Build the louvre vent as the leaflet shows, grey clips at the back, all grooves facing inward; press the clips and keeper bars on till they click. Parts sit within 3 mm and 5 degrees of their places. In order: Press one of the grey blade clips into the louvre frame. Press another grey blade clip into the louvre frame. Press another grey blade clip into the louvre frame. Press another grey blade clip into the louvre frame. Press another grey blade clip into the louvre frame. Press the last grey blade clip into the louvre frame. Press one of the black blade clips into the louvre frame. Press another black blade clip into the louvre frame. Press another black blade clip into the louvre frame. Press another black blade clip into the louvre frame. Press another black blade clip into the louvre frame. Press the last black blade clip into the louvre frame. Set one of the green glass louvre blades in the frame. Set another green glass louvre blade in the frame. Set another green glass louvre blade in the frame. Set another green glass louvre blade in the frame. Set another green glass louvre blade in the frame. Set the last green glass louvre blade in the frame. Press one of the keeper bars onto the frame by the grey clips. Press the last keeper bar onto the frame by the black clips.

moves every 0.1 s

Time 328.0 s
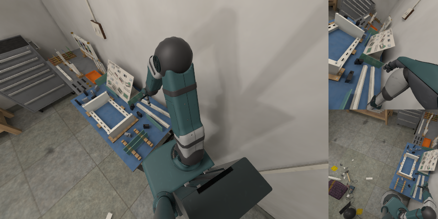C556 R465666384500600500455500589096t515488623i521606624m504606625e504541315 E473556

hold
E507501
E525503
E552506
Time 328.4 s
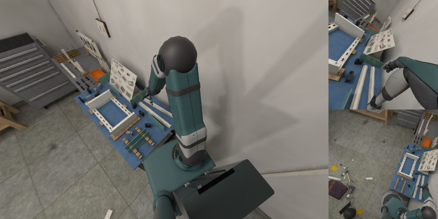C557 R473665386500600500460500592096t515488623i521606624m504606625e509541315 E476556

E582510
E611514
E635517
E652518
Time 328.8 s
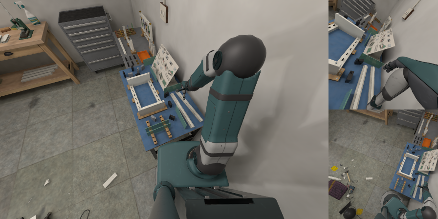C560 R548664381500600500507500600096t515488623i521606624m504606625e546540302 E504560

E663519
E666520
E661520
E649518
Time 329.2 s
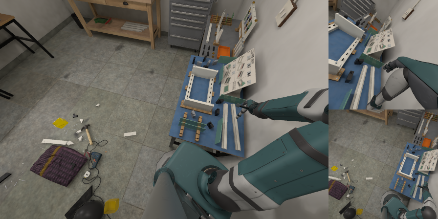C565 R633663315500600500570500572096t515488623i521606624m504606625e580538255 E544565

E630516
E605513
E574509
E543505
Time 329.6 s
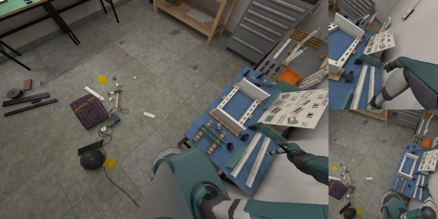C568 R655662251500600500594500535096t515488623i521606624m504606625e582537219 E570568

hold
hold
hold
hold
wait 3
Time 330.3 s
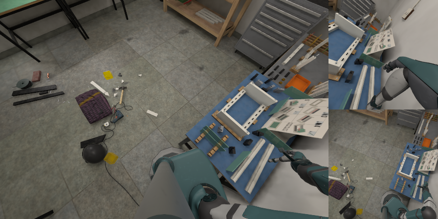C568 R655662244500600500595500531096t515488623i521606624m504606625e581537216 E572568

B499500504
B498500511
B496500520
B494500527
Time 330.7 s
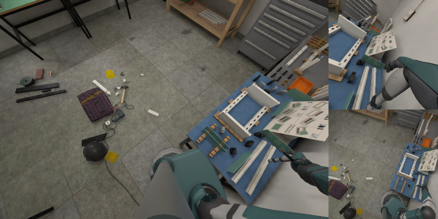C568 R655662244500600500595500531096t515488623i521606624m504606625e581537216 E572568

B493500534
R499500500 B492500541
R500500501 B490500548
B488499554
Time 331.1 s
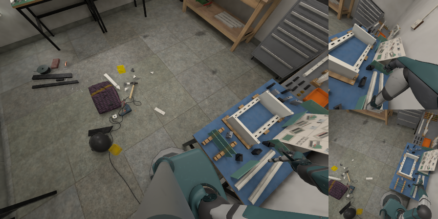C568 R655662244500600500595500531096t515488623i521606624m504606625e581537216 E572568

B487499560
R499500500 B486499564
B486499568
B485499574
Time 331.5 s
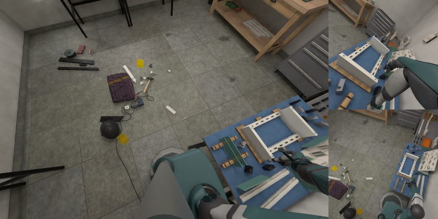C568 R655662245500600500595500531096t515488623i521606624m504606625e581537216 E572568

B484499577
B482499580
B482499583
B482499584
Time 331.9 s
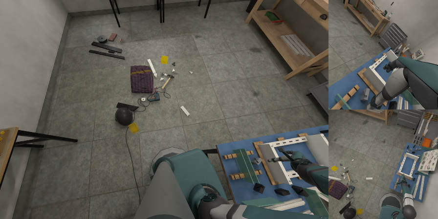C568 R655662245500600500595500531096t515488623i521606624m504606625e581537216 E572568

R500500501 B482498585
B482498585
B482498584
B483498582
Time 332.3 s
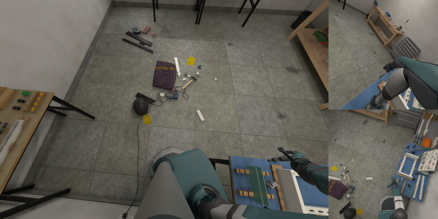C568 R655662245500600500595500531096t515488623i521606624m504606625e581537216 E572568

B483498580
B484498577
B484499574
B485499570
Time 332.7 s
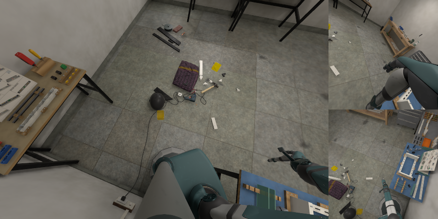C568 R655662245500600500595500531096t515488623i521606624m504606625e581537216 E572568

B486499567
R500500500 B487499561
B488499555
R500500499 B489499550
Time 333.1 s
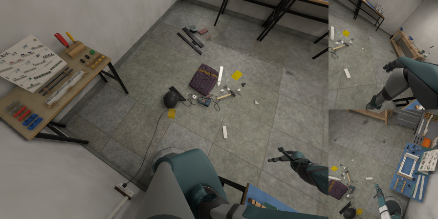C568 R655662245500600500595500531096t515488623i521606624m504606625e581537216 E572568

B491499544
B493499537
R501500500 B494499529
B495499522
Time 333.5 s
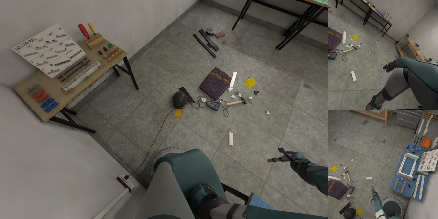C568 R655662244500600500595500531096t515488623i521606624m504606625e581537216 E572568

B497499515
R500500499 B499499508
B503499506
R501500500 B511499514
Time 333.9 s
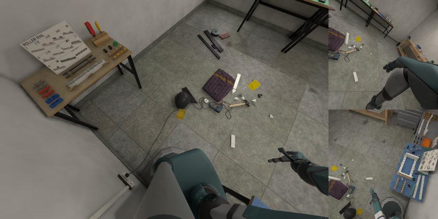C568 R655662244500600500595500531096t515488623i521606624m504606625e581537216 E572568

B521500529
R501501502 B530501545
R501501502 B538502557
B545502565
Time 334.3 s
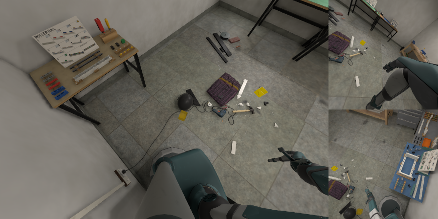C568 R655662245500600500595500531096t515488623i521606624m504606625e581537216 E572568

B551503573
R501501501 B554504579
B556505581
B557505580
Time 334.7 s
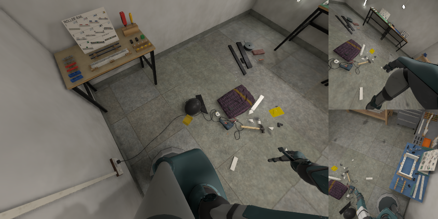C568 R655662245500600500595500531096t515488623i521606624m504606625e581537216 E572568

B556505577
B552504572
B547504564
B540503554
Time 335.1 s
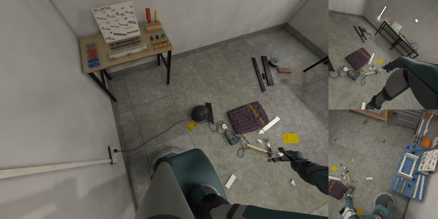C568 R655662245500600500595500531096t515488623i521606624m504606625e581537216 E572568

B532503542
R499499499 B523502530
B514502516
R499499498 B506501503
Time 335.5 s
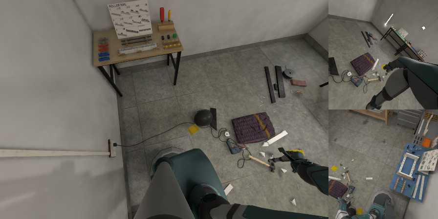C568 R655662244500600500595500531096t515488623i521606624m504606625e581537216 E572568

B503501493
B505501485
B510501477
B514501469
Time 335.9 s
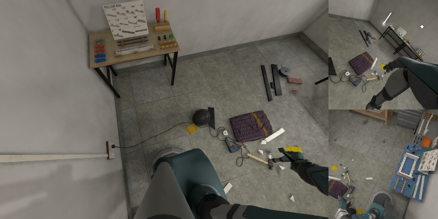C568 R656662244500600500595500531096t515488623i521606624m504606625e581537216 E572568

B517501460
R501500499 B520500452
B524500444
B527500437
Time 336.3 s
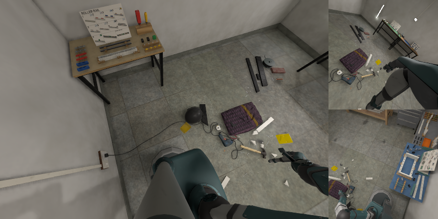C568 R656662244500600500595500531096t515488623i521606624m504606625e582537216 E572568

B529499430
R500500499 B532498422
B534498418
B536498416
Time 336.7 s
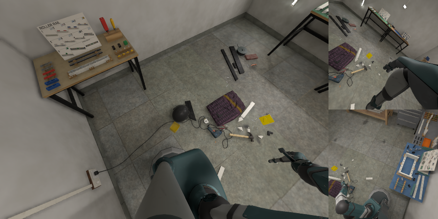C568 R656662244500600500595500531096t515488623i521606624m504606625e581537216 E572568

B537497412
R500500499 B538497410
B539496410
B539496410
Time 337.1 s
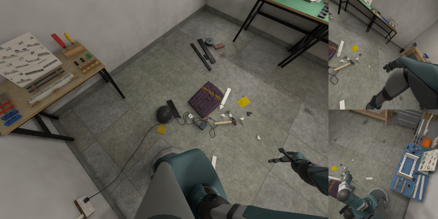C568 R656662244500600500595500531096t515488623i521606624m504606625e581537216 E572568

B538496412
B538496414
B537496418
B536496421
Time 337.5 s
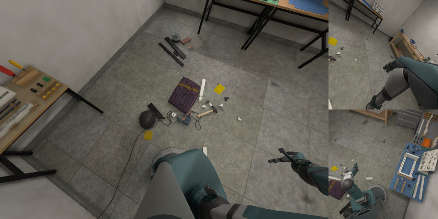C568 R656662244500600500595500531096t515488623i521606624m504606625e581537215 E572568

B534497427
B532497432
B529497437
B526497444
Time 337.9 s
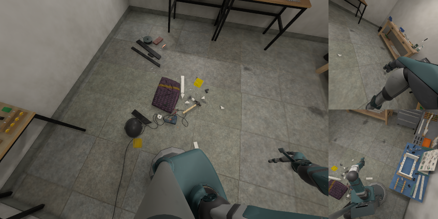C568 R655662244500600500595500531096t515488623i521606624m504606625e581537215 E572568

R500499500 B523498452
R499499500 B520498459
B517498465
B514498472
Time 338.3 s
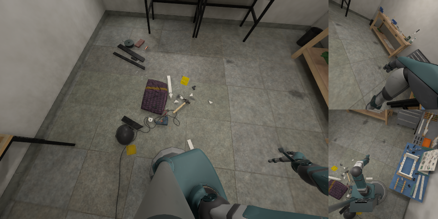C568 R655662244500600500595500531096t515488623i521606624m504606625e581537216 E572568

R500500500 B510499480
B505499488
R499499501
hold
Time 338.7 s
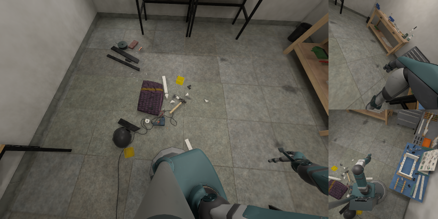C568 R655662244500600500595500531096t515488623i521606624m504606625e581537216 E572568

hold
hold
hold
hold
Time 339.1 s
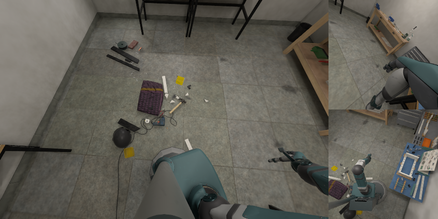C568 R655662244500600500595500531096t515488623i521606624m504606625e581537216 E572568

hold
B500500500
B501500503
B505500510
B509500520
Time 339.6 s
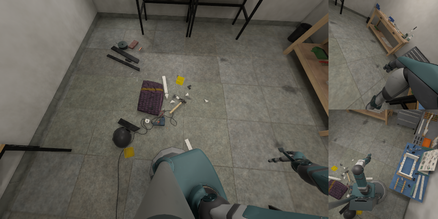C568 R656662244500600500595500531096t515488623i521606624m504606625e582537216 E572568

B514500532
R500500501 B518501542
R500500501 B522501552
B526502560
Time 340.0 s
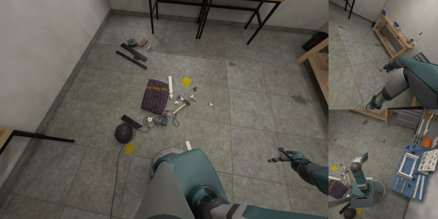C568 R655662245500600500595500531096t515488623i521606624m504606625e581537216 E572568

B529502568
R500500501 B532503573
B535503578
R500500501 B537503582
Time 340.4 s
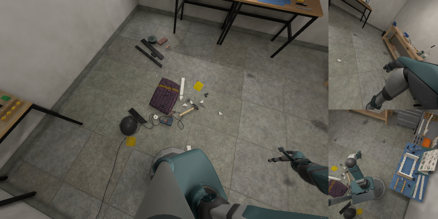C568 R655662245500600500595500531096t515488623i521606624m504606625e581537216 E572568

B537504584
B538504586
B538504583
B539504582
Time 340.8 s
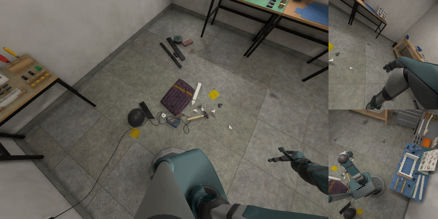C568 R655662245500600500595500531096t515488623i521606624m504606625e581537216 E572568

B537504579
B535504575
B533503569
B531503562
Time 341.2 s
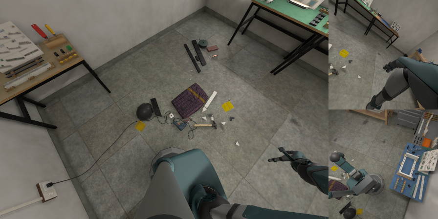C568 R655662245500600500595500531096t515488623i521606624m504606625e581537216 E572568

B528503557
B524502549
R499500500 B520502539
B515502532
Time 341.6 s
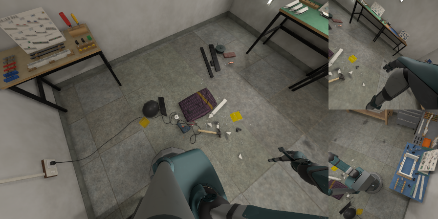C568 R655662245500600500595500531096t515488623i521606624m504606625e581537216 E572568

R500500499 B511502524
B506501514
R500499499 B504501504
B512501493
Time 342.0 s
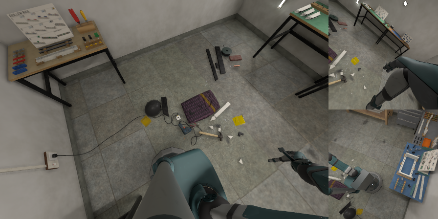C568 R656662244500600500595500531096t515488623i521606624m504606625e581537216 E572568

B527501480
R503502501 B541500463
B550499452
R501501499 B553498449
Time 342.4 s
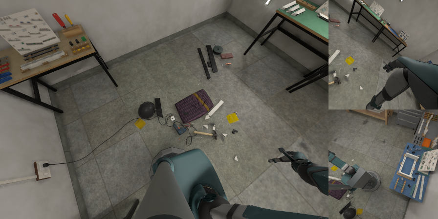C568 R656662244500600500595500531096t515488623i521606624m504606625e584537215 E572568

B549498453
B540498461
B526499473
B511499488
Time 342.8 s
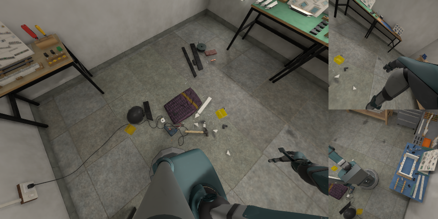C568 R655662244499600500595500531096t515488623i521606624m504606625e580537215 E572568

R497498499 B505500506
R497498500 B509500525
B515500541
R503502502 B520500551
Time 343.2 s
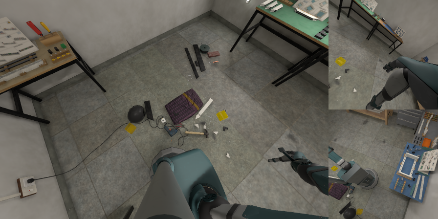C568 R655662244500600500595500531096t515488623i521606624m504606625e581537216 E572568

R500500501 B525501561
B527501568
B528501571
B529501573
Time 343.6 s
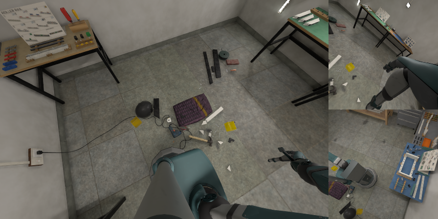C568 R655662245500600500595500531096t515488623i521606624m504606625e581537216 E572568

B528501571
B525501565
B522501557
B518501545
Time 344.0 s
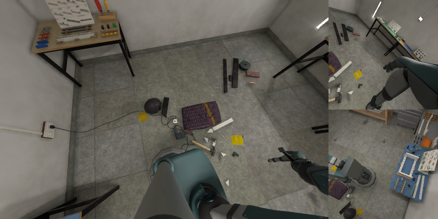C568 R655662245500600500595500531096t515488623i521606624m504606625e581537216 E572568

B512500532
R500500499 B506500516
hold
hold
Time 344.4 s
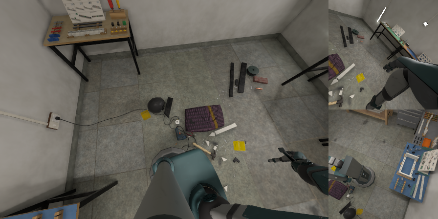C568 R655662244500600500595500531096t515488623i521606624m504606625e581537216 E572568

R500500500
hold
hold
hold
B496500504
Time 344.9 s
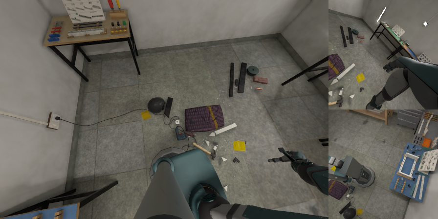C568 R655662244500600500595500531096t515488623i521606624m504606625e581537216 E572568

B490500511
B484500519
B478499527
B471499535
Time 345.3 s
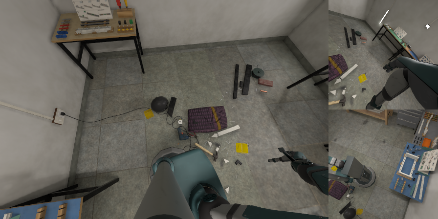C568 R655662244500600500595500531096t515488623i521606624m504606625e581537216 E572568

R499500501 B465499541
B459498547
B454498555
B449497559
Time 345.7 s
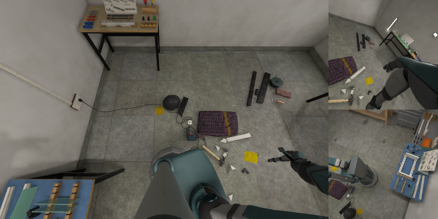C568 R655662245500600500595500531096t515488623i521606624m504606625e581537216 E572568

B445497564
R499499500 B441496568
B437496573
B433495576
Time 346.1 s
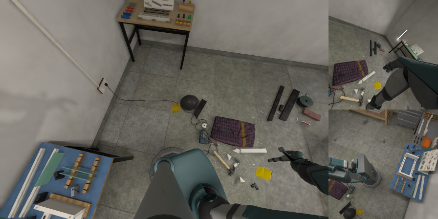C568 R655662245500600500595500531096t515488623i521606624m504606625e581537216 E572568

B431495579
B429495580
B428494582
B427494584
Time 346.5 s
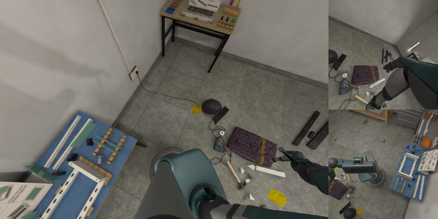C568 R655662245500600500595500531096t515488623i521606624m504606625e581537216 E572568

B428494582
B427494582
B429494581
B430494579
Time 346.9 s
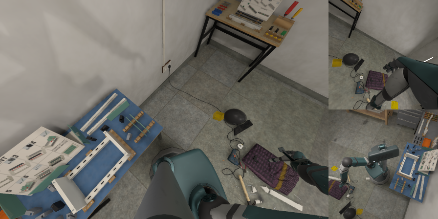C568 R655662245500600500595500531096t515488623i521606624m504606625e581537216 E572568

B432495577
B435495573
B438495571
B442496566
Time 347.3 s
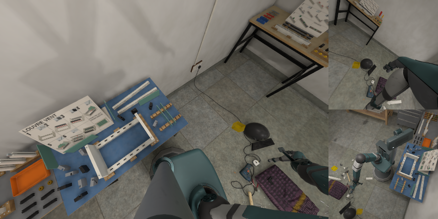C568 R655662245500600500595500531096t515488623i521606624m504606625e581537216 E572568

B446496560
B451497556
B456497550
R501501500 B461497544
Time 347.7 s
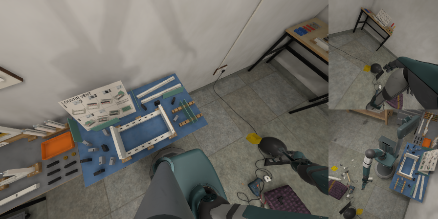C568 R655662245500600500595500531096t515488623i521606624m504606625e581537216 E572568

B467498537
R501500499 B473498528
B479499521
B486499513
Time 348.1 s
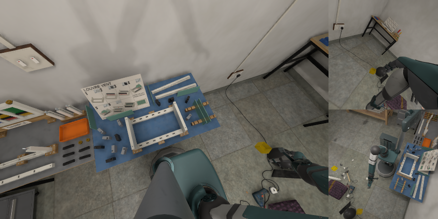C568 R656662244500600500595500531096t515488623i521606624m504606625e581537216 E572568

R501500500 B492499507
hold
hold
hold
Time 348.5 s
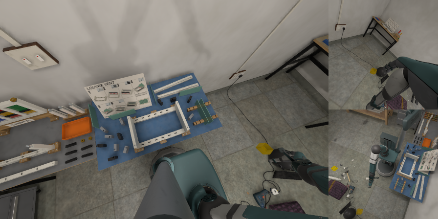C568 R655662244500600500595500531096t515488623i521606624m504606625e581537216 E572568

hold
hold
hold
hold
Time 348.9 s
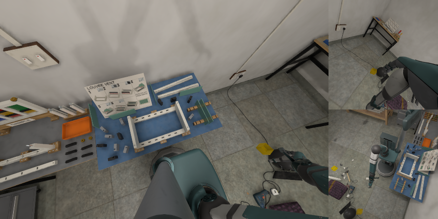C568 R655662244500600500595500531096t515488623i521606624m504606625e581537216 E572568

hold
B500500500
B495500506
B487500518
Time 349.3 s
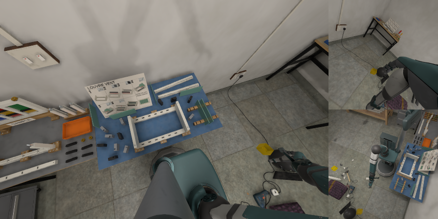C568 R655662244500600500595500531096t515488623i521606624m504606625e580537216 E572568

B476499530
R497498500 B467499539
R498499500 B459499548
B453498558
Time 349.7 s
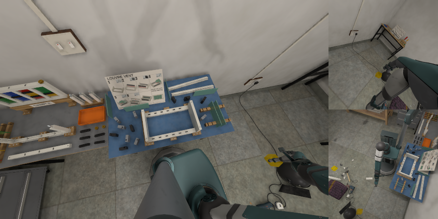C568 R655662245500600500595500531096t515488623i521606624m504606625e581537216 E572568

B449498567
R498499500 B447497570
B447497571
R500500500 B449497569
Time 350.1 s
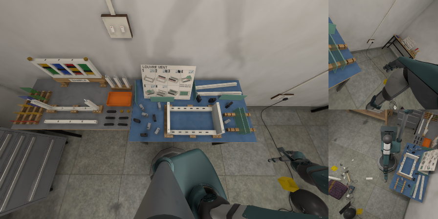C568 R655662245500600500595500531096t515488623i521606624m504606625e581537216 E572568

B453498563
B459498555
B467499546
R502500500 B475500534
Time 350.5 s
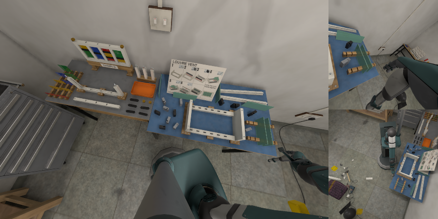C568 R656662245500600500595500531096t515488623i521606624m504606625e582537216 E572568

R502501500 B485500520
R502501499 B493500508
B488500497
B476500490
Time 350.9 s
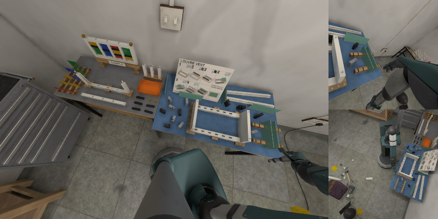C568 R655662244500600500595500531096t515488623i521606624m504606625e580537215 E572568

B469501485
B473501486
B486500493
hold
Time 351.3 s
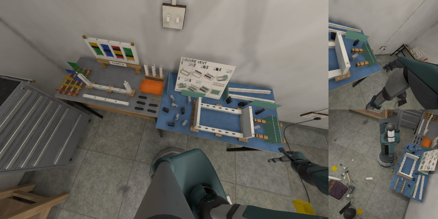C568 R656661244500600500595500531096t515488623i521606624m504606625e582537216 E572568

hold
hold
hold
hold
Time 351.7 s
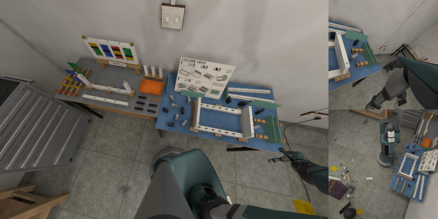C568 R656662244500600500595500531096t515488623i521606624m504606625e581537216 E572568

hold
hold
hold
R492502508501499500500t500511501i500489501m500488500
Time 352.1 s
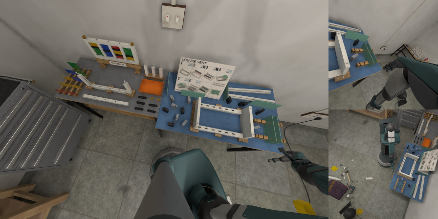C568 R656662244500600500595500531096t515488623i521606624m504606625e581537216 E572568

R483505518502497500500
R472507529502494500500t500513501i500487501m500488500
R463509539503492501500t500512500i500489500m500488500
R458511544504491501500t500512500i500489500m500488500
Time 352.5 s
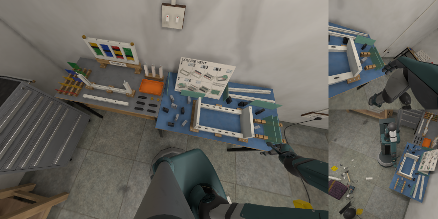C568 R645665256499600503592499538074t515502625i521591626m504592625e579537220 E572568

R456512546505491501500t500512500i500490500m500488500
R456511547504490502500t500512500i500489500m500488500
R455511548504490502500t500511500i500489500m500488500
R454511548504490502500t500509500i500495500m500495500
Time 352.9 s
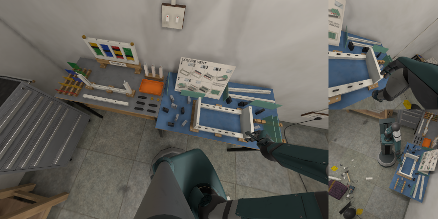C568 R627670275497600509586498551045t515517625i521577626m504576625e576538229 E572568

R453511547504489502500t500502500i500495500m500495500
R451511544504489502500t500502500i500497500
R449511541504489503500t500502499i500495499
R446510538504489503500t501512498i500490498m500495499
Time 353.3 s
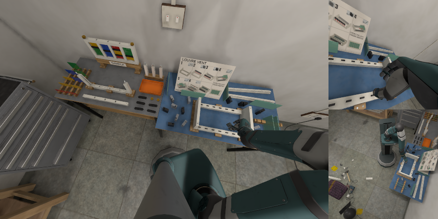C568 R607674292492599513577498564036t515521624i521572626m504572625e571541240 E572568

R444510536504489503500t500503499i500497499m500498499
R442510533503489503500t500499501i500502501m500501500
R441510529503489504500i500505501
R439511525503489504500
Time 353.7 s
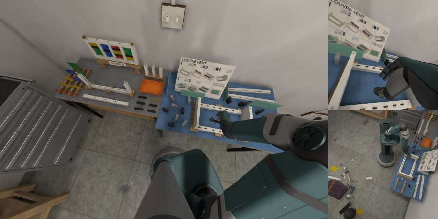C568 R584679306486598515565498576032t515523624i521570625m504571625e564544250 E572568

R439511524503489504500t500499500
R440511527503489504500
R441511530502489504500
R443511533502490504500
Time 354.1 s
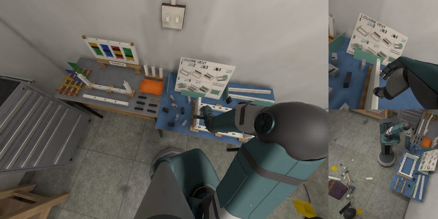C568 R559683317479596515552498585034t515522624i521571625m504572625e553549260 E572568

R445511535502492505500
R446511537502493505500
R447511538502493505500
R448512537502494504500
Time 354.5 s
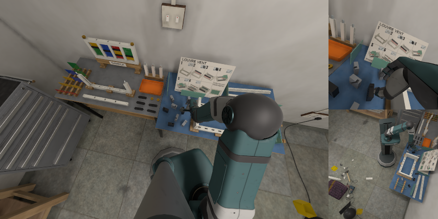C568 R537688332471595514542499591034t515522624i521571625m504572625e542557268 E572568

R451515535501494504500
R463526526501496503500
R476536517501498502500
R488536509
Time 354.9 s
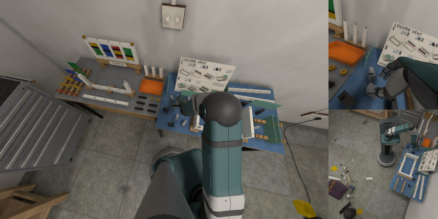C568 R521699343466593513536500593034t515522624i521571625m504572625e534569276 E572568

R496528503501500501500
R499516500
hold
hold
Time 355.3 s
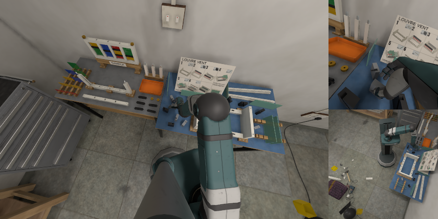C568 R520706344465593514536500593034t515522624i521571625m504572625e533576280 E572568

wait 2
R500504501
R501509502
R501512502
R501513502
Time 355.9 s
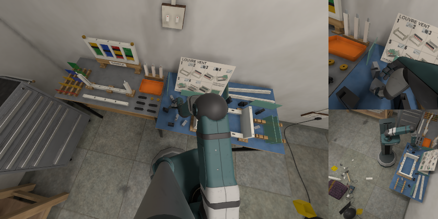C568 R520710345465593514536500593034t515522624i521571625m504572625e533579281 E572568

R500514501
R500514499
R500511500
R500508500
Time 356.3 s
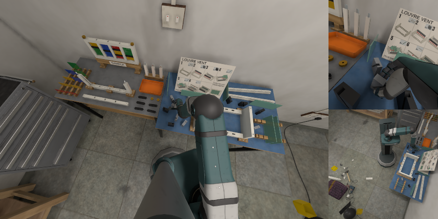C568 R520715345465593514536500593034t515522624i521571625m504572625e533584283 E572568

R501505500
hold
hold
Rt500505500i500495500m500495500
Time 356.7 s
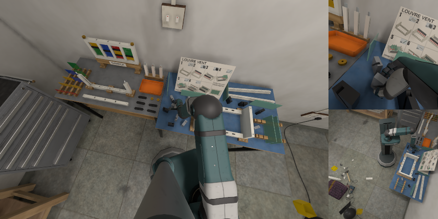C568 R520717345465593514537500593034t515522624i521571625m504572625e533585283 E572568

hold
Rt500505500i500495500m500495500
Rt500504500i500495500m500495500
Rt500504500i500495500m500495500
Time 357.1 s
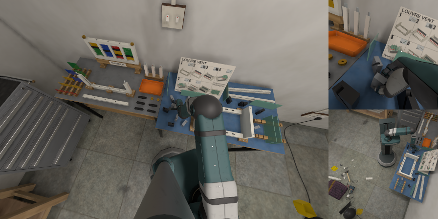C568 R520717345465593514537500593022t515528624i521565625m504565625e533585283 E572568

Rt500504500i500495500m500495500
Rt500504500i500495500m500495500
Rt500499500i500500499m500495500
Rm500495500
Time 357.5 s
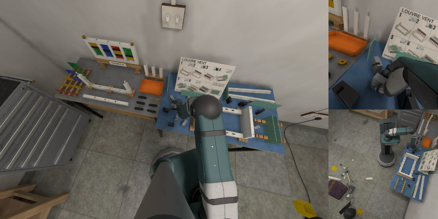C568 R520717345465593514537500593018t515528625i521562625m504560626e533585283 E572568

Rt500507498i500495499m500499499
Rt501517496i500490498m500498498
Rt502524492i499486496m500496497
R500498499i499485495m500494497
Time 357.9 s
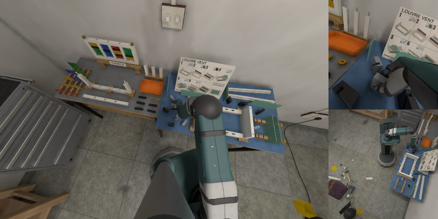C568 R520717345465593514537500593014t515532624i521561626m504560625e533585283 E572568

R500493497m500493497
R500485494i499484494
R502473486
R503463478
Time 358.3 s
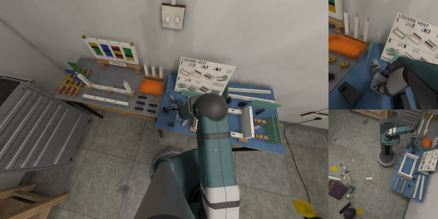C568 R521708341465593514537500593014t515532624i521561626m504560625e534578281 E572568

R504459472
R504458470
R504458470499500500500
R503460470
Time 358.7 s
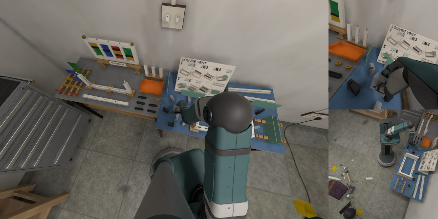C568 R523690328466593514537499593014t515532624i521561626m504560625e535560271 E572568

R502468476
R501478484
R501489492
hold
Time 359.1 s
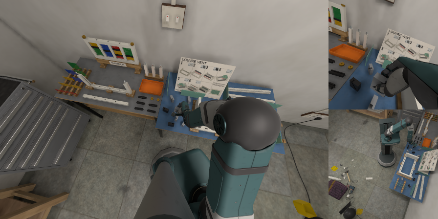C568 R523682322466593514537500593014t515532624i521561626m504560625e536550262 E572568

R500500500500500500500
hold
hold
B508500497
B521500493
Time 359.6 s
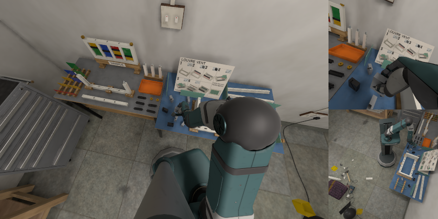C568 R524682323466593514537499593014t515532624i521561626m504560625e536550262 E572568

B535500491
B546500488
B555499485
B560499482
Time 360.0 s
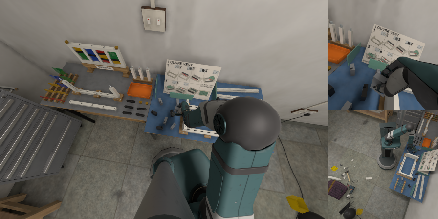C568 R524682323466593514537500593014t515532624i521561626m504560625e533550261 E572568

B561499483
B556499484
B548499485
B538500489
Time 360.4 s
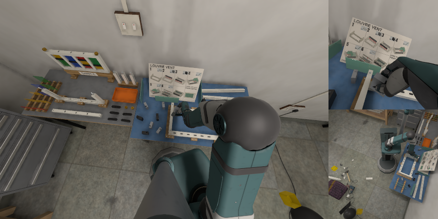C568 R523682322466593514537500593014t515532624i521561626m504560625e533550261 E572568

B525500494
Rt503520494i499483494 B512500497
B510500507
B520500523
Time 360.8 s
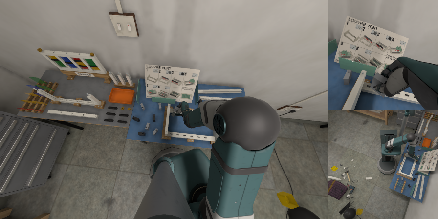C568 R524682323466593514537500593014t515531624i521561626m504559625e537550262 E572568

R501500500 B535501540
B547502554
Rm501495498 B555503564
R499500500 B559504568
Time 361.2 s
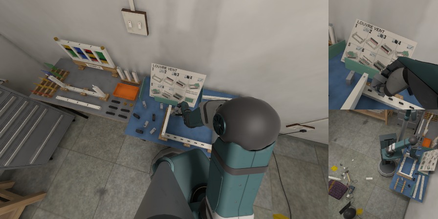C568 R523682323466593514537500593014t515531625i521561626m504559625e534550261 E572568

R499500500 B559504568
B554503561
B546503551
B535502539
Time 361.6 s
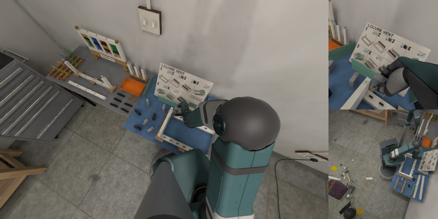C568 R523682322465593514537500593014t515531625i521561626m504560625e534550261 E572568

B519501521
R500499500
R500499499
hold
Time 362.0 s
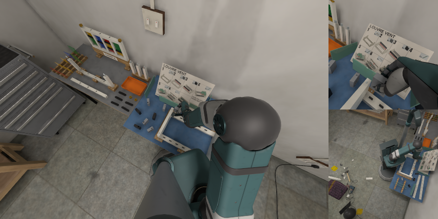C568 R524682323466593514537500593014t515531625i521561626m504560625e536550262 E572568

R501500500
hold
hold
R497503501504499500500
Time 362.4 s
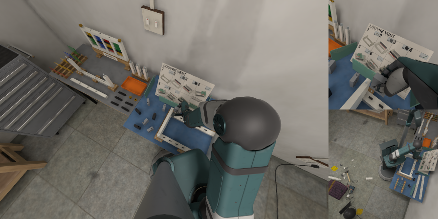C568 R523682323466593515537499593014t515531625i521561626m504560625e536550262 E572568

R496506502507498500500
R496512501505499500500
R498516500503499500500
R499518500
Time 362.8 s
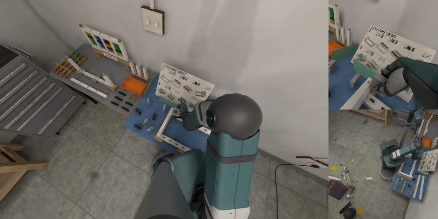C568 R522688323466592520535493593014t515531625i521561626m504560625e535556267 E572568

R500518500
R500519500
R500519499i500483493m500495498
R500519499
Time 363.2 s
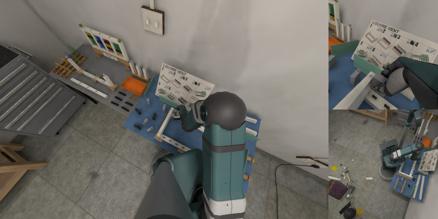C568 R522696323465592520535493593014t515531625i522561626m504560625e534563273 E572568

R500519500
R501519500
R501518500
R501515500
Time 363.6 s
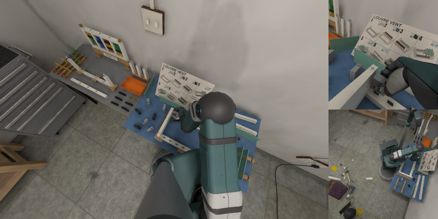C568 R522704323466592520535493593014t515531625i522560625m504560625e534571277 E572568

R500511500
R500506499
hold
hold
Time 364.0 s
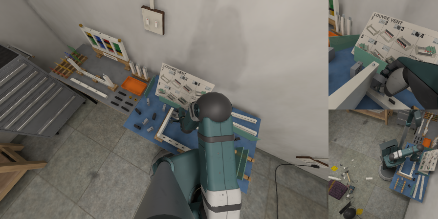C568 R522706323465592520535492593014t515531625i522560625m504560625e533574279 E572568

R502501500499502502500
R502502500498504503500
R502503500
R501505500
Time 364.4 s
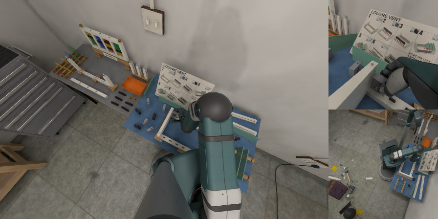C568 R522708323464591520538495592014t515531625i522560625m504560625e534574279 E572568

R500506500t504521492i498483493m500496498
R499506500499499499500
hold
hold
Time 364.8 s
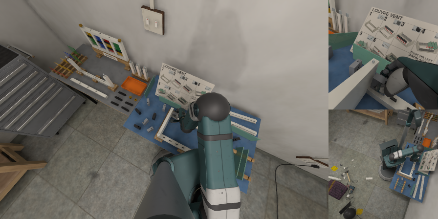C568 R522710324464591519537495593014t515531624i522560625m504560625e534576280 E572568

hold
R500501499t506530488i497478489m500492497
R499502499500499499500t506533486i497475488m500491497
R499504500t506534486
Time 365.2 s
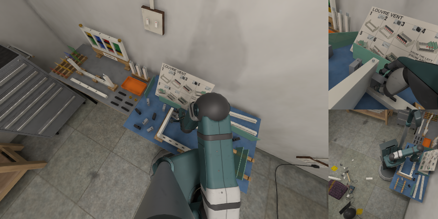C568 R522710324465592519537495593013t516530624i526559625m504559625e534577280 E572568

R499505500t505535484
R499508499t505534485
R499510499i497474487
hold
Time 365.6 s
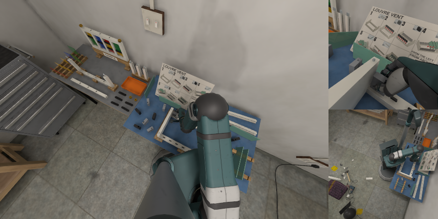C568 R522711324465592519537494593013t517533624i521561625m504560625e533578281 E572568

Rt503533485i497477490m501489494
hold
hold
R500504499t502525490i504481493m501491497
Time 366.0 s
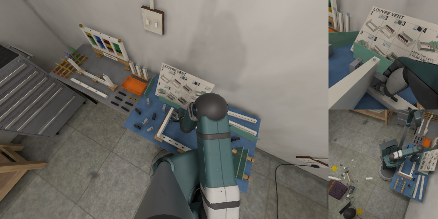C568 R522711324465592519536494593012t516533624i516561625m504560625e533578281 E572568

R501500500t501509497i502494498m500497499
R501500500t500499500i499501500m500501500
R500499500t500497500i498503500m500503500
R500491500t500495500i498504500m500505500
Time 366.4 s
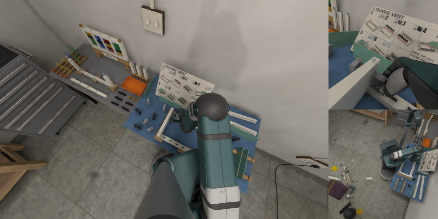C568 R522711324465592518536495593018t516531624i516564625m503563625e534577280 E572568

R500481500499500500500t500498500i501502500m500502500
R498465501499497497500t500491500i501508500m500508500
R495452503499492493500i503507500m500508500
R489446507497484487500t499493501m501507500
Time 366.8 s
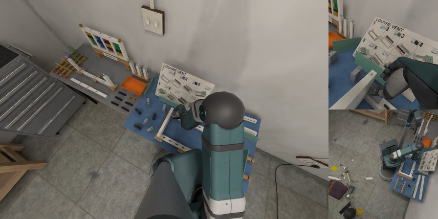C568 R521694325470594514528494596033t516523624i518571625m503571625e534564273 E572568

R483448511496476481500i504503500
R480459513495470478500
R478472513495468477500
R478485513496467478500
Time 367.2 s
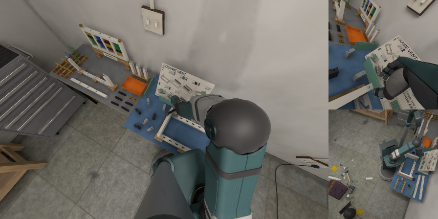C568 R514679330499600501483499599037t515521625i521573625m504573625e531550261 E572568

R478495512496466478500
R478500511496466479500
R478502510497466480500
R479511509497466481500
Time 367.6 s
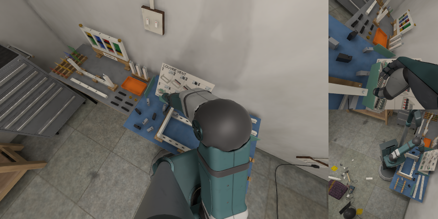C568 R507679334526596502444514581037t515521625i521573625m504573625e525552262 E572568

R480523509497466482500
R481541509498466483500
R481553508498468485500
R486548506498475489500
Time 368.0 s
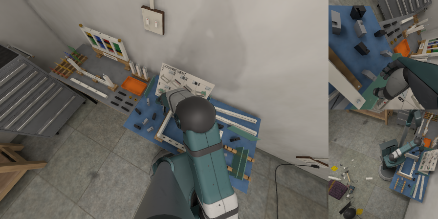C568 R499697339547587518416537540037t515521625i521573625m504573625e518566271 E572568

R490533504499483493500
R495517501500491497500
hold
hold
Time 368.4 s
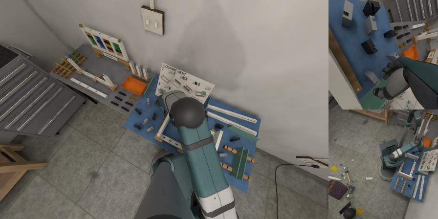C568 R498704340548584523414541531037t515521625i521573625m504573625e515574275 E572568

hold
R500505500
R500510501
R500515501
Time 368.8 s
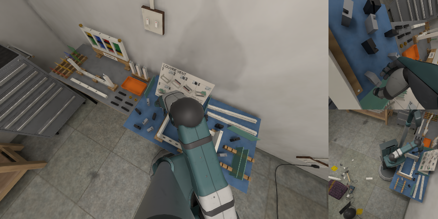C568 R498706340548584523414541531037t515521625i521573625m504573625e514575275 E572568

R500517501
R500517500
R500516500
R500514500
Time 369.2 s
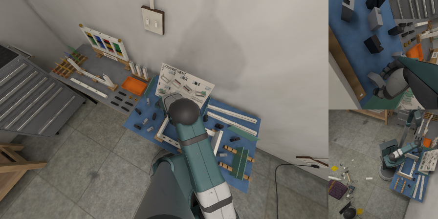C568 R498714340548584523414541531037t515521625i521573625m504573625e514581278 E572568

R500510500t500507500i500495500m500495500
R500505499
Rt500507500i500495500m500495500
R500500500t500506500i500495500m500495500
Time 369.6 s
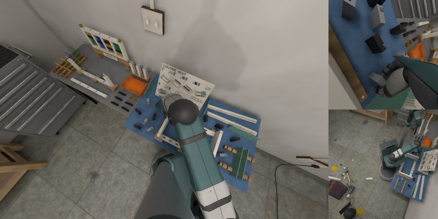C568 R498716340548584523414541531025t515527625i521568625m504568625e513584279 E572568

Rt500505500i500495500m500495500
R500500500t500505500i500495500m500495500
Rt500501500i500499500m500498500
Rt500508497i500495498m500498499
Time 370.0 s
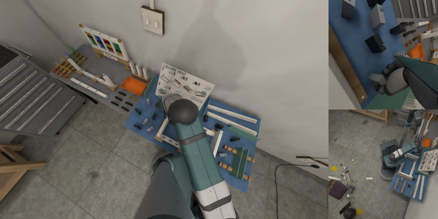C568 R498716340548584523414541531020t515530625i521565626m504564626e513584279 E572568

Rt501516495i500491497m500496498
Rt502522492i500487495m500494497
R500498500t502519493
R500491500t502519493i499487496m500493497
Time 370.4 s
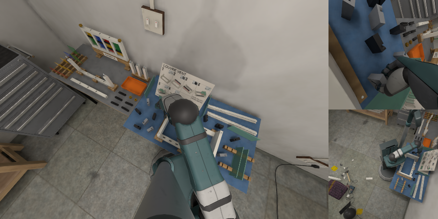C568 R498715340548584523414541531015t515534624i522564625m504564625e513583278 E572568

R500481500t502518494
R500465500500500500500
R501452499i499486496
R505446500500502500500
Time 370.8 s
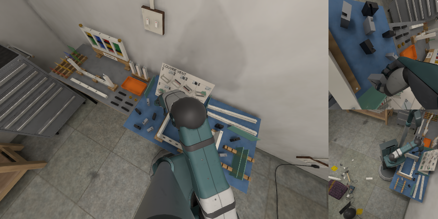C568 R498699340548584524414540531015t515534624i521564625m504564625e515573274 E572568

R512448501500504501500
R526457504501508502500
R541468505501513503500
R552482506502517503500
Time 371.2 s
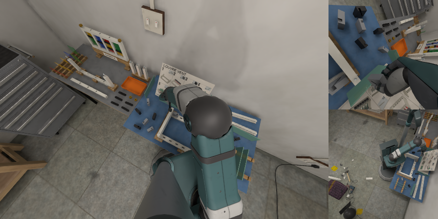C568 R510682341548586518418537544015t515534624i521564625m504564625e522559268 E572568

R557492507502518504500
R559497507502519504500
R557499507503518503500
R546500505503514503500
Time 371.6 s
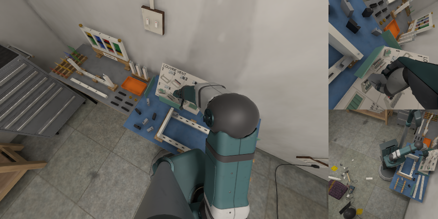C568 R534681344547588508431530566015t515534624i521564625m504564625e534557268 E572568

R533500504502510502500
R518500502
R507500500500501500500
hold
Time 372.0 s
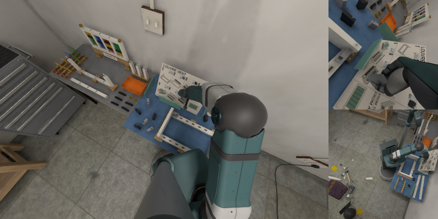C568 R540681344547588506436529571015t515534624i521564625m504564625e538557268 E572568

R501499500
B499500499
B493500491
B483500476
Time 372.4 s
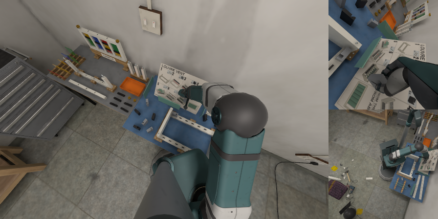C568 R540681344547588506435529571015t515534624i521564625m504564625e538557268 E572568

R500500499 B470501464
B460501457
R499499499 B453501449
B450501443
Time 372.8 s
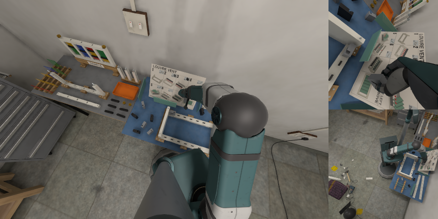C568 R540681345547588506436529571015t515534624i521564625m504564625e539557269 E572568

B451501441
B456501445
B464500454
B474499468
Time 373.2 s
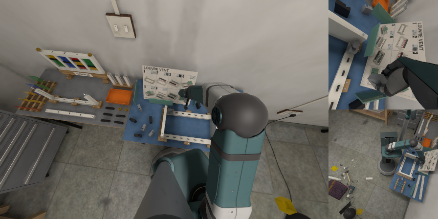C568 R540681345547588506436529571015t515534624i521564625m504564625e539557269 E572568

B487499484
B494499493
R500500501 B493499494
R499500500 B485499490
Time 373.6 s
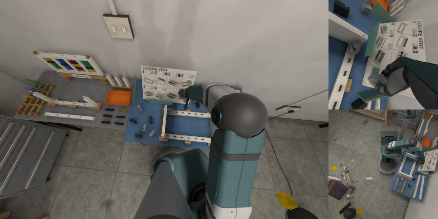C568 R540681345547588506435529571015t515534624i521564625m504564625e538557268 E572568

B475499487
B467499484
B459500480
R501500500 B453500476
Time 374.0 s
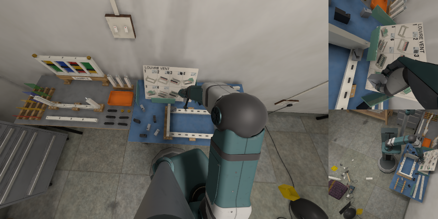C568 R540681344547588506435529571015t515534624i521564625m504564625e540557269 E572568

B446500475
B441500472
Rt501517494i500486495m500492497 B437501468
B434501466
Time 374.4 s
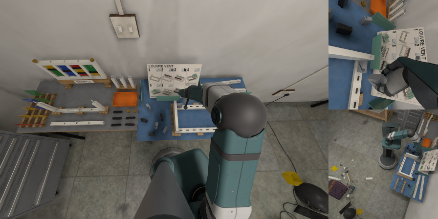C568 R540681345547588506435529571015t515533624i521564625m504564625e541557269 E572568

B431501466
B429502466
R500499499 B429502465
B429502466
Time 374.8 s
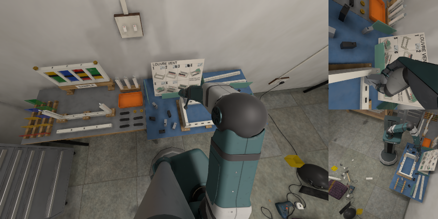C568 R540681344547588506435529571015t515533624i521563625m504563625e541557269 E572568

B431502468
B433502468
B437502471
B441501473
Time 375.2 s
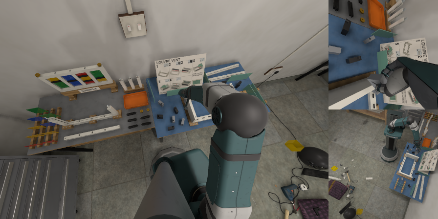C568 R540681344547588506436529571015t515533624i521563625m504563625e541557269 E572568

B447501476
B453501477
B460501480
B467501485
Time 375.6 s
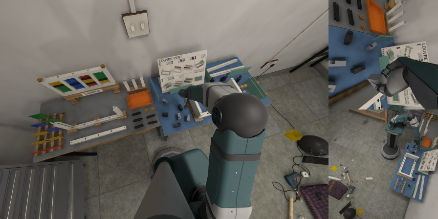C568 R540681344547588506436529571015t515533624i521563625m504563625e540556269 E572568

R500500501 B475500489
B483500493
R500500500
hold
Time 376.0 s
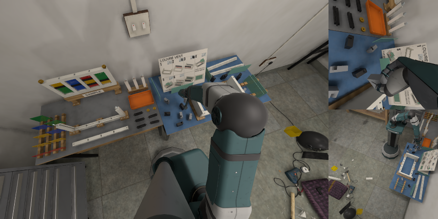C568 R540681345547588506435529571015t515533624i521563625m504563625e539557268 E572568

hold
Rt503517494
hold
hold
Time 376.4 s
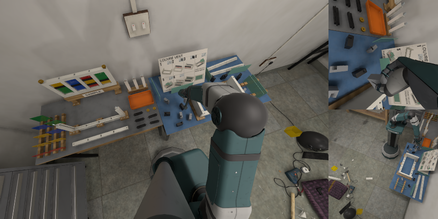C568 R540681345547588506435529571015t515533624i521563625m504563625e538557268 E572568

hold
R508494507500503501500
R517488515501506501500
R529484526502510502500
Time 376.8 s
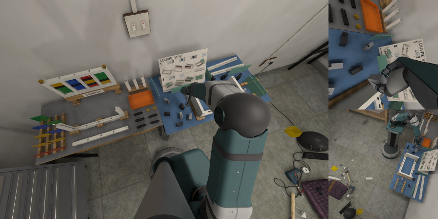C568 R545678349546589504439528575015t515533624i521563625m504563625e540557268 E572568

R539483535502513503500
R545487541502515504500
R547495542503515504500
R547504541503514503500
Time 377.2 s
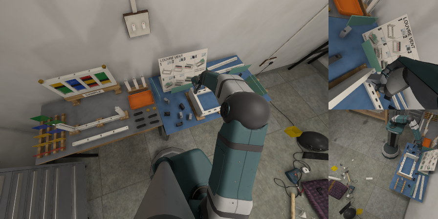C568 R563674366541591497456522587015t515533624i521563625m504563625e548564273 E572568

R545513539503513503500
R539528534503511503500
R533541529503509502500
R524550521503506501500
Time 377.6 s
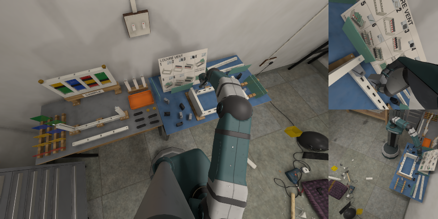C568 R579687380536593493469519593015t515533624i521563625m504563625e556584282 E572568

R515553513503504501500
R507546505502502500500
R502533501
R500517500
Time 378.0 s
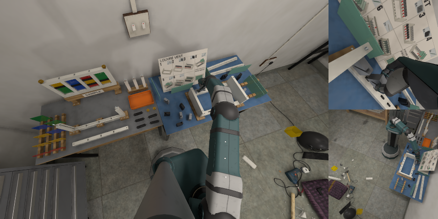C568 R582705382535593494472517594015t515533624i521563625m504563625e558603285 E572568

hold
hold
hold
R494503498499499500500
R490506496498498500500
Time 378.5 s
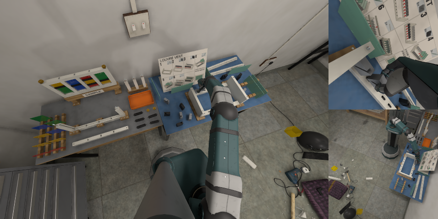C568 R581706382536593494471517594015t515533624i521563625m504563625e558604285 E572568

R493505497
R498503499499499500500
R500504500
R499505500
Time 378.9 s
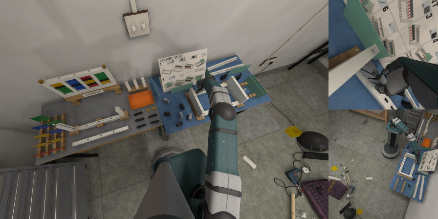C568 R579708381536593493470519593015t515533624i521563625m504563625e557606286 E572568

R499506499501499499500
R499506499501497498500
hold
hold
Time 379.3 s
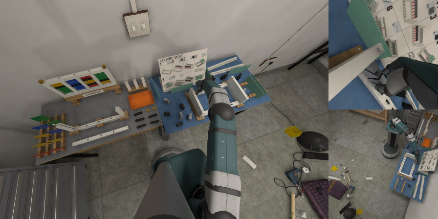C568 R579710381538593495467519593015t515533624i521563625m504563625e557607286 E572568

hold
R500501499500499499500t502526490i499480492m501490495
R499503499501498498500t503529488i499478491m501488495
R499505499501498499500t503530487i499477490m501488494
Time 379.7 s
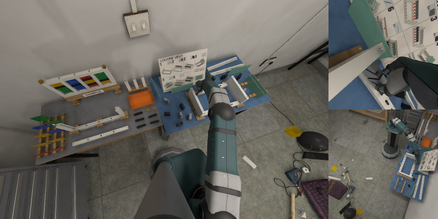C568 R579710381539592496466518592015t515533624i521563625m504562624e557606286 E572568

R499508499
R499511499t503531487
R499513499
R499513498
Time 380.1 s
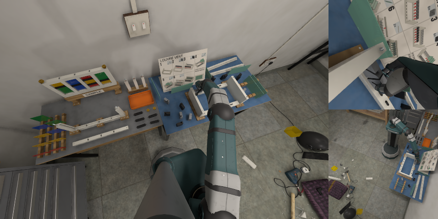C568 R579711382539592497466517592014t515532624i523561624m505561623e557608287 E572568

Rt504534485i497481493m500492498
hold
hold
R500513498t505539480i499477490m500490496
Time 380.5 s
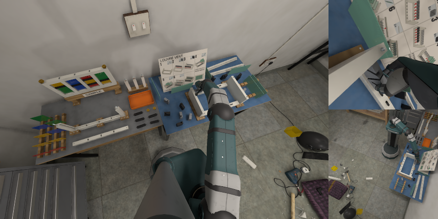C568 R579711382539592498466517592014t515532624i520561624m504561624e557608287 E572568

R500514498t506541478i499476489m500489495
R500515498
R501517498
Rm501490496
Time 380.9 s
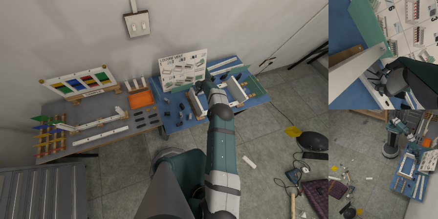C568 R579711383539592498466517592013t515531624i524560624m504559623e557609287 E572568

hold
hold
hold
R500508498t504534485i496483493m500493497
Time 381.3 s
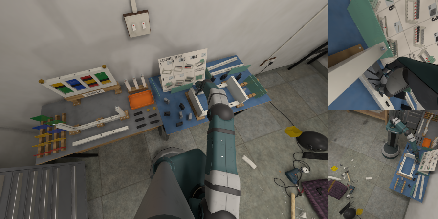C568 R579711383539592498466516593013t515531624i525559624m504559622e557609287 E572568

R500501500t501512496i498494498m500498499
R500501500t500499500i500501500m500501500
R500500500t500497500i501503500m500503500
R500493499499500500500t500496499i502505500m500505500
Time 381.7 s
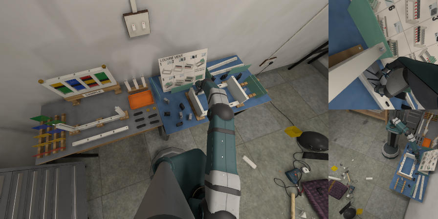C568 R579711382539592496466518592019t515527625i524562624m504561623e557608286 E572568

R500485500500501501500t500498500i500503501m500504501
R499473500502507504500t500493500i499510501m500509502
R496466498503514508500t500495500i498507501
R494464498505521513500i497506501m500507502
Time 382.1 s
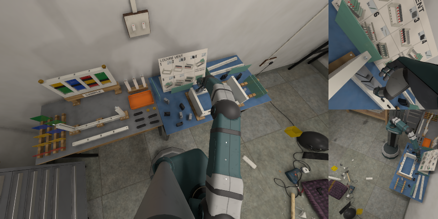C568 R577699382530595495478512597033t515521624i524570625m504569624e557598285 E572568

R493466498506525516500t500499500
R495473498505521514500i498501500
R496482498503515510500i499501500m500501500
R498491499502508505500
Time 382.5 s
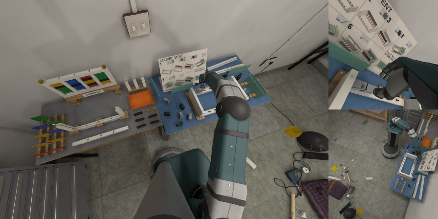C568 R574689381511599496504504600036t515521624i521572625m504572625e556587283 E572568

hold
hold
B499500500
B494500500
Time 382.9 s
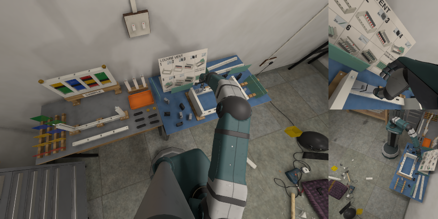C568 R574689381511599496505503600036t515521624i521572625m504572625e556586282 E572568

B483500500
B470500499
B459500499
B450500499
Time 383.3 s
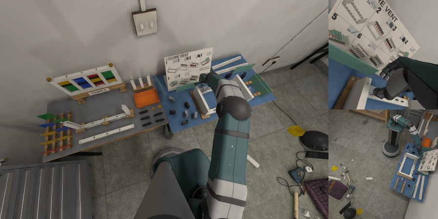C568 R574689381511599496505503600036t515521624i521572625m504572625e559586283 E572568

B443500499
B438500499
B435500500
B435500500
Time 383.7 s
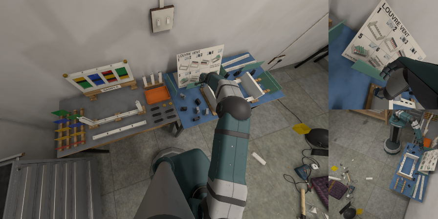C568 R574689381511599496505503600036t515521624i521572625m504572625e560586283 E572568

B438500500
B444500500
B451500500
B461500500
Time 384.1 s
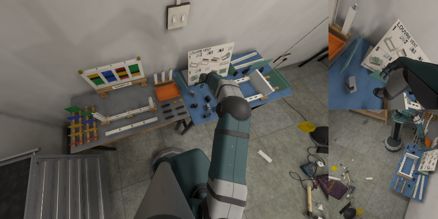C568 R574689381511599496505503600036t515521624i521572625m504572625e559586283 E572568

B472500501
B484500501
hold
hold
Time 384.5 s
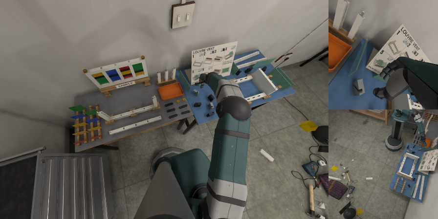C568 R574689381511599496505503600036t515521624i521572625m504572625e557586282 E572568

hold
hold
hold
hold
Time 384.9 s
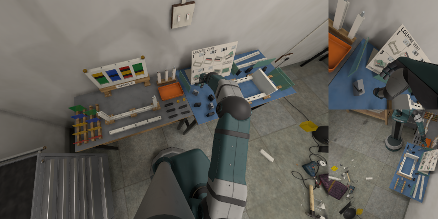C568 R574689381511599496505503600036t515521624i521572625m504572625e557586282 E572568

hold
R499507499501506504500
R497517498503512508500
R496529497506520514500
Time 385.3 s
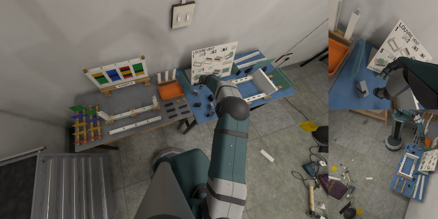C568 R573694381502600498517501599036t515521624i521572625m504572625e557588283 E572568

R494535496507525517500
R495531496506522516500
R496522497505515511500
R498511499503508506500
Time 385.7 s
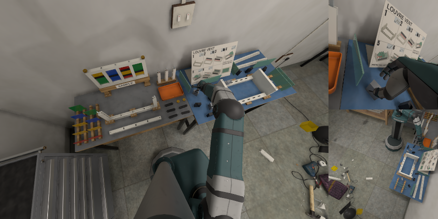C568 R570705380483598508544500590036t515521624i521572625m504572625e557594284 E572568

hold
R501500500
R501500499
R500501499
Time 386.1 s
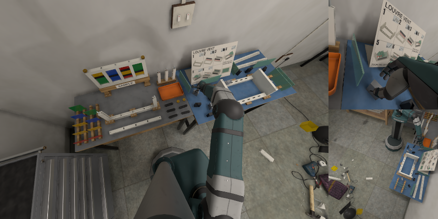C568 R570706380482598509545500589036t515521624i521572625m504572625e557595284 E572568

R500504499
R501508499
R501512499
R501513499
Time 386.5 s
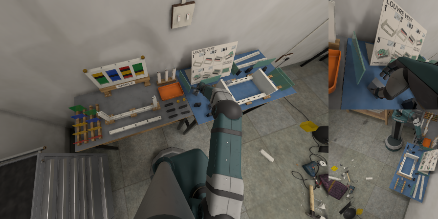C568 R570710380482598509545500590036t515521624i521572625m504572625e557597285 E572568

R501514499
R501514499
R500511500
R500509500t500506500i500495500m500495500
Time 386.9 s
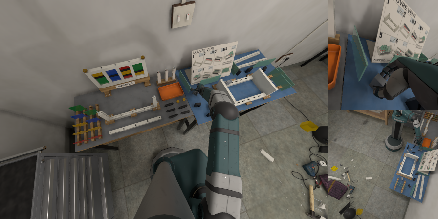C568 R571715379482598509545500590036t515521624i521572625m504572625e558602285 E572568

hold
Ri500495500m500495500
Rt500505500i500495500m500495500
R500500499t500504500i500495500m500495500
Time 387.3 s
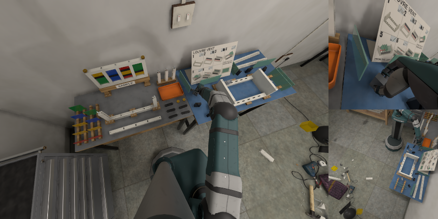C568 R571716379482598509545500590023t515528624i521566625m504565625e558603286 E572568

Rt500504500i500495500m500495500
Rt500504500i500495500m500495500
Rt500499500i500499500m500495500
Rt500499500m500495500
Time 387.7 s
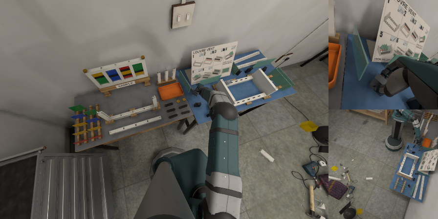C568 R571716379482598509545500590018t515528625i521563626m504560626e558603286 E572568

Rt500506499i500495499m500499500
Rt501516496i499490497m500498498
Rt502523492i499486495m500496497
R500498500t502523492i499486495m501494497
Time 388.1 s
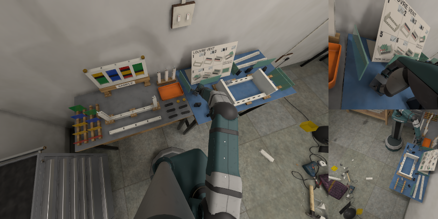C568 R571716379482598509545500590015t515531624i521561626m504560625e558603285 E572568

R501490498500500500500i500485495m501493497
R502480494
R504464486500501500500i499485495
R507452478
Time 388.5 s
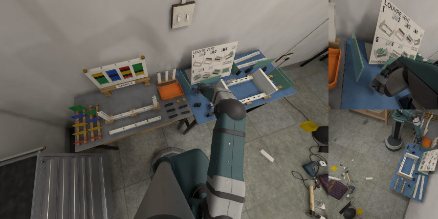C568 R572705375483598510545499589014t515531624i522561626m505560625e558593284 E572568

R509451471499502500500
R511457464499503500500
R513472454499503500500
R516487445499504499500
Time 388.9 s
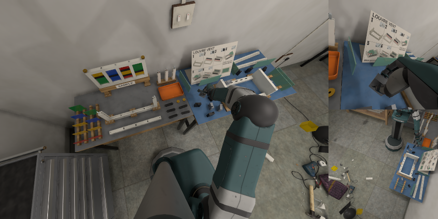C568 R577689358484598510549499587014t514531624i521561626m505560625e560571275 E572568

R518496441498505500500
R518499442498506500500
R514501452499505500500
R510501467499503500500
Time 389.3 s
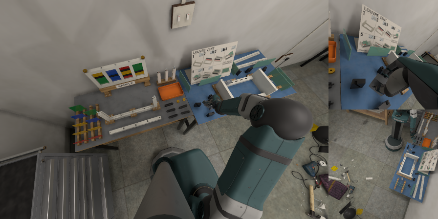C568 R583689337485598511556499583014t514531624i521561626m505560625e564560267 E572568

R506501483t504521493
R503500494
hold
R501500500500500500500
hold
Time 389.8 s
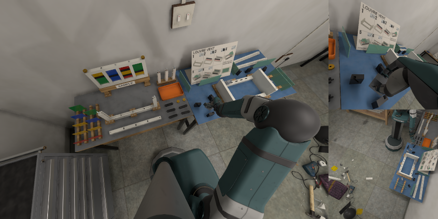C568 R584689334485598510556500583014t515531624i521561626m505560625e565559266 E572568

hold
B505500496
B513500491
B524500485
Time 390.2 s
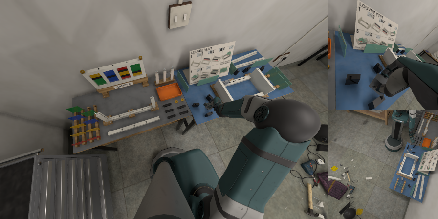C568 R585689334486598510556500583014t515531624i521561626m505560625e564559266 E572568

B533499479
R501500500 B542499472
R501500499 B549499469
B555498465
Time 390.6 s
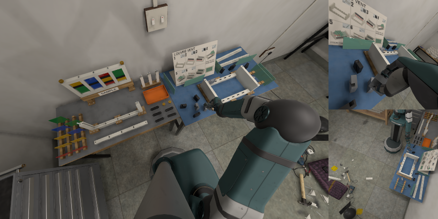C568 R585689333486598510556500583014t515531624i521561626m505560625e561559265 E572568

R501500500 B561498460
B566497458
B568497457
B569497456
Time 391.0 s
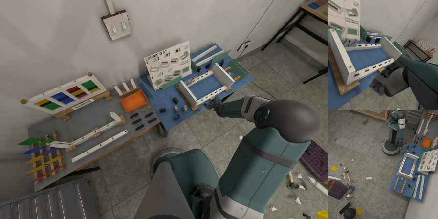C568 R585689333485598510556500583014t515531624i521561626m505560625e560559265 E572568

B569497457
B568497457
B564497459
B560498462
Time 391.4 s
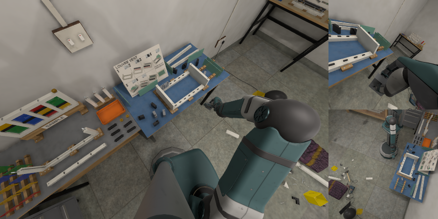C568 R584689333485598510556500583014t515531624i521561626m505560625e560559265 E572568

B554498467
B547498470
B538499475
B530499482
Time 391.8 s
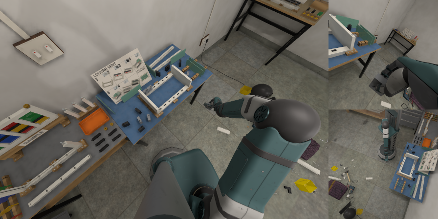C568 R584689334485598510556500583014t515531624i521561626m505560625e562559265 E572568

B521499487
R499500500 B511499493
B505500499
Rt505521493 B505500505
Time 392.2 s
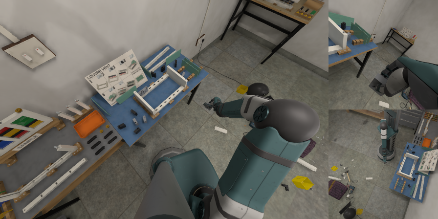C568 R584689334485598510556500583014t515531624i521561626m505560625e565559266 E572568

B509500512
R502500500 B515500520
B521500528
B526500536
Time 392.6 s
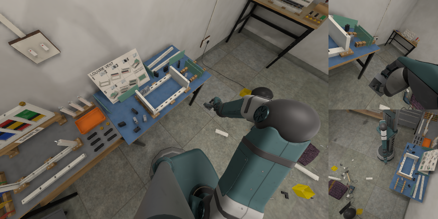C568 R584689334485598510556500583014t517531624i521561626m505560625e564559265 E572568

R500500500 B530501543
B535501551
R499500500 B540502556
B544502561
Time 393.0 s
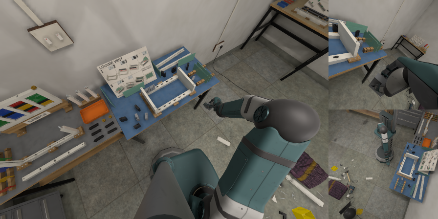C568 R584689334485598510556500583014t517531624i521561626m505560625e564559264 E572568

B548503566
R500500501t502521492i499485494 B551503571
B554504575
B557504578
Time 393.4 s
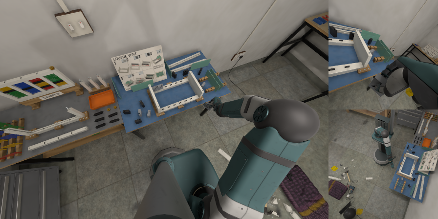C568 R584689334485598510556500583014t516531624i521561626m505560625e564559264 E572568

B560505581
B561505583
B563506584
R499500500 B564506584
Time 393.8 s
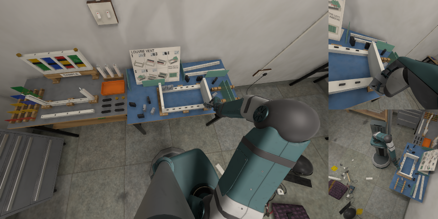C568 R584689334485598510556500583014t516531624i521561625m505560625e563559264 E572568

B564506584
B564506583
B564506583
B563505580
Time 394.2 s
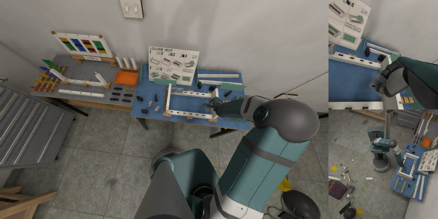C568 R584689334485598510556500583014t516531624i521561625m505560625e563559264 E572568

B561505579
B559505578
B557505575
B555505571
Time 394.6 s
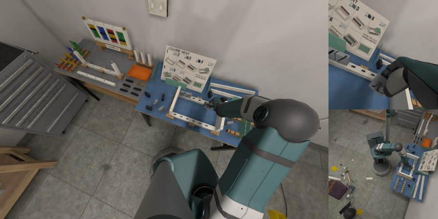C568 R584689334485598510556500583014t516531624i521561625m505560625e563559264 E572568

Rt502521493 B552504566
B548504561
B545504558
B540503552
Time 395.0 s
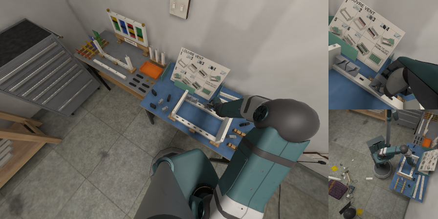C568 R584689334485598510556500583014t516531624i521561625m505560625e564559264 E572568

R500499500 B536503545
B532502539
R500499499 B527502532
R500500499 B522502525
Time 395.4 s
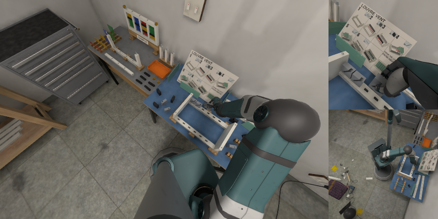C568 R584689334485598510556500583014t516531624i521561625m505560625e564559265 E572568

R500500499 B517501518
B512501512
R501500500 B506501506
hold
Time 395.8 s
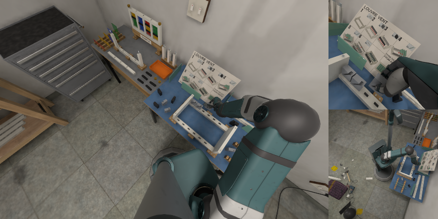C568 R584689334485598510556500583014t516531624i521561625m505560625e564559266 E572568

hold
R500499499
hold
hold
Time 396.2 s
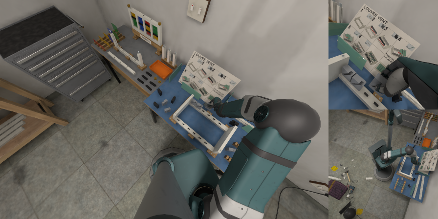C568 R584689334485598510556500583014t516531624i521561625m505560625e565559266 E572568

hold
hold
hold
hold
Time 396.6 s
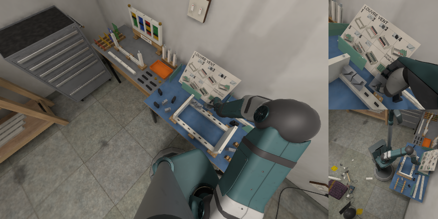C568 R584689334485598510556500583014t516531624i521561625m505560625e565559266 E572568

R497503499503501501500 B500500500
R495508499505503501500
R496513499504502501500
R498517500502501500500
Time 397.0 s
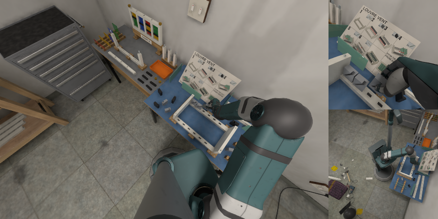C568 R583693334485598515559496581014t516531624i521561625m505560625e565562267 E572568

R499520500
R500521499
R500520500
R500519500
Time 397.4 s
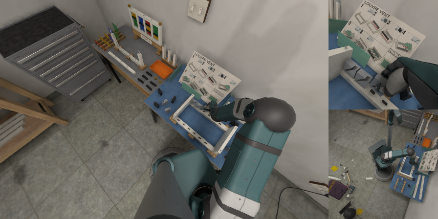C568 R583702334485598516559496581014t516531624i521561625m505560625e566569272 E572568

R500517499t501521493m499494497
R500513499
R500507500
hold
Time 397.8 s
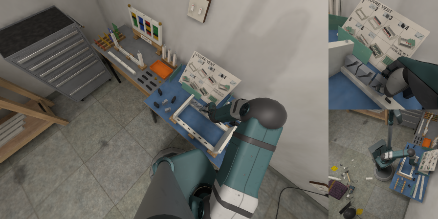C568 R583707334485598516559496581014t514531624i520561625m503560625e567574274 E572568

hold
hold
R500500500500501501500
R500500501500502502500
R500502501
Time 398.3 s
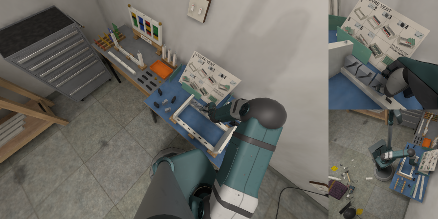C568 R583707334483597516560497580014t514531624i520561625m503560625e567574274 E572568

R500505500
R500506500
R500506500499499499500
hold
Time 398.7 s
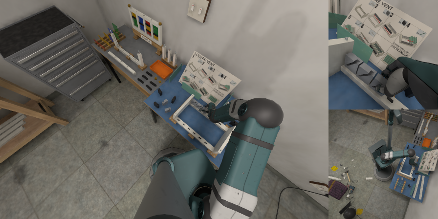C568 R583709334484597515559497580014t514531624i520561625m503560625e568576275 E572568

hold
hold
R500501500t504530488i500479491m501491496
R500502500500499500500t505533486i499477490m501490496
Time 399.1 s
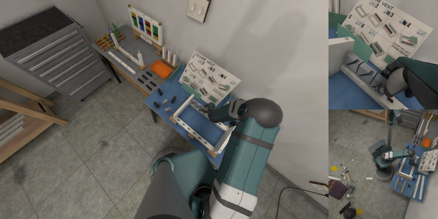C568 R583710334484598515559497581014t514531624i523560625m503560625e568576275 E572568

R500504500t505534486
R500506500i497478490
R499509500
R499512500499500500500
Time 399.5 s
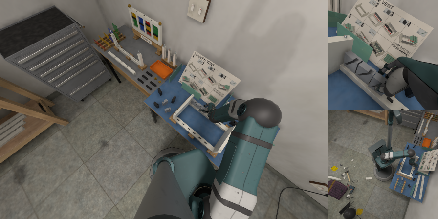C568 R583711335484598515559497581012t516530625i530558624m503557624e568577276 E572568

R498510500t503534485i491482492
Rt503535484i490482492m501491496
hold
Ri495479491
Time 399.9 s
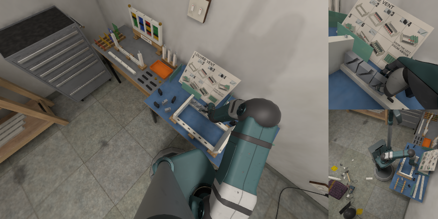C568 R583711335484598515559497581013t515532624i524560625m503559625e568577276 E572568

R499510500t505538482i496476489m501489495
R499511500t505540480i497474488m502487494
R499512500t506540479i501473487
R499514501
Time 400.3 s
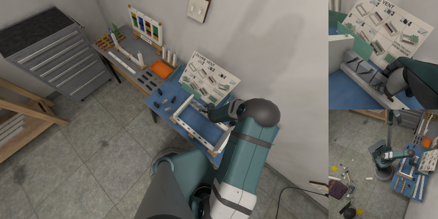C568 R583711335484598515559497581012t516533624i521560625m505559625e568578277 E572568

R499515501
R498515501
hold
hold
R499507500t502522492i499486495m500493497
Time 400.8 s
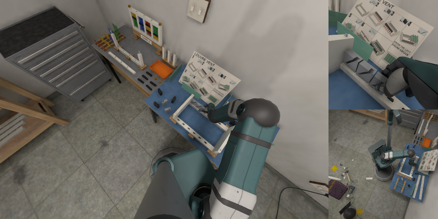C568 R583711335484598515559497581012t516533624i521560625m505559625e568578277 E572568

R500501500t500500501i500499500m500499500
R500500500t500498500i500502500m500502500
R500499500t500497500i500504500m500504500
R500493499t500494499i500508500m500508500
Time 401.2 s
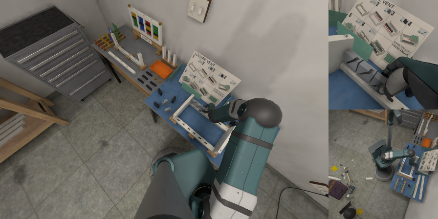C568 R583711334484598514559498581018t516529624i521563625m505562625e568577275 E572568

R499483500t500499500i500502500m500502500
R496469500t500491500i500509500m499509500
R491459500500498500500t500493500m499507500
R477458500500495500500t500494500
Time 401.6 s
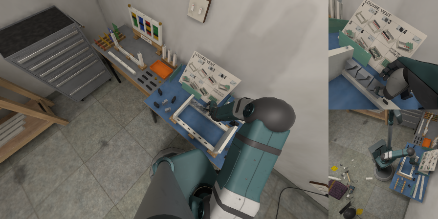C568 R581699334484598515558497581033t515522624i521571625m505570625e565567271 E572568

R461462501499492500500
R451469502499489500500m500501500
R446476502499487499500
R441486502499486499500
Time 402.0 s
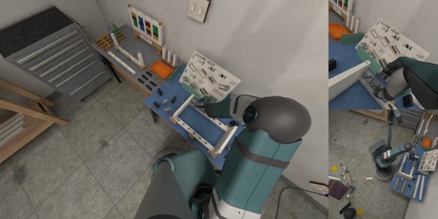C568 R563685334483598511545498589038t515520624i521574625m504573625e554555265 E572568

R437494502499486500500
R435498503499486500500
R435500503499485500500
R435503502499485499500
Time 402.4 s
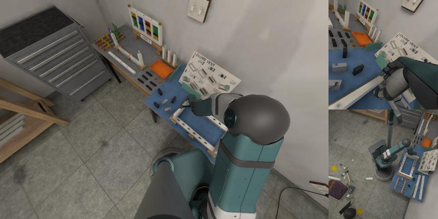C568 R537683335483598506525499597038t515520624i521574625m504573625e542553265 E572568

R436508501499485499500
R438515501499486500500
R443522501499488500500
R456533501500491500500
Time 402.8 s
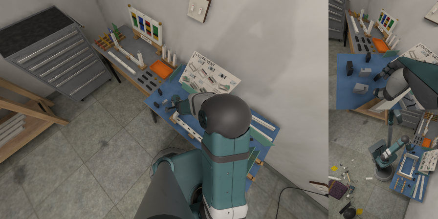C568 R512689335484599501505500600038t515520624i521574625m504573625e529558268 E572568

R471541500500494500500
R486538500
R495530499
R498516499
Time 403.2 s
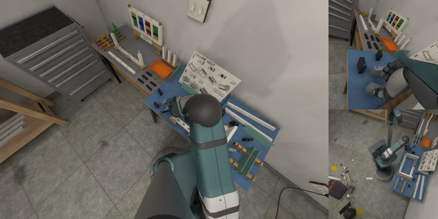C568 R504704335484599499499501600038t515520624i521574625m504573625e524571275 E572568

hold
R500500500
hold
R501501500
R500505500
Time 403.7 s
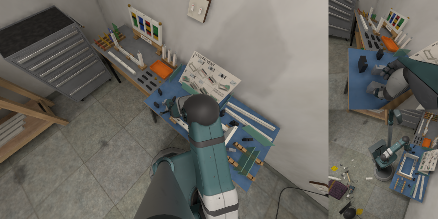C568 R504706335483599500500500600038t515520624i521574625m504573625e524572276 E572568

R500509500
R500512500
R501513500
R501514500
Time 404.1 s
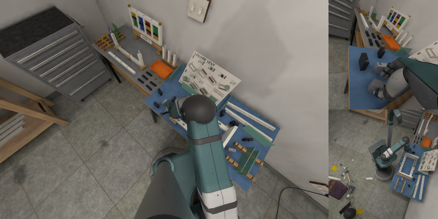C568 R504711335483599500500500600038t515520624i521574625m504573625e523576278 E572568

R500513500
R500512499
R500509500t500504500i500495500m500495500
hold
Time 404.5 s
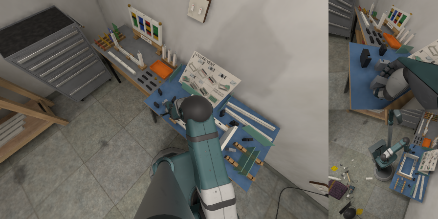C568 R504716335483599500500500600037t515521624i521573625m504573625e523580280 E572568

R500501500t500504500i500495500
Rt500504500i500495500m500495500
Ri500495500
Rt500503500i500495500m500495500
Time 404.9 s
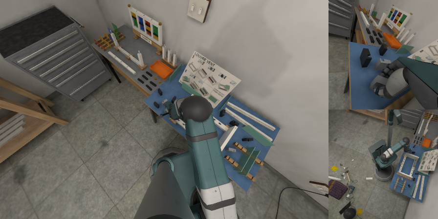C568 R504716335483599500500500600026t516525624i521566625m504566625e523581280 E572568

Rt499503500i500495500m500495500
Rt499504500i500495500m500495500
Ri500495500m500495500
Rt500499500i500495500m500501500
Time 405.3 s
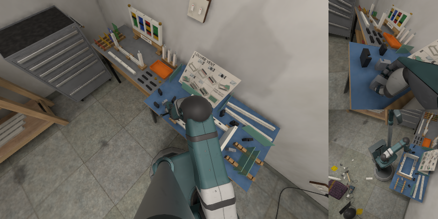C568 R504716335483599500500500600018t515528624i521560626m504562626e523581280 E572568

Rt500501500i500498500m500499500
Rt501509498i499496498m500497499
Rt502518495i499492496m500494497
Rt502523493i499488495m500493497
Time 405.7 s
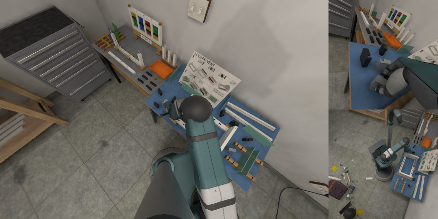C568 R504716335483599500500500600016t515529624i521559625m504561625e523581280 E572568

R500498500t502521493m500493497
R500490500i500487495
R501478500
R503462499t501519494
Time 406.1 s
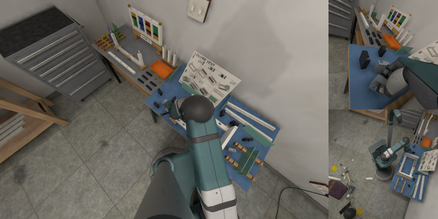C568 R504711335483599500500500600015t516530624i522559625m504561625e523577278 E572568

R508449499500501500500
R519444499500504500500
R530446499500507500500
R538448499500508500500
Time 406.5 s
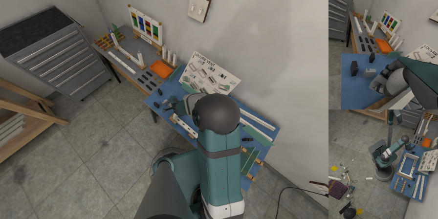C568 R512689335483599502505499600015t515530624i522559625m504561625e529558268 E572568

R542452499499509500500
R548462498499511500500
R555474498500512500500
R562487499500514500500
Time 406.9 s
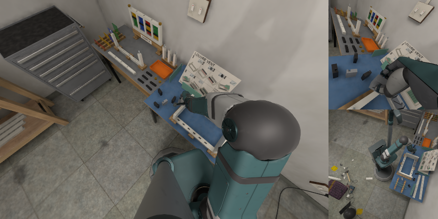C568 R532672334483598504520500598015t515530624i522559625m504561625e539546258 E572568

R566496499500515501500
R568501498500515500500
R568503497500515500500
R566511497500514500500
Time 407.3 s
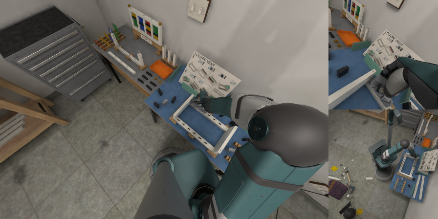C568 R559672334483598508542500591015t515530624i522559625m504561625e550546257 E572568

R563520497500513500500
R559530498500512500500
R554536498500511500500
R542531497500508500500
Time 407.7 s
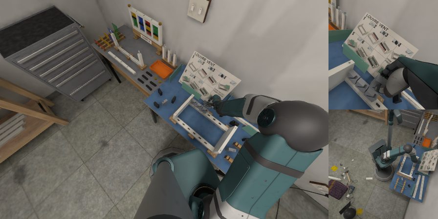C568 R582683334484598510557501582015t515530624i522559625m504561625e562555262 E572568

R529522497500506500500
R516512498
R507504499
hold
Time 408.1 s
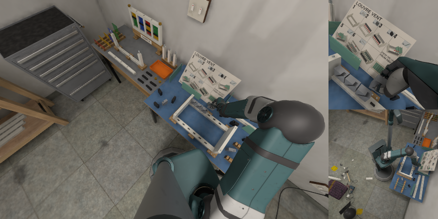C568 R590689333484598511561501579015t515530624i522559625m504561625e567560265 E572568

hold
R501500499
hold
hold
R501500499
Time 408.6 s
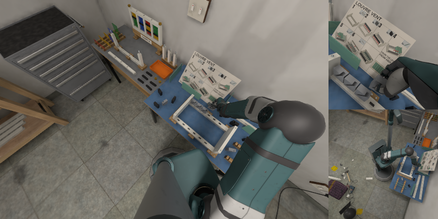C568 R590689333484598511561501579015t515530624i522559625m504561625e567560265 E572568

hold
hold
hold
B496500500
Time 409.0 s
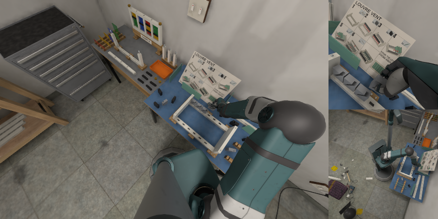C568 R590689333485598511561501579015t515530624i522559625m504561625e568560265 E572568

B483500500
R499499500 B467500500
B455500500
R498498499501500499500 B453500501
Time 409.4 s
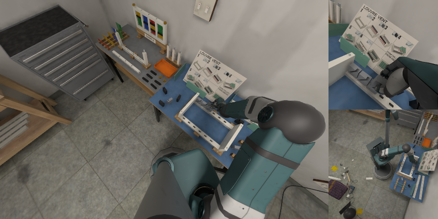C568 R590689333485598511561500579015t515530624i522559625m504561625e571560266 E572568

B458500501
R502501500500500500500 B471500500
hold
hold
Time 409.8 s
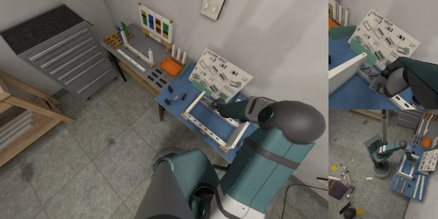C568 R591689333485598512561500579015t515530624i522559625m504561625e568560265 E572568

hold
hold
hold
hold
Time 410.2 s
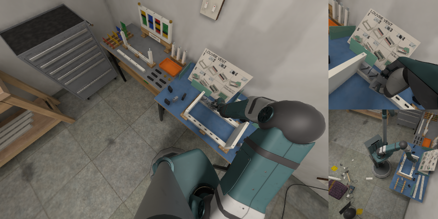C568 R590689333485598512561500579015t515530624i522559625m504561625e568560265 E572568

R501500500
hold
hold
hold
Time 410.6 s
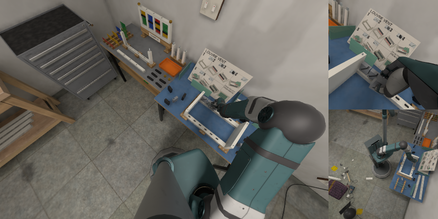C568 R590689333485598512561500579015t515530624i522559625m504561625e568560265 E572568

R511496499500502500500
R525491498500504500500
R541485496500507500500
R553483495500509499500
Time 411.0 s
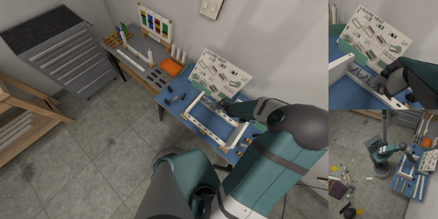C568 R603685332486598513567500574015t515530624i522559625m504561625e571558262 E572568

R551493495500509499500
R541509496500507499500
R524532498
R511549499
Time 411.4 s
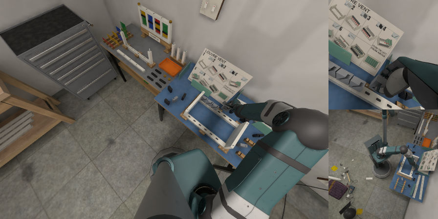C568 R617689331488598514573500569015t515530624i522559625m504561625e579564262 E572568

R504546499
R501533498501501500500
R500517498
hold
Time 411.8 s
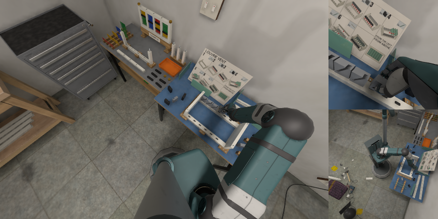C568 R618704331488598514573499568015t515530624i522559625m504561625e583575267 E572568

hold
R500500499
R499501500
R497504503500500501500
R494506506501501502500t500520493i498487495m501492497
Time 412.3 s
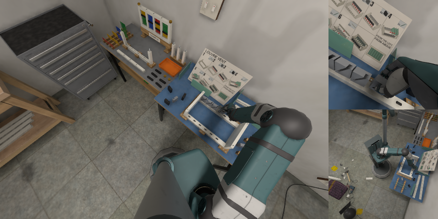C568 R617706332487598515574500568015t515530624i522559625m504561625e583576268 E572568

R495505504
R498503501
R500504500
R500505500
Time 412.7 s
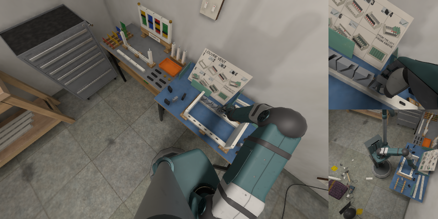C568 R616708332486598515574500567015t515530624i521559625m505561625e583578269 E572568

R499506501499498499500
R499505501498496498500
R499504500
hold
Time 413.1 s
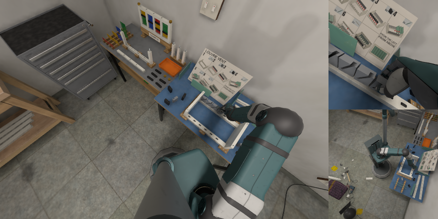C568 R616709333488598513572500570015t515530624i521559625m505561625e583580269 E572568

hold
R500501500499498499500t502523491i499484494m500491496
R499502500498496498500t503531487i499479491m500488495
R499505500t503532486
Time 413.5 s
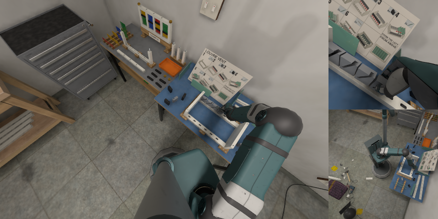C568 R615710333489599511569499572014t515531624i517559625m505560625e583580270 E572568

R500507499t503532486i501478490m500487494
R500510498m500488495
R500512498499500500500
R500512498t504532486
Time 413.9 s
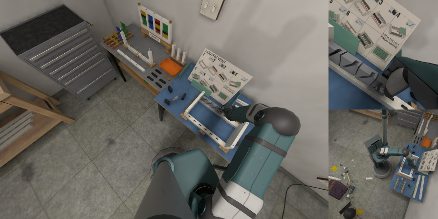C568 R616710334490599512569499573013t515531624i517559625m504559625e583581271 E572568

hold
hold
R500506499t501517495i502488496m501494498
R500501499t499500500i500500501m500499500
R500501500t500498500i499502500m500502500
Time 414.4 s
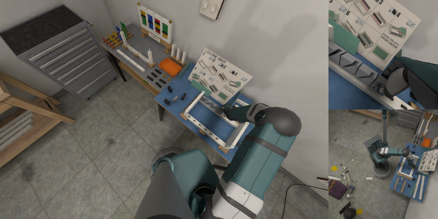C568 R615710334489599511569499573016t515529624i518560625m504560625e582580270 E572568

R500500499500500500500t500496500i499504500m500504500
R500492499t500494500i500508500m500509500
R502482497t500499500i501503500m500504500
R505469489499499498500t500491500i502512500m500512500
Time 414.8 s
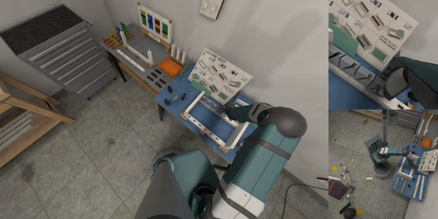C568 R616705332490599511569499573026t515525624i518566625m504567625e582577269 E572568

R508458479498498497500t500493500i503509500m500509500
R512452470497498495500
R515453463496498494500i502503500
R518463456495497494500
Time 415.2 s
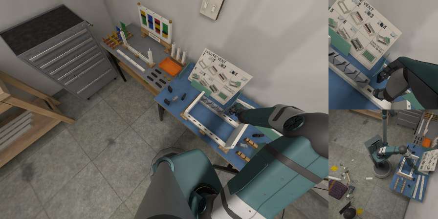C568 R621686319497600507566497575042t515518624i521575625m504576625e580560258 E572568

R521474450494497493500
R523487444493498492500
R525497441493498492500
R525503440492498492500
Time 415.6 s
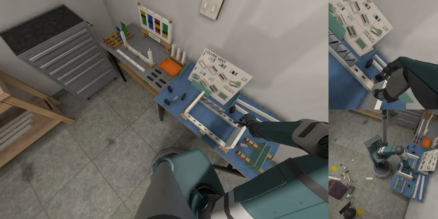C568 R631681295509600497563496577043t515518624i521575625m504576625e582551246 E572568

R525508440492499492500
R524519444492499493500
R523531449493500493500
R520541456493500495500
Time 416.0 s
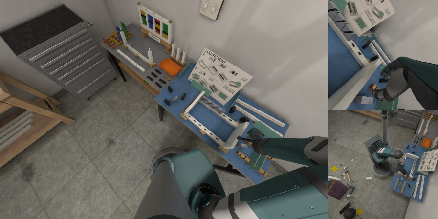C568 R640691272519597487562498578043t515518624i521575625m504576625e592554239 E572568

R516544464494500496500
R510539476496500497500
R505529487
R502516494
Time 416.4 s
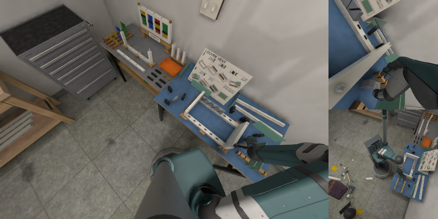C568 R644705264522596482562500578043t515518624i521575625m504576625e603566240 E572568

hold
hold
hold
R501506500
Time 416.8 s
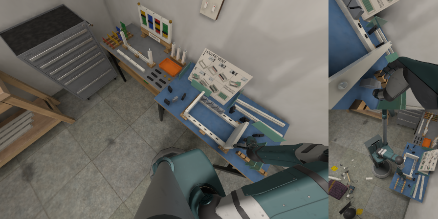C568 R644706264522596482562500578043t515518624i521575625m504576625e604568240 E572568

R501512501
R500516501
R500518500
R500517500
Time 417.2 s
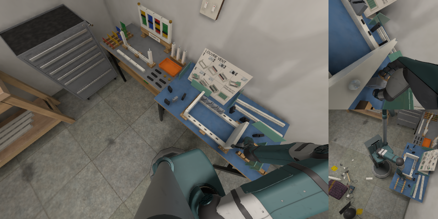C568 R645713264522596482562500578043t515518624i521575625m504576625e606573241 E572568

R500513500t500505500i500495500m500495500
R499507500
Rt500505500i500495500m500495500
Rt500504500i500495500m500495500
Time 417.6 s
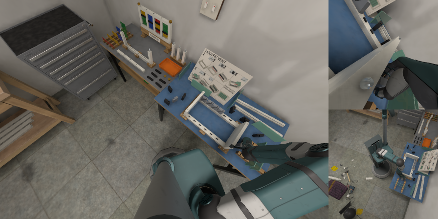C568 R644716264522596482562500578033t515523624i521570625m504571625e608577242 E572568

Ri500495500m500495500
Rt500503500i500495500m500495500
Rt500503500i500495500m500495500
Rt500503500i500495500m500495500
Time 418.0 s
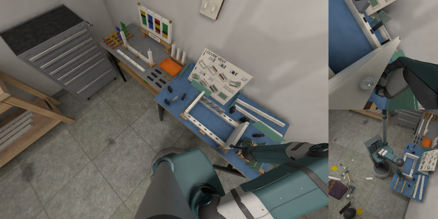C568 R644716264522596482562500578024t515526624i521564625m504565625e607577242 E572568

Rt500504500i500495500m500495500
Rt500504500i500495500m500495500
Rt500501500i500495500m500499500
Rt500499500i500494500
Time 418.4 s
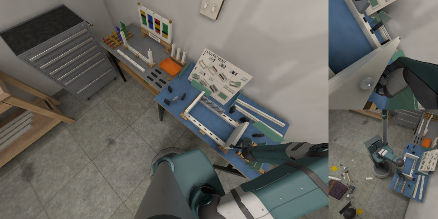C568 R644716264522596482562500578018t515527624i521559626m504562626e608577242 E572568

Rt500507498i500496498m500497498
Rt501517496i500492497m501494498
R500498499t502524493i499489495m501492497
R501490499t502521493
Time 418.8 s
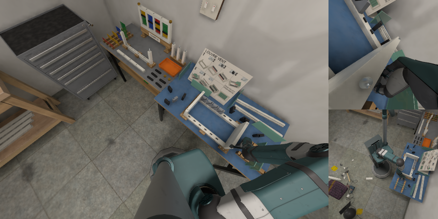C568 R644715264522596482562500578015t516530624i521559625m504561625e607576242 E572568

R501479498500501500500t502521493i499486495m500492497
R500463490500502500500
R500451480500504500500
R501448469500507500500
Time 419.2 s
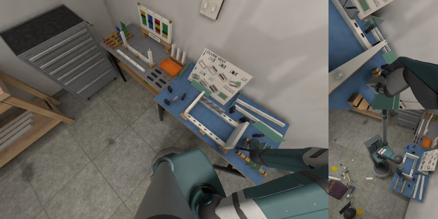C568 R644698258522596481566500575015t516530624i521559626m504560625e602563236 E572568

R502450460500509500500
R503458452500511500500
R503469446500513501500
R503482439500515501500
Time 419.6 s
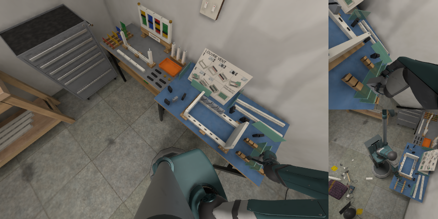C568 R645682238518596479578500563015t516530624i521559626m504560625e593547222 E572568

R502493434500517500500
R498499431500518500500
R494501430500518501500
R489503431499518500500
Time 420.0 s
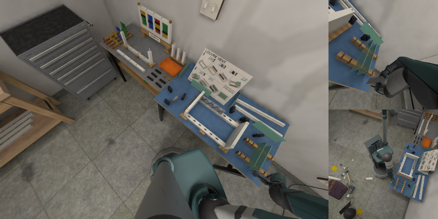C568 R643681210511596476591500541015t516530624i521559626m504560625e593544208 E572568

R485507432499518500500
R481513434499518500500
R478517438500518500500
R480515452500515500500
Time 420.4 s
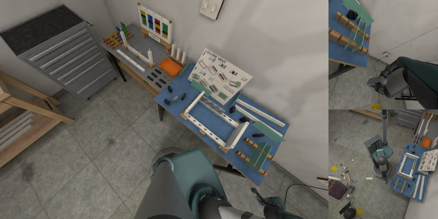C568 R634687186505596474599500516015t516530624i521559626m504560625e596547194 E572568

R485511466499510500500
R491506480499505500500
hold
hold
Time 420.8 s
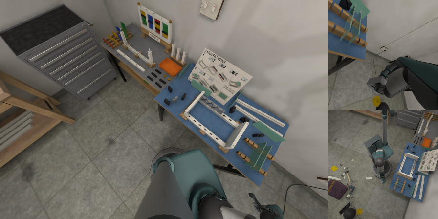C568 R631689179503596473600500509015t516530624i521559626m504560625e597549188 E572568

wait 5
R499500500
hold
hold
hold
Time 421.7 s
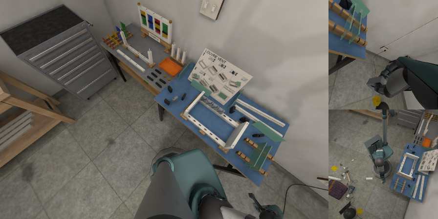C568 R631689179503596473600500509015t516530624i521559626m504560625e597549188 E572568

B498500503
B492500511
B484500523
R499499500500500500500 B475499535
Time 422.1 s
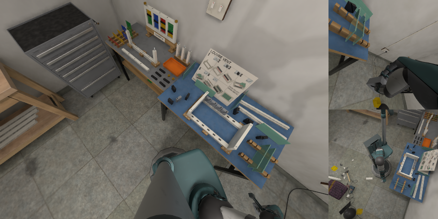C568 R631689179503596473600500509015t516530624i521559626m504560625e598549187 E572568

B468499546
B461498555
B455497563
R499499500 B450497570
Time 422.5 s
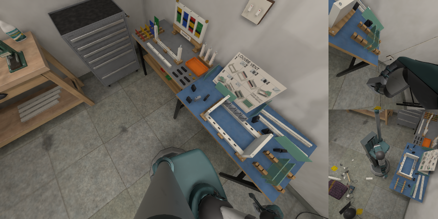C568 R631689179502596473600500509015t516530624i521559626m504560625e599549186 E572568

B447496573
B445496577
R500500501 B444496578
B445496576
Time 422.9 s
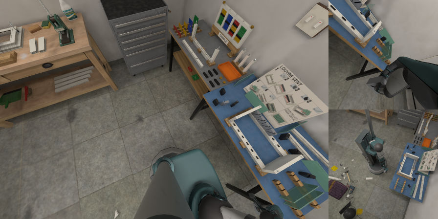C568 R631689179503596473600500509015t516530624i521559626m504560625e600549186 E572568

B447496574
B450497569
B455497562
R501500499 B460498554
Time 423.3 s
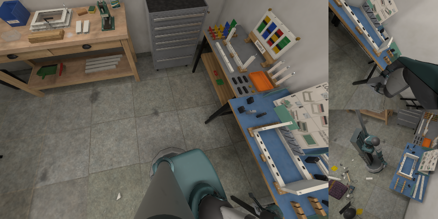C568 R631689179503596473600500509015t516530624i521559626m504560625e599549187 E572568

B467498544
B475499534
R501501500 B484499523
B492499511
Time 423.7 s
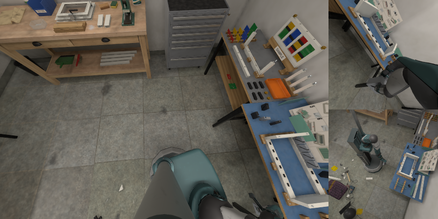C568 R631689179503596473600500509015t516530624i521559626m504560625e598549188 E572568

R501500499 B501499504
B509499502
B518499504
R501501501t501520494i499486494m501491497 B526500506
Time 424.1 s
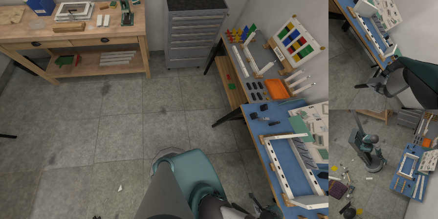C568 R631689179503596473600500509015t516530624i521559626m504560625e596549187 E572568

B534500509
B541500510
B547500510
B554500510
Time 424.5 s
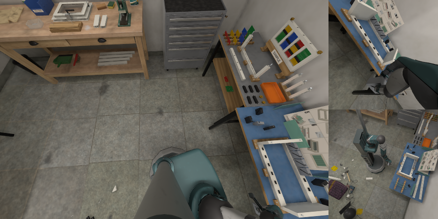C568 R631689179503596473600500509015t516529624i521558625m505559626e595549187 E572568

B559500511
B564501512
B567501513
B569501511
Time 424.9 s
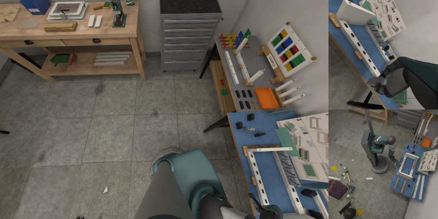C568 R631689179503596473600500509015t516529624i521558625m505559626e594549186 E572568

B571501511
B572501511
B571501511
B570501511
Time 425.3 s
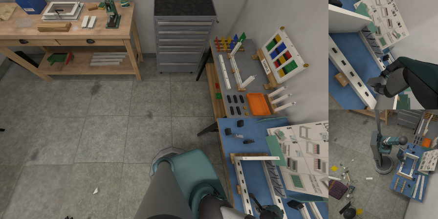C568 R631689179503596473600500509015t516529624i521558625m505559626e593549186 E572568

B568501510
B564501509
B560501508
B554501507
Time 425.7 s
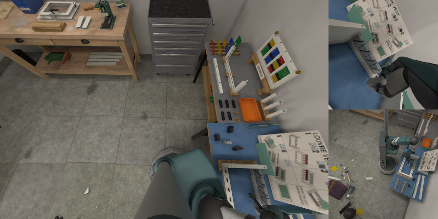C568 R631689179502596473600500509015t516529624i521558625m505559626e594549186 E572568

B549501506
B542501505
B535500503
B527500502
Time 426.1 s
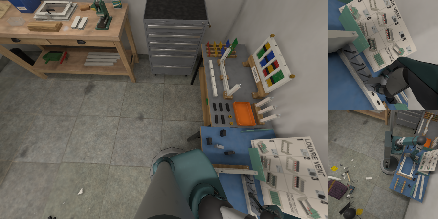C568 R631689178502596473600500509015t516529624i521558625m505559626e595549187 E572568

B518500502
B510500502
hold
hold
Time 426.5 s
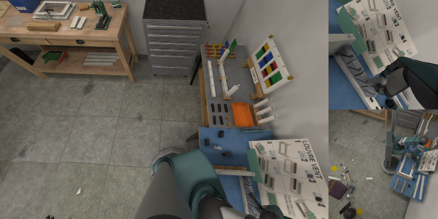C568 R631689179502596473600500509015t516529624i521558625m505559626e597549188 E572568

hold
hold
hold
E493500
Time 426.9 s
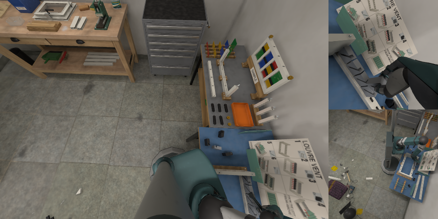C568 R631689179503596473600500509015t516529624i521558625m505559626e597549188 E572568

Rt502522493i499488495m500492496 E473500
E441500
E408500
E381500
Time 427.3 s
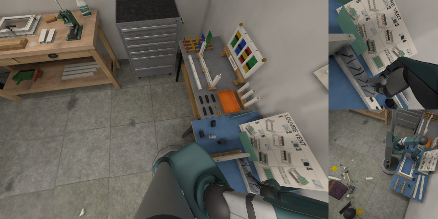C568 R641689215510596474594500535015t516529624i521558625m505559625e606549215 E557568

E368500
E370500
E388500
E418500
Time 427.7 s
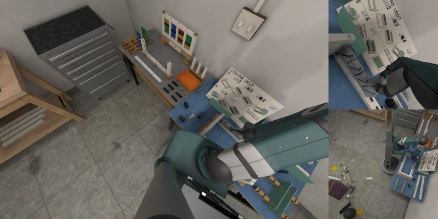C568 R631689290521596483563500578015t516529624i520558625m505559625e601549272 E526568

hold
hold
hold
hold
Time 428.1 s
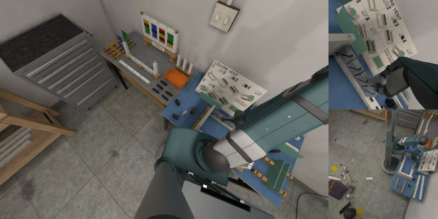C568 R624689305523596485554500584015t516529624i520558625m505559625e596549284 E520568

hold
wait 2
R509496495500502500500
R521491490499505500500
R534486482499509500500
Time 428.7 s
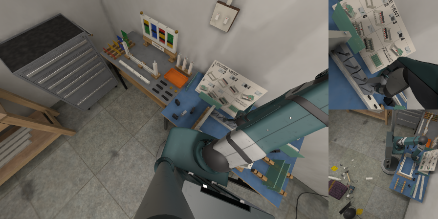C568 R628687303523596484557501582015t516529624i520558625m505559625e596548281 E520568

R543484476498511500500
R540495476498510500500
R531512481498507500500
R517534488499504500500
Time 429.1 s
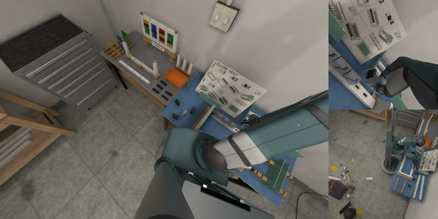C568 R643686294519596479567502574015t516529624i520558625m505559625e600547273 E520568

R507548494
R501545498t500521493
R500532499
R499516499
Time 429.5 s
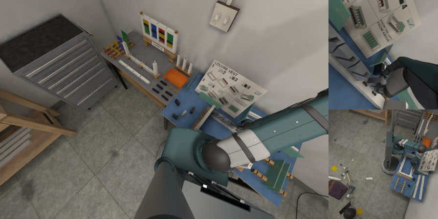C568 R645703293519596479568503573015t516529624i520558625m505559625e613563278 E520568

hold
hold
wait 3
R500500501
hold
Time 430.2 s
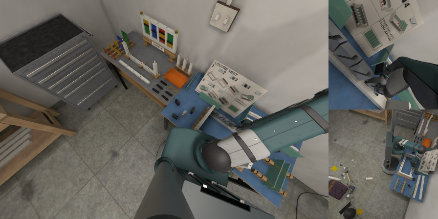C568 R645705293519596479568502573015t516529624i520558625m505559625e614564278 E520568

hold
hold
R496503503500500501500
R493506506500499502500
R495505505
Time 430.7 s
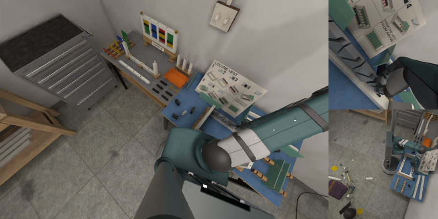C568 R643706294518596479568503574015t516529624i520558625m505559625e614565280 E520568

R498504502
R499504501
R500505501
R499506501499499499500
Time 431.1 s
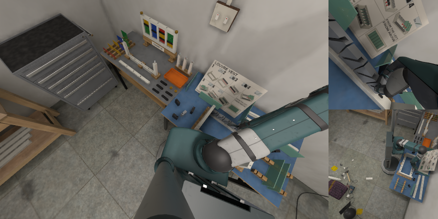C568 R643708295518596479567503574015t516529624i520558625m505559625e615567281 E520568

R499506500499497498500
hold
R500501500t499521493i500488496
hold
hold
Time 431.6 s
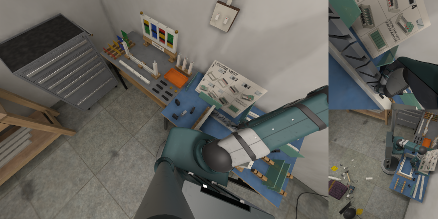C568 R643709295520596479566503575015t516529624i521558625m505559625e616569281 E520568

R499502501499498499500t500530488i499483493m500489495
R499503501499497499500t501534486i498480491m500488494
R500505500499498499500t501535485i498479491m500487494
R500508500i499478490
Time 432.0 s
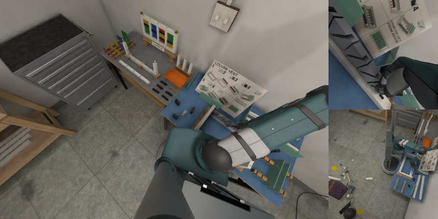C568 R643710295522595478564503577014t515530624i516558625m504559625e616569282 E520568

R501510500i503476489
R501513499t504534485i502477490m501488495
hold
hold
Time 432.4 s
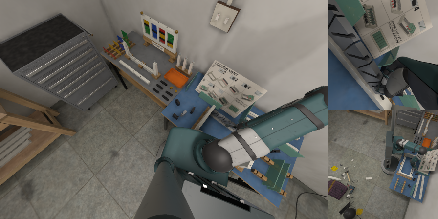C568 R643710295523595478564502577013t514530624i518558625m503558624e617571282 E520568

R501511499
hold
R501509499t504527491i502482493m501492497
R501505499t501509498i501494498m501497499
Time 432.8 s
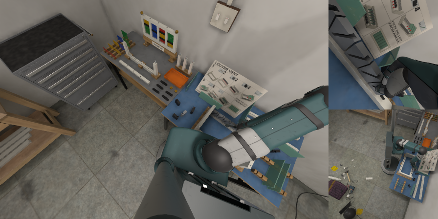C568 R643710295523595478563503577014t514529624i517558625m503558625e617571282 E520568

R500501500t500499500i500501500m500501500
R500500500t500497500i500503500m500503500
R500499500500500500500t500496500i499505500m499505500
R499493500t501494500i501510500m500511500
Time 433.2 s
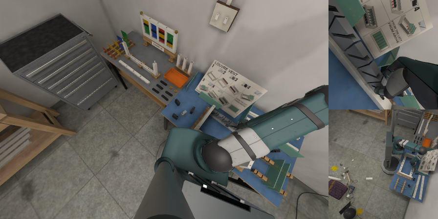C568 R642710295522595478563503577022t514526624i517562625m503562625e616570282 E520568

R498484502501501502500i502509500m501509500
R493471508503506507500t501497500i503508500m501507500
R487461515505511513500i503504500
R480456522507517519500
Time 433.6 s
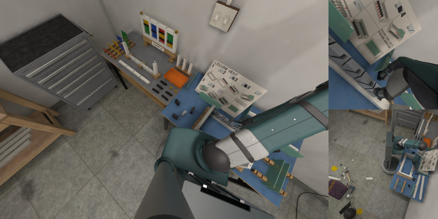C568 R638697300507598482571508570034t515522624i520571625m503571625e607557280 E520568

R475456526507522523500i501500500
R470460529505525525500t500501500m501500500
R466467530502527525500
R460479532499527524500
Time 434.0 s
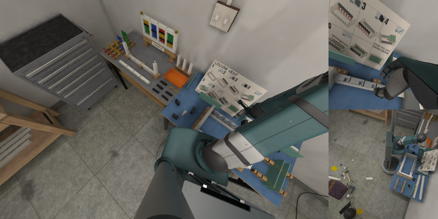C568 R623681312468594493585532541034t515522624i521571625m504571625e590543278 E520568

R453491534496527523500
R448499534493526520500
R445501531490525517500
R443501526487523514500
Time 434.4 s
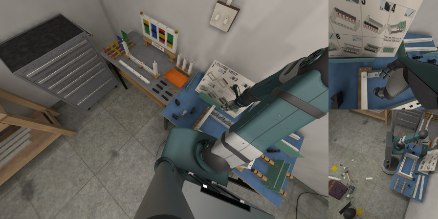C568 R600680325442581501581558504033t515523624i521571625m504571625e582542286 E520568

R441501522485522511500
R439502518483521507500
R439503513481519504500
R441510507480518500500
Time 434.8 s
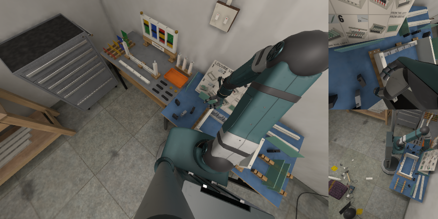C568 R573680332435576499572560465033t515523624i521571625m504571625e571545297 E520568

R444517502479518496500
R447525498479516492500
R449530496480514489500
R454535493483511487500
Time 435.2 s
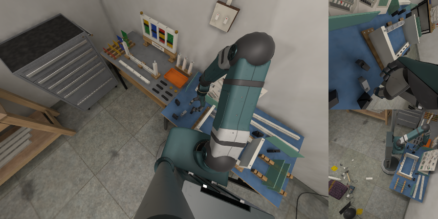C568 R550692331445583490567535434033t515523624i521571625m504571625e556555311 E520568

R462537492487508487500
R477533495492504491500
R491525497496502496500
R499514499
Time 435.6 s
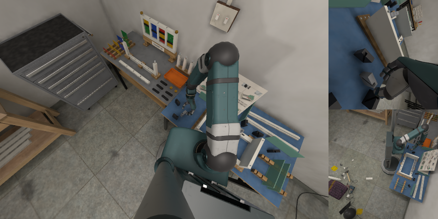C568 R541704329454587483565520427033t515523624i521571625m504571625e546568321 E520568

hold
hold
R500500500
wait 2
R500500499
hold
R499500500
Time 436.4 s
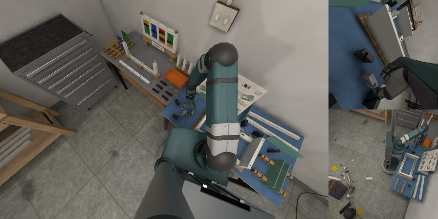C568 R541705329454587483566521427033t515523624i521571625m504571625e546569322 E520568

hold
hold
hold
R500505500500499501500
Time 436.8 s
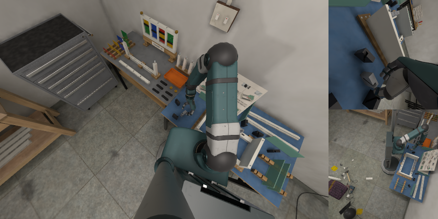C568 R541705329454587483566520427033t515523624i521571625m504571625e545569322 E520568

R500510500499498501500
R500514500499499501500
R501516500499499501500
R501516500
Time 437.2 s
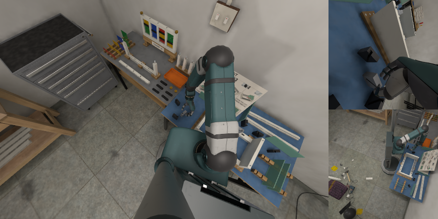C568 R541710329453586481567521428033t515523624i521571625m504571625e546575325 E520568

R500515500
R500512500
R500509500t500504500i500496500m500496500
R500505500
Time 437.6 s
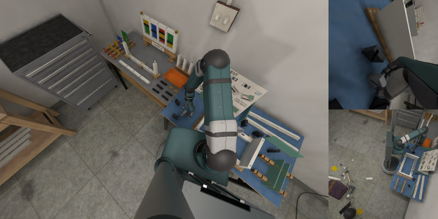C568 R541715329453586481567521429032t515523624i521570625m504570625e546579327 E520568

Rt500504500i500496500m500496500
Rt500504500i500496500m500496500
R500500500t500504500i500496500m500496500
Ri500496500m500496500
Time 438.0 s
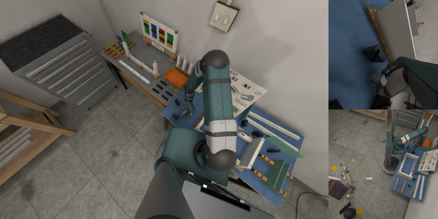C568 R541716329453586481567521429022t515528624i521565625m504565625e545580327 E520568

Rt500504500i500496500m500496500
Rt500499500i500501500m500496500
Ri500501500m500496500
Rt500502500i500499500m500501500
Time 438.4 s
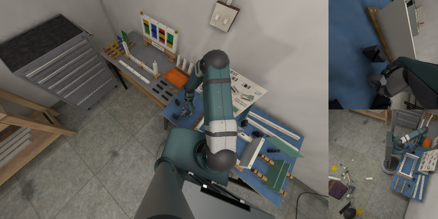C568 R541716329453586481567521429019t515528624i521564625m504561625e545580327 E520568

Rt501511497i500493498m500499499
Rt501519495i500488497m500497498
R500498500t502521493i500486495m500494497
R500491500m500493497
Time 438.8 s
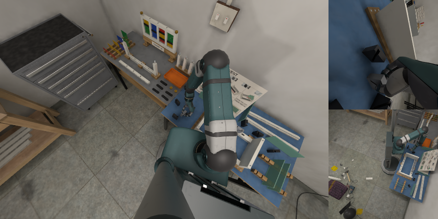C568 R541716329453586481567521429015t515532624i521563625m504562625e545580327 E520568

R502480499501500501500i499486495
R511467495504498505500
R522458491507496509500
R533456485511493512500
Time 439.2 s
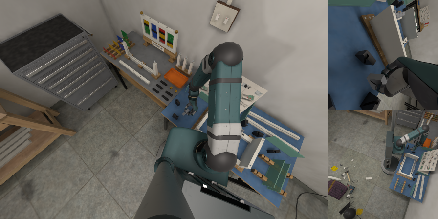C568 R546703327448584485567529432015t515532624i521562625m504561625e551566320 E520568

R541459481514491513500
R544461477516491512500
R544463475517490509500
R545471478518488506500
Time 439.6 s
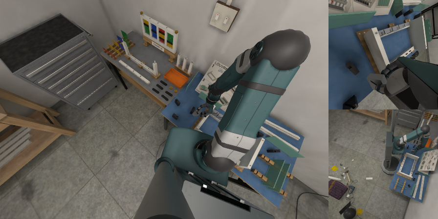C568 R564686318435576496568555452015t515532624i521562625m504561625e567546300 E520568

R548480482519486503500
R552489485519484499500
R555496486518481495500
R556499484517478491500
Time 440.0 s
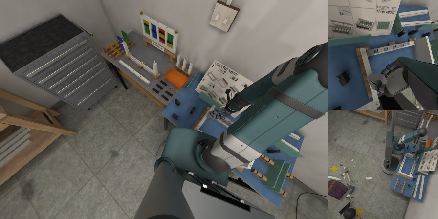C568 R587680310436577501576564486015t515532624i521562625m504561625e578539284 E520568

R555499480515476487500
R553499474511474483500
R551499470508473480500
R549499469504472478500
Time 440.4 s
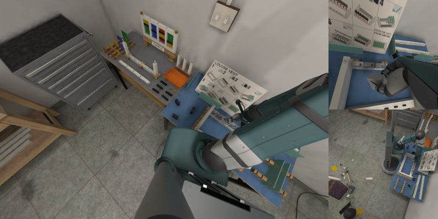C568 R610680300456590495586544527015t515532624i521562625m504561625e585538273 E520568

R548500471500471477500
R551500476496472476500
R554501480493473477500
R557501483490474476500
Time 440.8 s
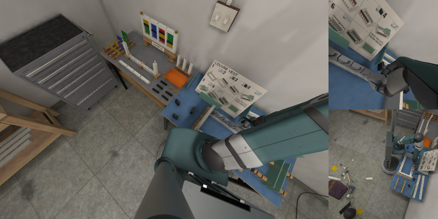C568 R633680289493598480578518560015t515532624i521562625m504561625e591539268 E520568

R556504485488475476500
R547513487489479479500
R534526490490485484500
R519543495494492491500
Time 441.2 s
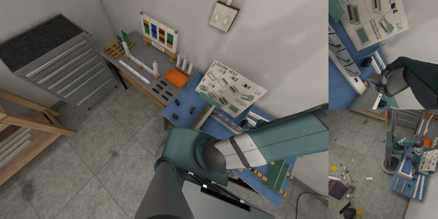C568 R653685283529590468560509579015t515532624i521562625m504561625e603548268 E520568

R508554499
R502548500500499499500
R500534501
R499517501
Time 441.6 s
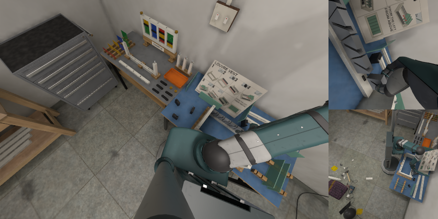C568 R656703283533589467558509581015t515532624i521562625m504561625e617565272 E520568

R499506501
hold
hold
R500500501500500500500
hold
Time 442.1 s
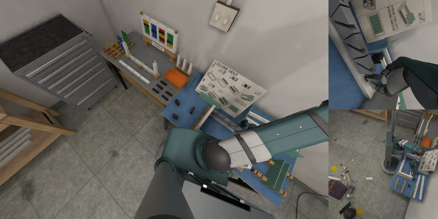C568 R656705283533589467558508581015t515532624i521562625m504561625e618566273 E520568

R501500501
Rt504519494m500493497
hold
hold
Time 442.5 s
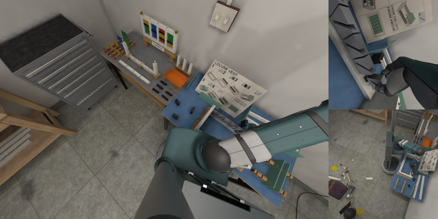C568 R656705283533589467558508581015t516532624i521562625m504561625e618566273 E520568

R499501501501503504500
R497503502502505507500
R496504502
R497504502
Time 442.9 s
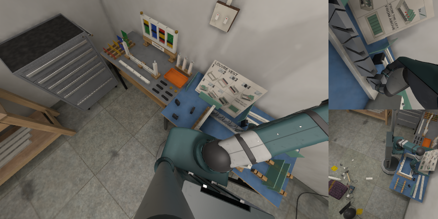C568 R654706284526591468561511578015t516532624i521562625m504561625e617566273 E520568

R498503501
R499502501
R500503500
R500505500
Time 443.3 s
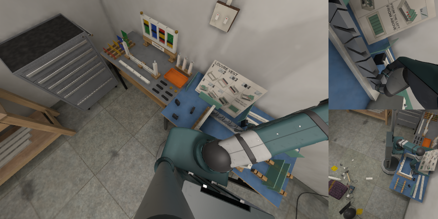C568 R654708284526591468561511578015t516532624i521562625m504561625e618567273 E520568

R499506501499497499500
R498506501498495497500
R499504501498496498500
hold
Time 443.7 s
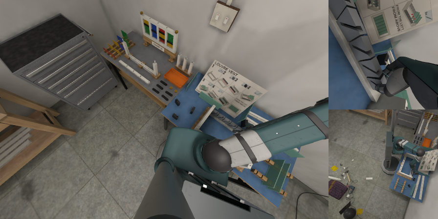C568 R654709284530590467557511581015t516532624i521562625m504561624e619570274 E520568

R500501500
hold
R500501500500500499500t502523492i499484495m501492497
R499502501499497498500t503530487i499479492m501489496
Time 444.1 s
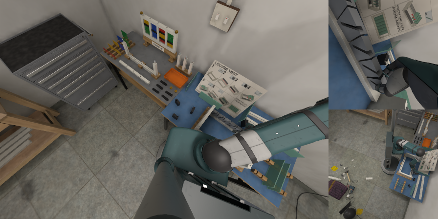C568 R654709284531589467557511581014t516532624i521562625m504561625e619570274 E520568

R498503501498495497500t503531486i499478491m501489495
R499506501t504532486i499477490m500488495
R499508500i498477490
R499511500
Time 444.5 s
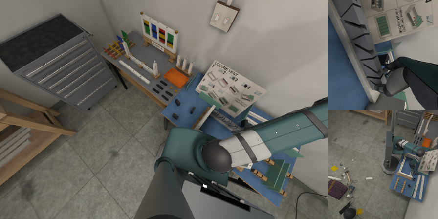C568 R654710285535588467555510583013t517532624i525561625m504559624e620571275 E520568

R498514500t502533485i494479491m500490496
R498513500499499501500
hold
hold
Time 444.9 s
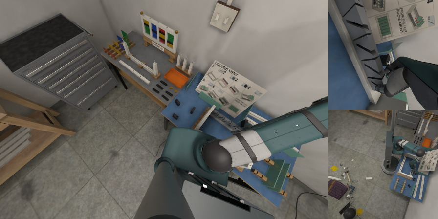C568 R654711285535587467554510584013t515531624i521561625m504559624e621572276 E520568

hold
R500505500t503526490i499484494m501493497
R500500500t501509497i500495498m500498499
R500500500t500499500i500501500m500501500
R500499500t500497500i500503500m500503500
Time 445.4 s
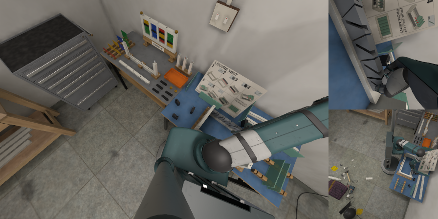C568 R654711285534588467554511584016t515529624i521561624m504559624e620571275 E520568

R500492499t500496500i500505500m500505500
R500482500t500499499i500503500
R501470502503503501500t500493500i500509501m500509501
R503464505506508502500t500493500m500510501
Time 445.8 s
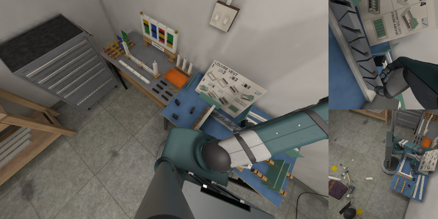C568 R654703285533588467555510583025t515526624i521566625m504565624e616564274 E520568

R507473510513516505500i500507501
R511485514519524507500i500503500
R513495517523528508500
R513498518524529509500
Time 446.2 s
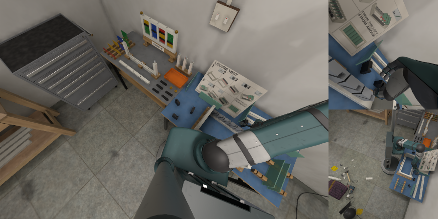C568 R657696291517597483578497562038t515520624i521573625m504573625e611558273 E520568

R512500519525530509500
R512503518525530509500
R512512518525530509500
R511519517524528508500
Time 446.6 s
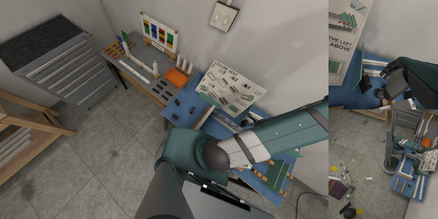C568 R662698301502599516598494520039t515520624i521573625m504573625e614562275 E520568

R508520514519522507500
R505516509513515505500
R502509504507508502500
hold
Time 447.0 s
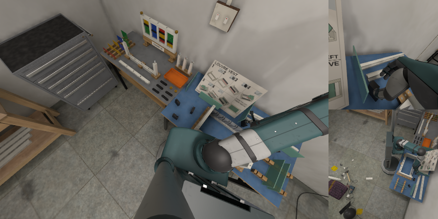C568 R664704306501593536600501496039t515520624i521573625m504573625e618570277 E520568

hold
hold
hold
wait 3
R498505499
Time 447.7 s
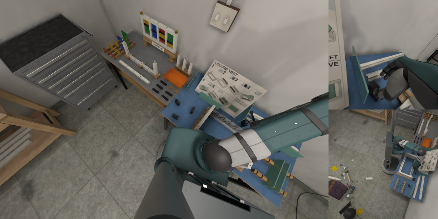C568 R664704306501593536600500495039t515520624i521573625m504573625e618570277 E520568

R497509499
R498512499
R498514500
R499514500
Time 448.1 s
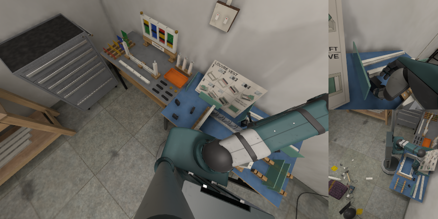C568 R663710305501593536600500496039t515520624i521573625m504573625e620575278 E520568

R500513500
R500512500
R500509500t500505500i500495500m500496500
R500505500
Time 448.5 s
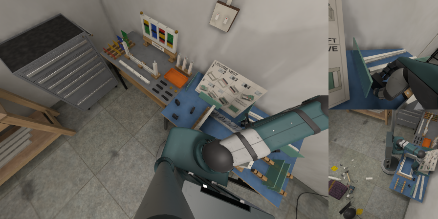C568 R663714305501593536600500496035t515522624i521571625m504572625e622579279 E520568

Ri500495500m500496500
Rt500504500i500495500m500495500
Rt500504500i500495500
Ri500495500m500496500
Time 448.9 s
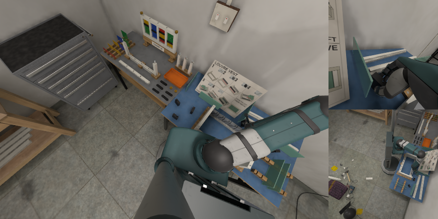C568 R663715305501593536600500496025t515526624i521566625m504567625e622580279 E520568

Rt500504500i500495500m500495500
Rt500504500i500495500
Rt500499500i500499500m500495500
Rm500495500
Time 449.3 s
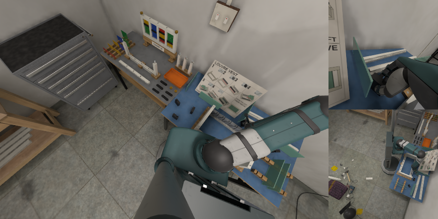C568 R663715305501593536600500496019t515527624i521563626m504561625e622580279 E520568

Rm500495500
Rm500495500
Rt500501500i500499500m501500500
Rt501510498i499494498m501499499
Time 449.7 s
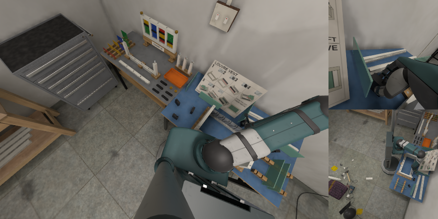C568 R663715305501593536600500496019t515526624i521562626m504558626e622580279 E520568

Rt501518496i499489497m500497498
Rt502522493i499486495m500493497
R500498500t502520494
R500490500t502520493i500486495m501491496
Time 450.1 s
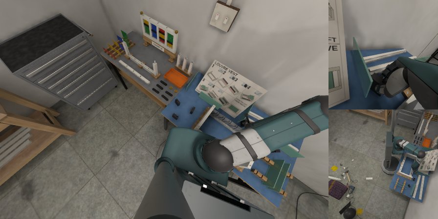C568 R663714305501593536600500496015t515530624i521560625m504558625e622579279 E520568

R500479500t502520494
R500462500
R499449501
R493446504500499500500
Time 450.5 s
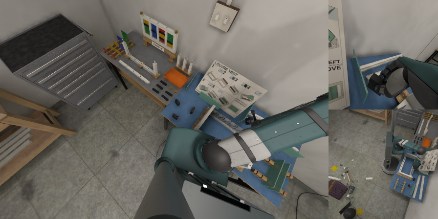C568 R663700305502593537600500495015t515529624i522559625m505558625e616566276 E520568

R484451509500497500500
R470464517500493500500
R457476524500490500500
R450484529500488500500
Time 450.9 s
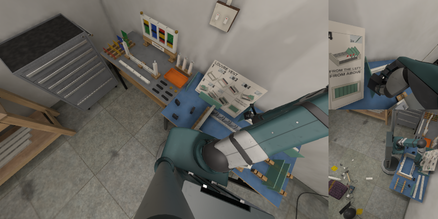C568 R649682313498593536600499507015t514529624i522559625m505558625e603551276 E520568

R448487532500487501500
R449491538500486501500
R451495543500485500500t504521493
R451499545500484500500
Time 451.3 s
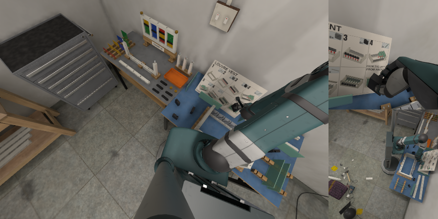C568 R630679326491593535597500525015t514529624i522559625m505558625e592546283 E520568

R451500544500484500500
R449500542501484501500
R446500540501484501500
R443500537500483500500
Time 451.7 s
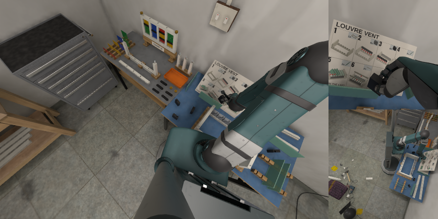C568 R606679344482593532587500549014t515529624i522559625m505558625e582546292 E520568

R441500533500483500500
R440502529501484501500
R439504525501484501500
R438509522500484500500
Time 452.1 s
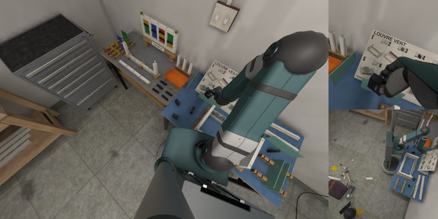C568 R582680355475593526573500569014t515529624i522559625m505558625e571546299 E520568

R438514518500484500500
R438517514501484501500
R440517510501485501500
R451515506500488501500
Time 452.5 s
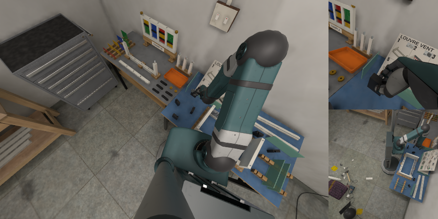C568 R558687359470593520556500583014t515529624i522559625m505558625e560552308 E520568

R465511503500492501500
R481505502
hold
R497500500500499500500
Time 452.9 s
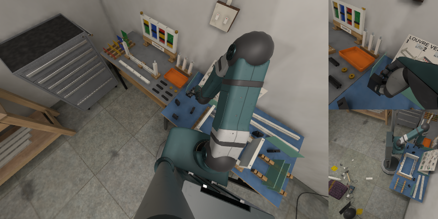C568 R551689360468593519552500586014t515529624i522559625m505558625e555554311 E520568

R499501500
hold
R500500500 B500500501
B496500506
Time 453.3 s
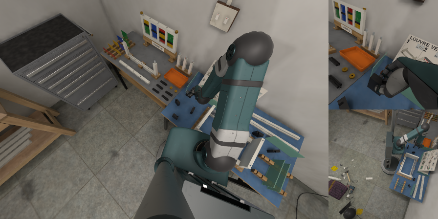C568 R551689360469593519551500586014t515529624i522559625m505558625e555554311 E520568

B489500514
B480500525
R499499499 B472499535
R499499499 B465499544
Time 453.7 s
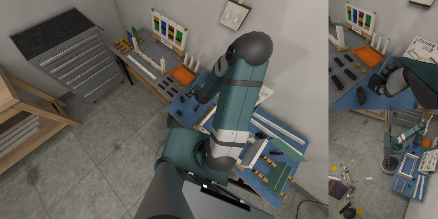C568 R551689360468593519551500586014t515529624i522560625m505558625e557554312 E520568

B458498552
B452497560
R499499499 B447497567
B443496571
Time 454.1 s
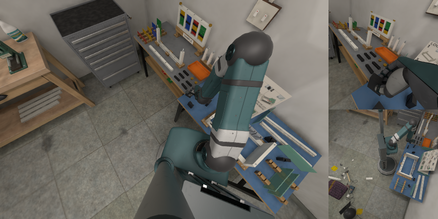C568 R551689360468593519551500586014t515529624i522560625m505558625e558554313 E520568

B439496576
B437496578
B435495580
B436495581
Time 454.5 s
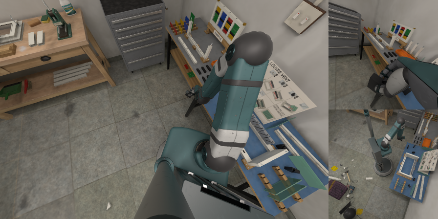C568 R551689360468593519551500586014t515529624i522559625m505558625e558554314 E520568

B437495578
B439495575
B442496572
B446496565
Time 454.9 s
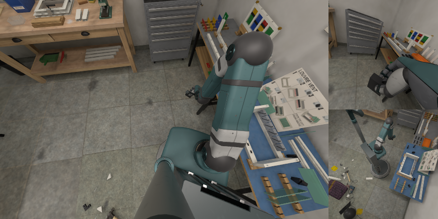C568 R551689360468593519551500586014t515529624i522559625m505558625e558554314 E520568

B451497560
B457497552
B464498545
Rt504521493i498488496m500491496 B472498535
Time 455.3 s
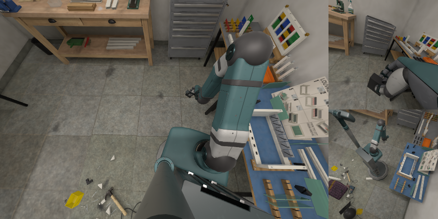C568 R551689360468593519551500586014t515529624i522560625m505558625e557554313 E520568

R501500500 B479499525
B487499515
R501500501
B501499498
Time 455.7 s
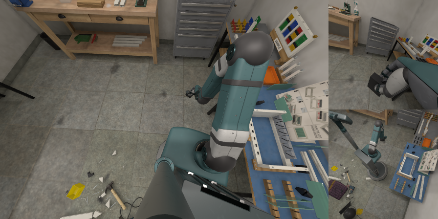C568 R551689360469593519551500586014t517530624i521560626m505558625e555554311 E520568

B503499490
B503499482
B504499474
R501500499 B505499466
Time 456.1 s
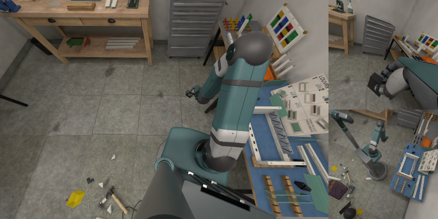C568 R551689360469593519551500586014t517530624i521560626m505558625e554554311 E520568

B506499459
R501500500 B507499452
Rt501520493i500486495 B508499445
B509499439
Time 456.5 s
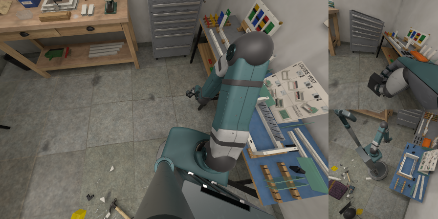C568 R551689360469593519551500586014t517530624i521560626m505558625e553554311 E520568

B509499434
R501500500 B510498429
B510498426
B511498424
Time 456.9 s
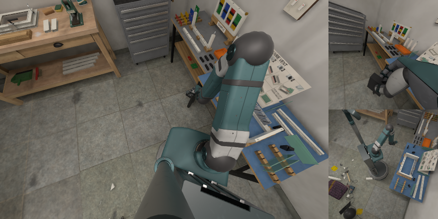C568 R551689360469593519551500586014t516529624i522560626m505558625e553554311 E520568

B511498421
B511498418
R501500500 B511498418
R501500500500501500500 B511498417
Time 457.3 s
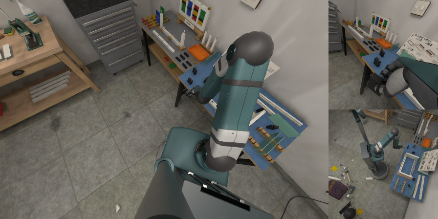C568 R551689360469593519551500586014t516529624i522560626m505558625e552554311 E520568

R501500500 B511498418
B511498420
B511498422
B510498425
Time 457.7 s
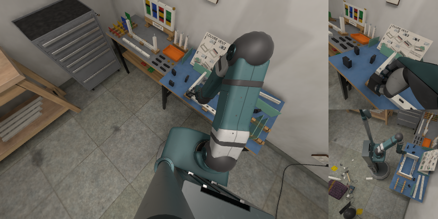C568 R552689360468593519552500586014t516529624i522560626m505558625e553554311 E520568

B509498428
B508498433
B508498437
B507498443
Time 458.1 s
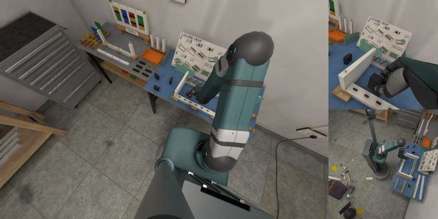C568 R552689360468593519552500586014t516529624i522560626m505558625e553554311 E520568

R500500500500500500500 B506498449
B505498455
B504498463
B503498470
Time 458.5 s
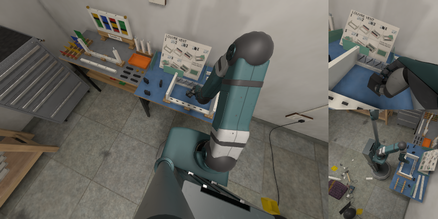C568 R551689360468593519552500586014t516529624i522560626m505558625e554554311 E520568

R499499500 B502498477
B501498485
R499500499 B500498492
hold
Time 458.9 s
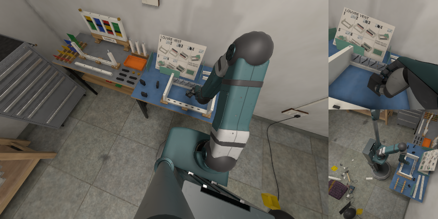C568 R551689360468593519552500586014t516529624i522560626m505558625e555554311 E520568

R500500500
hold
hold
hold
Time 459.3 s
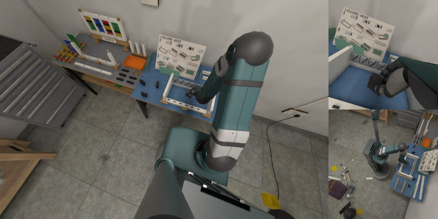C568 R551689360468593519552500586014t516529624i522560626m505558625e555554311 E520568

Rt501520494i498487495
hold
hold
R489504500500497500500 B500500500
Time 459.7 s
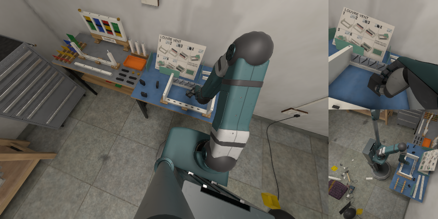C568 R551689360468593519551500586015t515529624i521560625m505558625e555554311 E520568

R476509500501493500500
R459515500501489500500
R446520500502486500500
R439522500502484500500
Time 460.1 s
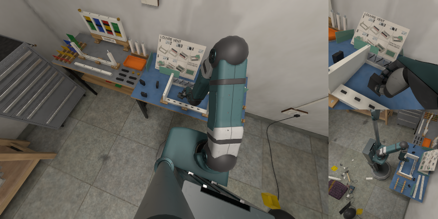C568 R532696360466593515536498593015t515529624i521560625m505558625e546560316 E520568

R440522500502485500500
R451517500501488500500
R465511499501492500500
R481505499501495500500
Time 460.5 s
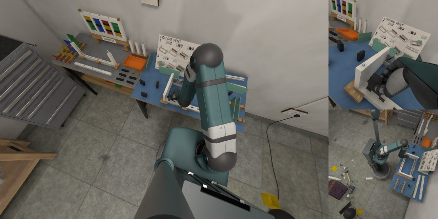C568 R514703360464593511520497598015t515529624i521560625m505558625e533568319 E520568

hold
R498500500500500501500
hold
hold
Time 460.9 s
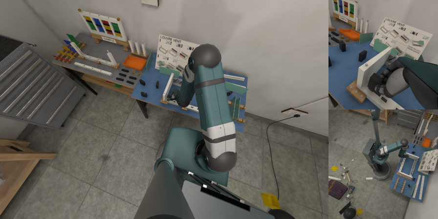C568 R514703360464593511520497598015t515529624i521560625m505558625e532569320 E520568

R494503501
R490506503499499501500
R492506502
R497504500
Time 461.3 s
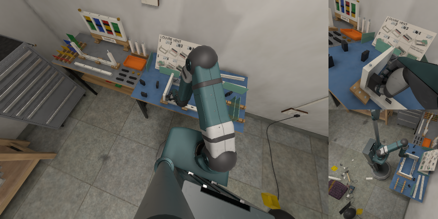C568 R511705360463592509519498598015t515529624i521560625m505558625e530571320 E520568

R500503500
R500504500
R500506500
R500506500t500520494
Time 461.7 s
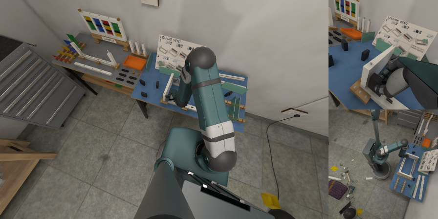C568 R510707361463592510519497598014t516529624i521560625m505557625e529572321 E520568

hold
hold
R500500500
R501497500
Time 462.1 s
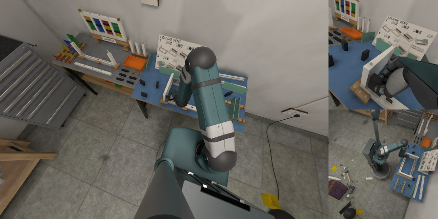C568 R510706361463592509519498598015t515529624i521559625m505557625e529572321 E520568

R502497501
hold
R502500500t502521493i500489496
R501503500
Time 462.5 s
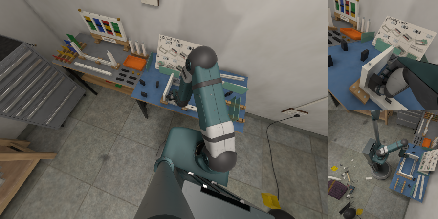C568 R511706361463592510519498598015t514529624i521559625m505558625e530571321 E520568

R500505500
R500505500
R500503500
R500501500
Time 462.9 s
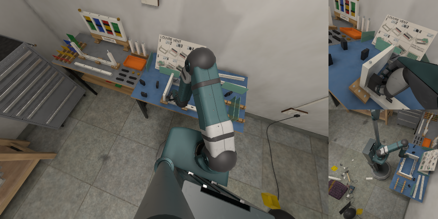C568 R511708361463592509519498598015t514529624i522559625m505558625e530573322 E520568

hold
hold
Rt504530488i499483493m500488494
R500502500t504533486i498481492m500487493
R500504500t504534486i498480492m500486493
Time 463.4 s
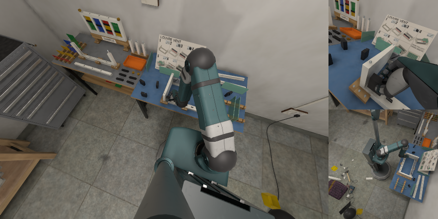C568 R511708361463592510519498598014t515529624i522559625m504558625e530574322 E520568

R500506500
R500509499499499499500i499479491
R500512499
Rt503534485i496478490m501488495
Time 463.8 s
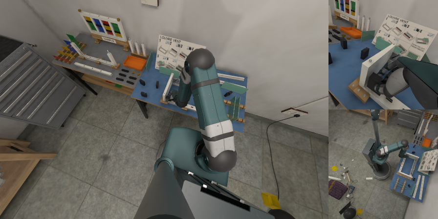C568 R511709361463593509519498598013t518529624i528558625m504557625e529575323 E520568

hold
R499509499
hold
R500508500t501525491i504482493m501490496
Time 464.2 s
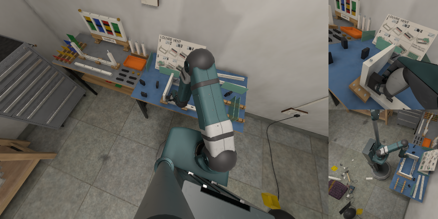C568 R511709361464593509518498598012t517531624i516558625m503558625e529575323 E520568

R500504500t500509498i502494499m500496499
R500501500t500499500i499501500m500501500
R499500500t499497500i497502499m500503500
R499499499t499496499i498504499m500505499
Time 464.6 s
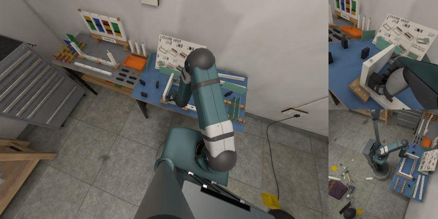C568 R511709361464593509519498598018t517528624i516561625m503561626e530574322 E520568

R500492500t499493500i501509500m500511500
R500481500t499494500i502508500
R500465500t499489501i502514500m501514500
R497454502t499492501i503510501
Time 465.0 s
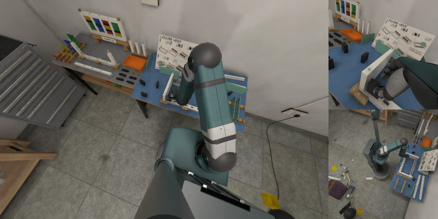C568 R511698361464593509519498598039t516519624i518573625m504574625e531566318 E520568

R487457510499499501500i503507501
R474468519497497501500i503502500m500502500
R460483529495496501500
R451493537495495501500
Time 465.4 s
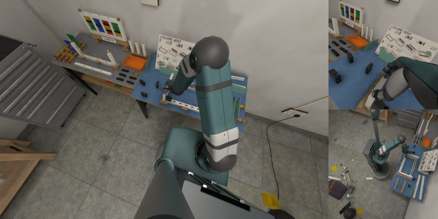C568 R498687370462593503514503599047t515515625i521577625m504578625e529556310 E520568

R447499540495496501500
R446500540494496501500
R446500539495497501500
R446501539495497501500
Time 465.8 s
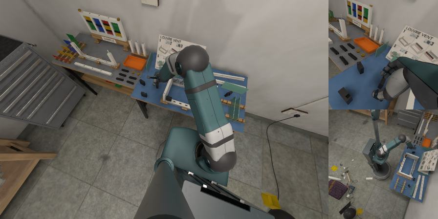C568 R475687387462592493509512599047t515515625i521577625m504578625e520565313 E520568

R449507538495498500500
R452516536496499500500
R455528533497499501500
R460535531497500501500
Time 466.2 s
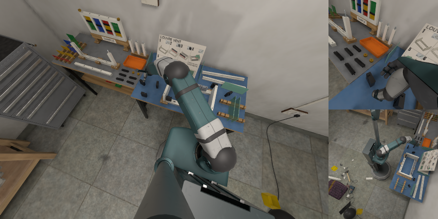C568 R454695402462591485507519598047t515515625i521577625m504578625e511585319 E520568

R470531523498500500500
R480523516499500500500
R491512508
hold
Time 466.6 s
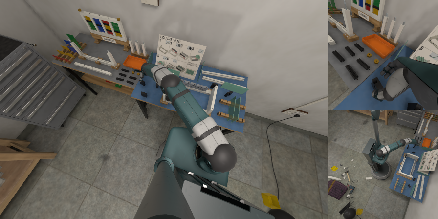C568 R447703407463591483507521597047t515515625i521577625m504578625e507606321 E520568

hold
R500500500
R500501500
R501505500
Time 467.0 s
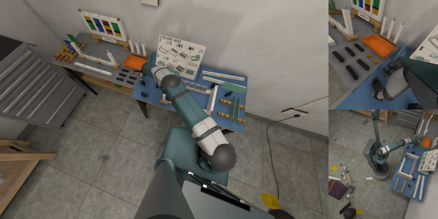C568 R447704407462591483507521598047t515515625i521577625m504578625e507606321 E520568

R501509500
R501513500500499499500
R501516500
R501516500
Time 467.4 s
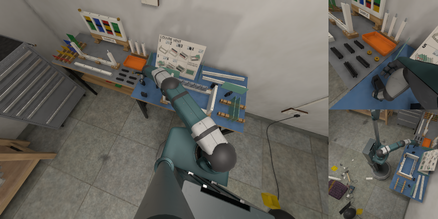C568 R447709407463591483506521598047t515515625i521577625m504578625e507611322 E520568

R501515500
R501512500
R500510500t500506500i500495500m500495500
R500505500
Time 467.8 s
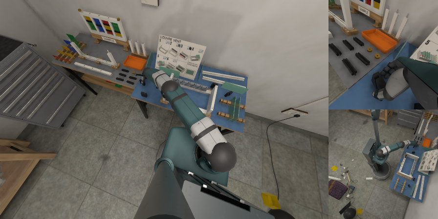C568 R448714407463591483506521598043t515518625i521575625m504576625e507617321 E520568

Rt500506500m500495500
Rt500505500i500496500m500495500
Rt500505499i500496500m500495500
Rt500505499i500496500m500495500
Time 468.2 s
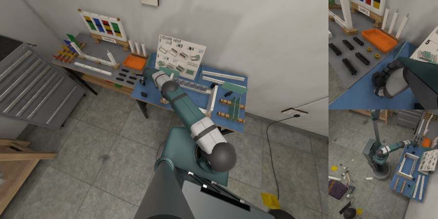C568 R448714407463591483506521598030t516524624i521570625m504569625e507617321 E520568

R500500500t500505500i500496500m500495500
Ri500496500m500495500
Rt499503500i500496500m500495500
Rt499504500i500495500m500495500
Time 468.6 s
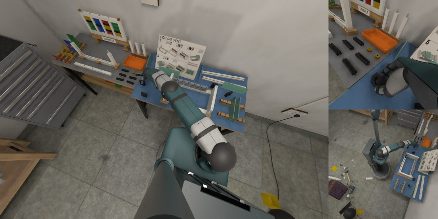C568 R448714407463591483506521598022t515528624i521566625m504563625e507618321 E520568

Rt500505500i500495500m500495500
Rt500499500i500501500m500495500
Rt501504499i500498499m500499499
Rt501512496i500493497m500497498
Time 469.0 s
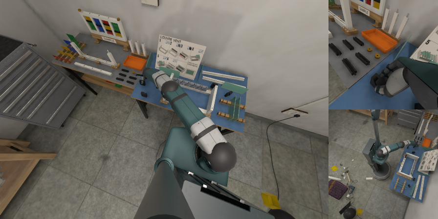C568 R448714407463591483506521598019t515528625i521564625m504561625e507618321 E520568

Rt502521493i499487496m500496497
Rt502521493i499487496m500494497
R501498500i499487496m501493497
R503491498500497498500t502518494
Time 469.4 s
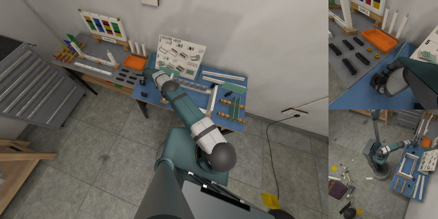C568 R448714407463591483506521598015t515532624i521563625m504561625e507617321 E520568

R505481496500493495500
R512467491499485489500
R519455486498477484500
R523449483496471481500
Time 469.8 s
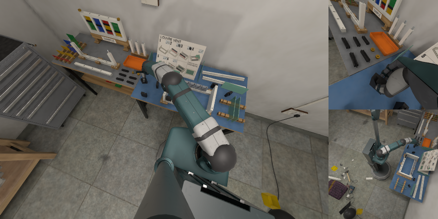C568 R455699402485596475484523596015t515532624i521563625m505561625e508602322 E520568

R525449481495468481500
R525453480494466482500
R526459479493465483500
R526473479492464484500
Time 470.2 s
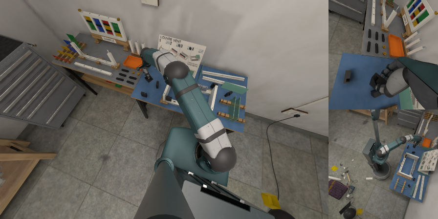C568 R467680394524592470448538576015t515532624i521563625m505561625e510585319 E520568

R526486479491464486500
R526496479490464488500
R527500478490464490500
R528501478489464491500
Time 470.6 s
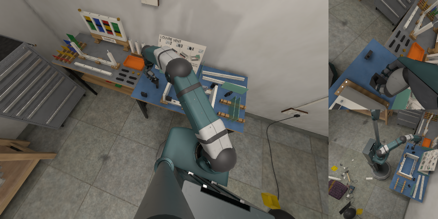C568 R479678385553583480425556535015t515532624i521563625m505561625e512581318 E520568

R528500478488464493500
R529501478487464494500
R529501477486464496500
R530500477485464498500
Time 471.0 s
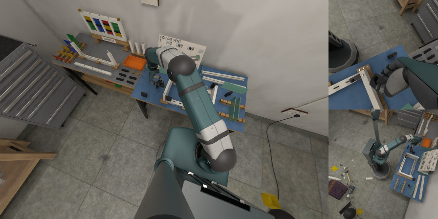C568 R492678376565576498425563482015t515532624i521563625m505561625e514577317 E520568

R531500477484465500500
R531500477483466501500
R532499477482466503500
R533499477481466506500
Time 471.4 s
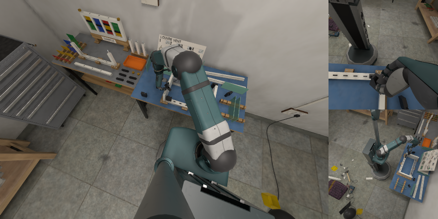C568 R505678367559580511445550434015t515532624i521563625m505561625e518572317 E520568

R533499477481467508500
R534499478480469510500
R533501478479471511500
R528511481482476511500
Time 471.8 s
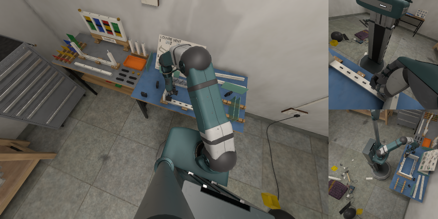C568 R519679358540591510476521405015t515532624i521563625m505561625e524569317 E520568

R521523486486483510500
R512541492491490506500
R504552497
R500546499
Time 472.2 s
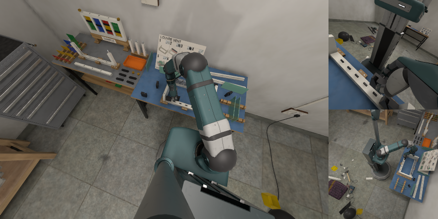C568 R523697355532595504487509401015t515532624i521563625m505561625e525579323 E520568

R499532499
R500516499
R500505499
hold
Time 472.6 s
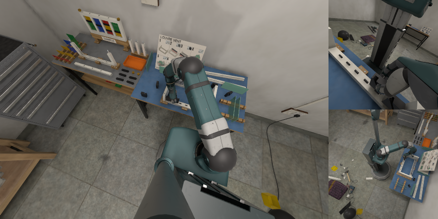C568 R523703355533594504487509401015t515532624i521563625m505561625e524586325 E520568

hold
R496503503502501499500
R492506505503502498500
R494506504
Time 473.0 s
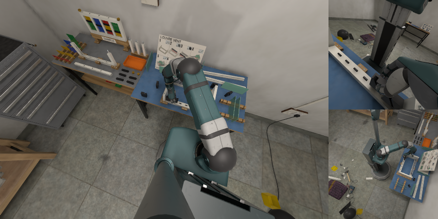C568 R521705356534594506485512402015t515532624i521563625m505561625e523587325 E520568

R498504501
R501504500
R501505500
R500505501500501499500
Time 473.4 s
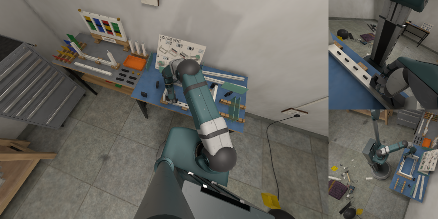C568 R521707356534594506485512402015t515532624i521563625m505561625e523589326 E520568

R499505500
R499504500500501499500
hold
hold
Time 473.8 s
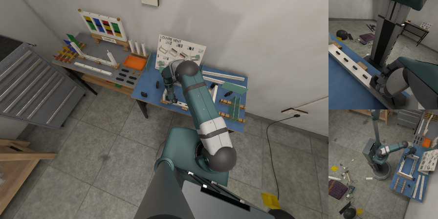C568 R521708356536593506484512402015t515532624i521563625m505561625e522591326 E520568

R500501500500501499500t502521493i500485495m500491496
R500502500499501499500t503529488i499479492m500488495
R500505500t504530487m500488494
R500507500t504531487
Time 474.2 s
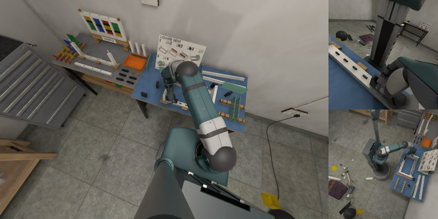C568 R520708357537593505483511402014t515532624i520562625m504560624e522592327 E520568

R500510500i500479492
R500513501
Rt504532486m500490496
hold
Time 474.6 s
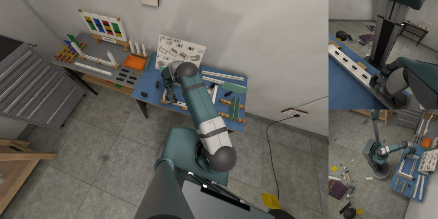C568 R520709357537593504483511402014t517531624i523561625m504559623e522594327 E520568

hold
R501505500500500500500t501525490i498485494m501493497
R501500500t500509497i499495498m500497499
R501500500t500499500i500501500m500501500
R500499500t500497500i500503500m500503500
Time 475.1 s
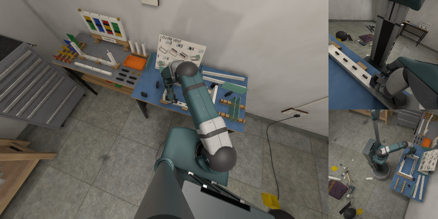C568 R521709356537593504483511402016t516531624i523563625m504561624e522593326 E520568

R500492500501501500500t501495500i501504500m500504500
R498482501502502499500t500498500i500502500m500502500
R491467502505506495500t500492500i500508500m500509500
R482454503509512492500t499487501i499513501m500514501
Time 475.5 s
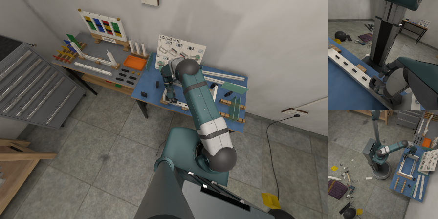C568 R519701357540592506479515403025t517526624i523567625m504565624e522586324 E520568

R475446505513519489500m500514501
R470444507516524487500t499492500i499507500
R468449509517528488500
R468456510517530489500i499501500
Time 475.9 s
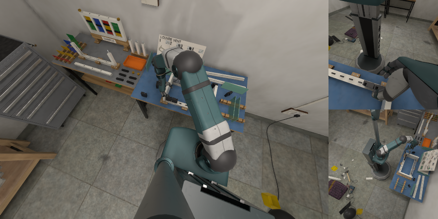C568 R507678360558581509454542421049t516514624i522578625m504579625e517571316 E520568

R468471510517532491500
R468486511517533493500
R468496512517535495500
R468500512516536496500
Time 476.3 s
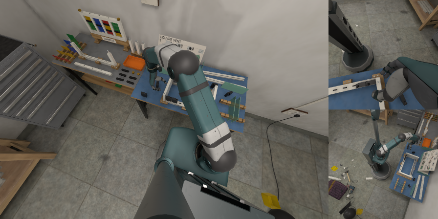C568 R495669363568573499434561457050t516514624i521579626m504579625e513569312 E520568

R469500512515536498500
R470500511514537500500
R471501511514537502500
R472502511513537503500
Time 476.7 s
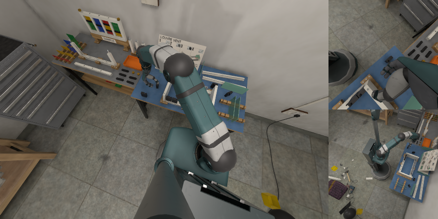C568 R479669368562575476427566518050t516514624i521579626m504579625e510570312 E520568

R472508511511537505500
R472518511510537506500
R473534510509537508500
R474549509508536509500
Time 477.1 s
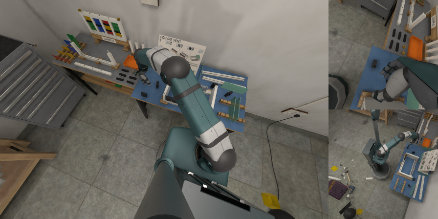C568 R466677372537584459445555563050t516514624i521579626m504579625e507574312 E520568

R476557508507534510500
R477556508507532511500
R482546505505526510500
R488532503503518507500
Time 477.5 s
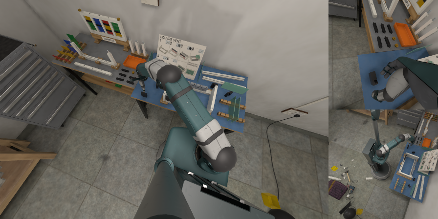C568 R454699375505590457474543586050t516514624i521579626m504579625e503586315 E520568

R495517502502509504500
hold
hold
hold
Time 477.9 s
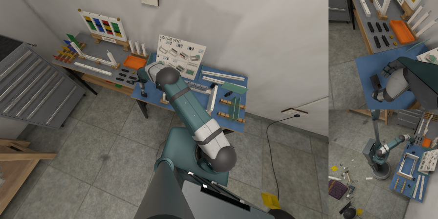C568 R453703375498591458480541589050t516514624i521579626m504579625e503589315 E520568

hold
hold
R500500499
hold
hold
R501500500
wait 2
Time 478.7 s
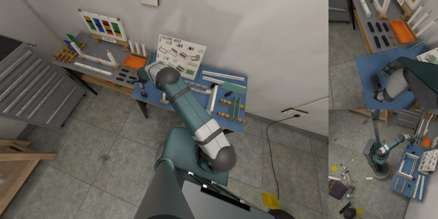C568 R453703375498591458479541589050t516514624i521579626m504579625e503589315 E520568

R500505500500498500500t500499500i500501500m500501500
R499511499500497499500
R499516499500496499500
R499518500500496499500
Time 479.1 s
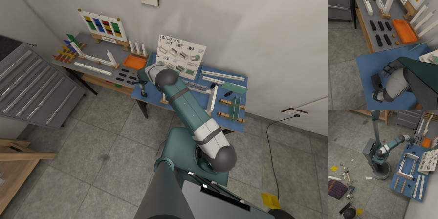C568 R453707375501591458476541588051t515513624i521580626m504580625e502592316 E520568

R499518500
R500516500
R500514500
R501511500t500505500i500495500m500495500
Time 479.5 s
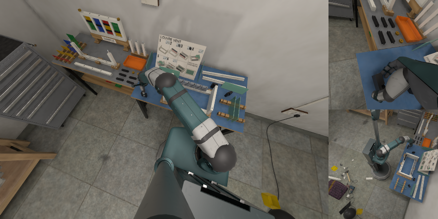C568 R452714375502591458475541588052t515513624i521580626m504580625e501599317 E520568

hold
R500501500t500505500i500495500m500495500
Rt500504500i500494500m500495500
Rt500504500i500494500m500495500
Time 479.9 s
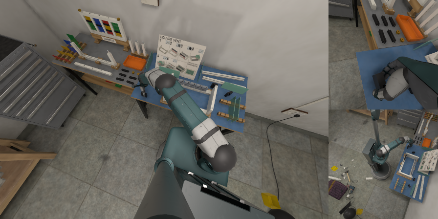C568 R452716375502591458475541588041t516518624i521574626m504574625e501600317 E520568

Ri500494500m500495500
Rt499504500i500494500m500495500
Rt499504500i500494500m500495500
Rt500504500i500494500m500495500
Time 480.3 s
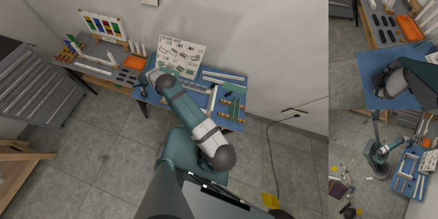C568 R452716375502591458475541588030t515522624i521567626m504568625e501600317 E520568

Rt500504500i500494500m500495500
Rt500505500i500493500m500495500
Rt500505500i500493499m500495500
Rt500499500i500498499m500495500
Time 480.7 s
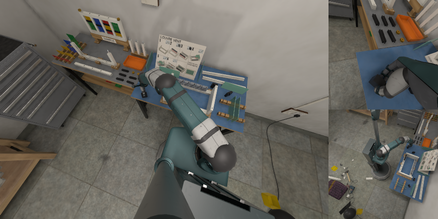C568 R452716375502591458475541588020t515526625i521561626m504562625e501600317 E520568

Rt500499500m500495500
Rm500495500
Rt500503500m500499500
Rt501511498i499495499m500498499
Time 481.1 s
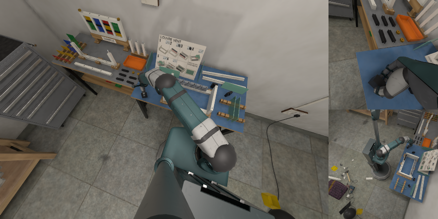C568 R452716375502591458475541588020t515524625i521560625m504558626e501600317 E520568

Rt502519495i499490497m500496497
R501498499t502523493i499487495m501493496
R504492497t501520494i500487495
R509483494501500500500t501520494i499485495m501491497
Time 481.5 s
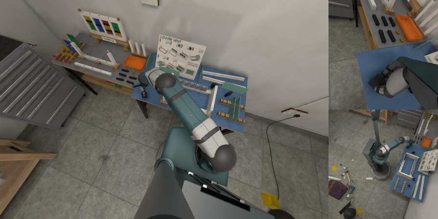C568 R453715374502591458475541588015t515529624i521559625m504559625e501598317 E520568

R521471486502500501500
R532461477502501501500i499486495m500491496
R538457472501502501500
R541456470501503500500
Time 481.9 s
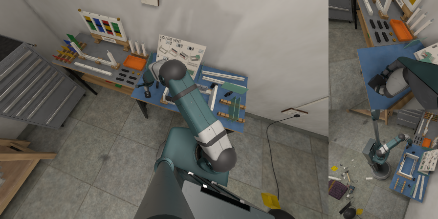C568 R465700366500592461476537589015t515528624i521558625m504558626e507575313 E520568

R542457470501503500500
R543458470501503500500
R548466471502504500500
R553476473503505501500
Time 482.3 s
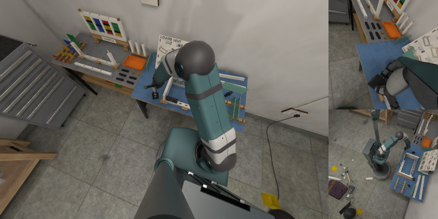C568 R484683354496594465480534592015t515528624i521558625m504558626e520552302 E520568

R558487476504506501500
R563495477505508501500
R564499479505510500500
R564500483505511500500
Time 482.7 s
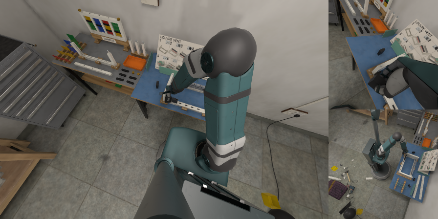C568 R505679345491596472489527596015t515528624i521558625m504558626e532542295 E520568

R561501498505512500500
R557502513505512499500
R549511523505510499500
R539524525504508499500
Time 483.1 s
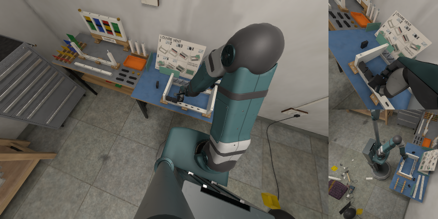C568 R531681347487598483507518598015t515528624i521558625m504558626e543542298 E520568

R525541518502505499500
R513553508
R505548502
R503534500
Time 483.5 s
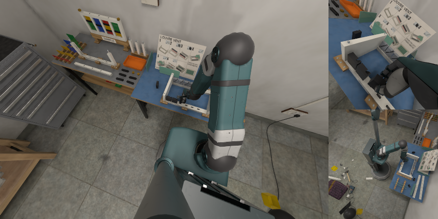C568 R537700351487598484512517598015t515528624i521558625m504558626e545557314 E520568

R502518500
hold
hold
hold
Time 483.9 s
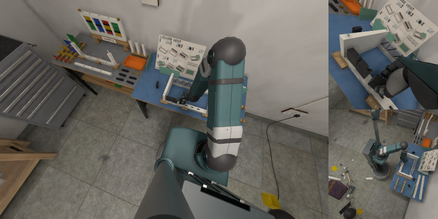C568 R537705351487598485512517598015t515528624i521558625m504558626e545562317 E520568

R500490500
R500477500
R496463500
R490455501500498500500
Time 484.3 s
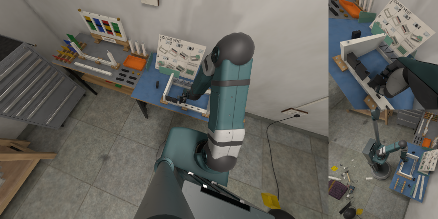C568 R537696352487598485512516598015t515528624i521558625m504558626e545554311 E520568

R477458504500495500500
R464470505500492501500
R456489506500490501500
R455506505500490501500
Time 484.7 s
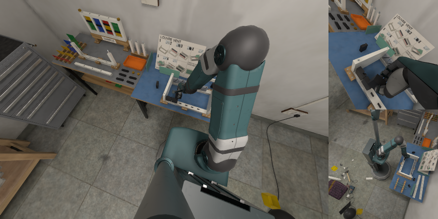C568 R524683354488598484501516599015t515528624i521558625m504558626e539545301 E520568

R464516502500493501500
R476517500500496501500
R487511500501498501500
hold
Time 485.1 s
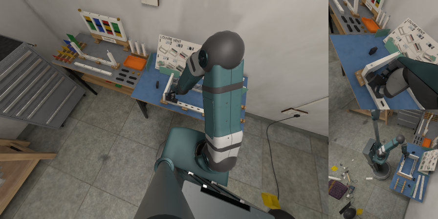C568 R513689354489598484493516599015t515528624i521558625m504558626e533550305 E520568

hold
hold
hold
hold
B503500495
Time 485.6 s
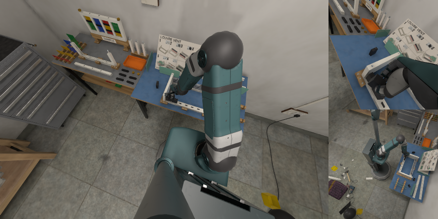C568 R513689354488598484493515599015t515528624i521558625m504558626e533551306 E520568

B513500481
B525499463
R502501503499500500500 B531499453
B531499454
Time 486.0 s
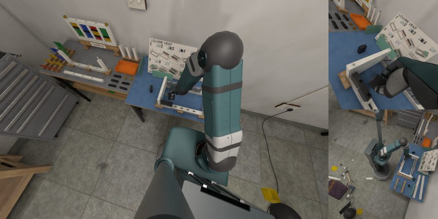C568 R513689355489598484493515599015t515528624i521558625m504558626e535551308 E520568

R500499498 B523499466
B510500482
B495500488
R498499498 B480500477
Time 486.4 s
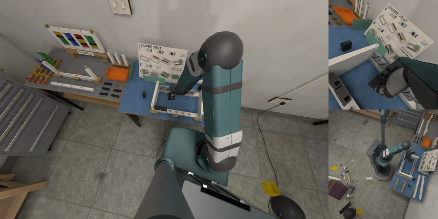C568 R512689354489598483493516598015t515528624i521558625m504558626e532550305 E520568

R500499498 B467501459
R502499499 B456502445
B450503436
B447503434
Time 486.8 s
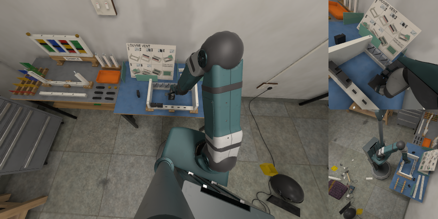C568 R513689354489598484493516599015t515528624i521558625m504558626e533551305 E520568

Rt503521494i499486494 B449503436
B454502443
B464502455
B476501470
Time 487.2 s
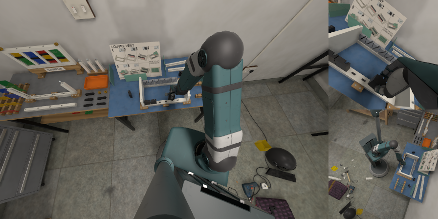C568 R513689355489598484493515599015t515528624i522558625m504558625e533551306 E520568

B490500488
R499501502
hold
hold
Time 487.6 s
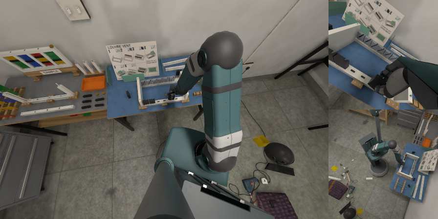C568 R512689354489598483493516598015t515528624i522558625m504558625e533551305 E520568

hold
hold
hold
R493505501500499500500
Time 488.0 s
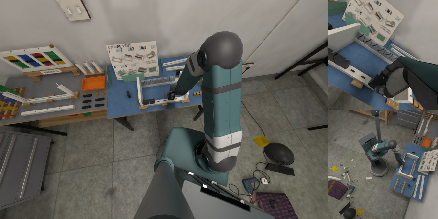C568 R512689354489598484493516599015t515528624i522558625m504558625e533551305 E520568

R484510502500497500500
R474517505500495500500
R466522506500494501500
R462524506501494501500
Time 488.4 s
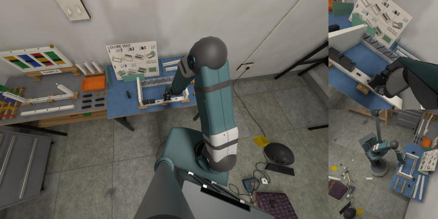C568 R502696356489598482486516598015t515528624i522558625m504558625e526557310 E520568

R462524506501494501500
R470519504500495501500
R479513502500497501500
R489506501501498501500
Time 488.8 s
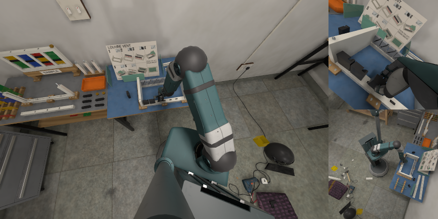C568 R490704358490598482479516597015t515528624i522558625m504558625e518566313 E520568

hold
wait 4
R500499500
hold
hold
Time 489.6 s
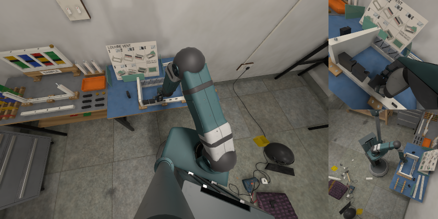C568 R489704358489598483478515597015t515528624i522558625m504558625e518567313 E520568

hold
R495503499499499500500
R490506498
R492506498499499500500
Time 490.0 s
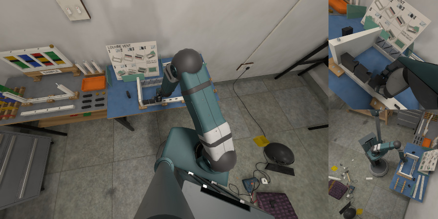C568 R486706358490598482477516596015t515528624i522558625m504558625e516568313 E520568

R497504499
R500503500
R500504500
R499506500500498499500
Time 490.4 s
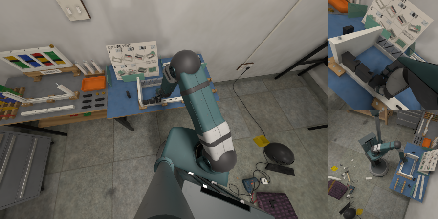C568 R486708358490598481477516596015t515528624i522558625m504558625e515569314 E520568

R499506500500495498500
R499503500500496498500
R500501499
hold
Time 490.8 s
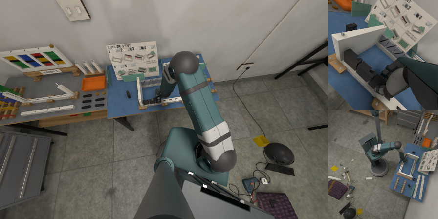C568 R486709358493598481473517595015t515528624i522558625m504558625e515571314 E520568

hold
R499501500501497499500t503525492i498484493m500491496
R498502500501495498500t504533487i498479490m500489494
R499504499500496498500t504534486i498478489m501488494
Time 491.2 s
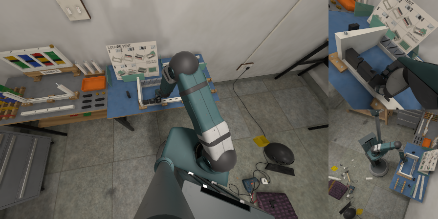C568 R485709358496598482469516594014t516528624i521558625m503557625e514571315 E520568

R500507499t504535486i499477489
R500510499t503535486
R499512499
Rt502536484i498479490
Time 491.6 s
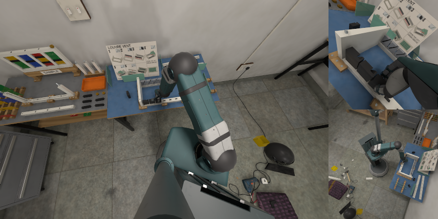C568 R485711359496598482469516594014t516527625i521556624m505555624e514572315 E520568

hold
hold
R500505499t501520494i499490496m500495498
R500501499t500500501i499500500m500500501
R500500499t500498500i500502500m500502500
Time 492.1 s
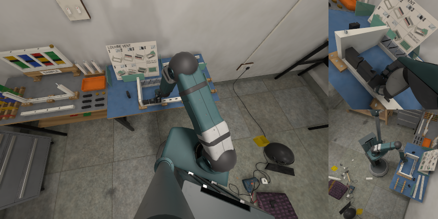C568 R485710358496598481469517594016t516525625i521557624m505556625e514572315 E520568

R500499499t500496500i500504500m500504500
R500493499t500494499i500510500m500512500
R500483501t499501499i500505500m500506500
R503469505500502500500t499492500i500515501m500515501
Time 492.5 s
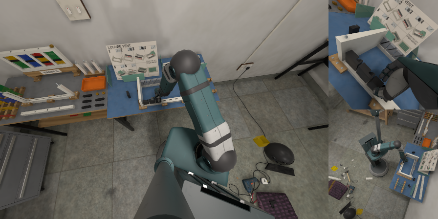C568 R485705358496598481469517594028t516522624i521564624m505565624e515569313 E520568

R508461511500504501500t499494500i500513501m499513501
R516463525501508502500t499494500
R525471538502512503500
R531480547503515504500
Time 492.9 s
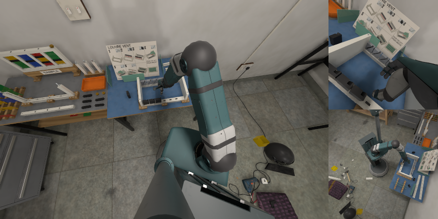C568 R493691371490598484482514597046t515516624i521577625m504577625e522560310 E520568

R534486552503516505500
R535492553503516505500t500501500
R536497555504515505500
R537500555504514504500
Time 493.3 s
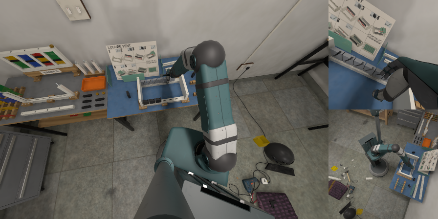C568 R507688394480598492504509600046t515516624i521577625m504577625e531563316 E520568

R537501555504514504500
R537503553505513505500
R536506553505513504500
R535514552505512504500
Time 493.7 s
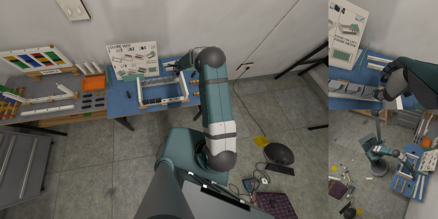C568 R521689417473596502523504597046t515516624i521577625m504577625e539574324 E520568

R533522549505511504500
R530530544505510504500
R526534536504508503500
R517532523503505502500
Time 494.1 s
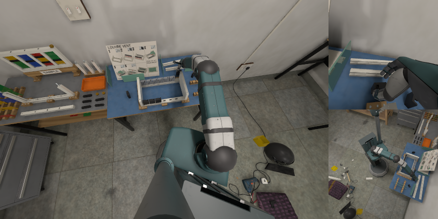C568 R532702435469595510535502594046t515517624i521577625m504577625e545596331 E520568

R509526511
R503515504
hold
R501501500501500500500
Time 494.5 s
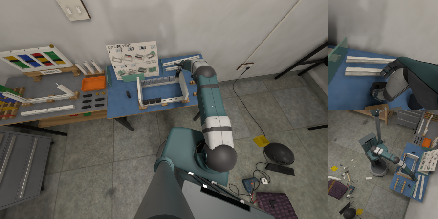C568 R533707437469594512536500593046t515517624i521577625m504577625e546605333 E520568

hold
Rt500498500i500502500m500501500
R501504500501501501500
R501508500501502502500
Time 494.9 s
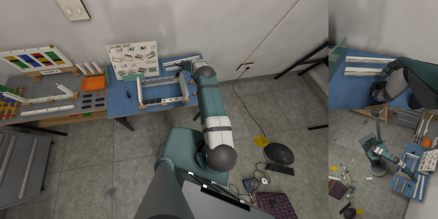C568 R534708437468594513537500593048t515515624i521579625m504578626e546605333 E520568

R501512500501502502500m500501500
R501514500
R501514500500501501500
R501514500
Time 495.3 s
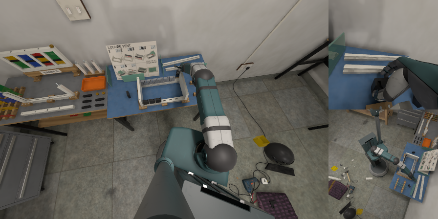C568 R534714437467593514539500592049t515515624i521579625m504579626e546610333 E520568

R500512500
R500509499t500505500i500495500m500495500
R500504500
Rt500505500i500495500m500495500
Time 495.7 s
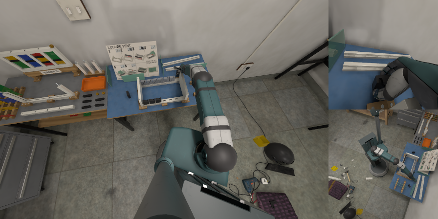C568 R534717437467593514539500592041t515518624i521575625m504575626e546614333 E520568

Rt500504500i500495500m500495500
Rt500504500i500495500m500495500
Rt500504500i500495500m500494500
Rt500504500i500495500m500494500
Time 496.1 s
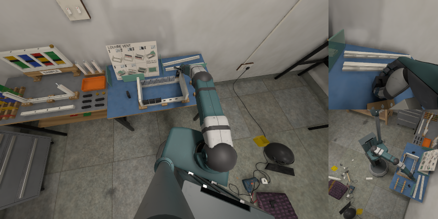C568 R534717437467593514539500592031t515523624i521569625m504569626e546614333 E520568

Rt500504500i500495500m500494500
Rt500504500i500495500m500494500
Rt500504500i500495500m500494500
Rt500505500i500495500m500494500
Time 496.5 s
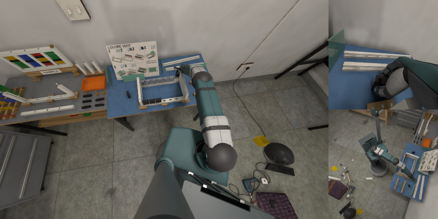C568 R534717437467593514539500592021t515526625i521563626m504562626e546614333 E520568

Rt500505500i500495500m500494500
Rt499500500i500494500m500500499
Ri500494500
Rt500503500i500498500m500498499
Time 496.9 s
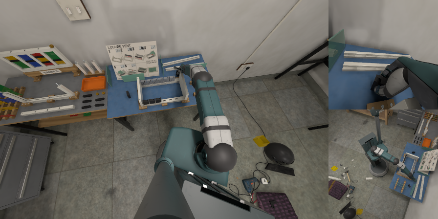C568 R534717437467593514539500592019t515526625i521558626m504561625e546614333 E520568

Rt501512497i500496498m500494499
Rt502520494i499492496m500492498
Rt502525492i499487495m500491497
R500499500i499487494m501491496
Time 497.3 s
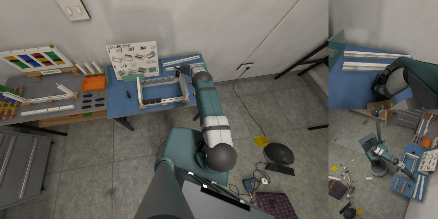C568 R534717437467593514539500592015t516529624i521559626m504560626e546614333 E520568

R500490500t501522493i499486495
R500478500
R499461498499498498500m500491496
R498449495497494495500
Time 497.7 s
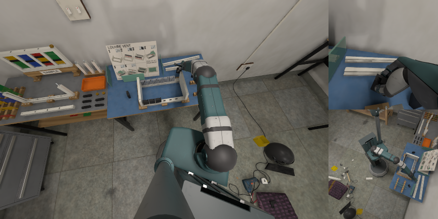C568 R534705436468594512537500593015t516529625i521558626m504559626e546605333 E520568

R494445489494487490500
R489447482490479485500
R486450478487473482500
R485452476486470482500
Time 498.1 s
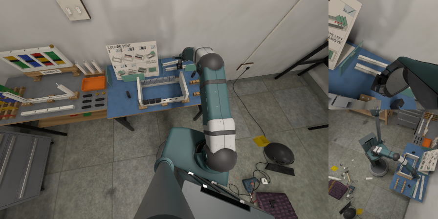C568 R530683428490599492507509599015t516529625i521558626m504559626e544585329 E520568

R485455475486468482500
R485458474486467484500
R485468473486466485500
R485480473486465486500
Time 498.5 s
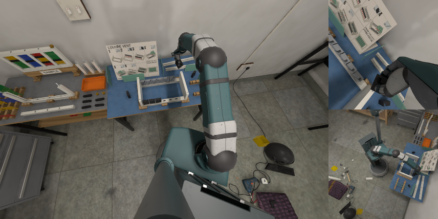C568 R526668416521595476464530588015t516529625i521558626m504559626e540575324 E520568

R485491474486465488500
R486498473486465490500
R486501472486464491500
R487501472486464492500
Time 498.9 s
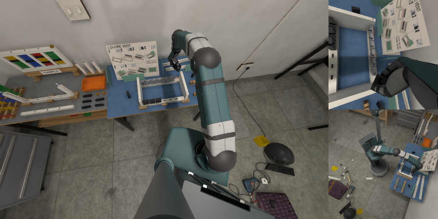C568 R521667404548585477433552552015t516529625i521558626m504559626e535574323 E520568

R487501472486464494500
R488501472485464495500
R488501472485464497500
R489501471485464498500
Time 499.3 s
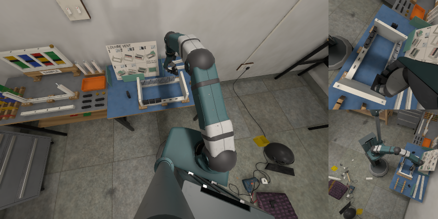C568 R517667393562578490422562500015t516529625i521558626m504559626e530575322 E520568

R489500471485464500500
R490501471484464501500
R490503472483464502500
R490508472483465503500
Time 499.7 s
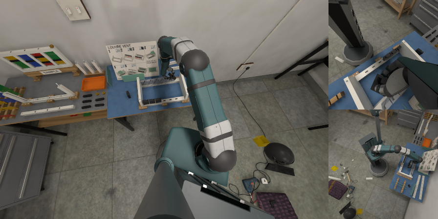C568 R512667382561579506435554447015t516529625i521558626m504559626e525574321 E520568

R491522472483466505500
R492536472482466506500
R492546473481467507500
R491552473480468508500
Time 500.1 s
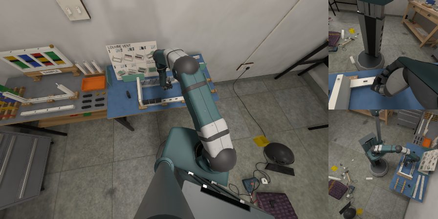C568 R508684370548587511467530410015t516529625i521558626m504559626e519582322 E520568

R492554473480469509500
R493550475481472510500
R495540481484478509500
R496528487489485506500
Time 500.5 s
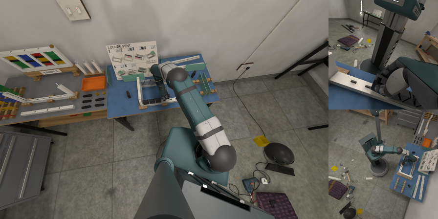C568 R504704360534594503501502400015t516529625i521558626m504559626e513598324 E520568

R498514493494493503500
hold
R501499500500500501500
Rt500522493m501490496
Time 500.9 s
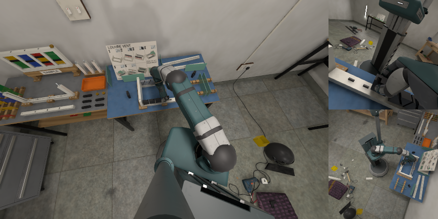C568 R504706359532595501505499400015t516529625i521558626m504559626e512602324 E520568

hold
R499500500500500500500
R495504499498497501500
R491507499497495501500
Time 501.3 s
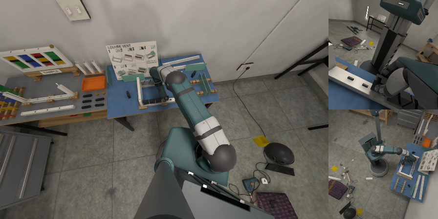C568 R502707359531595500508497400015t516529625i521558625m504559626e512603324 E520568

R493506499
R497503500499499500500
R500503500
R500505500
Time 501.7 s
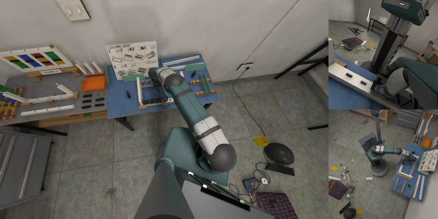C568 R501709358531595499510496401015t515529625i521558625m504559626e511607324 E520568

R499506500500501499500
R499506499501503497500
R499504499
hold
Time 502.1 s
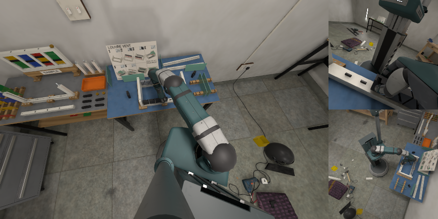C568 R501710358534594499507497400014t515529625i521558625m504559626e510610324 E520568

hold
hold
R500502500500501498500t502531488i499482492m500487493
R500503500500503497500t502534485i499479490m500486492
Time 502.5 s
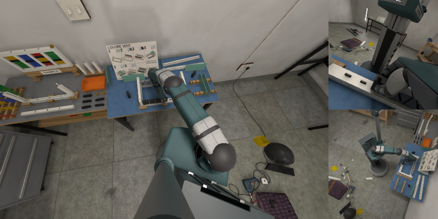C568 R500711358535594499506497400014t515529625i520558625m504559625e510611324 E520568

R500505500t502535485i499478490m501485492
R500508500
R501511500i497479490
R501513500
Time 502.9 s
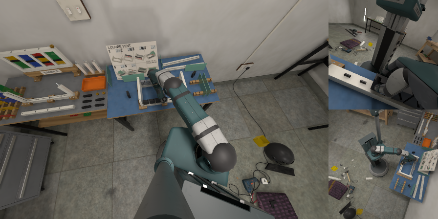C568 R500711359536593499505497400013t517529624i524557625m506559625e510613324 E520568

Rt503536485m499487495
R502512500
hold
hold
R502506500t501519494i499488495m500493497
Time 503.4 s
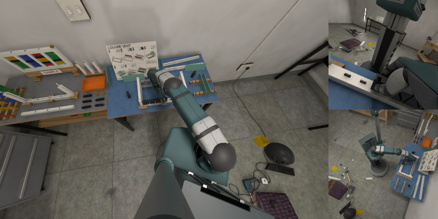C568 R500711359536593499505497400014t517530624i521558625m504559625e509614324 E520568

R501501500t499500500i500499500m501500500
R501501500t500498500i500502500m500502500
R501500500t500496500i500504500m500504500
R502493501t500493499i500511499m500510499
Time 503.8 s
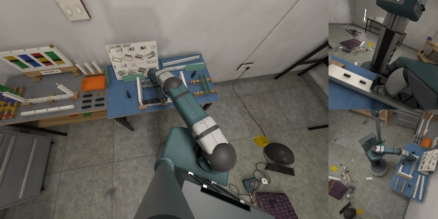C568 R500711358536593499505497400019t517526625i522560625m504561626e510612323 E520568

R502482501500501500500t499500500i500505500m500503500
R504468503502503499500t499491500i500514500m500512500
R507459507505506499500t499494500m500509500
R515458515511513497500
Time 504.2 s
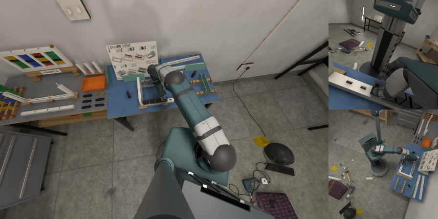C568 R502699360537593501501501400038t516519625i522573625m504573625e511600323 E520568

R523462522517521496500i499503500
R528466527521526496500
R530469530522528496500
R530476531522530496500
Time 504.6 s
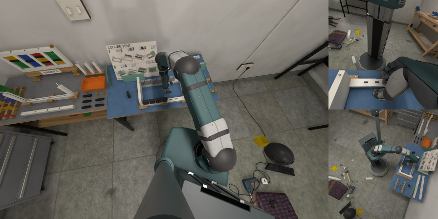C568 R513684371545588513467530410044t515517624i521576625m504576625e522581323 E520568

R529483531522531497500
R529491532521531498500
R529496532521531499500
R530500532521531501500
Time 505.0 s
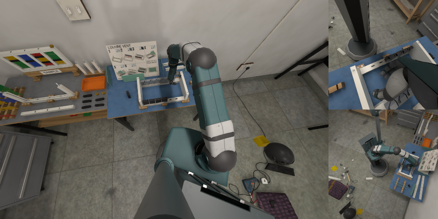C568 R526679385555582516434554448044t515517624i521576625m504576625e532573322 E520568

R530500532520531502500
R530500532520531503500
R531500533520531504500
R531500533520531505500
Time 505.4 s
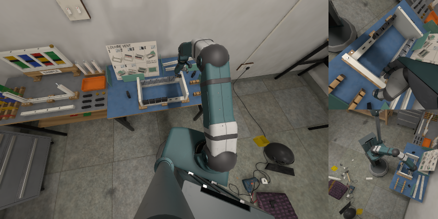C568 R540679399559580512420559501044t515517624i521576625m504576625e541571323 E520568

R531501533520530506500
R532508532520530508500
R532517532520529509500
R531530531520527510500
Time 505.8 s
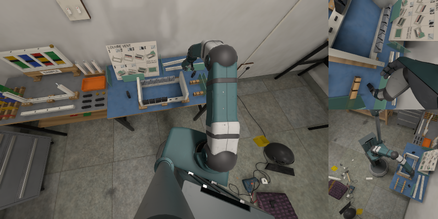C568 R554682413555583509427543553044t515517624i521576625m504576625e548574325 E520568

R530541530520525510500
R529546529520524511500
R528546528520522511500
R522537522516517509500
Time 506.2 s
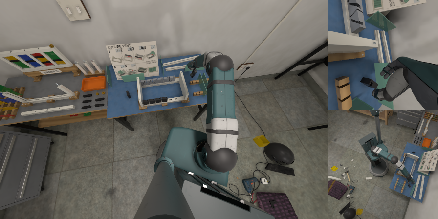C568 R566700426545588515448512585044t515517624i521576625m504576625e555590330 E520568

R515526514511511507500
R507514507507505503500
R501506501503501501500
R499501500
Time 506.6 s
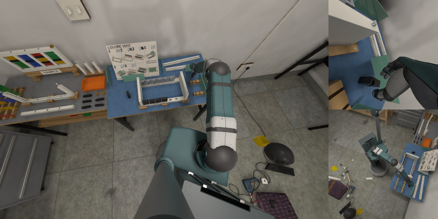C568 R570707430541589519457500590044t515517624i521576625m504576625e558598332 E520568

hold
R500501500
R500505500
R499509501
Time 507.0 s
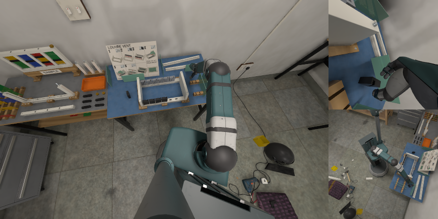C568 R570708430541589519457500590044t515517624i521576625m504576625e558599332 E520568

R499512501
R500514500
R500514500
R500513500
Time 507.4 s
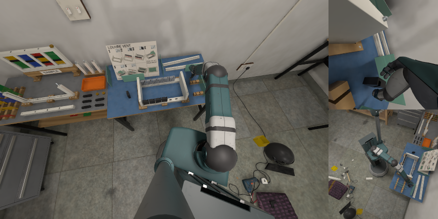C568 R570713431541589519457500590044t515517624i521576625m504576625e558604332 E520568

R500512500
R500509500t500506500i500495500m500495500
hold
R500501500i500495500m500495500
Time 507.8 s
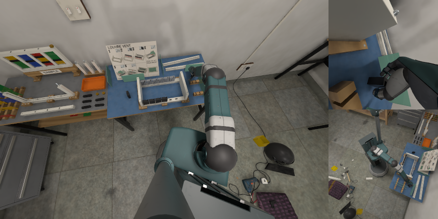C568 R570717431541589519457500590037t516521624i521573625m504572625e558608333 E520568

Rt500504500i500495500m500495500
Rt500504500i500495500m500495500
Ri500495500m500495500
Rt499504500i500495500m500495500
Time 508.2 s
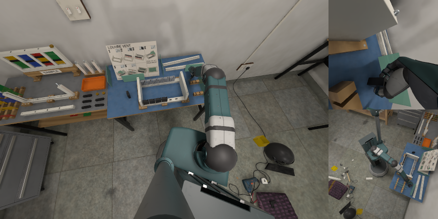C568 R570717431541589520457500590028t516525624i521568625m504568625e558608333 E520568

Rt499504500i500495500m500495500
Rt500504500i500495500m500495500
Rt500505500i500495500m500495500
Rt500499500i500495500m500500499
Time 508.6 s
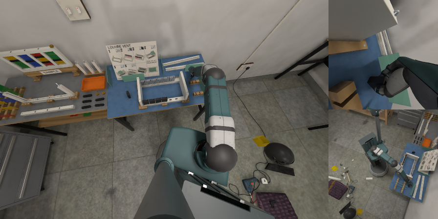C568 R570717431541589520457500590018t515528625i521561626m504563626e558608333 E520568

Rt500499500i500494500
R500500500t501508498i500496499m500497499
Rt502518495i500492497m500494499
R500498500t503525492i500489495m500492498
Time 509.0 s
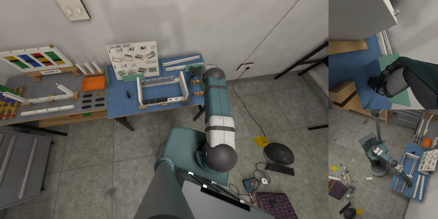C568 R570717431541589520457500590016t515529624i521559626m504561625e558608333 E520568

R500490500t502522493
R500479500i499486494m500492496
R500462500
R500449499
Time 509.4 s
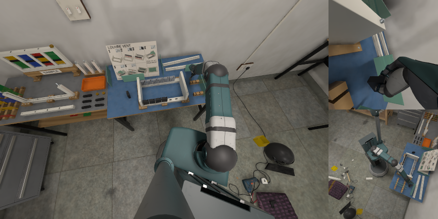C568 R570708431541589520457500590015t516530624i521559625m504561625e558599332 E520568

R501445493498503503500
R503451484495508507500
R505463471491515513500
R507475459488522517500
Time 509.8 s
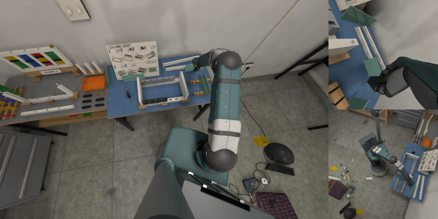C568 R570688423533594510468502595015t516530624i521559625m504561625e558579326 E520568

R508482451486526519500
R509486448485529519500
R509490448485530518500
R509494449485531516500
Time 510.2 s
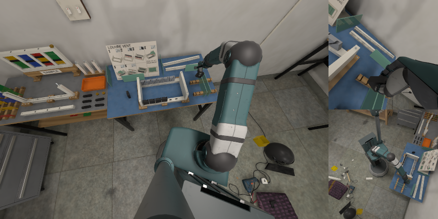C568 R572682401505598483506517598015t516530624i521559625m504561625e561565318 E520568

R509498448485532515500
R509500448486532513500
R509501448486533512500
R509502449485534510500
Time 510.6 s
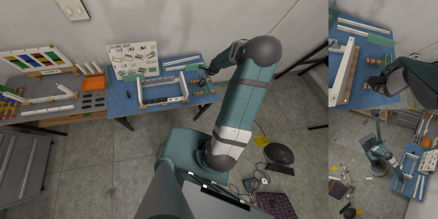C568 R574681379474591469544540581015t516530624i521559625m504561625e565557312 E520568

R509502449485533509500
R509502448485534508500
R508501448485534506500
R507501449484534505500
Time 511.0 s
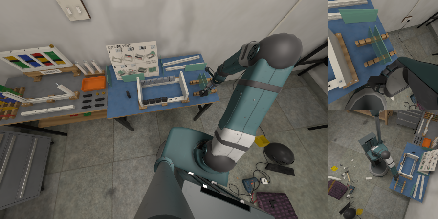C568 R576681357448581471569559541015t516530624i521559625m504561625e568552306 E520568

R506504448484534504500
R505507448484534503500
R504509448484534502500
R503511448483534501500
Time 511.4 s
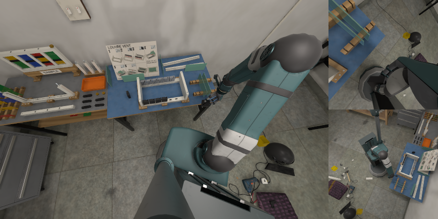C568 R578684335433573484574566490015t516530624i521559625m504561625e574550302 E520568

R502513449483534500500
R501512452484532499500
R499509462487525499500
R498507475490517499500
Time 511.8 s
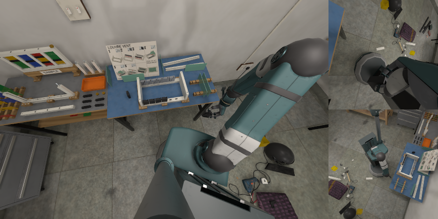C568 R580688316430572500560558445015t516530624i521559625m504561625e580551300 E520568

R498504488494509500500
hold
hold
R499500500t500521493i499487495m501492497
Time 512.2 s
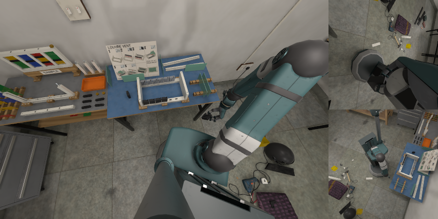C568 R579689313430572501555555437015t516530624i521559625m504561625e581551300 E520568

hold
B501500504
B502500512
B503500521
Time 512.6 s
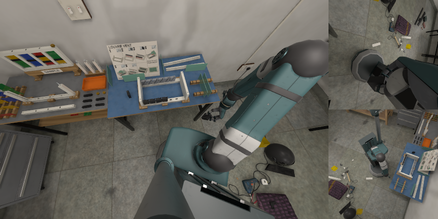C568 R579689313430572501555555438015t515530624i521559625m505561625e581551300 E520568

B504500530
B506500538
R499500501 B507500545
B508500552
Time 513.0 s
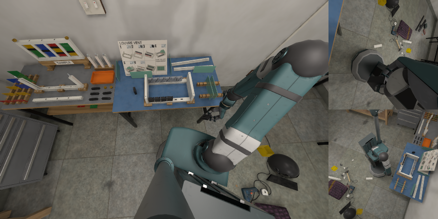C568 R579689313430572501555555438015t515530624i521559625m505561625e581551300 E520568

B509501559
B510501565
B511501570
B511501574
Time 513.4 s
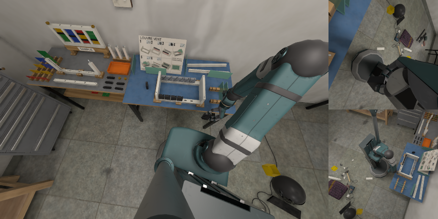C568 R579689313430572501556555438015t515530624i521559625m505561625e581551300 E520568

B512501578
B513501580
B513501583
B513501584
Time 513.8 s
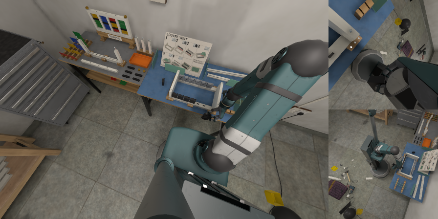C568 R579689313430572501556555438015t515530624i521559625m505561625e581551300 E520568

B513501585
B513501584
B513501582
B512501579
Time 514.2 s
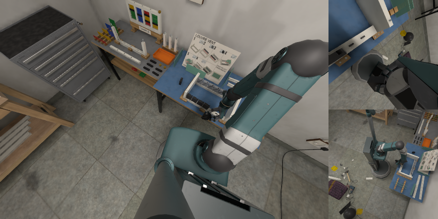C568 R579689313430572501556555438015t515530624i521559625m505561625e581551300 E520568

B511501575
Rt502521493m500491496 B511501572
B511501567
B510501561
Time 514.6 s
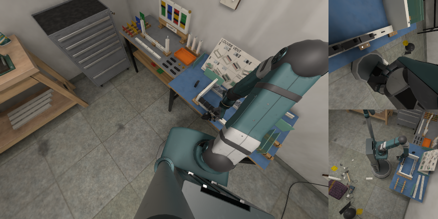C568 R579689313430572501556555438015t515530624i521559625m504561625e581551300 E520568

B508501554
B507501547
B506501539
B505501532
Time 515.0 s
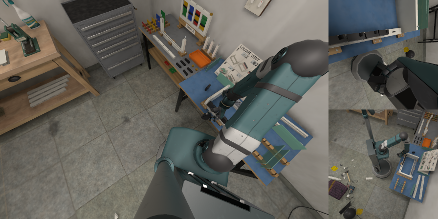C568 R579689313430572501556555438015t515530624i521559625m504561625e581551300 E520568

B504500524
B503500516
R501500499
B503500497
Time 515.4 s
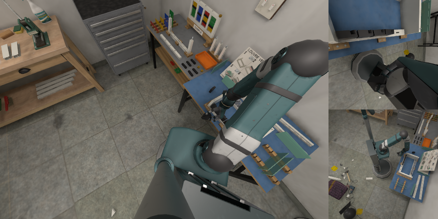C568 R579689313430572501556555438015t515530624i521559625m504561625e581551300 E520568

B510500485
B519500472
B527499459
R502500501 B535499447
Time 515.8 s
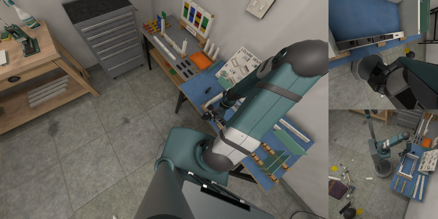C568 R579689313430572501555555438015t515530624i521559625m504561625e582551300 E520568

B541498439
B546497431
B550497426
B553496424
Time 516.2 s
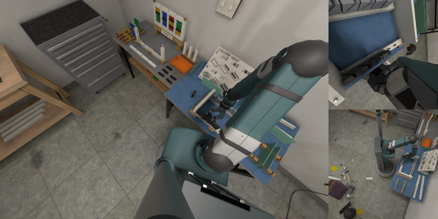C568 R579689313430572501555555438015t515530624i521559625m504561625e582551300 E520568

B554496421
B553496423
B551496426
B547497432
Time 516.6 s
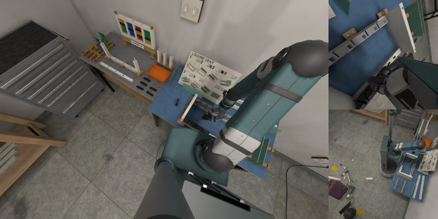C568 R579689312430572501555555437015t515530624i521559625m504561625e581551299 E520568

B542497440
B536498448
B529498458
B522499470
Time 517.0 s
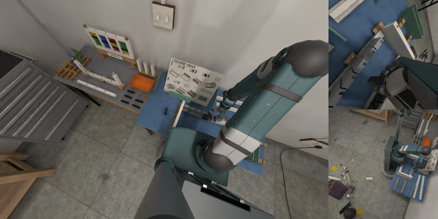C568 R579689312430572501555555437015t515530624i521559625m504561625e581551299 E520568

B513499483
R498500500
R498499499
hold
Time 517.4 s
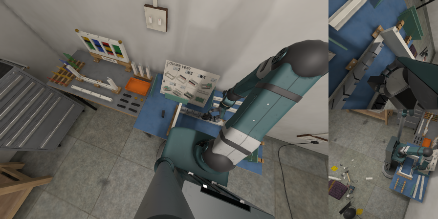C568 R579689313430572501555555438015t515530624i521559625m504561625e581551300 E520568

hold
hold
hold
R500500491497506500500 B500500500
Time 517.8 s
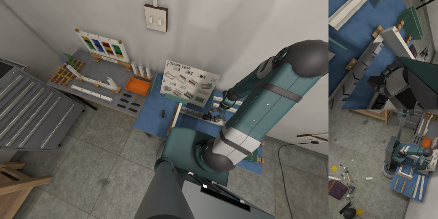C568 R579689313430572501555555438015t515530624i521559625m504561625e581551300 E520568

R501501480493513499500
R502501466489522499500
R502501456485529498500
R501502452482532498500
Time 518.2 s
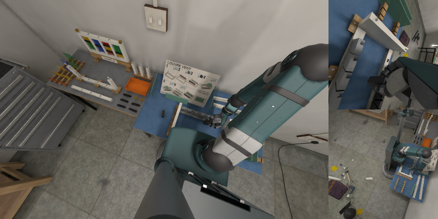C568 R580690299434574511534543416015t515530624i521559625m504561625e587552296 E520568

R500502452482533499500
R499502453482533499500
R498502454482533499500
R496503455483533500500
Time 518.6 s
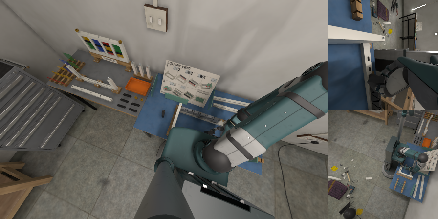C568 R581691279443579522488518402015t515530624i521559625m504561625e600554287 E520568

R495506459484531501500
R495519470488524502500
R496532481492516501500
R498534492495508500500
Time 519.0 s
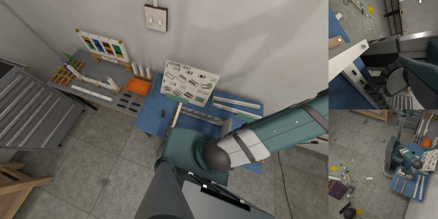C568 R579699266451583528453501412015t515530624i521559625m504561625e614564278 E520568

R499527498498502500500
R499516500
hold
hold
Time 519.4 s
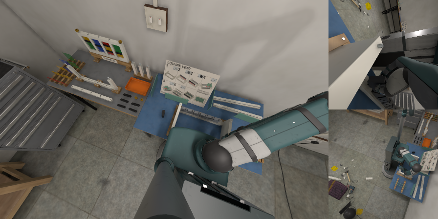C568 R579706265451583527451500413015t515530624i521559625m504561625e619573279 E520568

hold
R494502504498497498500
R489505506497494496500
R491505505
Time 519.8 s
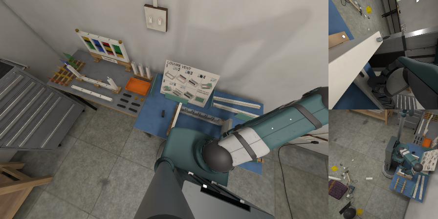C568 R577707266452585523455499411015t515530624i521559625m504561625e616573284 E520568

R497503502
R501503500500500500500
R501505500m500490495
R499506501500500498500
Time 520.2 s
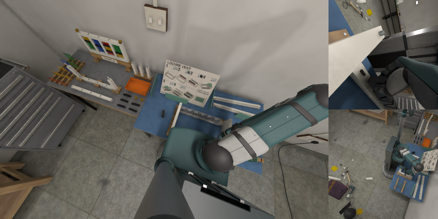C568 R576709267453585522456499410015t515530624i521559625m504561625e616575286 E520568

R498505500499501497500
R499503500
hold
hold
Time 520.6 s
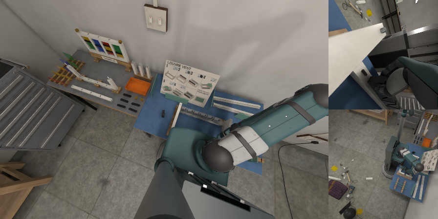C568 R576711267455587521455499410015t516530624i521559625m504560624e616575287 E520568

R499501500500500499500t501525491i499485494m501489495
R499502500499500498500t502532486i499480491m501487494
R499504501499501498500t503534486i499479491
R500506500m501486494
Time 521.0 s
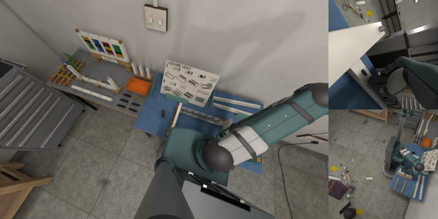C568 R576711267457588521455499411014t515531624i522559625m504560624e616575288 E520568

R501509500
R501512501
R500511501t505535485m500489496
hold
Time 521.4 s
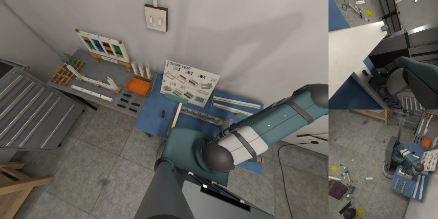C568 R576712267457588521455499411013t512530624i524557625m505560624e616577288 E520568

hold
R500504501t503518494i497490496m500494498
R500500500t501500500i500499500m500499500
Rt500498500i500502500m500502500
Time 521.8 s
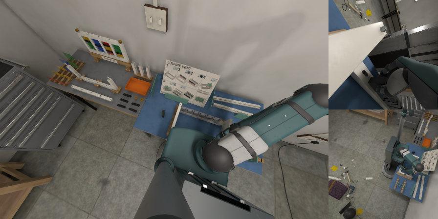C568 R576712267457588521454499411016t512529624i524559625m505561625e616576288 E520568

R500499500t500496500i501504500m501504500
R500492501t501494500i500510500m500508500
R500482501t501499500i499505500m500503500
R498469505500496500500t502490500i498514500m499513500
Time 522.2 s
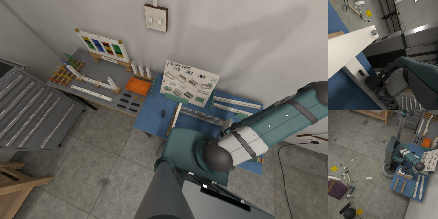C568 R576708267458588521455499411027t513524624i524566625m505567625e614572287 E520568

R496460512500490499500t502491500i498512500
R490461526499480499500
R483466539498471498500
R476469547499466497500i499501500
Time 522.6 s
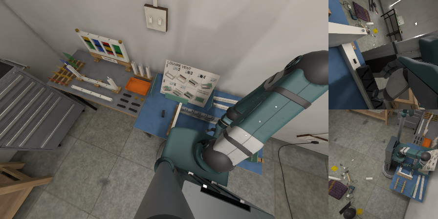C568 R570690279456590504487499401047t515516624i522578625m504577625e592556296 E520568

R468470549500465497500
R463473547500467497500
R458479544500470497500
R453487541501472496500
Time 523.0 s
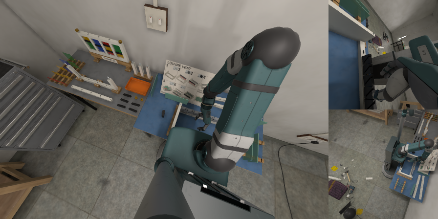C568 R553680298465592485534498406047t515515624i521578625m504577625e559547303 E520568

R447495538502474496500
R443499534503477496500
R442500531504479497500
R442502528504482497500
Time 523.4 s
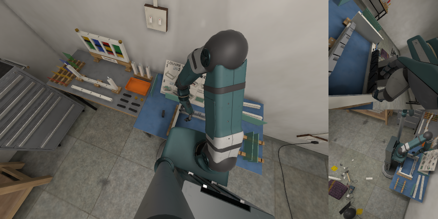C568 R529679312478595479563498422047t515515624i521578625m504577625e534549305 E520568

R442506525504486497500
R448518523504490497500
R455531522504493498500
R462543521504495499500
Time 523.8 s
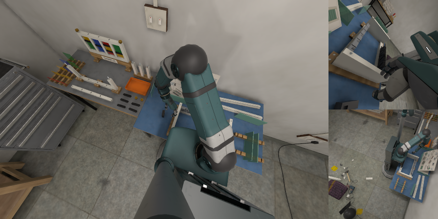C568 R507689321486597482573498432047t515515624i521578625m504577625e516560307 E520568

R467548518505497499500
R475540514504499499500
R483528510
R493515505502500500500
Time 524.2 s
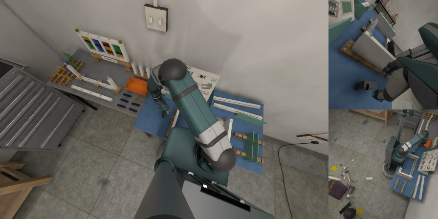C568 R497704326488598485575499434047t515515624i521578625m504577625e506575312 E520568

hold
R500501500
hold
R500501501
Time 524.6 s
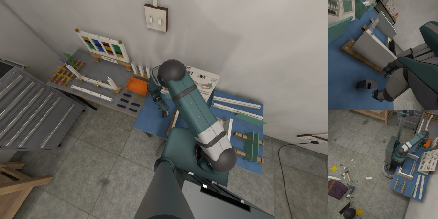C568 R497704327488598486575500433047t515515624i521578625m504577625e505576312 E520568

R501504501
R501508500
R500512500
R500514500500499501500
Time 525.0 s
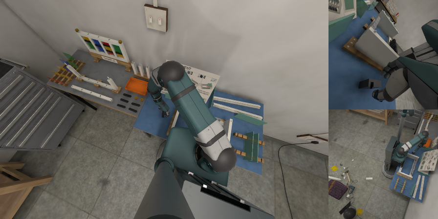C568 R497708327487598486575500433047t515515624i521578625m504577625e505579313 E520568

R500514500
R500514500500500500500
R500512500
R500509499t500506500i500495500m500496500
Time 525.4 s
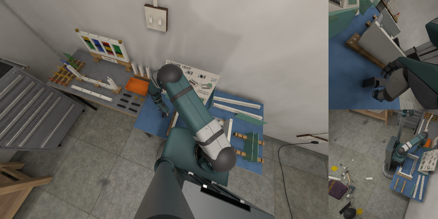C568 R497714327487598486575500434047t515515624i521578625m504577625e504584315 E520568

hold
R500501500i500495500m500496500
Rt500504500i500495500m500496500
R501500500t500504500i500495500m500496500
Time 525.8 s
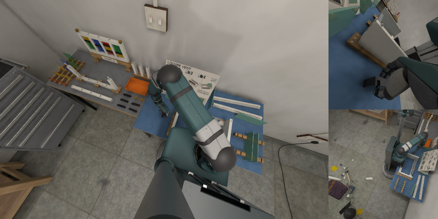C568 R497715327487598486575500434035t515521624i521571625m504572625e504585315 E520568

Rt500504500i500495500m500496500
Rt500504500i500495500m500496500
Rt500504500i500495500m500496500
Rt500504500i500495500m500496500
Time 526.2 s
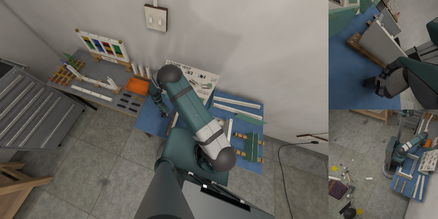C568 R497714327487598486575500434025t515526625i521565625m504568625e504585315 E520568

Rt500505500i500495500m500496500
Rt500505500i500495500m500496500
Rt500505500i500495500m500496500
Rt500500499m500501500
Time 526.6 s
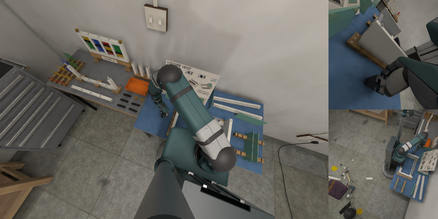C568 R497714327487598486575500434019t515529625i521560626m504564625e504585315 E520568

Rt500508498i500495498m500498499
Rt501516495i499491496m500496498
Rt502523493i499488495m500493498
R500498500t502521493
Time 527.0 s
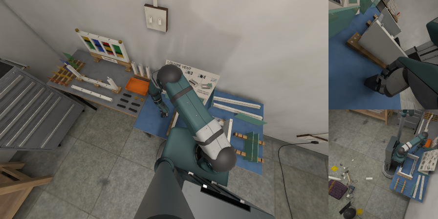C568 R497714327487598486575500434016t515531624i521560625m504564625e504585315 E520568

R501491499i499487495
R503480498m500493497
R508464497500501500500
R511450496500502500500
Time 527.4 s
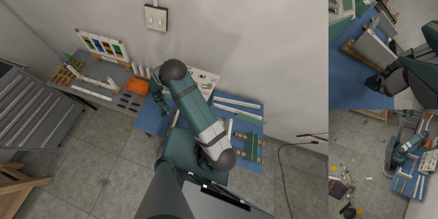C568 R499703326487598486574501433016t515531624i520560625m504564625e506577313 E520568

R513443494499502500500
R515442493499502500500
R520447491499503500500
R526455488499504500500
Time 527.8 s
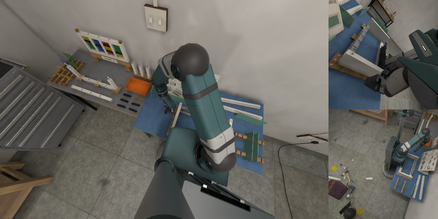C568 R507679322485598486571501430016t515531624i520560625m504564625e516557304 E520568

R537471483498507500500
R546487478498510500500
R551498474498512501500
R549505473498513501500
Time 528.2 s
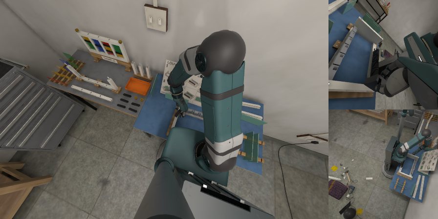C568 R526674313481597487560501420016t515531624i520560625m504564625e529546299 E520568

R536519478499511500500
R522531486499508500500
R509533493
R502528498
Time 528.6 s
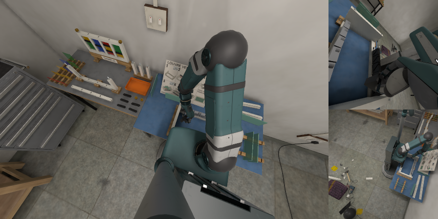C568 R535686308480597487552500414015t515531624i520560625m504564625e535550306 E520568

R499516499
hold
hold
hold
hold
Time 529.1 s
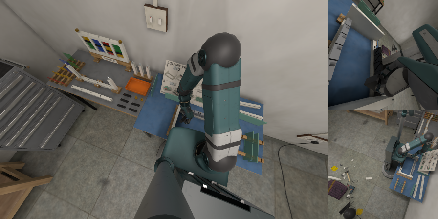C568 R535689308480597488552500415015t515531624i520560625m504564625e534553309 E520568

B499500494
B498500484
B496500472
B494500460
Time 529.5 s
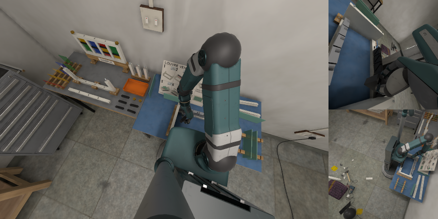C568 R535689308480597488552500415015t515531624i520560625m504564625e534553309 E520568

R501500500 B492500450
B491500441
B490501434
B489501428
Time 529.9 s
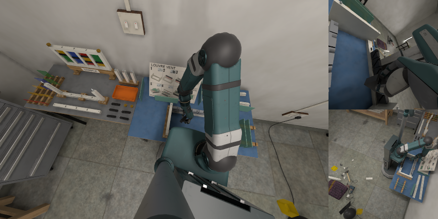C568 R535689308480597488552500414015t515531624i520560625m504564625e534553309 E520568

Rt501519494 B489501425
B489501422
B488501421
B488501422
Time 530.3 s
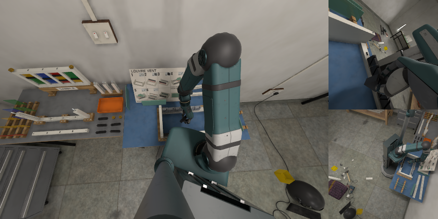C568 R535689308480597487552500414016t515531624i520560625m504564625e534553309 E520568

B489501425
B489501430
B490501437
B492501445
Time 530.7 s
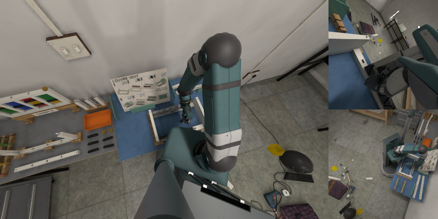C568 R535689308480597488552500414016t515531624i520560625m504564625e534553309 E520568

B493500454
B494500464
B496500475
B498500487
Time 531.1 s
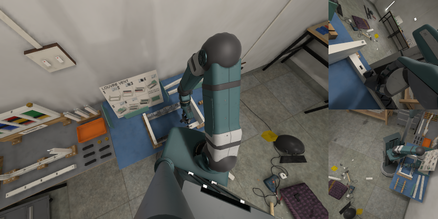C568 R535689308480597488552500414016t515531624i520560625m504564625e534553309 E520568

R499500500
hold
hold
hold
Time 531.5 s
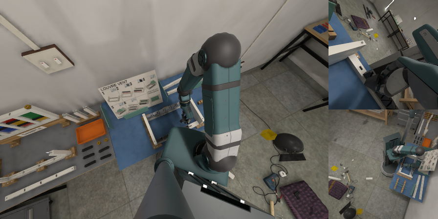C568 R535689308480597488552500415016t515531624i520560625m504564625e534553309 E520568

R506492499499502500500
R513484498499505500500
R526482496498511501500
R536486493497515501500
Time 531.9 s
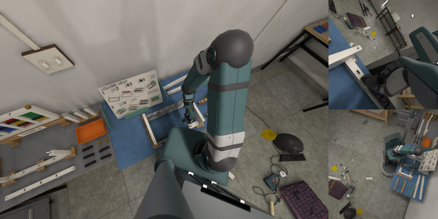C568 R541684307478597488545499411016t515531624i520560625m504564625e541550306 E520568

R539502491496517501500
R535521490496516501500t500519493
R524537493497512501500
R512545495499506500500
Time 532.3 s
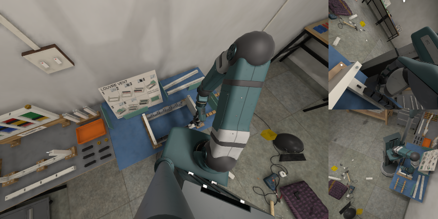C568 R555691303473596488523494403016t514531624i520560625m504564625e556556312 E520568

R503539498
R499527499
R500514500500500499500
hold
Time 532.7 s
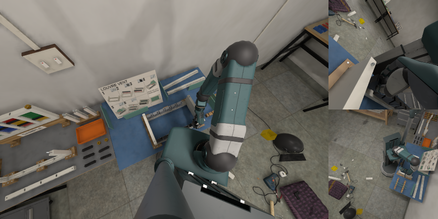C568 R556703302473596488521494403016t514531624i520560625m504564625e559567320 E520568

R500500500
hold
R499500500
R495501498501500497500
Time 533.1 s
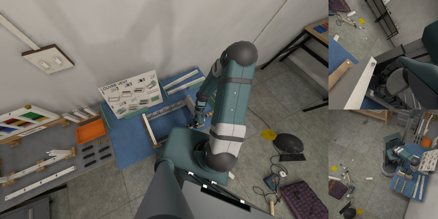C568 R556703302474596488522494403016t514531624i520560625m504564625e558567320 E520568

R491503496502500495500
R492503496501500496500
R495503498500499498500
R499503499500499500500
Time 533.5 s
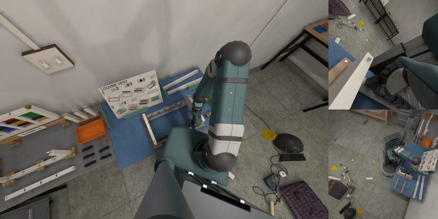C568 R553705301479597490522494403016t514531624i520560625m504564625e554567321 E520568

R500503500
R500503500
R500505500
R500506499501501499500
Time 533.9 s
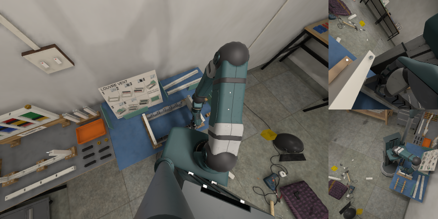C568 R553706301479597489522494403016t514531624i520560625m504564625e553569322 E520568

R499505499501501498500
R499503500
hold
hold
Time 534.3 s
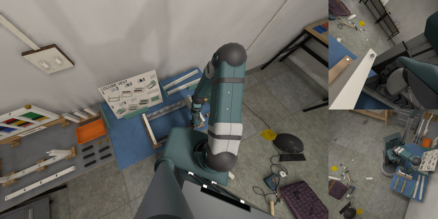C568 R553708301480598490521495402016t514531624i520560625m504564625e553570322 E520568

hold
hold
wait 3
R500501500501501499500t503528489i500481492m501490496
R500502500501502498500t504531487i499478490m501488495
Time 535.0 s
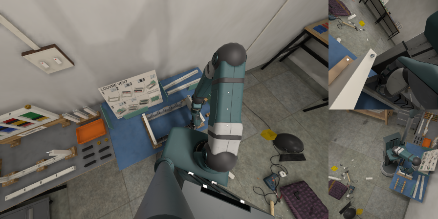C568 R553708301481598491521495402015t514531624i521560625m504564625e553570322 E520568

R500504500t504532487
R500507500
R500509501t505532486i492483492m500488495
R500511502t505533485i491484493m500489496
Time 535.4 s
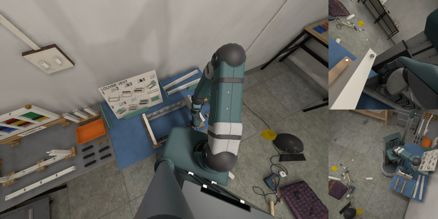C568 R553709301482598491519495402013t513531624i528556624m504563624e553571323 E520568

R499511502
Ri495481492
hold
hold
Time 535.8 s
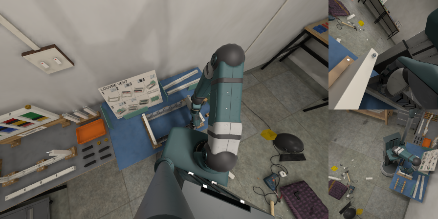C568 R552710301482598491519495402014t511533623i519560625m503565624e552571323 E520568

R499504500t506524491i501483493m501491497
R499501500t502508498i502493498m500497499
R500501500500501499500t500499500i501500500m500501500
R501500500t499497500i500502500m499503500
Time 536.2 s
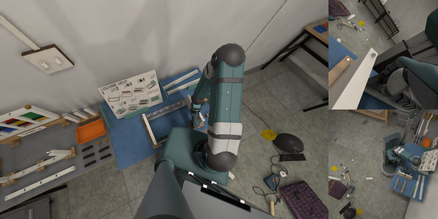C568 R553709301482598492519495402016t512532623i520561626m504566625e552571323 E520568

R500492500t499495500i500504500m500504500
R500482501500500501500t504499501i501502499m501496500
R502469504502498503500t504503501i501495499m501498500
R505459509504495506500t504513498i500491498m501495499
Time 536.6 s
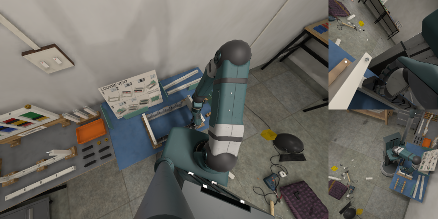C568 R553702302481598493520497402020t514530624i521563625m504566625e553563318 E520568

R508459519509489513500t503522493i500485495m500495498
R511465529513482518500t500497501i500504501m500498501
R513469537516476519500
R514472539518472518500
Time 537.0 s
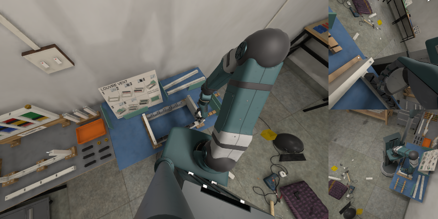C568 R556686314459591502542521412011t515536623i521560625m504563625e558548305 E520568

R513477539518470516500
R513483539518468513500
R512490539518467511500
R511496538517466508500
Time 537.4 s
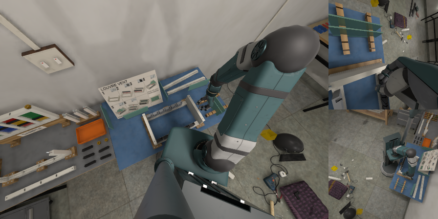C568 R561677331440580501568552448018t515530625i521563626m504564626e561543298 E520568

R509500538516465506500
R509501537516465504500
R509500537516464502500
R509500536515464500500
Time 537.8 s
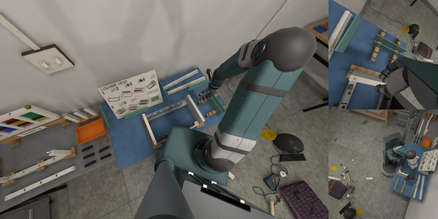C568 R565677346438577486578563501018t515530625i521563626m504564626e563546301 E520568

R508500536514464498500
R507500536513464497500
R506500535513464495500
R506500535513464493500
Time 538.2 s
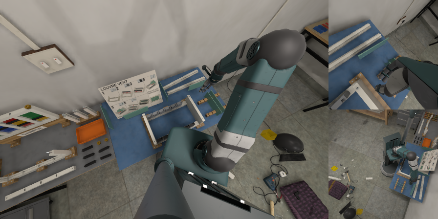C568 R569677361454584471565555553018t515530625i521563626m504564626e564549304 E520568

R505501534512464492500
R505504533511464490500
R505511533511464489500
R504517532511465487500
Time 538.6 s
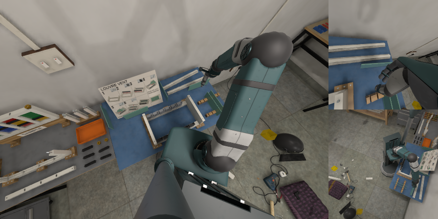C568 R573679376483593468532536588018t515530625i521563626m504563626e563554309 E520568

R504522532511466486500
R504525531511467484500
R504527530511467483500
R504526529510469482500
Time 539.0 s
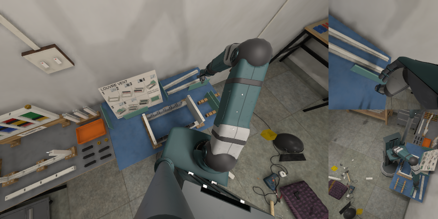C568 R577689390518597483490519598018t515530625i521563626m504563626e563563317 E520568

R503520523508476485500
R501515515505484490500
R500508506503492495500
R500503502
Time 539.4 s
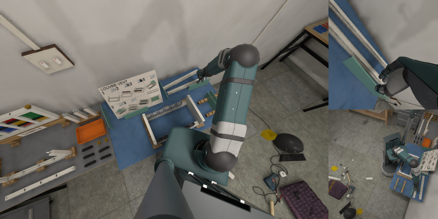C568 R579695398536593498468515594018t515530625i521563626m504563626e563570321 E520568

hold
R500500500500500500500
R500501499
R500504499
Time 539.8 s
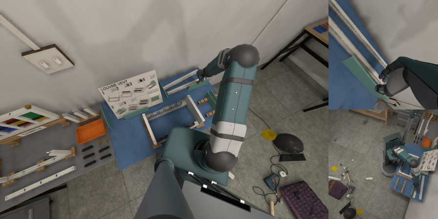C568 R579696398537593498468514594018t515530625i521563626m504563626e563570322 E520568

R500509499
R500513500
R500515500
R500515500
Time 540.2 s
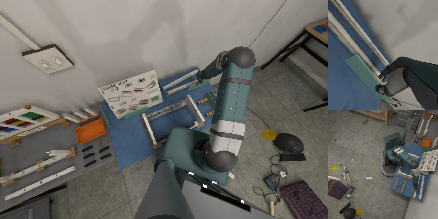C568 R579702398537593498468514594018t515530625i521563626m504563626e563574323 E520568

R500514500
R500512500
R500509500t500506500i500494500m500494500
hold
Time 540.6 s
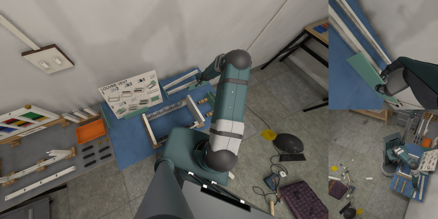C568 R579706397537593498468514594013t515532625i521561626m504561626e563578325 E520568

R500501500t500506500i500493500m500494500
R500500500t500506499i500493499m500494499
Rt500505500i500493500m500494500
Rt500505500m500494500
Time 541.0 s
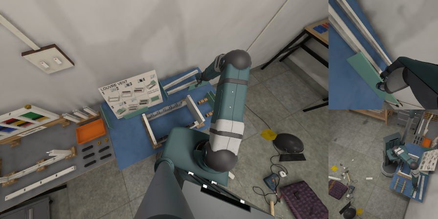C568 R579706398537593498468514594003t515537625i521554627m504554626e563578325 E520568

Rt501504498i500497498m500499499
Rt502512495i499493496m500498497
Rt502519492i499490494m500496496
Ri499488495
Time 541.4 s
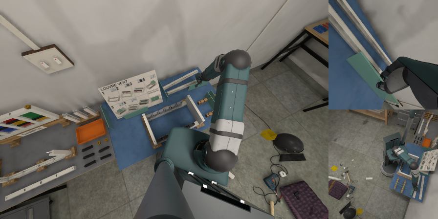C568 R579707397537593498468514594000t515539624i521554625m504554625e563578325 E520568

R500498499
R499490498500501501500m501495498
R497480495499503502500
R493465488497506505500
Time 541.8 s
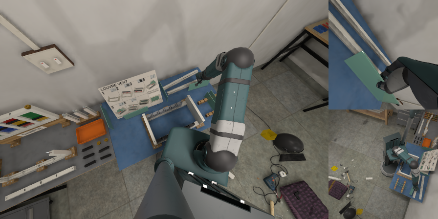C568 R577701396534594496470514594000t515539624i521554626m505555625e563575324 E520568

R490452482495509507500
R488445479493511508500
R487444477492512509500
R487445476492513509500
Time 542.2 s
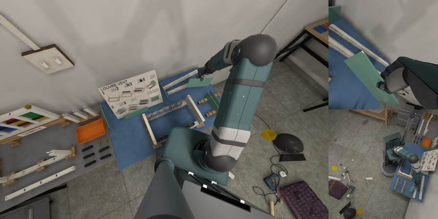C568 R572678386521596483484520597000t515539624i521554626m505555625e560557313 E520568

R486447474491515509500
R483459469489518510500
R479471463487521511500
R475485457484525511500
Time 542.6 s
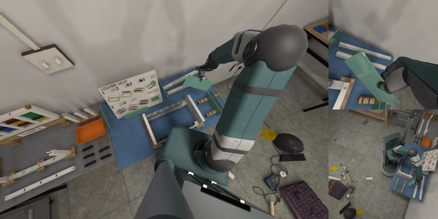C568 R563663371500594465507535594000t515539624i521554626m505555625e557544300 E520568

R472495452482528510500
R470500450481529508500
R470502450481529505500
R471508450482528503500
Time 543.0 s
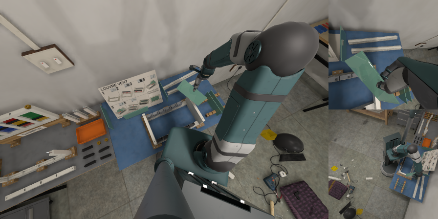C568 R551662352475583450534556575000t515539624i521554626m505555625e553539294 E520568

R473515450482525500500
R475525452483522498500
R477533456485519496500
R480538461487516496500
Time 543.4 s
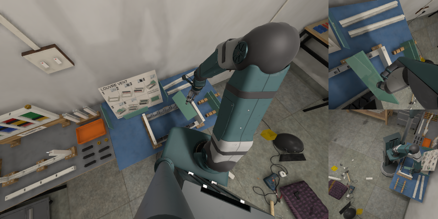C568 R538674329457570443558570541000t515539624i521554626m505555625e548541296 E520568

R484539467490512495500
R491533479494507497500
R497525490497503498500
R500513497
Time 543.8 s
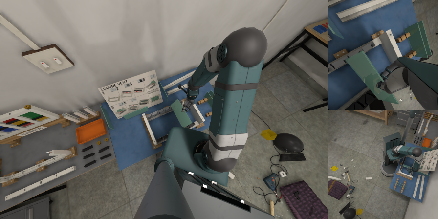C568 R534687321454567441565570529000t515539624i521554626m505555625e545549306 E520568

R501504499
hold
R501499500500500500500
hold
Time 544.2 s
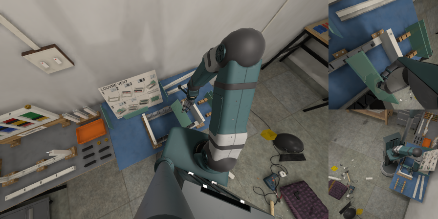C568 R534687321454567441565570530000t515539624i521554626m505555625e545550307 E520568

R501500499502503500500
R501500498505505499500
R500501497504504499500
R499503498
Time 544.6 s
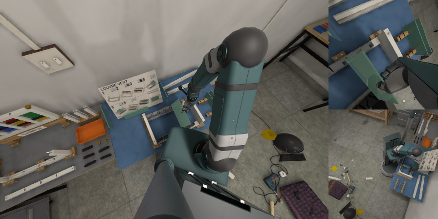C568 R534688321452570447567568529000t515539624i521554626m505555625e545548306 E520568

R497505499
R496505498
R498504496
R500502496
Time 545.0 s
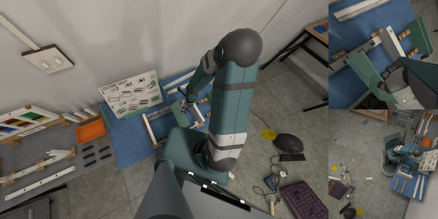C568 R533690320452570447567568529000t515539624i521554626m505555625e543550307 E520568

R499502498499499500500
R496504500497498500500
R494506501497497500500
R493506500498497500500
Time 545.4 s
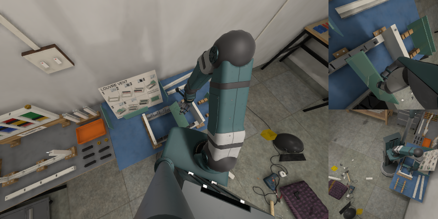C568 R530692319455569443567569529000t515539624i521554626m505555625e542552309 E520568

R496503500
R499500500499500500500t502515494i499487494m500494497
hold
hold
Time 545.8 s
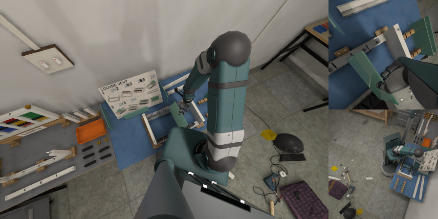C568 R529693319455568442567569529000t515539624i521554625m505554625e540553309 E520568

R498504498
R494508497500501499500
R492510497
R493511496501501499500
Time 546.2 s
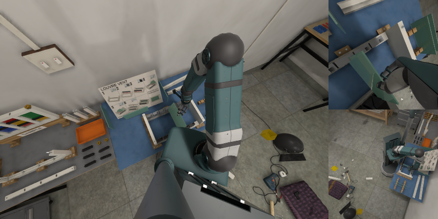C568 R527697318456569443568568529000t515539624i521554625m505554625e538555311 E520568

R493511496501500500500
R494510497500499500500t501512496i500490496m500496498
R496506498500499500500t500504499i500497499m500499500
R499502500t500499500i500501500m500501500
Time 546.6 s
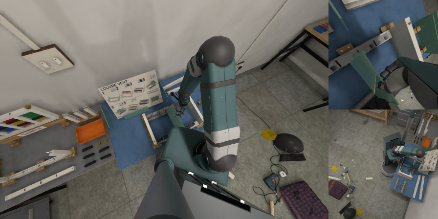C568 R524700317457570443568567530001t515538624i521554625m504554625e535558313 E520568

Rt500497500i499503500m500503500
Rt500496500i499504500m500505500
hold
Rt500498500m500502500
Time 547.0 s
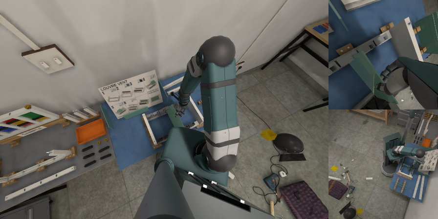C568 R524700317457570443568567530010t515534624i520559626m504559625e535558313 E520568

Ri500502500m500501500
Rt500499500i501502500m500501500
hold
R501499500
R504496501500501500500
R507491503500503500500t500496500i500503500m500504500
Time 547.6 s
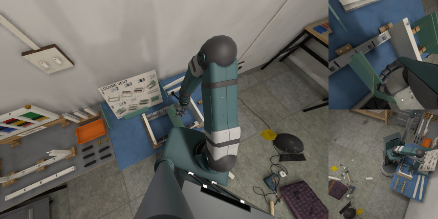C568 R526699317456570443568567529012t515533624i521561626m504560625e536558313 E520568

R509482504500504500500
R510474504500504500500i500503500
R506467502
R499464501500497501500
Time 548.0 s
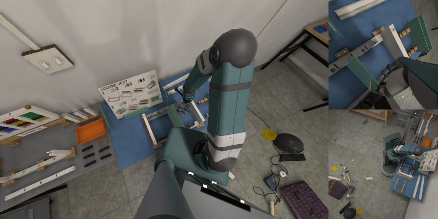C568 R528687319453570446569567526019t515530624i521564626m504564625e540550306 E520568

R486471499501488502500
R474481497502479504500
R464491495503471505500
R459497494504465506500
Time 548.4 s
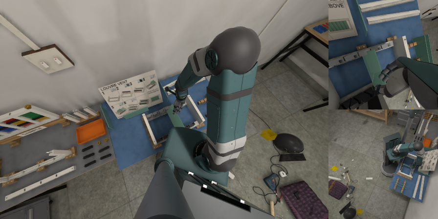C568 R516680317470570435552569551019t515530624i521564626m504564625e534543297 E520568

R458500491504462507500
R459500489504462507500
R459500489504463506500
R458500491504464506500
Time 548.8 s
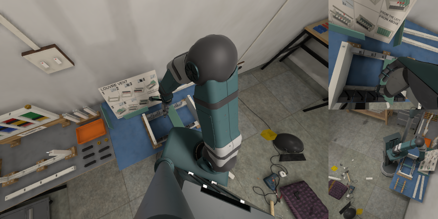C568 R498680311502572431510568572019t515530624i521564626m504564625e522544292 E520568

R458500496504465506500
R457500499504466506500
R456500500504468506500
R455500499504468506500
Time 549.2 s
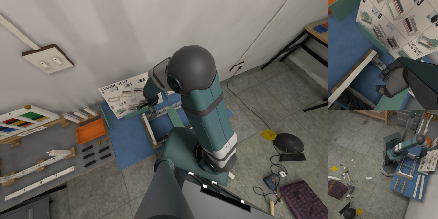C568 R480680311528577443467563570019t515530624i521564626m504564625e512546288 E520568

R455500498505468505500
R455500497505468505500
R455500495505468505500
R456499494506468505500
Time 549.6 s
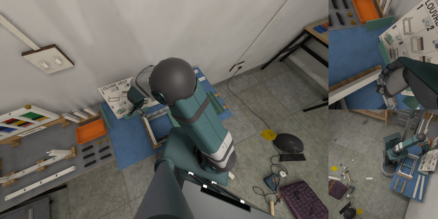C568 R461680310545583467433556550019t515530624i521564626m504564625e503549284 E520568

R456500493506468505500
R456500492506468505500
R456500493506470505500
R457501495507472505500
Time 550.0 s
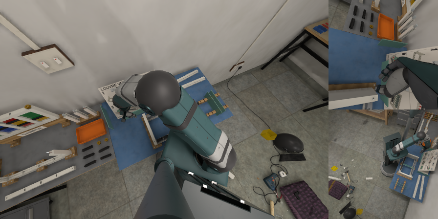C568 R442680309548588497414547518019t515530624i521564626m504564625e495553280 E520568

R458503497506476504500
R458506499505479503500
R458508502505482503500
R459510504505485503500
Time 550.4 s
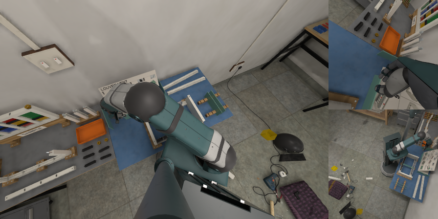C568 R424683310542589517410543494019t515530624i521564626m504564625e487561278 E520568

R460511505504486503500
R460511504505486503500
R460511504505486503500
R460511505505486503500
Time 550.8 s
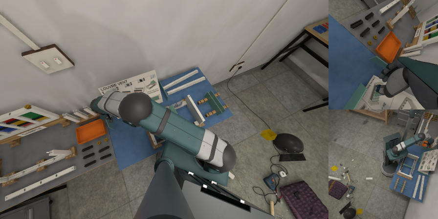C568 R406687312534589531412541478019t515530624i521564626m504564625e479573278 E520568

R460511505505486503500
R460511505505487502500
R460511505505487502500
R462510505505487503500
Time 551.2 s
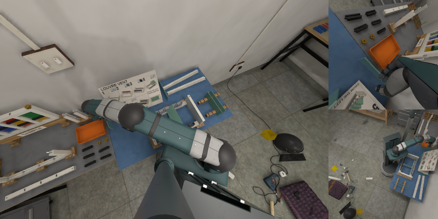C568 R389692315524587543417541463019t515530624i521564626m504564625e472590278 E520568

R470508504504490503500
R480505503503494502500
R490503502502497501500
hold
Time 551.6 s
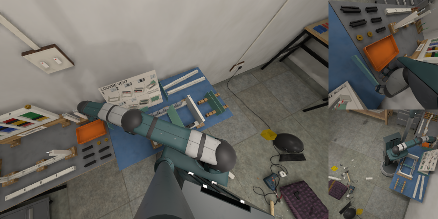C568 R381694316519586548419541458019t515530624i521564626m504564625e470604278 E520568

hold
hold
hold
R500499500500500500500
hold
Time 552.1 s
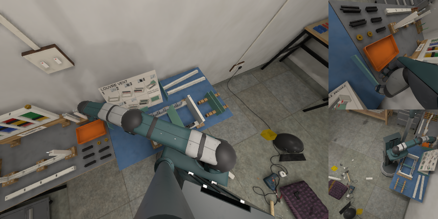C568 R381694316518586548419541458019t515530624i521564626m504564625e470604278 E520568

R500500500
hold
hold
R500499500
R500500500
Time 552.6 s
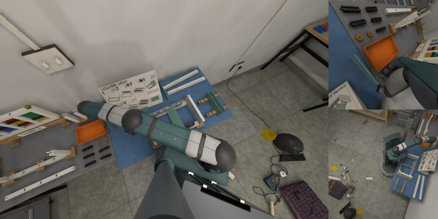C568 R381694317518586548419541458019t515530624i521564626m504564625e470604278 E520568

R500505501
R500510501
R500515500
R500517500
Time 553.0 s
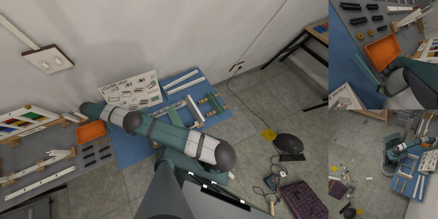C568 R381699317519586548419541458019t515530624i521564626m504564625e470608278 E520568

R500517500
R500516500
R500514500
R500510500t500504500i500494500m500495500
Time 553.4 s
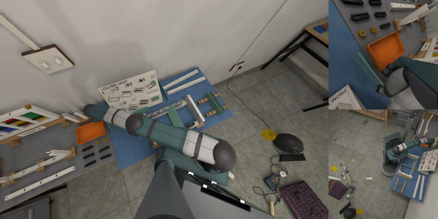C568 R381705317519586548419541458019t515530624i521564626m504564625e470615278 E520568

R500505500
Rt500504500i500494500m500495500
Rt500504500i500494500m500495500
Ri500494500m500495500
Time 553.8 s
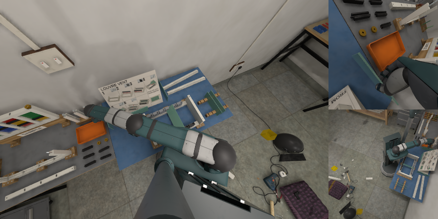C568 R381706317518586548419541458008t515534624i521557626m504558625e470617278 E520568

R501500500t500503501i500493500m500495500
Rt500499500i500498499m500495500
Rt500502500i500496499m500499500
Rt501510497i499492497m500499499
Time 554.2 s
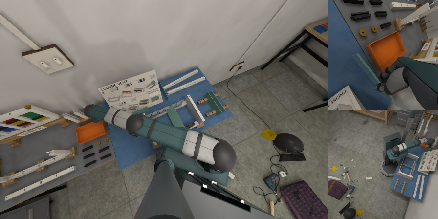C568 R381706317518586548419541458006t515532625i521552626m504553625e470616278 E520568

Rt502518494i499491496m500497498
R500498500t502523491i499489495m500496497
R501489501t502520492i499490495
R500476501t503520493i499490496m500493497
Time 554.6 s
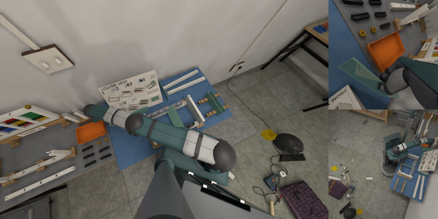C568 R381704317518586548419541458000t514536624i521550625m504554625e470614278 E520568

R500458500
R500443499
R500435499
R501433500500500500500
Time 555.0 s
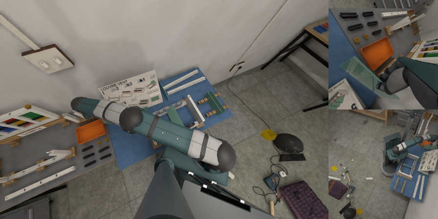C568 R381680317518586548419541458000t514536624i522549625m504553625e471596277 E520568

R501432500
R502433500
R509441500499502499500
R519452499498505499500
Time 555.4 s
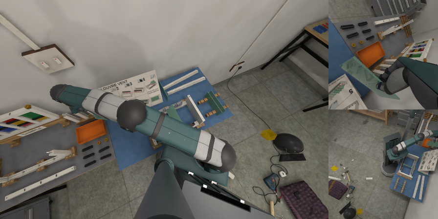C568 R383654316519586547418540459000t514536624i522549625m504553625e475580276 E520568

R537470497496510498500
R553486496494515497500
R562495495493517496500
R564498494493518496500
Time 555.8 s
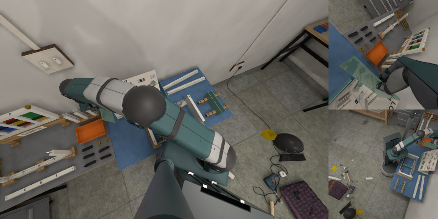C568 R406648314531588535413541474000t514536624i522549625m504553625e487559274 E520568

R565499494493519496500
R565499494493520496500
R566499497493522495500
R566500500493525495500
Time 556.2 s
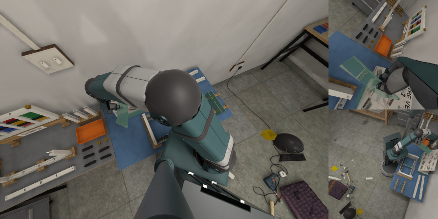C568 R434648311543589515410544498000t514536624i522549625m504553625e502544272 E520568

R563500507492529495500
R561500513492533494500t504520493i498491496m501493496
R558500519491537493500
R555500521492538493500
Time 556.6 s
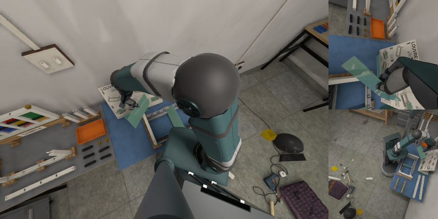C568 R460648315549585480423553535000t515536624i520550625m504552624e514538273 E520568

R556501520493538494500
R558501518493538494500
R561500515493539494500
R561500512494539494500
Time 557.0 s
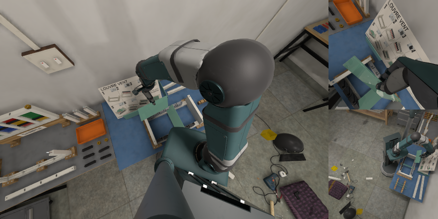C568 R485648320535578448457563565000t515536625i520550625m504552624e524535277 E520568

R560501509494538494500
R560504507494538494500
R558513508494538494500
R555523510494538494500
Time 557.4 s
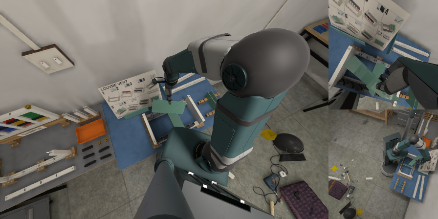C568 R510652323505571430503570571000t515536625i520550625m504552624e534533280 E520568

R552533511494537494500
R551539510494536495500
R552542508495536495500
R551542505495536495500
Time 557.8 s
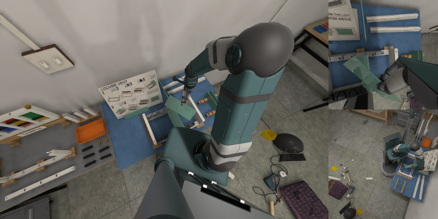C568 R532668327472565430542574552000t515536625i520550625m504552624e543539293 E520568

R546543501495533495500
R539544499495528496500
R523538499497518497500
R509529500499509498500
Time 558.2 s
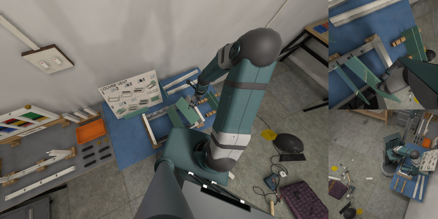C568 R546685327452563439560574529000t515535625i520550625m504552624e553549306 E520568

R500516500500503499500
hold
R499500500
hold
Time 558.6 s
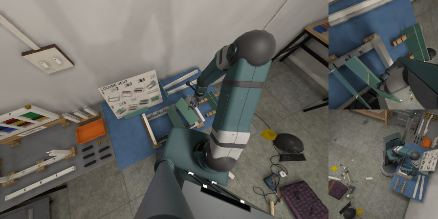C568 R546687327451563440561574528000t515535625i520550625m504552624e554552309 E520568

hold
hold
R501500500t503521492i500492497m500495498
hold
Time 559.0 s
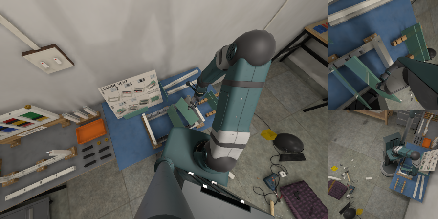C568 R546687327451563440561574528000t515536625i521550625m504552624e554552309 E520568

hold
hold
R502500500499504499500
R503500500497507498500
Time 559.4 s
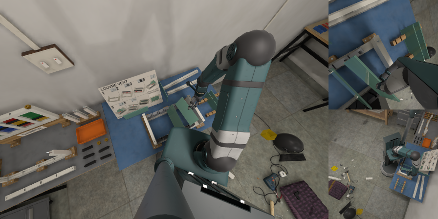C568 R546687327450563441562574527000t515536624i521550625m504552625e554552309 E520568

R503501500497508498500
R502501500497507498500
R501500500498505499500
hold
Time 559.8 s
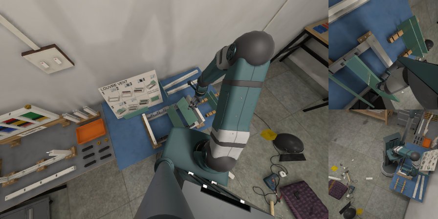C568 R547688327446563444567573517000t515536624i521550625m504552625e555553310 E520568

hold
R500501501498498501500
R500504502496497501500
R499506501
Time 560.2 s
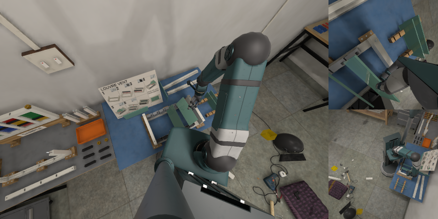C568 R546689328447560440566574516000t515536624i521550625m504552625e554555312 E520568

R497506499
R496503499
R497502501501500500500
R497502500502501499500
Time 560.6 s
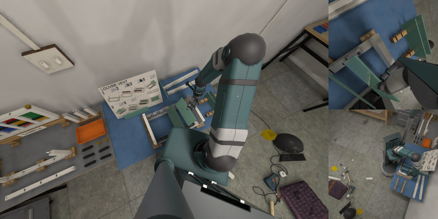C568 R545691328448561441566573517000t515536624i521550625m504552625e553557313 E520568

R496503496503502499500
R496503493504502499500
R496504494503502499500
R498503496502501499500
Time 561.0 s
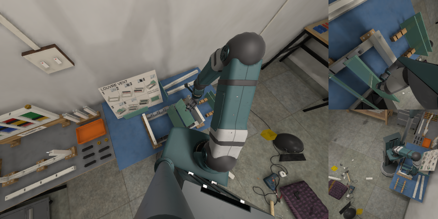C568 R543693326447565445568571518000t515536624i521550626m504552625e552555313 E520568

Rt503521492i499492497m500494497
hold
R501499500
R500500500
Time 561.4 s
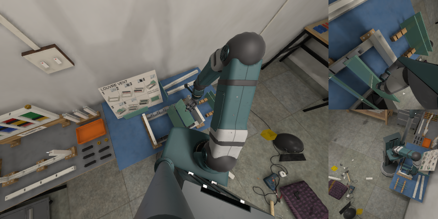C568 R543693325447565445568571519000t515536624i521550626m504552625e551555312 E520568

R497504498
R494508497500501499500
R493510496
R493511496
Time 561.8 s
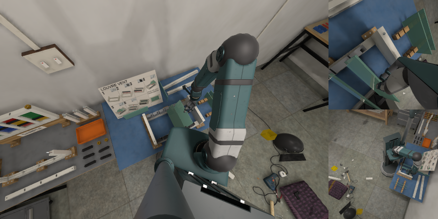C568 R540697324448566446569570518000t515536624i521550626m503552625e550557314 E520568

R493511496500499499500
R493511497t502516494i500494498m501495497
R496507498t500505498i500498499m500498499
Rt500499500i500501500m500501500
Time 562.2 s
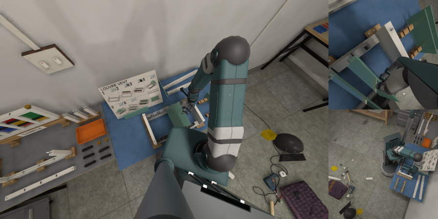C568 R537700323449566445570569519001t515535624i521550626m504552625e547560316 E520568

Rt500497500i500503501m500503500
Rt500496500i500506501m500506500
Rt500495500i500513500m500508501
Rt500498500i500515499
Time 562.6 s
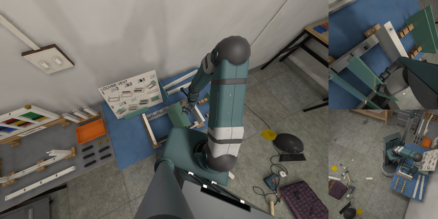C568 R538700323449566445570569519013t515530625i521557627m504559625e547560316 E520568

Rt501502500i500513499
Ri500502499
hold
Rt500501500i500495500
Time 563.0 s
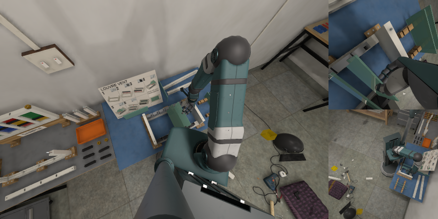C568 R538700323449566445570569519014t515533625i521563625m504561626e547560316 E520568

hold
R501499500
R503493501
R507485502501502500500t500497500i500503500m501503500
R517474503503507500500
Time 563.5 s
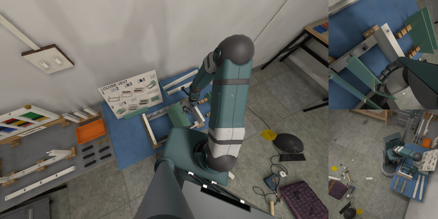C568 R539697323448566446570569518014t515532625i521562626m504561626e549558314 E520568

R528466503506513499500
R540465502509518498500
R547470499510521498500
R552481495511524497500
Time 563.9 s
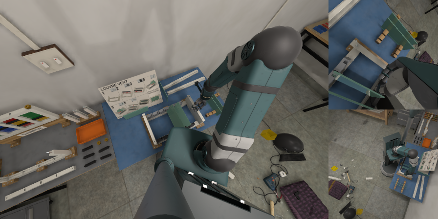C568 R555683325439573469575566508019t515530625i521564626m505564626e560545300 E520568

R554491492513526495500
R554497487513526494500
R554499482513527494500
R553500478513527493500
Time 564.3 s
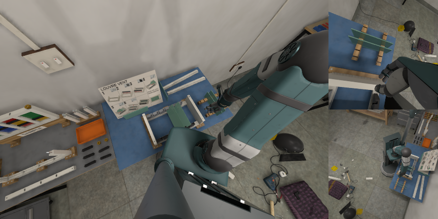C568 R579681321440580508579560490019t515530625i521564626m505564626e572539288 E520568

R550500476512525492500
R540500478509520493500
R528501482507514495500
R515501490504507497500
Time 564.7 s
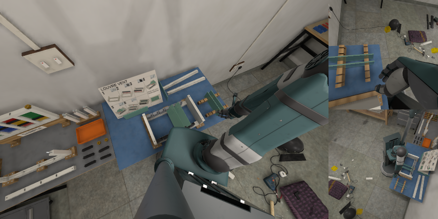C568 R596681314455582536579555474019t515530625i521564626m505564626e579538281 E520568

R507501495501503499500
R503500498
hold
hold
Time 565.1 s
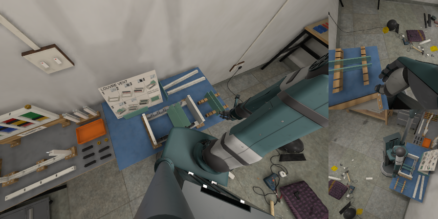C568 R598681313456582538579555472019t515530625i521564626m505564626e580538280 E520568

R500500500 B495500507
B486500521
B476499538
R498499498 B468499551
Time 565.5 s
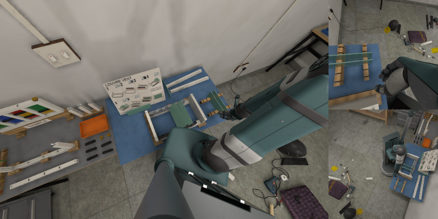C568 R598681313456582537579555472019t515530625i521564626m505564626e579538280 E520568

B462498560
R500500500500499500500 B457497568
B455497571
B455497570
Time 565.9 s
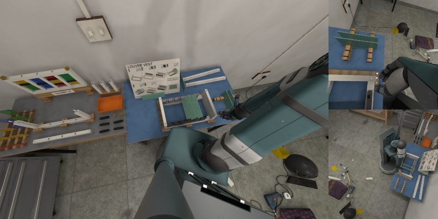C568 R598681313456582537579555473019t515530625i521564626m505564626e580538280 E520568

B457497566
B462498560
B469498548
B477499536
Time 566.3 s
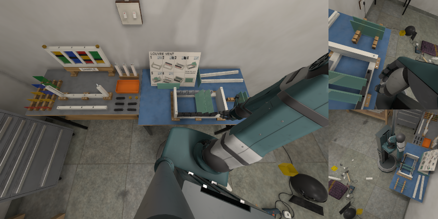C568 R598681313456582537579555473019t515530625i521564626m505564626e580538281 E520568

B486499520
B496500509
R501501501500501500500 B507500511
B517500522
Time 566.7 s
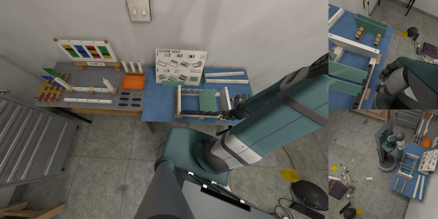C568 R598681313456582538579555473019t515530625i521564626m505564626e580538281 E520568

R501500502500500500500 B525500536
R500500501 B533501549
B541502560
B547503568
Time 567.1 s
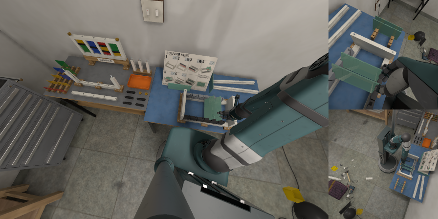C568 R598681313456582538579555473019t515530625i521564626m505564626e579538284 E520568

R500501502 B551503572
B554504576
B555504578
B555504577
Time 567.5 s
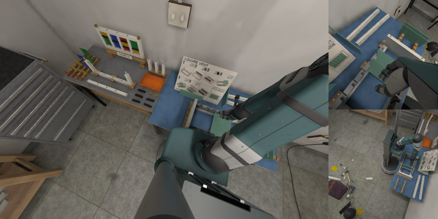C568 R597681313456582538579555473019t515530625i521564626m505564626e580538281 E520568

B553504573
B550503569
B544503560
B536502551
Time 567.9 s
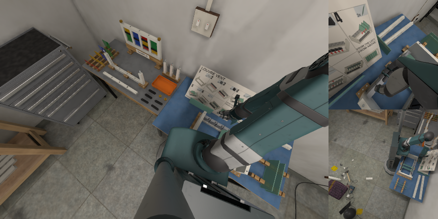C568 R597681313456582537579555473019t515530625i521564626m505564626e580538280 E520568

B529502540
B520501527
R500499499 B511501513
hold
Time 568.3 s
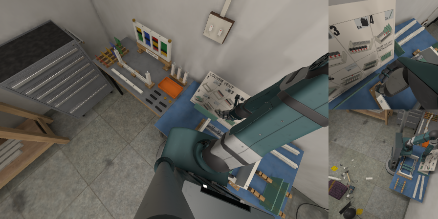C568 R598681312456582537579555473019t515530625i521564626m505564626e580538280 E520568

hold
hold
hold
B500500500 E498500
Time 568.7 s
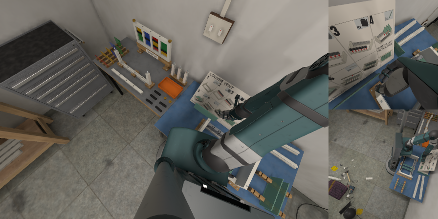C568 R598681313456582538579555473019t515530625i521564626m505564626e580538280 E520568

E483500
E459500
E441500
E443500
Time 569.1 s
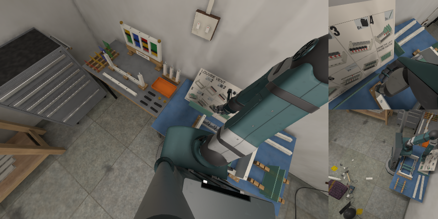C568 R587681325452582532582555483019t515530625i521564626m505564626e573538290 E512568

hold
hold
hold
hold
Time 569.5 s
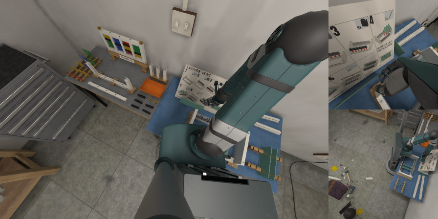C568 R574681335448582525583555494019t515530625i521564626m505564626e565538299 E505568

hold
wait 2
R510498501502504499500
R522496503505508498500
R537493505508512496500
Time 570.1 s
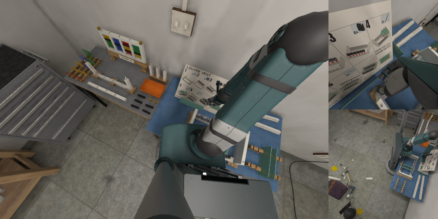C568 R579680337451582531584554491019t515530625i521564626m505564626e567538298 E505568

R549490506510516495500
R555489505511518494500
R557489502512518493500
R558489500512517492500
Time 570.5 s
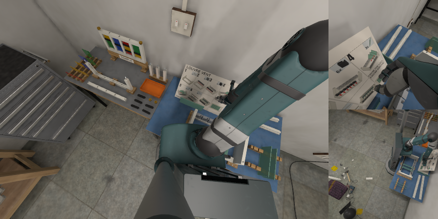C568 R601676340468578554584549478019t515530625i521564626m505564626e573538294 E505568

R558489499512516491500
R558490498513516490500
R555493496512515491500
R545505496510511492500
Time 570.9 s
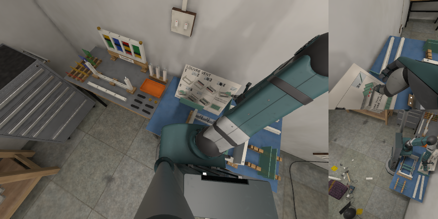C568 R625671341492569572584543468019t515530625i521564626m505564626e581541292 E505568

R533521496507508494500
R518539497504504496500
R507550498
R502545498
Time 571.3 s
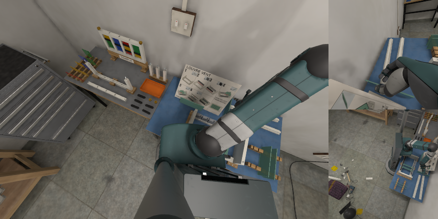C568 R634685341501565576584541465019t515530625i521564626m505564626e595555300 E505568

R500531498500501500500
R500516498
hold
hold
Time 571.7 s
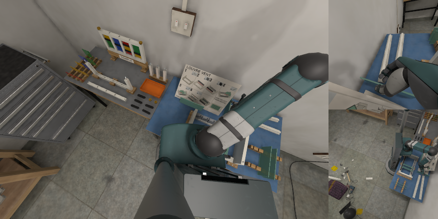C568 R635694340501564576584541464019t515530625i521564626m505564626e600563303 E505568

hold
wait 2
R499505499
R499511499
R500515500
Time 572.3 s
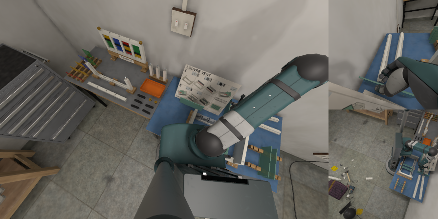C568 R634696340501565576584541464019t515530625i521564626m505564626e601565304 E505568

R500517500
R500517499
R500516499
R500514499
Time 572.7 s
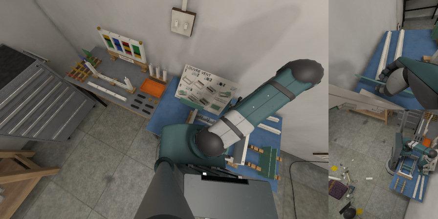C568 R634703340501565576584541464019t515530625i521564626m505564626e604572306 E505568

R500510500t500506500i500494500m500494500
R500505500
Rt500506500i500493500m500494500
Rt500506500i500493500m500494500
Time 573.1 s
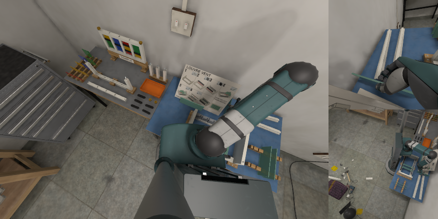C568 R634706340501565576584541464009t515535625i521559626m505559626e605574307 E505568

Rt500501499i500493499m500499499
Rt500502499m500498499
Rt501508497i500496498m500496498
Rt502515495i499493497m500494497
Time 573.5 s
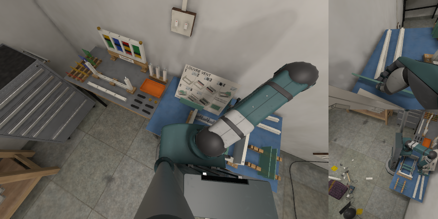C568 R634706340501565576584541464005t515535624i521553625m505558626e605574307 E505568

Rt502520493i499491496m500492497
R499494500
R499486500t502517494i499490496
R500474500t502515495i499489495m500493497
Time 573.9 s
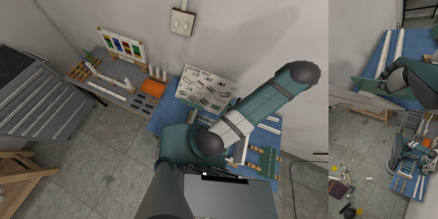C568 R634703340501565576584541464001t515540623i521554625m504557626e604572306 E505568

R500464500i499488495
R500459498497498500500
R501457496493495500500
R503457493488490500500
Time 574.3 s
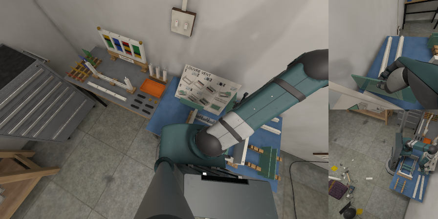C568 R635687339499568573585539465001t515539624i520554625m504556626e596555299 E505568

R504457490484486501500
R504457489482484502500
R504457488482482503500
R504458488483481503500
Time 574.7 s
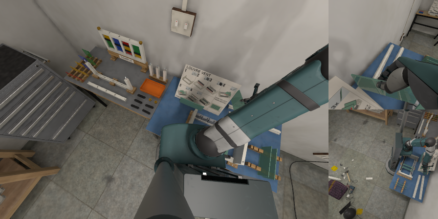C568 R636670333483583552591534476000t515539624i520554625m504556626e583540286 E505568

R504458488484480504500
R505458488485480505500
R505459488486479505500
R505463487486477506500
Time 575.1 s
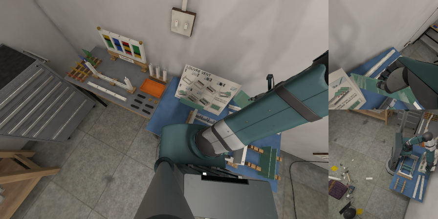C568 R637652326466591525593536496000t515539624i520554625m504556626e574533278 E505568

R505470485486475508500
R505482483485471511500
R505493480486468513500
R505499478488466514500t501514494
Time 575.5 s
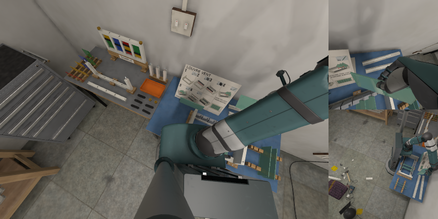C568 R638644317450586489583551524001t515539624i520554625m504556626e577534278 E505568

R504501477490465516500
R502501476493465518500
R501502475495465518500
R500502475498466519500
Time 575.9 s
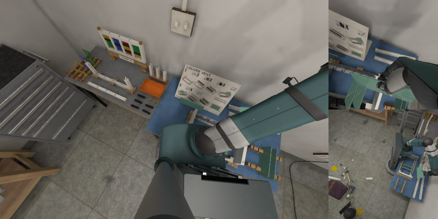C568 R639644305447570453547571552001t515539624i520553625m504556626e587540280 E505568

R499501475500467521500
R498501474503468522500
R497501474506468523500
R496501474509470523500
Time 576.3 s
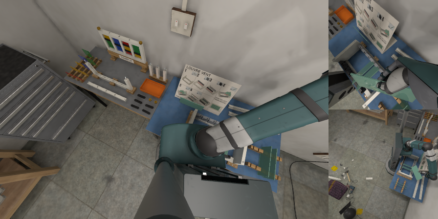C568 R638644292456557431494575566001t515539624i520553625m504556626e596547281 E505568

R495502474511471523500
R494509475513474523500
R494518476514478522500
R494526477515481521500
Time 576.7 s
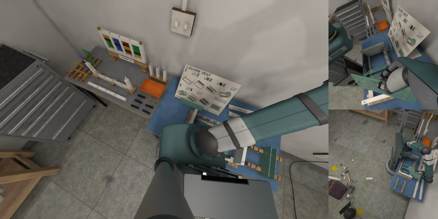C568 R637648280465558426446551566001t515539624i520553625m504556625e604553279 E505568

R494532478516483520500
R494535478517485520500
R494534478518487520500
R494534477520488519500
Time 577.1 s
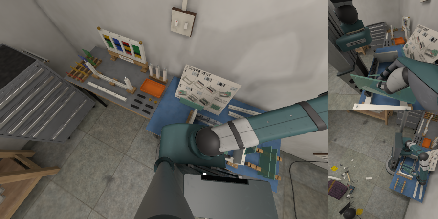C568 R634663270462565434421514560000t515539624i520553625m504555625e615566276 E505568

R493535477521490517500
R494535481518493514500
R495534487514495511500
R497528493508498506500
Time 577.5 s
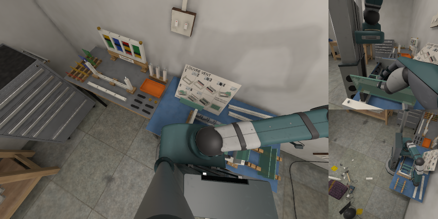C568 R631678262453572449415481550000t515539623i520553625m504555625e623581270 E505568

R499520498503499502500
R500510501
hold
hold
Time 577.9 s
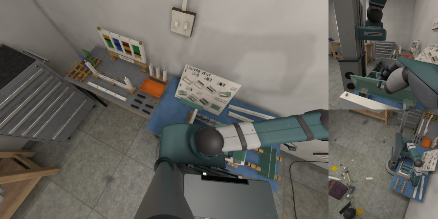C568 R631684262452572450415478549000t515539623i520553625m504555625e625586270 E505568

R500499500
B501500499
B505500491
B510500478
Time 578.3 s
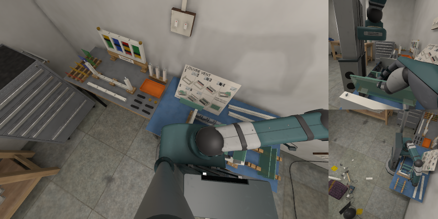C568 R631684262452572450415478549000t515539623i520553625m504555625e625586270 E505568

B513500471
Rt500514495i500488494 B510500477
hold
hold
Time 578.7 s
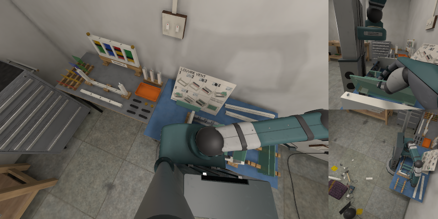C568 R631684262452572450415478549000t515539624i521553625m504555625e625586270 E505568

hold
hold
R502501502503498507500 B500500500
R503502504505496514500
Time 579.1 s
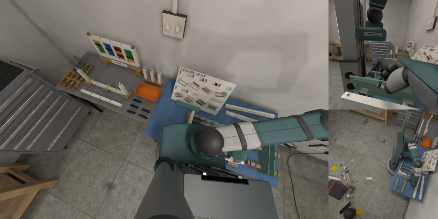C568 R632684262450571451416474547000t515539624i522553624m504555625e626588270 E505568

R504503505506496518500
R503503505506496517500
R501502503504498510500
R500501501
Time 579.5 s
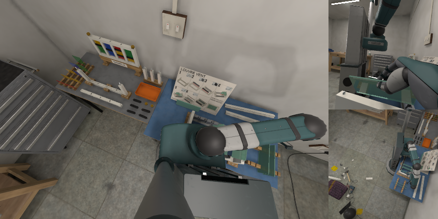C568 R632685264438563453422453540000t515539624i522553624m504555625e628601272 E505568

hold
hold
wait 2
R499499500
hold
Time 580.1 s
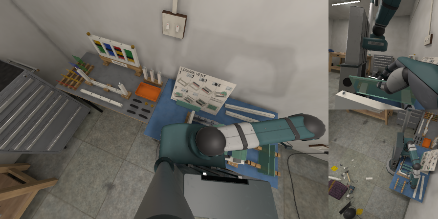C568 R632685264438563453422453540000t515539624i522553624m504555625e628601272 E505568

hold
hold
R499500501497500501500
R498500502494500501500
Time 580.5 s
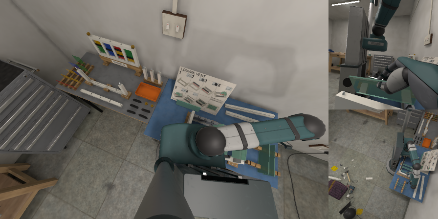C568 R632685264438562452422453541000t515539624i522553624m504555625e628602272 E505568

R497501503493500500500
R496502503494500500500
R496504503497499501500
R496506503
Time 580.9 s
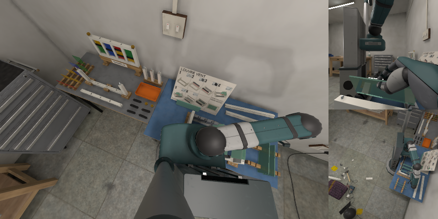C568 R631686265437558447422456544000t515539624i522553624m504555625e628603274 E505568

R497505504499499501500
R498503504499499501500t502515495i498489495m501494497
R499502503
hold
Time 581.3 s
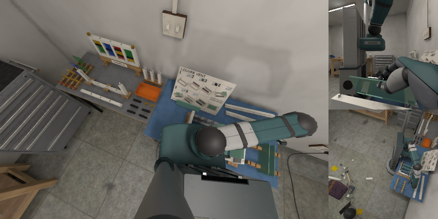C568 R630688267438556446422456544000t515539624i521553624m505555625e628605275 E505568

R500499500500500500500
hold
R500500500
R500502499501500501500
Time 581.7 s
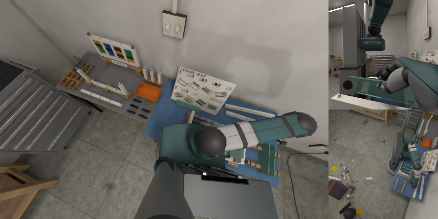C568 R630688267438556446422456543000t514539624i520553624m505555625e628605275 E505568

R500503499502500501500
R498503499503500501500
R497503499504500501500
R499504498
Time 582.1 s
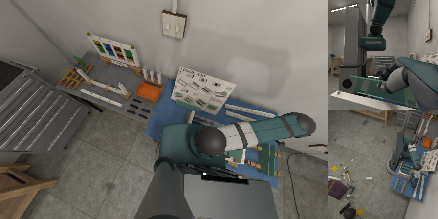C568 R629689266437558448422452541000t514539624i520553624m505554625e628606275 E505568

R501506498501501501500
R501504498
R500501499501500500500
R500500500
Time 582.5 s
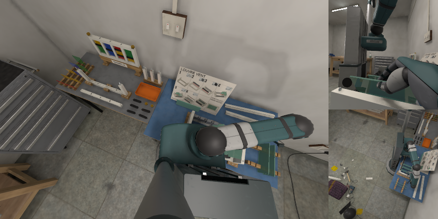C568 R629691266436558449423451541000t514539624i520553624m505555625e628608274 E505568

hold
R500500501499500499500
R498504500498500495500t502513495i500491496m500496497
R495508500497501491500t502511496i500491497
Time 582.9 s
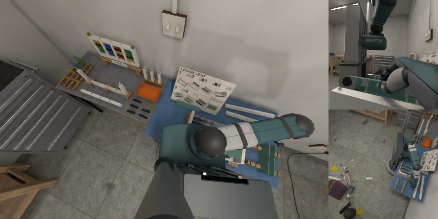C568 R629692266438559449421454542000t514539624i520553624m505555625e628607274 E505568

R493510502496500490500i500492497m500496498
R493511503496500490500t503510497
R493511503497500492500i500493497
R493511502499500494500t502508498i500495498m500496499
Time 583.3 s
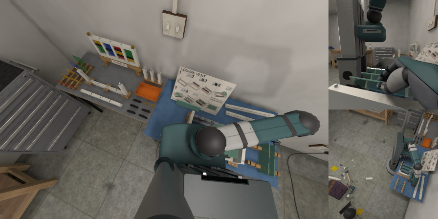C568 R626697267447564445416468544001t514537624i521552624m505556625e628603276 E505568

R495507501t501503499i500499499m500499499
R498502501500500499500t500499500i500502501m500501500
R500500500t500498500i500504501m500503500
Rt501497500i500505501m500504500
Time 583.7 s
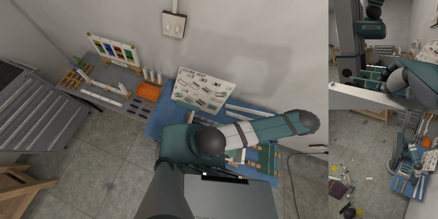C568 R625699267449566445415470543005t513535625i521553625m505557625e627602277 E505568

Ri500504500
Rm500501500
hold
hold
Rt500499499
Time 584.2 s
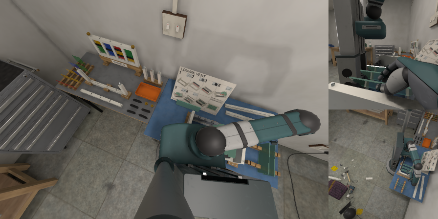C568 R625699267449566445415470543010t514534624i521557625m505560625e628602277 E505568

R501499500
R505493498500501500500
R511485495501502499500t500495500i500504500m500503500
R522476489505503495500t501495500i500505500
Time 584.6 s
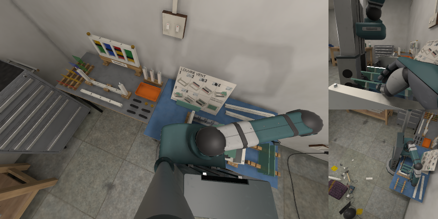C568 R627696266448566446415471544011t514533623i521558625m505560625e627600275 E505568

R533470483509504490500t501496501
R544473477512504484500t501499501m499501500
R550481473514502480500t500501501
R553490471515500478500
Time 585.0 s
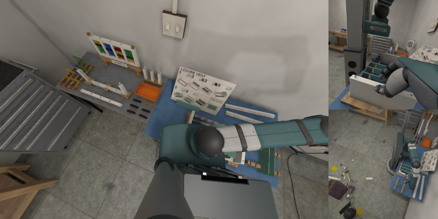C568 R645686257463584461412482545018t515530624i521562625m504563625e626588265 E505568

R554498470513497476500t500501500i500501500
R552509472511496476500
R548517476508495478500
R537519483506495483500
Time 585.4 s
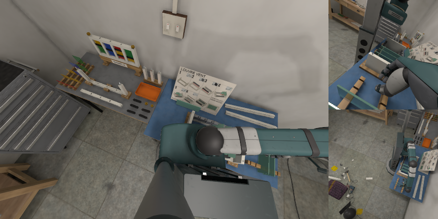C568 R669689245494597476408504539017t515530624i521563625m504563625e626588255 E505568

R525516489503496488500
R512509496501498493500
R503504500
R500501502500499499500
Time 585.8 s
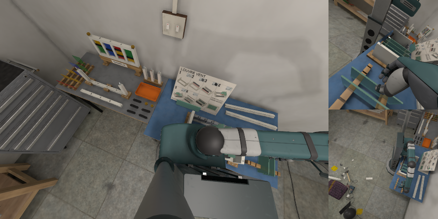C568 R676693242506597479408514536017t515531624i521563625m504563625e627590253 E505568

hold
hold
R499504501
R500509501
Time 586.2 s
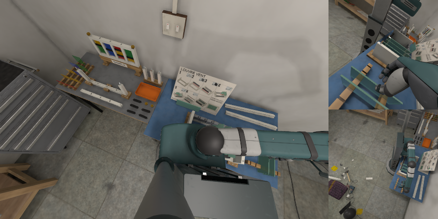C568 R676694242507598479408514535017t515531624i521563625m504563625e627590253 E505568

R500513501
R500515501
R499516501
R500514500
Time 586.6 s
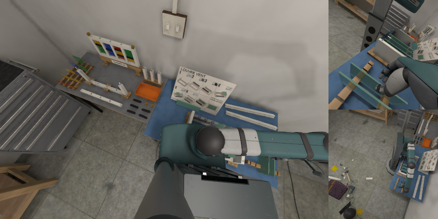C568 R676700243506597479408514535017t515531624i521563625m504563625e628595253 E505568

R500512500
R500509500t500505500i500496500m500495500
R500505500
Rt500505500m500495500
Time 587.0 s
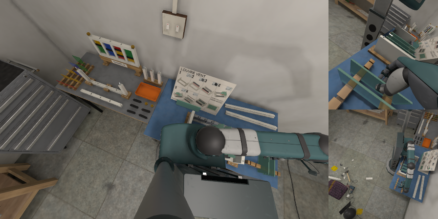C568 R676704243506597479408514535011t515534624i521561625m504559625e628598253 E505568

Rt500505500i500496500m500495500
Rt500504500i500496500m500495500
Rt500505500i500496500m500495500
Rt500500499i500496500m501500500
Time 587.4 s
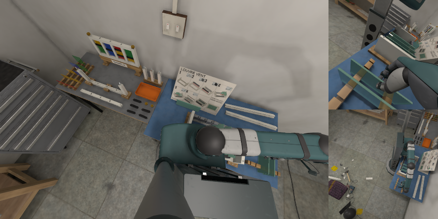C568 R676704243507597479408514535003t515537625i521556625m504555626e628598253 E505568

Rt500500499i500496500m500500499
Ri500495500
Rt501506499i500499499m500497499
Rt501514496i499495497m500495498
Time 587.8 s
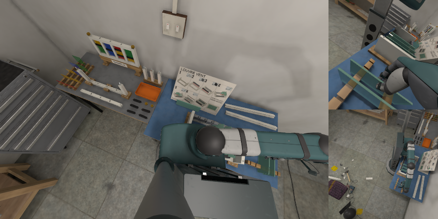C568 R676704243507597479408514535003t515536624i521553626m504555625e628598253 E505568

Rt502520493i499492495m501493497
R500499500t502519493i499490496
R499492501
R497483502i499490496m500493497
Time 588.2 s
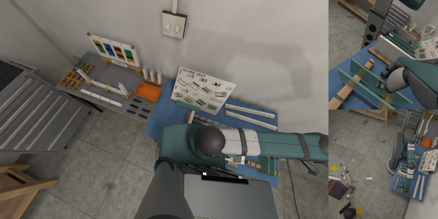C568 R675703243507597479408514535000t515539624i521554625m505554625e628597253 E505568

R493471506498502499500
R488461512496504499500
R481455520493508498500
R475454527490512498500
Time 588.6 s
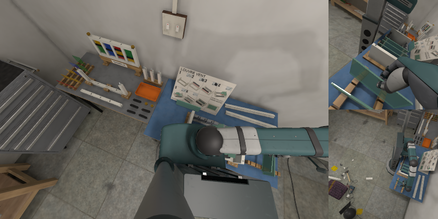C568 R671689248508596473410518540000t515539624i520554625m504554625e623580257 E505568

R471454531488514497500
R471457533488514497500
R470463536488515496500
R470472540488516495500
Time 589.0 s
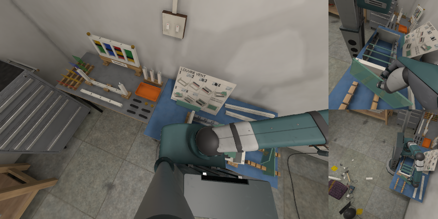C568 R658670262506589455422532553000t515539624i520554625m504554625e612559267 E505568

R469485545487517494500
R468495549488517493500
R465500550489517492500
R463500549490516492500
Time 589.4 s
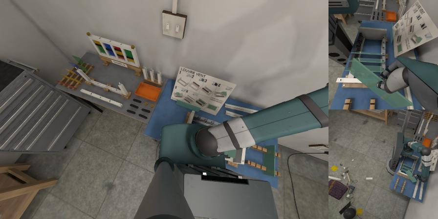C568 R644666283502579439441550563000t515539624i520555625m504554625e602551279 E505568

R461500545491515492500
R460501542493515491500t501516494i500489495m501492496
R457503539494515491500
R454504537495515491500
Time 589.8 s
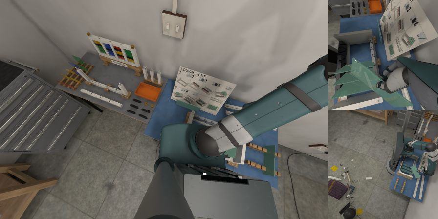C568 R626667302497572430462564567000t515539624i521554625m505554625e591546289 E505568

R452507532496514492500
R451511527497512492500
R449513524498511492500
R450512520499510493500
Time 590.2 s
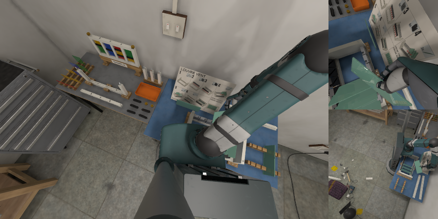C568 R604671316493569428483571569000t515539624i521554625m505554625e580543297 E505568

R459510513499508495500
R473507507500505496500
R488503503
hold
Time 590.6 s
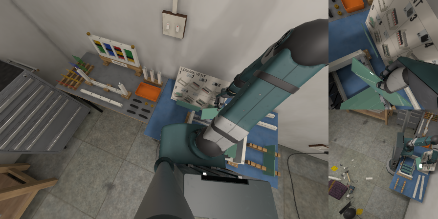C568 R590674320491569428493572569000t515539624i521554625m505554625e574542301 E505568

hold
hold
hold
R500500500 B496500500
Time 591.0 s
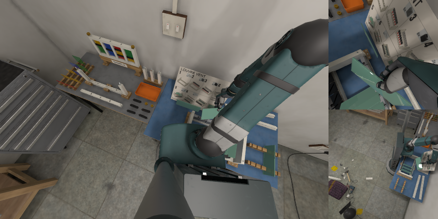C568 R591674320491569428493572569000t515539624i521554625m505554625e574542300 E505568

B485500500
B473500500
B471500500
B480500500
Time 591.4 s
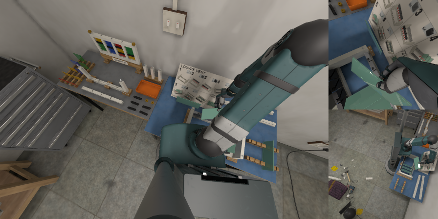C568 R591674320491569428493571570000t515539624i521554625m505554625e574542302 E505568

B491500497
B493500490
B487500479
R500498497500501500500 B479501467
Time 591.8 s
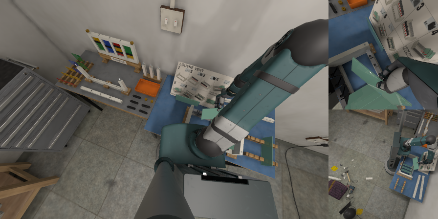C568 R591674319491569428493572569000t515539624i521554625m505554625e574542299 E505568

B473501456
Ri499490497 B467502448
B461502440
B457503434
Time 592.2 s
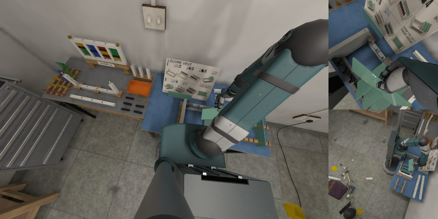C568 R591674320490569428493572569000t515539624i521554625m505554625e574542300 E505568

B453503428
R500500500 B451503425
B449504422
B449504420
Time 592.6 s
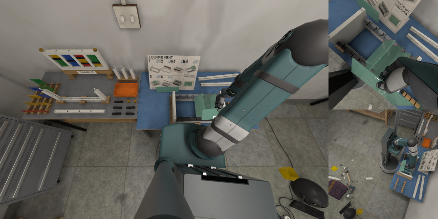C568 R591674320490569428493572569000t515539624i521554625m505554625e574542300 E505568

B450504423
R499499500 B452503427
B454503430
B458503435
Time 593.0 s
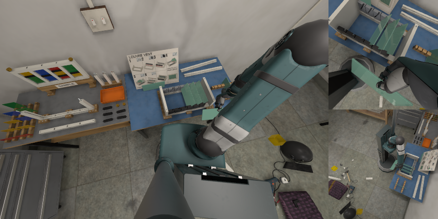C568 R591674320490569428493572569000t515539624i521554625m505554625e574542300 E505568

B463503442
B469502453
B474501463
R498499502 B482501473
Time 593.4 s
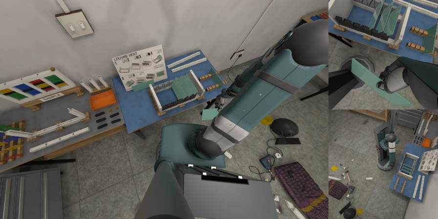C568 R591674320490569428493572570000t515539624i521554625m505554625e574542301 E505568

B489501482
hold
R499500502
hold
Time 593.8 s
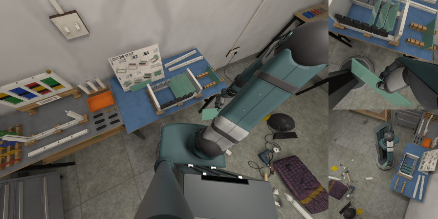C568 R591674320490569428493572569000t515539624i521554625m505554625e574542300 E505568

hold
hold
Ri499490495m500491495
hold
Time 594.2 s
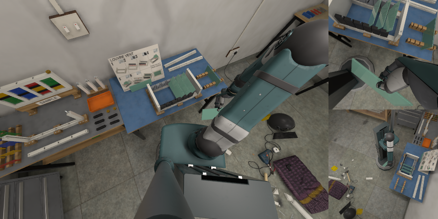C568 R591674320490569428493572569000t515539624i521554625m505554625e574542300 E505568

hold
hold
R494497509500502499500
R487494519500504497500
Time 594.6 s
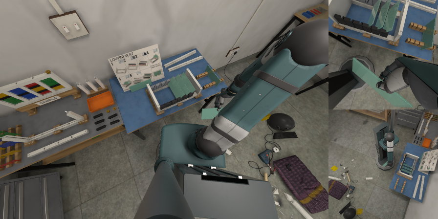C568 R590673321490569428495572569000t515539624i521554625m504553625e573542301 E505568

R476490531501508495500
R468486539502511494500
R462485542503514494500
R460487540503515494500
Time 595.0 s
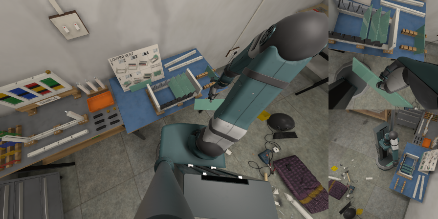C568 R576669337485572432511570571000t515539624i521554625m504553625e563540303 E505568

R457491537504516495500
R454495535504516496500
R451497531505516497500
R449498528505517497500
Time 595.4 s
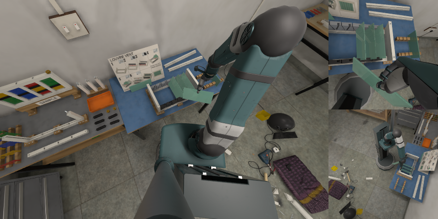C568 R559666351477576439529565570000t515539624i521554625m504553625e553539306 E505568

R447498525506518498500
R445499522506519499500
R444501519506520501500
R445504516506521502500
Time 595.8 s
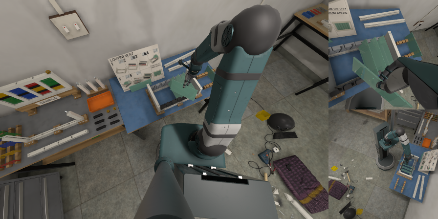C568 R532666363462581456550558564000t515539624i521554625m504553625e543540308 E505568

R447513513506522503500
R450523511506522504500
R454532509506522505500
R458536507505521505500
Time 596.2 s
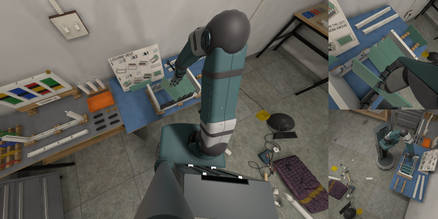C568 R510676369447582477566556550000t515539624i521554625m504553625e532545313 E505568

R467530505504517505500
R477521503503512504500
R489510501501506502500
hold
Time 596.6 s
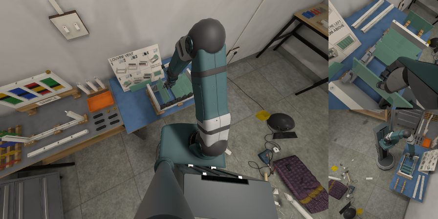C568 R500685371440579490571558539000t515539624i521554625m504553625e526551318 E505568

hold
R499501502500498500500
R497502503500495499500
R497502502
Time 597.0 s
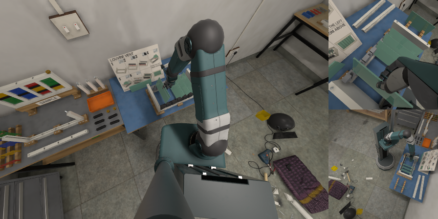C568 R499686371441580488570558542000t515539624i521554625m504553625e525552319 E505568

R498503499500498500500
R497505498
R496506498
R496504500
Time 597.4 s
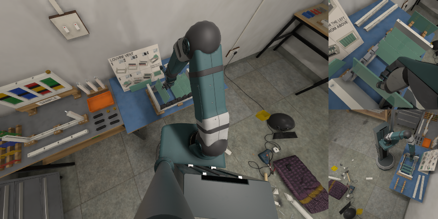C568 R498688371441580487569558543000t515539624i521554625m504553625e524554320 E505568

R497502502
R498503500501501501500
R499505497502502501500
R499508496503503502500
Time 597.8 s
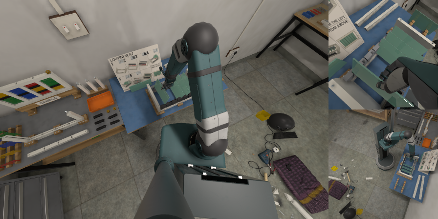C568 R497690371440579489569558543000t515539624i521554625m504553625e523555321 E505568

R500509495
R500505497501501501500
R500501499
hold
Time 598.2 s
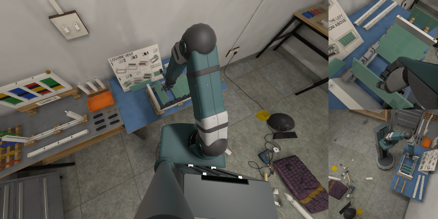C568 R496692370439579492570558543000t515539624i521554625m504553624e523556322 E505568

hold
R499505499
R497510497500501500500
R495512496500501501500
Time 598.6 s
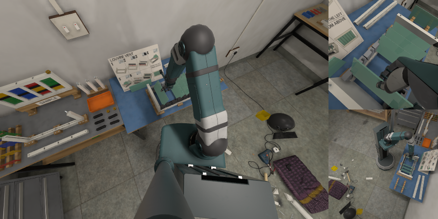C568 R496695369439579492570558542000t515539624i521554625m504553624e522557323 E505568

R494512497
R494512497
R495511497t500512496i500493497m500494497
R497506498t500504499i500498499m500498499
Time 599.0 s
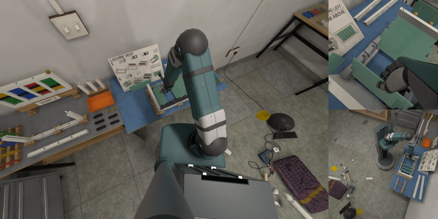C568 R493700368438578493569559542000t515539624i521554625m504553624e519561325 E505568

Rt500499500i500501500m500501500
Rt500497500i500503500m500503500
Rt500495500i500504500m500505500
Ri500504500
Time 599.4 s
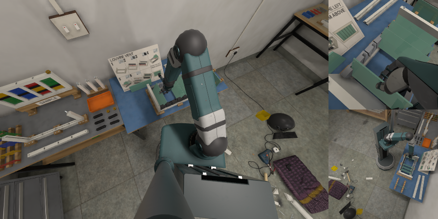C568 R493700368438578493569559542006t515536624i521557625m504556625e519562325 E505568

R500500500i500502500
Ri500501500m500502500
Ri500501500m500502500
hold
R501499500
R504492502
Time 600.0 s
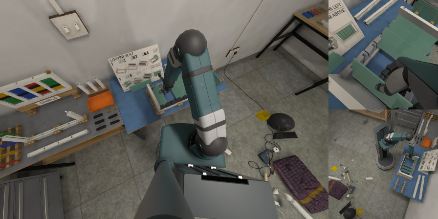C568 R493700368438578493569559542012t515533624i521560625m504561625e519561325 E505568

R508484504500502500500t500497500i500503501m500503501
R515473506501503500500
R523465509502503500500t500498500i500502500m500502500
R536468515505504500500
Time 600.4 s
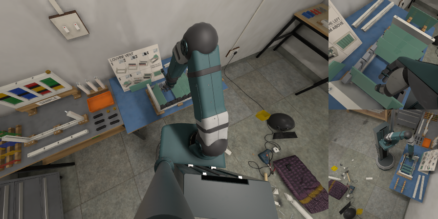C568 R499690371438578496571558541017t515531625i521563626m504563626e525554320 E505568

R549476520508505500500
R557482523509506499500
R559486524509506498500
R561491525510505497500
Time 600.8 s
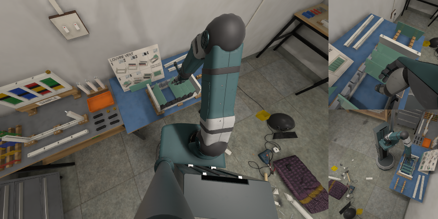C568 R521681380439578511575552541017t515531625i521563625m504563625e537548318 E505568

R563495526510505496500
R564498526510505496500
R564500526510504495500
R563501526510504494500
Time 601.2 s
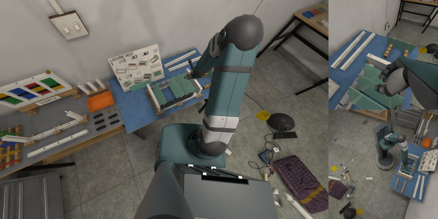C568 R547679392445579526580541543017t515531625i521563625m504563625e550550320 E505568

R564501525509503493500
R564500525509503492500
R564501526509503492500
R563504526508502491500
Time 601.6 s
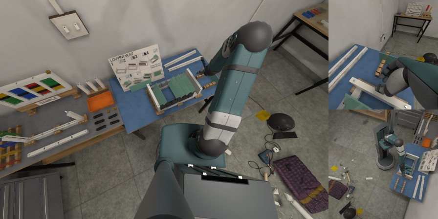C568 R573680404455580539586527544017t515531625i521563625m504563625e561556324 E505568

R563507526508501490500
R563510525508501490500
R561514524507501490500
R556520522506501491500
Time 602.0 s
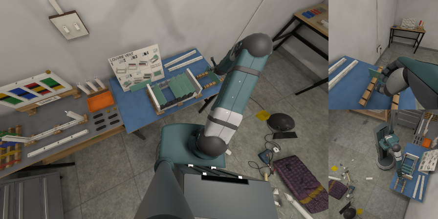C568 R599683415467582547589510545017t515531625i521563625m504563625e573567328 E505568

R548524519505501492500
R532525512504500494500
R516523505
R506514501501500499500
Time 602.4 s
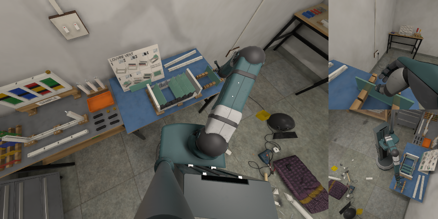C568 R613693421474582551590501544017t515531625i521563625m504563625e579581332 E505568

R503505500
hold
hold
R500504500
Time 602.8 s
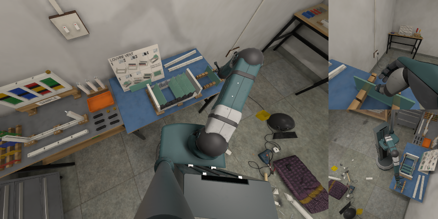C568 R614695421474582551590500544017t515531625i521563625m504563625e580582332 E505568

R501509500500500500500
R501512500
R501513500
R500514500
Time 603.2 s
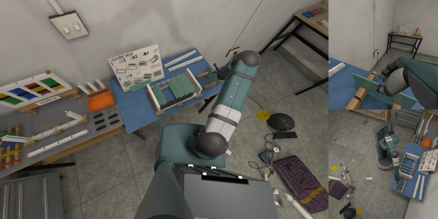C568 R614699421475582551590500544017t515531625i521563625m504563625e581586333 E505568

R500513500
R500512500
R501509500t500506500i500496500m500496500
R501505500
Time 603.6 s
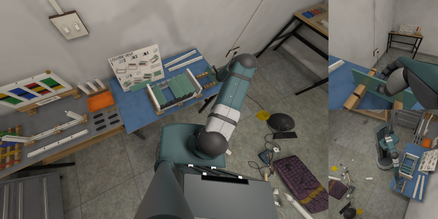C568 R614704421475582551590500544016t515531625i521562625m504562625e581590334 E505568

Rt500506500i500496500m500495500
Rt500505500i500496500m500495500
Rt500505500i500496500m500495500
Rt500505500i500496500m500495500
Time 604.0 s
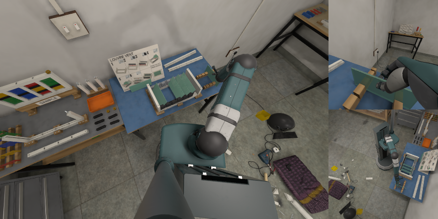C568 R615705421475582551590500544005t515538625i521558625m504557625e581591335 E505568

Rt500500499i500495500m500497500
Rt500505498i500498499m500499499
Rt501513496i499495498m500497498
Rt502521493i499492496m500496497
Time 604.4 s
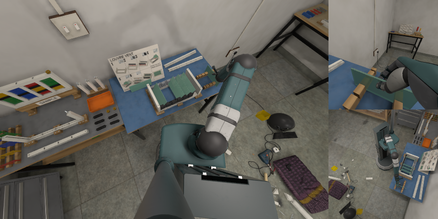C568 R615705421475582551590500544001t515539624i521555625m504555625e581591334 E505568

R500498500t502520492i499490495m500494497
R500492500i499488495m501493497
R499482499t502518493
R492469496500500501500
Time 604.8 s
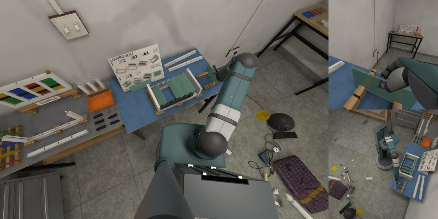C568 R614701421475582552590500544000t515541624i520556625m504556625e581588334 E505568

R483458492500501503500
R471454488500501506500
R461454484499501508500
R456456482498501509500
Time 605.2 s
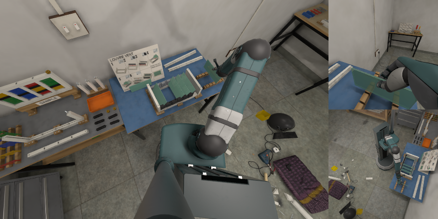C568 R603683416469580552590507543000t515541624i520555625m505555625e574569328 E505568

R453459480498501510500
R448469479497501510500
R444480477497501511500
R440491476497501511500
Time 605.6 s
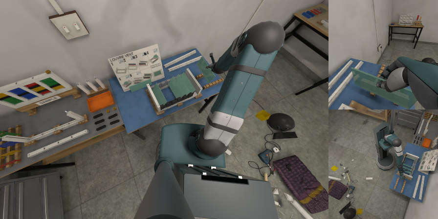C568 R582669407459576550589521540000t515541624i520555625m505555625e563552319 E505568

R437497475496500511500
R436500474495500511500
R435501474495499511500
R435503475494499510500
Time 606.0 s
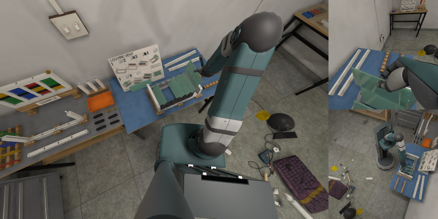C568 R556669395448572546585537538000t515541624i520555625m505555625e553546315 E505568

R437505475494498509500
R439514476494498508500
R441523477494498508500
R443531478493497507500
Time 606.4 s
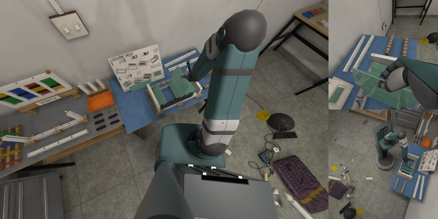C568 R532674385439568539579550537000t515541624i520555625m505555625e542545315 E505568

R447533479494497506500
R457527483495498504500
R470518487496498503500
R484509493
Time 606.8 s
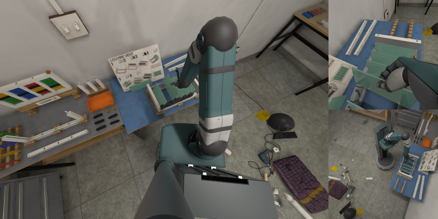C568 R514685378433567532574557535000t515541624i520555625m505555625e533552320 E505568

R493503497
hold
hold
hold
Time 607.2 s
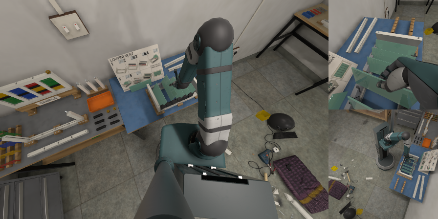C568 R513686377433567531574558535000t515541624i520555625m505555625e532552321 E505568

hold
hold
hold
hold
R500500499502500501500
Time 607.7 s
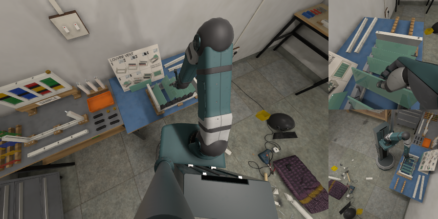C568 R513686377433567532574558535000t515541624i520555625m505555625e532552321 E505568

R500501498505500501500
R499502497
R498503498501500501500
R497505498
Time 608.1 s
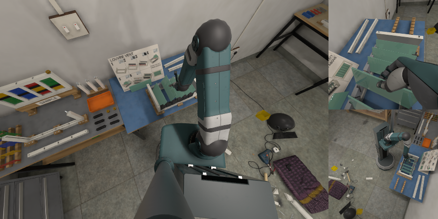C568 R512688376432565534573557538000t515541624i520555625m505555625e532554322 E505568

R497506498t503518493i500489496m500492496
R498504497
R499502496
R498503497499499500500
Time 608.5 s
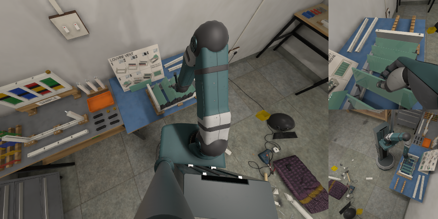C568 R511690375432565534573557538000t515540624i521555625m504555625e531555323 E505568

R496505499498499499500
R494506501497498499500
R494506501497498499500
R496504500
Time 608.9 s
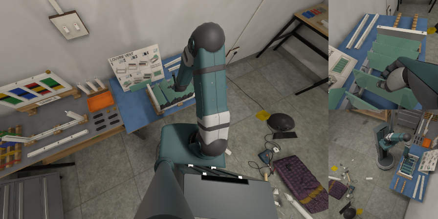C568 R509692375432567530573558537000t515540624i521555625m504555625e529557324 E505568

hold
R500499500
hold
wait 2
R502496501500501500500
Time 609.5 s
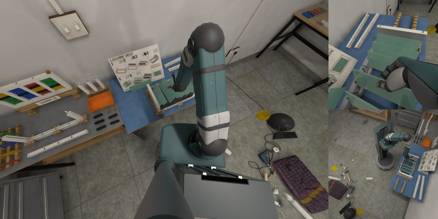C568 R509692375432567529573558537000t515540624i521555625m504555625e529557325 E505568

R505491502500502500500
R507488503
R507488503500502500500
R507489503500502500500
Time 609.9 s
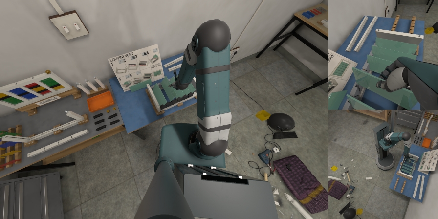C568 R512688377433567531574558535000t515540624i521555625m504555625e531554322 E505568

R506490502
R503494501500501500500
hold
hold
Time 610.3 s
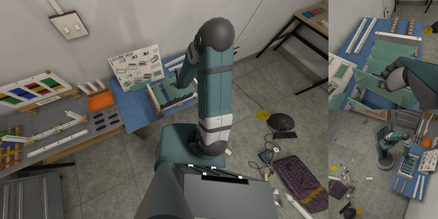C568 R513686377433567532574558534000t515540624i521555625m504555625e532552321 E505568

hold
R499501499503500501500
R499502498505499501500
R498503497506499501500
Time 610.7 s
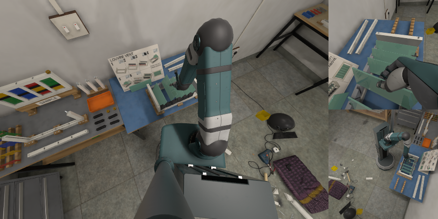C568 R513687377432565535573557538000t515540624i521555625m504555625e532553321 E505568

R498503497506499501500
hold
hold
hold
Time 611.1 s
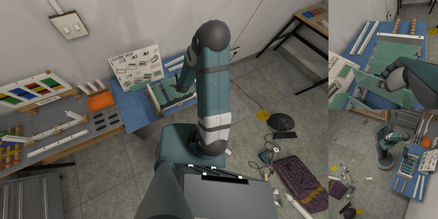C568 R513687376432563537573555540000t515540624i521555625m504555625e532554323 E505568

R498503499499500501500
R496506498
R497505497499500501500
R499502496
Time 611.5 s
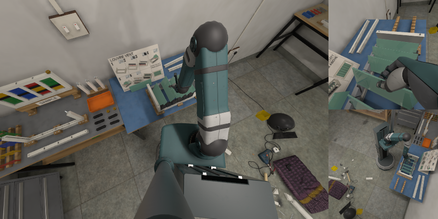C568 R512689375431563536572556539000t515540624i521555625m504555625e531556324 E505568

R499503497498499500500
R496504499497498499500
R494506501497498499500
R494507500
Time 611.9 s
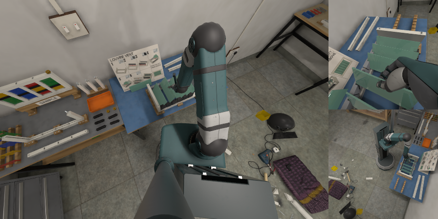C568 R510692375431565533572557539000t515540624i521555625m504555625e530557324 E505568

R496504500499499500500
hold
hold
hold
hold
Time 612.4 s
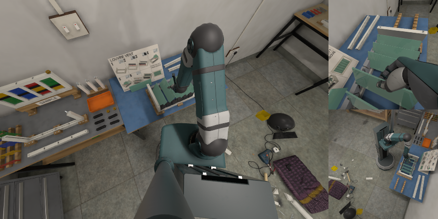C568 R509692375431565532572557539000t515540624i521555625m504555625e529558325 E505568

R497505498
R495510497499501502500t501518493m500493497
R493512496
R493511496500501502500
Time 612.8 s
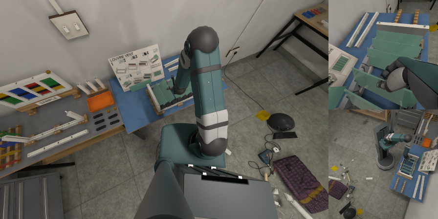C568 R507697374430564532572559538000t515540624i521555625m504555625e527561327 E505568

R493511496
R493511496500499501500t501513495i500492496m500495497
R495507498t500505499i500497499m500498499
Rt500499500i500501500m500501500
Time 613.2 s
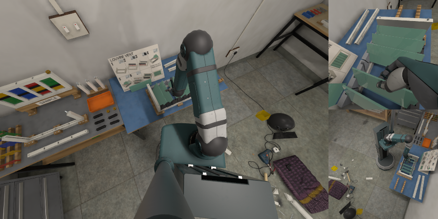C568 R505700373430563532571559538001t515539625i521556625m503556625e525565329 E505568

Rt500497500i500503500m500503500
Rt500495500i500505500m500505500
Rt500493500i500506500m501506500
Rt500495500m501503500
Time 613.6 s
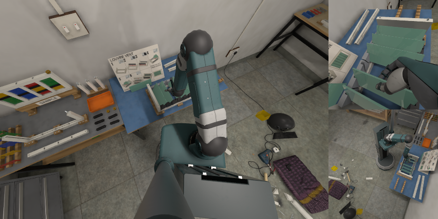C568 R505700373430563532571559538012t515534625i521561625m504561625e525565329 E505568

Ri500501500
Ri500499500m500499500
hold
R501499500
R505494502500501500500
R509485504500503500500t500498500i500502500m500502500
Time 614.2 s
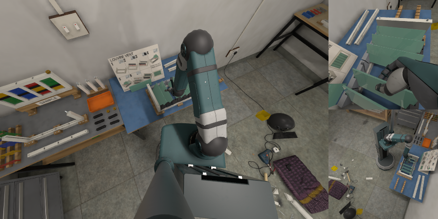C568 R505699373430563532571559538013t515533625i521561625m504561625e526564329 E505568

R514471507500504500500
R515459509m500502500
R504460510501495496500
R490468511502487493500
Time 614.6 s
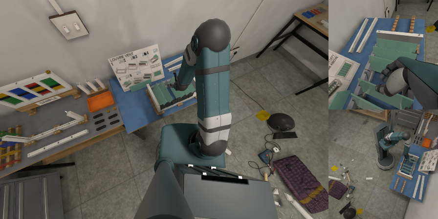C568 R510685377431565533572558538017t514531625i521563625m504563625e530552320 E505568

R473482513504477490500
R460493515506470487500
R454498516507466486500
R453498515508466486500
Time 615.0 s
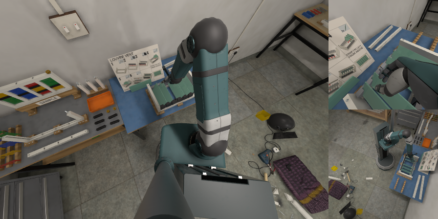C568 R495680382435575511559541569017t514531625i521563625m504563625e526551318 E505568

R452498514508466486500
R451498514509466486500
R451499513509466486500
R451500513510467486500
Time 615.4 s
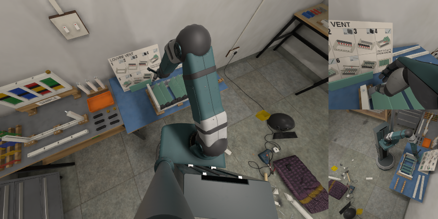C568 R476680388453588492524521595017t514531625i521563625m504563625e517556319 E505568

R450505512510467486500
R449513512511467486500
R450524511511468486500
R452533510512469487500
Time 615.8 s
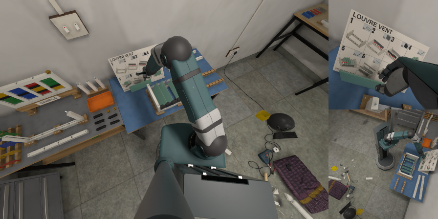C568 R456686393479597489478506597017t514531625i521563625m504563625e507567323 E505568

R462530508510476490500
R474522505507484493500
R487511502504491497500
hold
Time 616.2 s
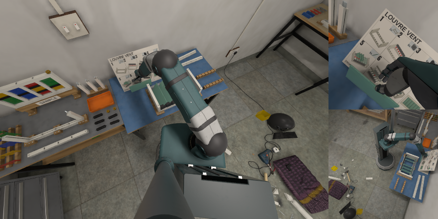C568 R445695396493600496453500588017t514531625i521563625m504563625e500578325 E505568

hold
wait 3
R501500500500500500500
hold
hold
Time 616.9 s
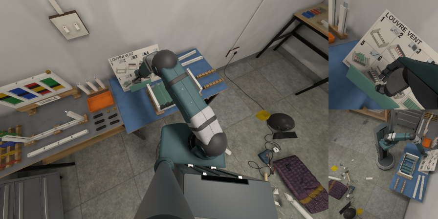C568 R445695396492600496453500588017t514531625i521563625m504563625e499578325 E505568

hold
R500504500
R501509500
R501512500
R501514500
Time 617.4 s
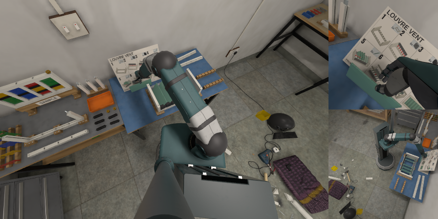C568 R445699396492600496453500588017t514531625i521563625m504563625e499581326 E505568

R500514499
R500514499
R500511500
R500508500t501506500i500495500m500495500
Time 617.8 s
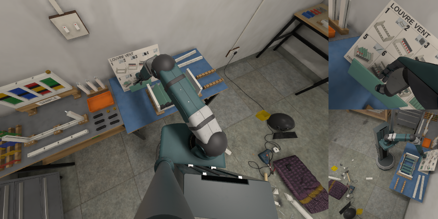C568 R445704396492600496453500588017t514531625i521563625m504563625e498585327 E505568

R501505500
Rt501506500i500495500m500495500
Rt500506500i500494500m500494500
Rt500505500i500495500m500495500
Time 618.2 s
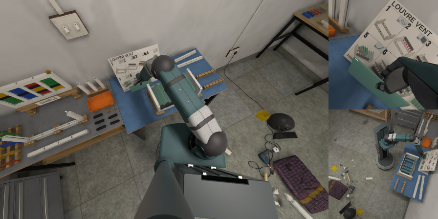C568 R445706396492600496453500588005t515537625i521558626m504557626e498586328 E505568

Rt500505500i500494500m500494500
Rt500504498i500497499m500499499
Rt501511496i500493497m500497498
Rt502518492i499490495m500496496
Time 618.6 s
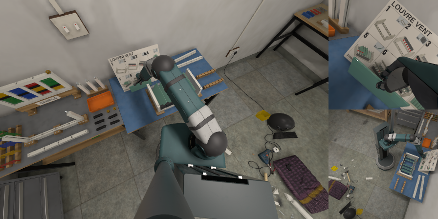C568 R445706396492600496453500588001t515538625i521555626m504555626e498586328 E505568

Rt502520492i499489495m500494497
R500498500i499488495
R500489500
R502477500499501500500
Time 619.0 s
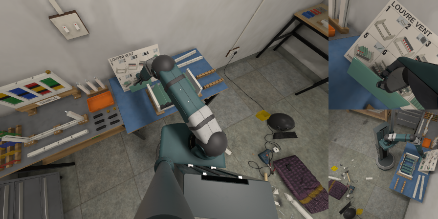C568 R445704396492600496453500588000t515540624i521555625m504555625e498585327 E505568

R509460499497504501500
R517446498495508502500
R525440497493512502500
R532440497491515502500
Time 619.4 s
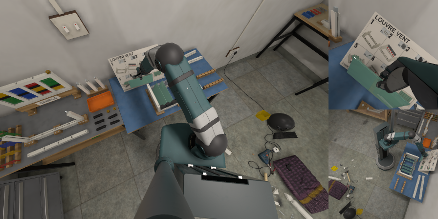C568 R451684395489599491463505593000t515540624i521555625m503555625e505568322 E505568

R536442497489517502500
R540447496488519502500
R548462494487523503500
R557477493485529504500
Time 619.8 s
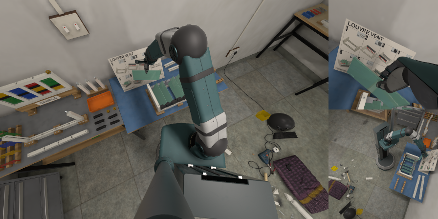C568 R468663392480596479490519598000t515540624i521555625m503555625e516552315 E505568

R564490493484533504500
R567498492483535503500
R568503492484536503500
R567508491485536503500
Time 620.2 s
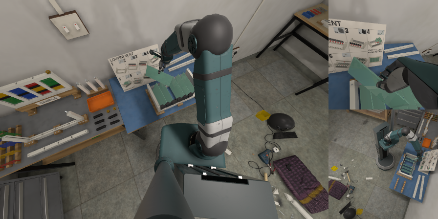C568 R494661388462588473536541584000t515540624i521555625m503555625e528546313 E505568

R563519491486535502500
R559531492487533502500
R552541493489529501500
R543545493491524501500
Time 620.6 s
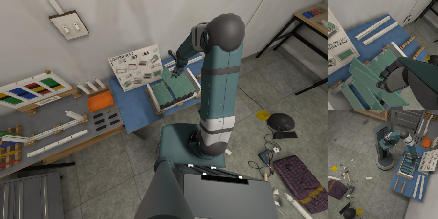C568 R517672385447582479567555549000t515540624i521555625m503555625e536549318 E505568

R528539495494516500500
R515529497497508500500
R506516499499503500500
hold
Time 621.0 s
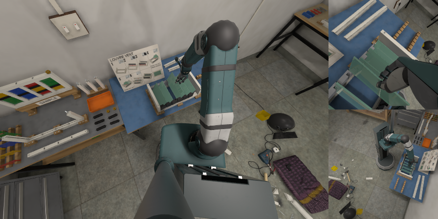C568 R525685384444581483574558535000t515540624i521555625m503555625e539556325 E505568

hold
hold
R500500500499497500500
R499501500499494499500
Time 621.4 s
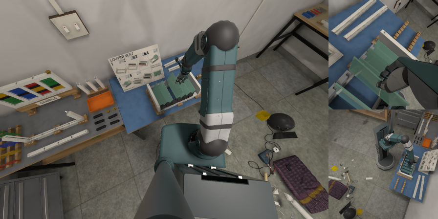C568 R525685384444581482573558536000t515540624i521555625m503555625e539556326 E505568

R498502500499495500500t502518493m501493497
R498503499
R497504499
R496505499
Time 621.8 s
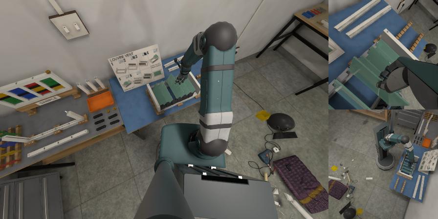C568 R524687383445581479572558538000t515540624i521555625m504554625e538558327 E505568

R496504500
R497503501
R497503500501501500500
R497504497502502501500
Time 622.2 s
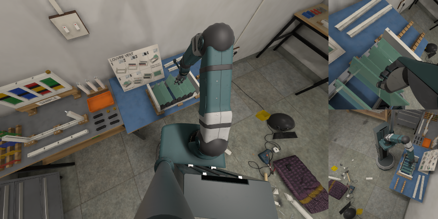C568 R523689383445581479572558538000t515540624i521554625m504555625e538559327 E505568

R497506494503502501500
R497507494503502501500
R499504496
R500501498
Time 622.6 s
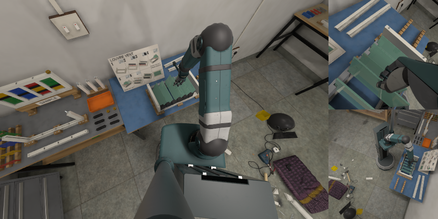C568 R522692382444581484572557538000t515540624i521555625m504554625e537559327 E505568

hold
hold
R498504499500501500500
R496509498500502500500
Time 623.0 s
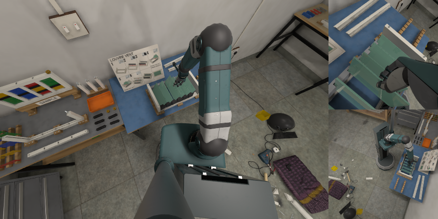C568 R521693381444581484573558538000t515540624i521554625m504554625e537559328 E505568

R495510498
R495509498t501514495i499491496m500495497
R495505497500500500500t500505499i500497499m500498499
R496500498t500499500i500501500m500501500
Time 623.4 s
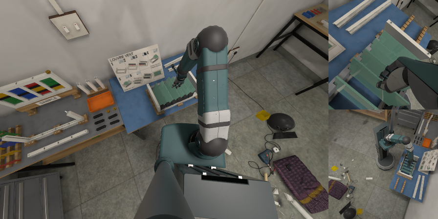C568 R519696380444581485573558537001t515539625i521555625m504555625e535562329 E505568

Rt500497500i500503500m500503500
R500498500t500495500i500505500m500505500
R501492500t500494500i500505500m500505500
R500486498501499500500t500495500i500505500m500506500
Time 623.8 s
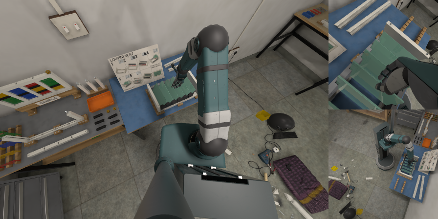C568 R519694380443581485573558537011t515534625i521560625m504560626e535560328 E505568

R490480491502493500500t500491500i500509500m500509500
R476478482503486499500i500507500
R461479473504479499500
R450483467506474499500
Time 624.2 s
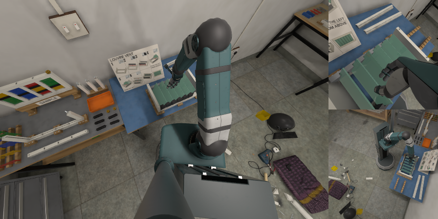C568 R507685371449583477562554557027t515526625i521568625m504568625e531552321 E505568

R446487464506471499500
R444490463506470499500
R442494463507469500500
R441498463507469500500
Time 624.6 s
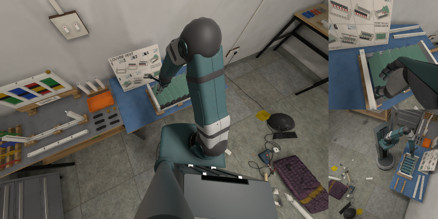C568 R484682356463586465530547583027t515526625i521568625m504568625e520547311 E505568

R441500461507469500500
R442500458507469500500
R442499457507469500500
R442499457508469501500
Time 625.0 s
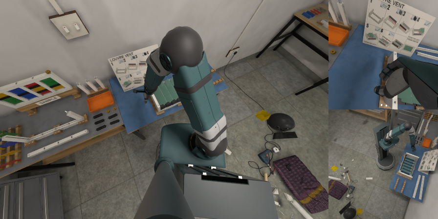C568 R461681339481590461488537592027t515526625i521568625m504568625e508546303 E505568

R442500457508469501500
R442502457508470501500
R442506457508471502500
R442510457508472502500
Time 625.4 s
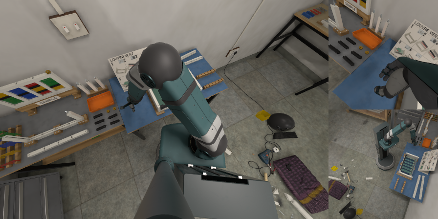C568 R439683322496594467449526582027t515526625i521568625m504568625e496549295 E505568

R444513457508473502500
R447514460508475503500
R459511467506481503500
R471508476504487502500
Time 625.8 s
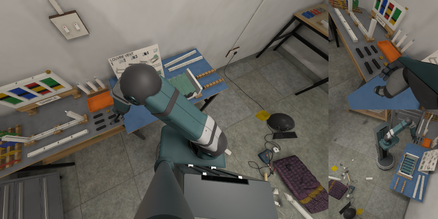C568 R420688308503597477424517563027t515526625i521568625m504568625e485556288 E505568

R485504487502493502500
hold
R499500498
hold
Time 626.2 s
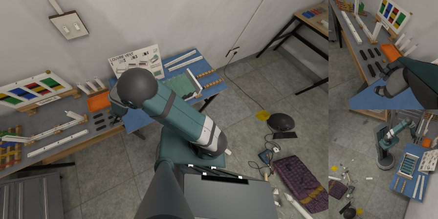C568 R417689306502598478422515560027t515526625i521568625m504568625e482558286 E505568

R500500500500500500500
hold
R500500500 B498500495
B493500481
R501500500 B487500464
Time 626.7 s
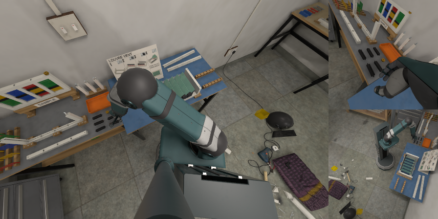C568 R417689306502598478421515560027t515526625i521568625m504568625e483558286 E505568

B483501456
B483500459
R500500500 B487500473
B495500487
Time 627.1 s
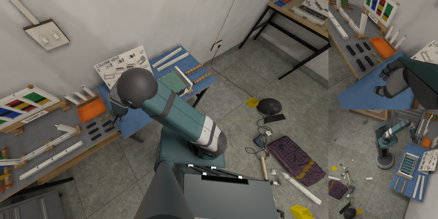C568 R417689306502598478422515560027t515526625i521568625m504568625e482558286 E505568

R500500500 B504500493
R500500501 B513500484
B522499469
B530498455
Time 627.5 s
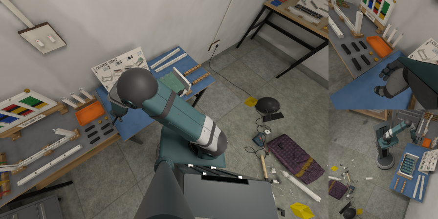C568 R417689307502598479422515560027t515526625i521568625m504568625e483558287 E505568

R501500502 B538497445
B545496438
R501500501 B552496432
R501500501 B557495427
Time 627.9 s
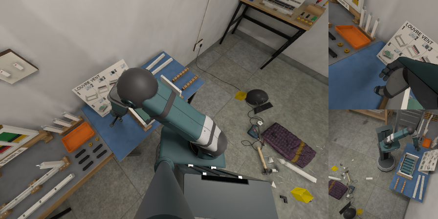C568 R418689307503598478422515560027t515526625i521568625m504568625e483558287 E505568

B562494422
B565494419
B567493419
B567493419
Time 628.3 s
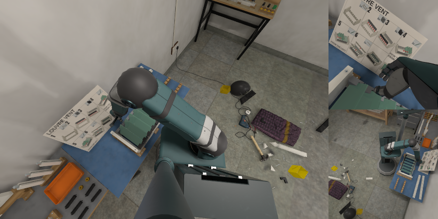C568 R418689307503598478422515560027t515526625i521568625m504568625e483558286 E505568

B567493422
R501499500 B565494426
B563494429
B558495434
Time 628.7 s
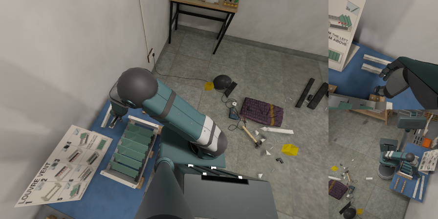C568 R418689306503598478422515560027t515526625i521568625m504568625e484558291 E505568

B553495441
B546496448
R500499499 B539497456
B532497466
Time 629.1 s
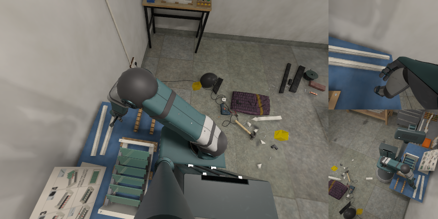C568 R417689306503598478422515560027t515526625i521568625m504568625e482558286 E505568

R500500499 B523498476
R500500499 B514498488
R500500497
hold
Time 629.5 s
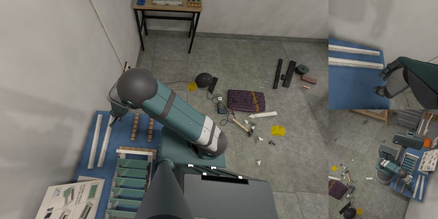C568 R417689306502598478422515560027t515526625i521568625m504568625e482558285 E505568

hold
hold
hold
hold
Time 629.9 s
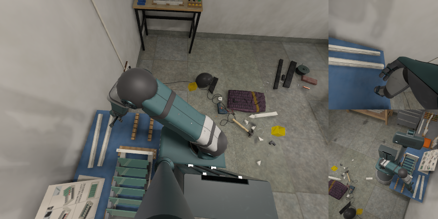C568 R417689306502598478422515560027t515526625i521568625m504568625e482558286 E505568

hold
hold
B500500500 E502500
E515500
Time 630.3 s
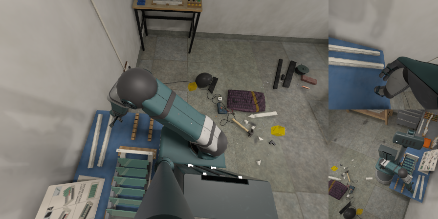C568 R417689306502598478422515560027t515526625i521568625m504568625e482558286 E505568

E541500
E575500
E607500
E632500
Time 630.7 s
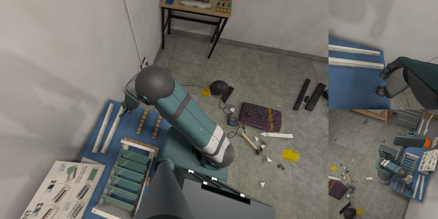C568 R438689324497598478440515578027t515526625i521568625m504568625e496558288 E520568

E647500
E650500
E642500
E622500
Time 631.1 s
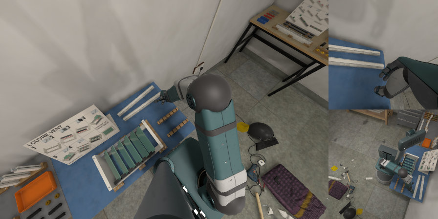C568 R503689343485598484497515599027t515526625i521568625m504568625e528558279 E556568

E592500
E556500
hold
hold
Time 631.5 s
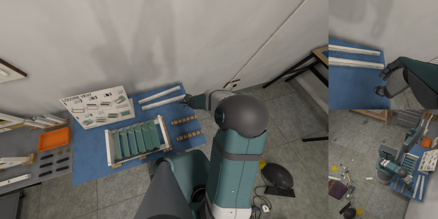C568 R537689336480598490528515595027t515526625i521568625m504568625e541558268 E574568

hold
hold
hold
hold
R492505505501496499500
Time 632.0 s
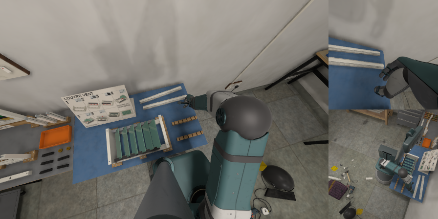C568 R538689335480598490529515594027t515526625i521568625m504568625e541558267 E575568

R482510511502492498500
R469518518503487496500
R459523524504483495500
R454526526505482495500
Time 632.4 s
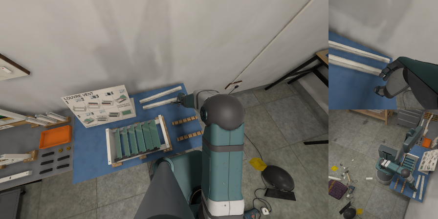C568 R524698344489599491509510599027t515526625i521568625m504568625e535566273 E575568

R453527527506482495500
R453526527506482495500
R454525525506483495500
R463520520505487496500
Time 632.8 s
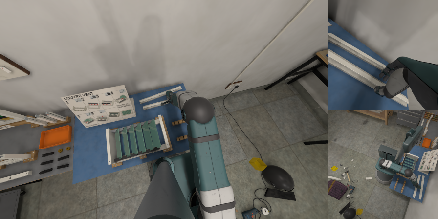C568 R508708354497600496487503599027t515526625i521568625m504568625e525581279 E575568

R474514513504491497500
R487506507
R495501502502499500500
hold
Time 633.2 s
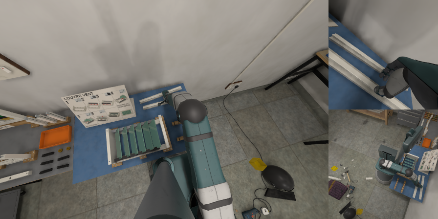C568 R501711358500600500479500598027t515526625i521568625m504568625e521587280 E575568

hold
R500504499500500500500
R500509499
R500512499
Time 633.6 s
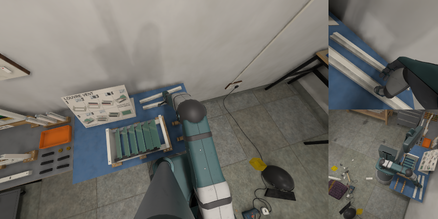C568 R501714358500600500479500598027t515526625i521568625m504568625e521589281 E575568

R500513499
R500514499
R500513499
R500511500
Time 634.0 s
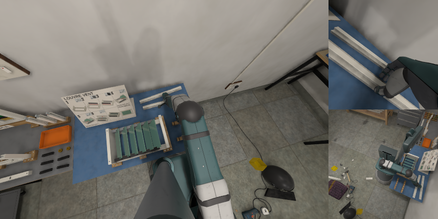C568 R501720357500600500479500598027t515526625i521568625m504568625e521594282 E575568

R500508500
R500505499
hold
Rt500506500i500495500m500495500
hold
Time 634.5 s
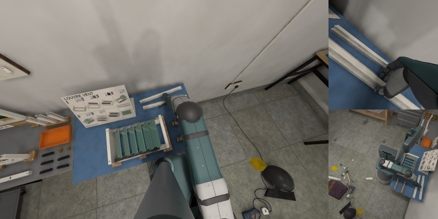C568 R501721358500600500479499598026t515526625i521567626m504568625e521595282 E575568

Rt500506500i500494500
Rt500506500i500494500m500494500
Rt500506499i500494499m500498499
Rt500501499i500494499
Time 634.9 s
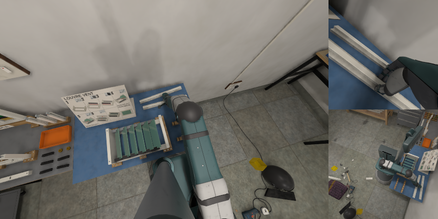C568 R501721358500600501479499598020t515530625i522562626m504567627e521595282 E575568

Rt501510497i499494498m501495498
Rt502518494i499489496m501492497
R500502498t503525492i499486495m501491497
R501497496
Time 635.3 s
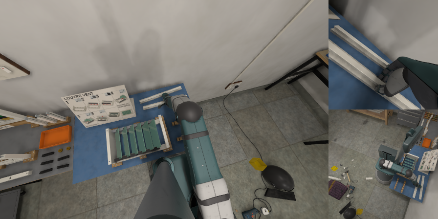C568 R501721358500600500479500598019t515529625i522561626m504566626e521595282 E575568

R502490492
R503480483
R504472473
R505470466
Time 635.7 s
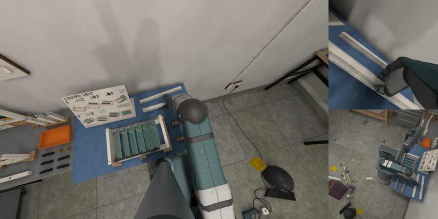C568 R502712349500600501479499598019t514530625i522561626m505567626e521585280 E575568

R506472464
R505479471
R503485480
R501492490
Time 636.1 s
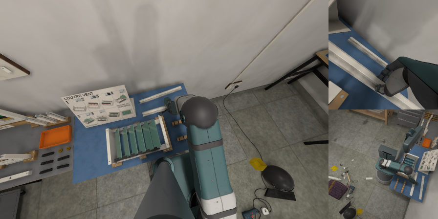C568 R504704338499600501479499598019t514530625i522561626m505567626e522572274 E575568

hold
hold
hold
R500499499
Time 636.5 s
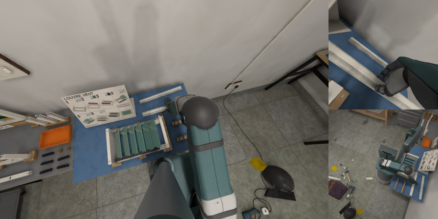C568 R504704338500600500479500598019t514530625i522561626m505567626e522571274 E575568

B494500500
B483500500
B471500499
B460500498
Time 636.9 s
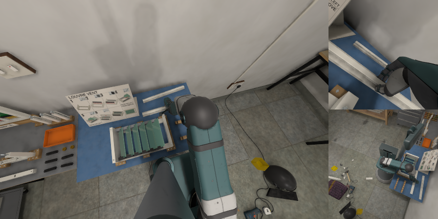C568 R504704337499600500479500598019t514530625i522561626m505567626e524571274 E575568

B451500498
B444500498
B438500498
B435501498
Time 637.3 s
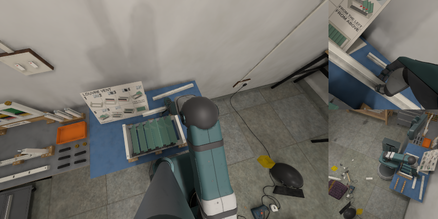C568 R504704338500600500479500598019t514530625i522561626m505567626e525571275 E575568

B434501499
R501500500500500500500 B435500501
B439500502
B445500501
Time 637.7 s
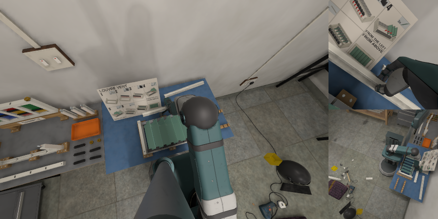C568 R504704338500600500479500598019t514530625i522561626m505567626e526571275 E575568

B453500500
B464500500
B474500500
B486500500
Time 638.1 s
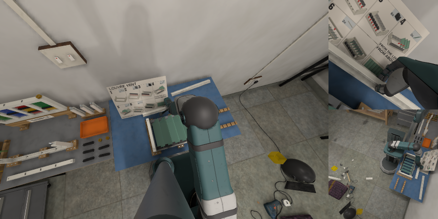C568 R504704338500600500479500598019t514530625i522561626m505567626e524571274 E575568

hold
hold
hold
hold
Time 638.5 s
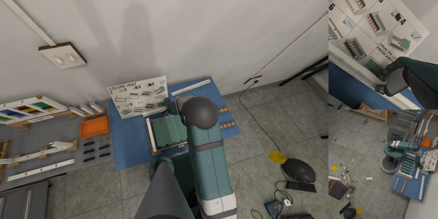C568 R504704338500600500479500598019t514530625i522561626m505567626e522571274 E575568

R500489499 B500500500
R501477500
R501461500
R500452498
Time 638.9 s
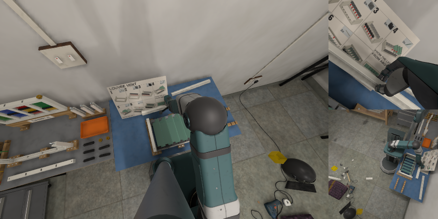C568 R504695337500600500479500598019t514530625i522561626m505567626e523564270 E575568

R504456492
R511469483500501500500
R519487472499502500500
R524501463499503499500
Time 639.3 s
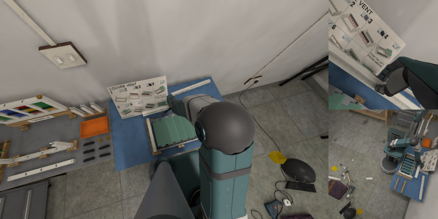C568 R510682328500600500481500598019t514530625i522561626m505567626e527552261 E575568

R521507467499503499500
R515506477
R508504488
R503501496
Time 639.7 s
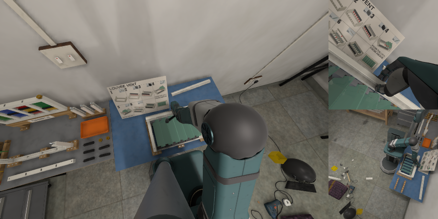C568 R515684320501600500483500599019t514530625i522561626m505567626e529550259 E575568

hold
hold
R500502500
R500505500
R500507500
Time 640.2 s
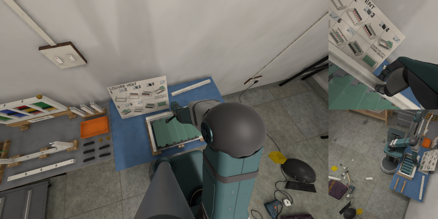C568 R515685320501600499483501599019t514530625i522561626m505567626e529550260 E575568

R500508499
R500507499
R500505500
hold
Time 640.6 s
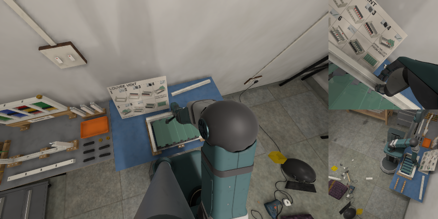C568 R515688320501600499483501599019t514530625i522561626m505567626e529553262 E575568

hold
hold
R500501499
R500503498
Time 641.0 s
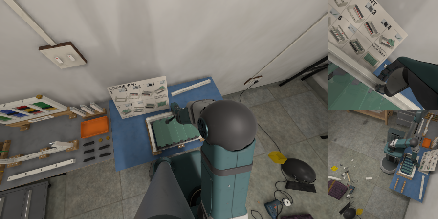C568 R515689320501600499483501599019t514530625i522561626m505567626e529553262 E575568

R500504499
R500504500
R500504500
R500504499
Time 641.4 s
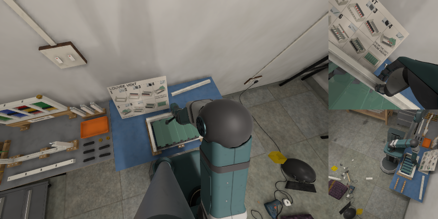C568 R515690320501600499483501599019t514530625i522562626m505567626e528554263 E575568

R500506499
R500507499
R500510499
R500513499
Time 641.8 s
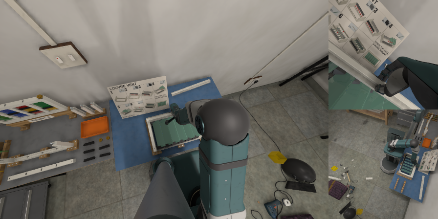C568 R515692321500600500483500599019t514529625i522561626m505566626e528556265 E575568

R501513499
hold
hold
R501507499t503522492i499488495m500492497
R500501499t502512496i499495498m499496498
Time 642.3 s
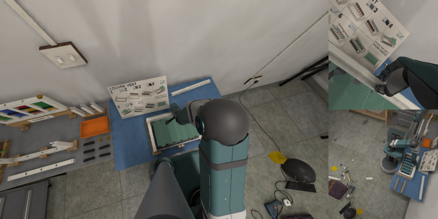C568 R515692320501600500483500599019t514529625i522561626m505566626e528556265 E575568

R500500499t501501498i499503499m499500499
R501499499t501497500i499506500m499501500
R502493501t501497500i499507500m500501500
R503485504500501500500t501496500m500501499
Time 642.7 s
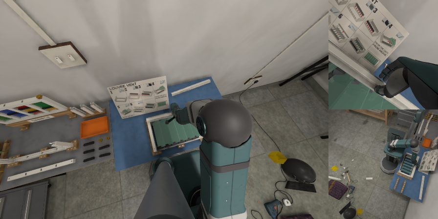C568 R515690320501600499483501599025t515527625i521567625m504567625e528555263 E575568

R507477513500502500500t500498500i500502500m500501500
R512472524500504500500
R518477536500505500500
R522488544500506500500
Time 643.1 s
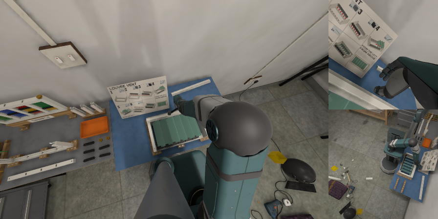C568 R521680332500600499489501599028t515526624i521568625m504568626e532550260 E575568

R523503546500506500500
R521513542501505500500
R517517531501504500500
R512515520
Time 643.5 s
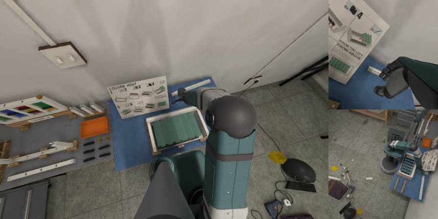C568 R529685348500600499496501600028t515526624i521568625m504568626e536559268 E575568

R506509509
R502503503
R501500500
hold
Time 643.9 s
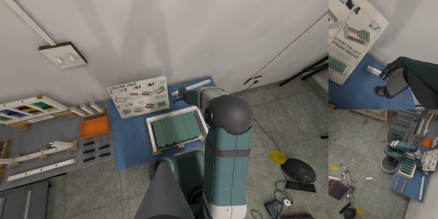C568 R530687349500600500496500600028t515526624i521568625m504568626e536562270 E575568

hold
hold
B503500495
B511500482
R502500500 B523499463
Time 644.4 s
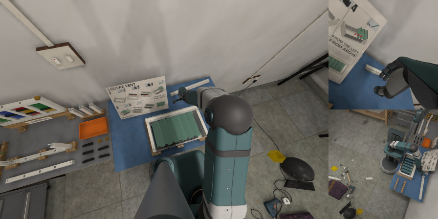C568 R530686349501600500496500600028t515526624i521568625m504568626e538562270 E575568

B532499448
R503500500 B538498441
B538498440
R500500499 B533498447
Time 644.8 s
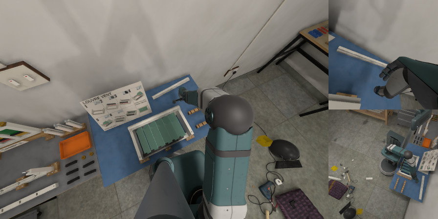C568 R530687349500600500496500600028t515526624i521568625m504568626e536562270 E575568

B524499462
R498499500500500500500 B513500481
R497499500 B507500500
B510500515
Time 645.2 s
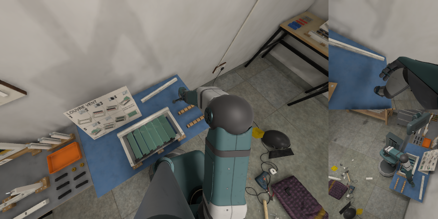C568 R530687349500600500496500600028t515526624i521568625m504568626e536562270 E575568

R500500500 B519500529
R502500500 B529501541
R500500500 B537502553
B544502561
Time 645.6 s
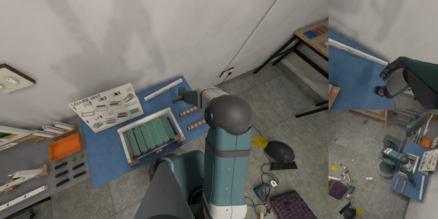C568 R529686349500600500496500600028t515526624i521568625m504568626e536562270 E575568

B550503568
B553503574
B555504576
R498500500 B554504575
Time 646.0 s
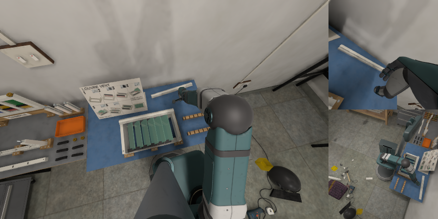C568 R529686349500600500496500600028t515526624i521568625m504568626e536562270 E575568

B553504573
R500500500 B550503568
B544503560
B538502552
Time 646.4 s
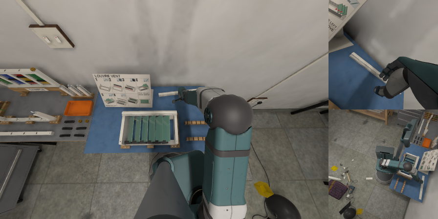C568 R529687349500600500496500600028t515526624i521568625m504568626e536562270 E575568

B530502540
R501500499 B521501528
B511501514
R500499500
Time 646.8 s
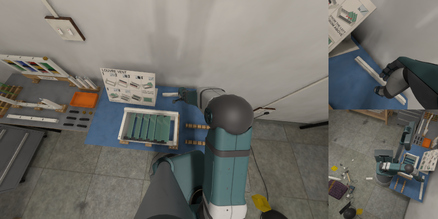C568 R529687349500600500496500600028t515526624i521568625m504568626e536562270 E575568

R500499500
hold
hold
R505507509500501500500
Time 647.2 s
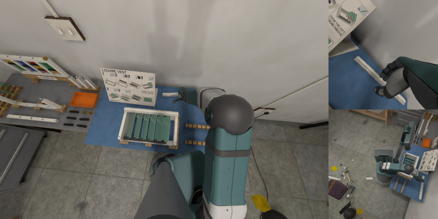C568 R530687349500600500496500600028t515526624i521568625m504568626e536562270 E575568

R511516519500502500500
R518528532500504500500
R524536542500505500500
R527540546501505500500
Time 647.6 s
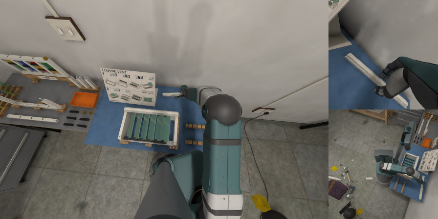C568 R537697362500600499501501600028t515526624i521568625m504568626e539576278 E575568

R527539544501504500500
R522531535501503500500
R516521525502502500500
R508510513502501500500
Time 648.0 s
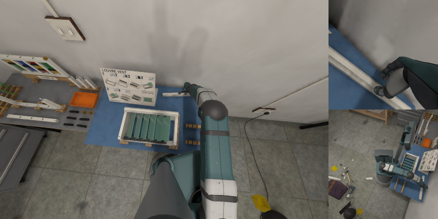C568 R546711377500600499506501600028t515526624i521568625m504568626e544598284 E575568

hold
hold
hold
R502500500
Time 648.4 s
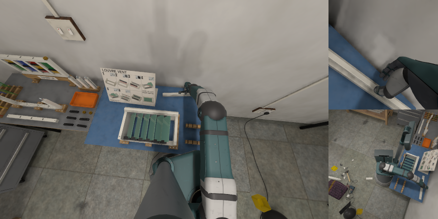C568 R546711379500600500506500600028t515526624i521568625m504568626e544599285 E575568

hold
R501502499
R500506499
R500510498
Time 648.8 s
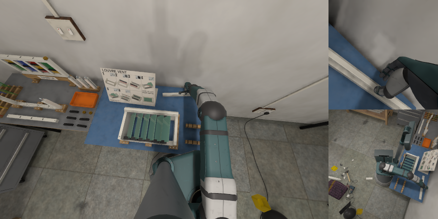C568 R547713378500600500506500600028t515526624i521568625m504568626e544600285 E575568

R501513499
R500514499500500500500
R500514499
R500512500
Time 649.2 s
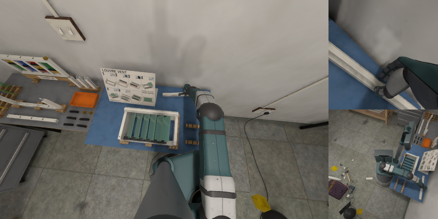C568 R547719378500600500506500600028t515526624i521568625m504568626e544605285 E575568

R500509500
R500507499t500506500i500496500m500494500
Rm500495500
Ri500495500m500495500
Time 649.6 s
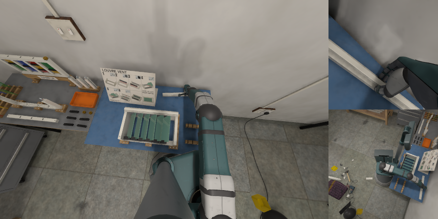C568 R547721379500600501506499600021t515529625i521565625m504566626e544608286 E575568

Rt500505500i500495500m500494500
Rt500500499i500495500
Rt500499500i500495500m500495500
Ri500500499m500494500
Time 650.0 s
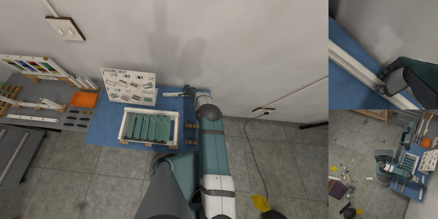C568 R547721379500600501506499600017t515530624i521561626m504561626e544607285 E575568

Ri500501500
Rm500494500
Rt500506499i500497500m500498499
Rt501514496i500491497m501497498
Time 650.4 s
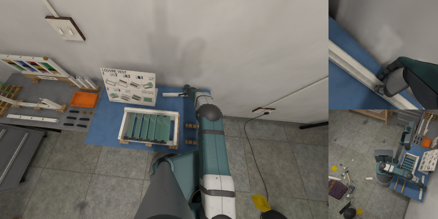C568 R547720379500600501506499600016t515529625i521562626m504558626e544607286 E575568

Rt502522493i499487495m501495497
R499499498t501516495i500493497m501495497
R498490497t501510497i500497499m500496498
R496474493t500507498
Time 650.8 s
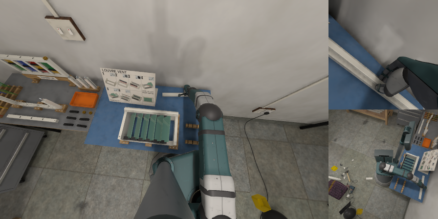C568 R546719377500600500506500600012t516532624i521558624m504559625e544605285 E575568

R494456486500499500500t500508498i500495499
R492445482
R490442480500499500500t500511497i499493498m500495499
R488444477499498500500
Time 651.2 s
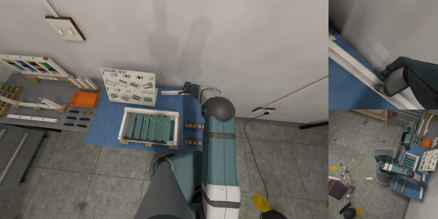C568 R543698371500600501505499600012t516532624i521558625m504559625e543582280 E575568

R488449474499498500500t500514496i499492497m500494498
R485460467499498500500
R479476457499497500500t500516495i500490496m501493497
R475489449499495500500
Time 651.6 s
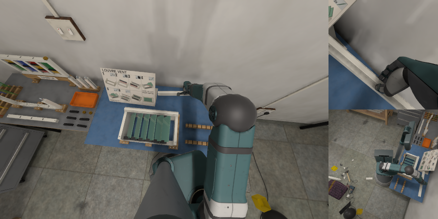C568 R537682357500600501501499600011t516532624i521558625m504558625e539562270 E575568

R473496445499495500500t501518494i500489496
R472499444499494500500
R472500444499494500500t501520493i499488496m500492497
R475500451499494500500
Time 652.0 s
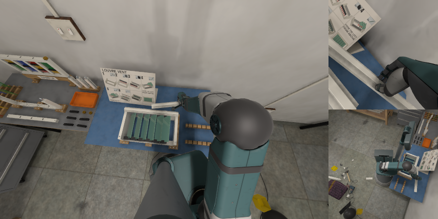C568 R526681333500600501493499600011t516532624i521557625m505558626e534552261 E575568

R481500464499495500500
R488500478
R494500491
R497500497
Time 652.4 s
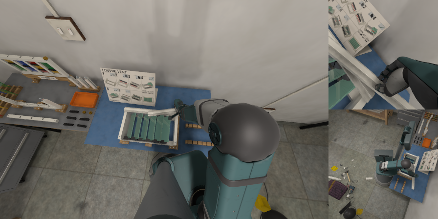C568 R520681323500600500488500599011t516532624i521557625m504558626e532548258 E575568

hold
hold
B498500503
R500500500500500500500 B490500515
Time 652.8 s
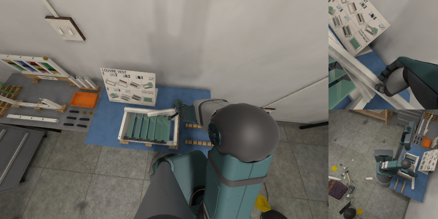C568 R520681322500600500488500599011t516532624i521557625m504558626e531548258 E575568

B478499533
R497499499 B468498553
R496499499 B460497568
B454496575
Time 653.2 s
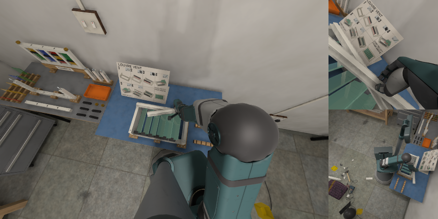C568 R520681322500600500488500599011t516532624i521557625m504558626e532548258 E575568

R500499499 B451495579
B453495576
B456496569
B462496558
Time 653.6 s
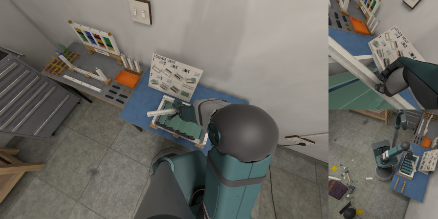C568 R520681322500600500488500599011t516532624i521557625m504558626e532548258 E575568

B471497544
R501500500 B482497526
B492498508
R503500500 B496498492
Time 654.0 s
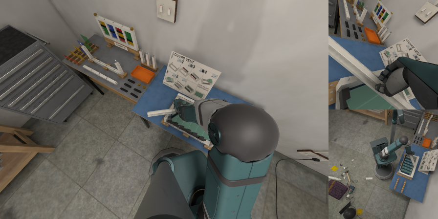C568 R520681323500600500488500599011t516532624i521557625m504558626e532548258 E575568

B494498479
R499499500 B489498467
R499499500 B484499456
R501499500 B480499446
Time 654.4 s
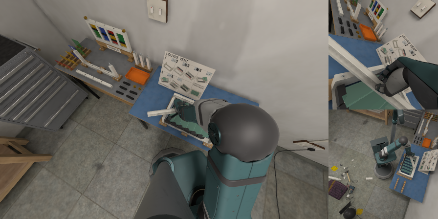C568 R520681323500600500488500599011t516532624i521557625m504558626e532548258 E575568

B477499437
B475500428
B473500420
R501500499 B471501415
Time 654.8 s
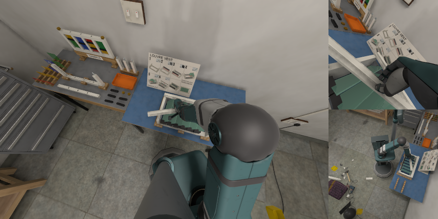C568 R520681323500600500488500599011t516532624i521557625m504558626e532548258 E575568

B470501412
R501499500 B470502411
B470502413
B471502418
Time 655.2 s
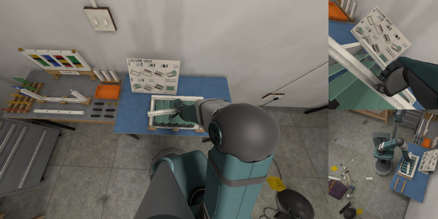C568 R521681323500600500488500599011t516532624i521557625m504558626e532548257 E575568

B474502424
B476501430
R500500500 B479501441
B483501450
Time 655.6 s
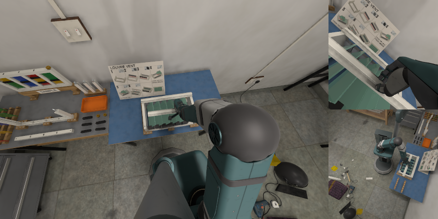C568 R520681323500600500488500599011t516532624i521557625m504558626e532548258 E575568

B487501462
B491500476
B496500489
R499499500t500520493i499487494m500492496
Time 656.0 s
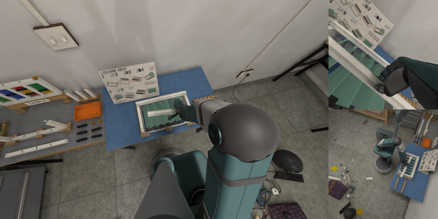C568 R520681323500600500488500599011t516532624i521557625m504558626e532548258 E575568

hold
hold
hold
R500500499
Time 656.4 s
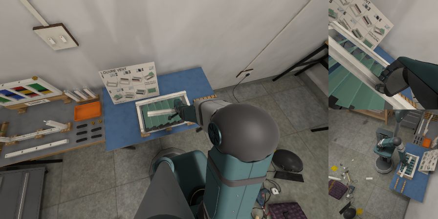C568 R520681323500600500488500599010t515532624i520557624m504558625e532548258 E575568

hold
hold
hold
R494501491500499500500
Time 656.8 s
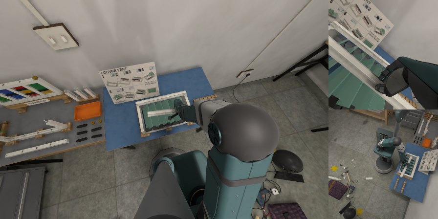C568 R520681322500600500488500599010t515532624i520557624m504558625e532548258 E575568

R486502480499497501500
R476503468499495501500
R471504460499493501500
R474504464499493501500
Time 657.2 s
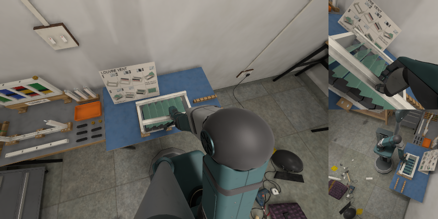C568 R510683308499600499480501598010t515532624i520557624m504558625e527547255 E575568

R481504474499495501500
R489502486
hold
hold
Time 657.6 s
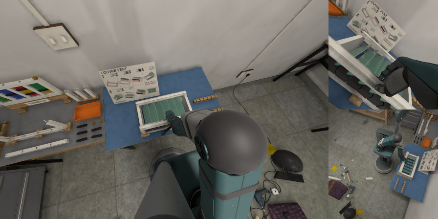C568 R506684303498600498477502597010t515532624i520557624m504558625e524546254 E575568

hold
R499503500
R498507500
R498509500
R499508500500500500500
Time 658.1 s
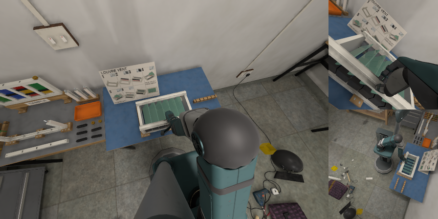C568 R506686303498600498477502597010t515532624i520557624m504558625e523548256 E575568

R499504500
hold
R500500500
hold
hold
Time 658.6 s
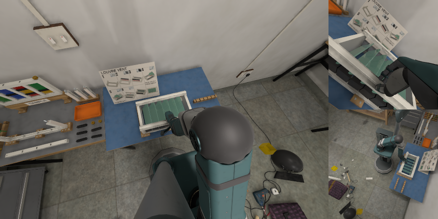C568 R506688303498600498477502597010t515532624i520557624m504558625e523549257 E575568

R501501500
R502503500
R502504500
R501504500
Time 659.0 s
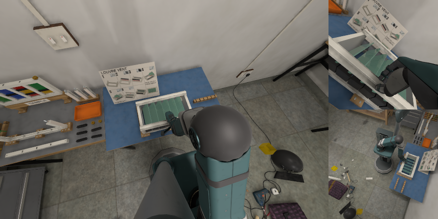C568 R506689303498600498477502597010t515532624i520557624m504558625e523550258 E575568

R500504500
R500505499
R500506499
R500507500
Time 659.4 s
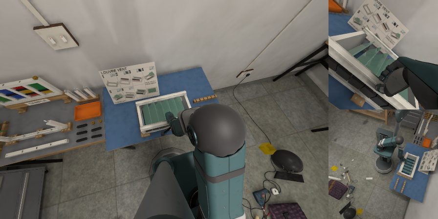C568 R506691303498600498477501597010t515531624i520556624m504557625e522552260 E575568

R500509500
R500512500
R500513500t502522492i500490496
hold
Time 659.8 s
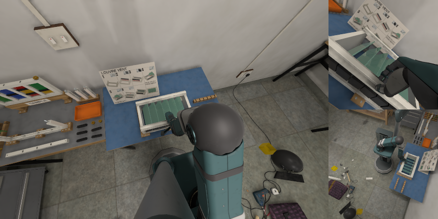C568 R506692304498600498477502597010t515531624i521556624m504557624e522553261 E575568

hold
R500506500t501511497i500495498m500497499
R501501499t500500501i499500500m500500501
R501500499t500498500i500502500m500502500
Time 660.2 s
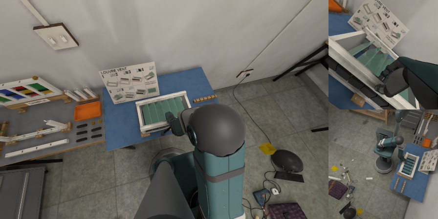C568 R506691303498600498477502597013t515530625i521557624m503557625e522552260 E575568

R500499499t500496500i500504500m500504500
R500493499t500495499i500507500m500510500
R500483500t500499500i500503501m500505500
R500467500t500489500i500514501m500514500
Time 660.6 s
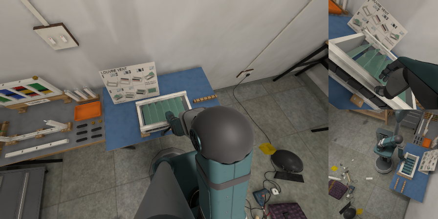C568 R506686303498600498477502597023t515526624i521563625m503565625e523549257 E575568

R500454500i500513500m500512500
R501447499t500492500i500512500
R501447500
R500457500t500499500m501501500
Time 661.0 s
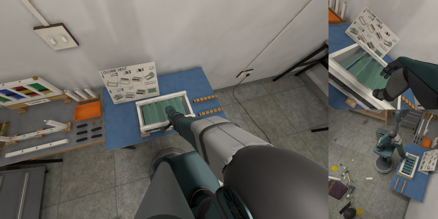C568 R506664304498600498477501597044t515517624i521576625m503577625e528535239 E575568

R500470500
R500485500
hold
hold
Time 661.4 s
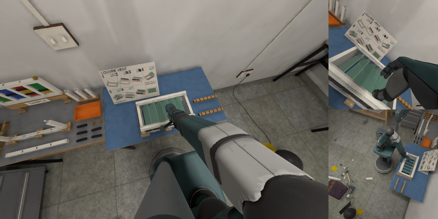C568 R506659303498600498477501597045t515517624i521576625m504577625e530532231 E575568

hold
hold
hold
hold
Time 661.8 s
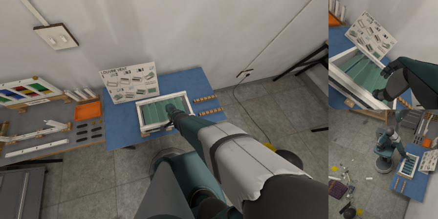C568 R506659303498600498477502597045t515517624i521576625m504577625e530532231 E575568

hold
hold
hold
hold
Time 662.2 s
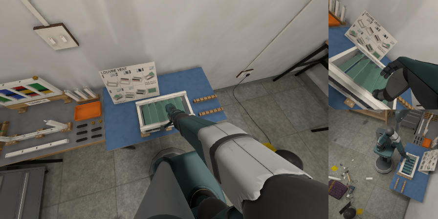C568 R506659303498600498477502597045t515517624i521576625m504577625e530532231 E575568

done
